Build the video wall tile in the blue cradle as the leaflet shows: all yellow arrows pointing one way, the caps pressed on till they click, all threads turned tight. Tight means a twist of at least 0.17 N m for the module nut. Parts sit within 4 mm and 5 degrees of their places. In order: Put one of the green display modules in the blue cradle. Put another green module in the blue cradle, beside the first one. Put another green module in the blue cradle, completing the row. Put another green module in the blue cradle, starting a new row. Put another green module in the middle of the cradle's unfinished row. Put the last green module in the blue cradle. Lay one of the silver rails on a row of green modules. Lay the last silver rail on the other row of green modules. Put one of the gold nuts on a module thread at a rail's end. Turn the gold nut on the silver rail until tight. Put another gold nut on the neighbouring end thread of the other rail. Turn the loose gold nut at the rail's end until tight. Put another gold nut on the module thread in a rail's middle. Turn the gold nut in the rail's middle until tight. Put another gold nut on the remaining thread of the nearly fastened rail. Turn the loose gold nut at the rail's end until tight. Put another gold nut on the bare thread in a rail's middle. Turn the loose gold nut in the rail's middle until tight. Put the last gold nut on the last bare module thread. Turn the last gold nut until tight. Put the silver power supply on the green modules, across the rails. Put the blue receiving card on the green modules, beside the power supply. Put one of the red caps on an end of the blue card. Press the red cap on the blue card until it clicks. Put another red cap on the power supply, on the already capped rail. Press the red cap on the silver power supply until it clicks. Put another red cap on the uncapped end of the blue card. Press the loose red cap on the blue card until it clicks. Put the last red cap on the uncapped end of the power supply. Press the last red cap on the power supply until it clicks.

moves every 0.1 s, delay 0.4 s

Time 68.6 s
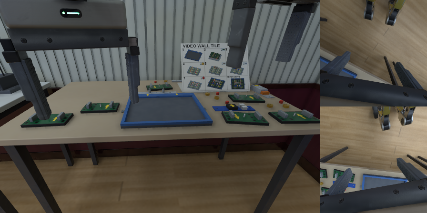C527 R538508312500600500408500460110e590475268 L472521299500600500408500460110e418479253 E476527

hold
R500498500 L500498500
R500493500e500493500 L500493500e500493500
R500486500e500485500 L500486500e500485500
R500480500e500480500 L500480500e500480500
R500475500e499478500 L500475500e501479500
R500474500e498477500 L500474500e501478500
R500477500e499478500 L500477500e501478500
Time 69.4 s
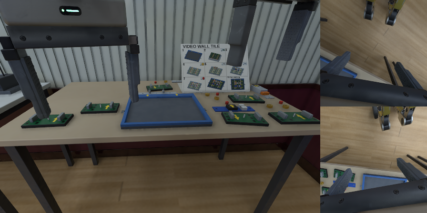C527 R538507312500600500408500460110e590475268 L472521299500600500408500460110e419479253 E476527

R500480500e500479500 L500480500e500479500
R500480500e500480500 L500480500e500479500
R500480500e500480500 L500480500e500480500
R500481500e500480500 L500481500e500480500
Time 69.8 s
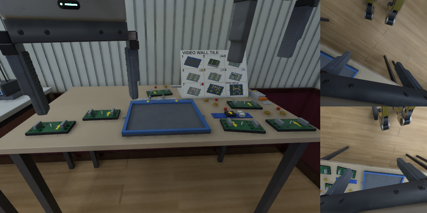C527 R538506312500600500408500460110e590475268 L472519299500600500408500460110e419479253 E476527

R500480500e500480500 L500480500e500480500
R500480500e500480500 L500480500e500480500
R500480500e500480500 L500480500e500480500
R500481500e501480500 L500481500e499480500
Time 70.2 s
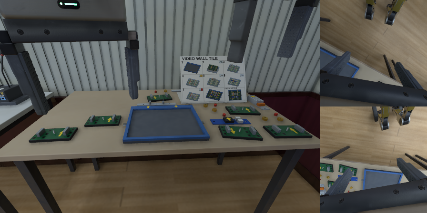C527 R538506313500600500408500460110e590475268 L472519299500600500408500460110e419478252 E476527

R500484500e502481501 L500484500e498480501
R500490500e503486501 L500490500e498485501
R500497500e501494500
hold
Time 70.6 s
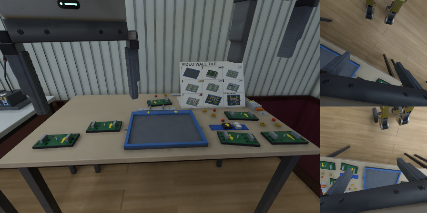C527 R538506312500600500408500460110e590475268 L472519299500600500408500460110e419479252 E476527

hold
L500499500
hold
B501500498
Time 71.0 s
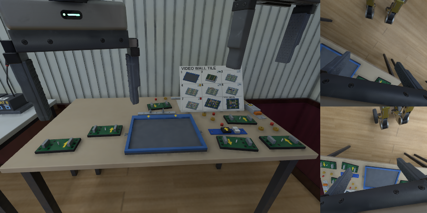C527 R538508312500600500408500460110e590475268 L472521299500600500408500460110e418479253 E476527

B504500491
B510500479
B517499465
R501500501 B523499453
L501500501 B527499444
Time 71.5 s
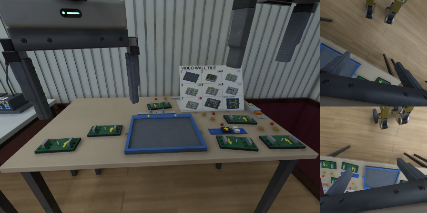C527 R538508312500600500408500460110e590475268 L472521300500600500408500460110e419479254 E476527

B530499436
B533498429
B536497425
B537497423
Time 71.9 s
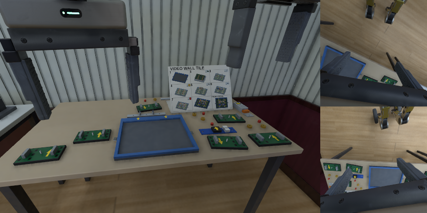C527 R538508312500600500408500460110e591475268 L472521300500600500408500460110e419479256 E476527

B536497423
L500500500 B535498426
L501500500 B532498431
R500500500 B529498438
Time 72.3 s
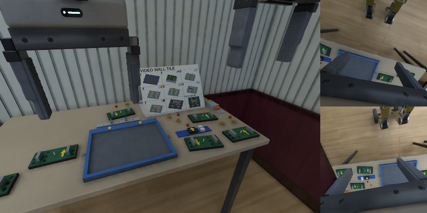C527 R538507312500600500408500460110e591475267 L472521299500600500408500460110e419479257 E476527

B525498447
B520499457
L499500499 B515500469
B509500482
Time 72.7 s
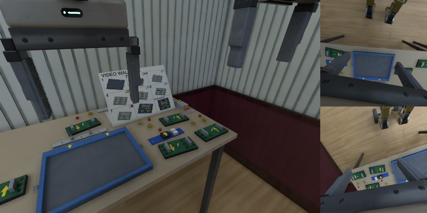C527 R538508312500600500408500460110e591475267 L472521300500600500408500460110e419479256 E476527

B505500493
R499500500 B510500495
B523500491
B538500485
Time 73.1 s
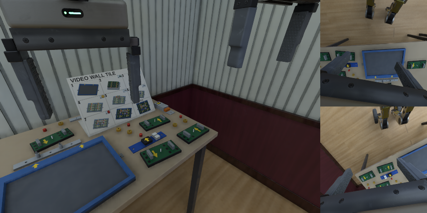C527 R538508312500600500408500460110e591475268 L472521299500600500408500460110e419479253 E476527

L498501503 B550499480
B557499477
L500500501 B560499476
B558499477
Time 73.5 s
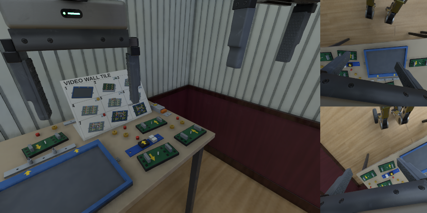C527 R538507313500600500408500460110e589475271 L472521300500600500408500460110e418479256 E476527

B553499479
B543499483
B530499487
B515500493
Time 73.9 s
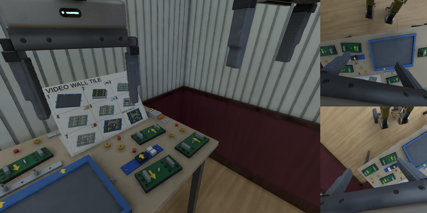C527 R538508313500600500408500460110e590475270 L472521300500600500408500460110e418479256 E476527

hold
hold
hold
hold
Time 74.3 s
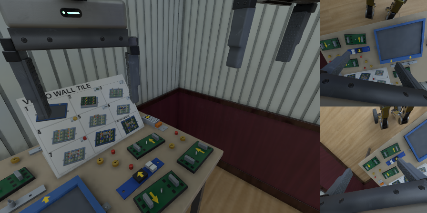C527 R538508313500600500408500460110e590475268 L472521300500600500408500460110e419479253 E476527

hold
hold
hold
E510507
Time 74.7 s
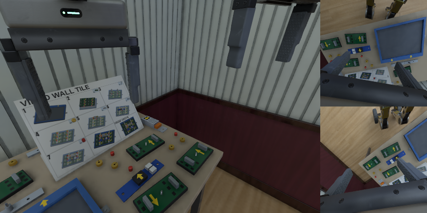C527 R538508313500600500408500460110e590475268 L472521300500600500408500460110e418479253 E476527

E536523
E568544
E595562
E604568
E591560
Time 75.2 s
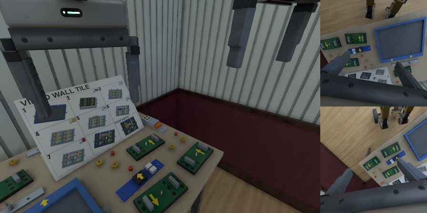C527 R538507312500600500408500461110e590475268 L472521300500600500408500461110e419479253 E476527

E561539
hold
hold
hold
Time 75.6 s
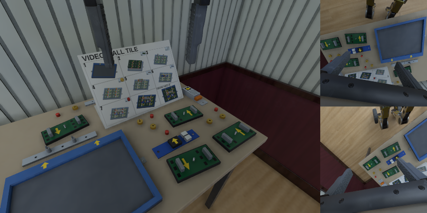C540 R564503296500600500400500494110e598470237 L498516306500600500400500493110e431474280 E496540

hold
hold
hold
L489507499500499500500
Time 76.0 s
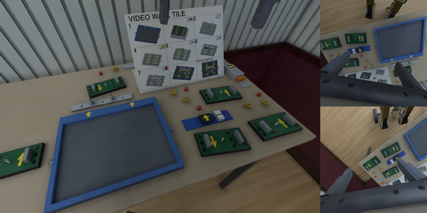C548 R576500282500600500401500515110e597468217 L513514306500600500401500515110e443472295 E508548

L477515499500497500500
L462525498500495500500
L452531497500494500460e450510500
L447534497500494500460e445513496
L446535496500494500460e446517494
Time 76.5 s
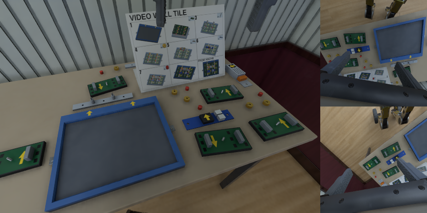C548 R576500282500600500401500515110e597468217 L509517306500600500401500513110e438473296 E508548

L446535496500494500469e447521491
L446535496499494500500e448524487
L445535496499494501500
L446535497500493501500
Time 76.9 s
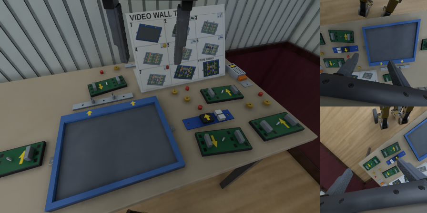C548 R576500282500600500401500515110e597468217 L487531305500600501400500504061e415478295 E508548

L446535497500493501500
L446535497500494500500
L445535496500494500500e459545462
L445535496500493501500
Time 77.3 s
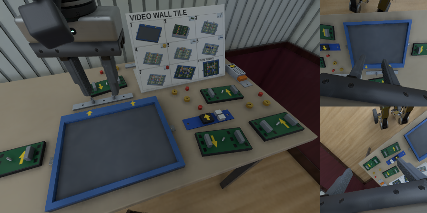C548 R576500282500600500401500515110e597468217 L464547303500600500400500494040e393491288 E508548

L446535497500493501500
L446536497500494501500
L445535497500494501500
L445535497500494501500
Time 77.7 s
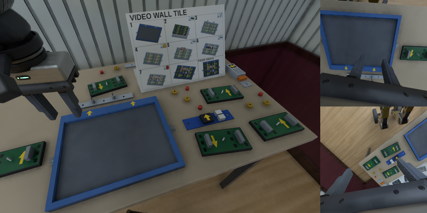C548 R576500282500600500401500515110e597468217 L440562302501600500401501485040e374511272 E508548

L447535498500494501500
L451533498500494501500e502516458
L462529498500495501500
L475523499
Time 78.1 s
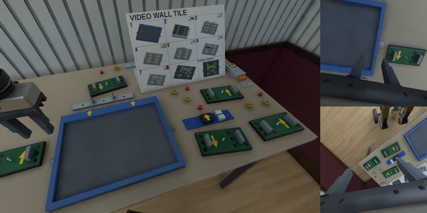C548 R576500282500600500401500515110e597468217 L420576301501600500403501477040e368528255 E508548

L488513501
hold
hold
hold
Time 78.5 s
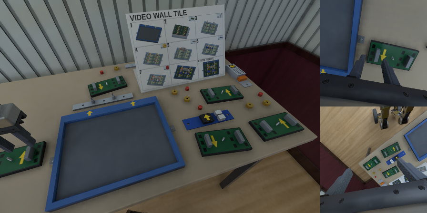C548 R576501282500600500401500515110e597468217 L401590300500600500405500469040e368538236 E508548

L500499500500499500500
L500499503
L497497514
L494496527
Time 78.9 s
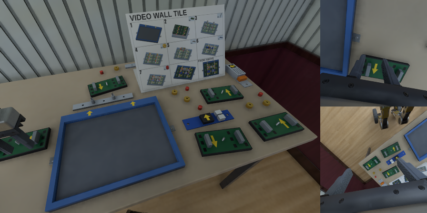C548 R576501282500600500401500515110e597468217 L400591300500600500405500469040e368538235 E508548

L493499531
L494503527
L496504516
hold
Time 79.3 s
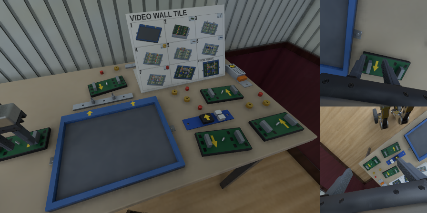C548 R576501282500600500401500515110e597468217 L399590306500600500405500468040e368535241 E508548

hold
hold
hold
L500511500
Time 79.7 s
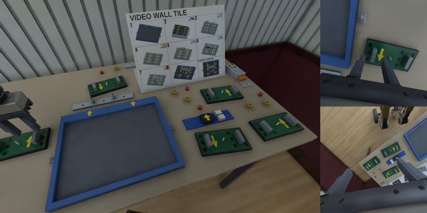C548 R576501282500600500401500515110e597468217 L397591313500600499405500468040e367532248 E508548

L500522500
L500523500
L501518500500501500460
L501510500
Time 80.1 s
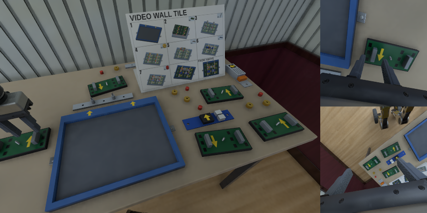C548 R576501282500600500401500515110e597468217 L398592313500600500405500468040e367532248 E508548

L500504499
hold
L500499500
L500487500
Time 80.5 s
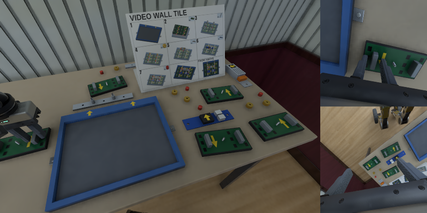C548 R576501282500600500401500515110e597468217 L398601313500600499405500469016e367531249 E508548

L505474500
L523468498
L543470497
L557481497
L564493496
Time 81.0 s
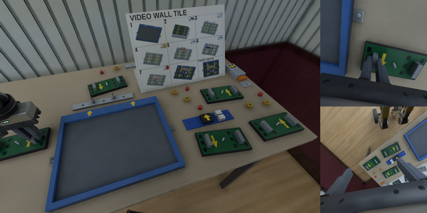C548 R576501282500600500401500515110e597468217 L398597313500600500405500469011e367531248 E508548

L567499495
L567500495e523476559
L565502495500501499500
L560505496
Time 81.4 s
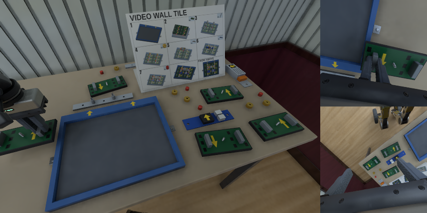C548 R576501282500600500401500515110e597468217 L417587312500600500405500469011e369525262 E508548

L545512496
L528516498
L513511499
hold
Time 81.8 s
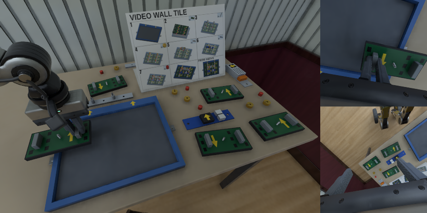C548 R576500282500600500401500515110e597468217 L442587310500600500405500470011e377517281 E508548

hold
hold
L500503501500501501500
L500506502
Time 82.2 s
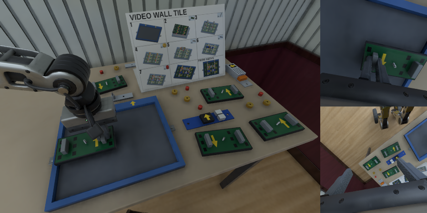C548 R576500282500600500401500515110e597468217 L456592308500600500405500470011e388516294 E508548

L500507501
L499506500500500501500
L499506500
L500506500
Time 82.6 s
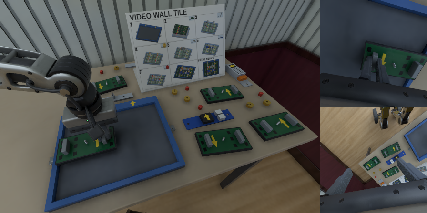C548 R576500282500600500401500515110e597468217 L456593308500600500404500471011e388516294 E508548

L500506500
L499506499
hold
hold
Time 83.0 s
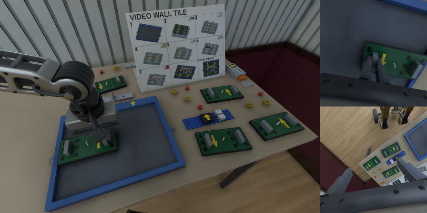C548 R576500282500600500401500515110e597468217 L455596309499600500404499471011e389518296 E508548

L499501500
hold
L499502500500500500517
hold
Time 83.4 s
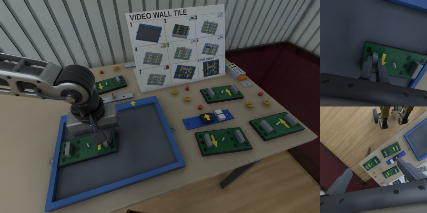C548 R576500282500600500401500515110e597468217 L455597309500600500404500471011e389518296 E508548

hold
L500499500
L500497500
L500487501e499491498
L498477505
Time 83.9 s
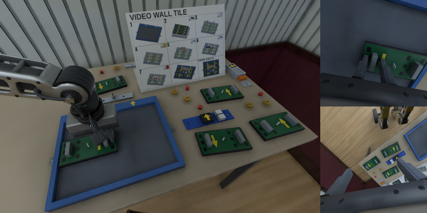C548 R576500282500600500401500515110e597468217 L455598308500600500404500471028e388519295 E508548

L489478524500498501500
L480485545500496500500
L475492556500496500500
L475497558500496500512
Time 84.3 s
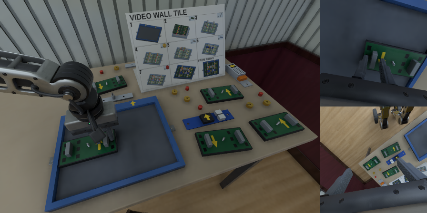C548 R576501282500600500401500515110e597468217 L455593309500600500404500471028e388516294 E508548

L475500558500496500500e509498509
L474500559500496500500
L474499560501496500500
L474500559501496500500
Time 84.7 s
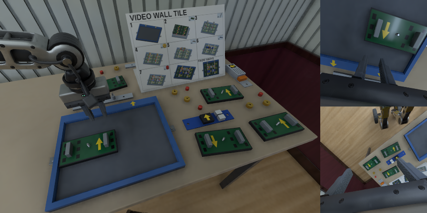C548 R576500282500600500401500515110e597468217 L445589331500600499406500465040e387516293 E508548

L475501557501496501500
L477502553501496501500
L482506541501497500500
L488509527501498500500
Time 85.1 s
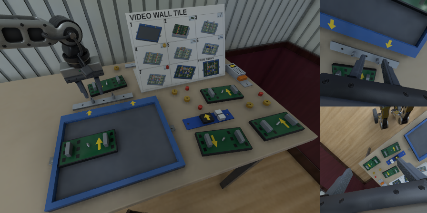C548 R576500282500600500401500515110e597468217 L434588357500600499409500460040e394516300 E508548

L494508513
hold
hold
hold
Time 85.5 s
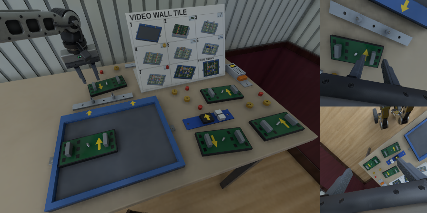C548 R576500282500600500401500515110e597468217 L426590374500600500410500455040e404521307 E508548

L501511500
L501521500
L501524500
L500519500500500500460
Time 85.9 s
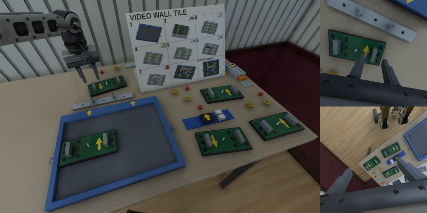C548 R576500282500600500401500515110e597468217 L426591375500600500410500455040e404521308 E508548

L500511500
hold
hold
L500499500
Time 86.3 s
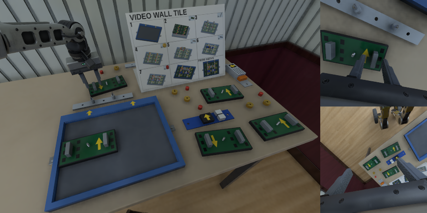C548 R576500282500600500401500515110e597468217 L426600375500600500411500455022e406525309 E508548

L500488500
L501474498500496500500
L505465490500482500500e490476493
L509466482500467500500
L512478476500457500500
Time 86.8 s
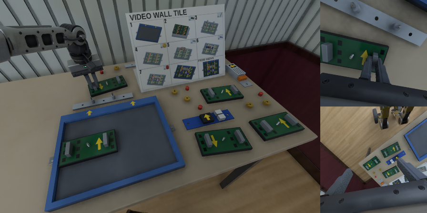C548 R576500282500600500401500515110e597468217 L426600375500600500410500455011e406526309 E508548

L513493473500452499500
L513500473500451499500
L513500473500450499500
L514499472500450500500e491492491
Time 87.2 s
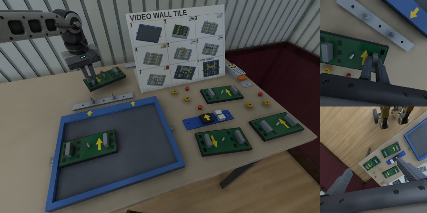C548 R576501282500600500401500515110e597468217 L429587370500600501430500428011e400516305 E508548

L514500472499450500500e492491491
L514499473500450499500e493493492
L513500473500450499500e493494492
L513500473500450500500
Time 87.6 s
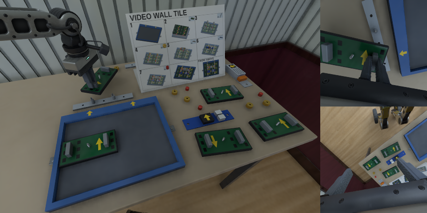C548 R576501282500600500401500515110e597468217 L435586358500600501496501400011e394514300 E508548

L513500473500450500500
L513499473500450500500
L514500473500450500500
L513502474500451500500
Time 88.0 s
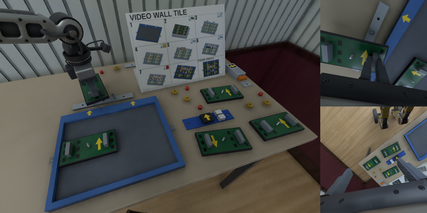C548 R576500282500600500401500515110e597468217 L440586346500600500564500423011e391510297 E508548

L512506476500455500500e497506499
L509513482499467500500e498507501
L505518489499479500500
L502513495500490500500
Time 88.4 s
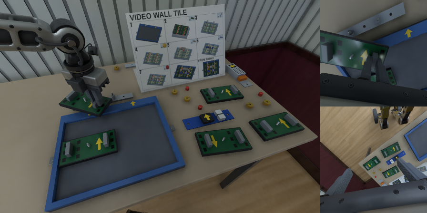C548 R576500282500600500401500515110e597468217 L446586335500600501599500486011e390510295 E508548

L501504498
hold
hold
L500503501
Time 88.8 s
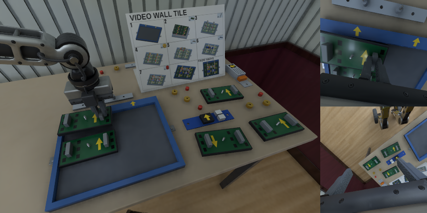C548 R576500282500600500401500515110e597468217 L449591328500600500596500527011e390512295 E508548

L500506501499500501500
L500506501
L500505500
L500506499
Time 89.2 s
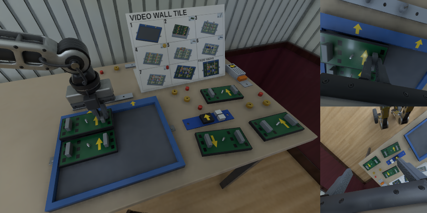C548 R576500282500600500401500515110e597468217 L449592328500600500596500529011e390513295 E508548

L500506499
L499506499
L499506499
hold
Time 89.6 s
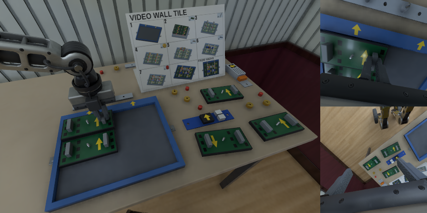C548 R576500282500600500401500515110e597468217 L449595328499600500596501530011e391514297 E508548

hold
hold
L499502500500500500517
hold
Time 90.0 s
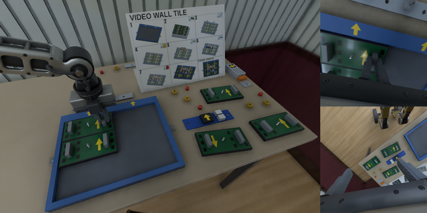C548 R576500282500600500401500515110e597468217 L449598328500600500596500529011e390515297 E508548

hold
hold
L500492499
L498480498
L486476490499500500500
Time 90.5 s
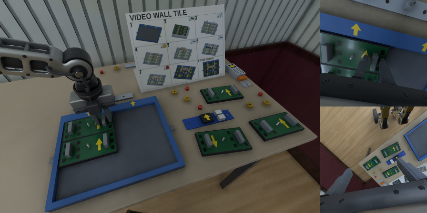C548 R576500282500600500401500515110e597468217 L449598327500600500596500529028e390515297 E508548

L467482475496499499500
L453490463494499498500
L448496459494499498500
L447499458494500498512
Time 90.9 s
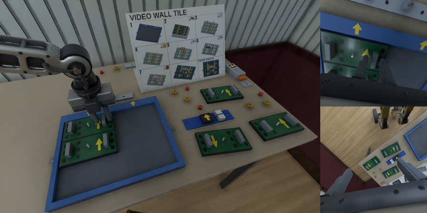C548 R576500282500600500401500515110e597468217 L449594327500600500596500529028e389514295 E508548

L446500458493500498500
L446500458493499498500
L446500458494499499500
L447500458494500499500e504523436
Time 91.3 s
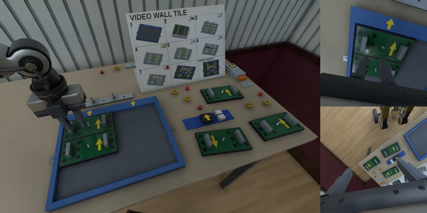C548 R576500282500600500401500515110e597468217 L428589312503600492595500531028e371523266 E508548

L446500457493500498500e507503441
L445500457493499498500e509486449
L445499457493499499500e509472457
Re500501500 L446499459493500499500e509468466
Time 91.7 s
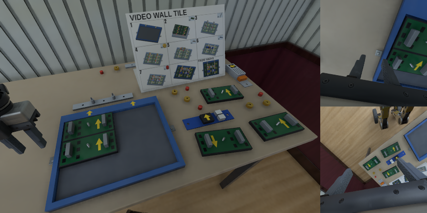C548 R576500282500600500401500515110e597468217 L406588294506598484595499532040e368537236 E508548

L447500460494500499500e510472474
L455503466495500500500e508483482
L468507475496500500500e504493492
L482508487e502497496
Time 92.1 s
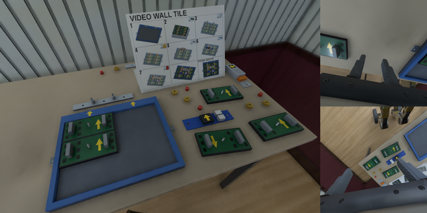C548 R576501282500600500401500515110e597468217 L383588276510596474595499533040e372528217 E508548

L492505495
hold
L500499500
hold
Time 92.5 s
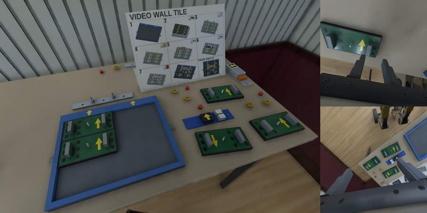C548 R576500282500600500401500515110e597468217 L367589264511594469595499533040e374523212 E508548

L500506500
L499516501
L499522501
L500521501
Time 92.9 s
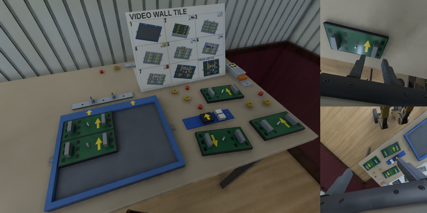C548 R576500282500600500401500515110e597468217 L365590262511594468595500533040e374522211 E508548

L500514500500499500460
L500506500
L500501500500500500500
hold
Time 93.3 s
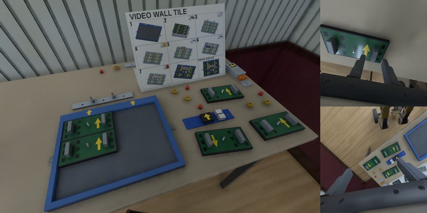C548 R576500282500600500401500515110e597468217 L365596262511594468595500533040e373522213 E508548

L500493500
L501480500e503500493
L512469503e503499494
L530465509e501492499
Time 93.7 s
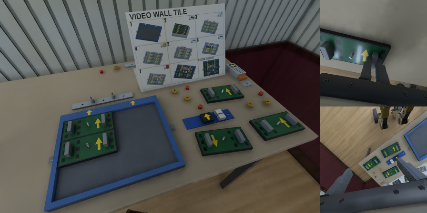C548 R576500282500600500401500515110e597468217 L364599263511594468594500533011e373522214 E508548

L548472514e498487507
L559487516499501500500e494493514
L564497517e491502524
L565500518e488506532
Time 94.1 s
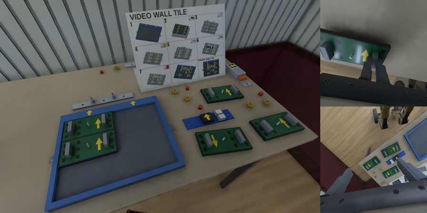C548 R576500282500600500401500515110e598468217 L368591264511594468594500533011e374522212 E508548

L566500518500501499500e487508542
L566500519e487507551
L566501518
L566500518
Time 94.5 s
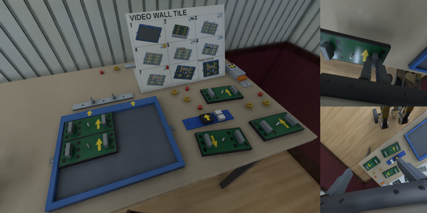C548 R576500282500600500401500515110e597467217 L393584270510594467595501532011e370520221 E508548

L566500518
L566500519500501499500
L565501519e528510584
L563504518
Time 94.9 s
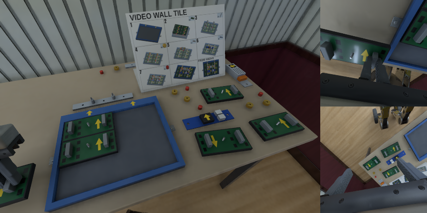C548 R576500282500600500401500515110e597468217 L421585278510594467595501531011e367525248 E508548

L552510514501500500500
L534517509
L518516506
L507509503
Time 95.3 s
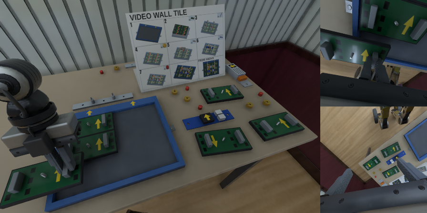C548 R576500282500600500401500515110e597468217 L445585284510594467595500530011e374529274 E508548

hold
hold
hold
L500502500
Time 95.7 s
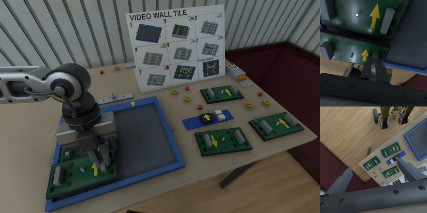C548 R576501282500600500401500515110e597468217 L461591288510594467595500530011e385533292 E508548

L500505499
L500507499
L500506500
L500505501
L499506501
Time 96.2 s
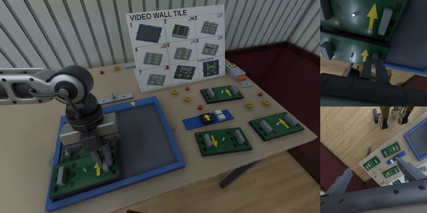C548 R576500282500600500401500515110e597468217 L462592289510594468595500530011e385533292 E508548

L499507500
L499506500
L499503500
hold
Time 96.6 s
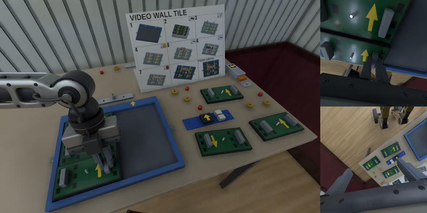C548 R576500282500600500401500515110e597468217 L462595289510594468595500530011e386535292 E508548

hold
L500501500500500500517
hold
hold
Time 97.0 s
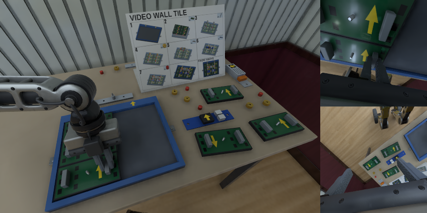C548 R576501282500600500401500515110e597468217 L461597288510594468595500530011e385535292 E508548

hold
L501493500
L502480501
L516476505502501501500
L539483511505503501500
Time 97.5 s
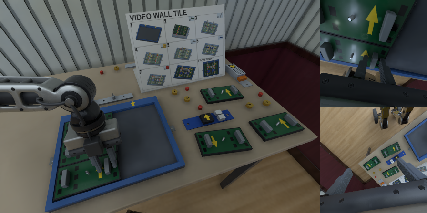C548 R576501282500600500401500515110e597468217 L461597288510594467595500530028e386536292 E508548

L557491516507504501500e556497547
L563496519509504501500
L563499519509504502512
L564500519509504502500
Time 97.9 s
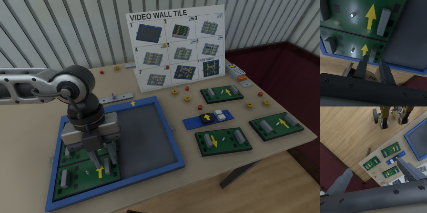C548 R576500282500600500401500515110e597468217 L466590290509595470596500529028e393534299 E508548

L564500519509504501500
L564500519509504501500
L563501519509504501500
L561501518509504502500
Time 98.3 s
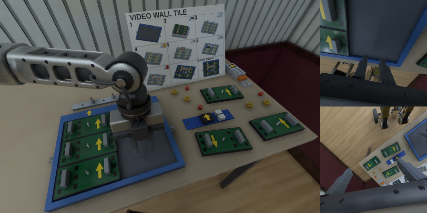C548 R576500282500600500401500515110e597468217 L493588298505598481597499522040e422532315 E508548

L551504516507503502500
L537508512505502501500
L521509508503502500500
L508506504502501499500
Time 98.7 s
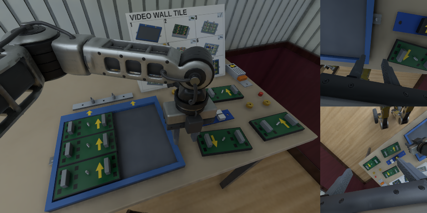C548 R576500282500600500401500515110e597468217 L517588304502600492599499517040e444531318 E508548

hold
hold
L500500500
L500506500
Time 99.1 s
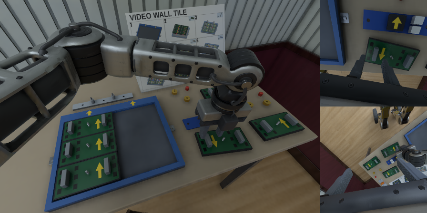C548 R576500282500600500401500515110e597468217 L534591309499600499599501513040e463531315 E508548

L499517500
L499523501
L499521501
L500515500500500500460
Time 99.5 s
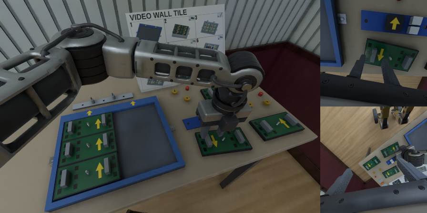C548 R576500282500600500401500515110e597468217 L534591309500600500599500513040e462531315 E508548

hold
hold
hold
L500493500
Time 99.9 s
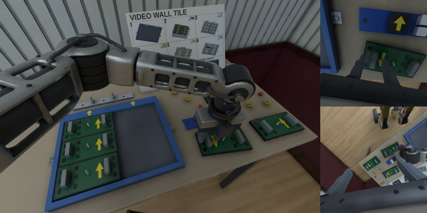C548 R576500282500600500401500515110e597468217 L534600309500600500599500513040e462535314 E508548

L500480500
L495469504500510500500
L486464509500526500500
L478471514500539500500
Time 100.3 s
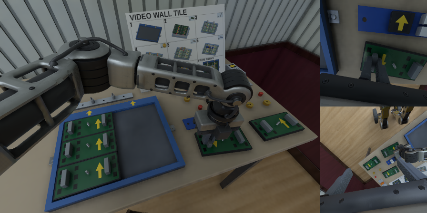C548 R576500282500600500401500515110e597468217 L534601309500600500599500513011e462535314 E508548

L475486516500546500500
L474497516500548500500
L474500517500549500500
L474500517500550500500
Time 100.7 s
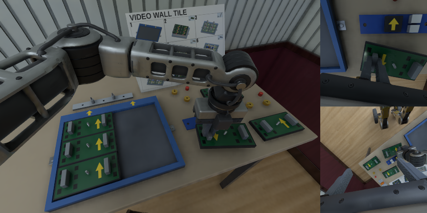C548 R576500282500600500401500515110e597468217 L530588312500600500599500488011e456528316 E508548

L473500517500550500500
L473500517500550500500
L473500517500549500500
L474500517500549500500
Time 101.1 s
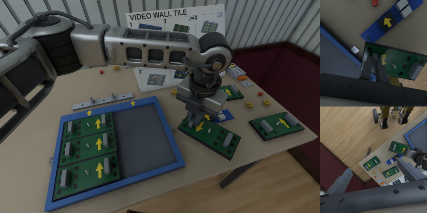C548 R576500282500600500401500515110e597468217 L519586319500600500567500426011e445527318 E508548

L474499518500550500500
L473499517500550500500
L473500517500550500500
L474501516500549500500
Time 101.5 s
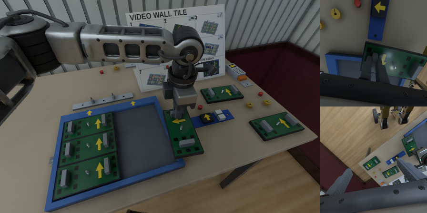C548 R576500282500600500401500515110e597468217 L507586327500600500500500400011e434527318 E508548

L475503516500547501500
L479509513500539501500e488500497
L486517509500527501500
L492516505500515500500
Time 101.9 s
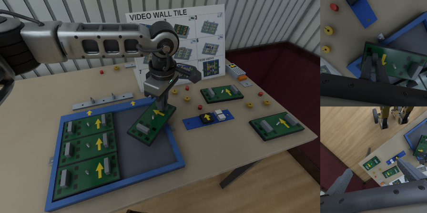C548 R576500282500600500401500515110e597468217 L496586334501600500432501426011e424527316 E508548

L497509502500506500500
hold
hold
hold
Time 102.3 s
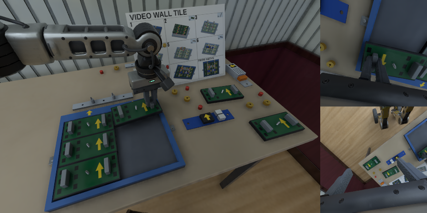C548 R576500282500600500401500515110e597468217 L488591339500600500405500468011e420528315 E508548

hold
L501502498
L502505497499500501500
L501507497
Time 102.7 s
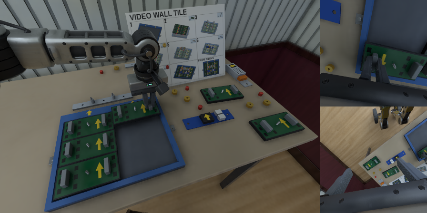C548 R576500282500600500401500515110e597468217 L488592340500600500405500470011e420529315 E508548

L500506499
L499506500
L499506500
L499506500
L499505501
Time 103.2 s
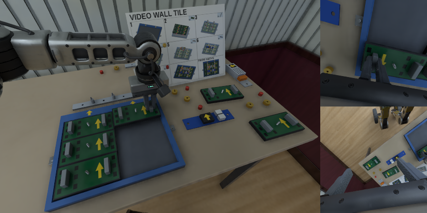C548 R576500282500600500401500515110e597468217 L488594339499600499405499470011e421530315 E508548

L499503501
L500501501
hold
hold
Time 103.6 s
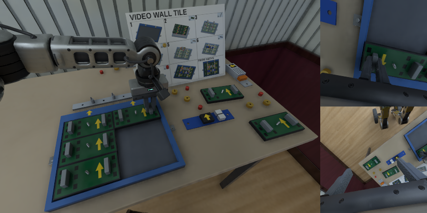C548 R576500282500600500401500515110e597468217 L488597339499600499405499470011e421531315 E508548

L500501500500500500517
hold
hold
hold
L500497500
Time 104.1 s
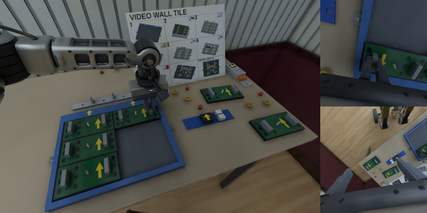C548 R576500282500600500401500515110e597468217 L488598339500600500405499470014e421531315 E508548

L499486499
L493475497500499500500
L474474489500496500500
L454479480500494500500
L442486474500493500500
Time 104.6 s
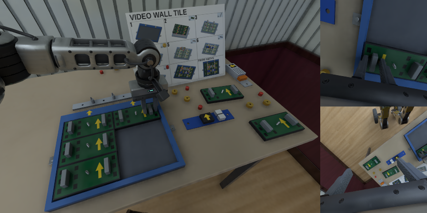C548 R576500282500600500401500515110e597468217 L488597339499600500405499470028e421530315 E508548

L439490473500492500500
L438492473499491500500
L438493472499491500500
L438493472499492500500
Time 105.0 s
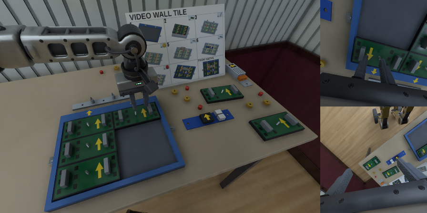C548 R576500282500600500401500515110e597468217 L477588334500600500406500465028e409527311 E508548

L438493473500492501500
L438492473500492501500
L438492473500492500500
L437493473499492500500
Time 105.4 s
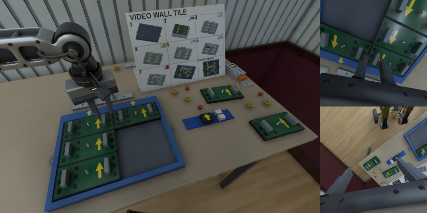C548 R576500282500600500401500515110e597468217 L451584323500600500411500454028e385525292 E508548

L438493473499492501500
Re500499500 L438493473500491501500e497505433
L438493473500491500500e503508437
L439493473500492500500e508507447
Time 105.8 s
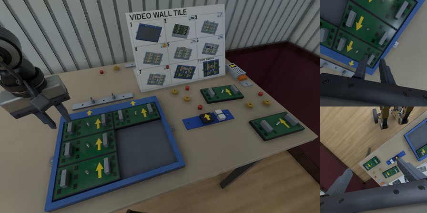C548 R576500282500600500401500515110e597468217 L421580310501600501418501442028e368526256 E508548

L442493475499493501500e509506458
L453494480499494501500e507502470
Re499502500 L467496486500495500500e505501481
L482498493
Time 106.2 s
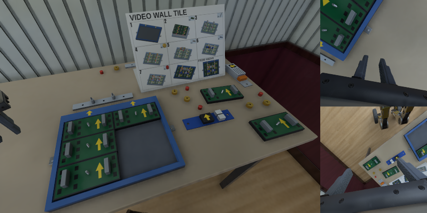C548 R576500282500600500401500515110e597468217 L394577299501600501426501432028e368529229 E508548

L494499498500499501500
hold
hold
hold
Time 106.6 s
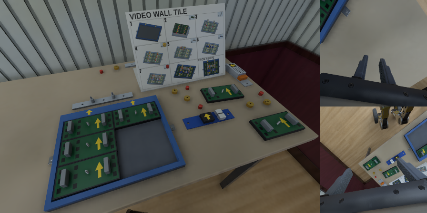C548 R576500282500600500401500515110e597468217 L377574291501600500432501427028e371529220 E508548

R501500500500501500500
R506500500501504501500
R511500500502508502500
R517501500503513503500
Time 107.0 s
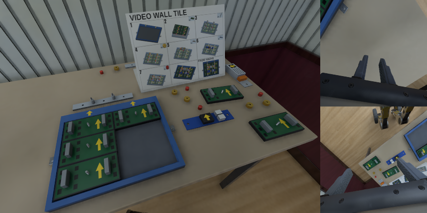C548 R576500282500600500401500515110e597468217 L376575291500600500432500426028e371530219 E508548

R523502500504517504500
R529503499505521505500
R533505499505525506500
R537509499504528508500
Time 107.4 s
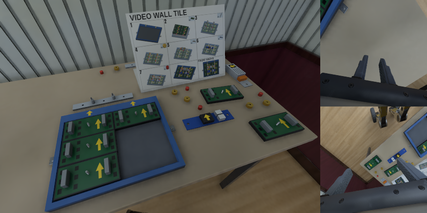C548 R581501282497600503404497526110e599470215 L376575291500600500432500426028e371529219 E508548

R540514498504531509500e518526487
R542519498503533511500e520531488
R542525499501534512500e520533490
R541531501499535514500e519534493
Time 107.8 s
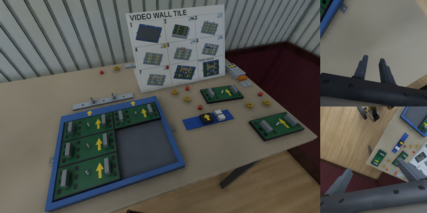C548 R592502282492599511417487554110e603475211 L376575291500600500432500426028e371529219 E508548

R538537503497536515500e519537496
R533543506495535515500e518539501
R528548510493534515500e517540506
R521552515491533514500e515540510
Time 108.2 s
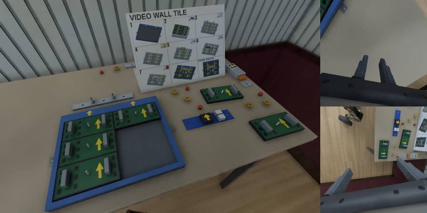C548 R612513281481596521462473588110e614491205 L376575291500600500432500426028e371529219 E508548

R514554519489531513500e514537518
R506554523487529512500e512536522
R500553527486527510500e510533527
R494550529485525508500e507529531
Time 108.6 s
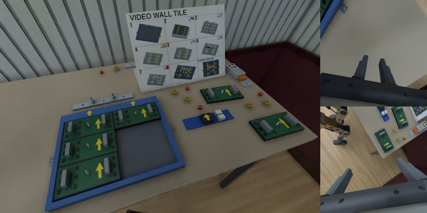C548 R625534285471592525517479596110e621509207 L376575291500600500432500426028e371530219 E508548

R489546530485523505500e504526533
R485541531485521502500e502519535 Le499499500
R484537531486519499500e500513536 Le499499500
R483530531488518496500e499507536
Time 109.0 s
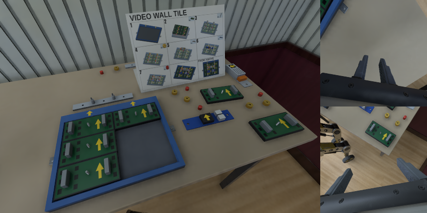C548 R625556297465592519556504583110e625523218 L376575291500600500432500426028e371529219 E508548

R484525529489516494500e496506534
R486520527490515492500e495500533
R488516524492514491500e494497531
R490511522494513490500e493497528
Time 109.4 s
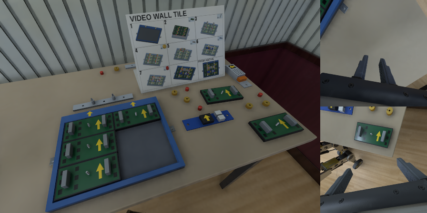C548 R619573310470595509577519561110e625529234 L376575291500600500432500426028e371530219 E508548

R491508520496511490500e493496525
R494506517497509491500e494492521
R497503514498508491500e494493517
R498500512499507493500e495495513
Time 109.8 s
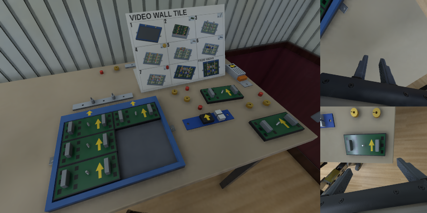C548 R613580321483599502590514541110e623529248 L376575291500600500432500426028e371530219 E508548

R498500509500505494500e496496511
R499500506500503496500e498497506
R499500503e499499503
Re500500501
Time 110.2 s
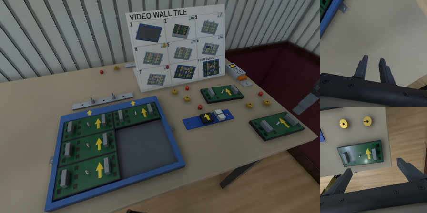C548 R611581327495600500595505530110e621527254 L376574291500600500432500426028e371530219 E508548

R500500500500500500500 L500500500
hold
R500500500
R500504500500500500460
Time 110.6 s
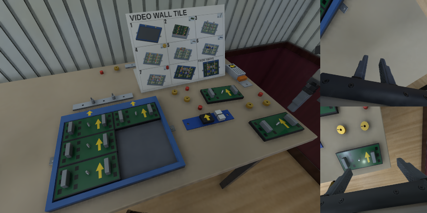C548 R611581329500600500596500526110e619526258 L376575291500600500432500426028e371530219 E508548

R500516500500500500460
R500528500500500500460
R500536500500500500470
R500537500
R500531499
R500520499501501499460
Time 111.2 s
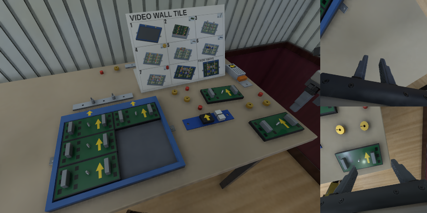C548 R611584329500600500596500526070e619527258 L376575291500600500432500426028e371530219 E508548

R500509500
R501503500500500500500
hold
R500498500
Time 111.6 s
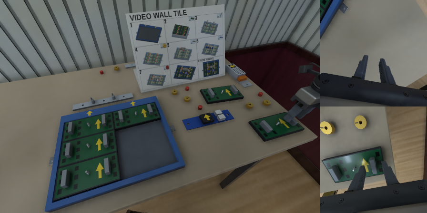C548 R611600329500600500597500526025e619532258 L376575291500600500432500426028e371530219 E508548

R500486500
R493472500
R472464498
R452469496e499487504
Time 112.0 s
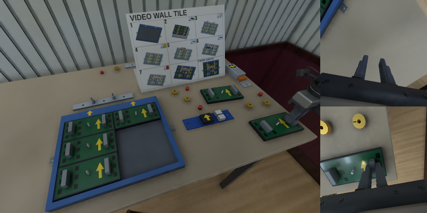C548 R611600329500600500597500526011e619532259 L376575291500600500432500426028e371530220 E508548

R439482495
R434494494499499501500
R432500494
R431501494
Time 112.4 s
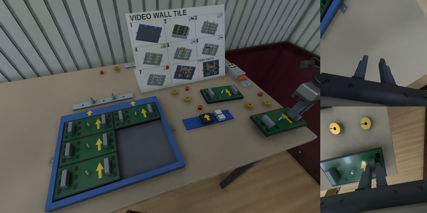C548 R603589329501600501597499526011e619528259 L376575291500600500432500426028e371530219 E508548

R431500494500499500500
R432500495e475498533
R432500495
R431500494500499501500
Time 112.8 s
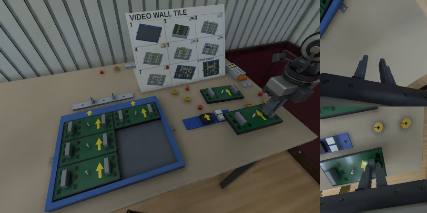C548 R575586326501600500596500527011e614528268 L376575291500600500432500426028e371529219 E508548

R431499494
R432500495
R432500495
R433501494
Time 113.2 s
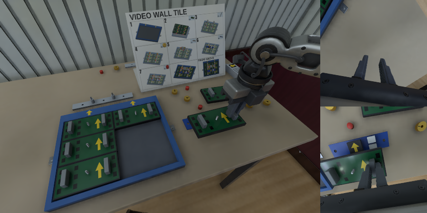C548 R545586324501600500596499528011e601527283 L376574291500600500432500426028e371529219 E508548

R435503494500499501500
R442507495
R460514497
R478517499
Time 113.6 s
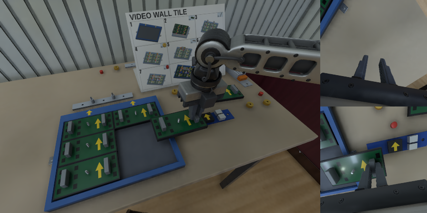C548 R520586322501600500596499528011e585528293 L376574291500600500432500426028e371529219 E508548

R492511500
R498503500
hold
hold
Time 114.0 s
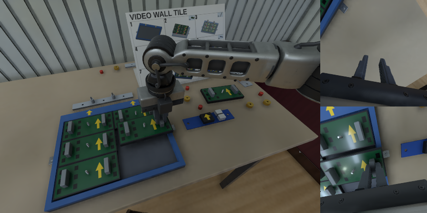C548 R496589320501600500596499529011e565531300 L376574291500600500432500426028e371530220 E508548

R502501499
R502503498
R502505498
R501505499
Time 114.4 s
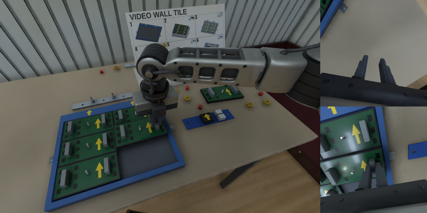C548 R493592320500600500596500529011e563532300 L376574291500600500432500426028e371529220 E508548

R500506500
R499506500
R499506501
R500506502
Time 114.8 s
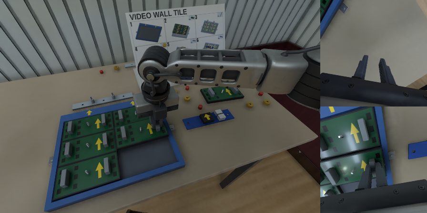C548 R494594320500600500596500529011e563533300 L376574291500600500432500426028e371530220 E508548

R500503501
hold
R500502500
hold
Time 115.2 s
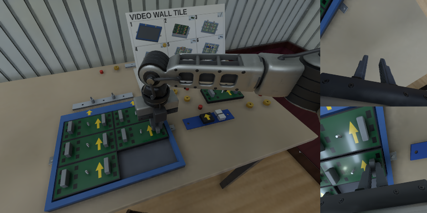C548 R494597320500600500596500529011e563534300 L376574291500600500432500426028e371529220 E508548

R500502500500500500517
hold
hold
R500500500
R500498500
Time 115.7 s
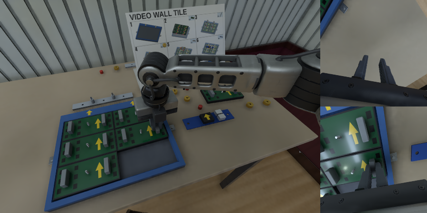C548 R494597320500600500596500529023e563534300 L376574291500600500432500426028e371530220 E508548

R501488501
R505478504
R520479517500501500500
R537486530500502500500
R547493538500503500500
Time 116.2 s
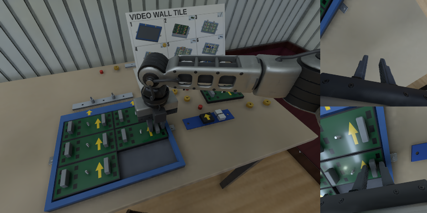C548 R494595320500600500596500529028e563534300 L376574291500600500432500426028e371530219 E508548

R549497539500503500512
R549499539500502500500
R549499539500502500500
R549500540500503500500
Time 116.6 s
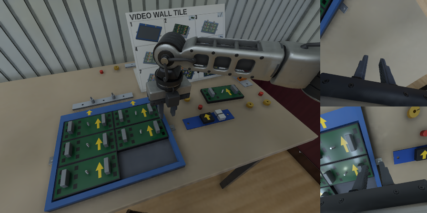C548 R505589329500600500596500527028e569530299 L376574291500600500432500426028e371530219 E508548

R548500540500503499500
R547500538501503499500
R544501535501502500500
R534505527501502500500
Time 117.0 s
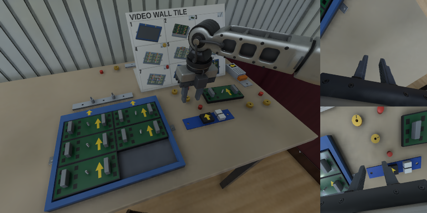C548 R529588348500600500597500523040e579530296 L376574291500600500432500426028e371530220 E508548

R521509517
R509507508
hold
hold
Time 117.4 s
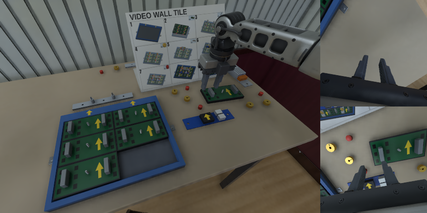C548 R547589362500600500598500519040e578530297 L376574291500600500432500426028e371530219 E508548

hold
hold
hold
R500511501
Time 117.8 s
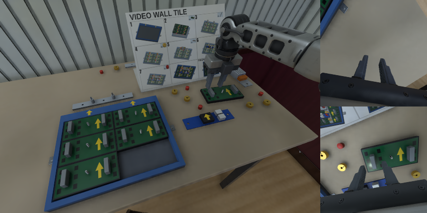C548 R550591364500600500598500519040e576531297 L376574291500600500432500426028e371530220 E508548

R500521501
R499524501
R499519501500501500460
R500510500
hold
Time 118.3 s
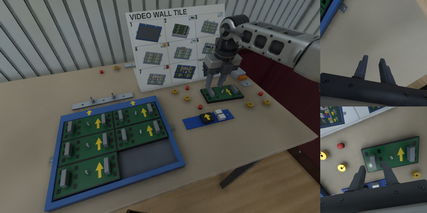C548 R550594364500600500598500519040e576533297 L376574291500600500432500426028e371530220 E508548

hold
R500498500
R500486500
R496472497500499500500
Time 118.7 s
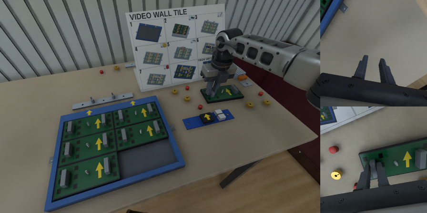C548 R549600364500600500598500518011e574535297 L376574291500600500432500426028e371529219 E508548

R483466484
R468468470500499500500
R458480459500498500500
R452493454499498500500
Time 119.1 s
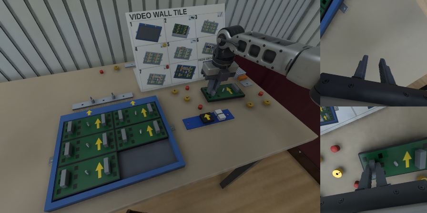C548 R549595364500600500598500519011e576533297 L376574291500600500432500426028e371530219 E508548

R450500452499498500500
R449501451499498500500e491497504
R449501451499498500500
R449500451499498500500
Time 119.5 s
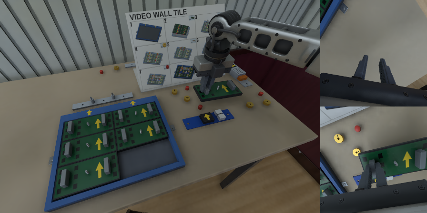C548 R532586348500600501598500521011e581528295 L376574291500600500432500426028e371530220 E508548

R450500451500497500500
R451500452
R451500452499498500500
R451501453499498500500
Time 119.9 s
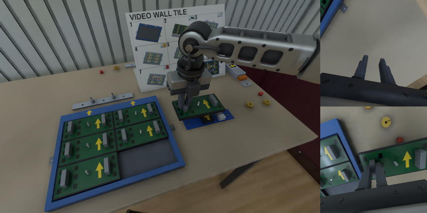C548 R511586328501600500597499524011e576528297 L376574291500600500432500426028e371529220 E508548

R452503454500498500500
R456506458500498500500
R468513470
R481517483500499501500
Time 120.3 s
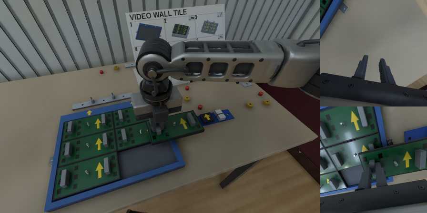C548 R489586307501600500596499527011e561528301 L376574291500600500432500426028e371529220 E508548

R492513493
R498504498
hold
hold
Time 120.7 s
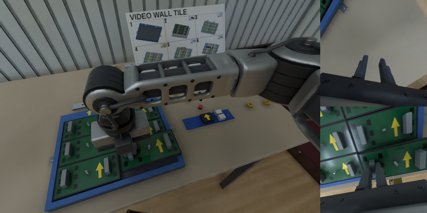C548 R475591294501600500596499529011e547532301 L376574291500600500432500426028e371529220 E508548

R501502500500500499500
R502504500
R502505500
R501505500
R500505500
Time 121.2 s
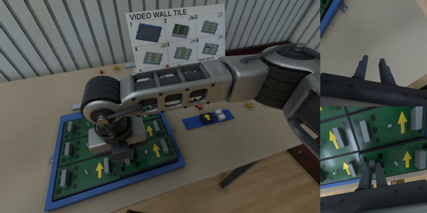C548 R474593293500600500596500529011e546532301 L376574291500600500432500426028e371529219 E508548

R499506501
R499506501
R500506500
R500505500
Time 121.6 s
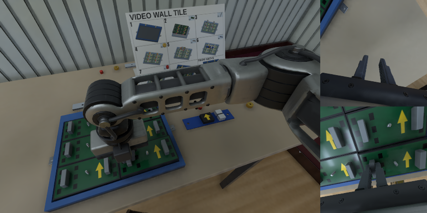C548 R475595293501600500596499529011e546534301 L376574291500600500432500426028e371530219 E508548

hold
hold
hold
R501501500500500500517
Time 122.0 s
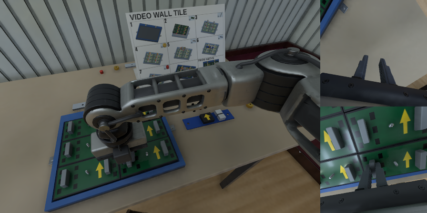C548 R475597293501600500596499529011e546534301 L376574291500600500432500426028e371530220 E508548

hold
hold
hold
R500493500 L505501505500498500500
R501481500 L513503514500494500500
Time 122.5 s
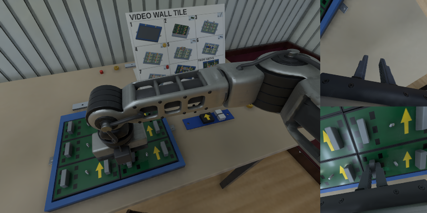C548 R475597293500600500596500529027e546535301 L376574291500600500432500426028e371530220 E508548

R515475498 L524505525500489500500
R539478495 L534507536500484500500
R557484493 L542508543500481500524
R563490492 L544509546500479500500
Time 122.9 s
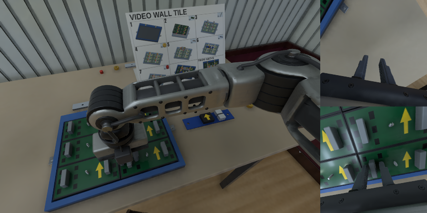C548 R475597293500600500596500529028e546534301 L377574292500600500433500426028e371529220 E508548

R564493491 L544509546500479500500
R564494491 L543509546500479500500
R565494491 L544509545501479500500
R565494491 L544509546501479499500
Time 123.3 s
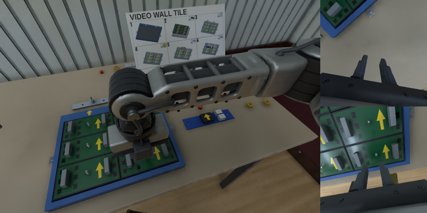C548 R492587291500600501596500529028e567529300 L393578308500600500454500411052e367526244 E508548

R565494491 L544508546501479499500
R565494491 L544508546501479500500
R565494491e555494433 L543509545500479500500e534494553
R565494492e546494424 L541510544500480500500e536494547
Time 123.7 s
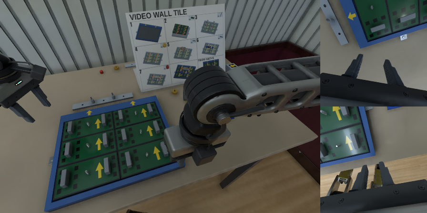C548 R520584287500600500596500529028e596527287 L412582328500600500483500401052e372526272 E508548

R565494492e536496420 L534510537501483500500e533499538
R564494490 L524513525501488500500
R564493490 L513511515501493500500
R565494491
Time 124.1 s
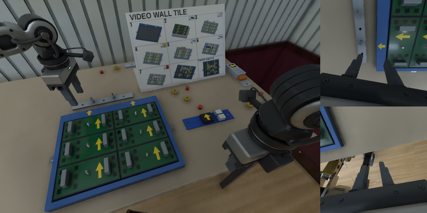C548 R548582283500600500596500529028e619525258 L430587347500600499514499401052e387526294 E508548

R565494491
R564494491
R564493492e491503458 L500500500
R564494492500500499500e491504468
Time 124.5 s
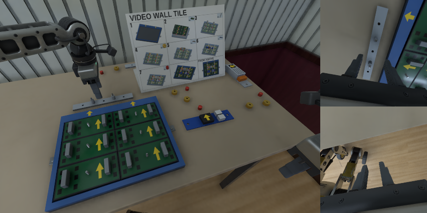C548 R575579279500600500596500529028e626526224 L440591357500600499530499405052e395527302 E508548

R555494493e492504479
R541496494
R525498497
R511499499
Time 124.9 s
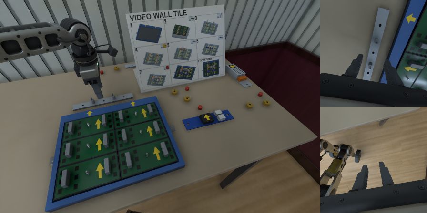C548 R603576275499600500596500529028e622526204 L440591357500600500530500404052e395527301 E508548

hold
R500500501
hold
L500504500
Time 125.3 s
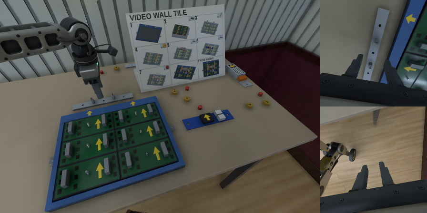C548 R618575272500600500596500529028e621527201 L440591357500600500530500404052e395527301 E508548

L500512501
L499521501
L500525501
L500523500
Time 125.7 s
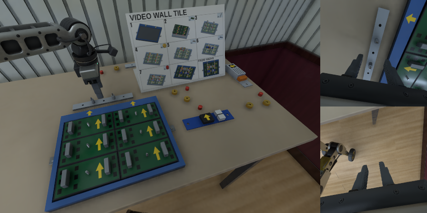C548 R618575273500600500596500529028e621527201 L440591357500600500530500404052e395527301 E508548

L500518500
L500512500500500500460
L500505500500500500460
L500501500500500500460
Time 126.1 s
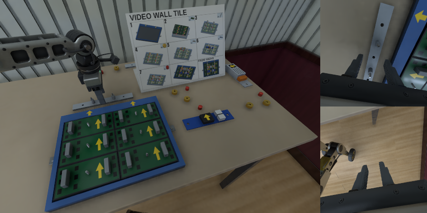C548 R618575273500600500596500529028e621527201 L440601357500600500530500404052e396531302 E508548

L500500500500500500490
L500492500500500500490
L500479499500501500490
L501468489501510500500
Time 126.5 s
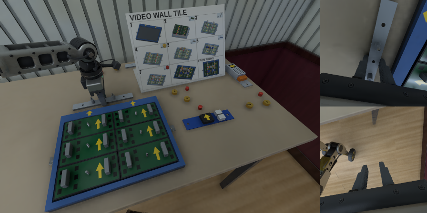C548 R618575273500600500596500529028e621527201 L440604357500600500529500404027e396533302 E508548

L502464470501525500500
L503471454500539500500
L503485446499546500500e475492475
L504496442499550500500e478495475
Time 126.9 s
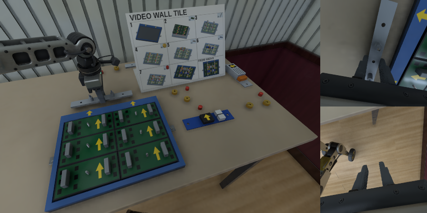C548 R618575273500600500596500529028e621527201 L440597355500600500524500403027e394530301 E508548

L504500440499551500500e480498475
L504500441499550500500e482500475
L504501442499549500500e485501477
L503504450499542500500e488501481
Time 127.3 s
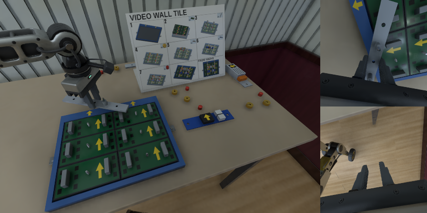C548 R618575273500600500596500529028e621527201 L441589337500600501470501405027e386527293 E508548

L502508463499531500500
L502508479499519500500
L501504491
hold
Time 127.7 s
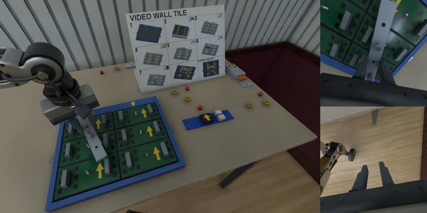C548 R618575273500600500596500529028e621527201 L442590310500600500411500455027e377526281 E508548

L500500500
hold
L500501500
L500503500501500500500
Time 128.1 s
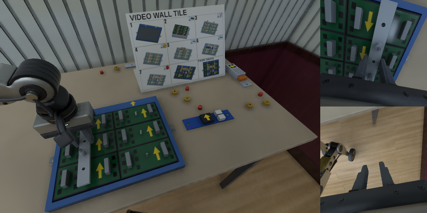C548 R618575273500600500596500529028e621527201 L443592304500600500404500471027e376527279 E508548

L500505500
L500506500
L500508500
L501509500
L500509500
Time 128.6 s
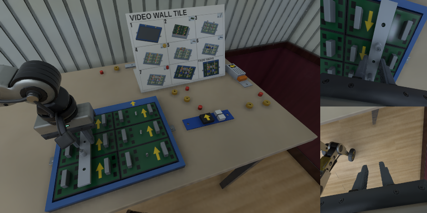C548 R618575273500600500596500529028e621527201 L443593304500600500404500470027e376527279 E508548

L500509500
L500506500
hold
L500501500
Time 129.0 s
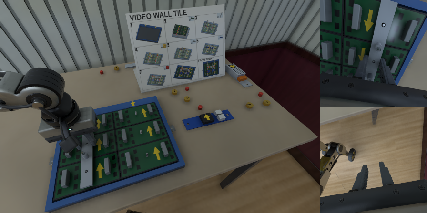C548 R618575273500600500596500529028e621527201 L443597304500600500404500470027e376529279 E508548

hold
hold
L500502500500501500515
hold
L500502500500500500500
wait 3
L500495500
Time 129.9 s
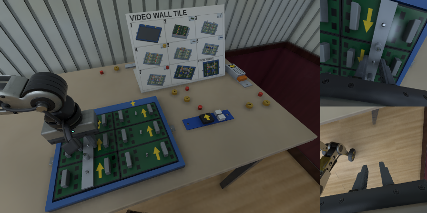C548 R618575273500600500596500529028e621527201 L443598304500600500404500471027e376529280 E508548

L500486500
L500475500
L500466500
L500466500
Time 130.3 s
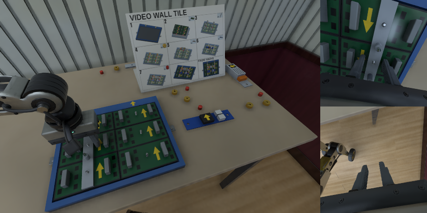C548 R618575273500600500596500529028e621527201 L443599304500600500404500471042e376529280 E508548

L500473500
L500483500
hold
L500499500
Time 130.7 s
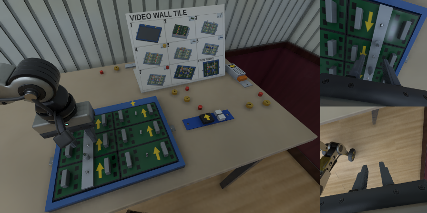C548 R618575273500600500596500529028e621527201 L443587304500600501404500471042e376526278 E508548

hold
hold
B499500497
B499500488
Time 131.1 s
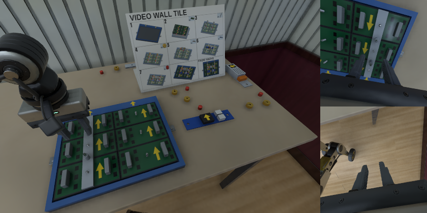C548 R618575273500600500596500529028e621527201 L443581304500600500404500471042e376525278 E508548

B500500474
R501500499 B501500461
L501500501 B500500449
R500500499 B500500439
R500500499 B500500432
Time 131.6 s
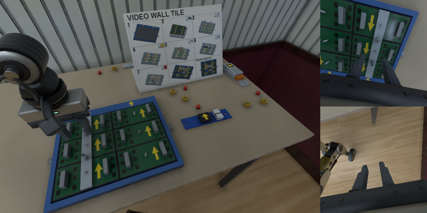C548 R618575273500600500596499529028e621527201 L443581304500600500404500471042e376525278 E508548

B500500427
B500500424
R500500499500501500500 B500500425
B500500428
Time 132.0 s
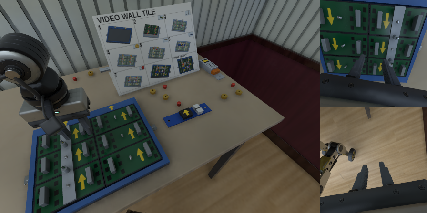C548 R618575272500600500596500529028e621527200 L443581304500600500404500471042e376525279 E508548

B500500433
B500500441
B500500451
R500500501 B500500463
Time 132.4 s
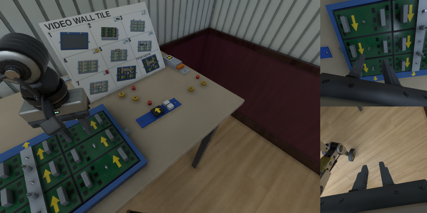C548 R618575272500600500596500528028e621527200 L443581304500600500404500471042e376525279 E508548

B500500476
R499500501 B500500490
R499500501500499500500 L499500499
hold
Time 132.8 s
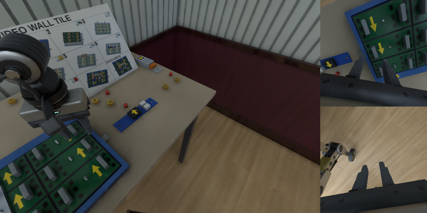C548 R618575272500600500596500528028e621527202 L443581304500600500404500471042e375525277 E508548

hold
hold
E501500
E516500
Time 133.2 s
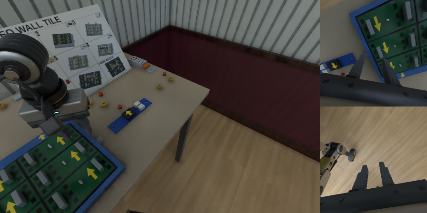C548 R618575273500600500596500529028e621527200 L443581304500600500404500471042e376525278 E508548

E542500
E569500
E581500
E570500
hold
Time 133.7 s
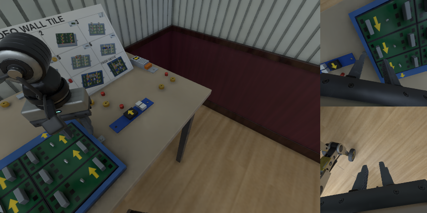C548 R620575265500600500597500524028e619527193 L447581307500600500403500476042e378525285 E511548

hold
hold
hold
hold
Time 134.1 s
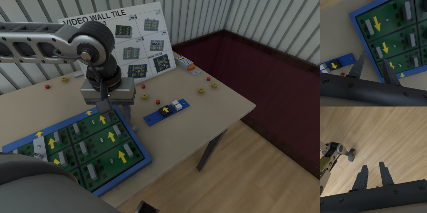C548 R624575227500600500600500494028e602527159 L471581318500600500400500506042e399525318 E529548

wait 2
L489500505500489497500
L477499512499477494500
L464499519497465492500
L455499524496457490497
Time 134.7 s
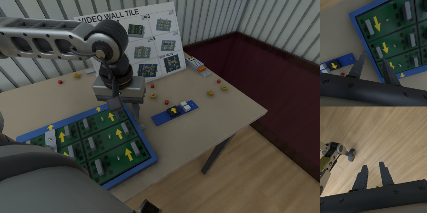C548 R624575224500600500600500492028e600527156 L473581319500600500400500508042e401525320 E530548

L450500528494452489500
L450500530493450489500e477504447
L451500533493450490500e485505459
L451500536492451490500
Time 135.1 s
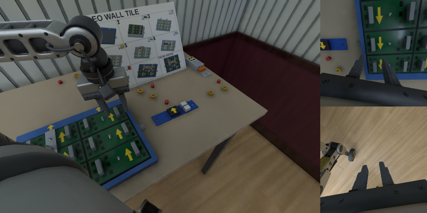C548 R624575224500600500600500492028e600527156 L462581325509600499405509470042e390526308 E530548

L451502539492452489500
L452503543493452489500
L455504549496452489500e500503498
L458506554499453489500e502504507
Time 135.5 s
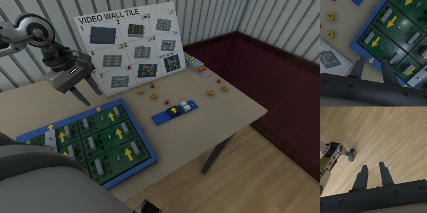C548 R624575224500600500600500492028e600527156 L438581341528596503461514409039e378527283 E530548

L463508559502457488500e504502514
L468510561505461488500e505500518
L477511560506467489500e508500523
L486512555505474491500
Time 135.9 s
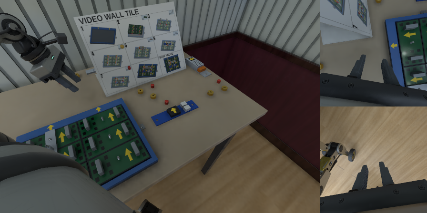C548 R624575224500600500600500492028e600527156 L418582361537591519533507406039e377528282 E530548

L496512549504483493500
L504514542503490495500
L511514536502495498500
L516514531
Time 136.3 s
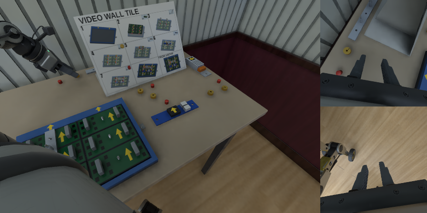C548 R624575224500600500600500492028e600527156 L407587386536583543575502434039e381528292 E530548

L516513527
L513512522
L508507513
hold
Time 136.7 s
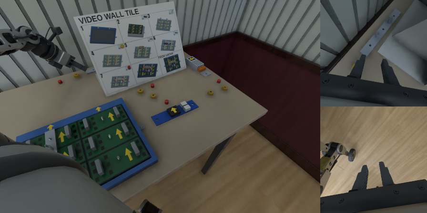C548 R624575224500600500600500492028e600527156 L409592401535580549582499442039e386527303 E530548

hold
L500500500
hold
L501501501
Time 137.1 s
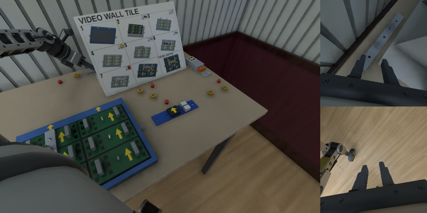C548 R624575224500600500600500492028e600527156 L413596408535580549581500442039e394528313 E530548

L507504507
L513508513e515500516
L516509516
L515508517
L513508515
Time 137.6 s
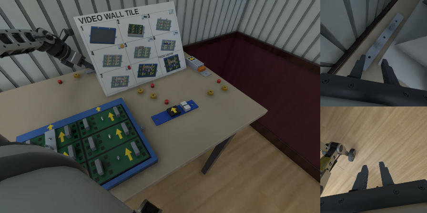C548 R624575224500600500600500492028e600527156 L414596408535580549581500442039e394528313 E530548

L510505513
L505502507
hold
L500500501
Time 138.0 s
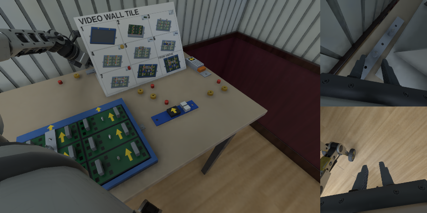C548 R624575224500600500600500492028e600527156 L419600415535580549581500442039e402530320 E530548

L500500501500500500461
hold
hold
hold
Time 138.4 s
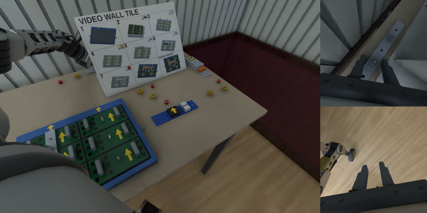C548 R624575224500600500600500492028e600527156 L422601418535580549581500442039e406532323 E530548

L500498499
L497492498
L494484497
L490482494
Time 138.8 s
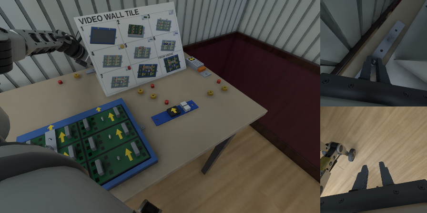C548 R624575224500600500600500492028e600527156 L422601418535580549581500442013e407532324 E530548

L487483492
L490490494
hold
hold
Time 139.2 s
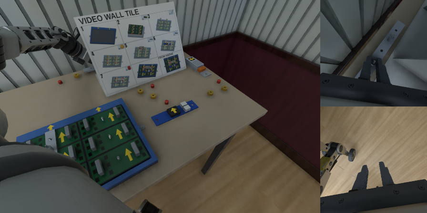C548 R624575224500600500600500492028e600527156 L421597417535580549581500442013e405530322 E530548

hold
L488497493
L475496485
L464494478
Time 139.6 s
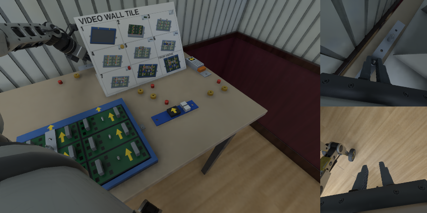C548 R624575224500600500600500492028e600527156 L417594415535580549581500442013e401528319 E530548

L461494474
L459493472501501500500
L460493470501503500500
L464491466500506500500
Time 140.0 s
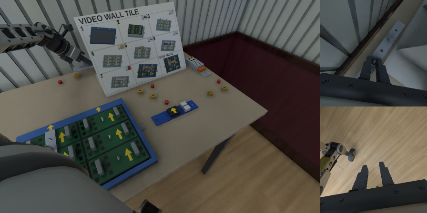C548 R624575224500600500600500492028e600527156 L410593411535580549581500442013e397528316 E530548

L470490461500510500500
L476489457500514499500e486504472
L481488454500518499500
L494489450500522500500
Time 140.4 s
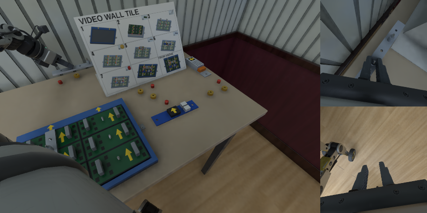C548 R624575224500600500600500492028e600527156 L391589396537580548579501438013e386527302 E530548

L507489447500525500500
L525491449500526500500
L540494454499527500500e493501474
L550497459499526500500e496503479
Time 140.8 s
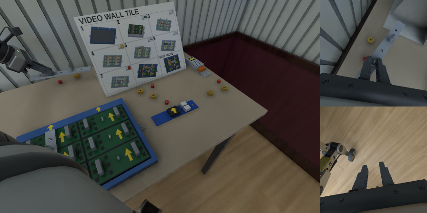C548 R624575224500600500600500492028e600527156 L383585380546580539564501423013e381528292 E530548

L554498463499525499500
L556498464500525499500
L556499464499525499500
L556497465499524499500e500501501
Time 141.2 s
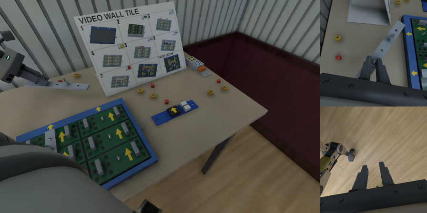C548 R624574224500600500600500492028e600527156 L395581359557580519530501405013e377528279 E530548

L556498465499524499500e500502503
L556498464500524500500e502500510
L555498465500524500500e503498516
L552503467499523499500e504498521
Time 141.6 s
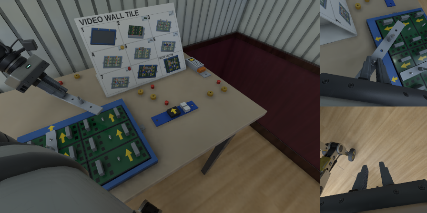C548 R624575224500600500600500492028e600527156 L421581341560580494490501401013e376529274 E530548

L547509469499521499500e506500525
L533517478499515499500
L518522488500508500500
L507515495500503500500
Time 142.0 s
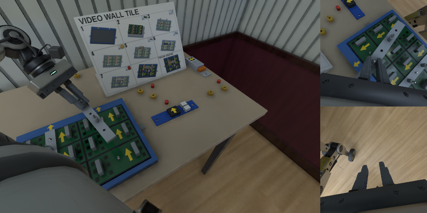C548 R624575224500600500600500492028e600527156 L443581326554580474456501410013e377528279 E530548

L502505499
hold
L500500500
L500500500499500500500
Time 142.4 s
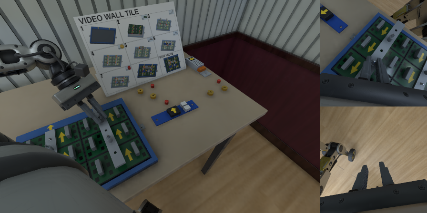C548 R624575224500600500600500492028e600527156 L453588320550580466443501418013e379528286 E530548

L501502500
L501504501499500499500
L500506501499500499500
L500507500
L500509499
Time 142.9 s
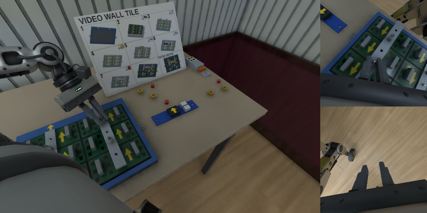C548 R624575224500600500600500492028e600527156 L453589320550580466443500418013e379528287 E530548

L500510500
L500509500
L500507500
L500504500
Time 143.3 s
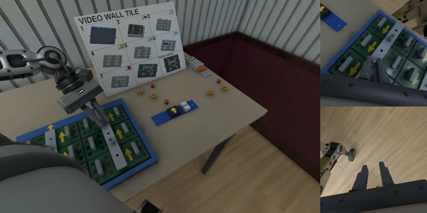C548 R624575224500600500600500492028e600527156 L453592320550579465443500418013e379527288 E530548

hold
hold
L500502500500500500519
hold
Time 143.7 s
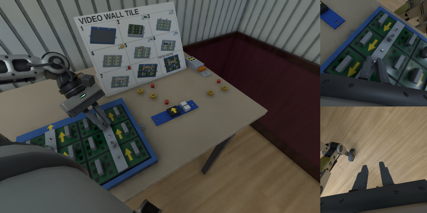C548 R624575224500600500600500492028e600527156 L453595320550579465443500418013e380527289 E530548

hold
hold
L500498500
L499487500
L498475502499497502500
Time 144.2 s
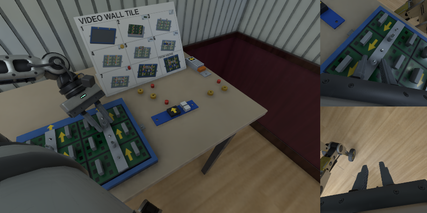C548 R624575224500600500600500492028e600527156 L453595320550579465443500418031e380527289 E530548

L488472509494485511500
L478475516489472519500
L471486520487464524500
L469497522488460524514e500498499
L468502523490458524500e499499499
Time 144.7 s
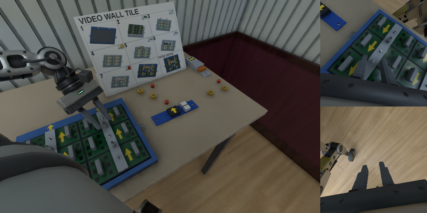C548 R624575224500600500600500492028e600527156 L452588321549580466447497415032e379527287 E530548

L468502522492456523500e500499500
L469501522494455521500e500498500
L469501523495454519500e500498501
L471501525497454516500e501498502
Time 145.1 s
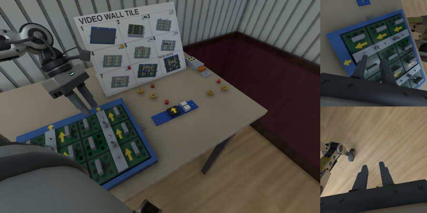C548 R624575224500600500600500492028e600527156 L442583329538589473494474404032e378526286 E530548

L473501526499453513500e501499503
L475501527500452509500
L477501528500451506500
L479500529501451503500
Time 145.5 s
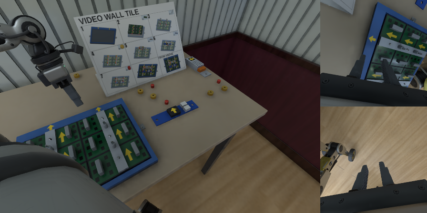C548 R624575224500600500600500492028e600527156 L426584340521597486569475432046e378525286 E530548

L480500530501452499500
L482500531501452495500
L485500533500452492500e501504507
L488499534499452489500
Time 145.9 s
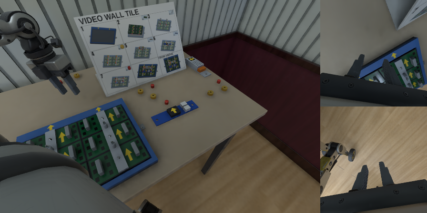C548 R624575224500600500600500492028e600527156 L417584350515599496598485487046e379525287 E530548

L489499534498453486500
L490499534497455482500
L491499535496456480500
L492498536494457478500
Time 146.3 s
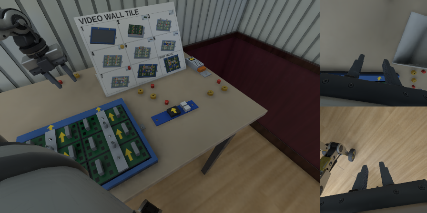C548 R624575224500600500600500492028e600527156 L409584366521597510576478561046e380525291 E530548

L493499536492458476500
L492499535490461475500
L492500532489464476500
L494504525491472481500
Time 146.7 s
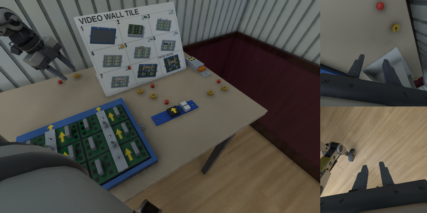C548 R624575224500600500600500492028e600527156 L405584381535591523513470595046e383526297 E530548

L496508517494482487500
L498506509497491493500
hold
hold
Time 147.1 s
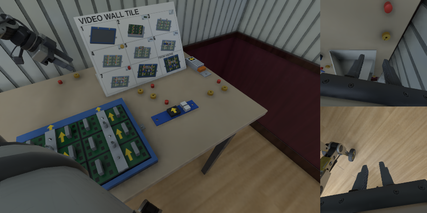C548 R624575224500600500600500492028e600527156 L402583393549581533458488590046e388527305 E530548

hold
L498496501496494503500
L495492503491487506500
L492496504488478510500
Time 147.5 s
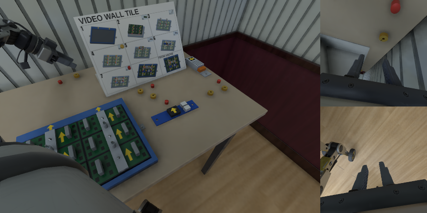C548 R624575224500600500600500492028e600527156 L401586398553576537442500582046e391529310 E530548

L490505505487472513500
L492515504490476511500
L495521502495485506500
L497516500498494503500
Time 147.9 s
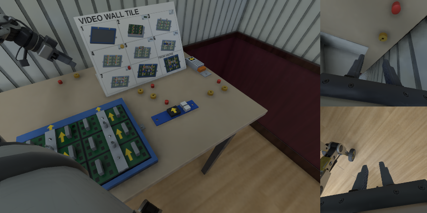C548 R624575224500600500600500492028e600527156 L400584399546581537435502576046e391528309 E530548

L499506500
L500501500500500500500
hold
L500498500
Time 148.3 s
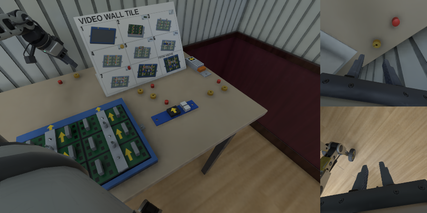C548 R624575224500600500600500492028e600527156 L397590400521591536413500550046e391528310 E530548

L500487500
L500479500
L500495500
L499516500
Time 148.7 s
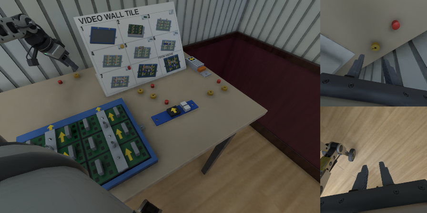C548 R624575224500600500600500492028e600527156 L397591400520591535413500550046e391528310 E530548

L499518500
hold
hold
hold
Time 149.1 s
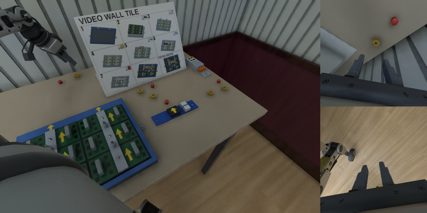C548 R624575224500600500600500492028e600527156 L397586400520591536413500550046e391527310 E530548

L500487500
L500478500
L501494500
L500517500
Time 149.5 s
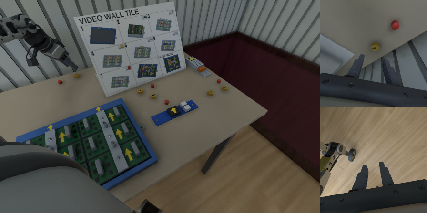C548 R624575224500600500600500492028e600527156 L396591400520591536413500550046e391528310 E530548

L500518500
L500507500
hold
hold
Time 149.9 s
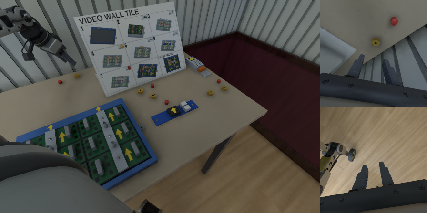C548 R624575224500600500600500492028e600527156 L397588400520591536413500550046e391528310 E530548

L500487500
L500478500
L500493500
L499516500
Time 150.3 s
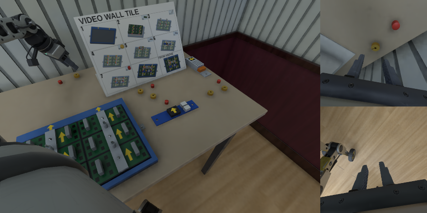C548 R624575224500600500600500492028e600527156 L397591400520591536413500550046e391528310 E530548

L499518500
L500507500
hold
hold
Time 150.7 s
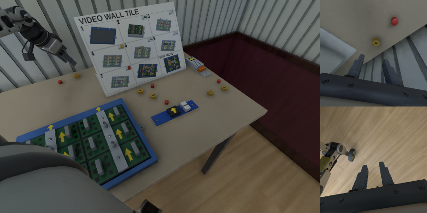C548 R624575224500600500600500492028e600527156 L397587400520591536413500550046e391528310 E530548

L500509500499502500500
L500517500499505500500
L501522500500506500500
L500523500501505500500
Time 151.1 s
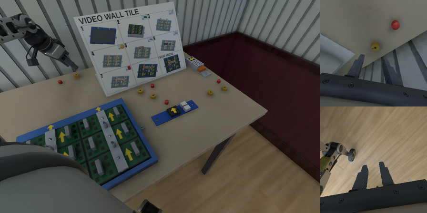C548 R624575224500600500600500492028e600527156 L396591400520591536413500550046e391528310 E530548

L500520500
L500514500500501500460
L500507500500500500460
L500502500500500500469
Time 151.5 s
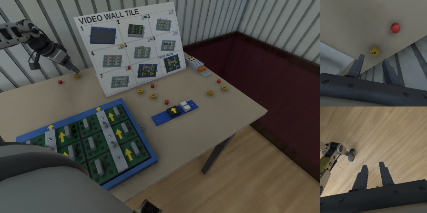C548 R624575224500600500600500492028e600527156 L397597400522591534416500555046e393529312 E530548

hold
hold
hold
hold
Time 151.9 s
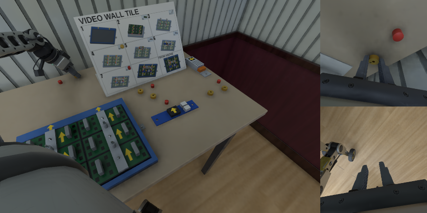C548 R624575224500600500600500492028e600527156 L397603400523591534418500557024e395531314 E530548

Le500505499
hold
Le499508498
hold
Le499507499
hold
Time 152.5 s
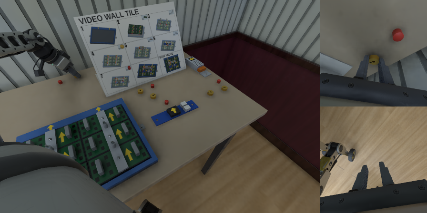C548 R624575224500600500600500492028e600527156 L397603400524591534418500557024e395533314 E530548

Le500508499
hold
Le500508499
Le501511499
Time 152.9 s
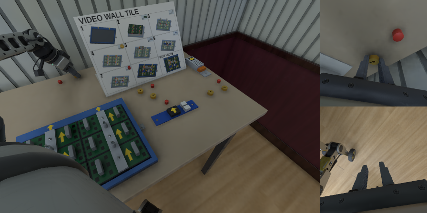C548 R624575224500600500600500492028e600527156 L397603400523591534418500557024e395534313 E530548

hold
Le501508499
Le502512499
Le502512499
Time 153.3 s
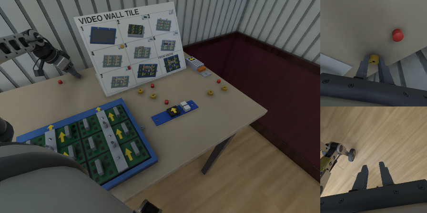C548 R624575224500600500600500492028e600527156 L397603400523591533418500557024e394539312 E530548

Le503512500
Le504513500
Le505514501
Le506514501
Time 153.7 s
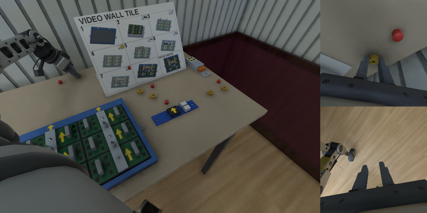C548 R624575224500600500600500492028e600527156 L397603400523591533418500557024e395543311 E530548

Le507514501
Le508514502
L501499501e509513503
L501489501e503504502
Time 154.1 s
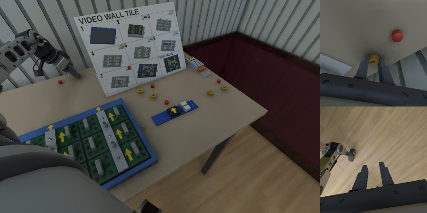C548 R624575224500600500600500492028e600527156 L396603400523591533418500557024e396547311 E530548

L501474499e495494498
L502458488500501500500e482487487
L506454476500502500500e476489477
L509468469500503500500e481503474
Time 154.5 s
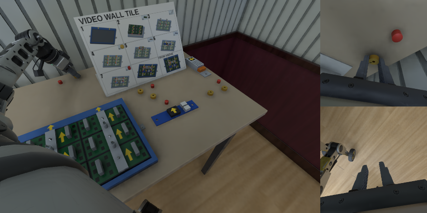C548 R624575224500600500600500492028e600527156 L396603400523591533418500557024e399553311 E530548

L508486466
L507496464499502499500
L508497459500503499500
L510499448500503500500
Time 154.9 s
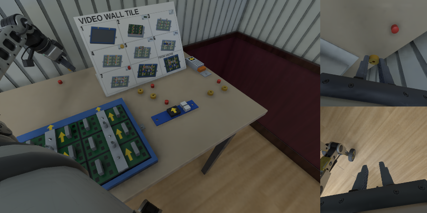C548 R624575224500600500600500492028e600527156 L398586394523591533419499558024e391550303 E530548

L511501438499503500500
L511501435499504499500
L512501435499504499500e500518447
L513501435499504500500e499509443
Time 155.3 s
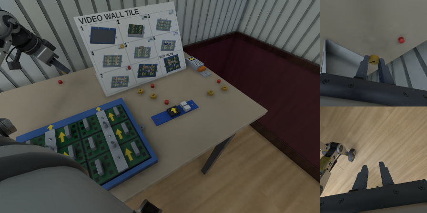C548 R624575224500600500600500492028e600527156 L401584377525591533421499561024e389561289 E530548

L513500434499504500500e506510444
L513500435500504499500e514514446
L513503437500504499500
L513507439499504499500
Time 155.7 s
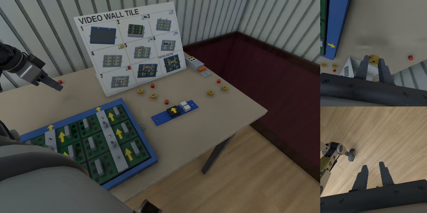C548 R624575224500600500600500492028e600527156 L405584349526591531424499565024e389570267 E530548

L511512450499504499500e522500447
L507518468e515491455
L504518484e509490470
L502510494
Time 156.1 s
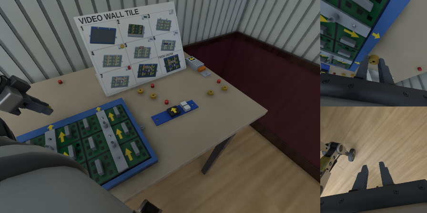C548 R624575224500600500600500492028e600527156 L410584322527591531427499568024e397575243 E530548

hold
hold
L501503501
L501505501
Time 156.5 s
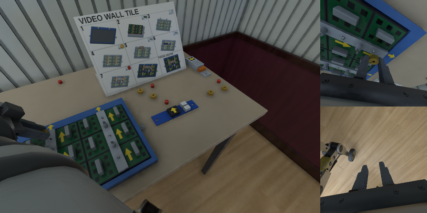C548 R624575224500600500600500492028e600527156 L413591310528591529429500570024e402573229 E530548

L500505501
L500504500
L500504500
L500504500
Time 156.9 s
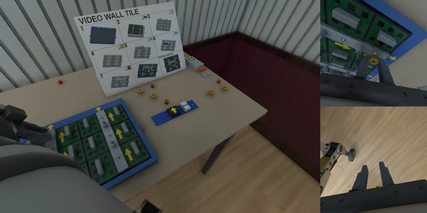C548 R624575224500600500600500492028e600527156 L413592310529591529429500570024e402573229 E530548

hold
hold
L500500500
hold
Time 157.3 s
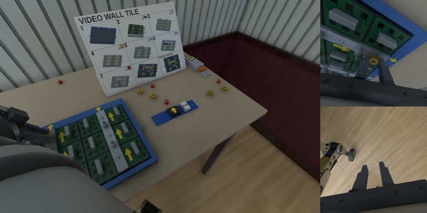C548 R624575224500600500600500492028e600527156 L413593310529591529429500570024e403573229 E530548

L500500500500500500510
hold
hold
hold
L500500500500501501500
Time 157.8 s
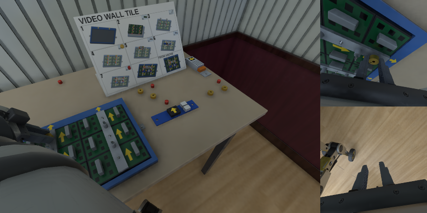C548 R624575224500600500600500492028e600527156 L413594310529591529429500570034e403573229 E530548

L500501500497503505500
L500502499492506510500
L499503499487509516500
L498502499484511519500
L499501499486510517500
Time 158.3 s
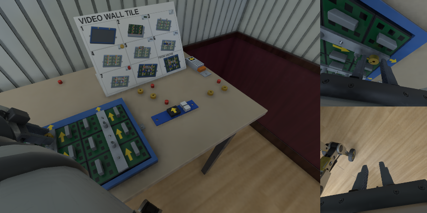C548 R624575224500600500600500492028e600527156 L413594310527593527430499572034e402573230 E530548

L499501499490507512466
L499501499494504506500
hold
hold
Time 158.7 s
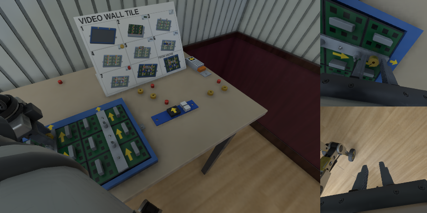C548 R624575224500600500600500492028e600527156 L412595310505600505442499581034e389565242 E530548

L500500500500503499500
L500500500500523499500
L500500500500545500500
L500500500500556500500
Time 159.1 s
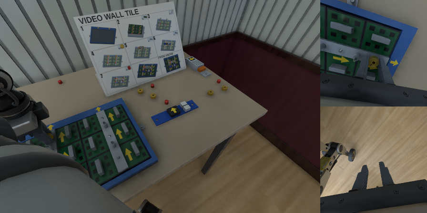C548 R624575224500600500600500492028e600527156 L412595310500600500445500583023e387563246 E530548

L500500500500558500500
L500500500500558500500e497492499
L500500500500558500500
L500500500500558500500e501502500
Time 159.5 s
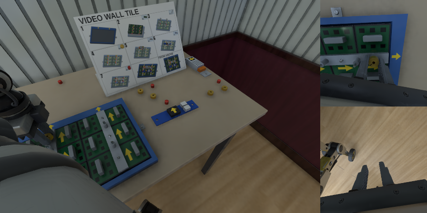C548 R624575224500600500600500492028e600527156 L412595309500600500496500600023e385558245 E530548

L500500500500558500500
L501500500500558500500e500502501
L500500500500559500500e500500500
L500500500500558500500e502503500
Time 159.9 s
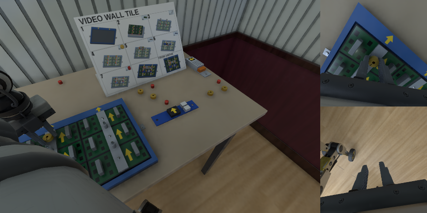C548 R624575224500600500600500492028e600527156 L412595309500600500573500568023e384556245 E530548

L500501500500558500500e500500500
L500501500500558500500e501503500
L500501500500558500500e500500500
L500501500500558500500e500498500
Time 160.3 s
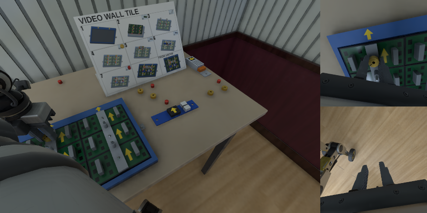C548 R624575224500600500600500492028e600527156 L412595309500600500599500489023e384556245 E530548

L500501500500558500500e500499500
L500501500500558500500e500501500
L500501500500558500500e500501500
L500501500500559500500e499497500
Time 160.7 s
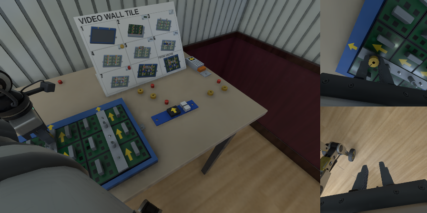C548 R624575224500600500600500492028e600527156 L412595310500600500557500418023e384556245 E530548

L500501500500559500500e501500500
L500501500500558500500e500499500
L500501500500558500500e501502500
L500501500500558500500
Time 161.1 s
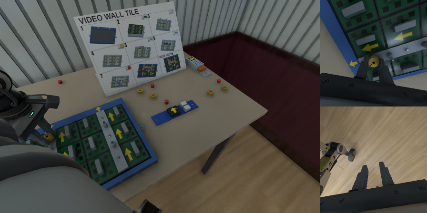C548 R624575224500600500600500492028e600527156 L412595310500600500485500401023e383556245 E530548

L500501500500558500500e500501499
L500501500500558500500e500500499
L500501500500554500511
L500501500500534500500
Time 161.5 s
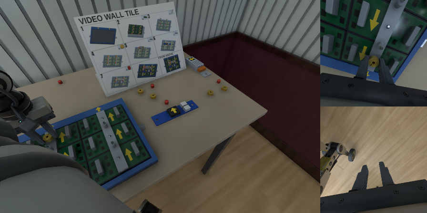C548 R624575224500600500600500492028e600527156 L412595310500600500410500456023e383555245 E530548

L500500500500513500500
hold
L500500500500496500500
L500500500500475500500
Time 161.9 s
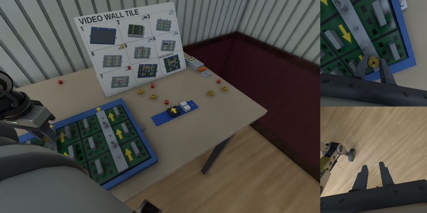C548 R624575224500600500600500492028e600527156 L412596309500600500403500526034e382553245 E530548

L500500500500452500500
L500500500500441500500e509520501
L500500500500440500500
L500500500500440500500
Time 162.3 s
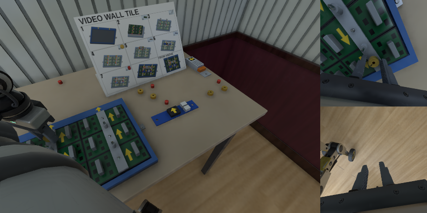C548 R624575224500600500600500492028e600527156 L412596310500600500401500514034e383554245 E530548

L500500500500439500500e505509501
L500500500500439500500e503505501
L500500500500440500500e500500500
L500500500500440500500e499499500
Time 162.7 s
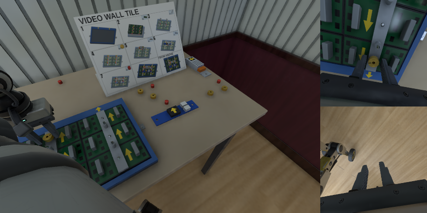C548 R624575224500600500600500492028e600527156 L412595309500600500426500432034e387562246 E530548

L500500500500439500500e500500500
L500500500500439500500e499498500
L500500500500439500500e500501500
L500500500500440500500e499498500
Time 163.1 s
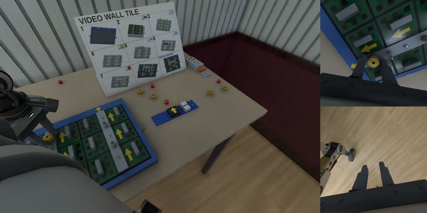C548 R624575224500600500600500492028e600527156 L412595310500600500507500400034e387563246 E530548

L500500500500440500500
L500500500500439500500e501500500
L500500500500439500500e500499500
L500499500500440500500e499498500
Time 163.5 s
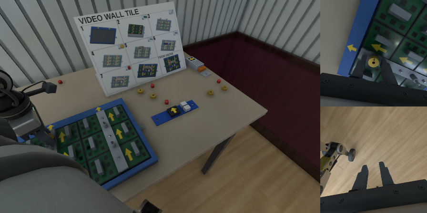C548 R624575224500600500600500492028e600527156 L412595309500600500582500443034e387563246 E530548

L500500500500439500500e499499500
L500500500500439500500e500501501
L500500500500440500500e499498500
L500500500500440500500e500500500
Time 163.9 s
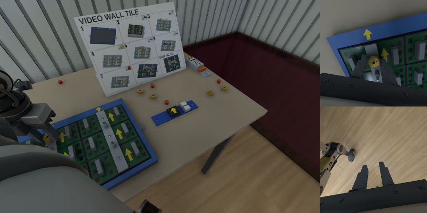C548 R624575224500600500600500492028e600527156 L412595309500600500596500529034e387564246 E530548

L500500500500439500500e500499500
L500500500500439500500e500499501
L500500500500440500500e500499501
L500500500499440500500
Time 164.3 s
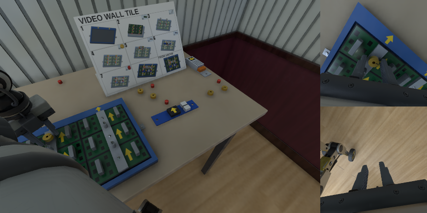C548 R624575224500600500600500492028e600527156 L412595309500600500537500593034e387563246 E530548

L500500500500443500500
L500500500500464500500
L500500499500487500500
L500500500500498500500
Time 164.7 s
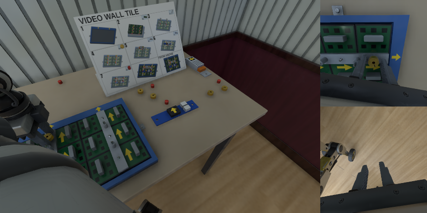C548 R624575224500600500600500492028e600527156 L412595309500600500451500587034e388565246 E530548

hold
L500500500500500500466
hold
hold
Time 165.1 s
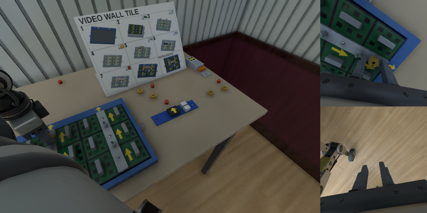C548 R624575224500600500600500492028e600527156 L412595309500600500426500567034e390568247 E530548

hold
L500500500500504500500
L500500500500525500500
L500500500500547500500e488480497
L500500500500557500500
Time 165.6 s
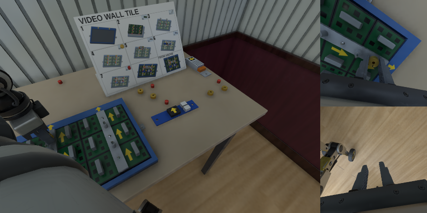C548 R624575224500600500600500492028e600527156 L412595309500600500426500567024e390568247 E530548

L500500500500559500500
L500500500500560500500
L500500500500560500500
L500500500500560500500e498495500
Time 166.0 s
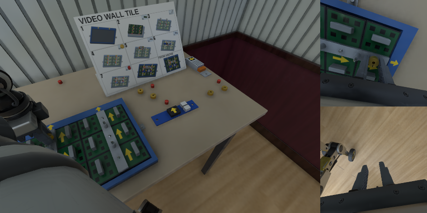C548 R624575224500600500600500492028e600527156 L412595309500600500463500593024e386562246 E530548

L500500500500560500500
L500500501500559500500e500501501
L500500500500559500500
L500500500500560500500e501503501
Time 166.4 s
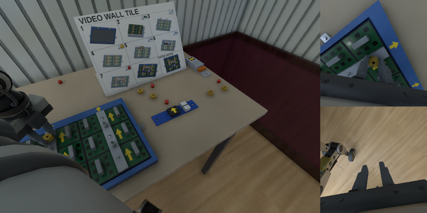C548 R624575224500600500600500492028e600527156 L412595309500600500549500587024e384556245 E530548

L500500500500560500500
L501500500500560500500e502504501
L501500500500560500500
L500500500500560500500e502503500
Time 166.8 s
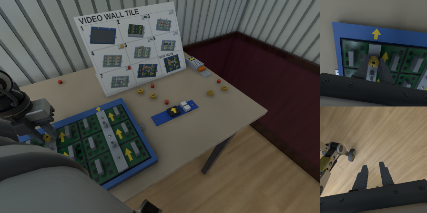C548 R624575224500600500600500492028e600527156 L412595310500600500598500518024e383556245 E530548

L500500500500560500500
L500500500500560500500e500501500
L500500500500560500500e500500500
L500500500500559500500e501503500
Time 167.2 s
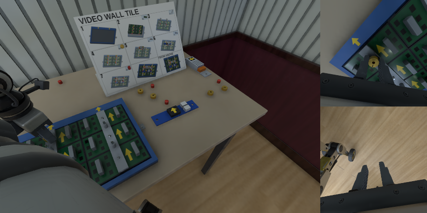C548 R624575224500600500600500492028e600527156 L412595310500600500576500435024e384556245 E530548

L500500500500559500500e500499500
L500500500500560500500e501502500
L500500500500560500500e500499500
L500500500500560500500e501502500
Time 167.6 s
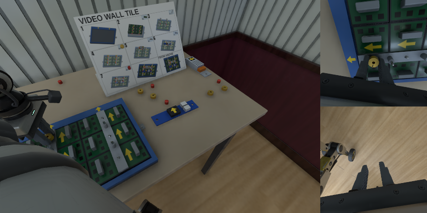C548 R624575224500600500600500492028e600527156 L412595310500600500509500400024e383556245 E530548

L500500500500560500500e500499500
L500500500500560500500
L500500500500556500510e496491500
L500500500500535500500
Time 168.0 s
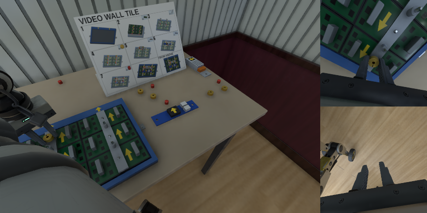C548 R624575224500600500600500492028e600527156 L412595309500600500429500429024e384556245 E530548

L500500500500513500500
hold
L500500500500496500500
L500500500500475500500
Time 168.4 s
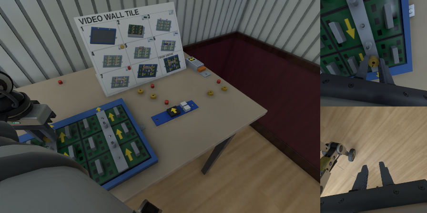C548 R624575224500600500600500492028e600527156 L412596309500600500400500508024e383554245 E530548

L500500500500452500500e508518501
L500500500500441500500
L500500500500440500500
L500500500500440500500
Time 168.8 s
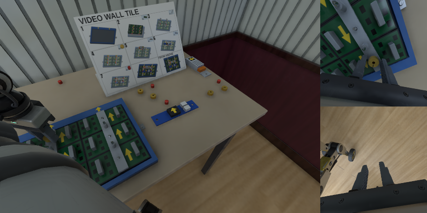C548 R624575224500600500600500492028e600527156 L412595309500600500401500513034e383555245 E530548

L500500500500439500500e504508501
L500500500500439500500e500501500
L500500500500440500500e500500500
L500500500500440500500e499498500
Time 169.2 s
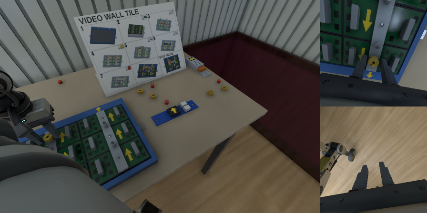C548 R624575224500600500600500492028e600527156 L412595309500600500425500434034e387563246 E530548

L500500500500439500500e501501500
L500500500500439500500e499499500
L500500500500439500500e499500499
L500499500500440500500e499499500
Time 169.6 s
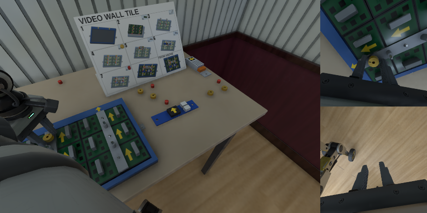C548 R624575224500600500600500492028e600527156 L412595309500600500493500400034e387564246 E530548

L500499500500440500500e499498499
L500500500500439500500e501501499
L500500500500439500500e499499499
L500500500500439500500e501503500
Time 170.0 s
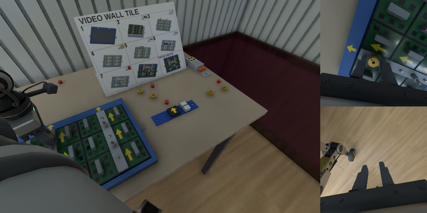C548 R624575224500600500600500492028e600527156 L412595309500600500574500433034e387563246 E530548

L500500500500440501500e500501500
L500500500500440500500e501502500
L500500500500439500500e499499500
L500500500500439500500e499499500
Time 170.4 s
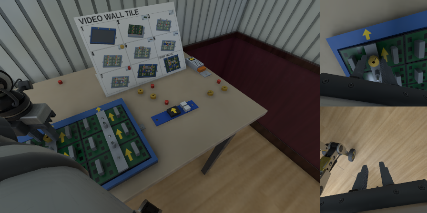C548 R624575224500600500600500492028e600527156 L412595309500600500599500516034e387563246 E530548

L500500500500440500500e501500500
L500500500500440500500e499498500
L500500500500439500500e501501501
L500500500500439500500
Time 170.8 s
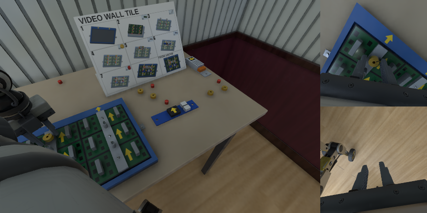C548 R624575224500600500600500492028e600527156 L412595309500600500549500587034e387563246 E530548

L501500500500443500466
L500500500500464500500
hold
hold
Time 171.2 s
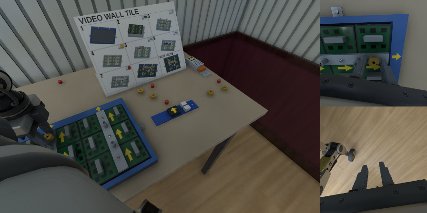C548 R624575224500600500600500492028e600527156 L412595309500600500463500593034e387563246 E530548

L500500500500504500500
L500500500500525500500
L500500500500547500500
L500500500500558500500
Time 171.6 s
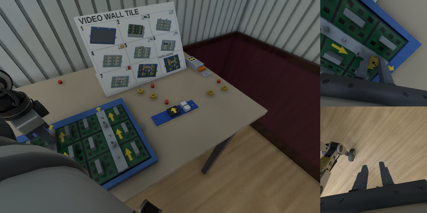C548 R624575224500600500600500492028e600527156 L412595309500600500420500560024e391569247 E530548

L500500500500560500500e487477498
L500500500500561500500
L500500500500561500500
L500500500500561500500e497493500
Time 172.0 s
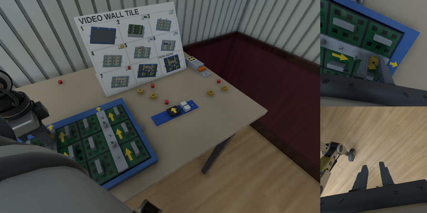C548 R624575224500600500600500492028e600527156 L412595309500600500456500590024e387563246 E530548

L500500500500561500500
L500500500500560500500e501502500
L500500500500560500500
L500500500500561500500e500501499
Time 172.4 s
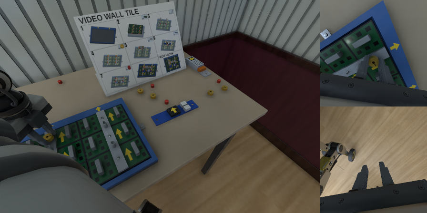C548 R624575224500600500600500492028e600527156 L412595309500600500543500590024e384556245 E530548

L500500500500561500500e500500499
L500500500500561500500e501503500
L500500500500561500500e499499499
L500500500500560500500e500502498
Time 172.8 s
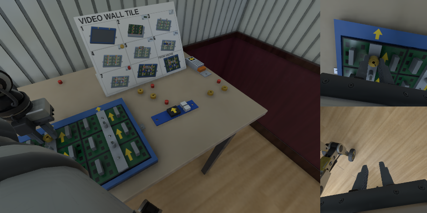C548 R624575224500600500600500492028e600527156 L412595310500600500594500534024e383556245 E530548

L500500500500560500500e499499498
L500500500500561500500e501502500
L500500500500561500500e500500499
L500500500500561500500e501502500
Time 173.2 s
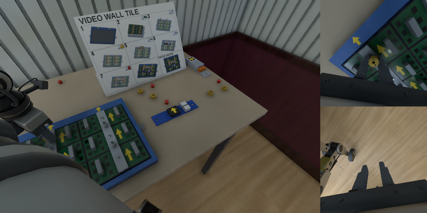C548 R624575224500600500600500492028e600527156 L412595309500600500579500438024e383556245 E530548

L500500500500561500500e500500500
L500500500500560500500e501501500
L500500500500556500500e500499500
L500500500500536500500
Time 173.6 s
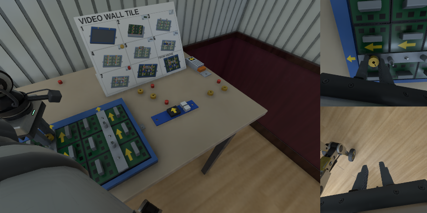C548 R624575224500600500600500492028e600527156 L412595309500600500501500400024e384556245 E530548

L500500500500514500500
hold
hold
L500500500500500500510
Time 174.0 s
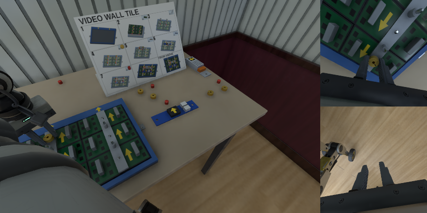C548 R624575224500600500600500492028e600527156 L412595309500600500427500432024e383556245 E530548

hold
hold
hold
L500500500500496500500
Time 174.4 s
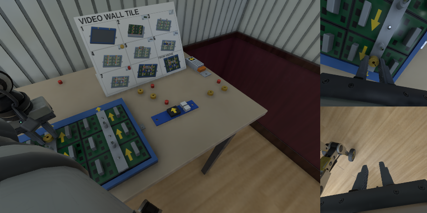C548 R624575224500600500600500492028e600527156 L412595309500600500423500436024e383556245 E530548

L500500500500475500500
L500500500500453500500
L500500500500442500500
L500500500500440500500
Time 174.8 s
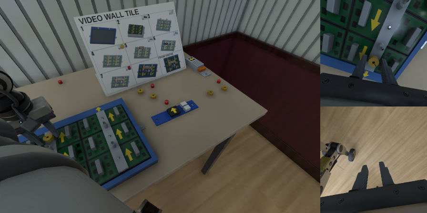C548 R624575224500600500600500492028e600527156 L412595309500600500424500435034e383556245 E530548

L500500500500440500500e505510501
L500500500500440500500e502504500
L500500500500440500500e500500500
L500500500500440500500e499498500
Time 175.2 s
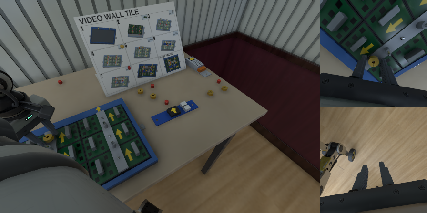C548 R624575224500600500600500492028e600527156 L412595309500600500481500402034e387562246 E530548

L500500500500440500500e500501500
L500500500500440500500e499498500
L500500500500440500500e501502500
L500499500500440500500e500500500
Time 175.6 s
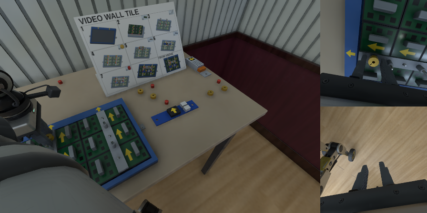C548 R624575224500600500600500492028e600527156 L412595309500600500565500424034e387563246 E530548

L500500500500440500500e501502500
L500500500500440500500e499498499
L500500500500440500500e499499500
L500499500500440501500e500500501
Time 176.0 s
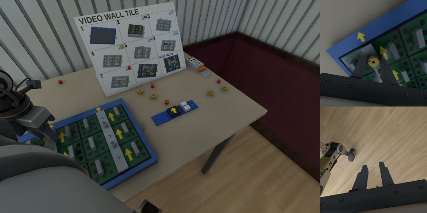C548 R624575224500600500600500492028e600527156 L412595309500600500600500502034e387563246 E530548

L500500500500440500500e500498501
L501500500500440500500e501501500
L500500500500440500500e499499500
L500500500500440500500e502503501
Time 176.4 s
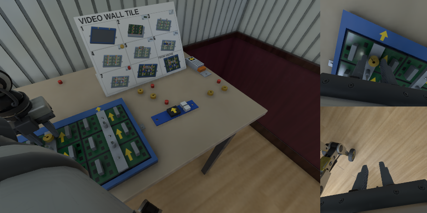C548 R624575224500600500600500492028e600527156 L412595309500600500561500579034e387563246 E530548

L500500500500440500500
L500500500500444500466e504507502
L500500500500465500500e498497500
L500500500500487500500
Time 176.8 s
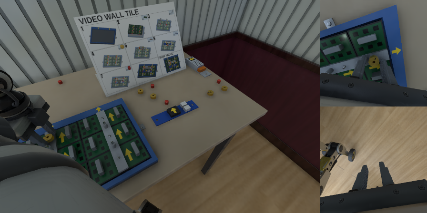C548 R624575224500600500600500492028e600527156 L412595309500600500478500597034e387564246 E530548

hold
L500500500500504500500
L500500500500525500500
L500500500500548500500
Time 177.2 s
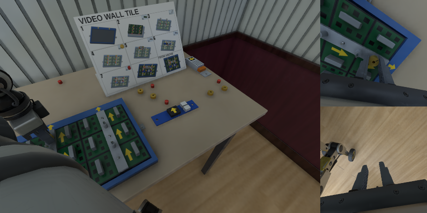C548 R624575224500600500600500492028e600527156 L412595309500600500424500564023e388565246 E530548

L500500500500559500500
L500500500500560500500
L500500500500560500500
L500500500500561500500e497493500
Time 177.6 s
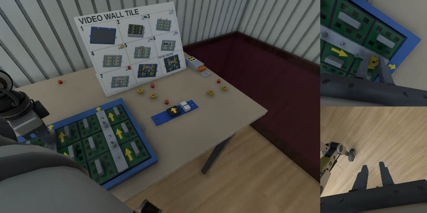C548 R624575224500600500600500492028e600527156 L412595309500600500441500581023e386562246 E530548

L500500500500561500500e500500500
L500500500500560500500e501502500
L500500500500560500500e500501500
L500500500500561500500e500500500
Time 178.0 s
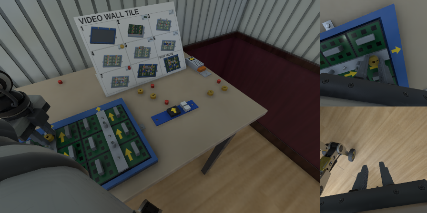C548 R624575224500600500600500492028e600527156 L412595309500600500526500597023e383556245 E530548

L500500500500561500500e500500500
L500500500500561500500e500500500
L500500500500561500500
L500500500500561500500e500500500
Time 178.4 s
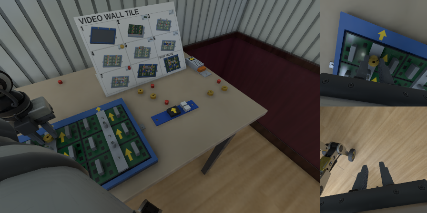C548 R624575224500600500600500492028e600527156 L412595309500600500586500550023e384556245 E530548

L500500500500561500500e501501500
L500500500500560500500e501503500
L500500500500560500500e499499500
L500500500500561500500e501502500
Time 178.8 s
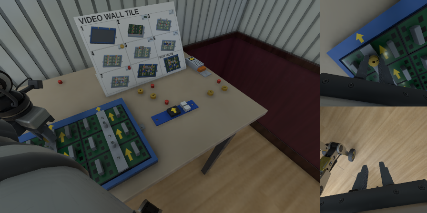C548 R624575224500600500600500492028e600527156 L412595309500600500588500453023e383555245 E530548

L500500500500561500500e500499500
L500500500500561500500e501501500
L500500500500561500500e499499500
L500500500500560500500e501502500
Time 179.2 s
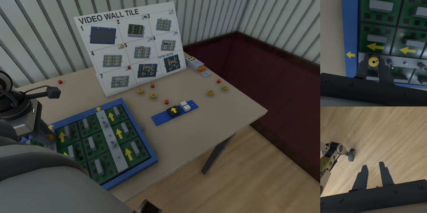C548 R624575224500600500600500492028e600527156 L412595309500600500519500402023e383556245 E530548

L500500500500560500500e500499500
L500500500500561500500e501501500
L500500500500561500500
L500500500500557500510
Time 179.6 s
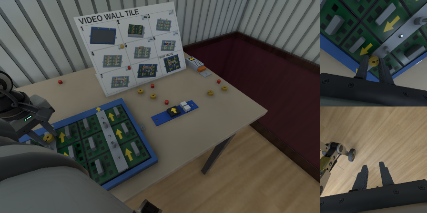C548 R624575224500600500600500492028e600527156 L412595309500600500444500417023e383556245 E530548

L500500500500536500500
L500500500500513500500
hold
L500500500500496500500
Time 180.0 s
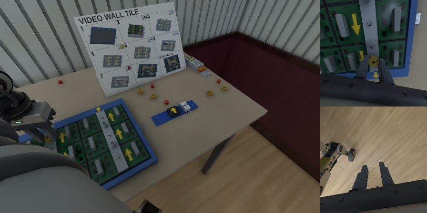C548 R624575224500600500600500492028e600527156 L412595309500600500400500492023e383555245 E530548

L500500500500475500500e504511500
L500500500500452500500
L500500500500442500500
L500500500500440500500
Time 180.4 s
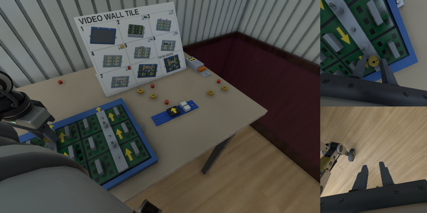C548 R624575224500600500600500492028e600527156 L412595310500600500403500524033e382552245 E530548

L500500500500439500500
L500500500500439500500e507513502
L500500500500439500500e505508501
L500500499500440500500e500500500
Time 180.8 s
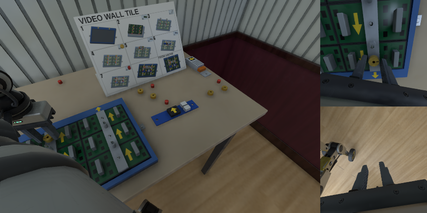C548 R624575224500600500600500492028e600527156 L412595309500600500410500457033e385560245 E530548

L500500500500440500500e500501500
L500500500500439500500e500499500
L500500500500439500500e500499500
L500500500500440500500e500500500
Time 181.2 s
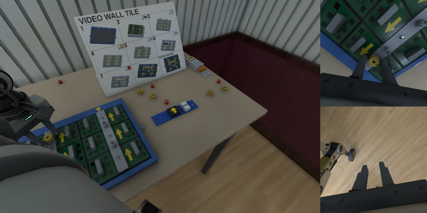C548 R624575224500600500600500492028e600527156 L412595309500600500467500406033e387564246 E530548

L500500500500440500500e499498500
L500500500500439500500e500501500
L500500500500439500500e499499500
L500499500500439500500e502503500
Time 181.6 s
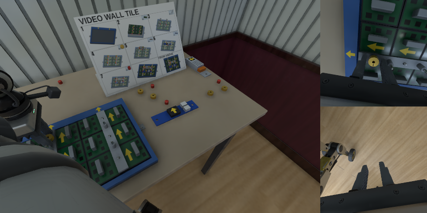C548 R624575224500600500600500492028e600527156 L412596309500600500553500415033e387563246 E530548

L500499500500440500500e500500500
L501500500500440500500e500501500
L500500500500439501500e500500500
L500500500500439501500e499498500
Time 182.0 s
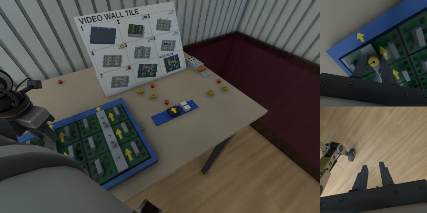C548 R624575224500600500600500492028e600527156 L412595309500600500600500500033e387563246 E530548

L500500500500439500500e500500500
L500500500500444500500e498497500
L500500500500464500500e497495499
hold
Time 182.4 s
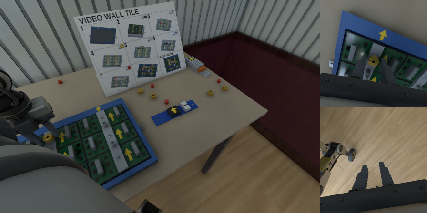C548 R624575224500600500600500492028e600527156 L412595309500600500563500578033e387563246 E530548

L500500500500498500500
hold
L500500500500500500466
hold
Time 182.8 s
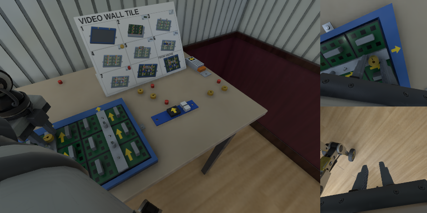C548 R624575224500600500600500492028e600527156 L412595309500600500502500600033e387562246 E530548

hold
hold
L500500500500504500500
L500500500500525500500
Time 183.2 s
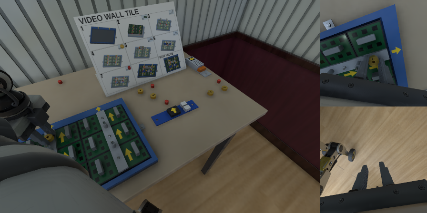C548 R624575224500600500600500492028e600527156 L412595309500600500502500600023e387562246 E530548

L500500500500547500500
L500500500500558500500
L500500500500560500500e495489499
L500500500500560500500e498495499
L500500500500560500500e500500500
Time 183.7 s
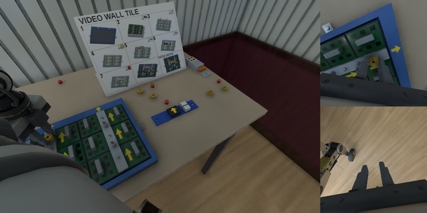C548 R624575224500600500600500492028e600527156 L412595309500600500517500599023e386561246 E530548

L500500500500560500500e500500500
L499500500500560500500e501501500
L499500500500560500500e500500500
L500500500500559500500e500500500
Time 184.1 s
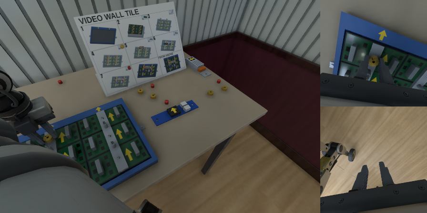C548 R624575224500600500600500492028e600527156 L412595309500600500591500541023e384556245 E530548

L500500500500560500500e500500500
L500500500500560500500e501502500
L500500500500560500500e500500501
L500500500500560500500e499497500
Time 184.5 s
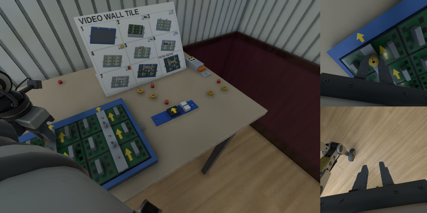C548 R624575224500600500600500492028e600527156 L412595309500600500589500455023e384556245 E530548

L500500500500560500500e500499501
L500500501500560500500e499499501
L500500501500560500500e500501501
L500500500500560500500e500500500
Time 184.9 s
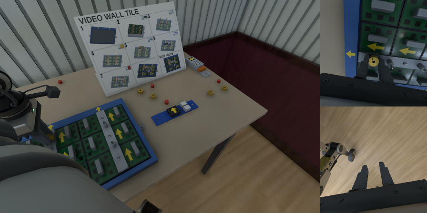C548 R624575224500600500600500492028e600527156 L412595309500600500533500405023e384556245 E530548

L500500500500560500500e501501500
L500501501500561500500
L500501500500561500500e499497501
L501500500500557500500e500501501
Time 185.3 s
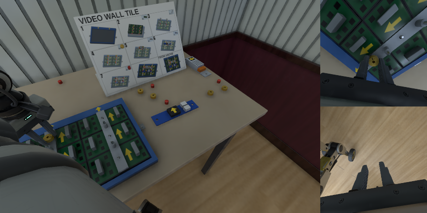C548 R624575224500600500600500492028e600527156 L412595310500600500438500421023e383556245 E530548

L500500500500537500500
hold
hold
hold
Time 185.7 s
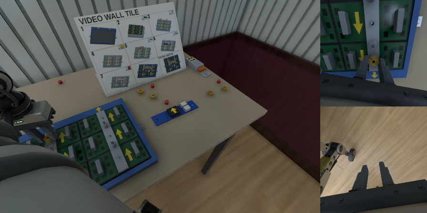C548 R624575224500600500600500492028e600527156 L412595310500600500400500496023e383556245 E530548

L500500500500502500511
hold
hold
hold
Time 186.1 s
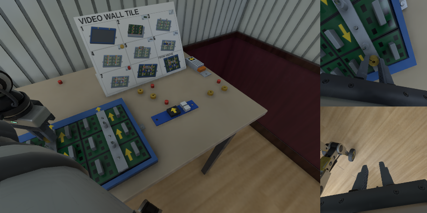C548 R624575224500600500600500492028e600527156 L412595310500600500401500517022e383555245 E530548

L500495500
L500487500
L500475500
L500465500
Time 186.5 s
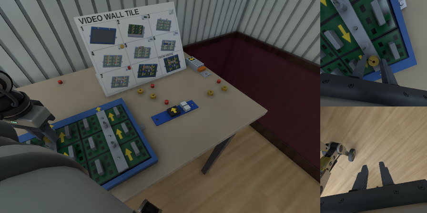C548 R624575224500600500600500492028e600527156 L412595310500600500402500519033e383555245 E530548

L500464500
L500471500
L500482500
hold
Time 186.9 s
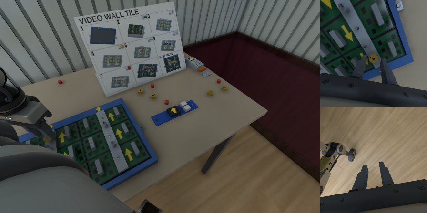C548 R624575224500600500600500492028e600527156 L412590310500600500402500519033e382554247 E530548

L500499500
hold
hold
B496500495
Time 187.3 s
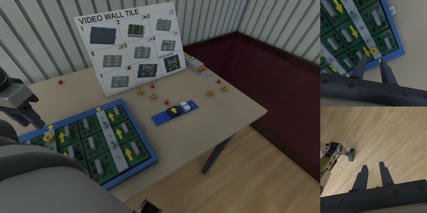C548 R624575224500600500600500492028e600527156 L412577310500600500402500519033e381553252 E530548

B486500481
L500500499 B473501463
R499499497 B464502451
L500500499 B462502449
B469501457
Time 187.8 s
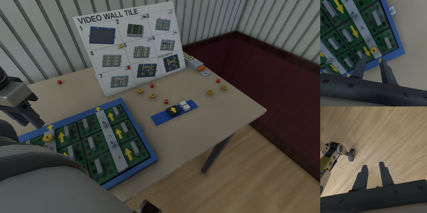C548 R624575224500600500600500492028e601527157 L412577309500600500402500519033e380552252 E530548

B482500475
R501501502 B498500489
R501501503 L500500501 B513500488
L500500501 B527500475
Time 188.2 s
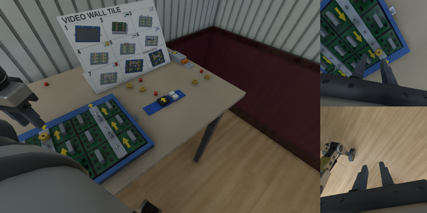C548 R624575224501600500600500492028e600527157 L413577310500600500402500519033e381553253 E530548

R501501500 L501500501 B538499460
L501500502 B548498447
L501500502 B556497438
R500500500 B561496433
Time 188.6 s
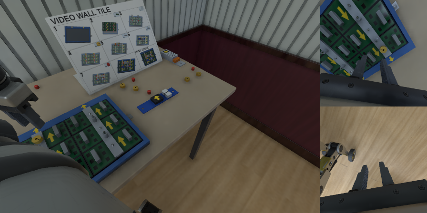C548 R624575224501600500600499492028e600527157 L412577310500600500402500519033e381553253 E530548

B563496430
R500500499 B563496430
B560496434
B553496441
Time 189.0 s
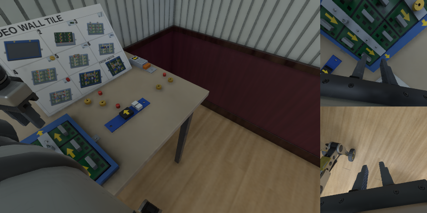C548 R624575224501600500600499492028e600527156 L413577310500600500402500519033e381552253 E530548

B545497450
R500500499 B534498461
R500500500 B522500475
R500500500 L499500498 B510500489
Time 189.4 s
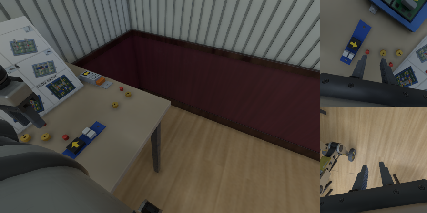C548 R624575224500600500600500492028e600527156 L412577310500600500402500519033e380552253 E530548

R499499500 B502500501
B499500508
B500500514
R500500501 B502500519
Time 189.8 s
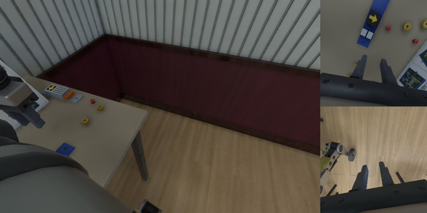C548 R624575224500600500600500492028e600527156 L412577310500600500402500519033e380552252 E530548

B503500525
L499500500 B503500530
R500500501 L499500499 B503500535
B504500541
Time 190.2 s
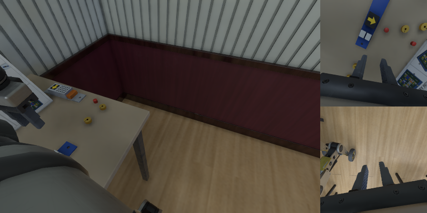C548 R624575224500600500600500492028e600527156 L412577310500600500402500519033e381553252 E530548

B504500546
B505501551
B505501555
B505500560
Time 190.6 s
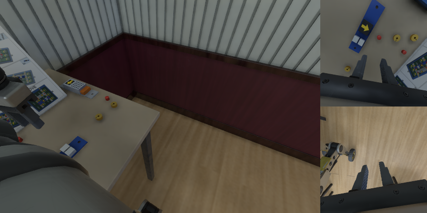C548 R624575225500600500600500492028e599527155 L412577309500600500402500519033e381553254 E530548

B505500564
R500500500 B505500568
L499500500 B506501571
B506501574
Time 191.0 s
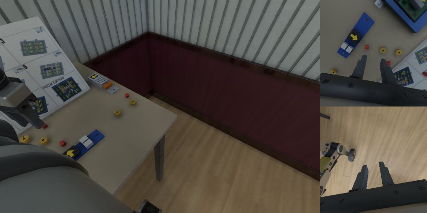C548 R624575225500600500600500492028e600527157 L412577309500600500402500519033e381553252 E530548

B507500577
B507500580
B507500582
R500500501 B507501583
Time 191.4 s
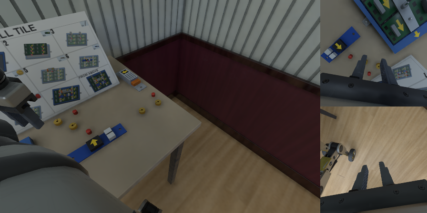C548 R624575225500600500600500492028e600527157 L412577309500600500402500519033e381553252 E530548

B507501585
B507501586
B507500587
B507500586
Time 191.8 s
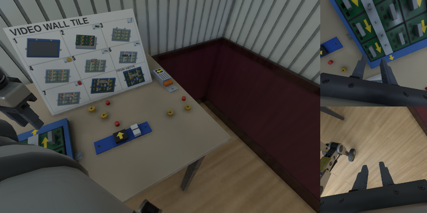C548 R624575225500600500600500492028e598527153 L412577309500600500402500519033e381553255 E530548

B507501586
B507501586
B507501585
B507500584
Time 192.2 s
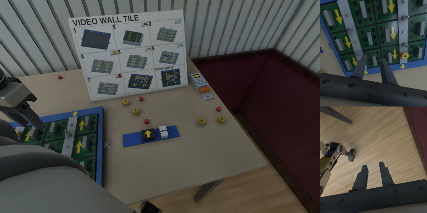C548 R624575225500600500600500492028e598527153 L412577309500600500402500519033e381553255 E530548

B507500582
B507500580
B507501577
B506501574
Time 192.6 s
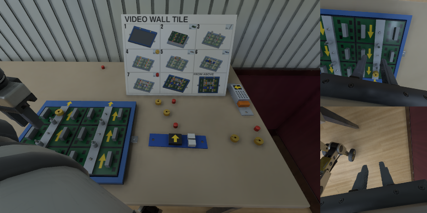C548 R624575225500600500600500492028e598527153 L412577309500600500402500519033e381553255 E530548

B506500571
B506500568
R500500499 B505500564
B505501560
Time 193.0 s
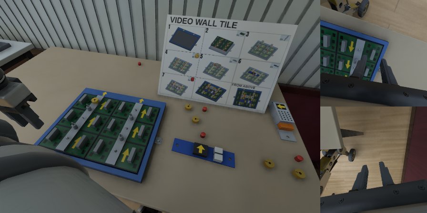C548 R624575225500600500600500492028e601527157 L412577309500600500402500519033e381553252 E530548

B505500555
B504500551
L501500500 B504500546
B503500541
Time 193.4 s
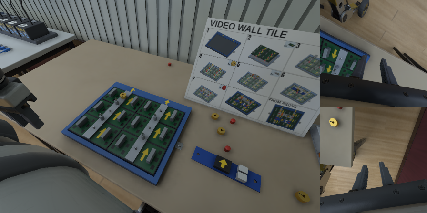C548 R624575225500600500600500492028e600527157 L412577309500600500402500519033e381553252 E530548

R500500500 B503500536
B503500530
R500500499 L500500501 B502500525
B501500519
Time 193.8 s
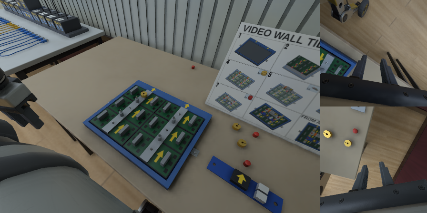C548 R624575225500600500600500492028e600527157 L412577309500600500402500519033e381553252 E530548

B501500513
R500500499 L501500500 B501500507
hold
L500500500
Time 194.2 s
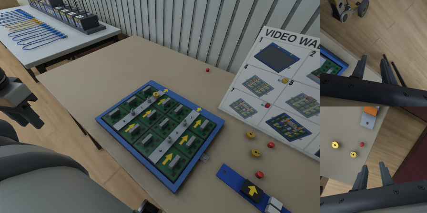C548 R624575224500600500600500492028e600527156 L412577309500600500402500519033e381553253 E530548

hold
hold
hold
E486501
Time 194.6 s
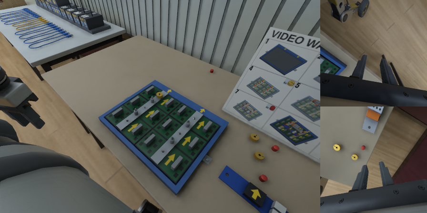C548 R624575224500600500600500492028e600527156 L412577310500600500402500519033e381553252 E530548

E459503
E427505
E404507
E402507
E421505
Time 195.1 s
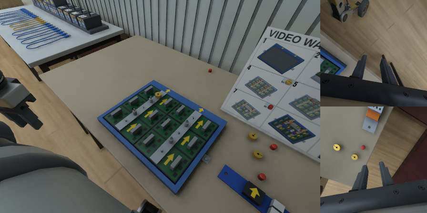C548 R625575231500600500600500497028e604527162 L408577305500600500401500513033e380553246 E527548

hold
hold
hold
hold
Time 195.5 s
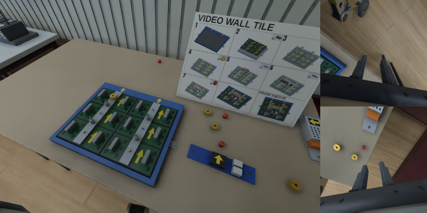C550 R615574281500600500594500535028e623526209 L387577267500600500403500475033e383552201 E504550

hold
hold
hold
R503503514504501501500
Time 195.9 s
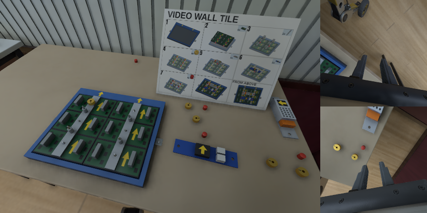C550 R612574290500600500591500542028e624526219 L385576258500600500405500467033e386552193 E500550

R507506531509503502500
R511509550514504504500
R514511563518505506518
R515512569520506507500
R515512570520506507500
R514511568519506506500
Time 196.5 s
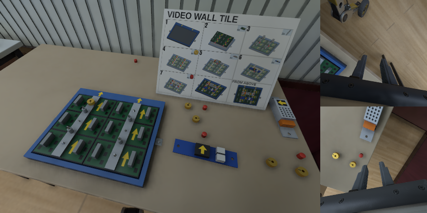C550 R614577302497599512592498539028e625526224 L385576258500600500405500467033e386552193 E500550

R513511565517505506500
R511511560515504505500
R508511556512503504500
R505512551509503503500e492503540
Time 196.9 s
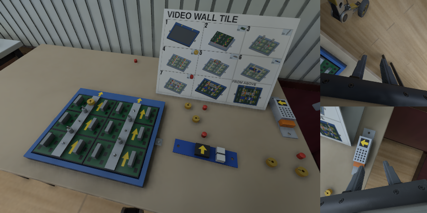C550 R621582331490591539595498530046e626526238 L385576258500600500405500467033e386552193 E500550

R503512547507502503500
R500511542
R498513538502501500500
R497511534
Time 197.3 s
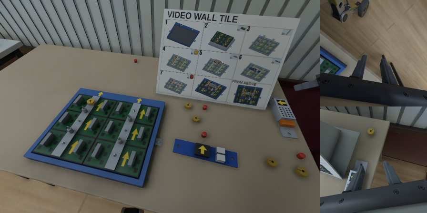C550 R624586353486583554597499526046e625527250 L385576258500600500405500467033e386552193 E500550

R497510527
R498506515
R500502505
hold
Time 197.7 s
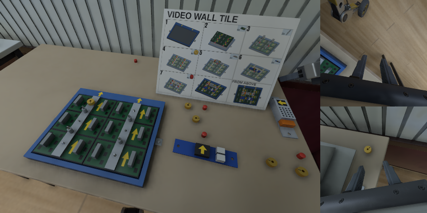C550 R624592372485580558597500524046e617531271 L385576258500600500405500467033e386552193 E500550

hold
R494505508502498501500
R488510515503495501500
R485514519503495501500
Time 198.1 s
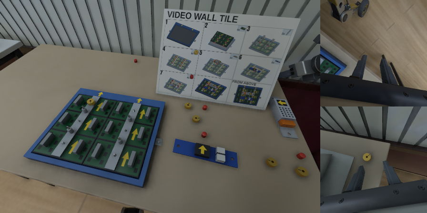C550 R623593376486580558597500524046e614533276 L385576258500600500405500467033e386552193 E500550

R486514518503496501500
R490514513
R494513508501499500460
R498508504501500500460
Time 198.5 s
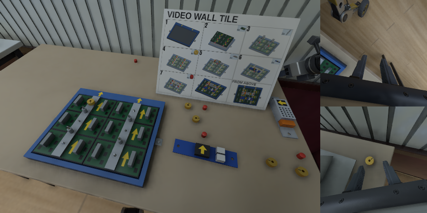C550 R619597381482578560596500529046e610536281 L385576258500600500405500467033e386552193 E500550

R499503501500500500460
R500500500500500500490
R501499499500500500490
R504491494500500500490
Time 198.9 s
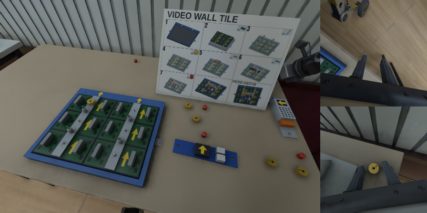C550 R616602385480576561595500531022e604541286 L385576258500600500405500467033e386552193 E500550

R507482486
R508478472
R507479458
R505481449
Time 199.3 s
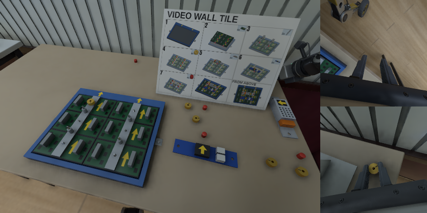C550 R617601384480577561595500531022e606540284 L385576258500600500405500467033e386552193 E500550

R501483445500499500500
R493486442500496500500
R486489439499494501500
R480491438499492501500
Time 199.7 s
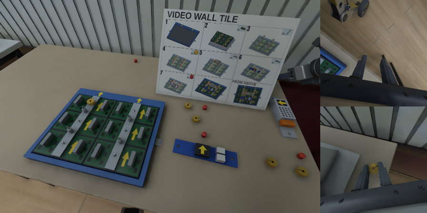C550 R620592368480576561595500531022e620532265 L385576258500600500405500467033e386552193 E500550

R475492438500490500500
R467493441500487500500e499493448
R459494448499484500500e497496458
R446495463499479501500e498498479
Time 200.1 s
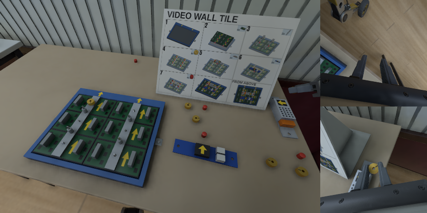C550 R615587342476577560593500538022e626526240 L385576258500600500405500467033e386552193 E500550

R436495478500475501500e501500500
R431498492500472500500
R430499501500472500500
R431498506499472500500
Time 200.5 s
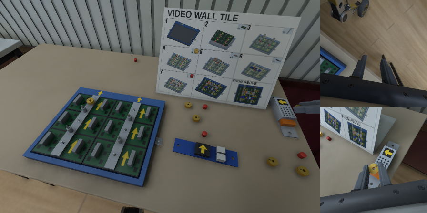C550 R597584321463577553582500558022e625524223 L385576258500600500405500467033e386552193 E500550

R432498507500472500500
R433498507500473500500
R433499507500473500500e485505565
R433499507500473501500
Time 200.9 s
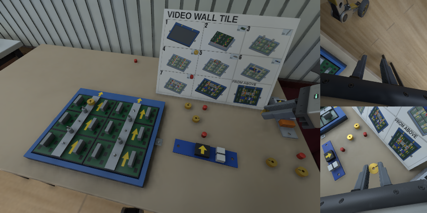C550 R567583320445577533552500586022e626526237 L385576258500600500405500467033e386552193 E500550

R434498507500473501500
R434498506500473500500
R434498507501473500500
R435499507500473500500e445503557
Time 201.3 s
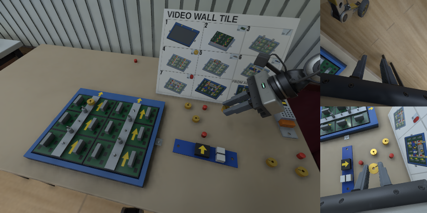C550 R538583323436577508513500599022e620529265 L385576258500600500405500467033e386552193 E500550

R435498507500473500500
R435498507501473500500
R436499506500473501500
R441504506500475501500
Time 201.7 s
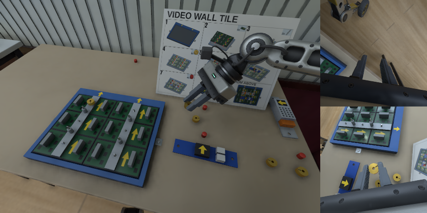C550 R514582326438577485477500597022e606531285 L385576258500600500405500467033e386552193 E500550

R447509506501478500500
R463517504501484500500
R480522502501492500500
R494517502501497500500
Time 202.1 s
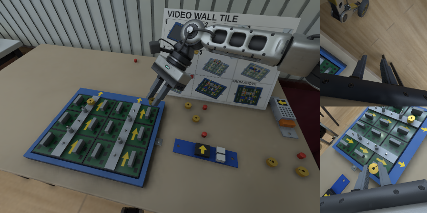C550 R484582329450576459437500578022e568534308 L385576258500600500405500467033e386552193 E500550

R499507501
hold
hold
hold
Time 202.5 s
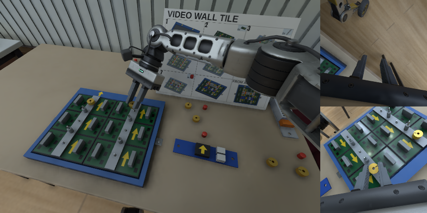C550 R473589330457577452426500567022e551537309 L385576258500600500405500467033e386552193 E500550

hold
R501502501
R501505502
R501506501
R500505500
R500504500
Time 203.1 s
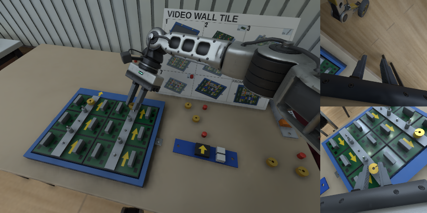C550 R473589331457577452425500566022e550538309 L385576258500600500405500467033e386552193 E500550

R500504500
hold
R500501500
hold
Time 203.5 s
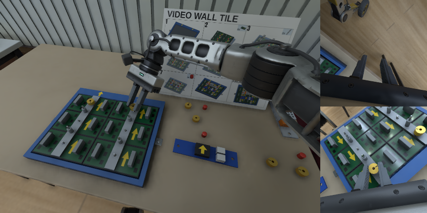C550 R473592331457577452425500567022e549539309 L385576258500600500405500467033e386552193 E500550

hold
R500499500500500500512
hold
hold
hold
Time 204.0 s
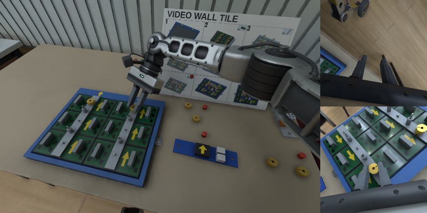C550 R473593331457577452425500567022e549540308 L385576258500600500405500467033e386552193 E500550

R500501500504499498500
R500502500511496495500
R501503501519491490500
R501503501527486485500
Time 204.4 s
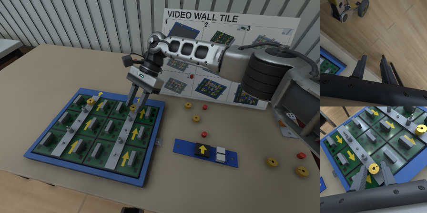C550 R473592331457577452425500566034e549539308 L385576258500600500405500467033e386552193 E500550

R501503501531481482500
R502502502531476481500e478465499
R501501502524469486500
R501500501513462493500
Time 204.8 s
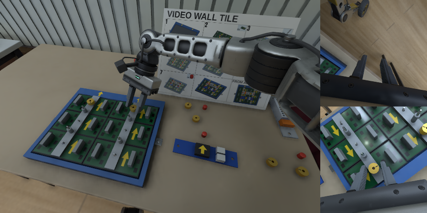C550 R473594331474592470417495556034e548532309 L385576258500600500405500467033e386552193 E500550

R501500500504457497500
R500499500501455499500
R499500500500456500500
R500500500499457500500
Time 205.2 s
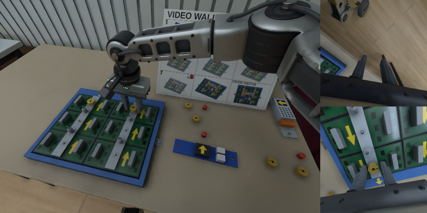C550 R474594332499600500401499512034e541522309 L385576258500600500405500467033e386552193 E500550

R501500500499462500500
R500500500500472500500
R500500500500483500466
hold
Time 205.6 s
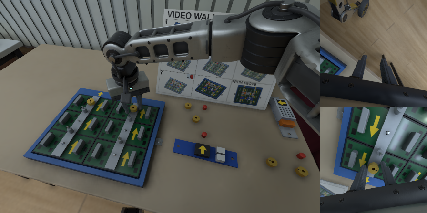C550 R474594332500600500414500449034e541523309 L385576258500600500405500467033e386552193 E500550

R500500500500498500500
hold
R500500500500513500500
R500500500500536500500
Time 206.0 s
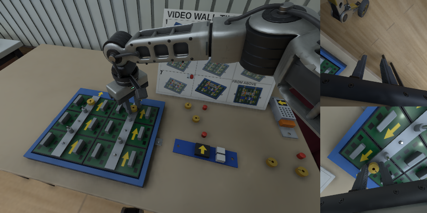C550 R474594332500600500432500427023e541524309 L385576258500600500405500467033e386552193 E500550

R500500500500552500500
R500501500500557500500
R500501500500558500500e497495500
R500501500500558500500
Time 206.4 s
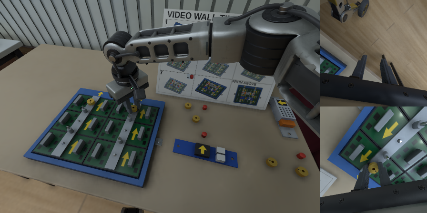C550 R474594332500600500417500445022e541524309 L385576258500600500405500467033e386552193 E500550

R500501500500558500500
R500501500500558500500
R500501500500558500500
R500501500500558500500
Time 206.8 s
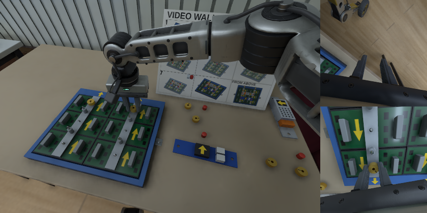C550 R474595332500600500401500516022e540523309 L385577258500600500405500467033e386552193 E500550

R500501500500559500500e497493499
R500501500500559500500
R500501500500558500500
R500501500500558500500
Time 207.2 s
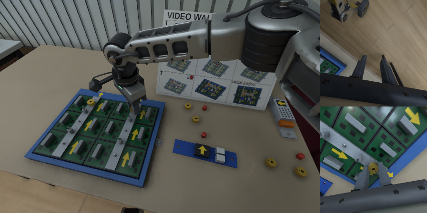C550 R474595332500600500447500585022e540522309 L385577258500600500405500467033e386552193 E500550

R500501500500558500500
R500501500500558500500
R500501500500558500500
R500501500500558500500
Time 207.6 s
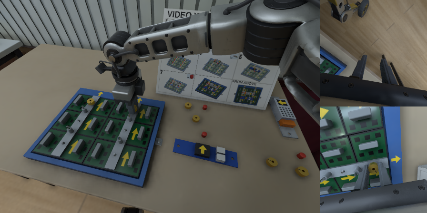C550 R474594332500600500541500591022e539518309 L385576258500600500405500467033e386552193 E500550

R500501500500558500500
R500501500500558500500
R500501500500558500500e494491498
R500501500500558500500
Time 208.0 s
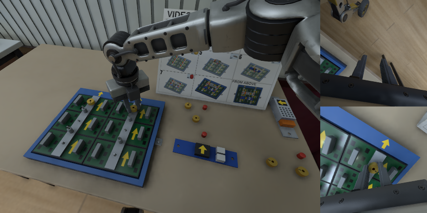C550 R474594332500600500592500539022e538517308 L385576258500600500405500467033e386552193 E500550

R500501500500558500500
R500501500500558500500
R500501500500558500500
R500501500500558500500
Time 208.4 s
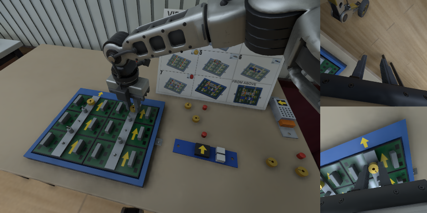C550 R474595332500600500585500447022e536513307 L385577258500600500405500467033e386552193 E500550

R500501500500546500512
R500501500500523500500
hold
hold
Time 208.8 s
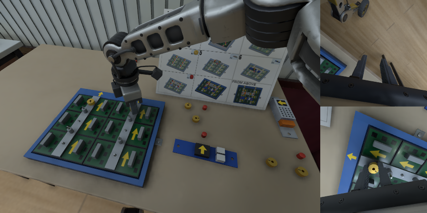C550 R474595332500600500515500401022e534509306 L385577258500600500405500467033e386552193 E500550

R500499500500486500500
R500499500500462500500
R500500500500446500500
R500500500500441500500
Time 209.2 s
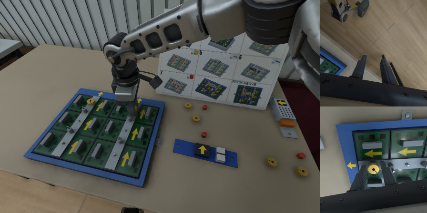C550 R474595332500600500494500400034e534509306 L385577258500600500405500467033e386552193 E500550

R500500501500440500500
R500500500500439500500
R500500500500439500500
R500500500500439500500
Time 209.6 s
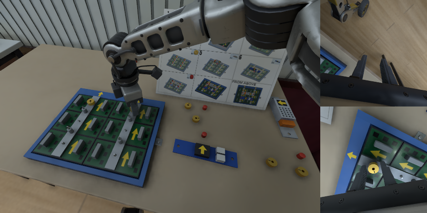C550 R474595332500600500559500419034e536512307 L385577258500600500405500467033e386552193 E500550

R500500500500439500500
R500500500500440500500
R500500500500440500500
R500500500500439500500e501504501
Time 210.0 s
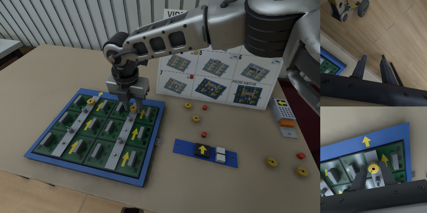C550 R474595332500600500599500485034e537515308 L385577258500600500405500467033e386552193 E500550

R500501500500439500500
R500500500500439500500
R500500500500440500500
R500500500500440500500
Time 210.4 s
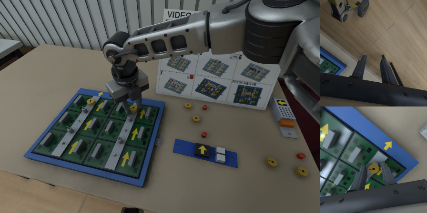C550 R474595332500600500573500568034e539518308 L385577258500600500405500467033e386552193 E500550

R500500500500439500500
R500500500500439500500
R500500500500440500500
R500500500500440500500
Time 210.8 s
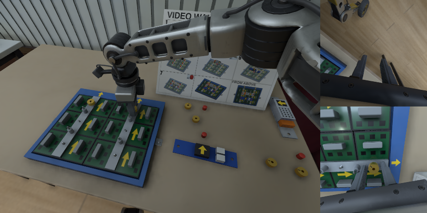C550 R474595332500600500493500600034e539520309 L385577258500600500405500467033e386552193 E500550

R500500500500439500500
R500500500500439500500
R500500500500439500500
R500500500500439499500
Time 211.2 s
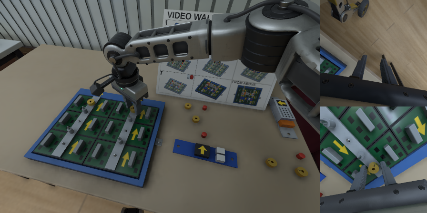C550 R474595332500600500418500557034e540522309 L385577258500600500405500467033e386552193 E500550

R500500500500440499500
R500500500500440500500
R500500500500453500500
R500500500500476500500
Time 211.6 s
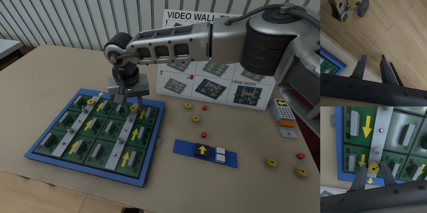C550 R474595332500600500405500470034e541524309 L385577258500600500405500467033e386552193 E500550

hold
hold
hold
R500500500500500500466
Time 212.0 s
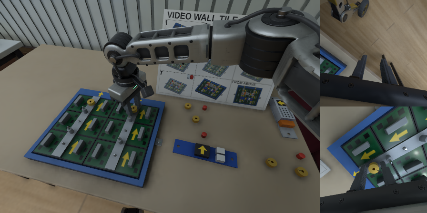C550 R474595332500600500452500413034e541525309 L385577258500600500405500467033e386552193 E500550

hold
hold
hold
R500500500500514500500e499496499
R500500500500538500500
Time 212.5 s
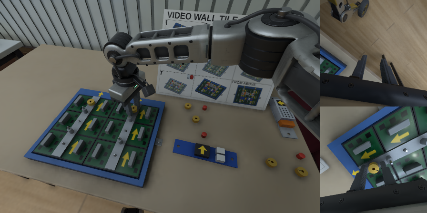C550 R474595332500600500452500412024e541525309 L385577258500600500405500467033e386552193 E500550

R500500500500554500500
R500500500500559500500
R500500500500561500500
R500500500500561500500
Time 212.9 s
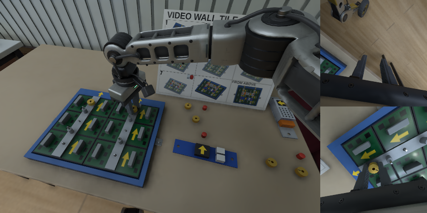C550 R474595332500600500446500416023e541525309 L385577258500600500405500467033e386552193 E500550

R500500500500561500500
R500500500500561500500e500494499
R500500500500561500500
R500500500500560500500
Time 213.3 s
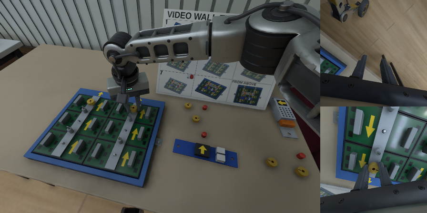C550 R474594332500600500401500485023e541523309 L385576258500600500405500467033e386552193 E500550

R500500500500560500500
R501500500500561500500
R501500500500561500500
R501500500500561500500e499492499
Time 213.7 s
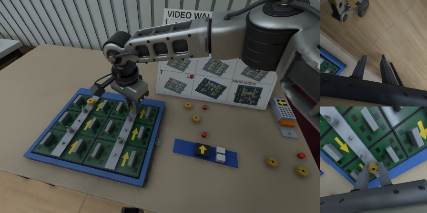C550 R474594332500600500427500568023e540521309 L385576258500600500405500467033e386552193 E500550

R500500500500561500500
R500500500500561500500
R500500500500560500500
R500500500500560500500
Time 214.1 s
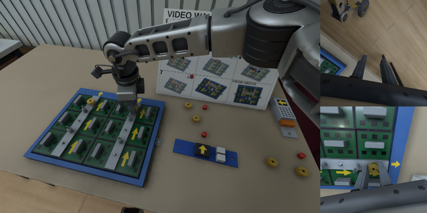C550 R474594332500600500518500598023e539519309 L385576258500600500405500467033e386552193 E500550

R500500500500561500500
R500500500500561500500
R500500500500561500500
R500500500500560500500e496489497
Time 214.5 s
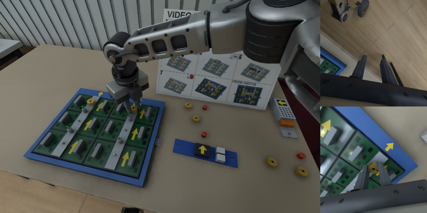C550 R474595332500600500588500547023e538517308 L385576258500600500405500467033e386552193 E500550

R500500500500560500500
R500500500500561500500
R500500500500561500500
R500500500500561500500
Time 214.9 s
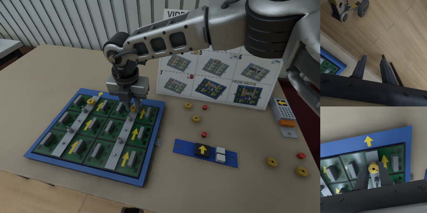C550 R474595332500600500596500471023e538515308 L385576258500600500405500467033e386552193 E500550

R500500500500547500511
R500500500500523500500
R500500500500506500500
hold
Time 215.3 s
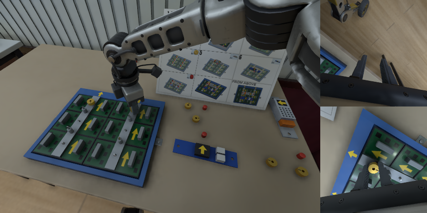C550 R474595332500600500526500404023e534510306 L385576258500600500405500467033e386552193 E500550

R500500500500486500500
R500500500500463500500
R500500500500446500500
R500500500500440500500
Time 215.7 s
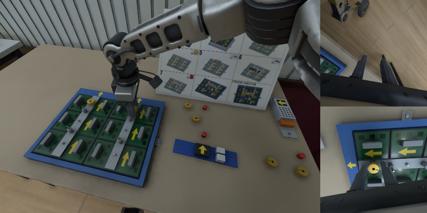C550 R474595332500600500495500400034e534509306 L385576258500600500405500467033e386552193 E500550

R500500500500439500500
R500500500500439500500
R500500500500440500500
R500500500500440500500
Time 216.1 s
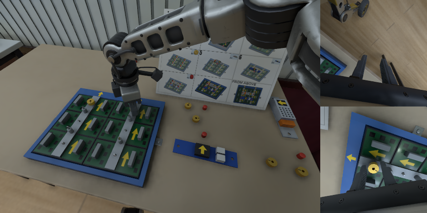C550 R474595332500600500550500413034e536512307 L385576258500600500405500467033e386552193 E500550

R500500500500439500500
R500500500500439500500
R500500500500440500500
R500500500500440500500
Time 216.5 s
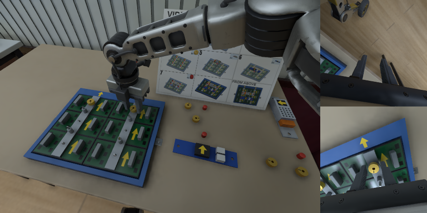C550 R474595332500600500599500485034e538516308 L385576258500600500405500467033e386552193 E500550

R500500500500439500500e503502500
R500500500500439500500
R500500500500440500500
R500500500500440500500
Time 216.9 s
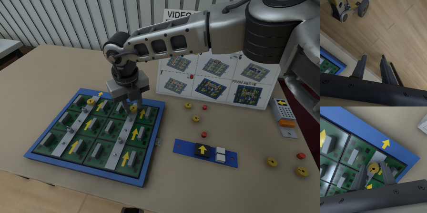C550 R474595332500600500573500568034e539519309 L385576258500600500405500467033e386552193 E500550

R500500500500439500500
R500500500500439500500
R500500500500439500500
R500500500500439500500
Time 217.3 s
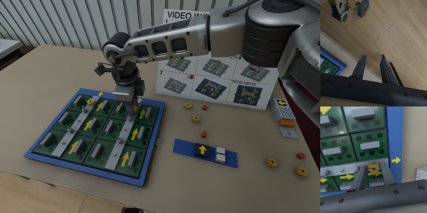C550 R474595332500600500493500600034e540520309 L385577258500600500405500467033e386552193 E500550

R500500500500440500500
R500500500500440500500
R500500500500439500500
R500500500500439500500
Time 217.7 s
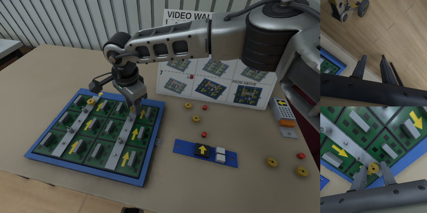C550 R474595332500600500424500565034e540522309 L385577258500600500405500467033e386552193 E500550

R500500500500440500500
R500500500500440499500
R500500500500453499466
R500500500500476500500
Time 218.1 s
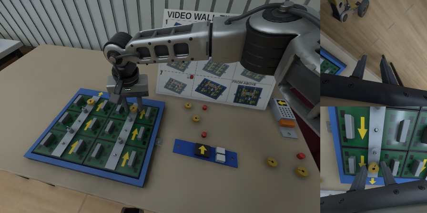C550 R474595332500600500402500481034e541524309 L385577258500600500405500467033e386552193 E500550

hold
hold
R500500500500514500500e500495499
R500500500500537500500
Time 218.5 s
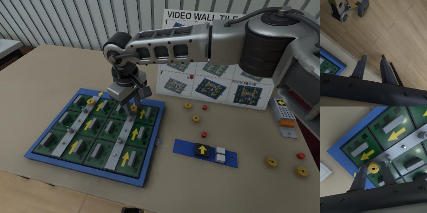C550 R474595332500600500450500413024e541525309 L385577258500600500405500467033e386552193 E500550

R500500500500554500500
R500500500500560500500
R500500500500561500500
R500500500500561500500
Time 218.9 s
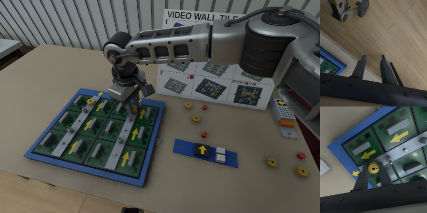C550 R474594332500600500439500420024e541523309 L385576258500600500405500467033e386552193 E500550

R500500500500560500500
R500500500500560500500
R500500500500561500500
R500500500500561500500
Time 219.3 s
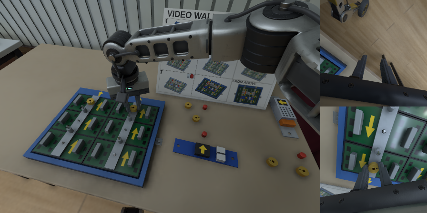C550 R474594332500600500400500496024e540522309 L385576258500600500405500467033e386552193 E500550

R500500500500561500500
R500500500500561500500e499492499
R500500500500561500500
R500500500500561500500
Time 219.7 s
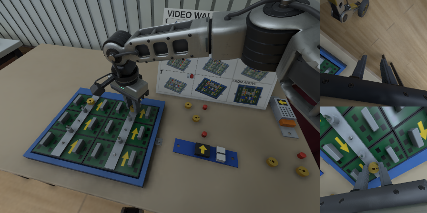C550 R474594332500600500426500568024e540522309 L385576258500600500405500467033e386552193 E500550

R500500500500560500500
R500500500500560500500
R500500500500561500500
R500500500500561500500
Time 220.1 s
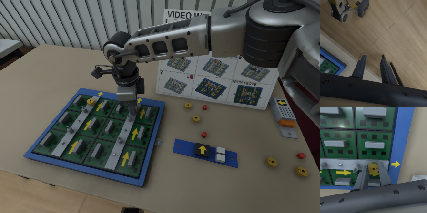C550 R474595332500600500518500598024e539519309 L385577258500600500405500467033e386552193 E500550

R500500500500561500500
R500500500500560500500e496491498
R500500500500560500500
R500500500500561500500
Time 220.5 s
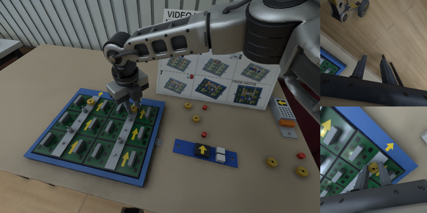C550 R474595332500600500588500547024e539517308 L385576258500600500405500467033e386552193 E500550

R500500500500548500500
R500500500500524500500
hold
hold
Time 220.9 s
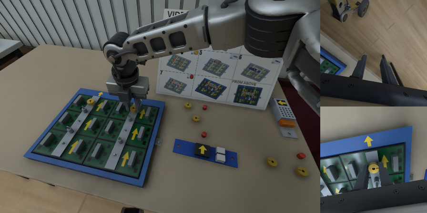C550 R474595332500600500592500461024e537514308 L385576258500600500405500467033e386552193 E500550

R500500500500500500510
hold
hold
hold
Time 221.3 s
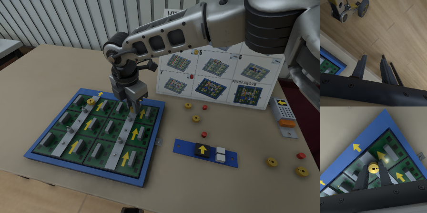C550 R474595332500600500575500433024e536513307 L385576258500600500405500467033e386552193 E500550

R500500500500495500500
R500500500500475500500
R500500500500453500500
R500500500500442500500
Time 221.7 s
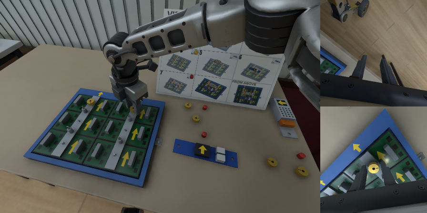C550 R474595332500600500574500433034e536513307 L385576258500600500405500467033e386552193 E500550

R500500500500440500500
R500500500500439500500
R501500500500439500500
R500500500500439500500
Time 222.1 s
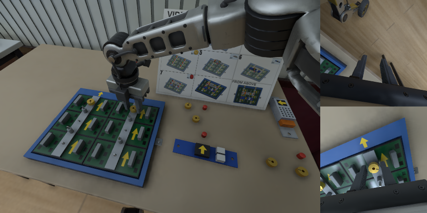C550 R474595332500600500597500474034e537515308 L385576258500600500405500467033e386552193 E500550

R500500500500440500500
R500499500500440500500
R500500500500439500500e501501500
R500500500500439500500
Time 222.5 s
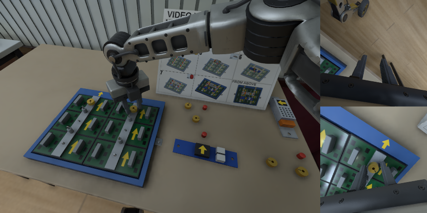C550 R474595332500600500573500568034e539519309 L385576258500600500405500467033e386552193 E500550

R500500500500440500500
R500500500500440500500
R500500500500439500500
R500500500500439500500
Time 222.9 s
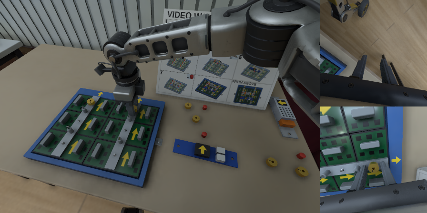C550 R474594332500600500492500600034e540520309 L385576258500600500405500467033e386552193 E500550

R500500500500440500500
R500500500500440500500
R500500500500439500500
R500500500500439500500
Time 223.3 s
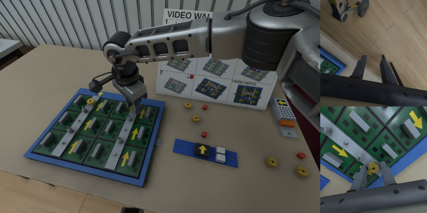C550 R474594332500600500417500556034e540522309 L385576258500600500405500467033e386552193 E500550

R500500500500440500500
R500500500500440500500
R500500500500443500466
R500500500500464500500
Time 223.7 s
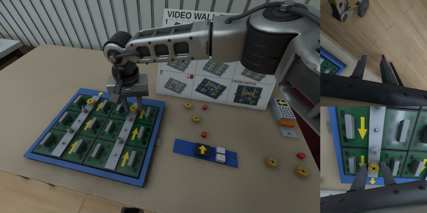C550 R474594332500600500404500471034e541524309 L385576258500600500405500467033e386552193 E500550

R500500500500487500500
hold
R500500500500504500500
R500500500500525500500e497495500
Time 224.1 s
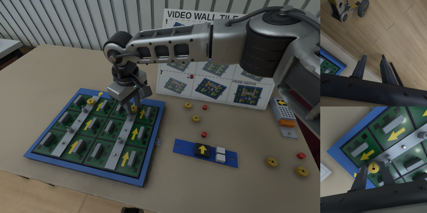C550 R474594332500600500450500414023e541525309 L385576258500600500405500467033e386552193 E500550

R500500500500548500500
R500500500500558500500
R500500500500560500500
R500500500500561500500
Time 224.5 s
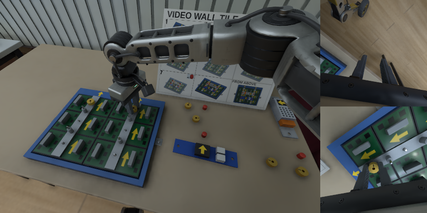C550 R474594332500600500446500416023e541525309 L385576258500600500405500467033e386552193 E500550

R500500500500561500500
R500500500500560500500
R500500500500560500500
R500500500500561500500
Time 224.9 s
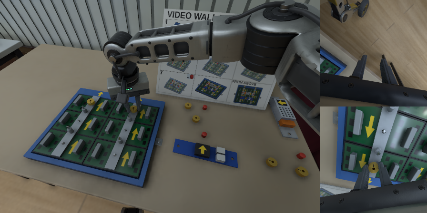C550 R474594332500600500401500485023e541523309 L385576258500600500405500467033e386552193 E500550

R500500500500561500500
R500500500500561500500e498493499
R500500500500561500500
R500500500500561500500
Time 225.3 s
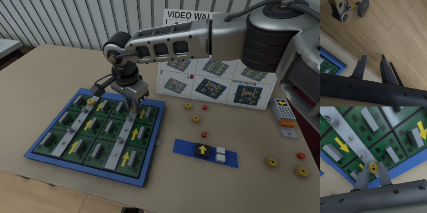C550 R474594332500600500427500568023e540522309 L385576258500600500405500467033e386552193 E500550

R501500500500561500500
R501500500500560500500
R500500500500560500500
R500500500500561500500
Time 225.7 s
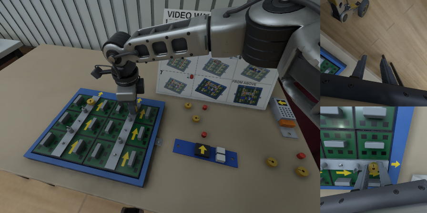C550 R474594332500600500519500598023e539520309 L385576258500600500405500467033e386552193 E500550

R500500500500561501500e498492499
R500500500500561501500
R500500500500561500500
R500500500500560500500
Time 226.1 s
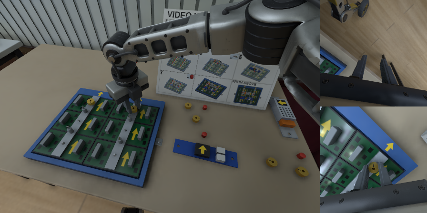C550 R474594332500600500588500547023e538518308 L385576258500600500405500467033e386552193 E500550

R500500500500560500500
R500500500500561500500
R500500500500561500500
R500500500500561500500
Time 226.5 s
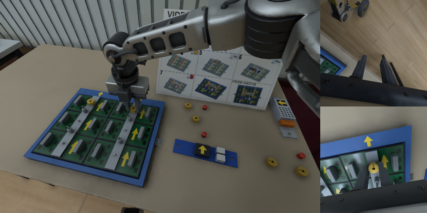C550 R474595332500600500592500460023e537515308 L385576258500600500405500467033e386552193 E500550

R500500500500556500511e493488496
R500500500500536500500
hold
R500501500500502500500
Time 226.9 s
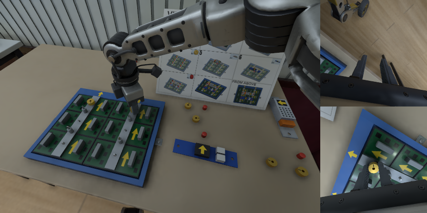C550 R474595332500600500526500403023e536512307 L385576258500600500405500467033e386552193 E500550

R500500500500496500500
R500500500500476500500
R500500500500454500500
R500500500500444500500
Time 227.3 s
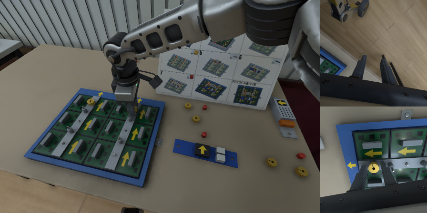C550 R474595332500600500494500400034e534509306 L385577258500600500405500467033e386552193 E500550

R500500500500442500500
R500500500500442500500
R500500500500442500500
R500500500500442500500
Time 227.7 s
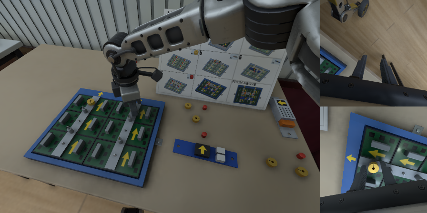C550 R474595332500600500548500412034e536512307 L385577258500600500405500467033e386552193 E500550

R500500500500442500500
R500500500500442500500
R500500500500442500500
R500500500500442501500
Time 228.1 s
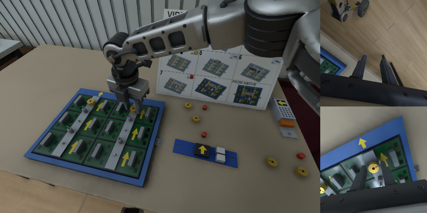C550 R474595332500600500595500468034e537515308 L385577258500600500405500467033e386552193 E500550

R500500500500442500500
R500500500500442500500
R500500500500442500500
R500500500500442500500
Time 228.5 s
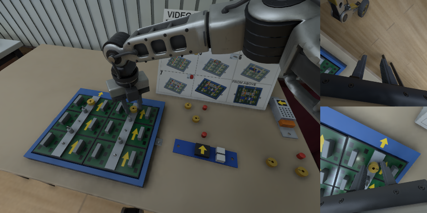C550 R474595332500600500586500551034e538518308 L385577258500600500405500467033e386552193 E500550

R500500500500442500500
R500500500500442500500
R500500500500442500500
R500500500500442500500
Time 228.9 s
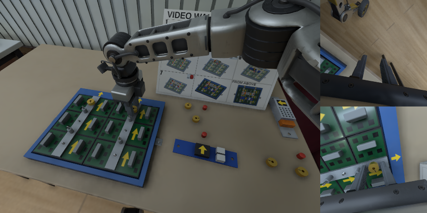C550 R474595332500600500507500600034e540521309 L385577258500600500405500467033e386552193 E500550

R500500500500442500500e501501500
R500499500500441500500
R500499500500445500500
R500500500500466500500
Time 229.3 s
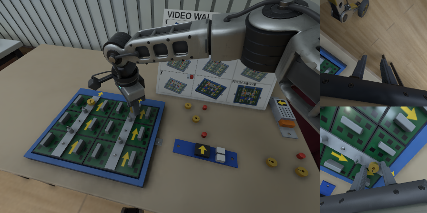C550 R474595332500600500429500570034e540523309 L385577258500600500405500467033e386552193 E500550

R500501500500488500500
R500500500500498500500
R500500500
R500500500500500500466
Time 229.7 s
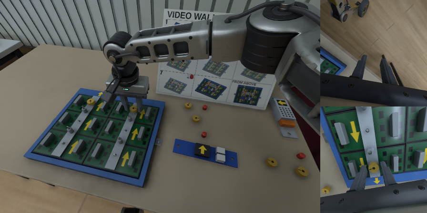C550 R474594332500600500400500506034e541523309 L385576258500600500405500467033e386552193 E500550

hold
hold
hold
R500500500500504500500
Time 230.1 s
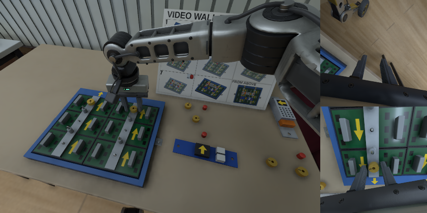C550 R474594332500600500400500503024e541523309 L385576258500600500405500467033e386552193 E500550

R500500500500524500500
R500500500500545500500
R500500500500555500500
R500500500500557500500
R500500500500557500500e499493499
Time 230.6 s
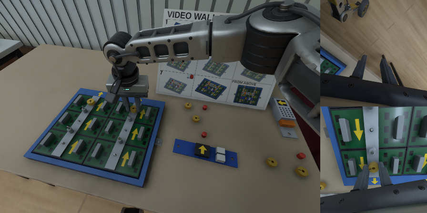C550 R474594332500600500400500510024e541523309 L385576258500600500405500467033e386552193 E500550

R500500499500557500500
R500500499500557500500
R500500500500557500500
R500500500500557500500
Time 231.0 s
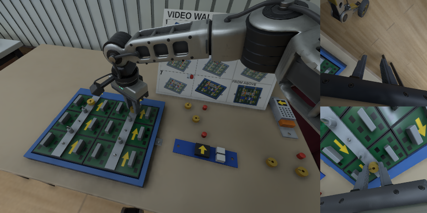C550 R474594332500600500438500578024e540522309 L385576258500600500405500467033e386552193 E500550

R500500500500557500500
R500500500500557500500
R500500500500557500500
R500500500500557500500
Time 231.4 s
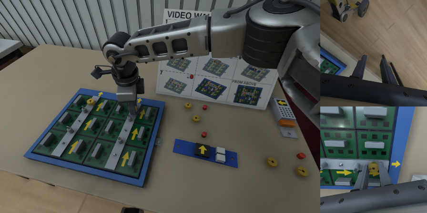C550 R474594332500600500507500600024e539520309 L385576258500600500405500467033e386552193 E500550

R499500500500557500500e498492498
R499500500500557500500
R499500500500557500500
R500500500500557500500
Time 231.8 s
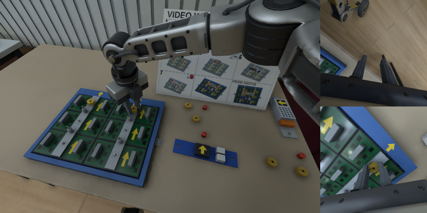C550 R474594332500600500579500561024e539519309 L385576258500600500405500467033e386552193 E500550

R500500500500557500500
R500501501500558500500
R500501501500558500500
R500500500500557500500
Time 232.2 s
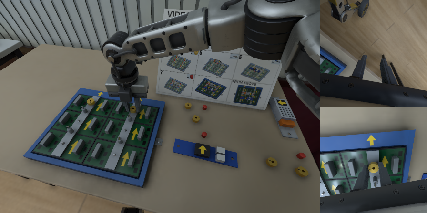C550 R474594332500600500596500472024e537515308 L385576258500600500405500467033e386552193 E500550

R500500500500554500500e495490497
R500500501500535500500
R500500501500514500500
hold
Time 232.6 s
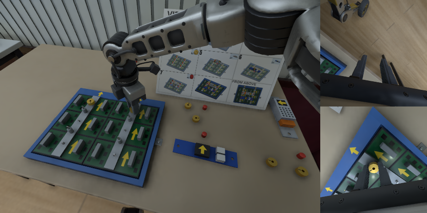C550 R474594332500600500543500410022e536512307 L385576258500600500405500467033e386552193 E500550

hold
R500500501500501500510
hold
hold
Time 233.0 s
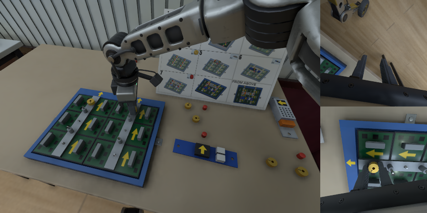C550 R474595332500600500504500400024e535511307 L385576258500600500405500467033e386552193 E500550

hold
R501494499
R502481499500499500500
R514474494500489500500
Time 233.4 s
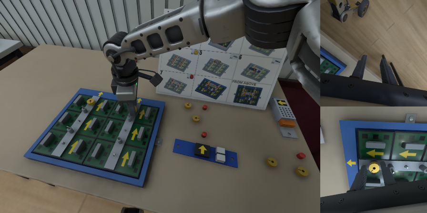C550 R474595332500600500504500400034e535511307 L385576258500600500405500467033e386552193 E500550

R533475485500473500500
R550483480500460500500
R557492477500454500500
R559498475500452500512
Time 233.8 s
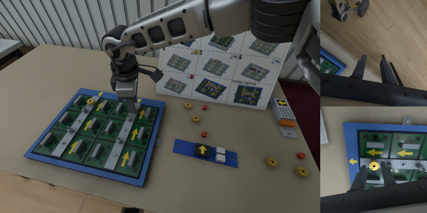C550 R476588331500600500510500400034e539506306 L385577258500600500405500467033e386552193 E500550

R559500475500451499500
R560501475500451499500
R560501475499451499500
R560501475499452499500e558502472
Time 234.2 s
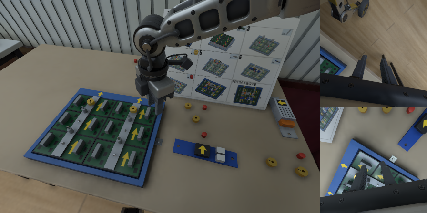C550 R499583321499600501567501426046e563499304 L385577258500600500405500467033e386552193 E500550

R559501475500452499500e557504465
R559500475500451500500e557509457
R560500475499451499500e556515450
R559501475499452499500e553519442
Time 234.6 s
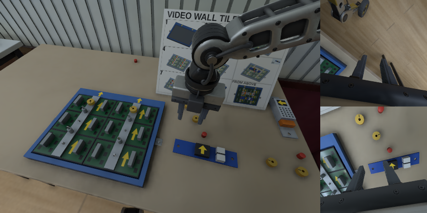C550 R524583311500600500599500489046e589500295 L385577258500600500405500467033e386552193 E500550

R558501475500453499500
R555502477500455500500
R552506478499457499500e530549429
R545511481499463499500e516544437
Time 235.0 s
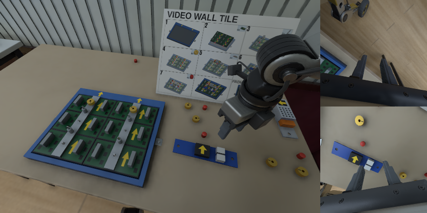C550 R550583300500600500582500557046e613506273 L385576258500600500405500467033e386552193 E500550

R532517487500476499500
R518518494500487499500
R508512497
hold
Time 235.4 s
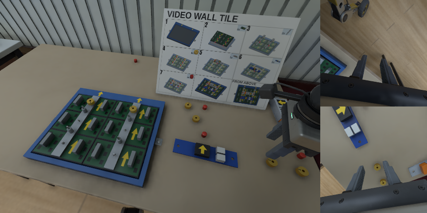C550 R571585290499600500534500594046e626523243 L385576258500600500405500467033e386552193 E500550

R500500500500500499500
hold
hold
R501508500
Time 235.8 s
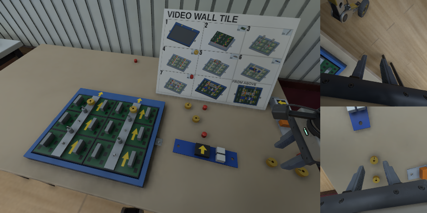C550 R576590288499600500522500597046e626528237 L385576258500600500405500467033e386552193 E500550

R501517500500501500500
R501523501
R501524501500502500500
R501520500
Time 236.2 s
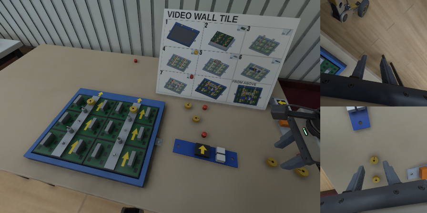C550 R576591289500600500522500598046e626527238 L385576258500600500405500467033e386552193 E500550

R500515500500500500460
R500508500500500500460
R500502500500500500466
hold
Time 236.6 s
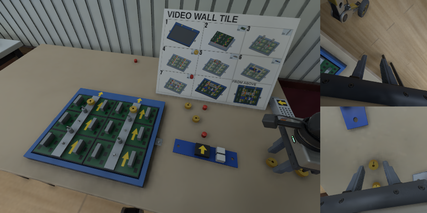C550 R576601289500600500524500597046e626526241 L385576258500600500405500467033e386552193 E500550

R500498500
R500487500
R497473501500498500500
R486459503500491500500
R473454506500481500500e498487526
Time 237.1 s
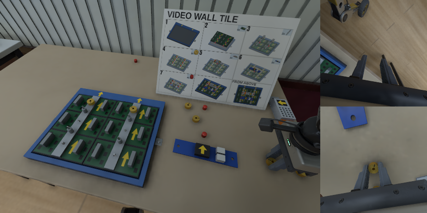C550 R576603289500600500524500597022e626526242 L385576258500600500405500467033e386552193 E500550

R455467510500468500500e490479553
R441485512499458500500e480475574
R435496513499454501500e466477581
R434500514500454501500e454481577
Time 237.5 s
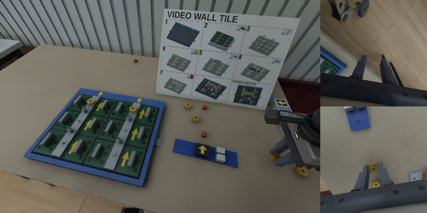C550 R572590290500600500515500599022e625524245 L385576258500600500405500467033e386552193 E500550

R433501514500454501500e446486570
R433501514500453501500e442491560
R433500514500453501500e438495550
R433500514500453501500e437497541
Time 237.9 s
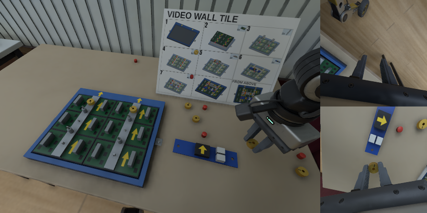C550 R548583295501600500456501590022e612514277 L385577258500600500405500467033e386552193 E500550

R433501514500453501500
R434501514501453501500
R434501514501453501500
R434501515500454501500
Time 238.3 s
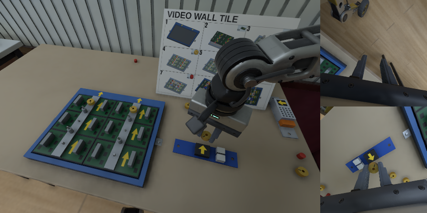C550 R520583301501600500409501541022e586511300 L385576258500600500405500467033e386552193 E500550

R437504515500455500500
R442508513501459500500
R459515510501471501500
R477520506501484501500
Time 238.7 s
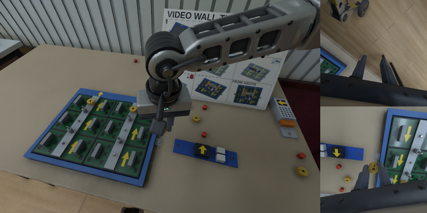C550 R491583307500600500404500473022e559514309 L385576258500600500405500467033e386552193 E500550

R491515504501493501500
hold
hold
hold
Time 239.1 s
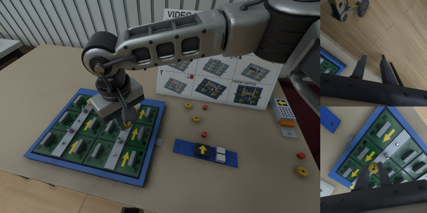C550 R471588311500600499429500429022e541521309 L385576258500600500405500467033e386552193 E500550

hold
R501504501
R501507502
R501506501
R500504500
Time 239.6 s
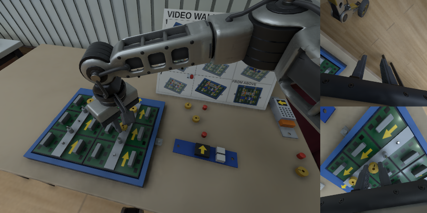C550 R469590312500600500432500427022e540521309 L385576258500600500405500467033e386552193 E500550

R500504500
R500504500
hold
hold
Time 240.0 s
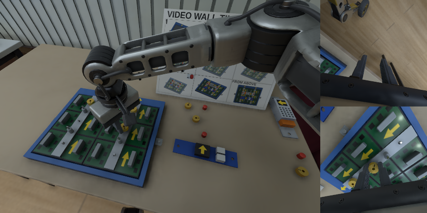C550 R469593312500600500432500427022e540523309 L385576258500600500405500467033e386552193 E500550

hold
R500501500500524500500
R500501500500549500500
R500502500499559500500e500497500
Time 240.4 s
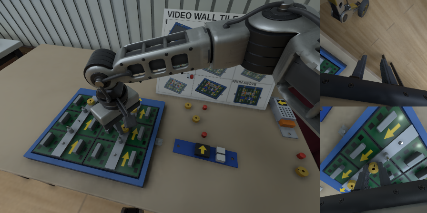C550 R469594312500600500432500427022e540523309 L385576258500600500405500467033e386552193 E500550

R500502500499559500500 Le500499500
R500502500500559500500e499495499
R500502500500560500500 Le499502501
R500502500500560500500e501498500
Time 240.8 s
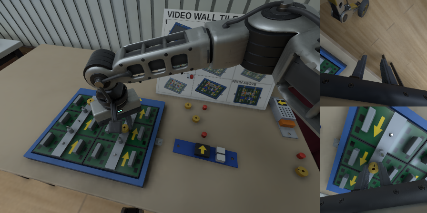C550 R469594312500600500406500465022e540523309 L385577258500600500405500467033e386552193 E500550

R501502500500560500500
R500502500500560500500
R500502500500560500500
R500502500500559500500
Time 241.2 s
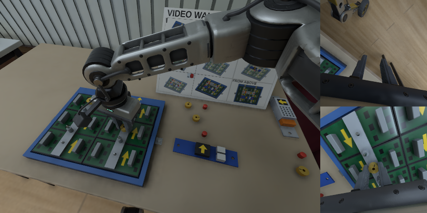C550 R469594312500600500419500559022e539521309 L385576258500600500405500467033e386552193 E500550

R500502500500559500500
R500502500500560500500e499493499
R500502500500560500500
R500502500500560500500
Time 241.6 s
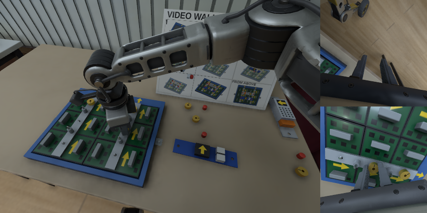C550 R469594312500600500494500600022e539520309 L385577258500600500405500467033e386552193 E500550

R500502500500560500500
R500502500500559500500
R500502500500559500500
R500502500500560500500
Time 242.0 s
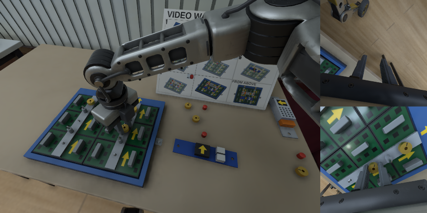C550 R469594312500600500573500568022e538518308 L385576258500600500405500467033e386552193 E500550

R500502500500560500500
R500502500500560500500
R500502500500560500500
R500502500500559500500
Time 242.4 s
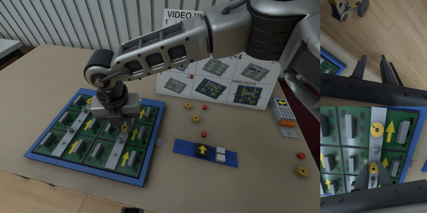C550 R469594312500600500599500487022e537516308 L385576258500600500405500467033e386552193 E500550

R500502500500555500512
R500502500500535500500
R500501500500513500500
hold
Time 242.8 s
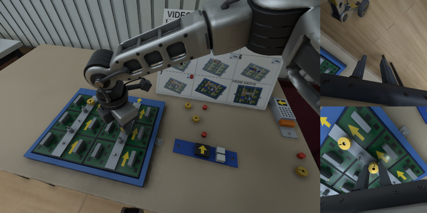C550 R469594312500600500561500421022e537514308 L385576258500600500405500467033e386552193 E500550

R500499500500496500500
R500500500500475500500
R500500500500453500500
R500500500500442500500
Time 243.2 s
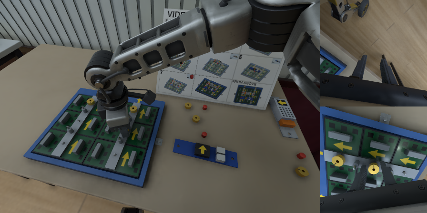C550 R470595312500600500524500403034e536512307 L385576258500600500405500467033e386552193 E500550

R500500500500440500500
R500500500500439500500
R500500500500439500500e502504501
R500500500500439500500
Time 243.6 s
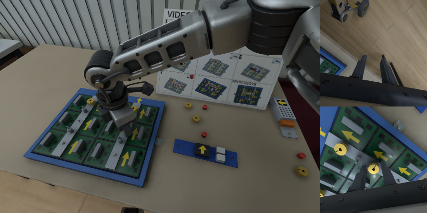C550 R469595312500600500573500431034e537514308 L385576258500600500405500467033e386552193 E500550

R500500500500439500500
R500500500500440500500
R500500500500440500500
R500500500500439500500
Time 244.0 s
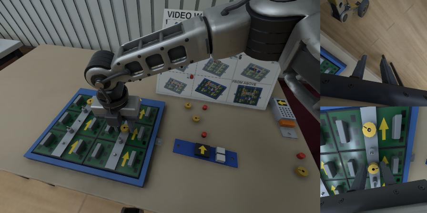C550 R470595312500600500600500503034e538516308 L385577258500600500405500467033e386552193 E500550

R500500500500439500500
R500500500500439500500
R500500500500440500500
R500500500500440500500
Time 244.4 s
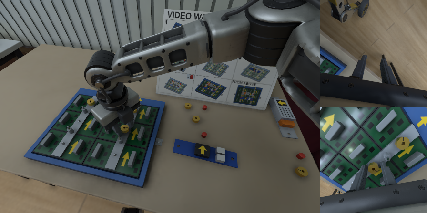C550 R470595312500600500551500586034e538519308 L385577258500600500405500467033e386552193 E500550

R500500500500439500500
R500500500500439500500
R500500500500440500500
R500500500500440500500
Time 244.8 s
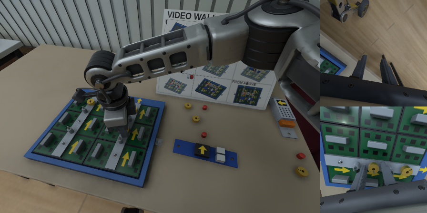C550 R470595312500600500475500597034e539521309 L385577258500600500405500467033e386552193 E500550

R500500500500439500500
R500500500500439500500
R500500500500439500500
R500500500500439500500
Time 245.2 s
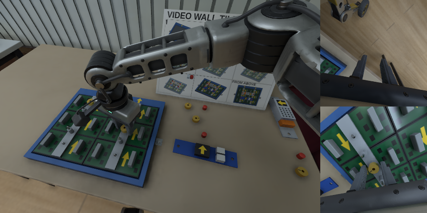C550 R470595312500600500405500531034e540523309 L385577258500600500405500467033e386552193 E500550

R500500500500440500500
R500500500500440499500
R500500500500443499466
R500500500500464500500
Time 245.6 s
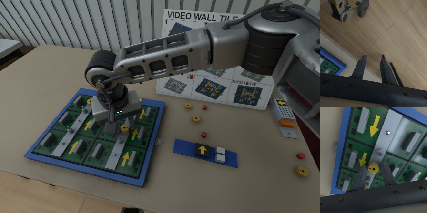C550 R470595312500600500417500444034e540524309 L385577258500600500405500467033e386552193 E500550

R500500500500487500500
R500500500500498500500
R500500500500504500500
R500500500500525500500e500496500
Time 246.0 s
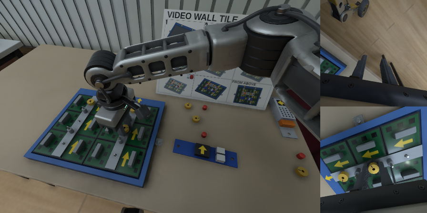C550 R470595312500600500477500403022e540525309 L385577258500600500405500467033e386552193 E500550

R500500500500548500500
R500500500500558500500
R500500500500560500500
R500500500500561500500
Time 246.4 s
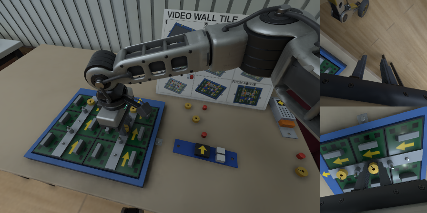C550 R470595312500600500473500404022e540525309 L385577258500600500405500467033e386552193 E500550

R500500500500561500500
R500500500500561500500e499493499
R500500500500561500500 Le498503502
R500500500500560500500e500498500
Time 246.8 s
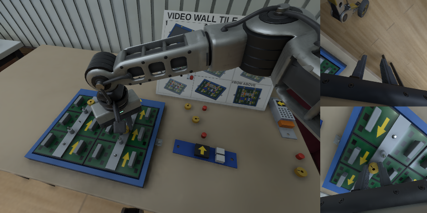C550 R470596312500600500405500467022e540524309 L385577258500600500405500467033e386552192 E500550

R500500500500560500500
R500500500500561500500
R500500500500561500500
R501500500500561500500
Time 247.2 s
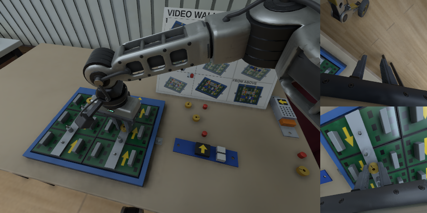C550 R469595312500600500415500553022e539521309 L385576258500600500405500467033e386552193 E500550

R501500500500561500500
R501500500500561500500e497492499
R501500500500560500500
R500500500500560500500
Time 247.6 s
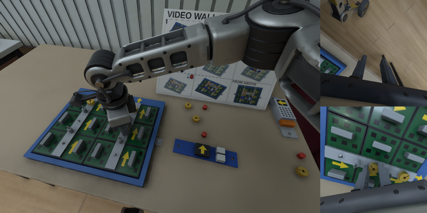C550 R469595312500600500478500598022e539521309 L385576258500600500405500467033e386552193 E500550

R500500500500561499500
R500500500500561500500
R500500500500561500500
R500500500500561500500
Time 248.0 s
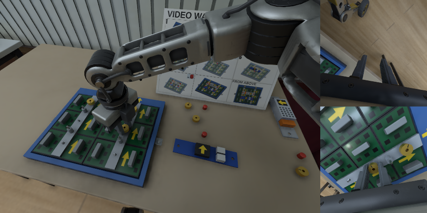C550 R469594312500600500571500571022e538518308 L385576258500600500405500467033e386552193 E500550

R500500500500560500500
R500500500500560500500
R500500500500561500500
R500500500500561500500
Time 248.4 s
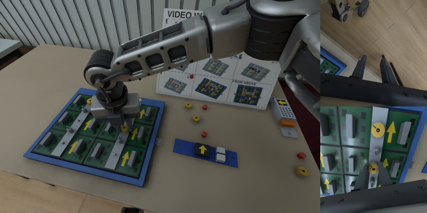C550 R469594312500600500599500488022e537516308 L385576258500600500405500467033e386552193 E500550

R500500500500557500500
R500500500500536500500
hold
R500500500500502500500
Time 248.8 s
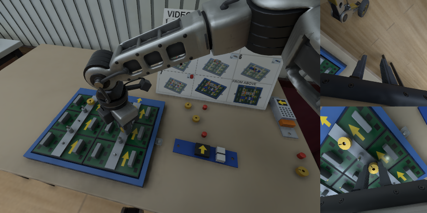C550 R469595312500600500553500415022e536513307 L385576258500600500405500467033e386552193 E500550

hold
hold
R500500500500500500512
hold
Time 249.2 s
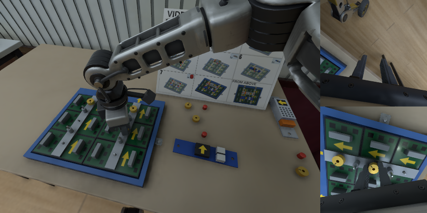C550 R470595312500600500524500403022e536512307 L385576258500600500405500467033e386552193 E500550

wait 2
R500500500500496500500
R500500500500475500500
R500500500500453500500
R500500500500442500500
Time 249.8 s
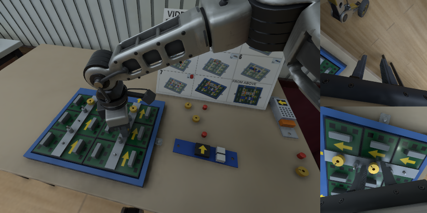C550 R470595312500600500523500403034e536512307 L385576258500600500405500467033e386552193 E500550

R500500500500439500500
R500500500500439500500
R500500500500439500500
R500500500500440500500
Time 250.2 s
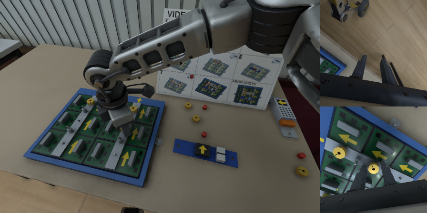C550 R469594312500600500565500424034e537514308 L385576258500600500405500467033e386552193 E500550

R500500500500440500500
R500500500500439500500
R500500500500439500500
R500500500500439500500
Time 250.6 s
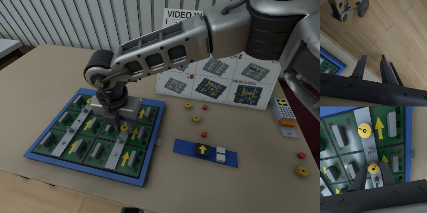C550 R470594312500600500600500503034e538517308 L385576258500600500405500467033e386552193 E500550

R500500500500440500500e499500500
R500500500500440500500
R500500500500439500500
R500500500500439500500
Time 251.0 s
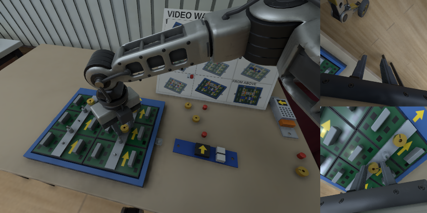C550 R469594312500600500560500580034e539519309 L385576258500600500405500467033e386552193 E500550

R500500500500439500500
R500500500500440500500
R500500500500440500500
R500500500500439500500
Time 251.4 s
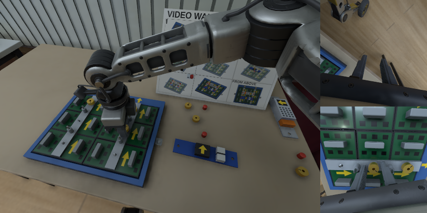C550 R469594312500600500475500597034e539520309 L385576258500600500405500467033e386552193 E500550

R500500500500439500500
R500500500500439500500
R500500500500440500500
R500500500500440500500
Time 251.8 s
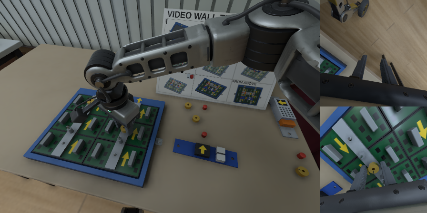C550 R469594312500600500409500541034e540522309 L385576258500600500405500467033e386552193 E500550

R500500500500439500500
R500500500500439500500
R500500500500444500466
R500500500500464500500
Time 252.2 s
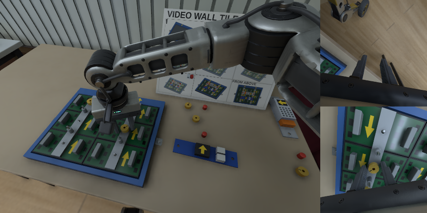C550 R469594312500600500411500454034e540523309 L385576258500600500405500467033e386552193 E500550

hold
hold
R500500500501504500500
R500500500500525500500e500496500
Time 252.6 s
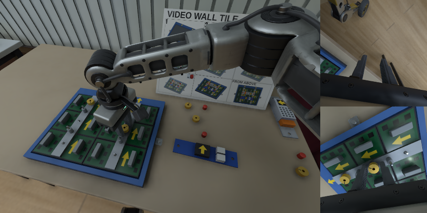C550 R469594312500600500467500405024e540524309 L385576258500600500405500467033e386552193 E500550

R500500500500547500500
R500500500500558500500
R500500500500560500500
R500500500500561500500
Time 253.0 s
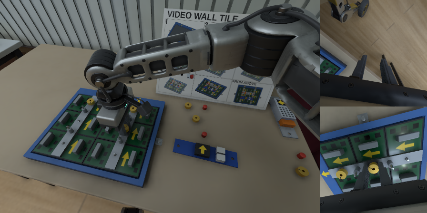C550 R469594312500600500477500403023e540524309 L385576258500600500405500467033e386552193 E500550

R500500500500561500500
R500500500500561500500e499494499
R500500500500561500500 Le499502501
R500500500500561500500e501498500
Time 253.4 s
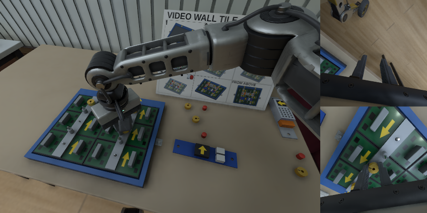C550 R469595312500600500410500457023e540524309 L385577258500600500405500467033e386552193 E500550

R500500500500561500500
R500500500500561500500
R501500500500560500500
R501500500500560500500
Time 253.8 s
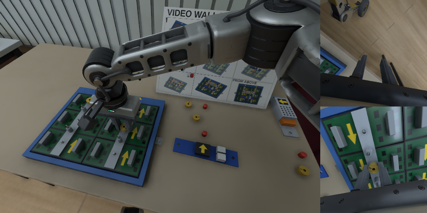C550 R470594312500600500410500544023e539521309 L385576258500600500405500467033e386551193 E500550

R501500500500561500500e498492499
R501500500500561500500
R501500500500561500500
R501500500500561500500
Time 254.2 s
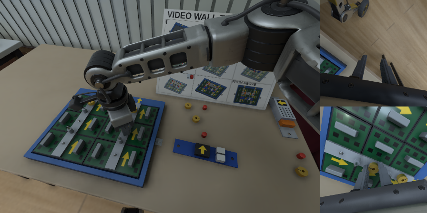C550 R469595312500600500467500594023e539521309 L385577258500600500405500467033e386552193 E500550

R500500500500560500500
R500500500500560500500
R500500500500561500500
R500500500500561500500
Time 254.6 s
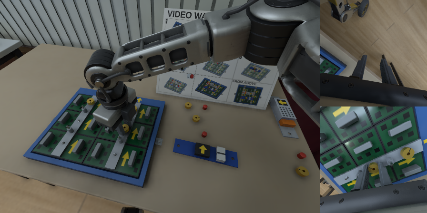C550 R469594312500600500554500584023e539518308 L385576258500600500405500467033e386552193 E500550

R500500500500561500500
R500500500500561500500
R500500500500561500500
R500500500500560500500
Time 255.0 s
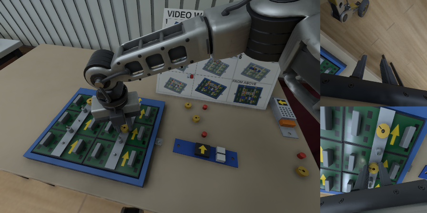C550 R469594312500600500600500500023e538516308 L385576258500600500405500467033e386552193 E500550

R500500500500556500511
R500500500500536501500
R500500500500514501500
hold
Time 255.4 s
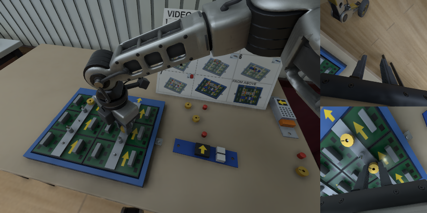C550 R469594312500600500562500422023e536513307 L385576258500600500405500467033e386552193 E500550

R500500500500495500500
R500500500500474499500
R500500500500453499500
R500500500500442500500
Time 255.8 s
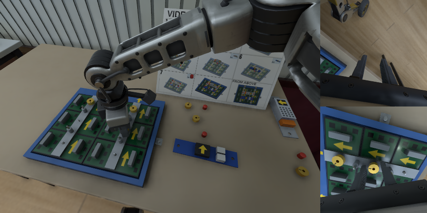C550 R469594312500600500523500403034e536512307 L385576258500600500405500467033e386552193 E500550

R500500500500440500500
R500500500500439500500
R500500500500439500500
R500500500500439500500
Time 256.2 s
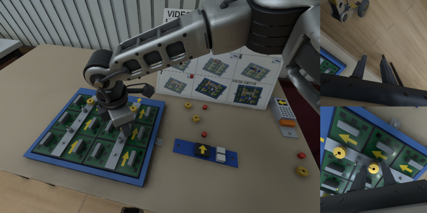C550 R469594312500600500565500424034e537514308 L385576258500600500405500467033e386552193 E500550

R500500500500439500500
R500500500500440500500e502503501
R500500500500440500500
R500500500500439500500
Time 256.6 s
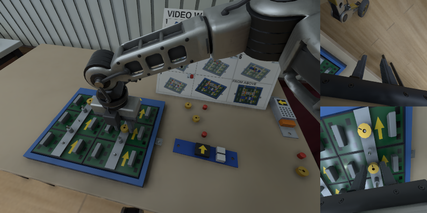C550 R469594312500600500600500503034e538517308 L385576258500600500405500467033e386552193 E500550

R500500500500439500500
R500499500500440500500
R500500500500440500500
R500500500500439500500
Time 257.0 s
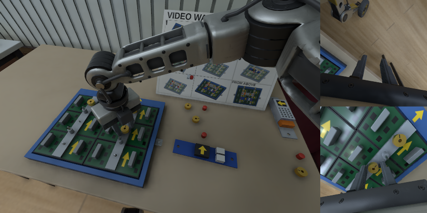C550 R469596312500600500569500573034e538520309 L385577258500600500406500467033e386552193 E500550

R500500500500439500500
R500500500500439500500
R500500500500440500500
R500500500500440500500
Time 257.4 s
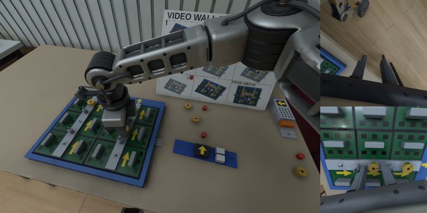C550 R469595312500600500475500597034e539522309 L385577258500600500405500467033e386552192 E500550

R500500500500439500500
R500500500500439500500
R500500500500444500500
R500500500500464500500
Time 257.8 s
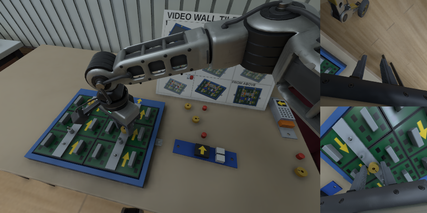C550 R469595312500600500414500551034e540523309 L385577258500600500405500467033e386552192 E500550

hold
hold
hold
R500500500500500500466
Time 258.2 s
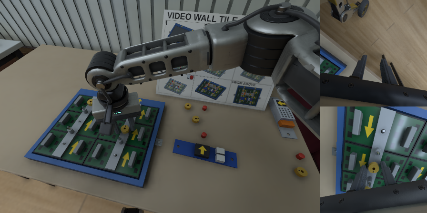C550 R470595312500600500406500467034e540524309 L385577258500600500405500467033e386552192 E500550

hold
hold
hold
R500500500500513500500
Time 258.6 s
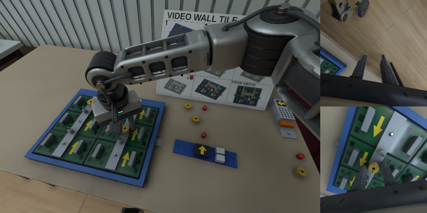C550 R470595312500600500410500456034e540524309 L385577258500600500405500467033e386552192 E500550

R500500500500537500500
R500500500500555500500e498495499
R500500500500560500500 Le499503501
R500500500500560500500
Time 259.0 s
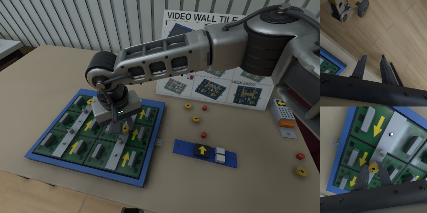C550 R469595312500600500408500462023e540524309 L385577258500600500405500467033e386552192 E500550

R500500500500561500500
R500500500500561500500
R500500500500561500500
R500500500500561500500
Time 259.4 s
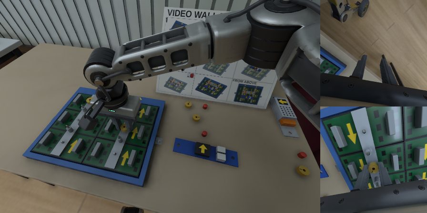C550 R470595312500600500410500543023e539521309 L385576258500600500405500467033e386552193 E500550

R500500500500560500500
R500500500500560500500
R500500500500561500500
R500500500500561500500
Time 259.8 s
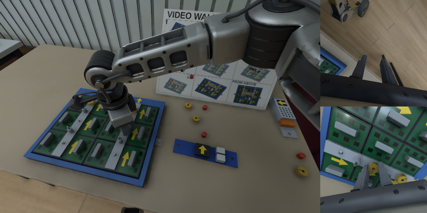C550 R469595312500600500468500595023e539520309 L385577258500600500405500467033e386552193 E500550

R500500500500561500500
R500500500500561500500
R500500500500560500500
R500500500500560500500
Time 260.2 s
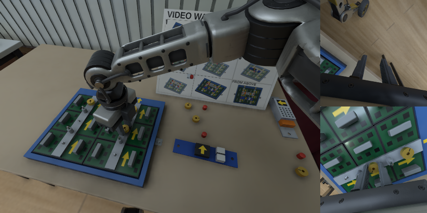C550 R469595312500600500553500584023e538519308 L385576258500600500405500467033e386552193 E500550

R500500500500561500500
R500500500500561500500
R500500500500561500500
R500500500500561500500
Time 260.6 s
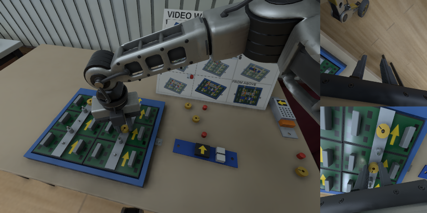C550 R469595312500600500599500511023e538517308 L385576258500600500405500467033e386552193 E500550

R500500500500561500500
R500500500500547500511
R500500500500523500500
hold
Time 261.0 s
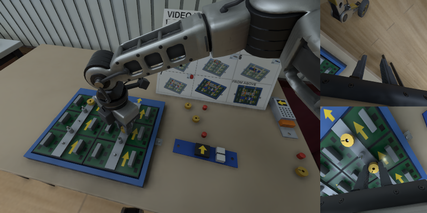C550 R469595312500600500570500429023e537515308 L385576258500600500405500467033e386552193 E500550

hold
R500500500500487500500
R500500500500464500500
R500500500500448500500
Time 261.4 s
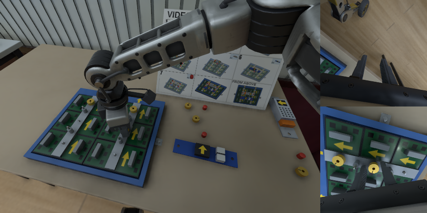C550 R470595312500600500524500403034e536513307 L385576258500600500405500467033e386552193 E500550

R500500500500443500500
R500500500500443500500
R500500500500442500500
R500500500500442500500
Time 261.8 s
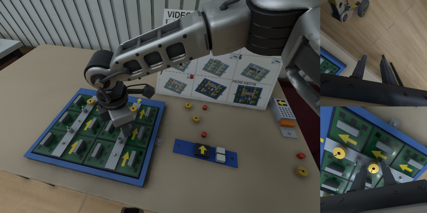C550 R469595312500600500555500417034e537514307 L385576258500600500405500467033e386552193 E500550

R500500501500442501500
R500500500500442500500
R500500500500442500500
R499500500500442500500
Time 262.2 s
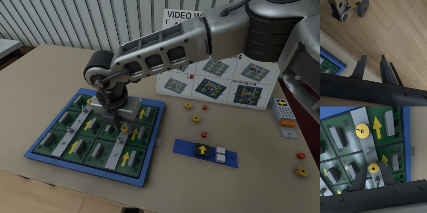C550 R469595312500600500600500497034e538517308 L385576258500600500405500467033e386552193 E500550

R500500500500442500500
R501500500500442500500
R500500500500442500500
R500500500500442501500
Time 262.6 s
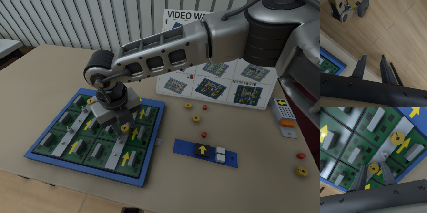C550 R469595312500600500568500574034e538520309 L385576258500600500405500467033e386552193 E500550

R500500500500442500500e501500500
R500500500500443500500
R500500500500443500500
R500500500500442500500
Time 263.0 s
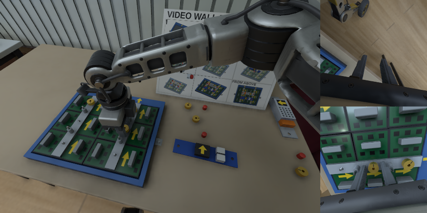C550 R469595312500600500488500599034e539521309 L385576258500600500405500467033e386552193 E500550

R500500500500442500500
R500500500500442500500
R500499500500442500500
R500499500500442500500
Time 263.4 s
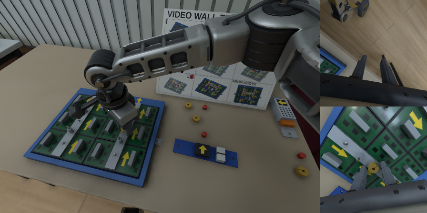C550 R469594312500600500417500556034e539522309 L385576258500600500405500467033e386552193 E500550

R500500500500442500500
R500501500500442500500
R500500500500442500500
R500500500500455500500
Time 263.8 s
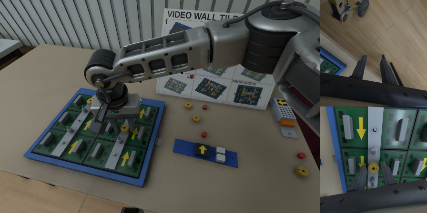C550 R469594312500600500403500474034e540523309 L385576258500600500405500467033e386552193 E500550

R500500500500478500500
hold
hold
R500500500500500500466
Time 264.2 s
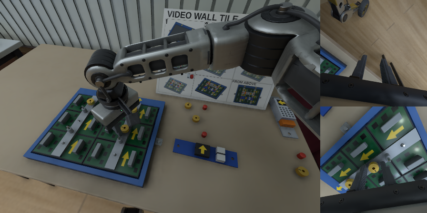C550 R469594312500600500445500416034e540524309 L385576258500600500405500467033e386552193 E500550

hold
hold
hold
R500500500501504500500
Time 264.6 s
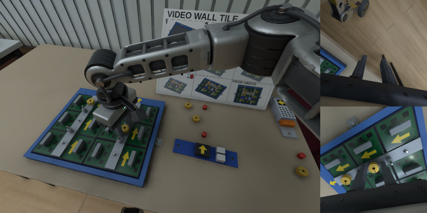C550 R469594312500600500454500411032e540524309 L385576258500600500405500467033e386552193 E500550

R500500500500524500500
R500500500500546500500e499496500
R500500500500556499500
R500500500500558500500
R500500500500559500500
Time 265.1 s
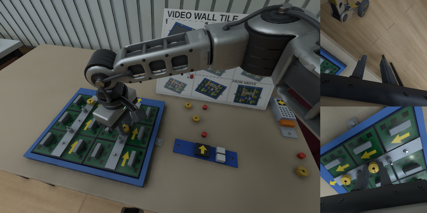C550 R469594312500600500453500412023e540524309 L385576258500600500405500467033e386552193 E500550

R500500500500559500500
R500500500500558500500
R500500500500558500500e498493499
R500500500500558500500 Le499502501
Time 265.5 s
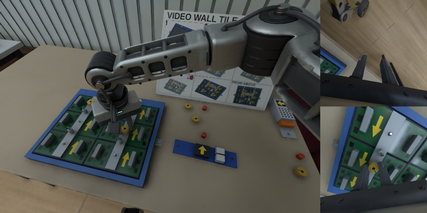C550 R469595312500600500402500478023e540524309 L385577258500600500405500467033e386552192 E500550

R500500500500559500500
R500500500500559500500
R500500500500558500500
R500500500500558500500
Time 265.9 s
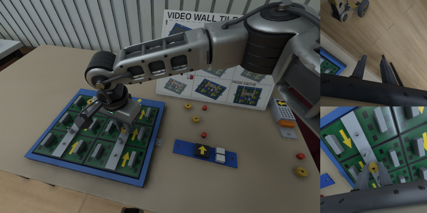C550 R469594312500600500414500551023e539522309 L385576258500600500405500467033e386552193 E500550

R500500500500559500500
R500500500500559500500
R500500500500558500500
R500500500500558500500
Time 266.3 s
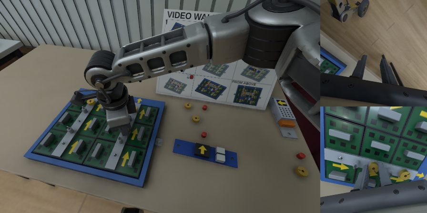C550 R469595312500600500483500599023e539520309 L385577258500600500405500467033e386552193 E500550

R500500500500559500500
R500500500500559500500
R500500500500558500500
R500500500500559500500
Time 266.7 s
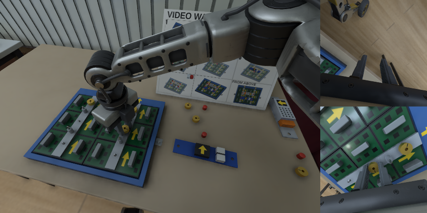C550 R469595312500600500564500577023e538519308 L385577258500600500405500467033e386552193 E500550

R500500500500559500500
R500500500500559500500
R500500501500556500500
R500500501500537500500
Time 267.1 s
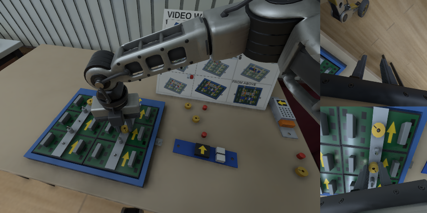C550 R469595312500600500600500501023e538517308 L385577258500600500405500467033e386552193 E500550

R500500500500515500500
hold
hold
R500500500500501500510
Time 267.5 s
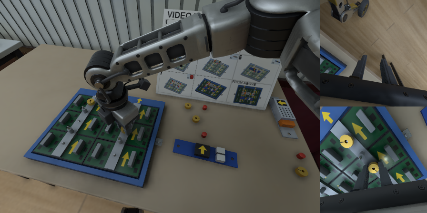C550 R469595312500600500563500423024e537514308 L385577258500600500405500467033e386552193 E500550

hold
hold
hold
R500498500
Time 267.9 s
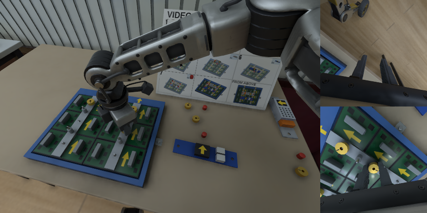C550 R470595312500600500559500419024e537514308 L385577258500600500405500467033e386552193 E500550

R501487500500499500500
R506476499500496500500
R524473494500485500500
R545476490500474500500
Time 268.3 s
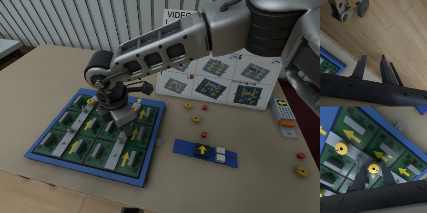C550 R470595312500600500558500419034e537514308 L385577258500600500405500467033e386552193 E500550

R558486487500467500500
R563496485500463500512
R564500484499461500500
R565501484499461499500
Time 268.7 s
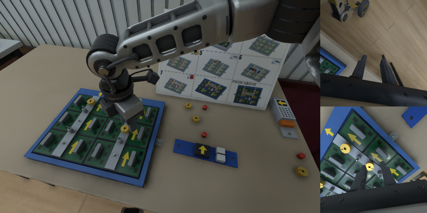C550 R480584310500600500574500432034e548507308 L385577258500600500405500467033e386552193 E500550

R565501485500462499500
R565501485500462499500
R565500484500461499500e564504461
R565501484499461499500e562506452
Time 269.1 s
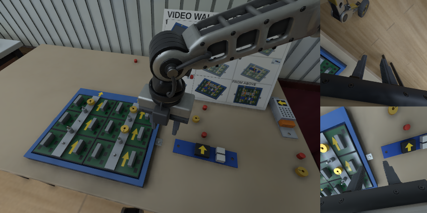C550 R506583303500600500598500482046e575506303 L385577258500600500405500467033e386552193 E500550

R565501485499462499500e561512442
R565501485500462499500e556519432
R564500485500462500500e549525422
R562500485500463499500
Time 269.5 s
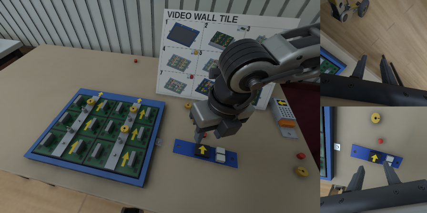C550 R534583297500600501593500537046e603508287 L385577258500600500405500467033e386552193 E500550

R561501485500464499500
R560501486499464499500
R559504486499465499500
R558508486500466499500e492535437
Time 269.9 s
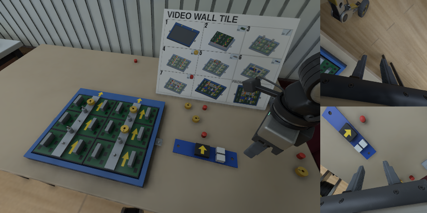C550 R561583290499600501559500580046e623518254 L385577258500600500405500467033e386552193 E500550

R546514488500473499500
R528520492499484499500
R514516497499493498500
R505507499
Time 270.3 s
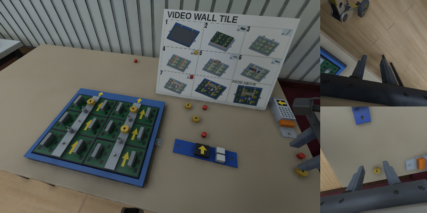C550 R586584284499600501512499599046e625534223 L385577258500600500405500467033e386552193 E500550

hold
R500500500500500500500
hold
R501501500
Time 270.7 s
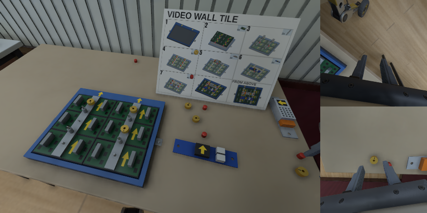C550 R593590282500600500497500600046e623537216 L385576258500600500405500467033e386552193 E500550

R501507500500503500500
R501515500500508500500
R501522501500511500500
R501525501500512500500
R500522500500508500500e502493505
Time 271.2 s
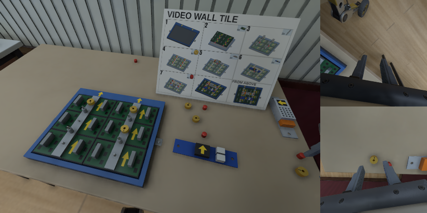C550 R593591282500600500498500600046e623537216 L385576258500600500405500467033e386552193 E500550

R500517500500504500460e503491504
R500510500500501500460
R500503500500500500472
hold
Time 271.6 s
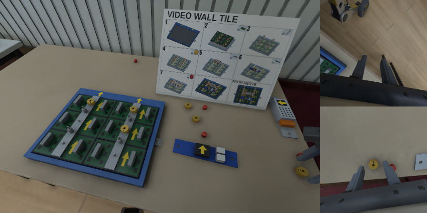C550 R594601282500600500513500599046e623535218 L385576258500600500405500467033e386552193 E500550

hold
R500491500
R499477500500499500500
R488462504500492500500
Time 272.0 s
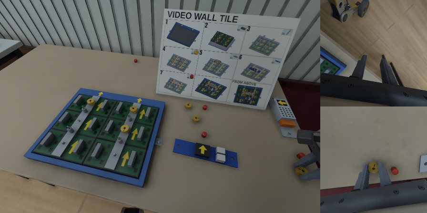C550 R594603282500600500514500599022e624533219 L385576258500600500405500467033e386552193 E500550

R473453508500481500500
R456463514500469500500
R443482519500460500500
R435495521500455500500
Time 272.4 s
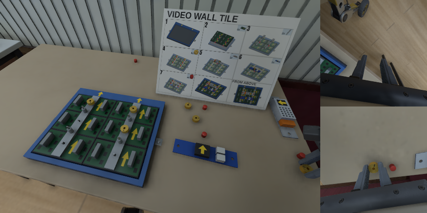C550 R592594283500600500510500600022e624533219 L385576258500600500405500467033e386552193 E500550

R432499520500453501500e482466590
R431500518500453501500
R431500516500453500500
R430501513500452501500
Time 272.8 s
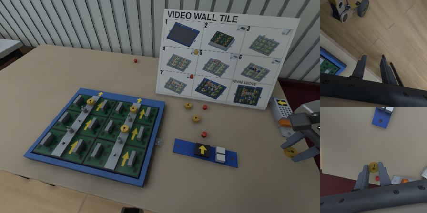C550 R573584289501600500465500593022e626527236 L385576258500600500405500467033e386552193 E500550

R429501510500452501500
R429500506500452501500e434491556
R428500502500451501500e432493546
R428500498500452501500e429499537
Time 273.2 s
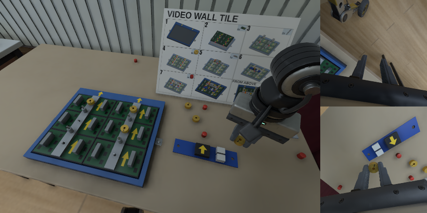C550 R540584297501600500409501541022e608512282 L385576258500600500405500467033e386552193 E500550

R429500495500452501500e429503528
R429500493500452501500e430506520
R430501490500453501500e430508512
R432503490500455500500e430508504
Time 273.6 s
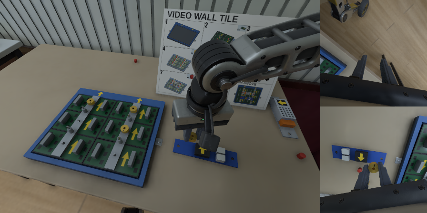C550 R510584299501600500404501471022e579510303 L385576258500600500405500467033e386552193 E500550

R434506490500456501500
R449512493500466501500
R469519496501479501500
R486517499501490501500
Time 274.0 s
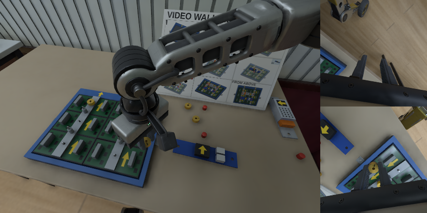C550 R480584295501600500444500417022e549513309 L385577258500600500405500467033e386552193 E500550

R495508500
hold
R500500501
hold
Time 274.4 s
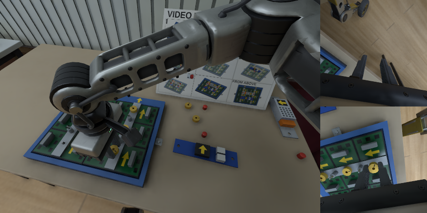C550 R466590292500600500476500403022e535517308 L385576258500600500405500467033e386552193 E500550

hold
R500502500
R500504500
R500505500
R500504500
R500504500
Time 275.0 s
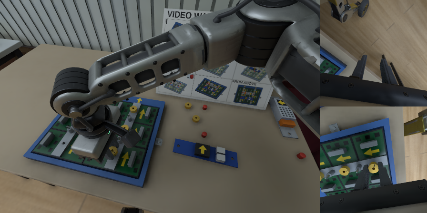C550 R465591293500600500477500403022e534519307 L385576258500600500405500467033e386552193 E500550

R500504500
hold
hold
hold
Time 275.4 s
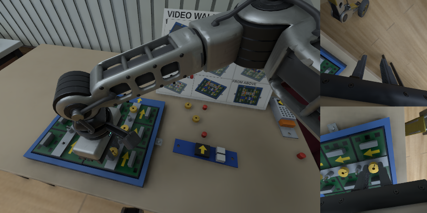C550 R465592293500600500477500403022e533519307 L385576258500600500405500467033e386552193 E500550

R500501500500523500500
R500501500500547500500
R500501500500557500500
R500502500500558500500
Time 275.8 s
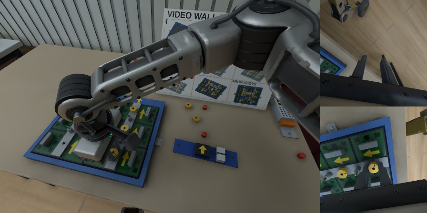C550 R465594293500600500477500403022e533520307 L385576258500600500405500467033e386552193 E500550

R500502500500558500500
R500502500500558500500
R500502500500557500500
R500502500500557500500
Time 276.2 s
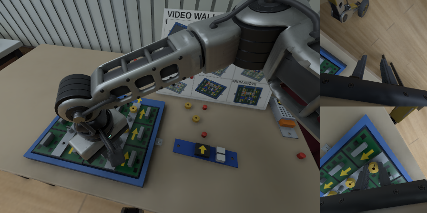C550 R465594293500600500423500437022e533520307 L385576258500600500405500467033e386552193 E500550

R500502500500558500500e498495499
R500502500500558500500
R500502500500558500500
R500502500500558500500
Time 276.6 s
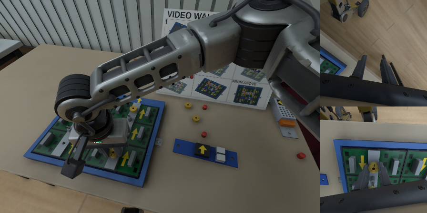C550 R465594293500600500401500516022e532519307 L385576258500600500405500467033e386552193 E500550

R500502500500558500500
R500502500500558500500
R500502500500558500500
R500502500500558500500
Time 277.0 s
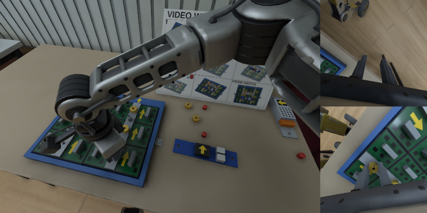C550 R465594293500600500439500579022e532517307 L385576258500600500405500467033e386552193 E500550

R500502500500558500500
R500502500500557500500e497492498
R500502500500557500500
R500502500500558500500
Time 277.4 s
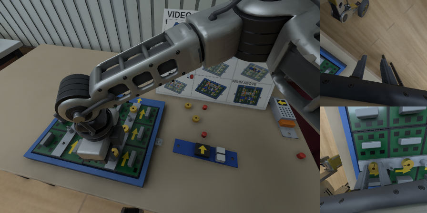C550 R465594293500600500530500595022e532515307 L385576258500600500405500467033e386552193 E500550

R500502500500558500500
R500502500500558500500
R500502500500558500500
R500502500500558500500
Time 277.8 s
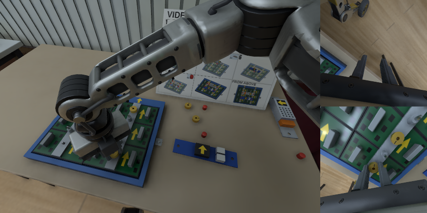C550 R465594293500600500587500550022e531513306 L385576258500600500405500467033e386552193 E500550

R500502500500558500500
R500502500500554500512
R500502500500534500500
hold
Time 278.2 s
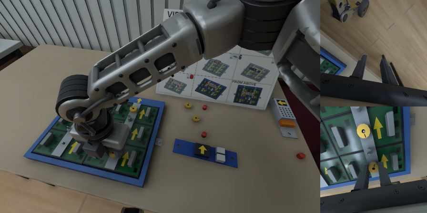C550 R465594293500600500590500457022e529509305 L385576258500600500405500467033e386552193 E500550

R500500500500502500500
R500500500500496500500
R500500500500475500500
R500500500500452500500
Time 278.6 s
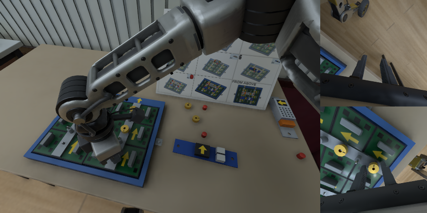C550 R465595293500600500548500412034e528507304 L385576258500600500405500467033e386552193 E500550

R500500501500442500500
R500500500500440500500
R500499500500439500500
R500500500500439500500
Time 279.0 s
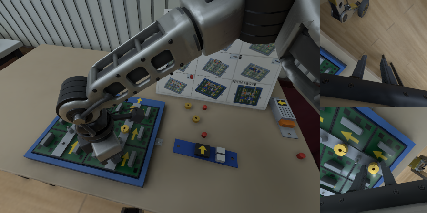C550 R465595293500600500568500427034e529509305 L385576258500600500405500467033e386552193 E500550

R500500500500440500500
R500500500500440500500
R500500500500439500500
R500500500500439500500
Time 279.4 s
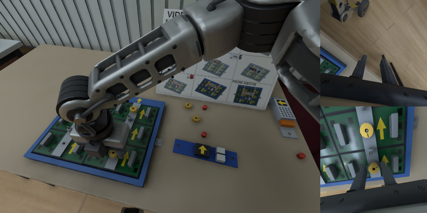C550 R465594293500600500600500507034e531513306 L385576258500600500405500467033e386552193 E500550

R500500500500439500500
R500500500500439500500
R500500500500440500500
R500500500500440500500e500501500
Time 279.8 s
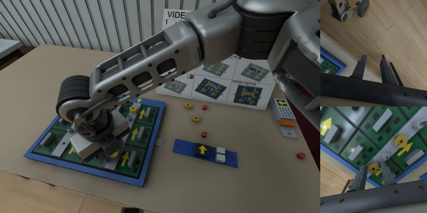C550 R465594293500600500557500582034e531516306 L385576258500600500405500467033e386552193 E500550

R500500500500439500500
R500500500500439500500
R500500500500440500500
R500500500500440500500
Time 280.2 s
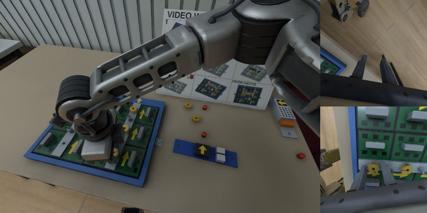C550 R465594293500600500472500596034e532517307 L385576258500600500405500467033e386552193 E500550

R500500500500439500500
R500500500500439500500
R500500500500439500500
R500500500500439500500
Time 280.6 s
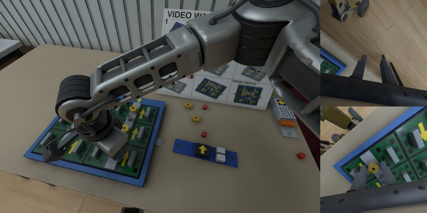C550 R465594293500600500407500538034e532519307 L385576258500600500405500467033e386552193 E500550

R500500500500440500500
R500500500500440500500
R500500500500439500500
R500500500500443500466
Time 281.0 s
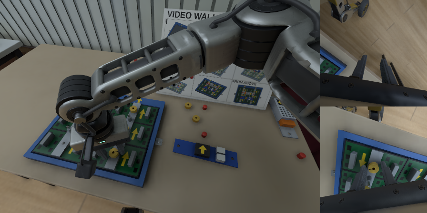C550 R465594293500600500413500451034e533520307 L385576258500600500405500467033e386552193 E500550

R500500500500464500500
hold
hold
R500500500500504499500
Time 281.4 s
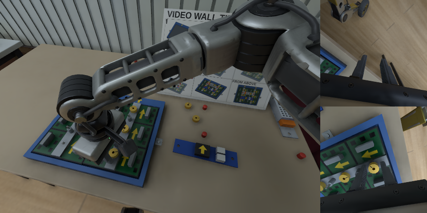C550 R465594293500600500484500401031e534522308 L385576258500600500405500467033e386552193 E500550

R500500500500525499500
R500500500500547500500e498493499
R500500500500558500500
R500500500500560500500
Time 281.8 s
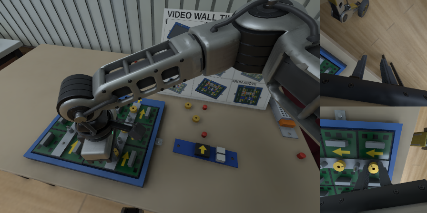C550 R465594293500600500504500400022e533522308 L385576258500600500405500467033e386552193 E500550

R500500500500561500500
R500500500500561500500
R500500500500561500500
R500500500500561500500
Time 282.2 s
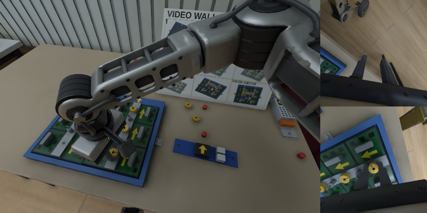C550 R465594293500600500450500414022e533520307 L385576258500600500405500467033e386552193 E500550

R500500500500561500500
R500500500500560500500
R500500500500560500500
R500500500500561500500
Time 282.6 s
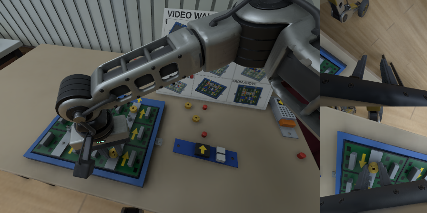C550 R465594293500600500400500497022e533518307 L385576258500600500405500467033e386552193 E500550

R500500500500561500500
R500500500500561500500
R500500500500561500500
R500500500500561500500
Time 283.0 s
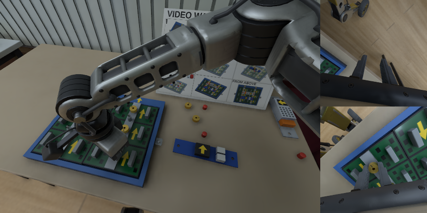C550 R465594293500600500435500576022e532517307 L385576258500600500405500467033e386552193 E500550

R500500500500560500500
R500500500500560500500
R500500500500561500500
R500500500500561500500e497491498
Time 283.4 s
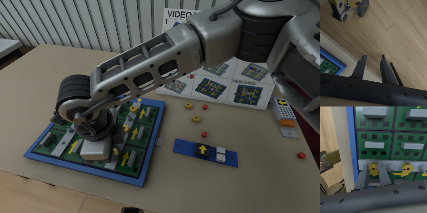C550 R465594293500600500519500598022e532515307 L385576258500600500405500467033e386552193 E500550

R500500500500561500500
R500500500500561500500
R500500500500561500500
R500500500500556500500
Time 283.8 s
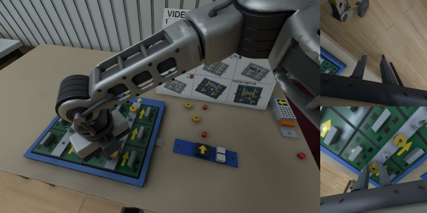C550 R465594293500600500589500546022e531513306 L385576258500600500405500467033e386552193 E500550

R500500500500536500500
hold
hold
hold
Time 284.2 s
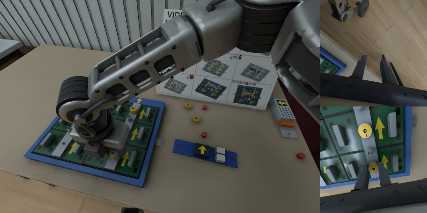C550 R465595293500600500595500470022e530511305 L385577258500600500405500467033e386552193 E500550

R500500500500500500512
hold
hold
hold
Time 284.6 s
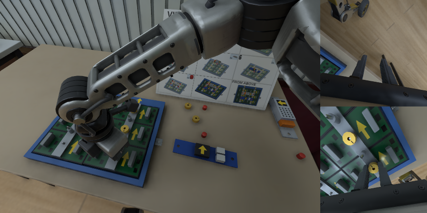C550 R465595293500600500581500442022e529510305 L385577258500600500405500467033e386552193 E500550

R500500500500486500500
R500500500500463500500
R500500500500446500500
R500500500500440500500
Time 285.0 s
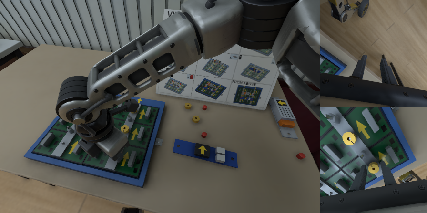C550 R465595293500600500581500442034e529510305 L385577258500600500405500467033e386552193 E500550

R500500500500439500500
R500500500500440500500
R500500500500440500500
R500500500500439500500
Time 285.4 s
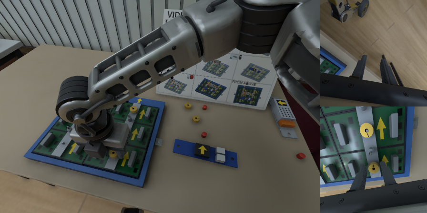C550 R465595293500600500600500496034e530512305 L385577258500600500405500467033e386552193 E500550

R500500500500439500500
R500500500500439500500
R500500500500440500500
R500500500500440500500
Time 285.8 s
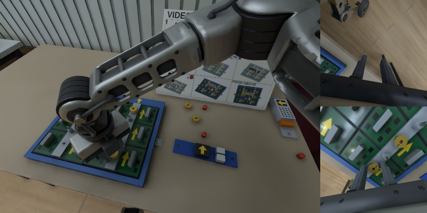C550 R465595293500600500557500582034e531515306 L385577258500600500405500467033e386552193 E500550

R500500500500439500500
R500500500500439500500
R500500500500440500500
R500500500500440500500
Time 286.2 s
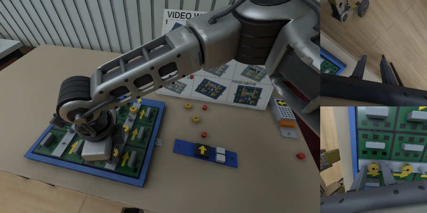C550 R465595293500600500472500596034e532518307 L385577258500600500405500467033e386552193 E500550

R500500500500439500500
R500500500500439500500
R500500500500439500500
R500500500500439500500
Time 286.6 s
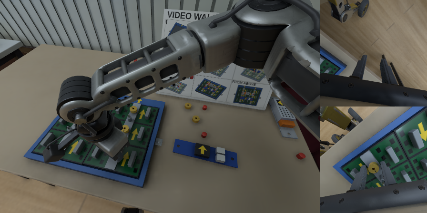C550 R465595293500600500407500538034e533520307 L385577258500600500405500467033e386552193 E500550

R500499500500440500500
R500499500500440500500
R500500500500439500500
R500501500501439500500
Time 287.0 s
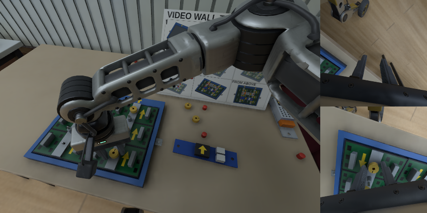C550 R465595293500600500408500461034e533521307 L385577258500600500405500467033e386552193 E500550

R500500500501453500466
R500500500500477500500
hold
R500500500
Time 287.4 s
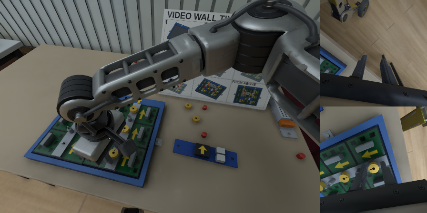C550 R465594293500600500484500401034e533522308 L385577258500600500405500467033e386552193 E500550

R500500500500513500500e497496499
R500500500500537500500
R500500500500554500500
R500500500500560500500
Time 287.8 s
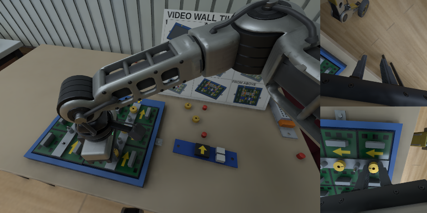C550 R465594293500600500505500400022e534522308 L385577258500600500405500467033e386552193 E500550

R500500500500561500500
R500500500500561500500
R500500500500561500500
R500500500500561500500
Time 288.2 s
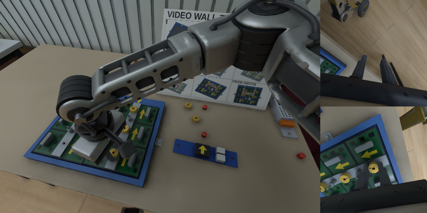C550 R465594293500600500440500420022e533520307 L385576258500600500405500467033e386552193 E500550

R500500500500560500500e498495499
R500500500500560500500
R500500500500561500500
R500500500500561500500
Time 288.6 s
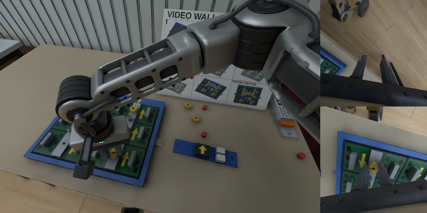C550 R465594293500600500400500497022e533520307 L385576258500600500405500467033e386552193 E500550

R500500500500561500500
R500500500500561500500
R500500500500561500500
R500500500500560500500
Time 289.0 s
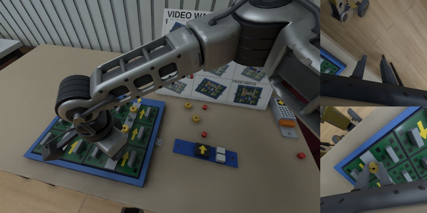C550 R465594293500600500435500576022e532518307 L385576258500600500405500467033e386552193 E500550

R500500500500560500500e499493499
R500500500500561500500
R500500500500561500500
R500500500500561500500
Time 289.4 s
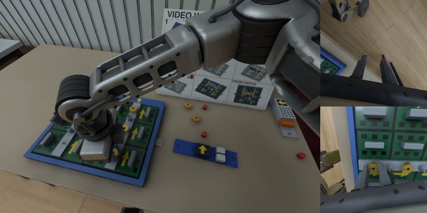C550 R465594293500600500519500598022e532517307 L385576258500600500405500467033e386552193 E500550

R500500500500561500500
R500500500500560500500
R500500500500560500500
R500500500500561500500
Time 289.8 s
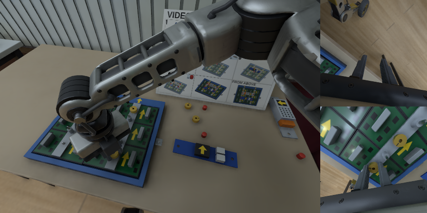C550 R465595293500600500583500556022e531515306 L385577258500600500405500467033e386552193 E500550

R500500500500561500500e495489496
R500500500500561500500
R500500500500547500512
R500500500500523500500
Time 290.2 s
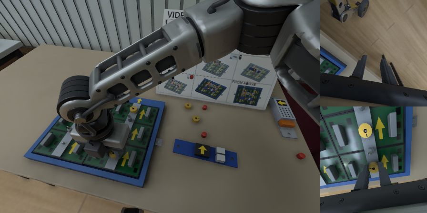C550 R465595293500600500596500470022e531512306 L385577258500600500405500467033e386552193 E500550

hold
hold
R500500500500487500500
R500500500500463500500
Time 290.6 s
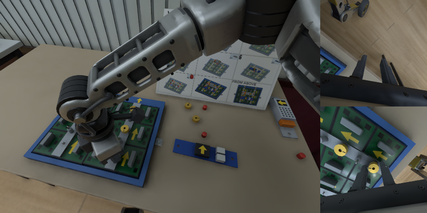C550 R465594293500600500550500413034e529508304 L385576258500600500405500467033e386552193 E500550

R500500500500446500500
R500500500500440500500
R500500500500439500500
R500500500500439500500
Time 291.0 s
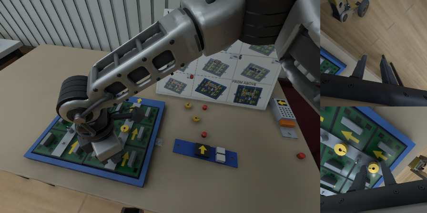C550 R465594293500600500568500427034e529509305 L385576258500600500405500467033e386552193 E500550

R500500501501440500500
R500500501501440500500
R500500499500439500500
R500500500500439500500
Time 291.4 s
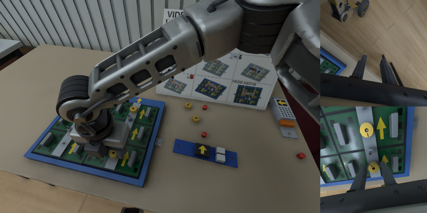C550 R465595292500600500600500496034e530512306 L385576258500600500405500467033e386552193 E500550

R500500500500439500500
R500500500500439500500
R500500500500440500500
R500500500500440500500
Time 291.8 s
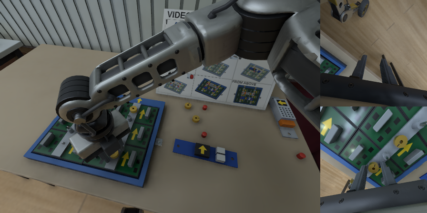C550 R465594293500600500557500582034e532515306 L385576258500600500405500467033e386552193 E500550

R500500500500439500500
R500500500500439500500
R500500500500440500500
R500500500500440500500
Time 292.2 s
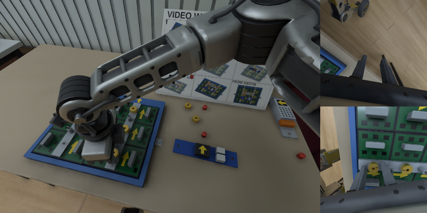C550 R465594293500600500471500596034e532518307 L385576258500600500405500467033e386552193 E500550

R500500500500439500500
R500500500500439500500
R500500500500440500500
R500500500500440500500
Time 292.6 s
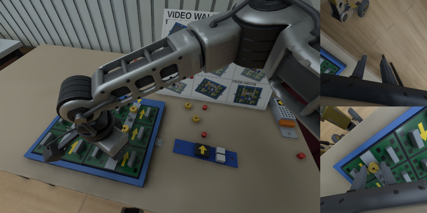C550 R465594293500600500412500548034e533519307 L385576258500600500405500467033e386552193 E500550

R500500500500439500500
R500499500500439500500
R500500500501453500500
R500500500501477500500
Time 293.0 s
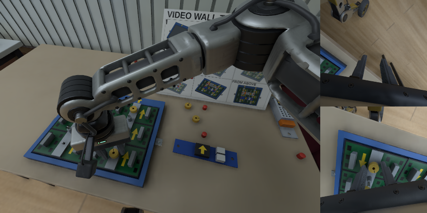C550 R465594293500600500408500461034e533521307 L385576258500600500405500467033e386552193 E500550

R500500500500493500500
hold
hold
hold
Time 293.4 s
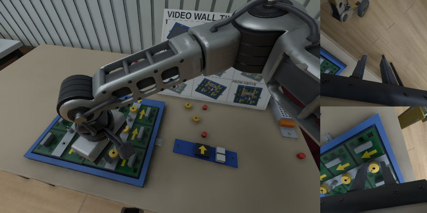C550 R465594293500600500459500409034e534522308 L385576258500600500405500467033e386552193 E500550

R500500500500501499466
Re497496499
R500500500500500500500
hold
R500500500500513500500
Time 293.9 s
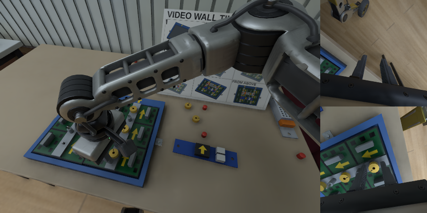C550 R465594293500600500461500408025e533522308 L385576258500600500405500467033e386552193 E500550

R500500500500537500500
R500500500500554500500
R500500500500560500500
R500500499500561500500
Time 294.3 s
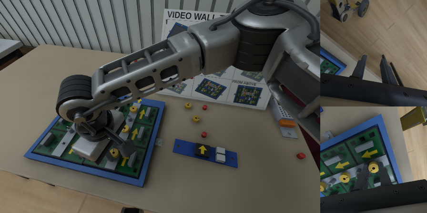C550 R465594293500600500455500411023e533521307 L385577258500600500405500467033e386552193 E500550

R500500499500561500500
R500501499500561500500
R500501499500560500500
R500501499500560500500e498495499
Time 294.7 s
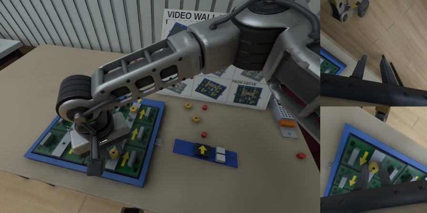C550 R465594293500600500403500475023e533520307 L385577258500600500405500467033e386552193 E500550

R500501499500561500500
R500501499500561500500
R500501499500561500500
R500501499500561500500
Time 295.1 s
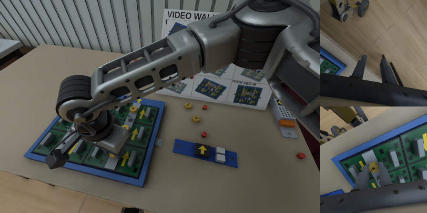C550 R465594293500600500420500559023e532519307 L385576258500600500405500467033e386552193 E500550

R500501500500560500500
R500501500500560500500
R500501500500561500500
R500501500500561500500e497492498
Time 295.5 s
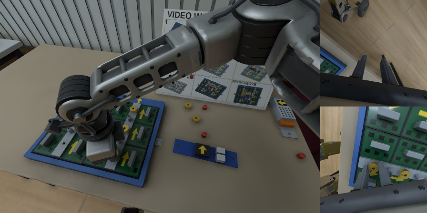C550 R465594293500600500486500599023e532517307 L385576258500600500405500467033e386552193 E500550

R500501500500561500500
R500501500500561500500
R500501500500560500500
R500501500500560500500
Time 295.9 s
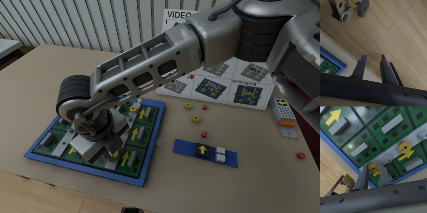C550 R465594293500600500568500573023e532516307 L385576258500600500405500467033e386552193 E500550

R500501500500561500500
R500501500500561500500
R500501500500561500500
R500501500500547500511
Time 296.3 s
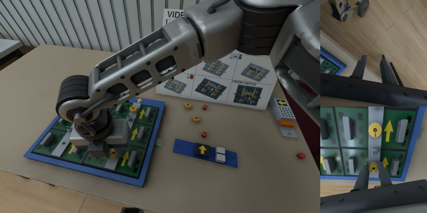C550 R465594293500600500598500481023e530512306 L385576258500600500405500467033e386552193 E500550

R500501500500523500500
hold
R500499500500501500500
R500499500500487500500
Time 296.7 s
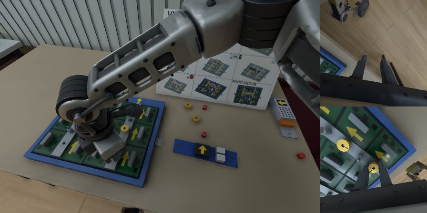C550 R465594293500600500553500415034e529509305 L385576258500600500405500467033e386552193 E500550

R500500500500463500500
R500500500500445500500
R500500501500440500500
R500500500500439500500
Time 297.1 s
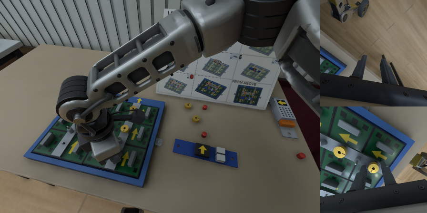C550 R465594293500600500554500416034e529509305 L385576258500600500405500467033e386552193 E500550

R500500500500439500500
R499500500500439500500
R500500500500440500500
R500500500500440500500
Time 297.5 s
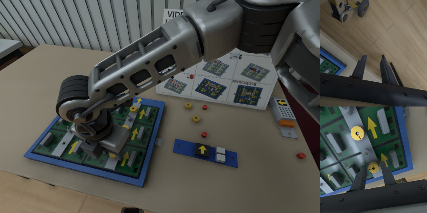C550 R465595293500600500596500473034e530512305 L385576258500600500405500467033e386552193 E500550

R500500500500439500500
R500500500500439500500
R500500500500440500500
R500500500500440500500e500500500
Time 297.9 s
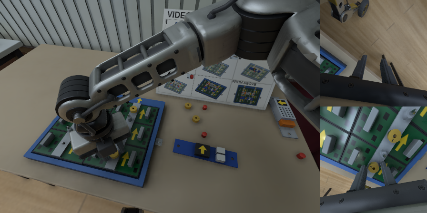C550 R465594293500600500581500559034e531515306 L385576258500600500405500467033e386552193 E500550

R500500500500439500500
R500500500500439500500
R500500500499439500500
R500500500500440500500
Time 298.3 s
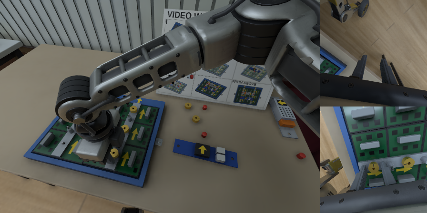C550 R465594293500600500505500600034e532517307 L385576258500600500405500467033e386552193 E500550

R500500500500440500500
R500500500500439500500
R500500501500439500500
R500500500500440500500
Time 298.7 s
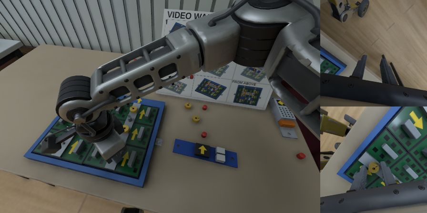C550 R465595293500600500418500557034e532519307 L385577258500600500405500467033e386552193 E500550

R500500500500440500500
R500500500500453500500
R500500500500476500500
hold
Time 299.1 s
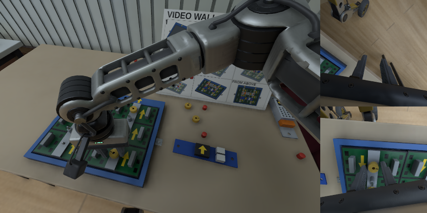C550 R465595293500600500404500472034e533520307 L385577258500600500405500467033e386552193 E500550

hold
R500500500500500500466
hold
hold
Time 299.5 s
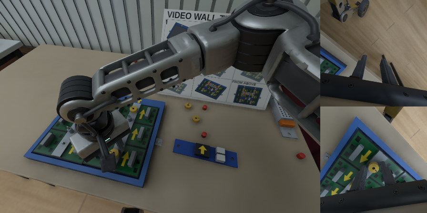C550 R465595293500600500425500434034e533521307 L385577258500600500405500467033e386552193 E500550

hold
R500500500500504500500
R500500500500524500500
R500500500500545500500
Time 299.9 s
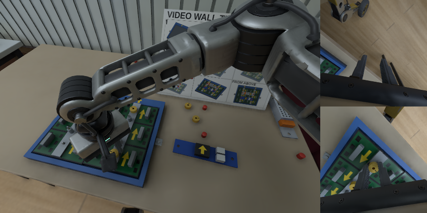C550 R465595293500600500425500434022e533521307 L385577258500600500405500467033e386552193 E500550

R500500500500555500500
R500500500500557500500
R500500500500557500500e498494499
R500500500500557500500
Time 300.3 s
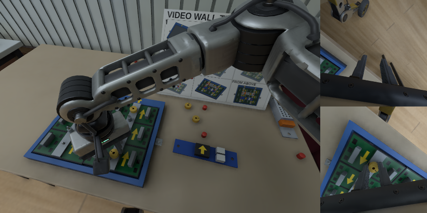C550 R465595293500600500412500453022e533521307 L385577258500600500405500467033e386552193 E500550

R500500500500557500500
R500500500500557500500
R500500500500557500500
R500500500500557500500
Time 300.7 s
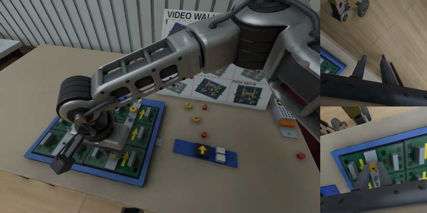C550 R465595293500600500410500544022e533519307 L385577258500600500405500467033e386552193 E500550

R500500500500557500500
R500500499500557500500
R500500499500557500500
R500500499500557500500e497492498
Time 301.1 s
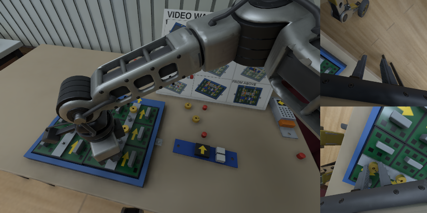C550 R465595293500600500473500596022e532518307 L385577258500600500405500467033e386552193 E500550

R500500499500557500500
R500500500500557500500
R500500500500557500500
R500500500500557500500
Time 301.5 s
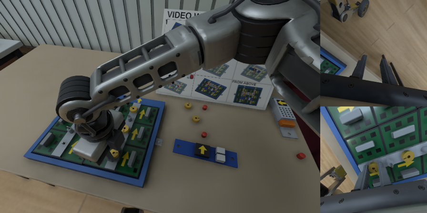C550 R465595293500600500545500589022e532517307 L385577258500600500405500467033e386552193 E500550

R500500500500558500500
R500500500500559500500
R500500500500559500500
R500500501500555500500
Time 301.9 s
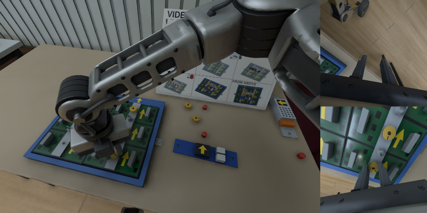C550 R465594293500600500596500527022e531514306 L385576258500600500405500467033e386552193 E500550

R500500500500536500500
R500500500
hold
hold
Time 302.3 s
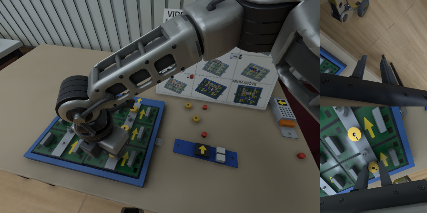C550 R465594293500600500579500439023e530511305 L385576258500600500405500467033e386552193 E500550

hold
L501501502
L503502505501500499500
L505503508502501497500e499506506
L507504510502501496500e498509509
L510505513502502496500e497510511
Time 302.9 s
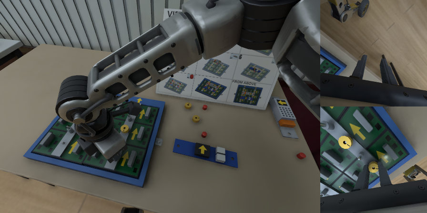C550 R465594293500600500572500430022e530510305 L385576258500600500405500467033e386552193 E500550

L512506516502502495500e496510514
L514506519503502494500e495511517
L516505521503502494500e494512519
L517504523503503494500e494512522
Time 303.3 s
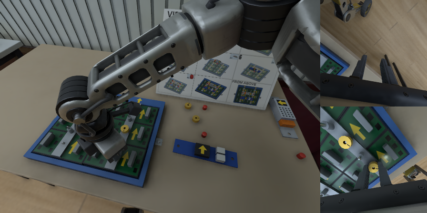C550 R465595293500600500572500430022e530510305 L387578261504600502405504468033e385554195 E500550

L519504525503504493500e495513525
L521503526503504493500e494511527
L522501527502504494500e493509529
L523499527502504494500e493507531
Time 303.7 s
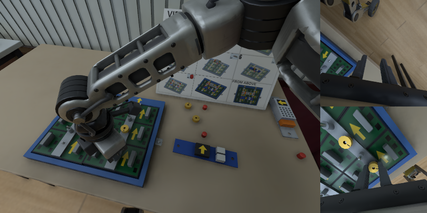C550 R465594293500600500572500430022e530510305 L394580270513599506405514472033e382560205 E500550

L523498527502505495500e494505532
L523497525501505496500e494503533
L522496524501504497500e494500533
L521495523500504498500e493497532
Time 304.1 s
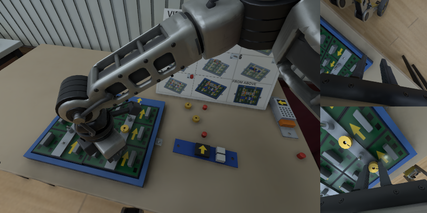C550 R465594293500600500572500430022e530510305 L402581280522597508405523478033e380563214 E500550

L520494521500503500500e494493532
L517493519500502501500e495490531
L515493517499502502500e495489529
L512494516498501502500
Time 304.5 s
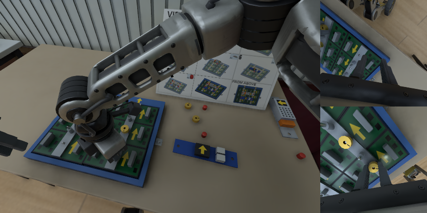C550 R465594293500600500572500430022e530510305 L413580292528596507405529485033e377563232 E500550

L509494514498500503500
L506494512499498504500e495482520
L502494511499497505500e494479517
L499495510498496506500e494478515
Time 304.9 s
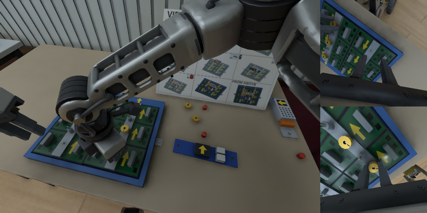C550 R465595293500600500572500430022e530510305 L420578300527596505404527488033e375560242 E500550

L497495509498495506500e495479512
L494495507499494505500e496479508
L492496506499494505500e496480505
L491496505498493505500e496481504
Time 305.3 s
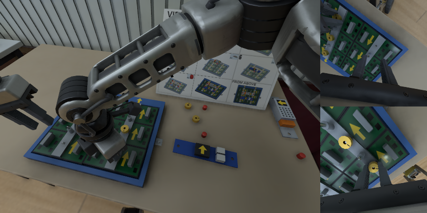C550 R465594293500600500572500430022e530510305 L422575305520598503403521485033e372552251 E500550

L490496505499492505500e497481503
L490497503499492504500e497484500
L489497502499493504500e497486498
L489497502499493503500e497488497
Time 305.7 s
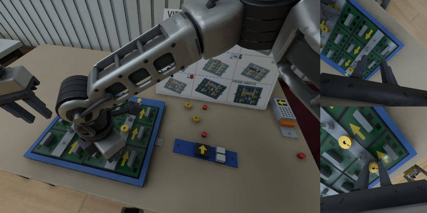C550 R465594293500600500572500430022e530510305 L420573308512599502403512477033e371543255 E500550

L490498502500493503500e497490496
L491498501500494502500e499491498
L492498501500495502500e499493498
L494499500499495502500e499494499
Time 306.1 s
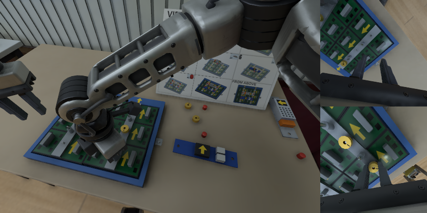C550 R465595293500600500571500430022e530510305 L415572310504600501407504465033e369535255 E500550

L495499500499496501500
L496499500500498501500
hold
hold
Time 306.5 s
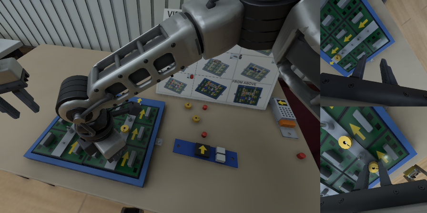C550 R465594293500600500571500430022e530510305 L411571310501600500410501456033e368532254 E500550

L500500500
hold
hold
R500500500500500500512
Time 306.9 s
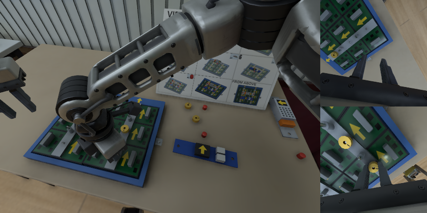C550 R465594293500600500571500430022e530510305 L410570310500600500411500454033e368531254 E500550

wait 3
R501492500 L507501502500495500500
R503479500 L518502505500486500500
R518472502 L534504510500474500500
R541473505 L549506514500463500500e520517546
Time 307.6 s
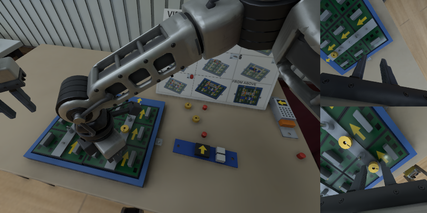C550 R465594293500600500571500430034e530510305 L410570310500600500411500454033e368531254 E500550

R559479508 L559507518500457500512e525509552
R566487508 L562506518500454500500e529500552
R569494508 L561506518500453500500e535494551
R569495508 L561507518500452499500e539494547
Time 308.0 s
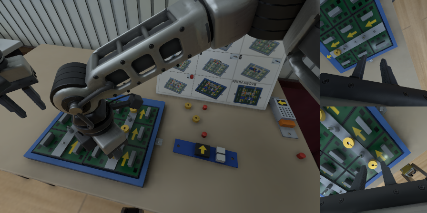C550 R468587293500600500572500430034e534506305 L418571313500600500423500437033e371535261 E500550

R570495506 L562507518501452499500e542492543
R570496504 L562507518501453500500e546497539
R570496501 L561507518500453500500e551500535
R571496499 L562507518500452499500e553504529
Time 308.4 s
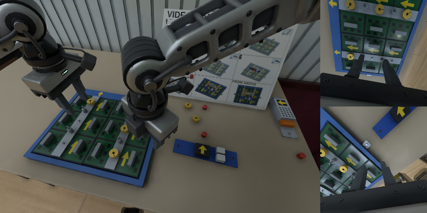C550 R498581297499600500571501430034e569498303 L447575321499600499486499401045e388536288 E500550

R571496496 L562507518501452499500
R570496494 L562507518501453500500
R570497492 L562507518500453500500
R570497490 L562507518500453499500
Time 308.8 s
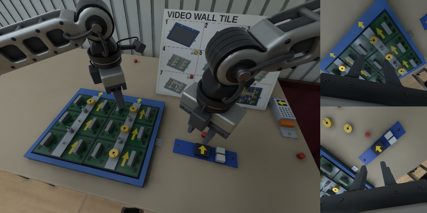C550 R528578298499600500571501430034e600500286 L473578328499600499553500415045e410535304 E500550

R569497488 L559509517501454499500
R570497487 L556513516501457499500
R570497486 L544517514500466499500
R570498485 L527521509500479499500
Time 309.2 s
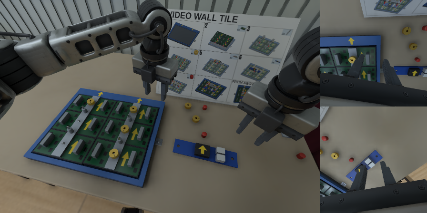C550 R554577295499600500571501430034e619509264 L497580335499600499592501461045e430536309 E500550

R568498484e491526451 L512519505501489499500
R567498483e491509457
R560498484e493494467
R547498487e495489478
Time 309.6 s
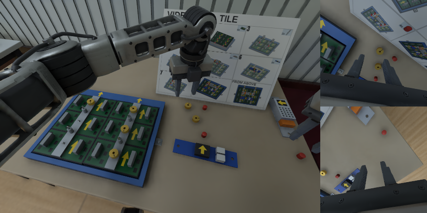C550 R583575290499600501571501430034e626531232 L520586341500600499598501520045e456536308 E500550

R530498492e497490488
L500501500
R504501500
hold
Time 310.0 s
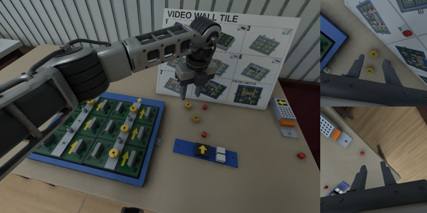C550 R613574282499600500571501430034e621535211 L523590343500600500595500530045e460538307 E500550

R500500500
L500504500
L500512499
L501520499499499500500
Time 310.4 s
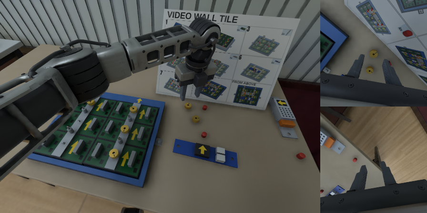C550 R618574281500600500571500430034e621534210 L523591343500600500595500530045e460538307 E500550

L501524499
L500523500500499500500
L500518500
L500511500500499500460
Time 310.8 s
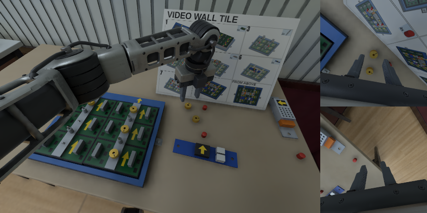C550 R618574281500600500571500430034e621534210 L523594342501600500595499530045e460541307 E500550

L500505500500500500460
L500502500500500500475
hold
L500494500
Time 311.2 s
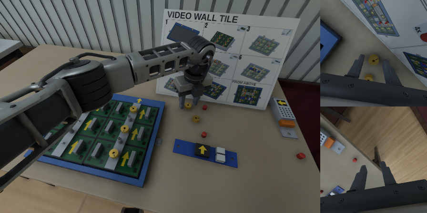C550 R618574281500600500571500430034e621534210 L523603342501600500595500531040e461544305 E500550

L499481500
L492465498500498500500
L480454495500494500500
L464459492500488500500
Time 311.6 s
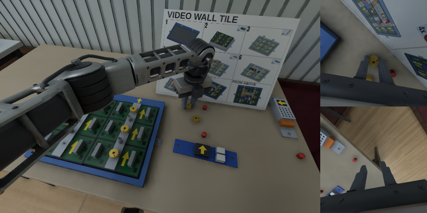C550 R618574281500600500571500430034e621534210 L523602342500600500595500531024e461544305 E500550

L447476488500483500500e442503505
L437492485499480500500
L434499484499479501500
L434500484499479501500e435498488
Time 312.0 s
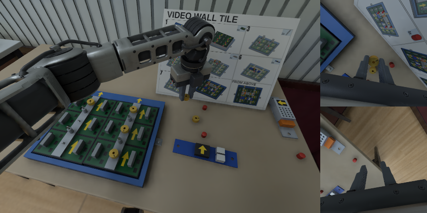C550 R618574281500600500571500430034e621534210 L515586340501600500592499540024e450538309 E500550

L434501484499479500500e435495482
L433501484499479500500e437498475
L433501484499479501500e442499470
L434501484499479501500
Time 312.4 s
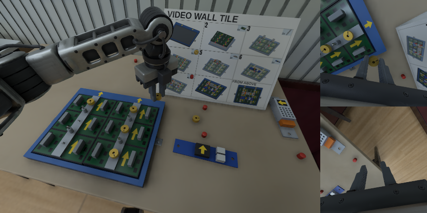C550 R618574281500600500571500430034e621534210 L491583335501600501578499562024e429541308 E500550

L434501484499478500500
L435503484499479500500
L439506485499481500500
L451511488500485500500
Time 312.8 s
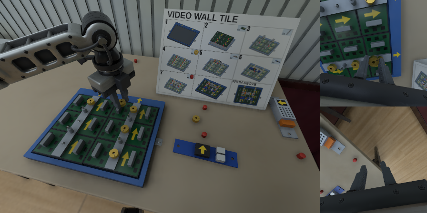C550 R618574281500600500571500430034e621534210 L463584328500600501556499583024e402540298 E500550

L469518493500490501500
L485518496500495501500
hold
L499501500
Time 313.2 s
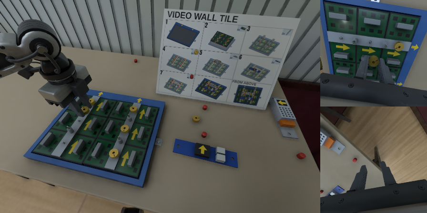C550 R618574281500600500571500430034e621534210 L436585322501600500529500596024e381538280 E500550

hold
hold
hold
L500503501
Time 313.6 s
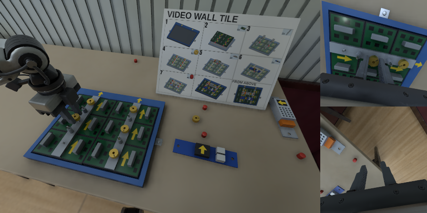C550 R618574281500600500571500430034e621534210 L430591321500600500522500597024e376538272 E500550

L500505502
L501505501
L501504500
L500504499
L500504500
L500503500
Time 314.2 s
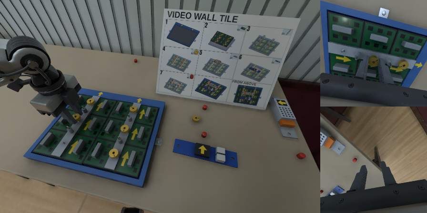C550 R618574281500600500571500430034e621534210 L430592321500600500522500597024e377539273 E500550

hold
hold
L500501500500524500500
L500501500500548500500
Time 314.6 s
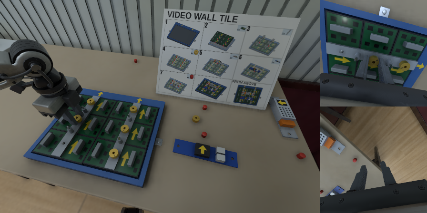C550 R618574281500600500571500430034e621534210 L430594321500600500522500597024e377540273 E500550

L500502500500557500500
L500502500500558500500
L500502500500558500500e499496500
L500502500500558500500
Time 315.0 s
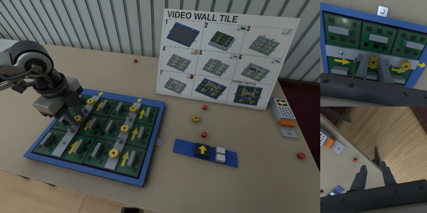C550 R618574281500600500571500430034e621534210 L430594321500600500545500589024e377539273 E500550

L500502500500558500500
L500502500500558500500
L500502500500559500500
L500502500500559500500
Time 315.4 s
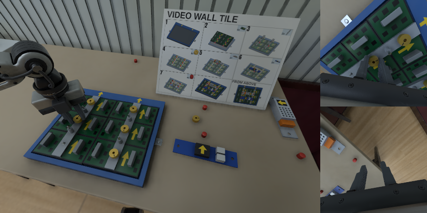C550 R618574281500600500571500430034e621534210 L430594321500600500597500525024e377538273 E500550

L500502500500558500500
L500502500500558500500e499496500
L500502500500558500500
L500502500500559500500
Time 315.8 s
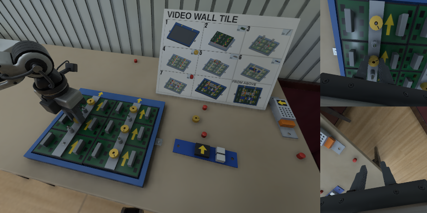C550 R618574281500600500571500430034e621534210 L430594321500600500582500443024e377538273 E500550

L500502500500559500500
L500502500500558500500
L500502500500558500500
L500502500500558500500
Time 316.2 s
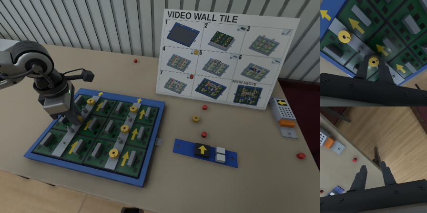C550 R618574281500600500571500430034e621534210 L430594321500600500510500401024e377537273 E500550

L500502500500559500500e499496500
L500502500500559500500
L500502500500558500500
L500502500500558500500
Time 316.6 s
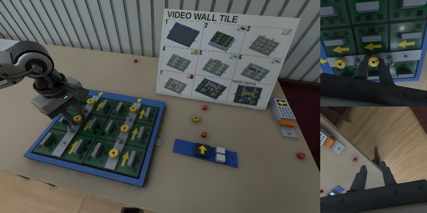C550 R618574281500600500571500430034e621534210 L430594321500600500431500428024e377536273 E500550

L500502500500558500500
L500502500500555500510
L500502500500535500500
hold
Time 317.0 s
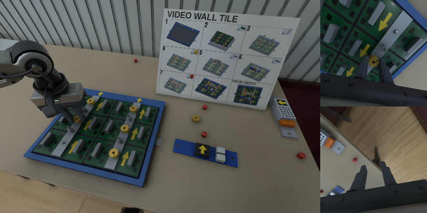C550 R618573281500600500571500430034e621534210 L430594321500600500400500495024e376535273 E500550

L500500500500502500500
L500500500500496500500
L500500500500475500500
L500500500500452500500e500499500
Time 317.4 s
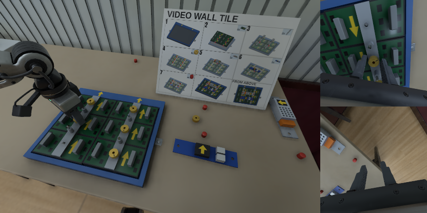C550 R618573281500600500571500430034e621534210 L430594321500600500422500562034e376535273 E500550

L500500500500442500500
L500500501500440500500
L500500500500439500500
L500500500500439500500
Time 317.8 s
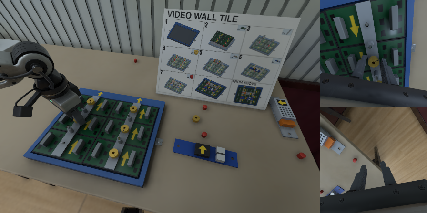C550 R618573281500600500571500430034e621534210 L430595321500600500410500543034e376535273 E500550

L500500500500439500500e500500500
L500500500500439500500
L500499500500440500500
L500500500500440500500
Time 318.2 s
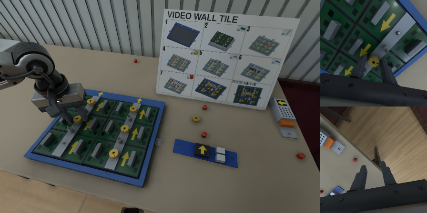C550 R618574281500600500571500430034e621534210 L430595321500600500410500456034e377536273 E500550

L500500500500439500500
L500500500500439500500
L500500500500440500500e499500499
L500500500500440500500
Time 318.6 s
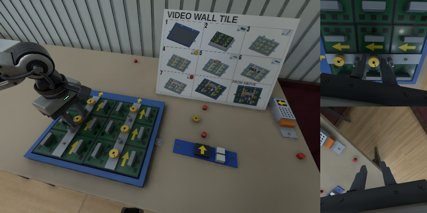C550 R618574281500600500571500430034e621534210 L430595321500600500478500403034e377537273 E500550

L500500500500439500500
L500500500500439500500
L500500500500439500500
L500500500500439500500e500500500
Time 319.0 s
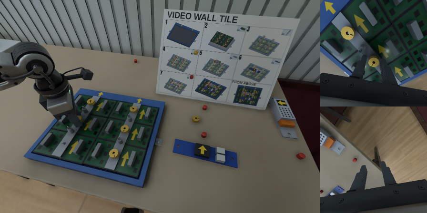C550 R618574281500600500571500430034e621534210 L430595321500600500562500422034e377538273 E500550

L500500500500440500500
L500500500500440500500
L500500500500439500500
L500500500499439500500
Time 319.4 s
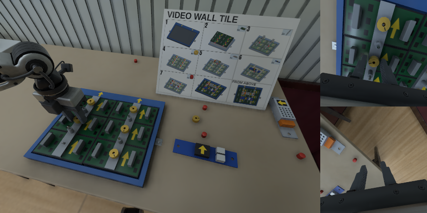C550 R618574281500600500571500430034e621534210 L430595321500600500600500500034e377539273 E500550

L500499500500440500500e500500500
L500500500500440500500
L500500500500439500500
L500500500499443500466
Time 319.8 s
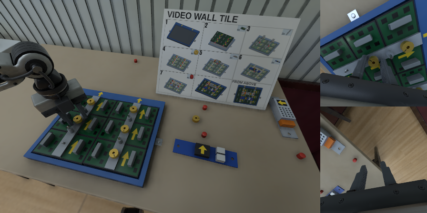C550 R618574281500600500571500430034e621534210 L430595321500600500562500578034e377540272 E500550

L500500500499464500500
L500500500500487500500
hold
L500500500500504500500
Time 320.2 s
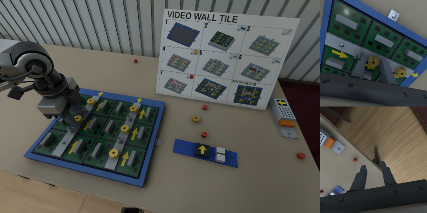C550 R618574281500600500571500430034e621534210 L430594321500600500489500599034e377540272 E500550

L500500500500525500500
L500500500500548500500
L500500500500558500500e499494501
L500500500500560500500
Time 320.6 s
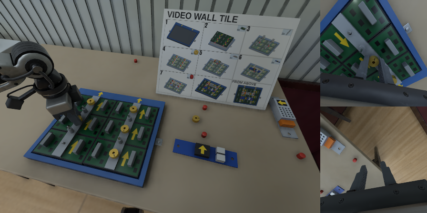C550 R618574281500600500571500430034e621534210 L430594321500600500459500591024e377541272 E500550

L500500500500561500500
L500500500500561500500
L500500500500561500500
L500500500500560500500
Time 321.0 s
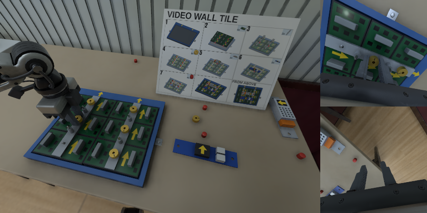C550 R618574281500600500571500430034e621534210 L430594321500600500525500597024e377539273 E500550

L500500500501560500500
L500500500501561500500
L500500500500561500500
L500500500500561500500e500496501
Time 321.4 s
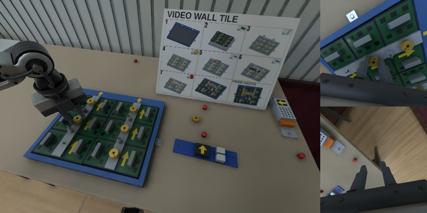C550 R618574281500600500571500430034e621534210 L430594321500600500587500550024e377539273 E500550

L500500500500561500500
L500500500500561500500
L500500500500560500500
L500500500500560500500
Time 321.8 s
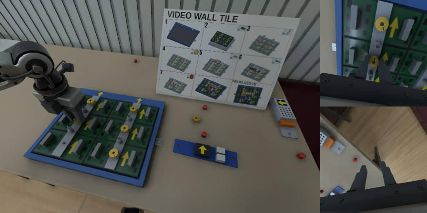C550 R618574281500600500571500430034e621534210 L430594321500600500589500454024e377538273 E500550

L500500500500561500500e499495500
L500500500500561500500
L500500500500561500500
L500500500500561500500
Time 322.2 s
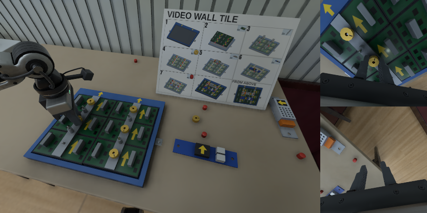C550 R618574281500600500571500430034e621534210 L430594321500600500530500405024e377537273 E500550

L500500500500561500500
L500500500500560500500
L500500500500560500500
L500500500500561500500
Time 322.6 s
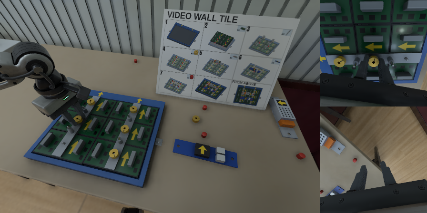C550 R618574281500600500571500430034e621534210 L430595321500600500444500417024e377536273 E500550

L500500500500561500500e500496501
L500500500500557500500
L500500500500536500500
L500500500500513500500
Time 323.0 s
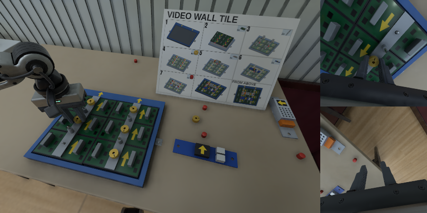C550 R618574281500600500571500430034e621534210 L430595321500600500400500503024e377536273 E500550

hold
hold
L500500500500500500510
hold
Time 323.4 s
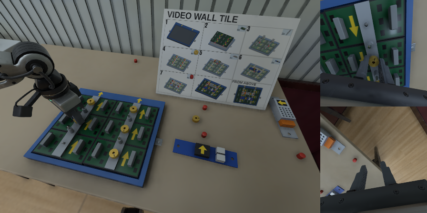C550 R618574281500600500571500430034e621534210 L430595321500600500423500563024e376535273 E500550

hold
hold
L500500500500487500500
L500500500500463500500
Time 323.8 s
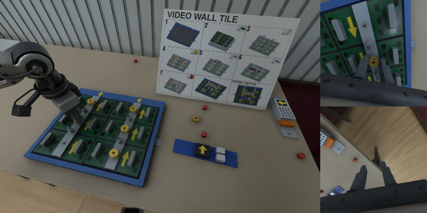C550 R618574281500600500571500430034e621534210 L430595321500600500423500563034e376535273 E500550

L500500500500446500500
L500500500500440500500
L500500500500439500500e500500500
L500500500500439500500
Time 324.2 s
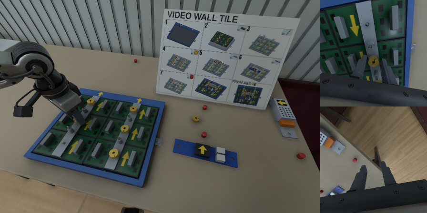C550 R618574281500600500571500430034e621534210 L430595321500600500410500543034e377535273 E500550

L500500500500439500500
L500500500500440500500
L500500500500440500500
L500500500500439500500
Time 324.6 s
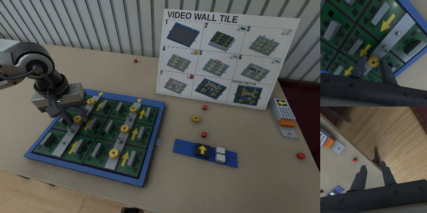C550 R618574281500600500571500430034e621534210 L430595321500600500406500467034e377536273 E500550

L500500500500439500500e500500500
L500500500500439500500
L500500500500439500500
L500500500500440500500
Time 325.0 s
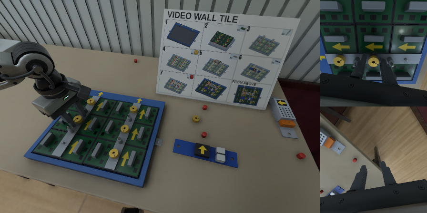C550 R618574281500600500571500430034e621534210 L430595321500600500467500406034e377537273 E500550

L500500500500440500500
L500500500500439500500e500500500
L500500500500439500500
L500499500500440500500
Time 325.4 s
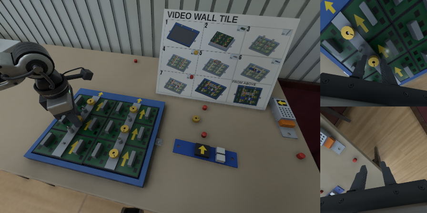C550 R618574281500600500571500430034e621534210 L430595321500600500553500416034e377537273 E500550

L500500500500440500500
L500500500500439500500
L500500500500439500500
L500500500500440500500e500500500
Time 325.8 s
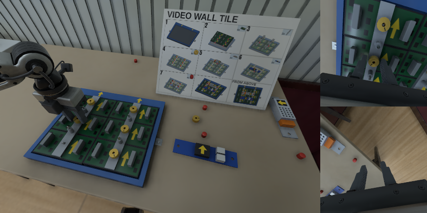C550 R618574281500600500571500430034e621534210 L430594321500600500599500489034e377538273 E500550

L500500500500440500500
L500499500499439500500
L500500500499439500500
L500500500500439500500
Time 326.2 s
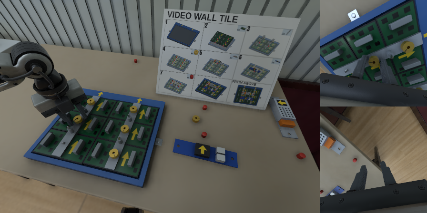C550 R618574281500600500571500430034e621534210 L430595321500600500563500578034e377539272 E500550

L500500500500453500466
L500500500500477500500
hold
L500500500500499500500
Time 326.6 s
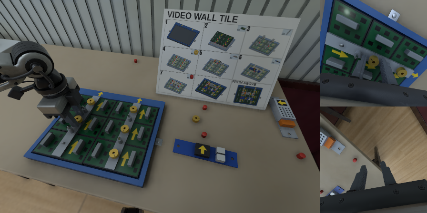C550 R618574281500600500571500430034e621534210 L430594321500600500478500597034e377541272 E500550

L500500500500513500500e500497501
L500500500500537500500
L500500500500555500500
L500500500500560500500
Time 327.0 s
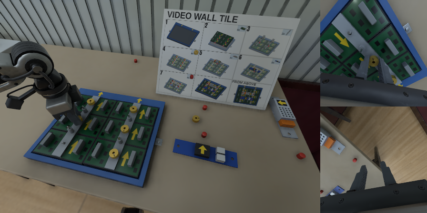C550 R618574281500600500571500430034e621534210 L430594321500600500458500591022e377541272 E500550

L500500500500560500500
L500500500500561500500e500494502
L500500500500561500500
L500500500500561500500
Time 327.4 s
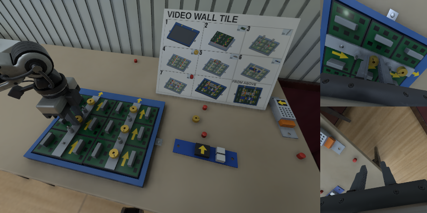C550 R618574281500600500571500430034e621534210 L430594321500600500526500597022e377540272 E500550

L500501500501561500500
L500501500501561500500
L500501500500560500500
L500501500500560500500
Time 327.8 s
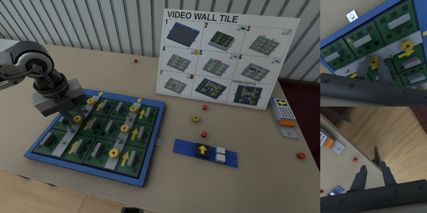C550 R618574281500600500571500430034e621534210 L430594321500600500592500540022e377538273 E500550

L500501500500561500500
L500501500500561500500
L500501500500561500500e499496500
L500501500500561500500
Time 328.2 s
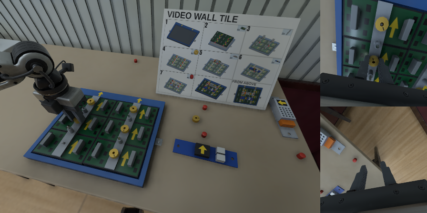C550 R618574281500600500571500430034e621534210 L430594321500600500593500464022e377538273 E500550

L500501500500560500500
L500501500500560500500
L500501500500561500500
L500501500500561500500
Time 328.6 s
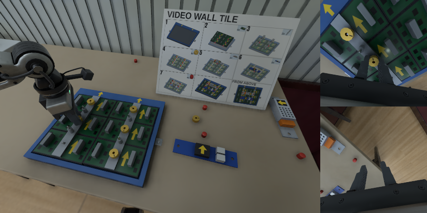C550 R618574281500600500571500430034e621534210 L430594321500600500530500404022e377537273 E500550

L500501500500561500500e499495500
L500501500500561500500
L500501500500561500500
L500501500500561500500
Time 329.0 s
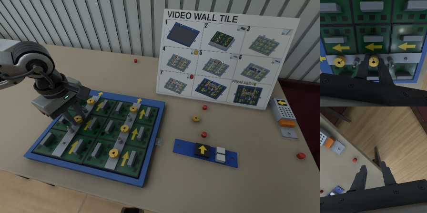C550 R618574281500600500571500430034e621534210 L430594321500600500435500424022e377536273 E500550

L500501500500560500500
L500501500500560500500
L500501500500547500512
L500501500500524500500
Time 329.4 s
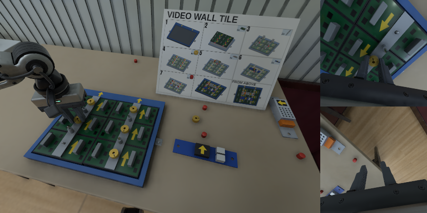C550 R618574281500600500571500430034e621534210 L430595321500600500400500503022e377535273 E500550

hold
hold
L500499500500486500500
L500499500500463500500
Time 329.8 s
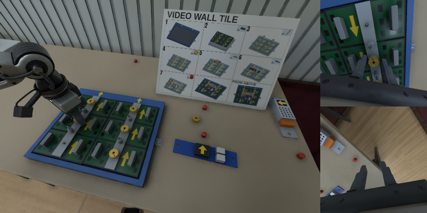C550 R618574281500600500571500430034e621534210 L430595321500600500422500563034e376535273 E500550

L500500500500446500500e500500500
L500500500500440500500
L500500501500439500500
L500500501500439500500
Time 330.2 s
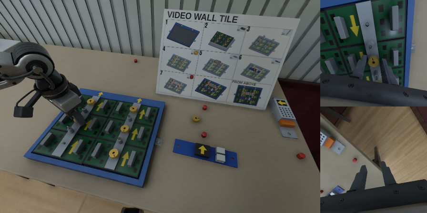C550 R618574281500600500571500430034e621534210 L430595321500600500410500543034e376535273 E500550

L500500500500440500500
L500500500500440500500e499500499
L500500499500439500500
L500500500500439500500
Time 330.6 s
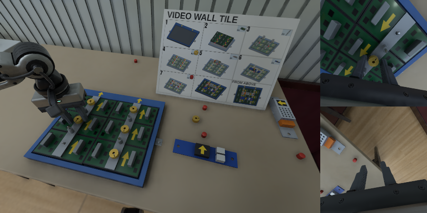C550 R618574281500600500571500430034e621534210 L430595321500600500410500456034e377536273 E500550

L500500500500439500500
L500500500500439500500
L500500500500440500500e500500500
L500500500500440500500
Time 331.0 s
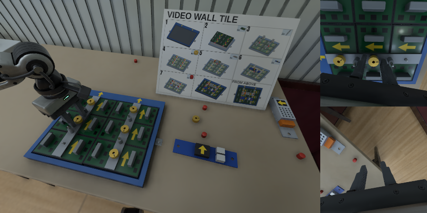C550 R618574281500600500571500430034e621534210 L430595321500600500467500406034e377536273 E500550

L500499500500439500500
L500500500500439500500
L501500500500440500500
L500500500500440500500
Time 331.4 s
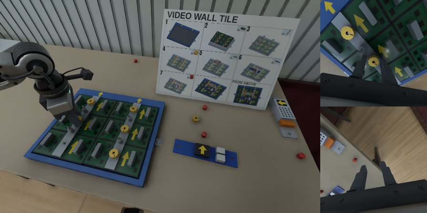C550 R618574281500600500571500430034e621534210 L430595321500600500562500422034e377537273 E500550

L500500500500439500500e500499500
L500500500500439500500
L500500500500439500500
L500500500500440500500
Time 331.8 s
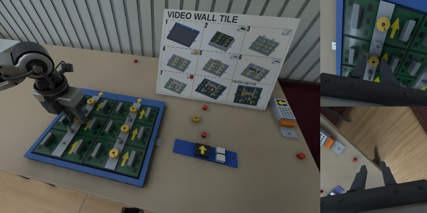C550 R618574281500600500571500430034e621534210 L430595321500600500599500488034e377538273 E500550

L500500500499453500500
L500500500500476500500
hold
hold
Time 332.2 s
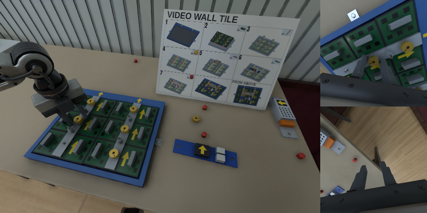C550 R618574281500600500571500430034e621534210 L430595321500600500562500578034e377539272 E500550

hold
L500500500499501500466
hold
L500500500500500500500
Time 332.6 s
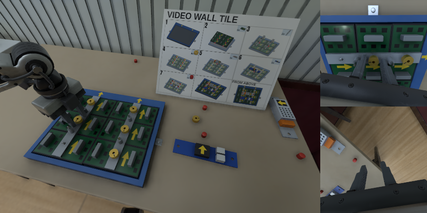C550 R618574281500600500571500430034e621534210 L430595321500600500545499589034e377540272 E500550

hold
hold
hold
hold
hold
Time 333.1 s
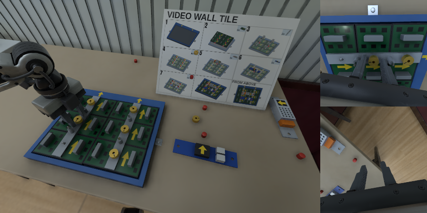C550 R618574281500600500571500430034e621534210 L430595321500600500545500589034e377540273 E500550

L500500500500513500500
L500500500500537500500
L500500500500554500500
L500500500500560500500e499495501
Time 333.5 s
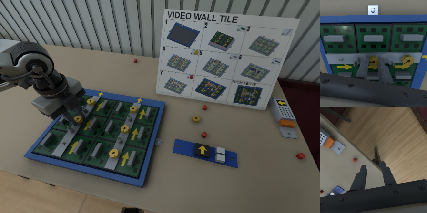C550 R618574281500600500571500430034e621534210 L430595321500600500545500589022e377540272 E500550

L500500500500561500500
L500500500500561500500
L500500500501561500500
L500500500501561500500
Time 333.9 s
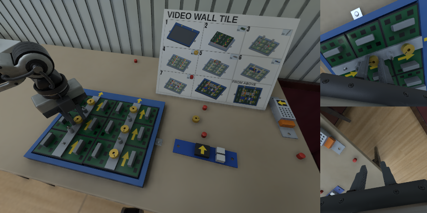C550 R618574281500600500571500430034e621534210 L430595321500600500580500560022e377539273 E500550

L500500500500560500500
L500500500500560500500
L500500500500561500500e499495500
L500500500500561500500
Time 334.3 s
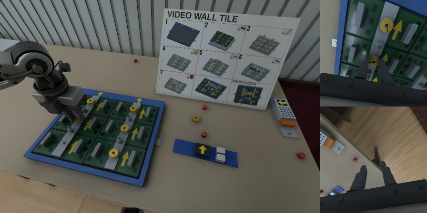C550 R618573281500600500571500430034e621534210 L430594321500600500593500464022e377538273 E500550

L500500500500561500500
L500500500500561500500
L500500500500561500500
L500500500500560500500
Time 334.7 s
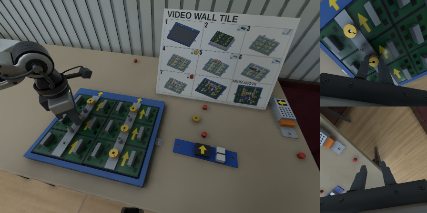C550 R618574281500600500571500430034e621534210 L430594321500600500540500409022e377537273 E500550

L500500500500560500500
L500500500500561500500
L500500500500561500500e499496500
L500500500500561500500
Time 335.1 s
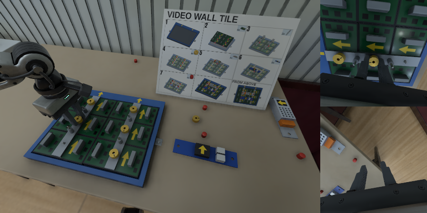C550 R618574281500600500571500430034e621534210 L430595321500600500444500417022e377536273 E500550

L500500500500561500500
L500500500500560500500
L500500500500547500512
L500500500500524500500
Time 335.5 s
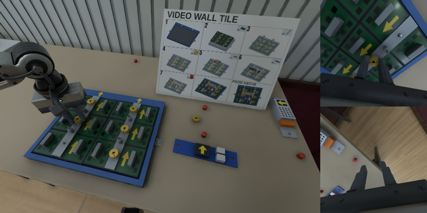C550 R618574281500600500571500430034e621534210 L430595321500600500402500481022e377535273 E500550

hold
hold
L500500500500486500500
L500500500500462500500
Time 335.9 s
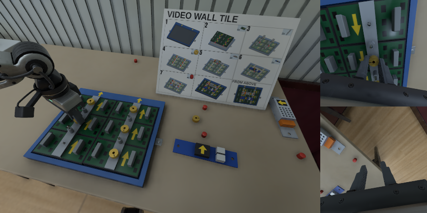C550 R618574281500600500571500430034e621534210 L430595321500600500422500562034e376535273 E500550

L500500500500446500500e500500500
L500500500500441500500
L500500500500439500500
L500500500500439500500
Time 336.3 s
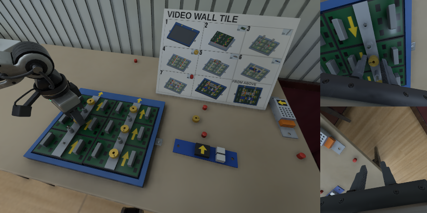C550 R618574281500600500571500430034e621534210 L430595321500600500414500551034e376535273 E500550

L500500500500439500500e500500500
L500500500500439500500
L500500500500440500500
L500500500500440500500
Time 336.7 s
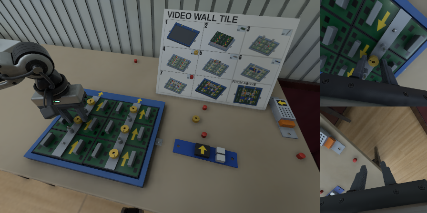C550 R618574281500600500571500430034e621534210 L430595321500600500403500478034e377536273 E500550

L500500500500439500500
L500500500500439500500
L500500500500440500500e500498501
L500500500500440500500
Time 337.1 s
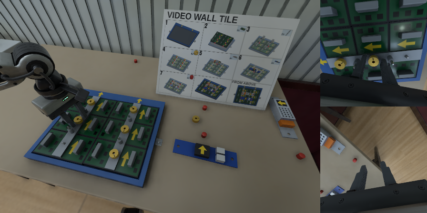C550 R618574281500600500571500430034e621534210 L430595321500600500457500410034e377537273 E500550

L500499500500439500500
L500500500500439500500
L500500500500439500500
L500500500500439500500
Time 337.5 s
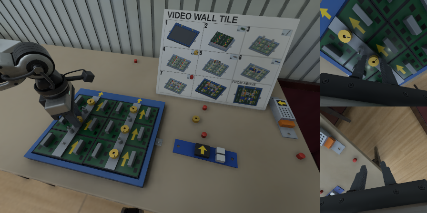C550 R618574281500600500571500430034e621534210 L430595321500600500553500415034e377537273 E500550

L500500500500440500500
L500500500500440500500
L500499500500439500500e500499500
L500500500500439500500
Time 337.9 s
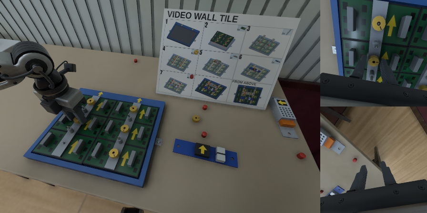C550 R618574281500600500571500430034e621534210 L430594321500600500599500489034e377538273 E500550

L500500500500440500500
L500500500499440500500
L500500500499453500500
L500500500500476500500
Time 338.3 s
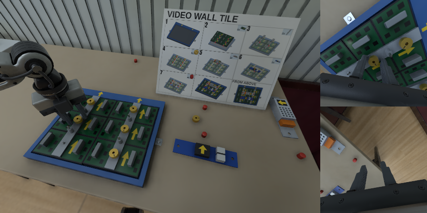C550 R618574281500600500571500430034e621534210 L430594321500600500578500562034e377539273 E500550

hold
L500500500
hold
L500500500500500500466
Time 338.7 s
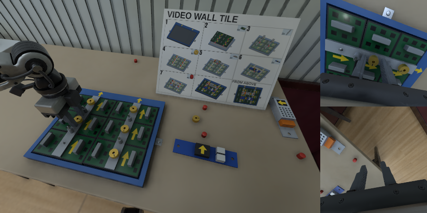C550 R618574281500600500571500430034e621534210 L430594321500600500508500600034e377540273 E500550

hold
hold
hold
L500500500500513500500
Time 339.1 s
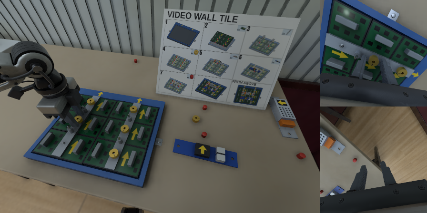C550 R618574281500600500571500430034e621534210 L430594321500600500502500600032e377540272 E500550

L500500500500536500500
L500500500500552500500
L500500500500558500500
L500500500500559500500e499494501
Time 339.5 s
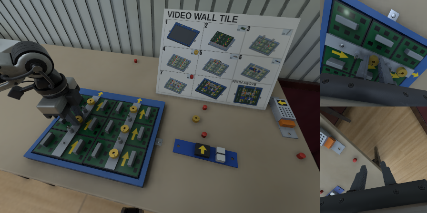C550 R618574281500600500571500430034e621534210 L430594321500600500509500600023e377540272 E500550

L500500500500558500500
L500500500500558500500
L500500500500558500500
L500500500500558500500
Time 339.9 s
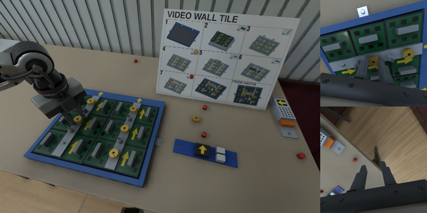C550 R618574281500600500571500430034e621534210 L430594321500600500578500562023e377539273 E500550

L500500500500559500500
L500500500500559500500
L500500500500558499500
L500500500500558499500
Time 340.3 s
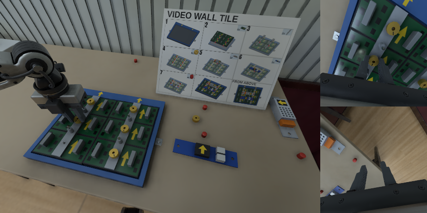C550 R618573281500600500571500430034e621534210 L430594321500600500598500482023e377538273 E500550

L500500500500558500500e499495500
L500500500500559500500
L500500500500559500500
L500500500500558500500
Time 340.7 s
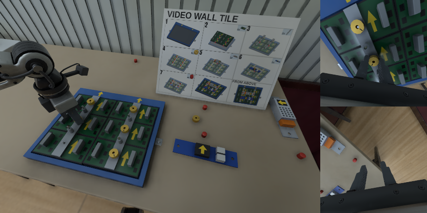C550 R618574281500600500571500430034e621534210 L430594321500600500550500413023e377537273 E500550

L500500500500558500500
L500500500500558500500
L500500500500558500500
L500501500500559500500
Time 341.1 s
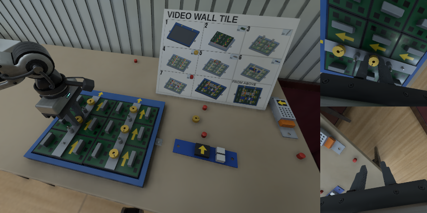C550 R618574281500600500571500430034e621534210 L430595321500600500466500406023e377536273 E500550

L500501500500559500500e499496500
L500501500500560500500
L500500500500560500500
L500500500500546500500
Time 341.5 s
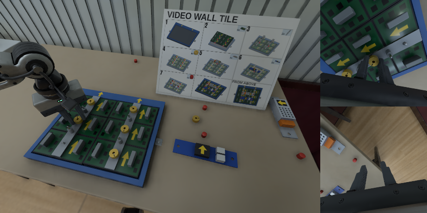C550 R618574281500600500571500430034e621534210 L430595321500600500407500463023e377536273 E500550

L500500500500523500500
L500500500500508500500
hold
hold
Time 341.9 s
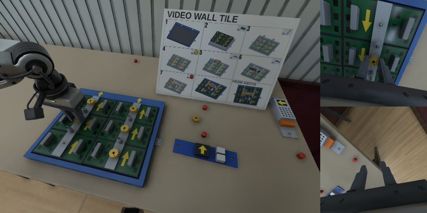C550 R618574281500600500571500430034e621534210 L430595321500600500408500540023e376535273 E500550

L500500500500502500511
hold
hold
hold
L501493500500500500500
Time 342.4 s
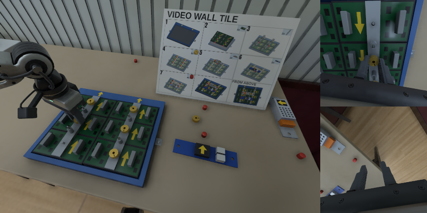C550 R618574281500600500571500430034e621534210 L430595321500600500411500545023e376535273 E500550

L502481500500498500500
L515474501500489500500
L536475503500475500500
L554483504499464500500e530498541
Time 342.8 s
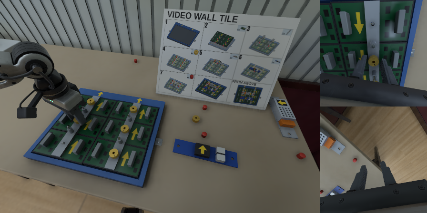C550 R618574281500600500571500430034e621534210 L430594321500600500412500547034e376535273 E500550

L562492505499458500500
L564498504500455500512
L565500504500454500500
L565500504500454500500
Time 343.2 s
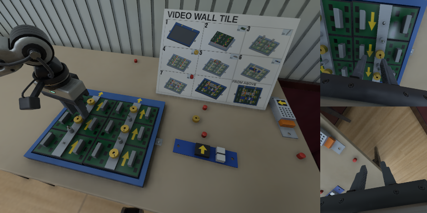C550 R618574281500600500571500430034e621534210 L438585322500600500405500530034e380533279 E500550

L565500505501454500500
L565500505501454499500
L565500504500454499500
L565500504500455499500
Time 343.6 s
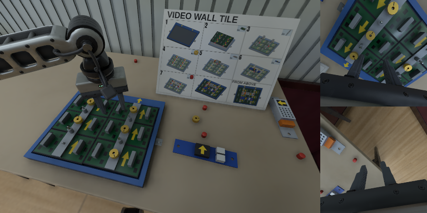C550 R618574281500600500571500430034e621534210 L468583324500600499409499459046e404536301 E500550

L565500505501455500500
L563502505501456500500
L560506505500457499500
L547512504500466499500
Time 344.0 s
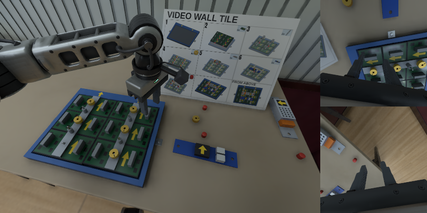C550 R618574281500600500571500430034e621534210 L496583325500600499455499411046e430537309 E500550

L529518502501479500500
L513517502501489499500
L504509502
hold
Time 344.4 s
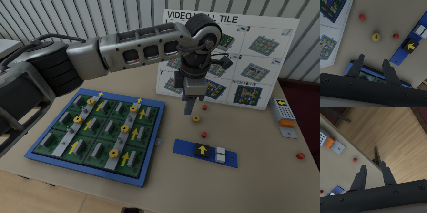C550 R618574281500600500571500430034e621534210 L523585327500600499516499401046e455537308 E500550

hold
L500500500
L500505500500501500500
L500514500500504500500
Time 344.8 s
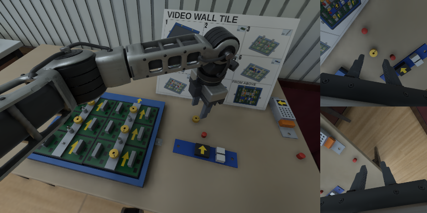C550 R618574281500600500571500430034e621534210 L528590327500600500530500405046e459539307 E500550

L500521500500506500500
L500524500500506500500
L500523500500504500500
L500518500500502500500
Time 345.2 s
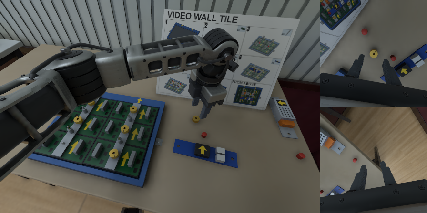C550 R618574281500600500571500430034e621534210 L528593327500600500527500404046e459541307 E500550

L500511500500501500460
L500505500500500500460
L500501500500500500475
hold
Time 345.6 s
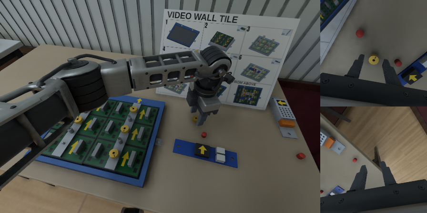C550 R618574281500600500571500430034e621534210 L528602327500600500522500402046e459544306 E500550

L500494500
L500481500
L493466498500495500500
L481455495500486500500
L466459492500474500500
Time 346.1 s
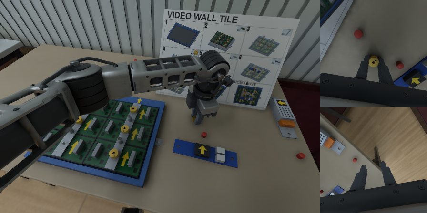C550 R618574281500600500571500430034e621534210 L528603327500600500521500402022e459545306 E500550

L450476487500462500500
L440491484499455500500
L436498483499452501500e436503495
L436500483499451501500e437499490
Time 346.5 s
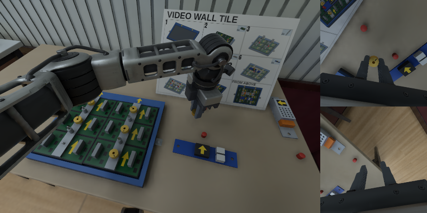C550 R618574281500600500571500430034e621534210 L523588326501600500535500406022e450538309 E500550

L436501483499451501500
L436502483498451500500
L436502483499451500500
L436501483499451500500
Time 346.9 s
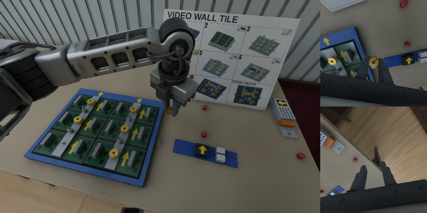C550 R618574281500600500571500430034e621534210 L498584320501600501585500447022e423539307 E500550

L436501483499451501500
L436501482499451501500
L437501483499451500500
L438503483499453500500
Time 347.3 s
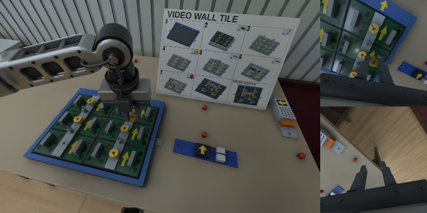C550 R618574281500600500571500430034e621534210 L471584313501600501599499516022e397541295 E500550

L442506484499456500500
L454511487500465501500
L471518493500478501500
L486517497499489500500
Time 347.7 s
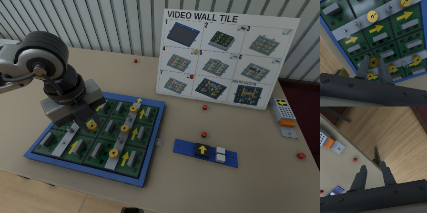C550 R618574281500600500571500430034e621534210 L447584307501600500570499572022e380539278 E500550

L495509499
hold
hold
hold
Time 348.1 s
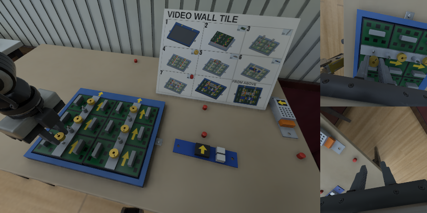C550 R618574281500600500571500430034e621534210 L426590301500600500524500597022e369534257 E500550

L500502501
L500505502
L500505502
L500504501
L500504500
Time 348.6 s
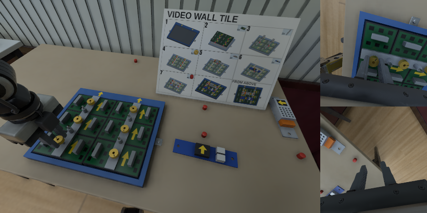C550 R618574281500600500571500430034e621534210 L426591301501600500522500598022e369534256 E500550

L500504499
L500502500
hold
L500500500500500500500
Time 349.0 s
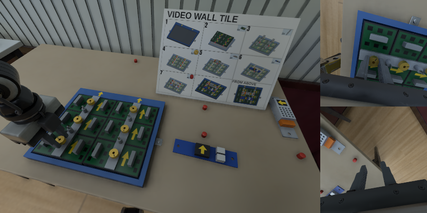C550 R618574281500600500571500430034e621534210 L426593302501600499522500598022e369534257 E500550

hold
L500500500500504500500
L500501500500524500500
L500501500500546500500
L500502500500557500500
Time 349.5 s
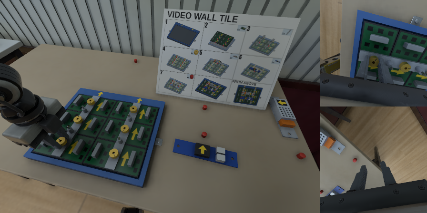C550 R618574281500600500571500430034e621534210 L426594301500600500522500598022e369534257 E500550

L500502500500559500500
L500502500500559500500
L500502500500559500500
L500502500500559500500
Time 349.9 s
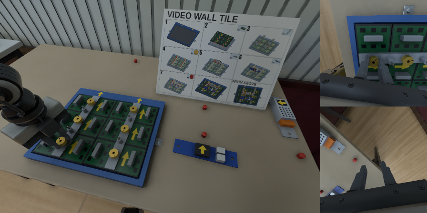C550 R618574281500600500571500430034e621534210 L426594302500600500554500584022e369535257 E500550

L500502500500559500500
L500502500500559499500e500497500
L500502500500559499500
L500502500500559500500
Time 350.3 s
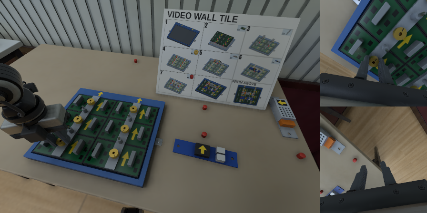C550 R618574281500600500571500430034e621534210 L426594302500600500600500502022e369535257 E500550

L500502500500559500500
L500502500500559499500
L500502500500559499500
L500502500500559500500
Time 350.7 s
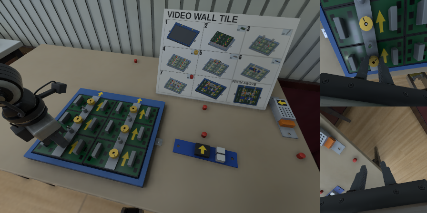C550 R618574281500600500571500430034e621534210 L426594302500600500566500425022e369534257 E500550

L500502500500559500500
L500502500500560500500e499496500
L500502500500560500500
L500502500500559500500
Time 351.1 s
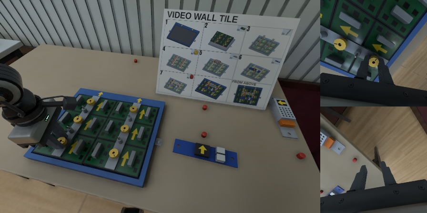C550 R618574281500600500571500430034e621534210 L426594302500600500485500401022e369534257 E500550

L500502500500559500500
L500502500500559500500
L500502500500559500500
L500502500500559500500
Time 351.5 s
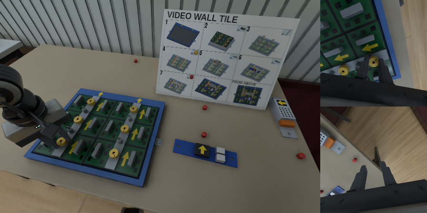C550 R618574281500600500571500430034e621534210 L426595302500600500414500449022e369533257 E500550

L500502500500555500512
L500502500500535500500
L500501500500509500500
L500500500500477500500
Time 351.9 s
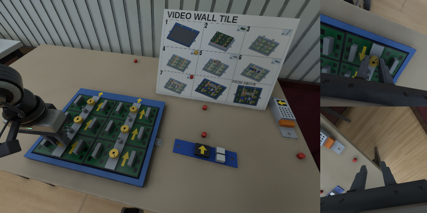C550 R618574281500600500571500430034e621534210 L426595302500600500402500522022e369533257 E500550

L500500500500453500500
L500500500500442500500
L500500500500439500500e499497500
L500500500500439500500
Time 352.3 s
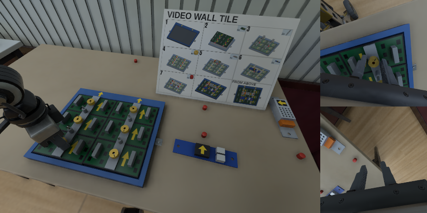C550 R618574281500600500571500430034e621534210 L426595301500600500423500564034e369534257 E500550

L500499500500439500500
L500500500500439500500
L500500500500440500500
L500500500500440500500
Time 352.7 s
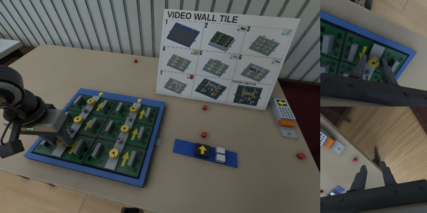C550 R618574281500600500571500430034e621534210 L426595301500600500401500484034e369533257 E500550

L500500500500439500500
L500500500500439500500
L500500500500439500500
L500500500500439500500
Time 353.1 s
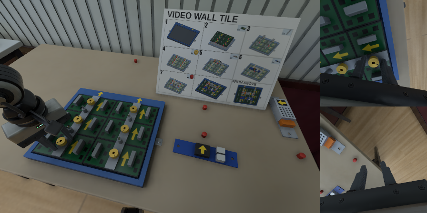C550 R618574281500600500571500430034e621534210 L426595301500600500441500419034e369534257 E500550

L500500500500440500500e500496501
L500500500500440500500
L499499500500439500500
L500500500500439500500
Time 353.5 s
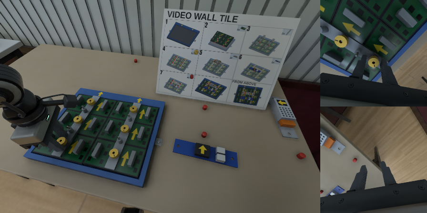C550 R618574281500600500571500430034e621534210 L426595301500600500527500404034e369534257 E500550

L500500500500440500500
L500500500500440500500
L500500500500439500500
L500500500500439500500
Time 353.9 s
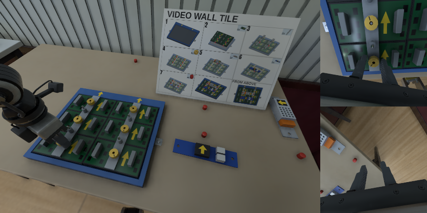C550 R618574281500600500571500430034e621534210 L426594301500600500596500472034e369534257 E500550

L500500500499439500500
L500500500499440500500
L500500500500440500500
L500500500500439500500
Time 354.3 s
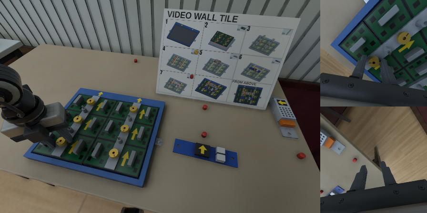C550 R618574281500600500571500430034e621534210 L426595301500600500582499557034e369534256 E500550

L500500500500443500466
L500500500500464500500
L500500500500487500500
hold
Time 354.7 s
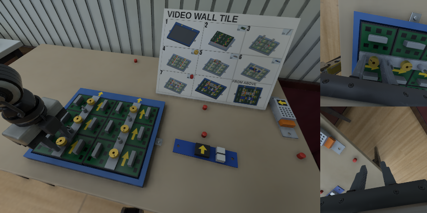C550 R618574281500600500571500430034e621534210 L426594301500600500507500600034e369535256 E500550

L500500500500504500500
L500500500500525500500e501497502
L500500500500548500500
L500500500500558500500
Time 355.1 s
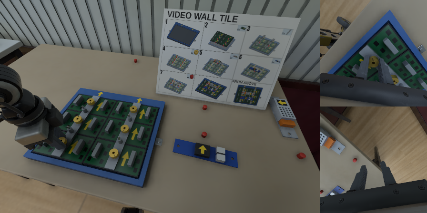C550 R618574281500600500571500430034e621534210 L426594301500600500464500593022e369535256 E500550

L500500500500560500500
L500500500500561500500
L500500500500561500500
L500500500500561500500
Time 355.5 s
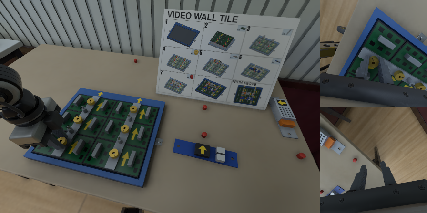C550 R618574281500600500571500430034e621534210 L426595301501600500499500600022e369535256 E500550

L500500500501561500500
L500500499501561500500e500496500
L500500499500560500500
L500500500500560500500
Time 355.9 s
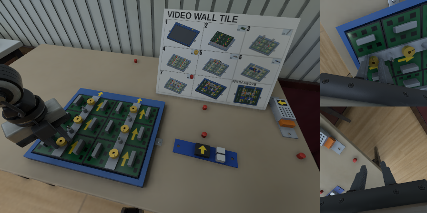C550 R618574281500600500571500430034e621534210 L426595302500600500584500554022e369535257 E500550

L500500500500561500500
L500500500500561500500
L499500500500561500500
L499500500500561500500
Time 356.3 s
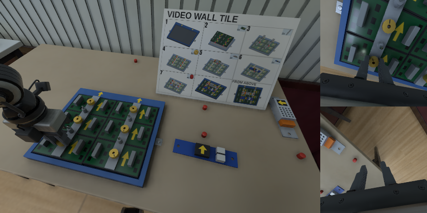C550 R618574281500600500571500430034e621534210 L426595302500600500595500469022e369534257 E500550

L499500500500560500500
L500500500500560500500
L500500500500561500500e499496500
L500500500500561500500
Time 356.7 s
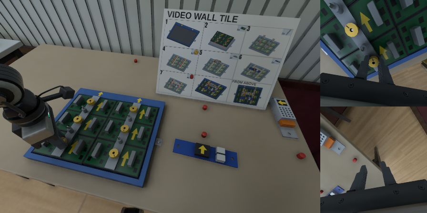C550 R618574281500600500571500430034e621534210 L426595302500600500534500406022e369534257 E500550

L500500500500561500500
L500500500500561500500
L500500500500560499500
L500500500500560500500
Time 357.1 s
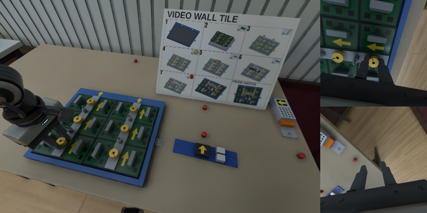C550 R618574281500600500571500430034e621534210 L426595301500600500458500409022e369534257 E500550

L500500501500561500500
L500500501500561500500
L500500500500557500500
L500500500500536500500
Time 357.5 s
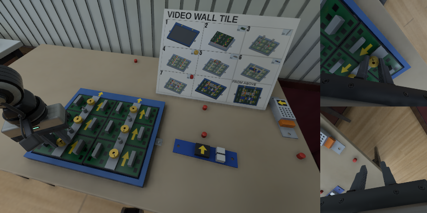C550 R618574281500600500571500430034e621534210 L426595301500600500401500487022e369534257 E500550

L501500500500513500500
hold
hold
L500500500500500500512
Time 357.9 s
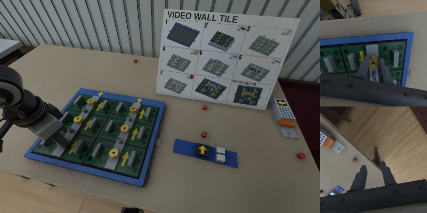C550 R618574281500600500571500430034e621534210 L426595301500600500420500559022e369534257 E500550

hold
hold
hold
L500500500500496500500
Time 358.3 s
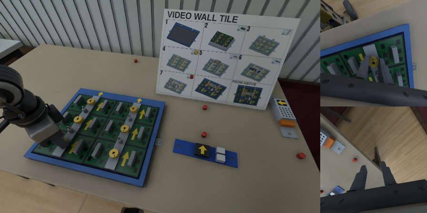C550 R618574281500600500571500430034e621534210 L426595301500600500427500568022e369534257 E500550

L500500500500475500500
L500500500500453500500e500497501
L500500500500442500500
L500500500500439500500
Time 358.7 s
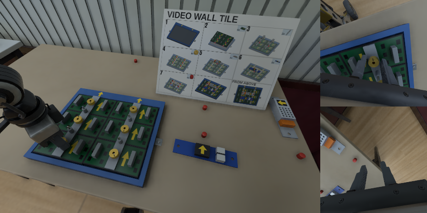C550 R618574281500600500571500430034e621534210 L426595301500600500427500568034e369534257 E500550

L500500500500439500500
L500500500500440500500
L500500500500440500500
L500500500500439500500
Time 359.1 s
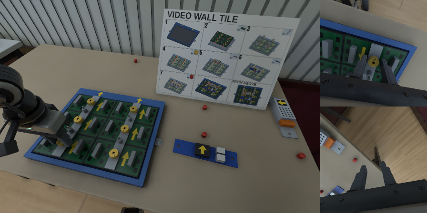C550 R618574281500600500571500430034e621534210 L426595301500600500400500506034e369533257 E500550

L500500500500439500500
L500500500500439500500
L500500500500439500500
L500500500500440500500e499496500
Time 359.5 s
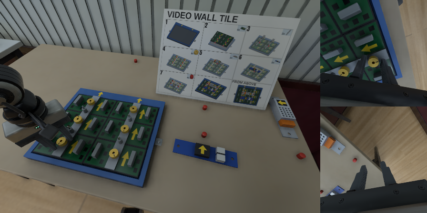C550 R618574281500600500571500430034e621534210 L426595301500600500433500426034e369534257 E500550

L500500500500440500500
L500499500500439500500
L500500500500439500500
L500500500500440500500
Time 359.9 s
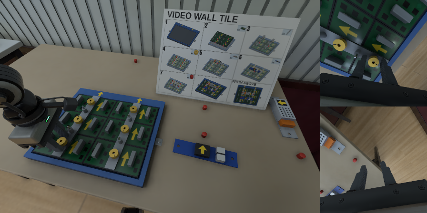C550 R618574281500600500571500430034e621534210 L426595301500600500516500401034e369535257 E500550

L500500500500440500500
L500500500500439500500
L500500500500439500500
L500500500500439500500
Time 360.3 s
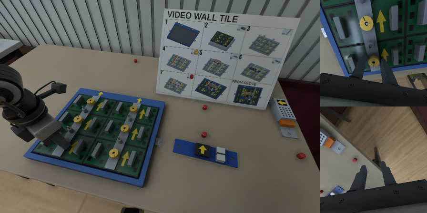C550 R618574281500600500571500430034e621534210 L426595302500600500587500451034e369534257 E500550

L500499500500440500500
L500500500499440500500
L500500500499439500500
L500500500500439500500e500499500
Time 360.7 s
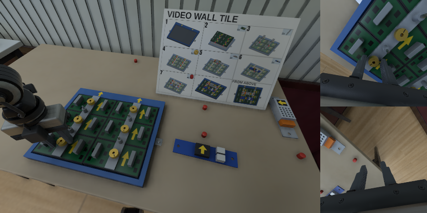C550 R618574281500600500571500430034e621534210 L426595301501600500593499538034e369534256 E500550

L500500500500440500500
L500500500500444500466
L500500500500464500500
L500500500500486500500
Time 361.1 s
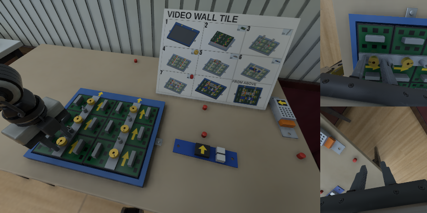C550 R618574281500600500571500430034e621534210 L426594302501600500528500596034e369535256 E500550

hold
L500500500500504500500
L500500500500525500500
L500500500500548500500
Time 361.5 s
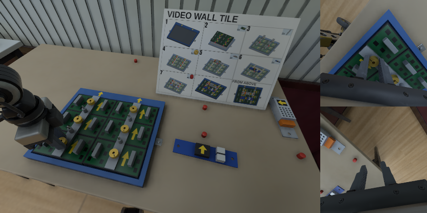C550 R618574281500600500571500430034e621534210 L426595302500600500464500593023e369535256 E500550

L500500500500559500500
L500500500500560500500e500495502
L500500500500560500500
L500500500500561500500
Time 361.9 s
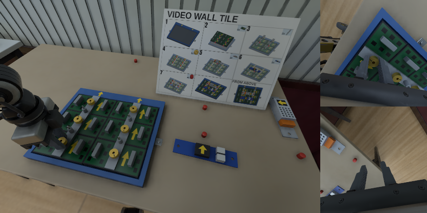C550 R618574281500600500571500430034e621534210 L426595302501600500499500600023e369535256 E500550

L500500500500561500500
L500500499501561500500
L500500499501561500500
L500500500500561500500
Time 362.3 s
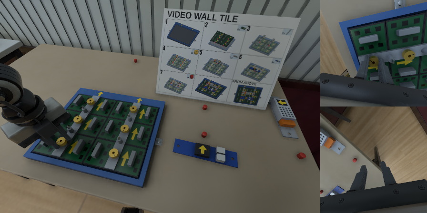C550 R618573281500600500571500430034e621534210 L426594302500600500577500564022e369534257 E500550

L500500500500561500500
L500500500500560500500
L500500500500560500500
L500500500500561500500
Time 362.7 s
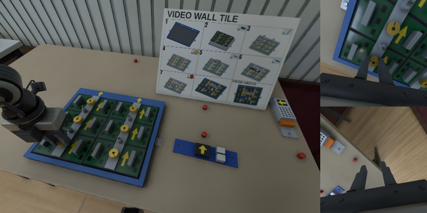C550 R618573281500600500571500430034e621534210 L426594301500600500598500479022e369534257 E500550

L499500500500561500500
L499500500500561500500
L500500500500560500500e499496500
L500500500500560500500
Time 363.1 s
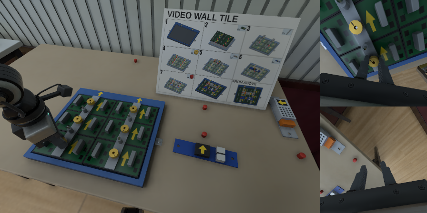C550 R618573281500600500571500430034e621534210 L426594301500600500545500411022e369534257 E500550

L500500500500561500500
L500500500500561499500
L500500500500561500500
L500500500500561500500
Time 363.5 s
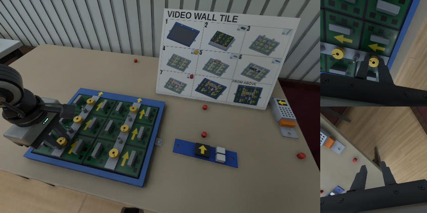C550 R618573281500600500571500430034e621534210 L426595301500600500458500409022e369533257 E500550

L500500501500561500500
L500500501500560500500
L500500500500560500500
L500500500500557500512
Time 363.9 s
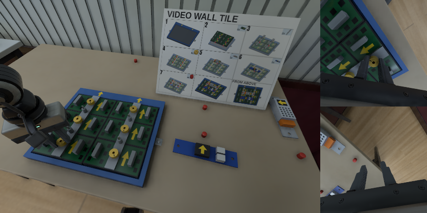C550 R618574281500600500571500430034e621534210 L426595301500600500406500466022e369533257 E500550

L500500500500536500500e500496501
L500500500500513500500
L500500500500502500500
L500501500500496500500
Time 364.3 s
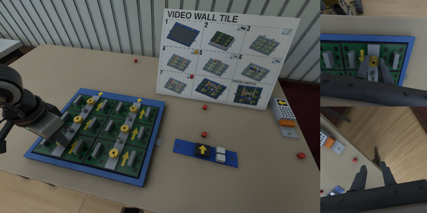C550 R618573281500600500571500430034e621534210 L426595301500600500414500551022e369534257 E500550

L500500500500475500500
L500500500500453500500
L500500500500442500500
L500500500500439500500
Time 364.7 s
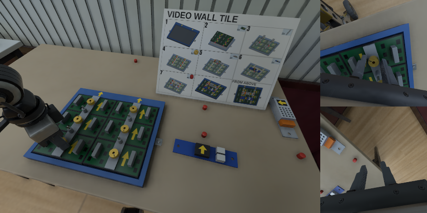C550 R618574281500600500571500430034e621534210 L426595301500600500426500567034e369533257 E500550

L500500500500439500500
L500500500500440500500
L500500500500440500500
L500500500500439500500
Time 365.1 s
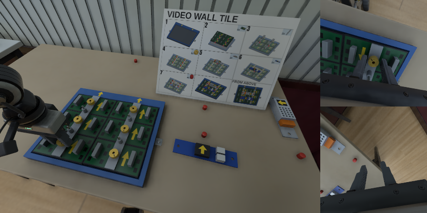C550 R618574281500600500571500430034e621534210 L426595301500600500400500495034e369533257 E500550

L500499500500439500500
L500499500500439500500e500496501
L500500500500439500500
L500500500500439500500
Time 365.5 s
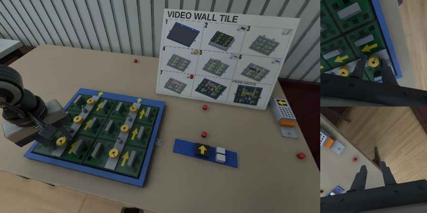C550 R618574281500600500571500430034e621534210 L426595302500600500433500426034e369534257 E500550

L500500500500440500500
L500500500500440500500
L500500500500439500500
L500500500500439500500
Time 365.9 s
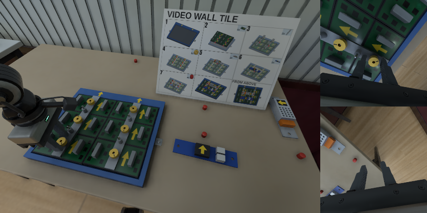C550 R618574281500600500571500430034e621534210 L426595302500600500527500404034e369533257 E500550

L500500500500440500500
L500500500500440500500
L500500500500439500500
L500500500500439500500
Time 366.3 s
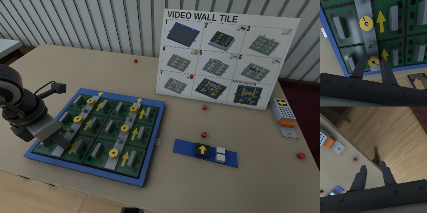C550 R618574281500600500571500430034e621534210 L426595302500600500592500461034e369534257 E500550

L500500500500439500500
L500500500499444500500e500498501
L500500500499465500500
L500500500500487500500
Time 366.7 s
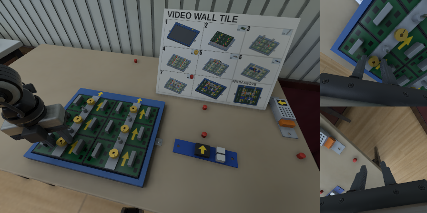C550 R618574281500600500571500430034e621534210 L426595302500600500593499538034e369535256 E500550

hold
hold
L500500500500500500466
hold
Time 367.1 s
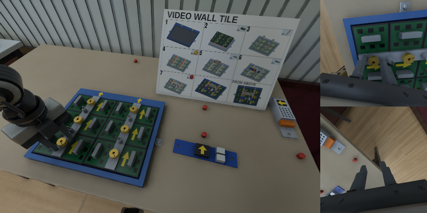C550 R618574281500600500571500430034e621534210 L426595302500600500551500586034e369535257 E500550

hold
hold
L500500500500504500500
L500500500500525500500
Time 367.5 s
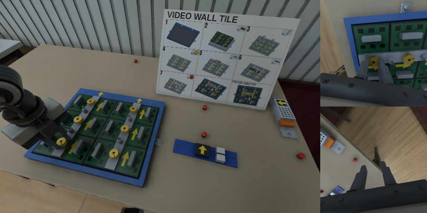C550 R618574281500600500571500430034e621534210 L426595301500600500551500586022e369535256 E500550

L500500500500547500500
L500500500500558500500
L500500500500560500500
L500500500500561500500
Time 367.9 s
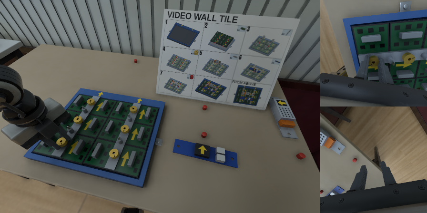C550 R618574281500600500571500430034e621534210 L426595301500600500563500578022e369535256 E500550

L500500500501561500500
L500500500501561500500
L501500500500561500500
L501500500500561500500
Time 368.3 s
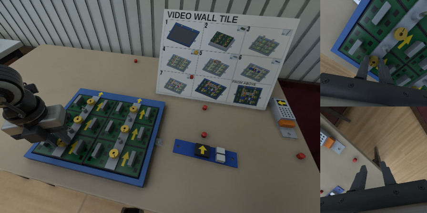C550 R618574281500600500571500430034e621534210 L426595301500600500600500502022e369535257 E500550

L500500500500560500500e500497501
L500500500500560500500
L500500500500561500500
L500500500500561500500
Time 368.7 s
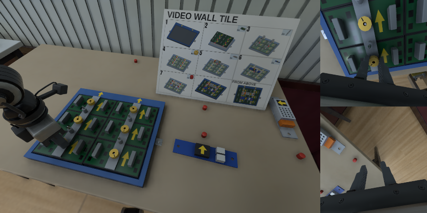C550 R618574281500600500571500430034e621534210 L426595301500600500572500430022e369535257 E500550

L500500500500561500500
L500500500500561500500
L500500500500560500500
L500500500500560500500
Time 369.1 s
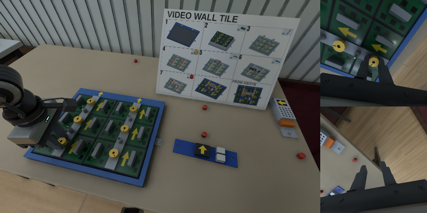C550 R618574281500600500571500430034e621534210 L426595301500600500490500400022e369534257 E500550

L500500500500561500500e500497501
L500500500500561500500
L500500500500561500500
L500500500500561500500
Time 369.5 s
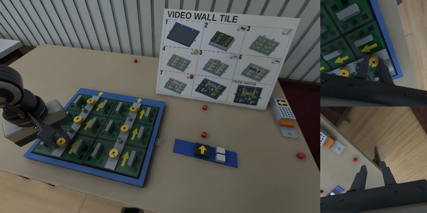C550 R618574281500600500571500430034e621534210 L426595301500600500411500455022e369534257 E500550

L500500500500556500512
L500500500500535500500
L500500500500509500500
L500500500500478500500
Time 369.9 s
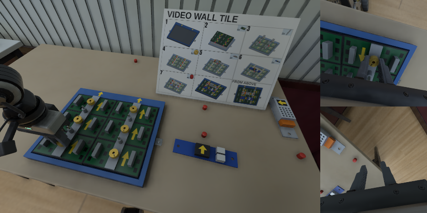C550 R618574281500600500571500430034e621534210 L426595301500600500405500532022e369533257 E500550

L500500500500454500500
L500500500500443500500
L500500500500440500500e499496500
L500500500500440500500
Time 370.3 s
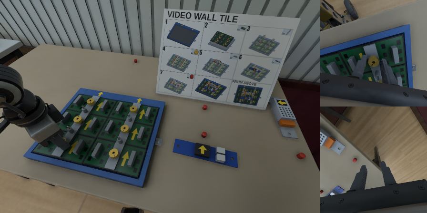C550 R618574281500600500571500430034e621534210 L426595301500600500418500557034e369533257 E500550

L500499500500440500500
L500500500500440500500
L500500500500440500500
L500500500500440500500
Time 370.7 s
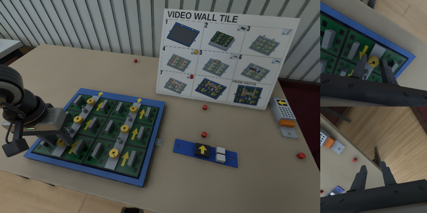C550 R618574281500600500571500430034e621534210 L426595301500600500401500485034e369533257 E500550

L500500500500440500500
L500500500500441500500
L500500500500441500500
L500500500500440500500
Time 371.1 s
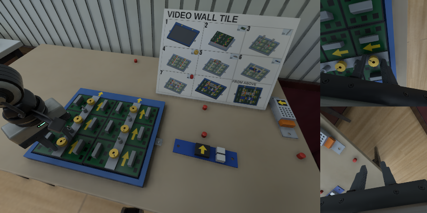C550 R618574281500600500571500430034e621534210 L426595301500600500459500409034e369534257 E500550

L500500500500440500500
L500500500500440500500
L500500500500440500500e500496501
L500500500500440500500
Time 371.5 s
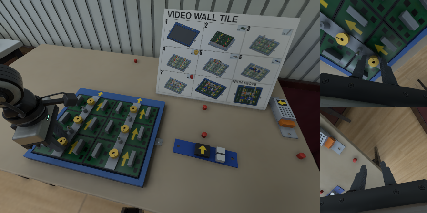C550 R618574281500600500571500430034e621534210 L426595301500600500534500406034e369534257 E500550

L500499500500440500500
L500500499500441500500
L500500500500441500500
L500500500500440500500
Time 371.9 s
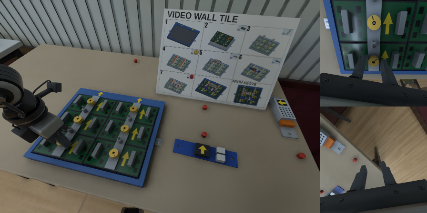C550 R618574281500600500571500430034e621534210 L426595302500600500594500467034e369534257 E500550

L500500500500440500500
L500500500499440500500
L500500500499440500500
L500500500500440500500
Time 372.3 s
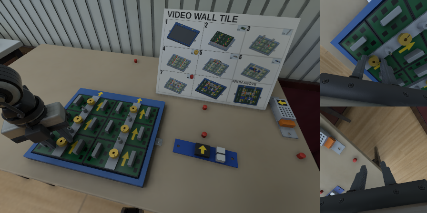C550 R618574281500600500571500430034e621534210 L426595301500600500586500552034e369534256 E500550

L500500500500445500500
L500499500500465500500
L500500500
L500500500500498500500
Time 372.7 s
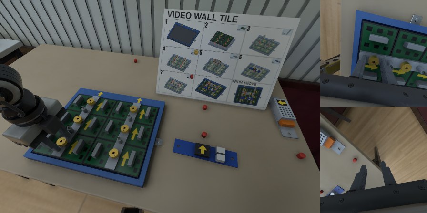C550 R618574281500600500571500430034e621534210 L426595301500600500514500599034e369535256 E500550

hold
L500500500500500500466
hold
hold
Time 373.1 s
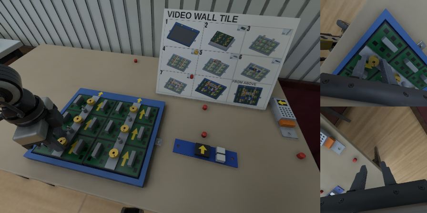C550 R618574281500600500571500430034e621534210 L426594301500600500472500596034e369535256 E500550

hold
L500500500500504500500
L500500500500524500500
L500500500500545500500
L500500500500556500500e500497501
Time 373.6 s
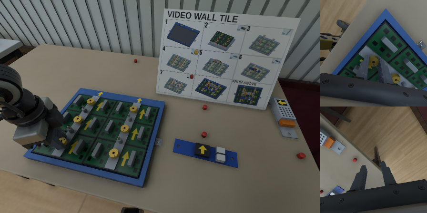C550 R618574281500600500571500430034e621534210 L426594301500600500472500596022e369535256 E500550

L500500500500558500500
L500500500500558500500
L500500500500558500500
L500500500500558500500
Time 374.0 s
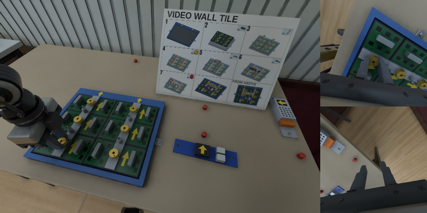C550 R618574281500600500571500430034e621534210 L426594301500600500516500599022e369535256 E500550

L500500500500558500500
L500500500500558500500
L500500500500558500500
L500500500500558500500
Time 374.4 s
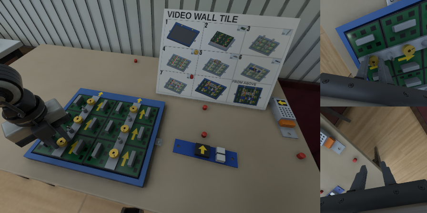C550 R618574281500600500571500430034e621534210 L426595301500600500585500552022e369535257 E500550

L500500500500558500500e498496499
L499501500500557499500
L499501500500557499500
L500501500500558500500
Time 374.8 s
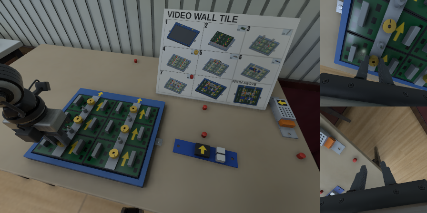C550 R618574281500600500571500430034e621534210 L426595301500600500598500480022e369535257 E500550

R500500500 L500501500500558500500
L500501500500558500500
L500501500500558500500
L500501500500558500500
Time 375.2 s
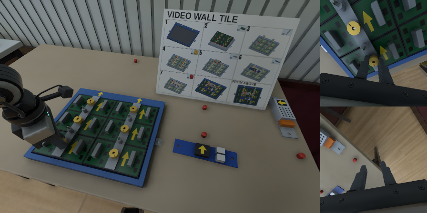C550 R618574281500600500571500430034e621534210 L426595302500600500540500409022e369534257 E500550

L500501500500558500500
L500501500500558500500
L500501500500558500500e499497500
L500501500500558500500
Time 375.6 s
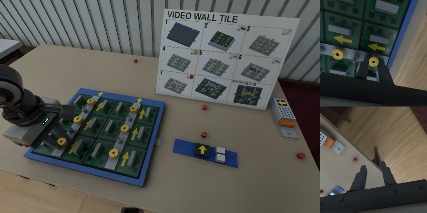C550 R618574281500600500571500430034e621534210 L426595301500600500467500406022e369534257 E500550

L500501500500559500500
L500501500500560500500
L500501500500556500500
L500500500500536500500
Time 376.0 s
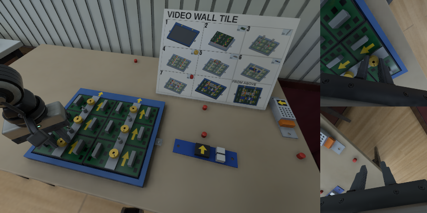C550 R618574281500600500571500430034e621534210 L426595301500600500404500472022e369533257 E500550

L500500500500514500500
hold
L500500500500501500500
hold
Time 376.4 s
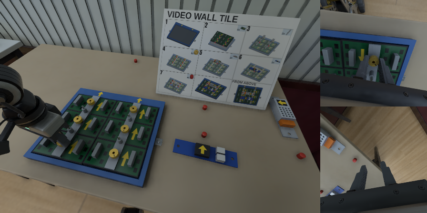C550 R618574281500600500571500430034e621534210 L426595301500600500413500549024e369533257 E500550

hold
L500500500500500500511
hold
R500500501500499500500 L500498500
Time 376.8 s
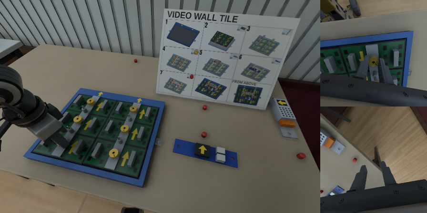C550 R618574281500600500571500430034e621534210 L426595301500600500416500554023e369533257 E500550

R499501505500490500500 L499487500500499500500
R497502510499478500500 L495475499500496500500
R496503515499464500500 L477469495500484500500
R495504520499454501534 L458469490500471500500
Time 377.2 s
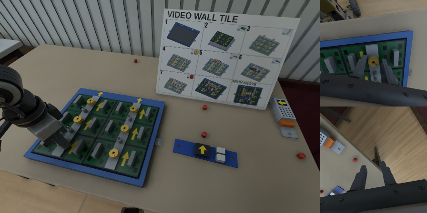C550 R618574281500600500572500430034e621534210 L426595301500600500416500554034e369533257 E500550

R494505521498450501500e506495526 L445476486500463500500
R493505522498449501500 L440483485499459500500e497480444
R494504523499448502500 L439487486500458500500e502486449
R494504522499448503500 L441488486500460500500
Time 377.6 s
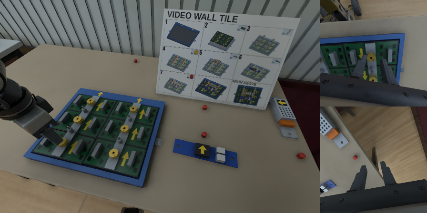C550 R617575286500600499593500463034e624531217 L419584300500600500408500540034e367527246 E500550

R494505522499448503500 L453491488500468500500
R494505522499448503500 L467494492499478500500
R494505522499448503500 L483497497499489501500
R494505522499449504500 L495499499500496501500
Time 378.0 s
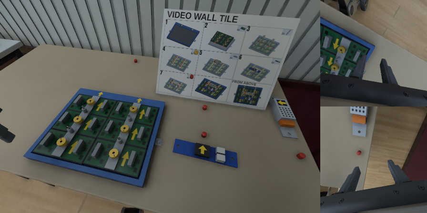C550 R614577295499600496593502538068e626528228 L393577294500600500402501480034e367520225 E500550

R494505522499449504500
R494504522499448505500
R494504522499448505500
R494504522499448505500
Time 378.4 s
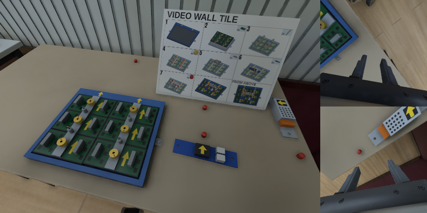C550 R612579305499600493540507592068e626525239 L381574291500600500411500454034e368519220 E500550

R494505522499449505500 L500500500
R494505522499449506500e493494525 Le500501500
R494507522500450507500
R495510520500453506500
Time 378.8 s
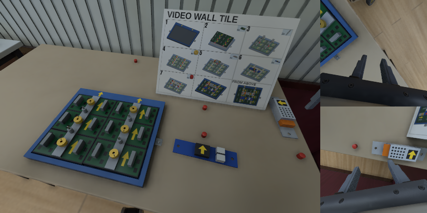C550 R609581313498600490474509596068e625524248 L381574291500600500411500454034e368519220 E500550

R496518514500465504500
R498522509500479503500
R499516504500491501500
hold
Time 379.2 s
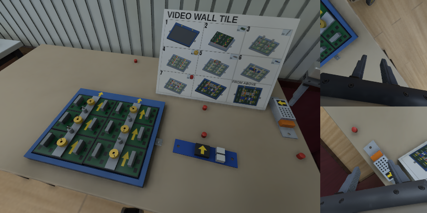C550 R607584324498599487410503544068e621523261 L381575291500600500411500454034e368519220 E500550

hold
R500499499500500500500
hold
R500502500
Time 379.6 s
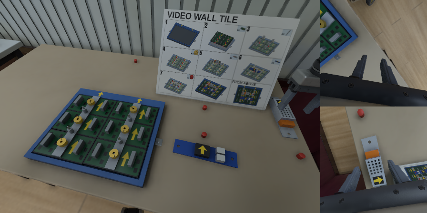C550 R606591327498599486402500518068e620524265 L381575291500600500411500454034e368519220 E500550

R501513500
R501524500
R501526499
R500521500500500500460
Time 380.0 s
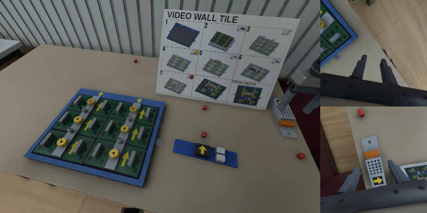C550 R606591327498599486402501518068e620524265 L381575291500600500411500454034e368519220 E500550

R500512500500500500460
R500504500500500500460
R500502500500500500490
R500500500500500500490
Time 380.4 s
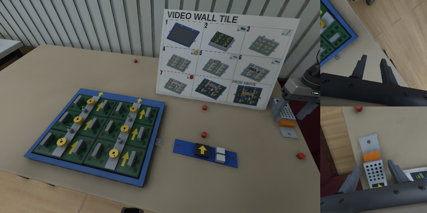C550 R606601327498599486402501518050e619527266 L381575291500600500411500454034e368519220 E500550

R500489499500500500490
R498475496500501500500
R491463482501506500500
R483460465501512500500
R474467454500516500500
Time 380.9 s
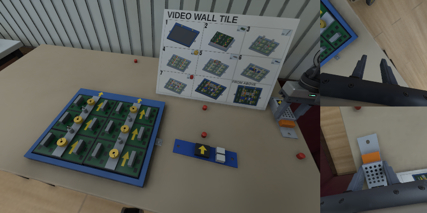C550 R606600327498599486402500518043e619527266 L381575291500600500411500454034e368519220 E500550

R464477452499519500500
R451486464499521501500
R440490480500521501500
R433495496500520500500e492492529
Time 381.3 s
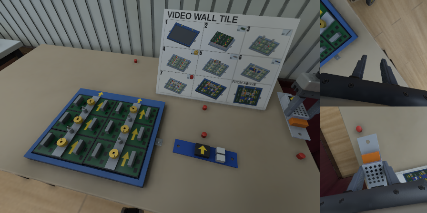C550 R599585314496599488406500533043e624524253 L381574291500600500411500454034e368519220 E500550

R431497506500519500500e486488546
R432498510500518501500e480489552
R432499511500517501500e474490554
R432500512500518501500e467492555
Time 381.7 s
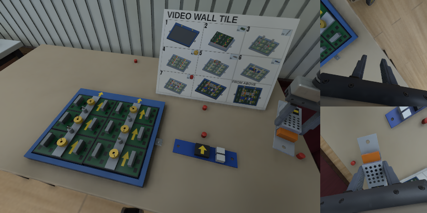C550 R575581305493599489420500559043e624523254 L381574291500600500411500454034e368519220 E500550

R431499513500518501500e462493553
R431499513500518501500e457493550
R432499513501518501500e450491546
R432499513501517500500
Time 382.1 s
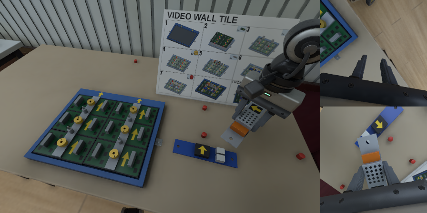C550 R550580309491599491435501576043e617519271 L381574291500600500411500454034e368519220 E500550

R431499512500517500500
R431499512500518501500
R432499512501518501500
R432499513501517501500
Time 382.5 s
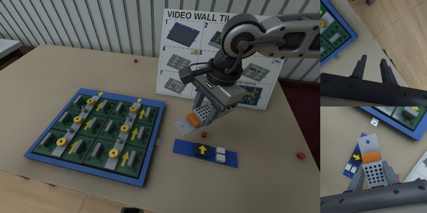C550 R518580315488599494460500592043e593515297 L381574291500600500411500454034e368519220 E500550

R432499512501517501500
R432499512500518500500e432500506
R432499512500518500500e431499499
R434500512501517501500
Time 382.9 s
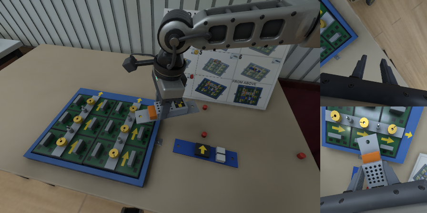C550 R490580320487599498484500599043e567515308 L381574291500600500411500454034e368519220 E500550

R439503511501516501500
R454508509501512500500
R470513505501507500500
R486509503501504501500
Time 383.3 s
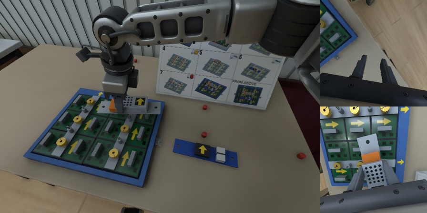C550 R465580325487599500507501600043e545515309 L381574291500600500411500454034e368519220 E500550

hold
R500500501500500500500
hold
hold
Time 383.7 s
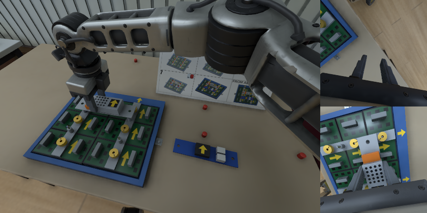C550 R448583328487599503522500598043e524519304 L382574291500600500411500454034e368519220 E500550

R499500498500500501500
R499501497
R499504498
R500506500500501500500
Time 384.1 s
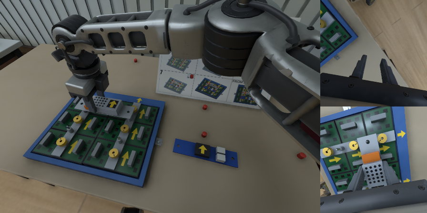C550 R447584328487599503523500597043e523520304 L381574291500600500411500454034e368519220 E500550

R500509500
R501510500
R500506500
hold
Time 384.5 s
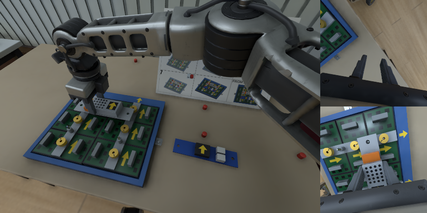C550 R447585328486599503523500597043e523521304 L381574291500600500411500454034e368519220 E500550

hold
R500502500501500500513
hold
hold
R500500500
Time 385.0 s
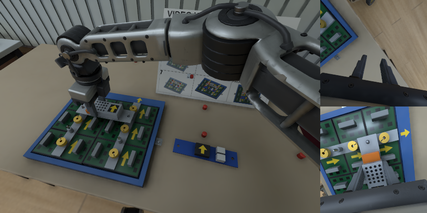C550 R447588328486599503524500597043e523522304 L381574291500600500411500454034e368519220 E500550

R501492499
R502479499
R514475495500500501500
R534483489500500503500
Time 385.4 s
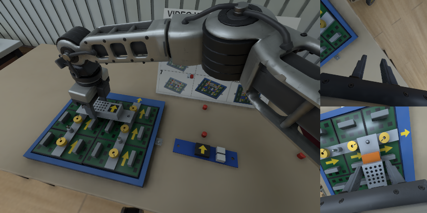C550 R447589328486599504524499597056e523522304 L381574291500600500411500454034e368519220 E500550

R550491483500500504500
R558495479501501504500
R562498477501501504500
R565500477500500504500
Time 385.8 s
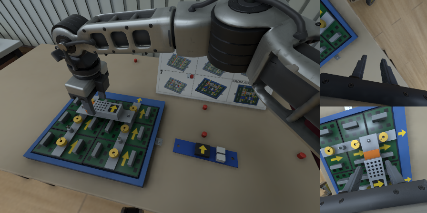C550 R452581326485599505524499597056e533516307 L382574291500600500411500454034e368519220 E500550

R566501477500500504500
R565501477500501504500
R564500477500501503500e570499472
R565500477500501503500e570501462
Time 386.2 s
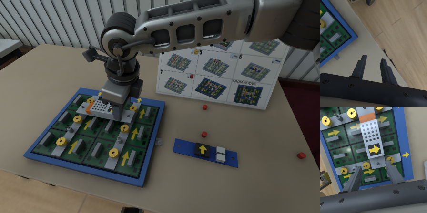C550 R473579318479598507525499597056e555512309 L381574291500600500411500454034e368519220 E500550

R564503477501500504500e568508452
R558511479501500504500e562515447
R549519482500500503500
R531526489
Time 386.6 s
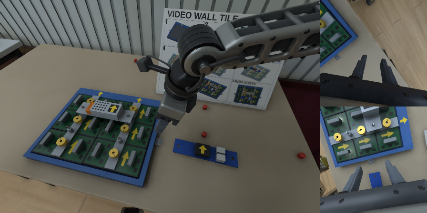C550 R500579308473596508525499597056e586512300 L381574291500600500411500454034e368519220 E500550

R514527495
R504517499
hold
hold
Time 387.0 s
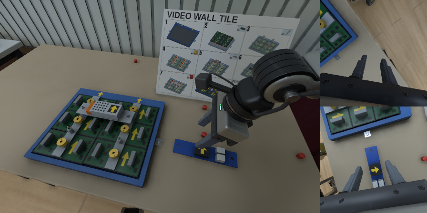C550 R527585299467594509526500597056e614520276 L381574291500600500411500454034e368519220 E500550

R500500500
R500503500
R500515499
R500525499500501500500
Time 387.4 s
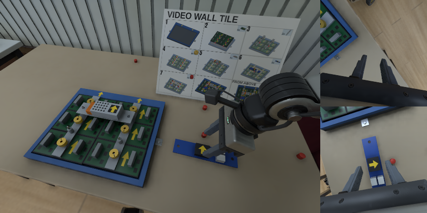C550 R529591298467594509526500597056e614522275 L381574291500600500411500454034e368519220 E500550

R500526499
R500520499500500500460
R500511499500500500460
R500504500500500500460
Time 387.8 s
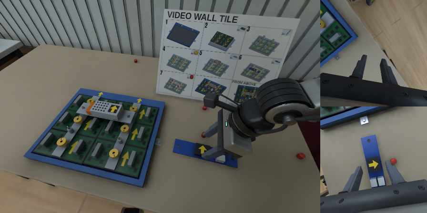C550 R529595298468594509526500597056e614523276 L381574291500600500411500454034e368519220 E500550

R500502499500500500490
R500499499500500500490
R500486499500500500490e502491499
R497468501e501482498
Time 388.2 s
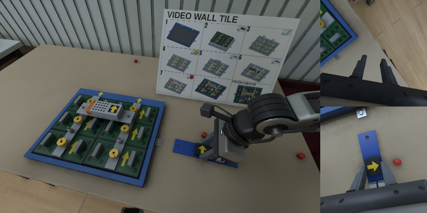C550 R529602298468594509526500596035e613527277 L381574291500600500411500454034e368519220 E500550

R489451502e496475504
R476446502e484472517
R456460505e466473538
R440480507500499500500e446482552
R432493508e436489551
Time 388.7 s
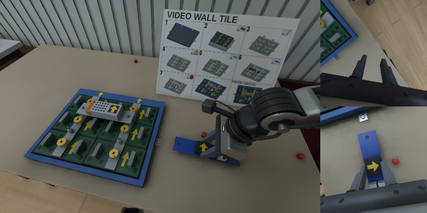C550 R528592298468594509527500596035e613520277 L381574291500600500411500454034e368519220 E500550

R431498508500499501500e431495542
R430500508500499501500e430498533
R430500508500499501500
R430501508
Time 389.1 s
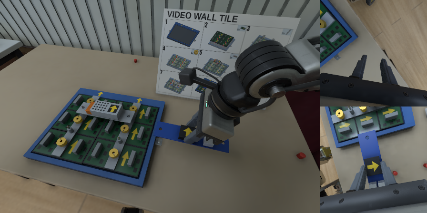C550 R507578300468594509526499597035e592512296 L381574291500600500411500454034e368519220 E500550

R430501509501499501500
R432503509
R439506508
R456513506
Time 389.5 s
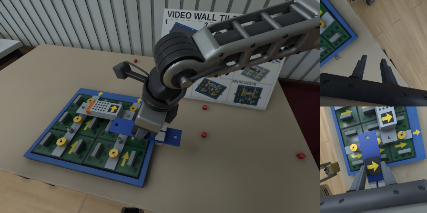C550 R481578303468594508524500597035e569511306 L381574291500600500411500454034e368519220 E500550

R474517505500499501500
R489512504
hold
hold
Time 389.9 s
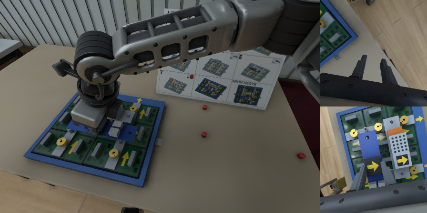C550 R450580306468594508523500597035e538517308 L382574291500600500411500454034e368519220 E500550

hold
hold
R501502500
R502504500501501500500
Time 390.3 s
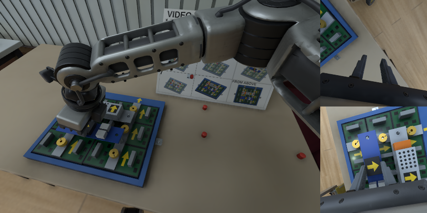C550 R446584307467594508523500597035e535519308 L381574291500600500411500454034e368519220 E500550

R502506500
R500507500
R500510500
R500511500
hold
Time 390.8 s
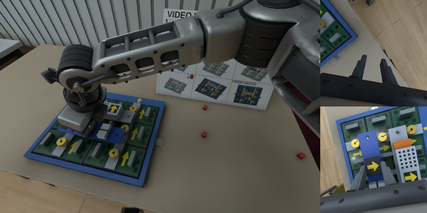C550 R446585307467594509523499597035e535519308 L381574291500600500411500454034e368519220 E500550

R500502500
hold
hold
R500501500500500501514
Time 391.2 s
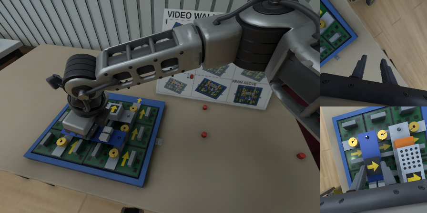C550 R446589307467594509523499597035e535521308 L381574291500600500411500454034e368519220 E500550

hold
R500501500
hold
R501493500
R503481500e504486500
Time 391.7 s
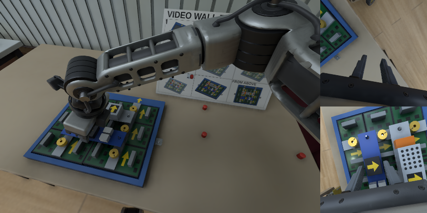C550 R446589307466594509523499597049e535521308 L381574291500600500411500454034e368519220 E500550

R517475499499500498500
R539478497499500497500
R557486495499500496500
R564494494499500496500
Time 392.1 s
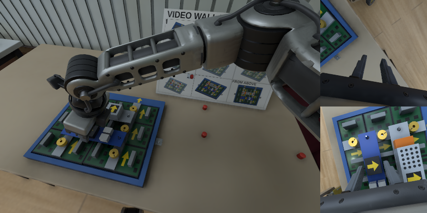C550 R447586307466594509523500597049e536519308 L381574291500600500411500454034e368519220 E500550

R566500494499500496491
R567501495499500495500
R567501495499500495500e557494486
R567501494498499495500e558494480
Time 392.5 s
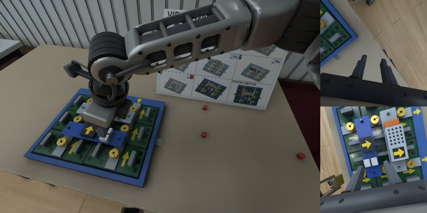C550 R468579305471595507523500597049e555513309 L381574291500600500411500454034e368519220 E500550

R567501494498499495500
R567501494499500495500
R567500494499500495500
R568500494499500494500
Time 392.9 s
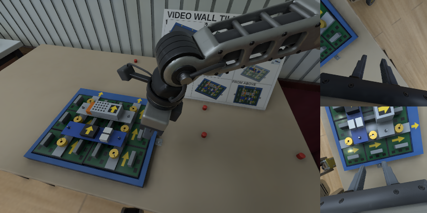C550 R496579303477597506523499597040e580511303 L381575291500600500411500454034e368519220 E500550

R567501494498500495500e550506448
R567501494498500495500e545509443
R567500495499500495500e539514439
R568500495499500495500
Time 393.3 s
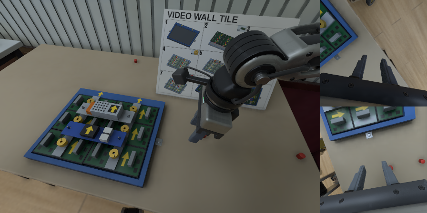C550 R525579300483598505523499597040e605512286 L381574291500600500411500454034e368519220 E500550

R568501494499500495500
R568501494498500494500
R568501495498500494500
R567501495499500495500
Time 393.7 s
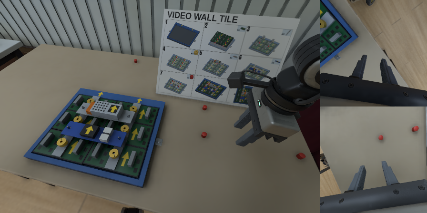C550 R553579298489599503523499597040e622518260 L381574291500600500411500454034e368519220 E500550

R564506494499500495500
R557515495499500495500e498514467
R542523497499500496500e498511479
R524527498e498507491
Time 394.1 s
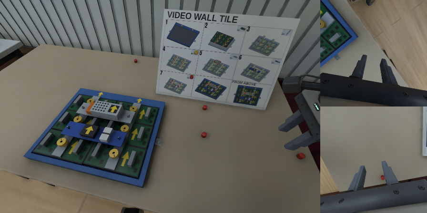C550 R582579295495600502523500597040e626527235 L381575291500600500411500454034e368519220 E500550

R510522499e499502498
R503511500e500499500
hold
hold
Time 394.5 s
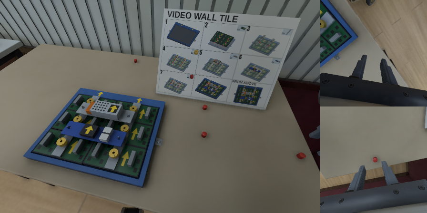C550 R599588293500600500523500597040e625531226 L381574291500600500411500454034e368519220 E500550

R500508501
R501517501
R502523501
R501524501
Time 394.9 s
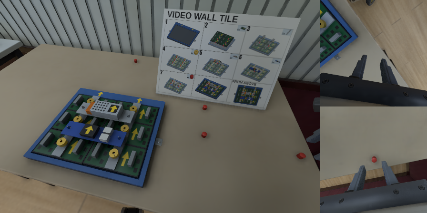C550 R600590293500600500523500597040e625531225 L381574291500600500411500454034e368519220 E500550

R500520501
R500514500500500500460
R500507500
hold
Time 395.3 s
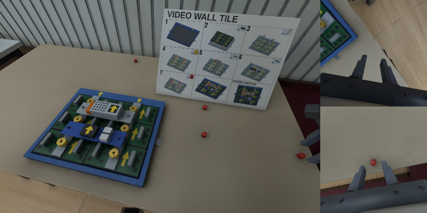C550 R601599294500600500523500597040e626530227 L381574291500600500411500454034e368519220 E500550

hold
R500498500
R500487500
R499473500
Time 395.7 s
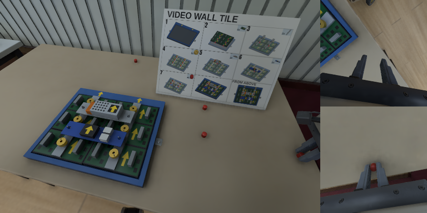C550 R601603294500600500523500597015e626529229 L381574291500600500411500454034e368519220 E500550

R492457501
R482448501
R463458502
R446475503
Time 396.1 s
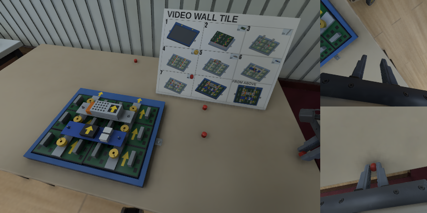C550 R600597294500600500523500597015e626530227 L381574291500600500411500454034e368519220 E500550

R437489505
R435497504e494478559 Le501500500
R433501504e486473565
R433501504e476473570 Le500498500
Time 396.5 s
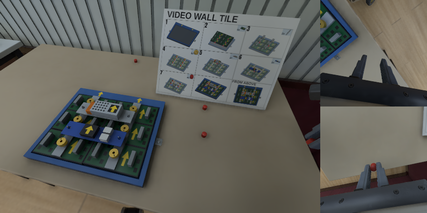C550 R586580295501600500523499597015e626527235 L381574291500600500411500454034e368519220 E500550

R433501504e465477572
R433501504e457481569
R433501504e448485564
R432500504e442488557
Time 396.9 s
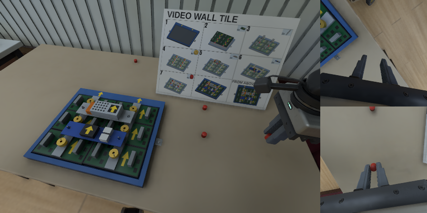C550 R561579297501600500523499597015e623519255 L381574291500600500411500454034e368519220 E500550

R432500505e437491549
R432501505e433496541
R432501505e433497532
R432501504
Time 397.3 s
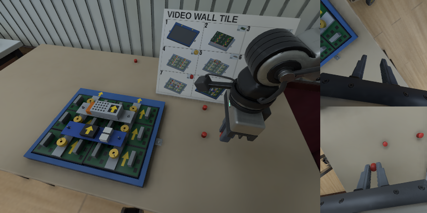C550 R530579299501600500523499597015e599509291 L381574291500600500411500454034e368519220 E500550

R432501505
R433501505
R435503505
R440506505
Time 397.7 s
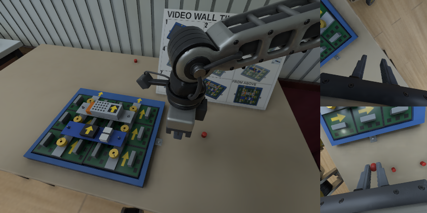C550 R501579301501600500523500597015e570507305 L381574291500600500411500454034e368519220 E500550

R456513503
R474517502
R488512502
hold
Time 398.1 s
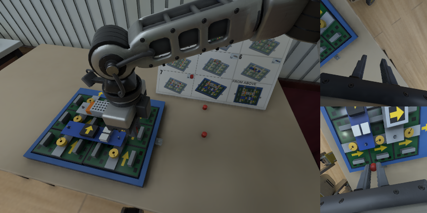C550 R474581302501600500523500597015e544511308 L381574291500600500411500454034e368519220 E500550

hold
hold
R501502500
R502504499
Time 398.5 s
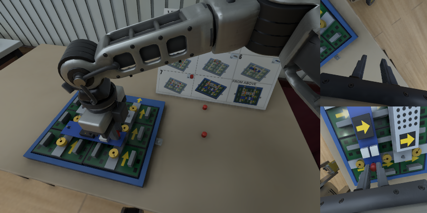C550 R467585303500600500523500597015e537514308 L381574291500600500411500454034e368519220 E500550

R501505499
R500505500
R500506500
R500508500
hold
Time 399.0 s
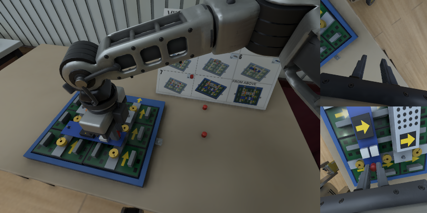C550 R467586303500600500523500597015e537515308 L381574291500600500411500454034e368519220 E500550

hold
hold
R500501500500500500510
hold
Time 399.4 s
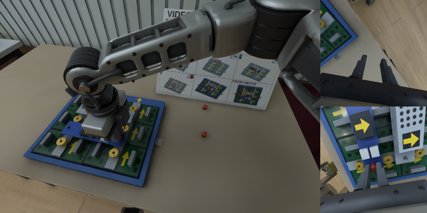C550 R467589302500600500523500597015e537516308 L381574291500600500411500454034e368519220 E500550

hold
hold
R500496500
R500488501
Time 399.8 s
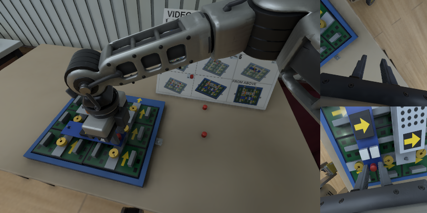C550 R467589302500600500523500597025e537516308 L381574291500600500411500454034e368519220 E500550

R500487501500500500475
R500493500
hold
hold
R500503500
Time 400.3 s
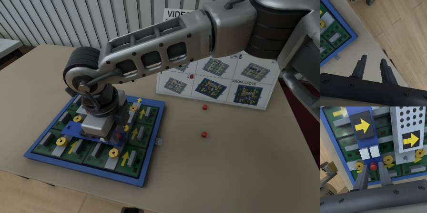C550 R467586303500600500523500597025e537514308 L381574291500600500411500454034e368519220 E500550

R500509500
R500514500
R500516500
R500519500
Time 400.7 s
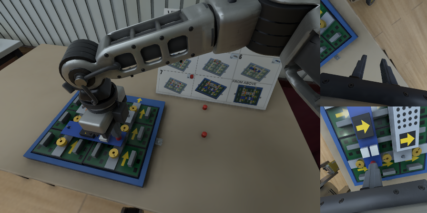C550 R467585303500600500523500597000e537514308 L381574291500600500411500454034e368519220 E500550

hold
R500515500
R500507500
R500503500
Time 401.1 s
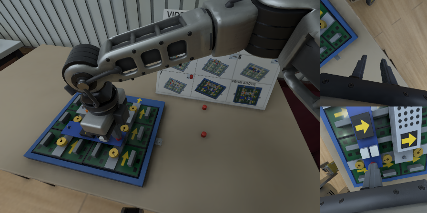C550 R467587303500600501523499597000e537515308 L381574291500600500411500454034e368519221 E500550

hold
hold
hold
R500503500
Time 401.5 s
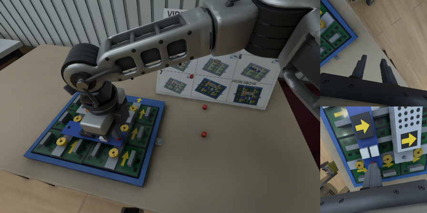C550 R467586303501600500523500597000e537515308 L381574291500600500411500454034e368519220 E500550

R502497501500499500500
R505486503500497500500
R518480510500490500500
R537484520500481500500
R550491528500474500500
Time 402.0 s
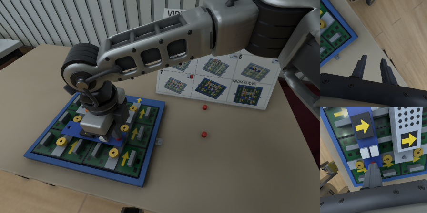C550 R468586303501600500522500597000e538515308 L381574291500600500411500454034e368519220 E500550

R555497530500471500500
R556500530500470500540e553500495
R556500530500470499500
R556499530500470499500
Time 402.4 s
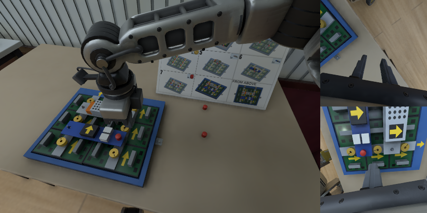C550 R481579310500600500498500600000e552512309 L381574291500600500411500454034e368519220 E500550

R556500530499470499500
R556501531500470500500
R556501530500470500500
R552506528500471499500
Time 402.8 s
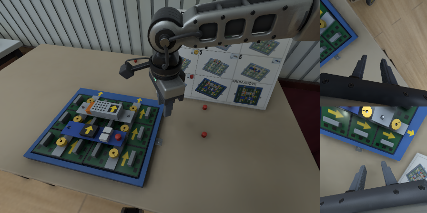C550 R506579323500600500455500589040e575513305 L381574291500600500411500454034e368519220 E500550

R545515525500475499500
R533523518500482499500
R518526510500490500500e506509497
R506521503
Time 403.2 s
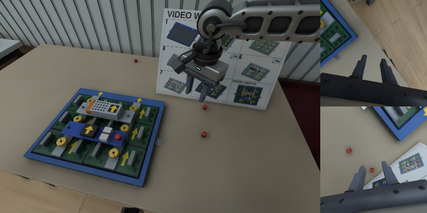C550 R527580334500600500425500566040e588515300 L381574291500600500411500454034e368519220 E500550

R501510501501499500500
hold
hold
R500508500
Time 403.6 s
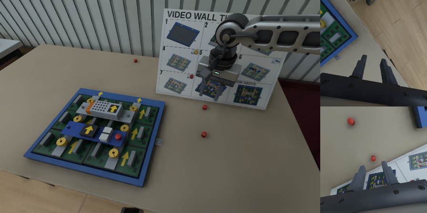C550 R539589341500600500412500548040e594520296 L381574291500600500411500454034e368519220 E500550

R500516500
R500522499
R499523499
R500520499
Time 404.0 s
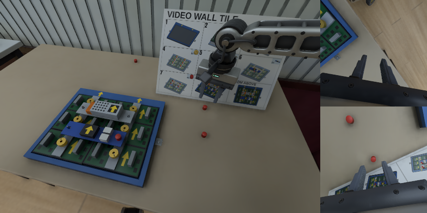C550 R539592341500600500412500547040e594521297 L381574291500600500411500454034e368519220 E500550

R500515500500500500460
R500508500
hold
hold
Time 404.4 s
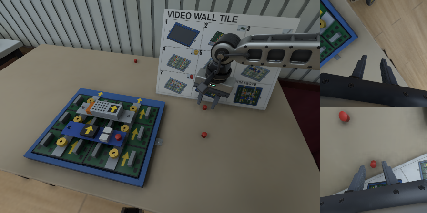C550 R539601340500600500412500547040e593526297 L381574291500600500411500454034e368519220 E500550

R500498500
R500488500
R499475500
R494460499500502500500
R486451496500504500500
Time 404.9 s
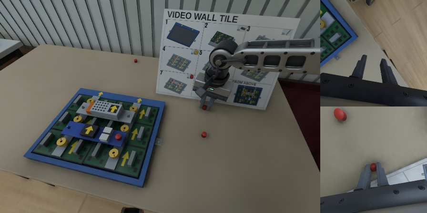C550 R539603340500600500412500547015e593527297 L381574291500600500411500454034e368519220 E500550

R470456492500509500500
R455470487499515500500e473482514
R445486485499519500500e463487518
R442496484500520500500
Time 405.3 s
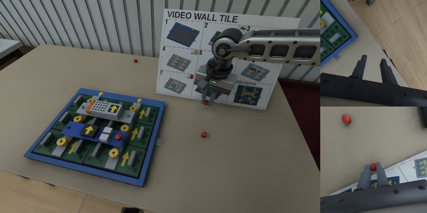C550 R538593340500600501413500549015e594522297 L381574291500600500411500454034e368519220 E500550

R440501483500520500500
R440501484500520500500
R440501484500520501500
R441501483501520501500
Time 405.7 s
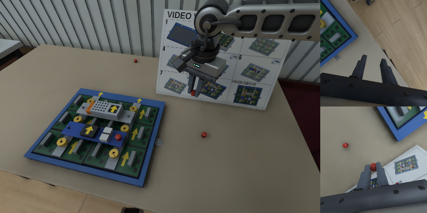C550 R521580336501600500424500565015e584515302 L381574291500600500411500454034e368519220 E500550

R443503484501519500500
R448506486500518500500
R463512490500513501500
R480515494500507501500
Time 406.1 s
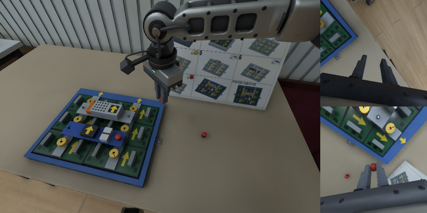C550 R495580329501600500446501584015e563515308 L381574291500600500411500454034e368519220 E500550

R492511498500503501500
R498504500
hold
hold
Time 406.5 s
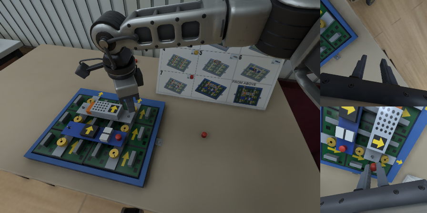C550 R473584323501600500470500595015e542518309 L382575291500600500411500454034e368519220 E500550

hold
R501502500
R502504500
R502505500
R501505500
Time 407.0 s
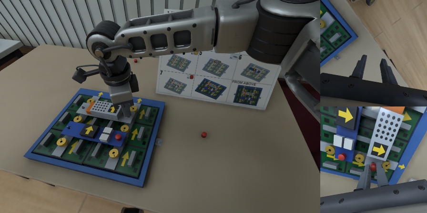C550 R471585322500600500471500596015e541518309 L381574291500600500411500454034e368519220 E500550

R501507500
R500508500
R500505500
hold
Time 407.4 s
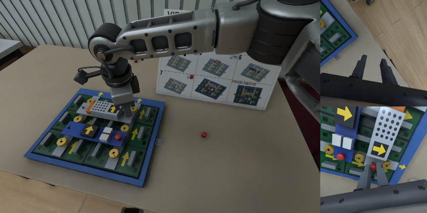C550 R472587322500600500471500596015e542519309 L381574291500600500411500454034e368519220 E500550

hold
R500500500500500500510
hold
hold
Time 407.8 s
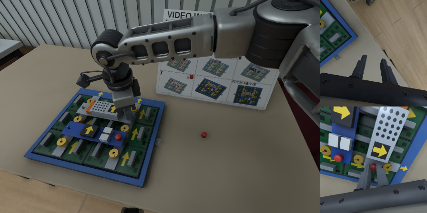C550 R472589322500600500471500596015e541520309 L381574291500600500411500454034e368519220 E500550

hold
R500496500
R500489500
R499487500500500500475
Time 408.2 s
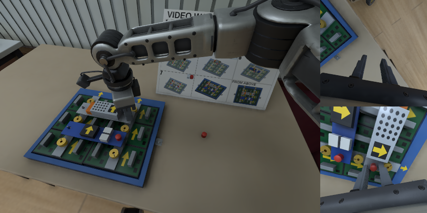C550 R472589322500600500471500596025e541520309 L381574291500600500411500454034e368519220 E500550

hold
R500498500
Re500495499
R500503500
R500509500
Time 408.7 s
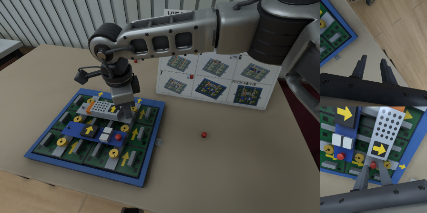C550 R472585322500600500471500596004e542518309 L381574291500600500411500454034e368519220 E500550

R500514500
R500516500
R500518500
hold
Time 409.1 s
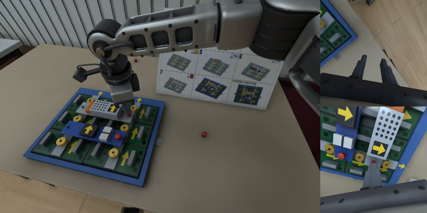C550 R472585322500600500471500596000e541517309 L381574291500600500411500454034e368519220 E500550

R501514500
R501506500
R500503500
R500502500
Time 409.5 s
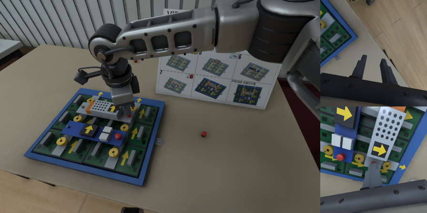C550 R471587323500600501471499596000e541518309 L381574291500600500411500454034e368519221 E500550

hold
hold
R505490499
R512479497 L502500501
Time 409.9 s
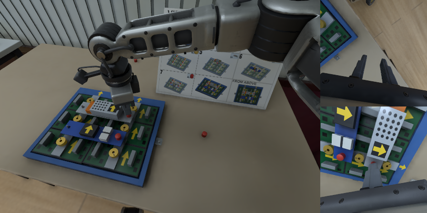C550 R472586322500600500471500596000e541517309 L381574291500600500411500454034e368519220 E500550

R532478491 L514500502
R552485486 L529501504
R563491483 L547501507
R565495482500500500540 L561502509500499500506
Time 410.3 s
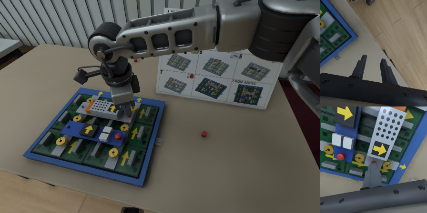C550 R473583322500600500471500596000e544515309 L382574291500600500411500454034e368519220 E500550

R565497482 L567503509
R566497482 L568503509500499500500
R566497482e562497469 L567502510500498499500e507517567
R566496482e561498461 L567502510
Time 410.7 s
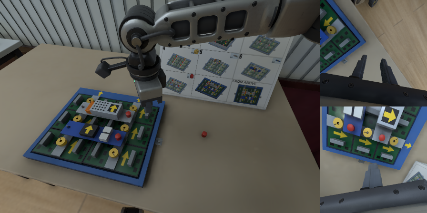C550 R495577316500600500471500596000e569510306 L397574293500600500411500454034e366521230 E500550

R566496482 L567502510
R566497482 L569503509500499500500
R566497482 L569502509
R566497482 L568502509500499499500e555508564
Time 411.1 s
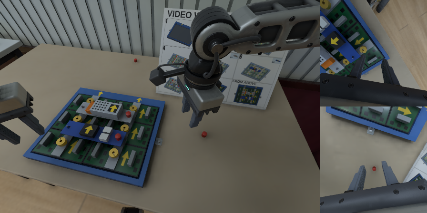C550 R523576308500600501471499596040e597510293 L426576297500600500412500452040e369529258 E500550

R566497482 L568502509500499499500e558501555
R566497482 L569502510500499499500e560493547
R566497482 L569502510500499499500e565493539
R567497482 L568502509
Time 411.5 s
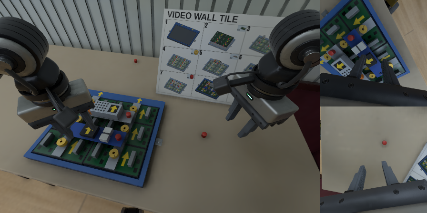C550 R551575300499600501471499596040e619516266 L455577301500600500413500451040e389536289 E500550

R567496482 L568502509500499499500
R566496482e493523448 L568502510
R565498482e491517456 L568503510500499500500
R561500484e491506466 L567504510
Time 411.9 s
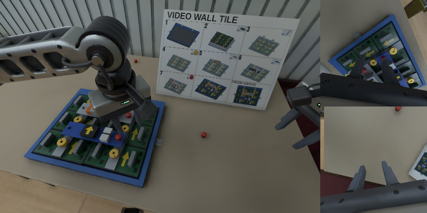C550 R575574293499600501471499596040e626524241 L481578305500600500414500449040e409534304 E500550

R549504486e493496475 L561511509501499499500
R533507491 L551520508
R517506495 L532527505
L515527503
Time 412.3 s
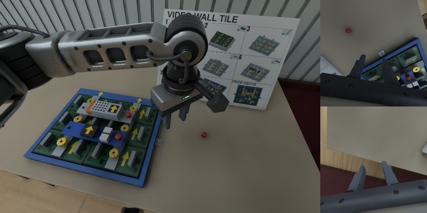C550 R606572284499600501471499596040e623534214 L513579309499600499415499448040e446533310 E500550

L504518502
L501507501
hold
hold
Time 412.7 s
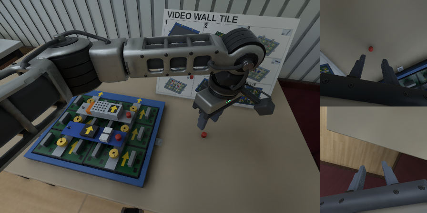C550 R618574281500600500471500596040e621533210 L532587311499600500415499447040e460536307 E500550

L500508501
L500517501
L500523501
L500524501
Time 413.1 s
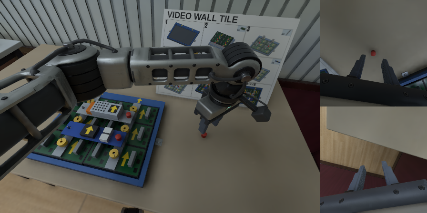C550 R618574281500600500471500596040e621533210 L532591311500600500415500447040e460537307 E500550

L500521501
L501515500500500500460
L500508500
hold
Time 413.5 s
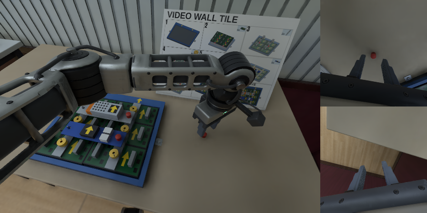C550 R618574281500600500471500596040e621533210 L532598312500600500415500447040e460541306 E500550

hold
L500498500
L500487500
L499472501
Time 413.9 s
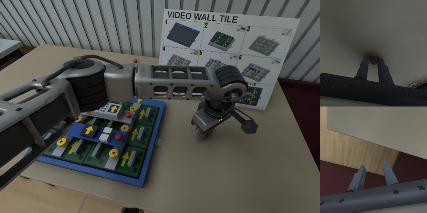C550 R618574281500600500471500596040e621533210 L533603312500600500415500447015e461543306 E500550

L492457501
L482448500
L464457499
L447474499e449495507
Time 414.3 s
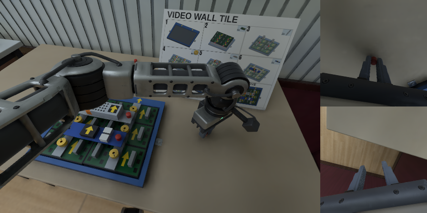C550 R618574281500600500471500596040e621533210 L532598312500600500415500447015e460540307 E500550

L437489500e440501503
L434498500e436503497
L434501499
L433502498
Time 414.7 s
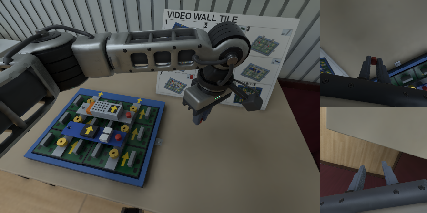C550 R618574281500600500471500596040e621533210 L518580312501600501415501447015e446533310 E500550

L433502499
L433501499
L433501499
L433502499
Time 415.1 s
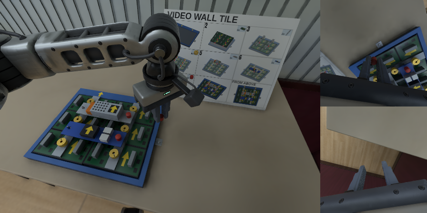C550 R618574281500600500471500596040e621533210 L490579312501600501415501447015e418534307 E500550

L434502499
L434501499
L437503500
L442506500
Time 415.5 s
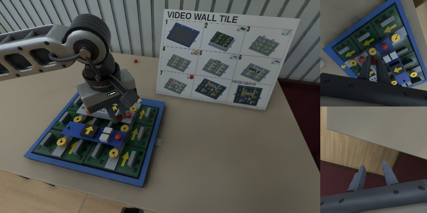C550 R618574281500600500471500596040e621533210 L461580312501600501415501447015e392533292 E500550

L457512500
L475516500
L489512500
hold
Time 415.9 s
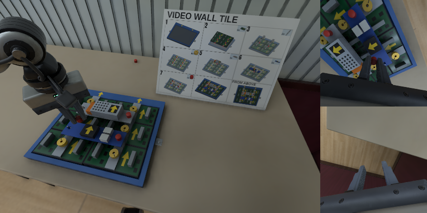C550 R618574281500600500471500596040e621533210 L437581312501600500415500447015e378532276 E500550

hold
hold
hold
L502503499
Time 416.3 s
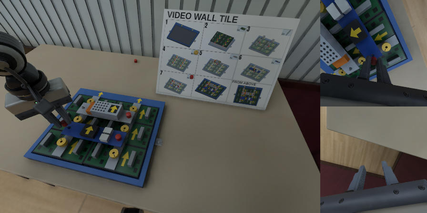C550 R618574281500600500471500596040e621533210 L427585312500600500415500447015e372532265 E500550

L503505499
L502505499
L500505500
L500507500
L500508500
L500505500
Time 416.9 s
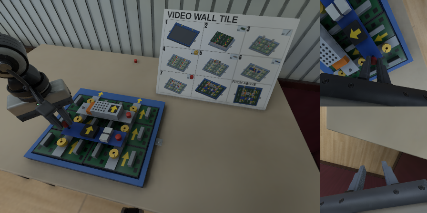C550 R618574281500600500471500596040e621533210 L428586311500600500415500447015e372532266 E500550

hold
hold
L501501500500500500510
hold
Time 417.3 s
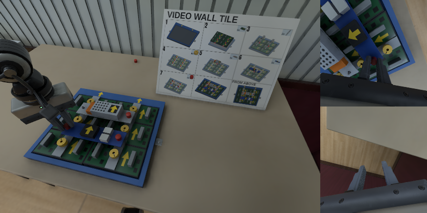C550 R618574281500600500471500596040e621533210 L428589311500600500415500447015e372533266 E500550

L500500500
hold
L500495500
L500488500
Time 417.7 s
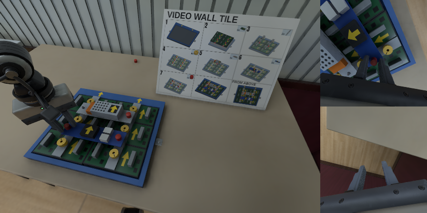C550 R618574281500600500471500596040e621533210 L428590311500600500415500447025e372533266 E500550

L500487500500500500475
L500493500
hold
hold
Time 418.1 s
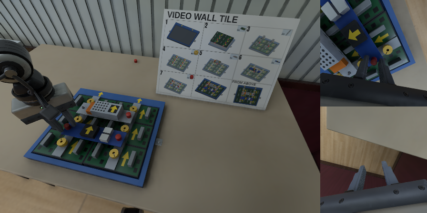C550 R618574281500600500471500596040e621533210 L428588311500600500415500447025e372533266 E500550

L500503500
L500509500
L500514500
L500516500
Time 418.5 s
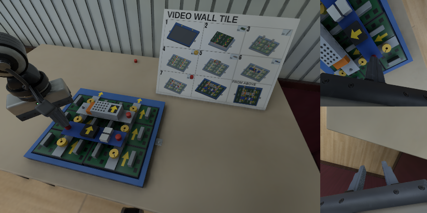C550 R618574281500600500471500596040e621533210 L428586311500600500415500447000e372532266 E500550

L500518500
hold
L500514500
L500507500
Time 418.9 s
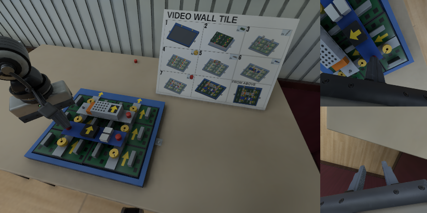C550 R617574281500600501471499596040e621533211 L428587312500600501415500447000e372533266 E500550

L500503500
R500499501 L500502500
hold
hold
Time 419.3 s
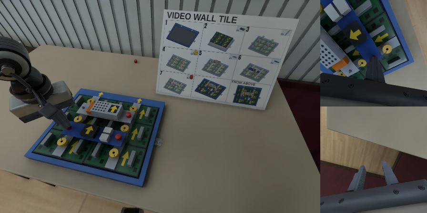C550 R618574281500600500471500596040e621533210 L428587312499600501415500447000e372533266 E500550

hold
L500489505500495499500
L499477513500488499500
L497476530500472500500e508492519
L496483545500457500500
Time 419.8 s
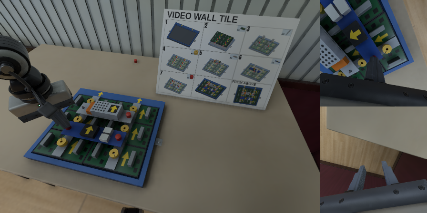C550 R618574281500600500471500596040e621533210 L428587311500600500415500447000e372533266 E500550

L496488553500449500500
L496492553500448500540
L496494553500449500500
L496495551500451500500
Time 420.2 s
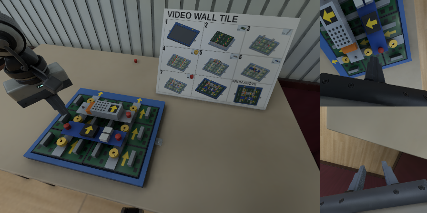C550 R618573281500600500471500596040e621533210 L427577323500600500442500419000e376529273 E500550

L496501540500461501500
L497506527501473501500
L498506514501486501500
L499503505501496500500
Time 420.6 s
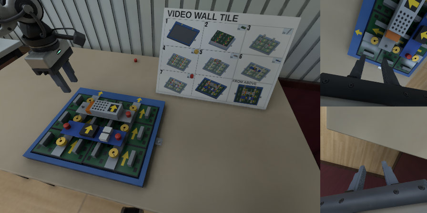C550 R618573281500600500471500596040e621533210 L426574346501600499513499401040e386529287 E500550

hold
hold
B500500499
B502500489
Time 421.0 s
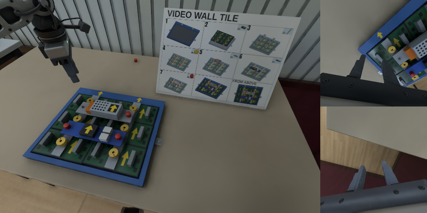C550 R618573281500600500471500596040e621533210 L425576353500600500538500407040e390530291 E500550

B505500472
L502500501 B508500455
R501501500 B510499444
R501500499 B511499442
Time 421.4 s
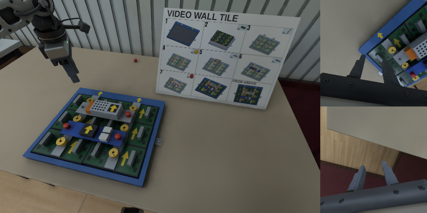C550 R618573281500600500471500596040e621533210 L425576353500600500537500407040e390530291 E500550

B510500450
B507500465
B503500484
R499500501 L499500499
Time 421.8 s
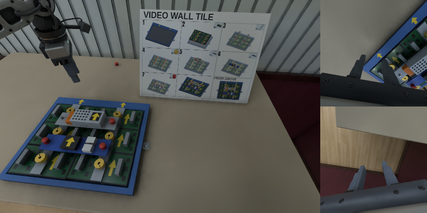C550 R618573281500600500471500596040e621533210 L425576353500600500537500407040e390530291 E500550

hold
hold
hold
L499501514505490500500
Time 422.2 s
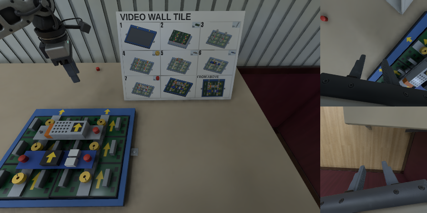C550 R618573281500600500471500596040e621533210 L425576353500600500537500407040e390530291 E500550

L498501530510479499500
L498502548515468496500
L498502560520459493500
L497503566522455490500
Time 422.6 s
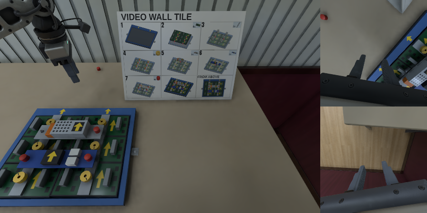C550 R618573281500600500471500596040e621533210 L425576354500600501539501408040e390530291 E500550

L497503567522456487500
L497509563522460484500
L497518554520466484500
L498526535513478488500
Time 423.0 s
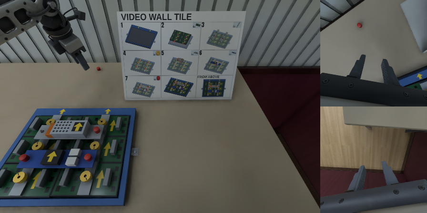C550 R618573281500600500471500596040e621533210 L424577379501596529584515448040e397532296 E500550

L499527517507489494500
L499518506
hold
hold
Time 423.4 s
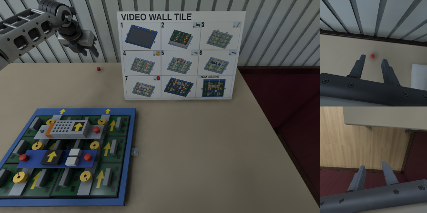C550 R618573281500600500471500596040e621533210 L423584401500585552600501497040e407538301 E500550

hold
L500509500
L501517500
L501523500
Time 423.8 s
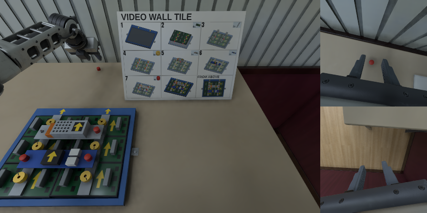C550 R618573281500600500471500596040e621533210 L423589402500584555600500500040e408540302 E500550

L500524501
L500521500
L500514500500500500460
L500507500
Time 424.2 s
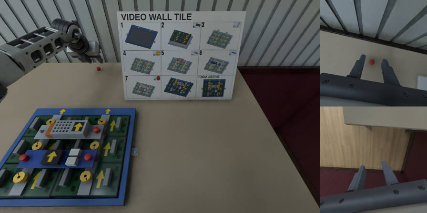C550 R618573281500600500471500596040e621533210 L423593402500584555600500500040e409542302 E500550

hold
hold
L500499500
L500488500
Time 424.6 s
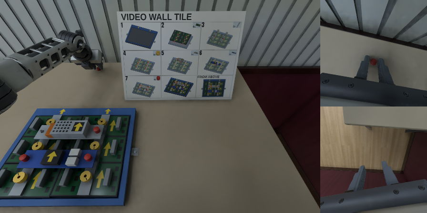C550 R618573281500600500471500596040e621533210 L423601402500584555600500500015e411545302 E500550

L500472499
L499454492500503500500
L497447481500506500500
L495459464500511499500
L494476450499516500500
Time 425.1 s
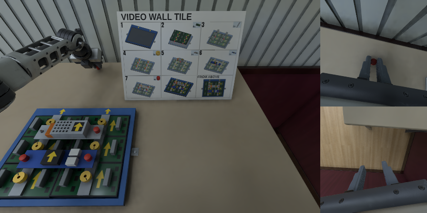C550 R618573281500600500471500596040e621533210 L423598402500584555600500500015e411545302 E500550

L493490440499520500500
L493497435499522500500
L492501432499522499500
L492501431499522499500
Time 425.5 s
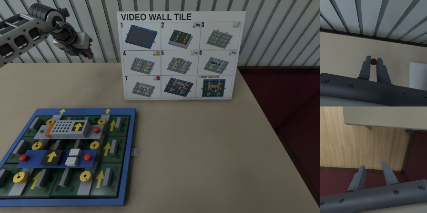C550 R618573281500600500471500596040e621533210 L422579391506583555599500488015e397538296 E500550

L493501431500523500500
L493501431499523500500
L492501431499523499500
L492501431499523499500
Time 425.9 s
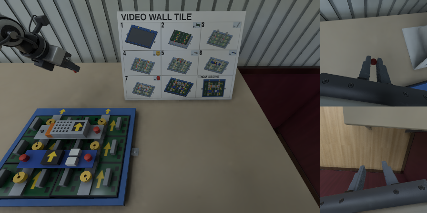C550 R618573281500600500471500596040e621533210 L418577360524584549589500455015e374536268 E500550

L492502432500522500500
L492505436500520500500e501474450
L494511451499516500500
L496516469500510499500
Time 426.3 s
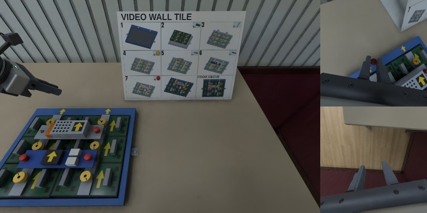C550 R618573281500600500471500596040e621533210 L415578334537584540573500431015e367529249 E500550

L498514485500505500500
L499506495500502500500
L499501499
hold
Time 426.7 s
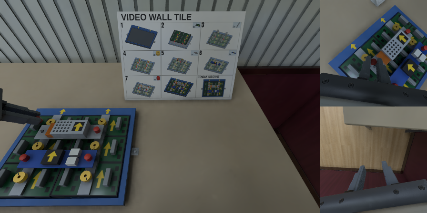C550 R618573281500600500471500596040e621533210 L412581311546584529553500415015e367519229 E500550

hold
L499502501
L499505501
L499506500
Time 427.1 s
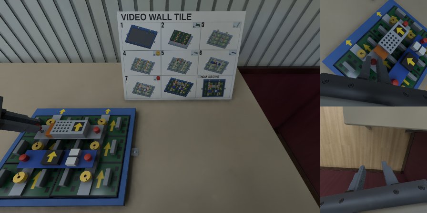C550 R618573281500600500471500596040e621533210 L412583308547584527550500413015e367518226 E500550

L500505500
L500506500
L500508500
L500507500
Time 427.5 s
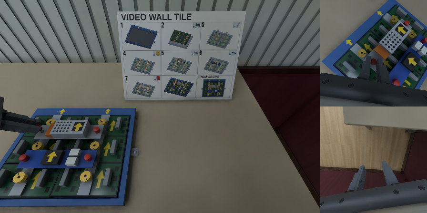C550 R618573281500600500471500596040e621533210 L411585309547584528550500413015e367518227 E500550

hold
hold
L500502500499500500510
hold
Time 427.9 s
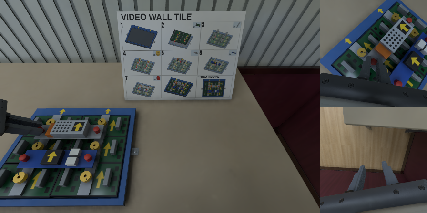C550 R618573281500600500471500596040e621533210 L411587309547584528550500413015e367518228 E500550

L500502500
hold
L500498500499500503500
L500494500495500509500
L500492499490501516500
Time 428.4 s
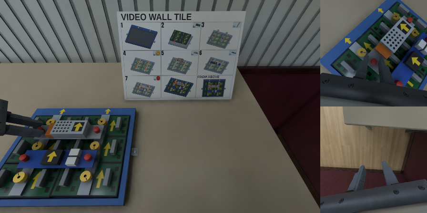C550 R618573281500600500471500596040e621533210 L411588309548584527550500413025e367518228 E500550

L499495499486501523500
L498498500484500527500
L498498500486499525500
L498498500490499519475
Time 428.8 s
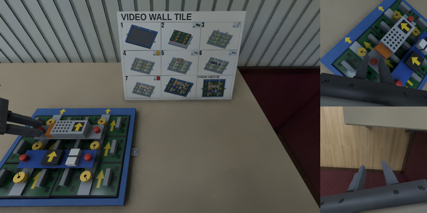C550 R618573281500600500471500596040e621533210 L411586308540589523550500413025e366520231 E500550

L498499500494500510500
L499500500498500503500
hold
L500502499
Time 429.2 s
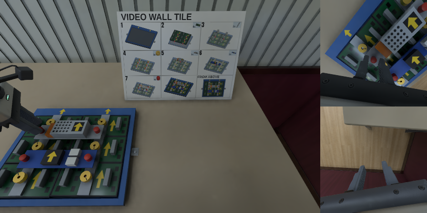C550 R618573281500600500471500596040e621533210 L411585308506600503550500413025e367529248 E500550

L500508500
L500513500
L500515500
L501519499
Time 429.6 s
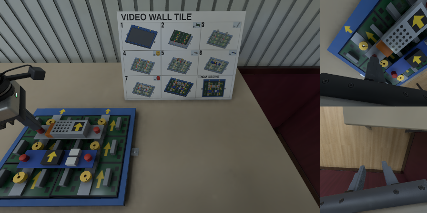C550 R618573281500600500471500596040e621533210 L410585308500600500550500414000e367530250 E500550

hold
L500516499
L500509499
L501504499
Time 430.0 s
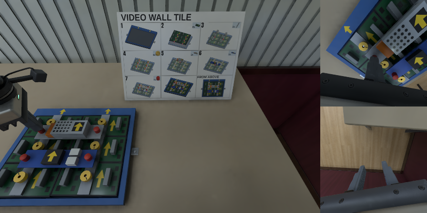C550 R618574281500600501471499596040e621533211 L410587309500600501550501414000e367530250 E500550

L501503499
hold
hold
L500491500
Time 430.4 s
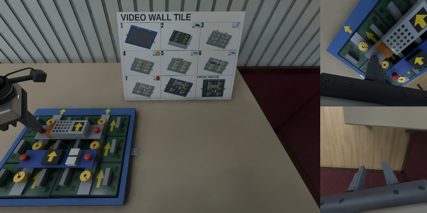C550 R618574281500600500471500596040e621533210 L410586309500600501550501413000e367530250 E500550

L496478500
L480467500
L462464500
L448471500
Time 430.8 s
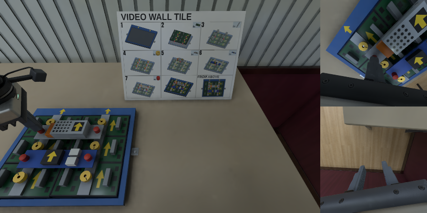C550 R618573281500600500471500596040e621533210 L410586308500600501550500414000e367530250 E500550

L442480500500500500540
L440485500500500501540
L443487500500500501540
L454490500500500500530
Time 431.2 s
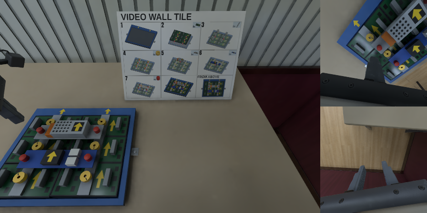C550 R618573281500600500471500596040e621533210 L399572309500600500550500413000e366525243 E500550

L468493499
L484497500
L495499500
hold
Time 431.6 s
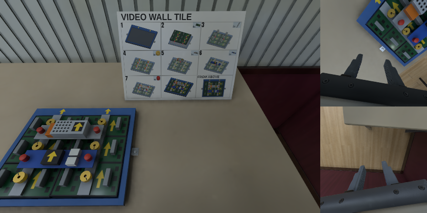C550 R618573281500600500471500596040e621533210 L374566309500600500550500414069e366522237 E500550

hold
hold
hold
hold
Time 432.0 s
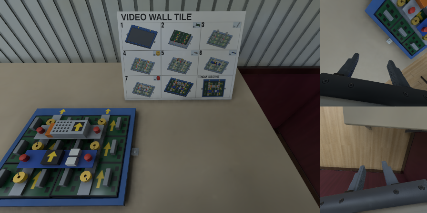C550 R618573281500600500471500596040e621533210 L368564308501600500550500413070e366522237 E500550

hold
hold
hold
hold
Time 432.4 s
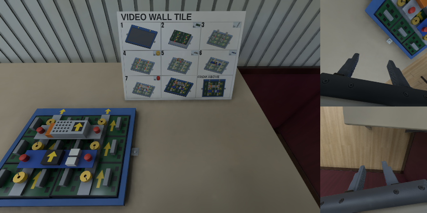C550 R618573281500600500471500596040e621533210 L368564308500600500550500413070e366522237 E500550

hold
hold
hold
hold
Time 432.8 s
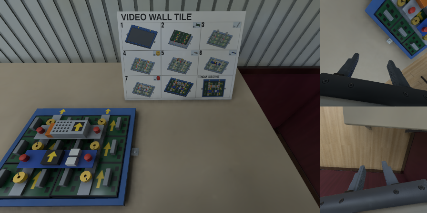C550 R618573281500600500471500596040e621533210 L368564308500600500550500413070e366522237 E500550

done
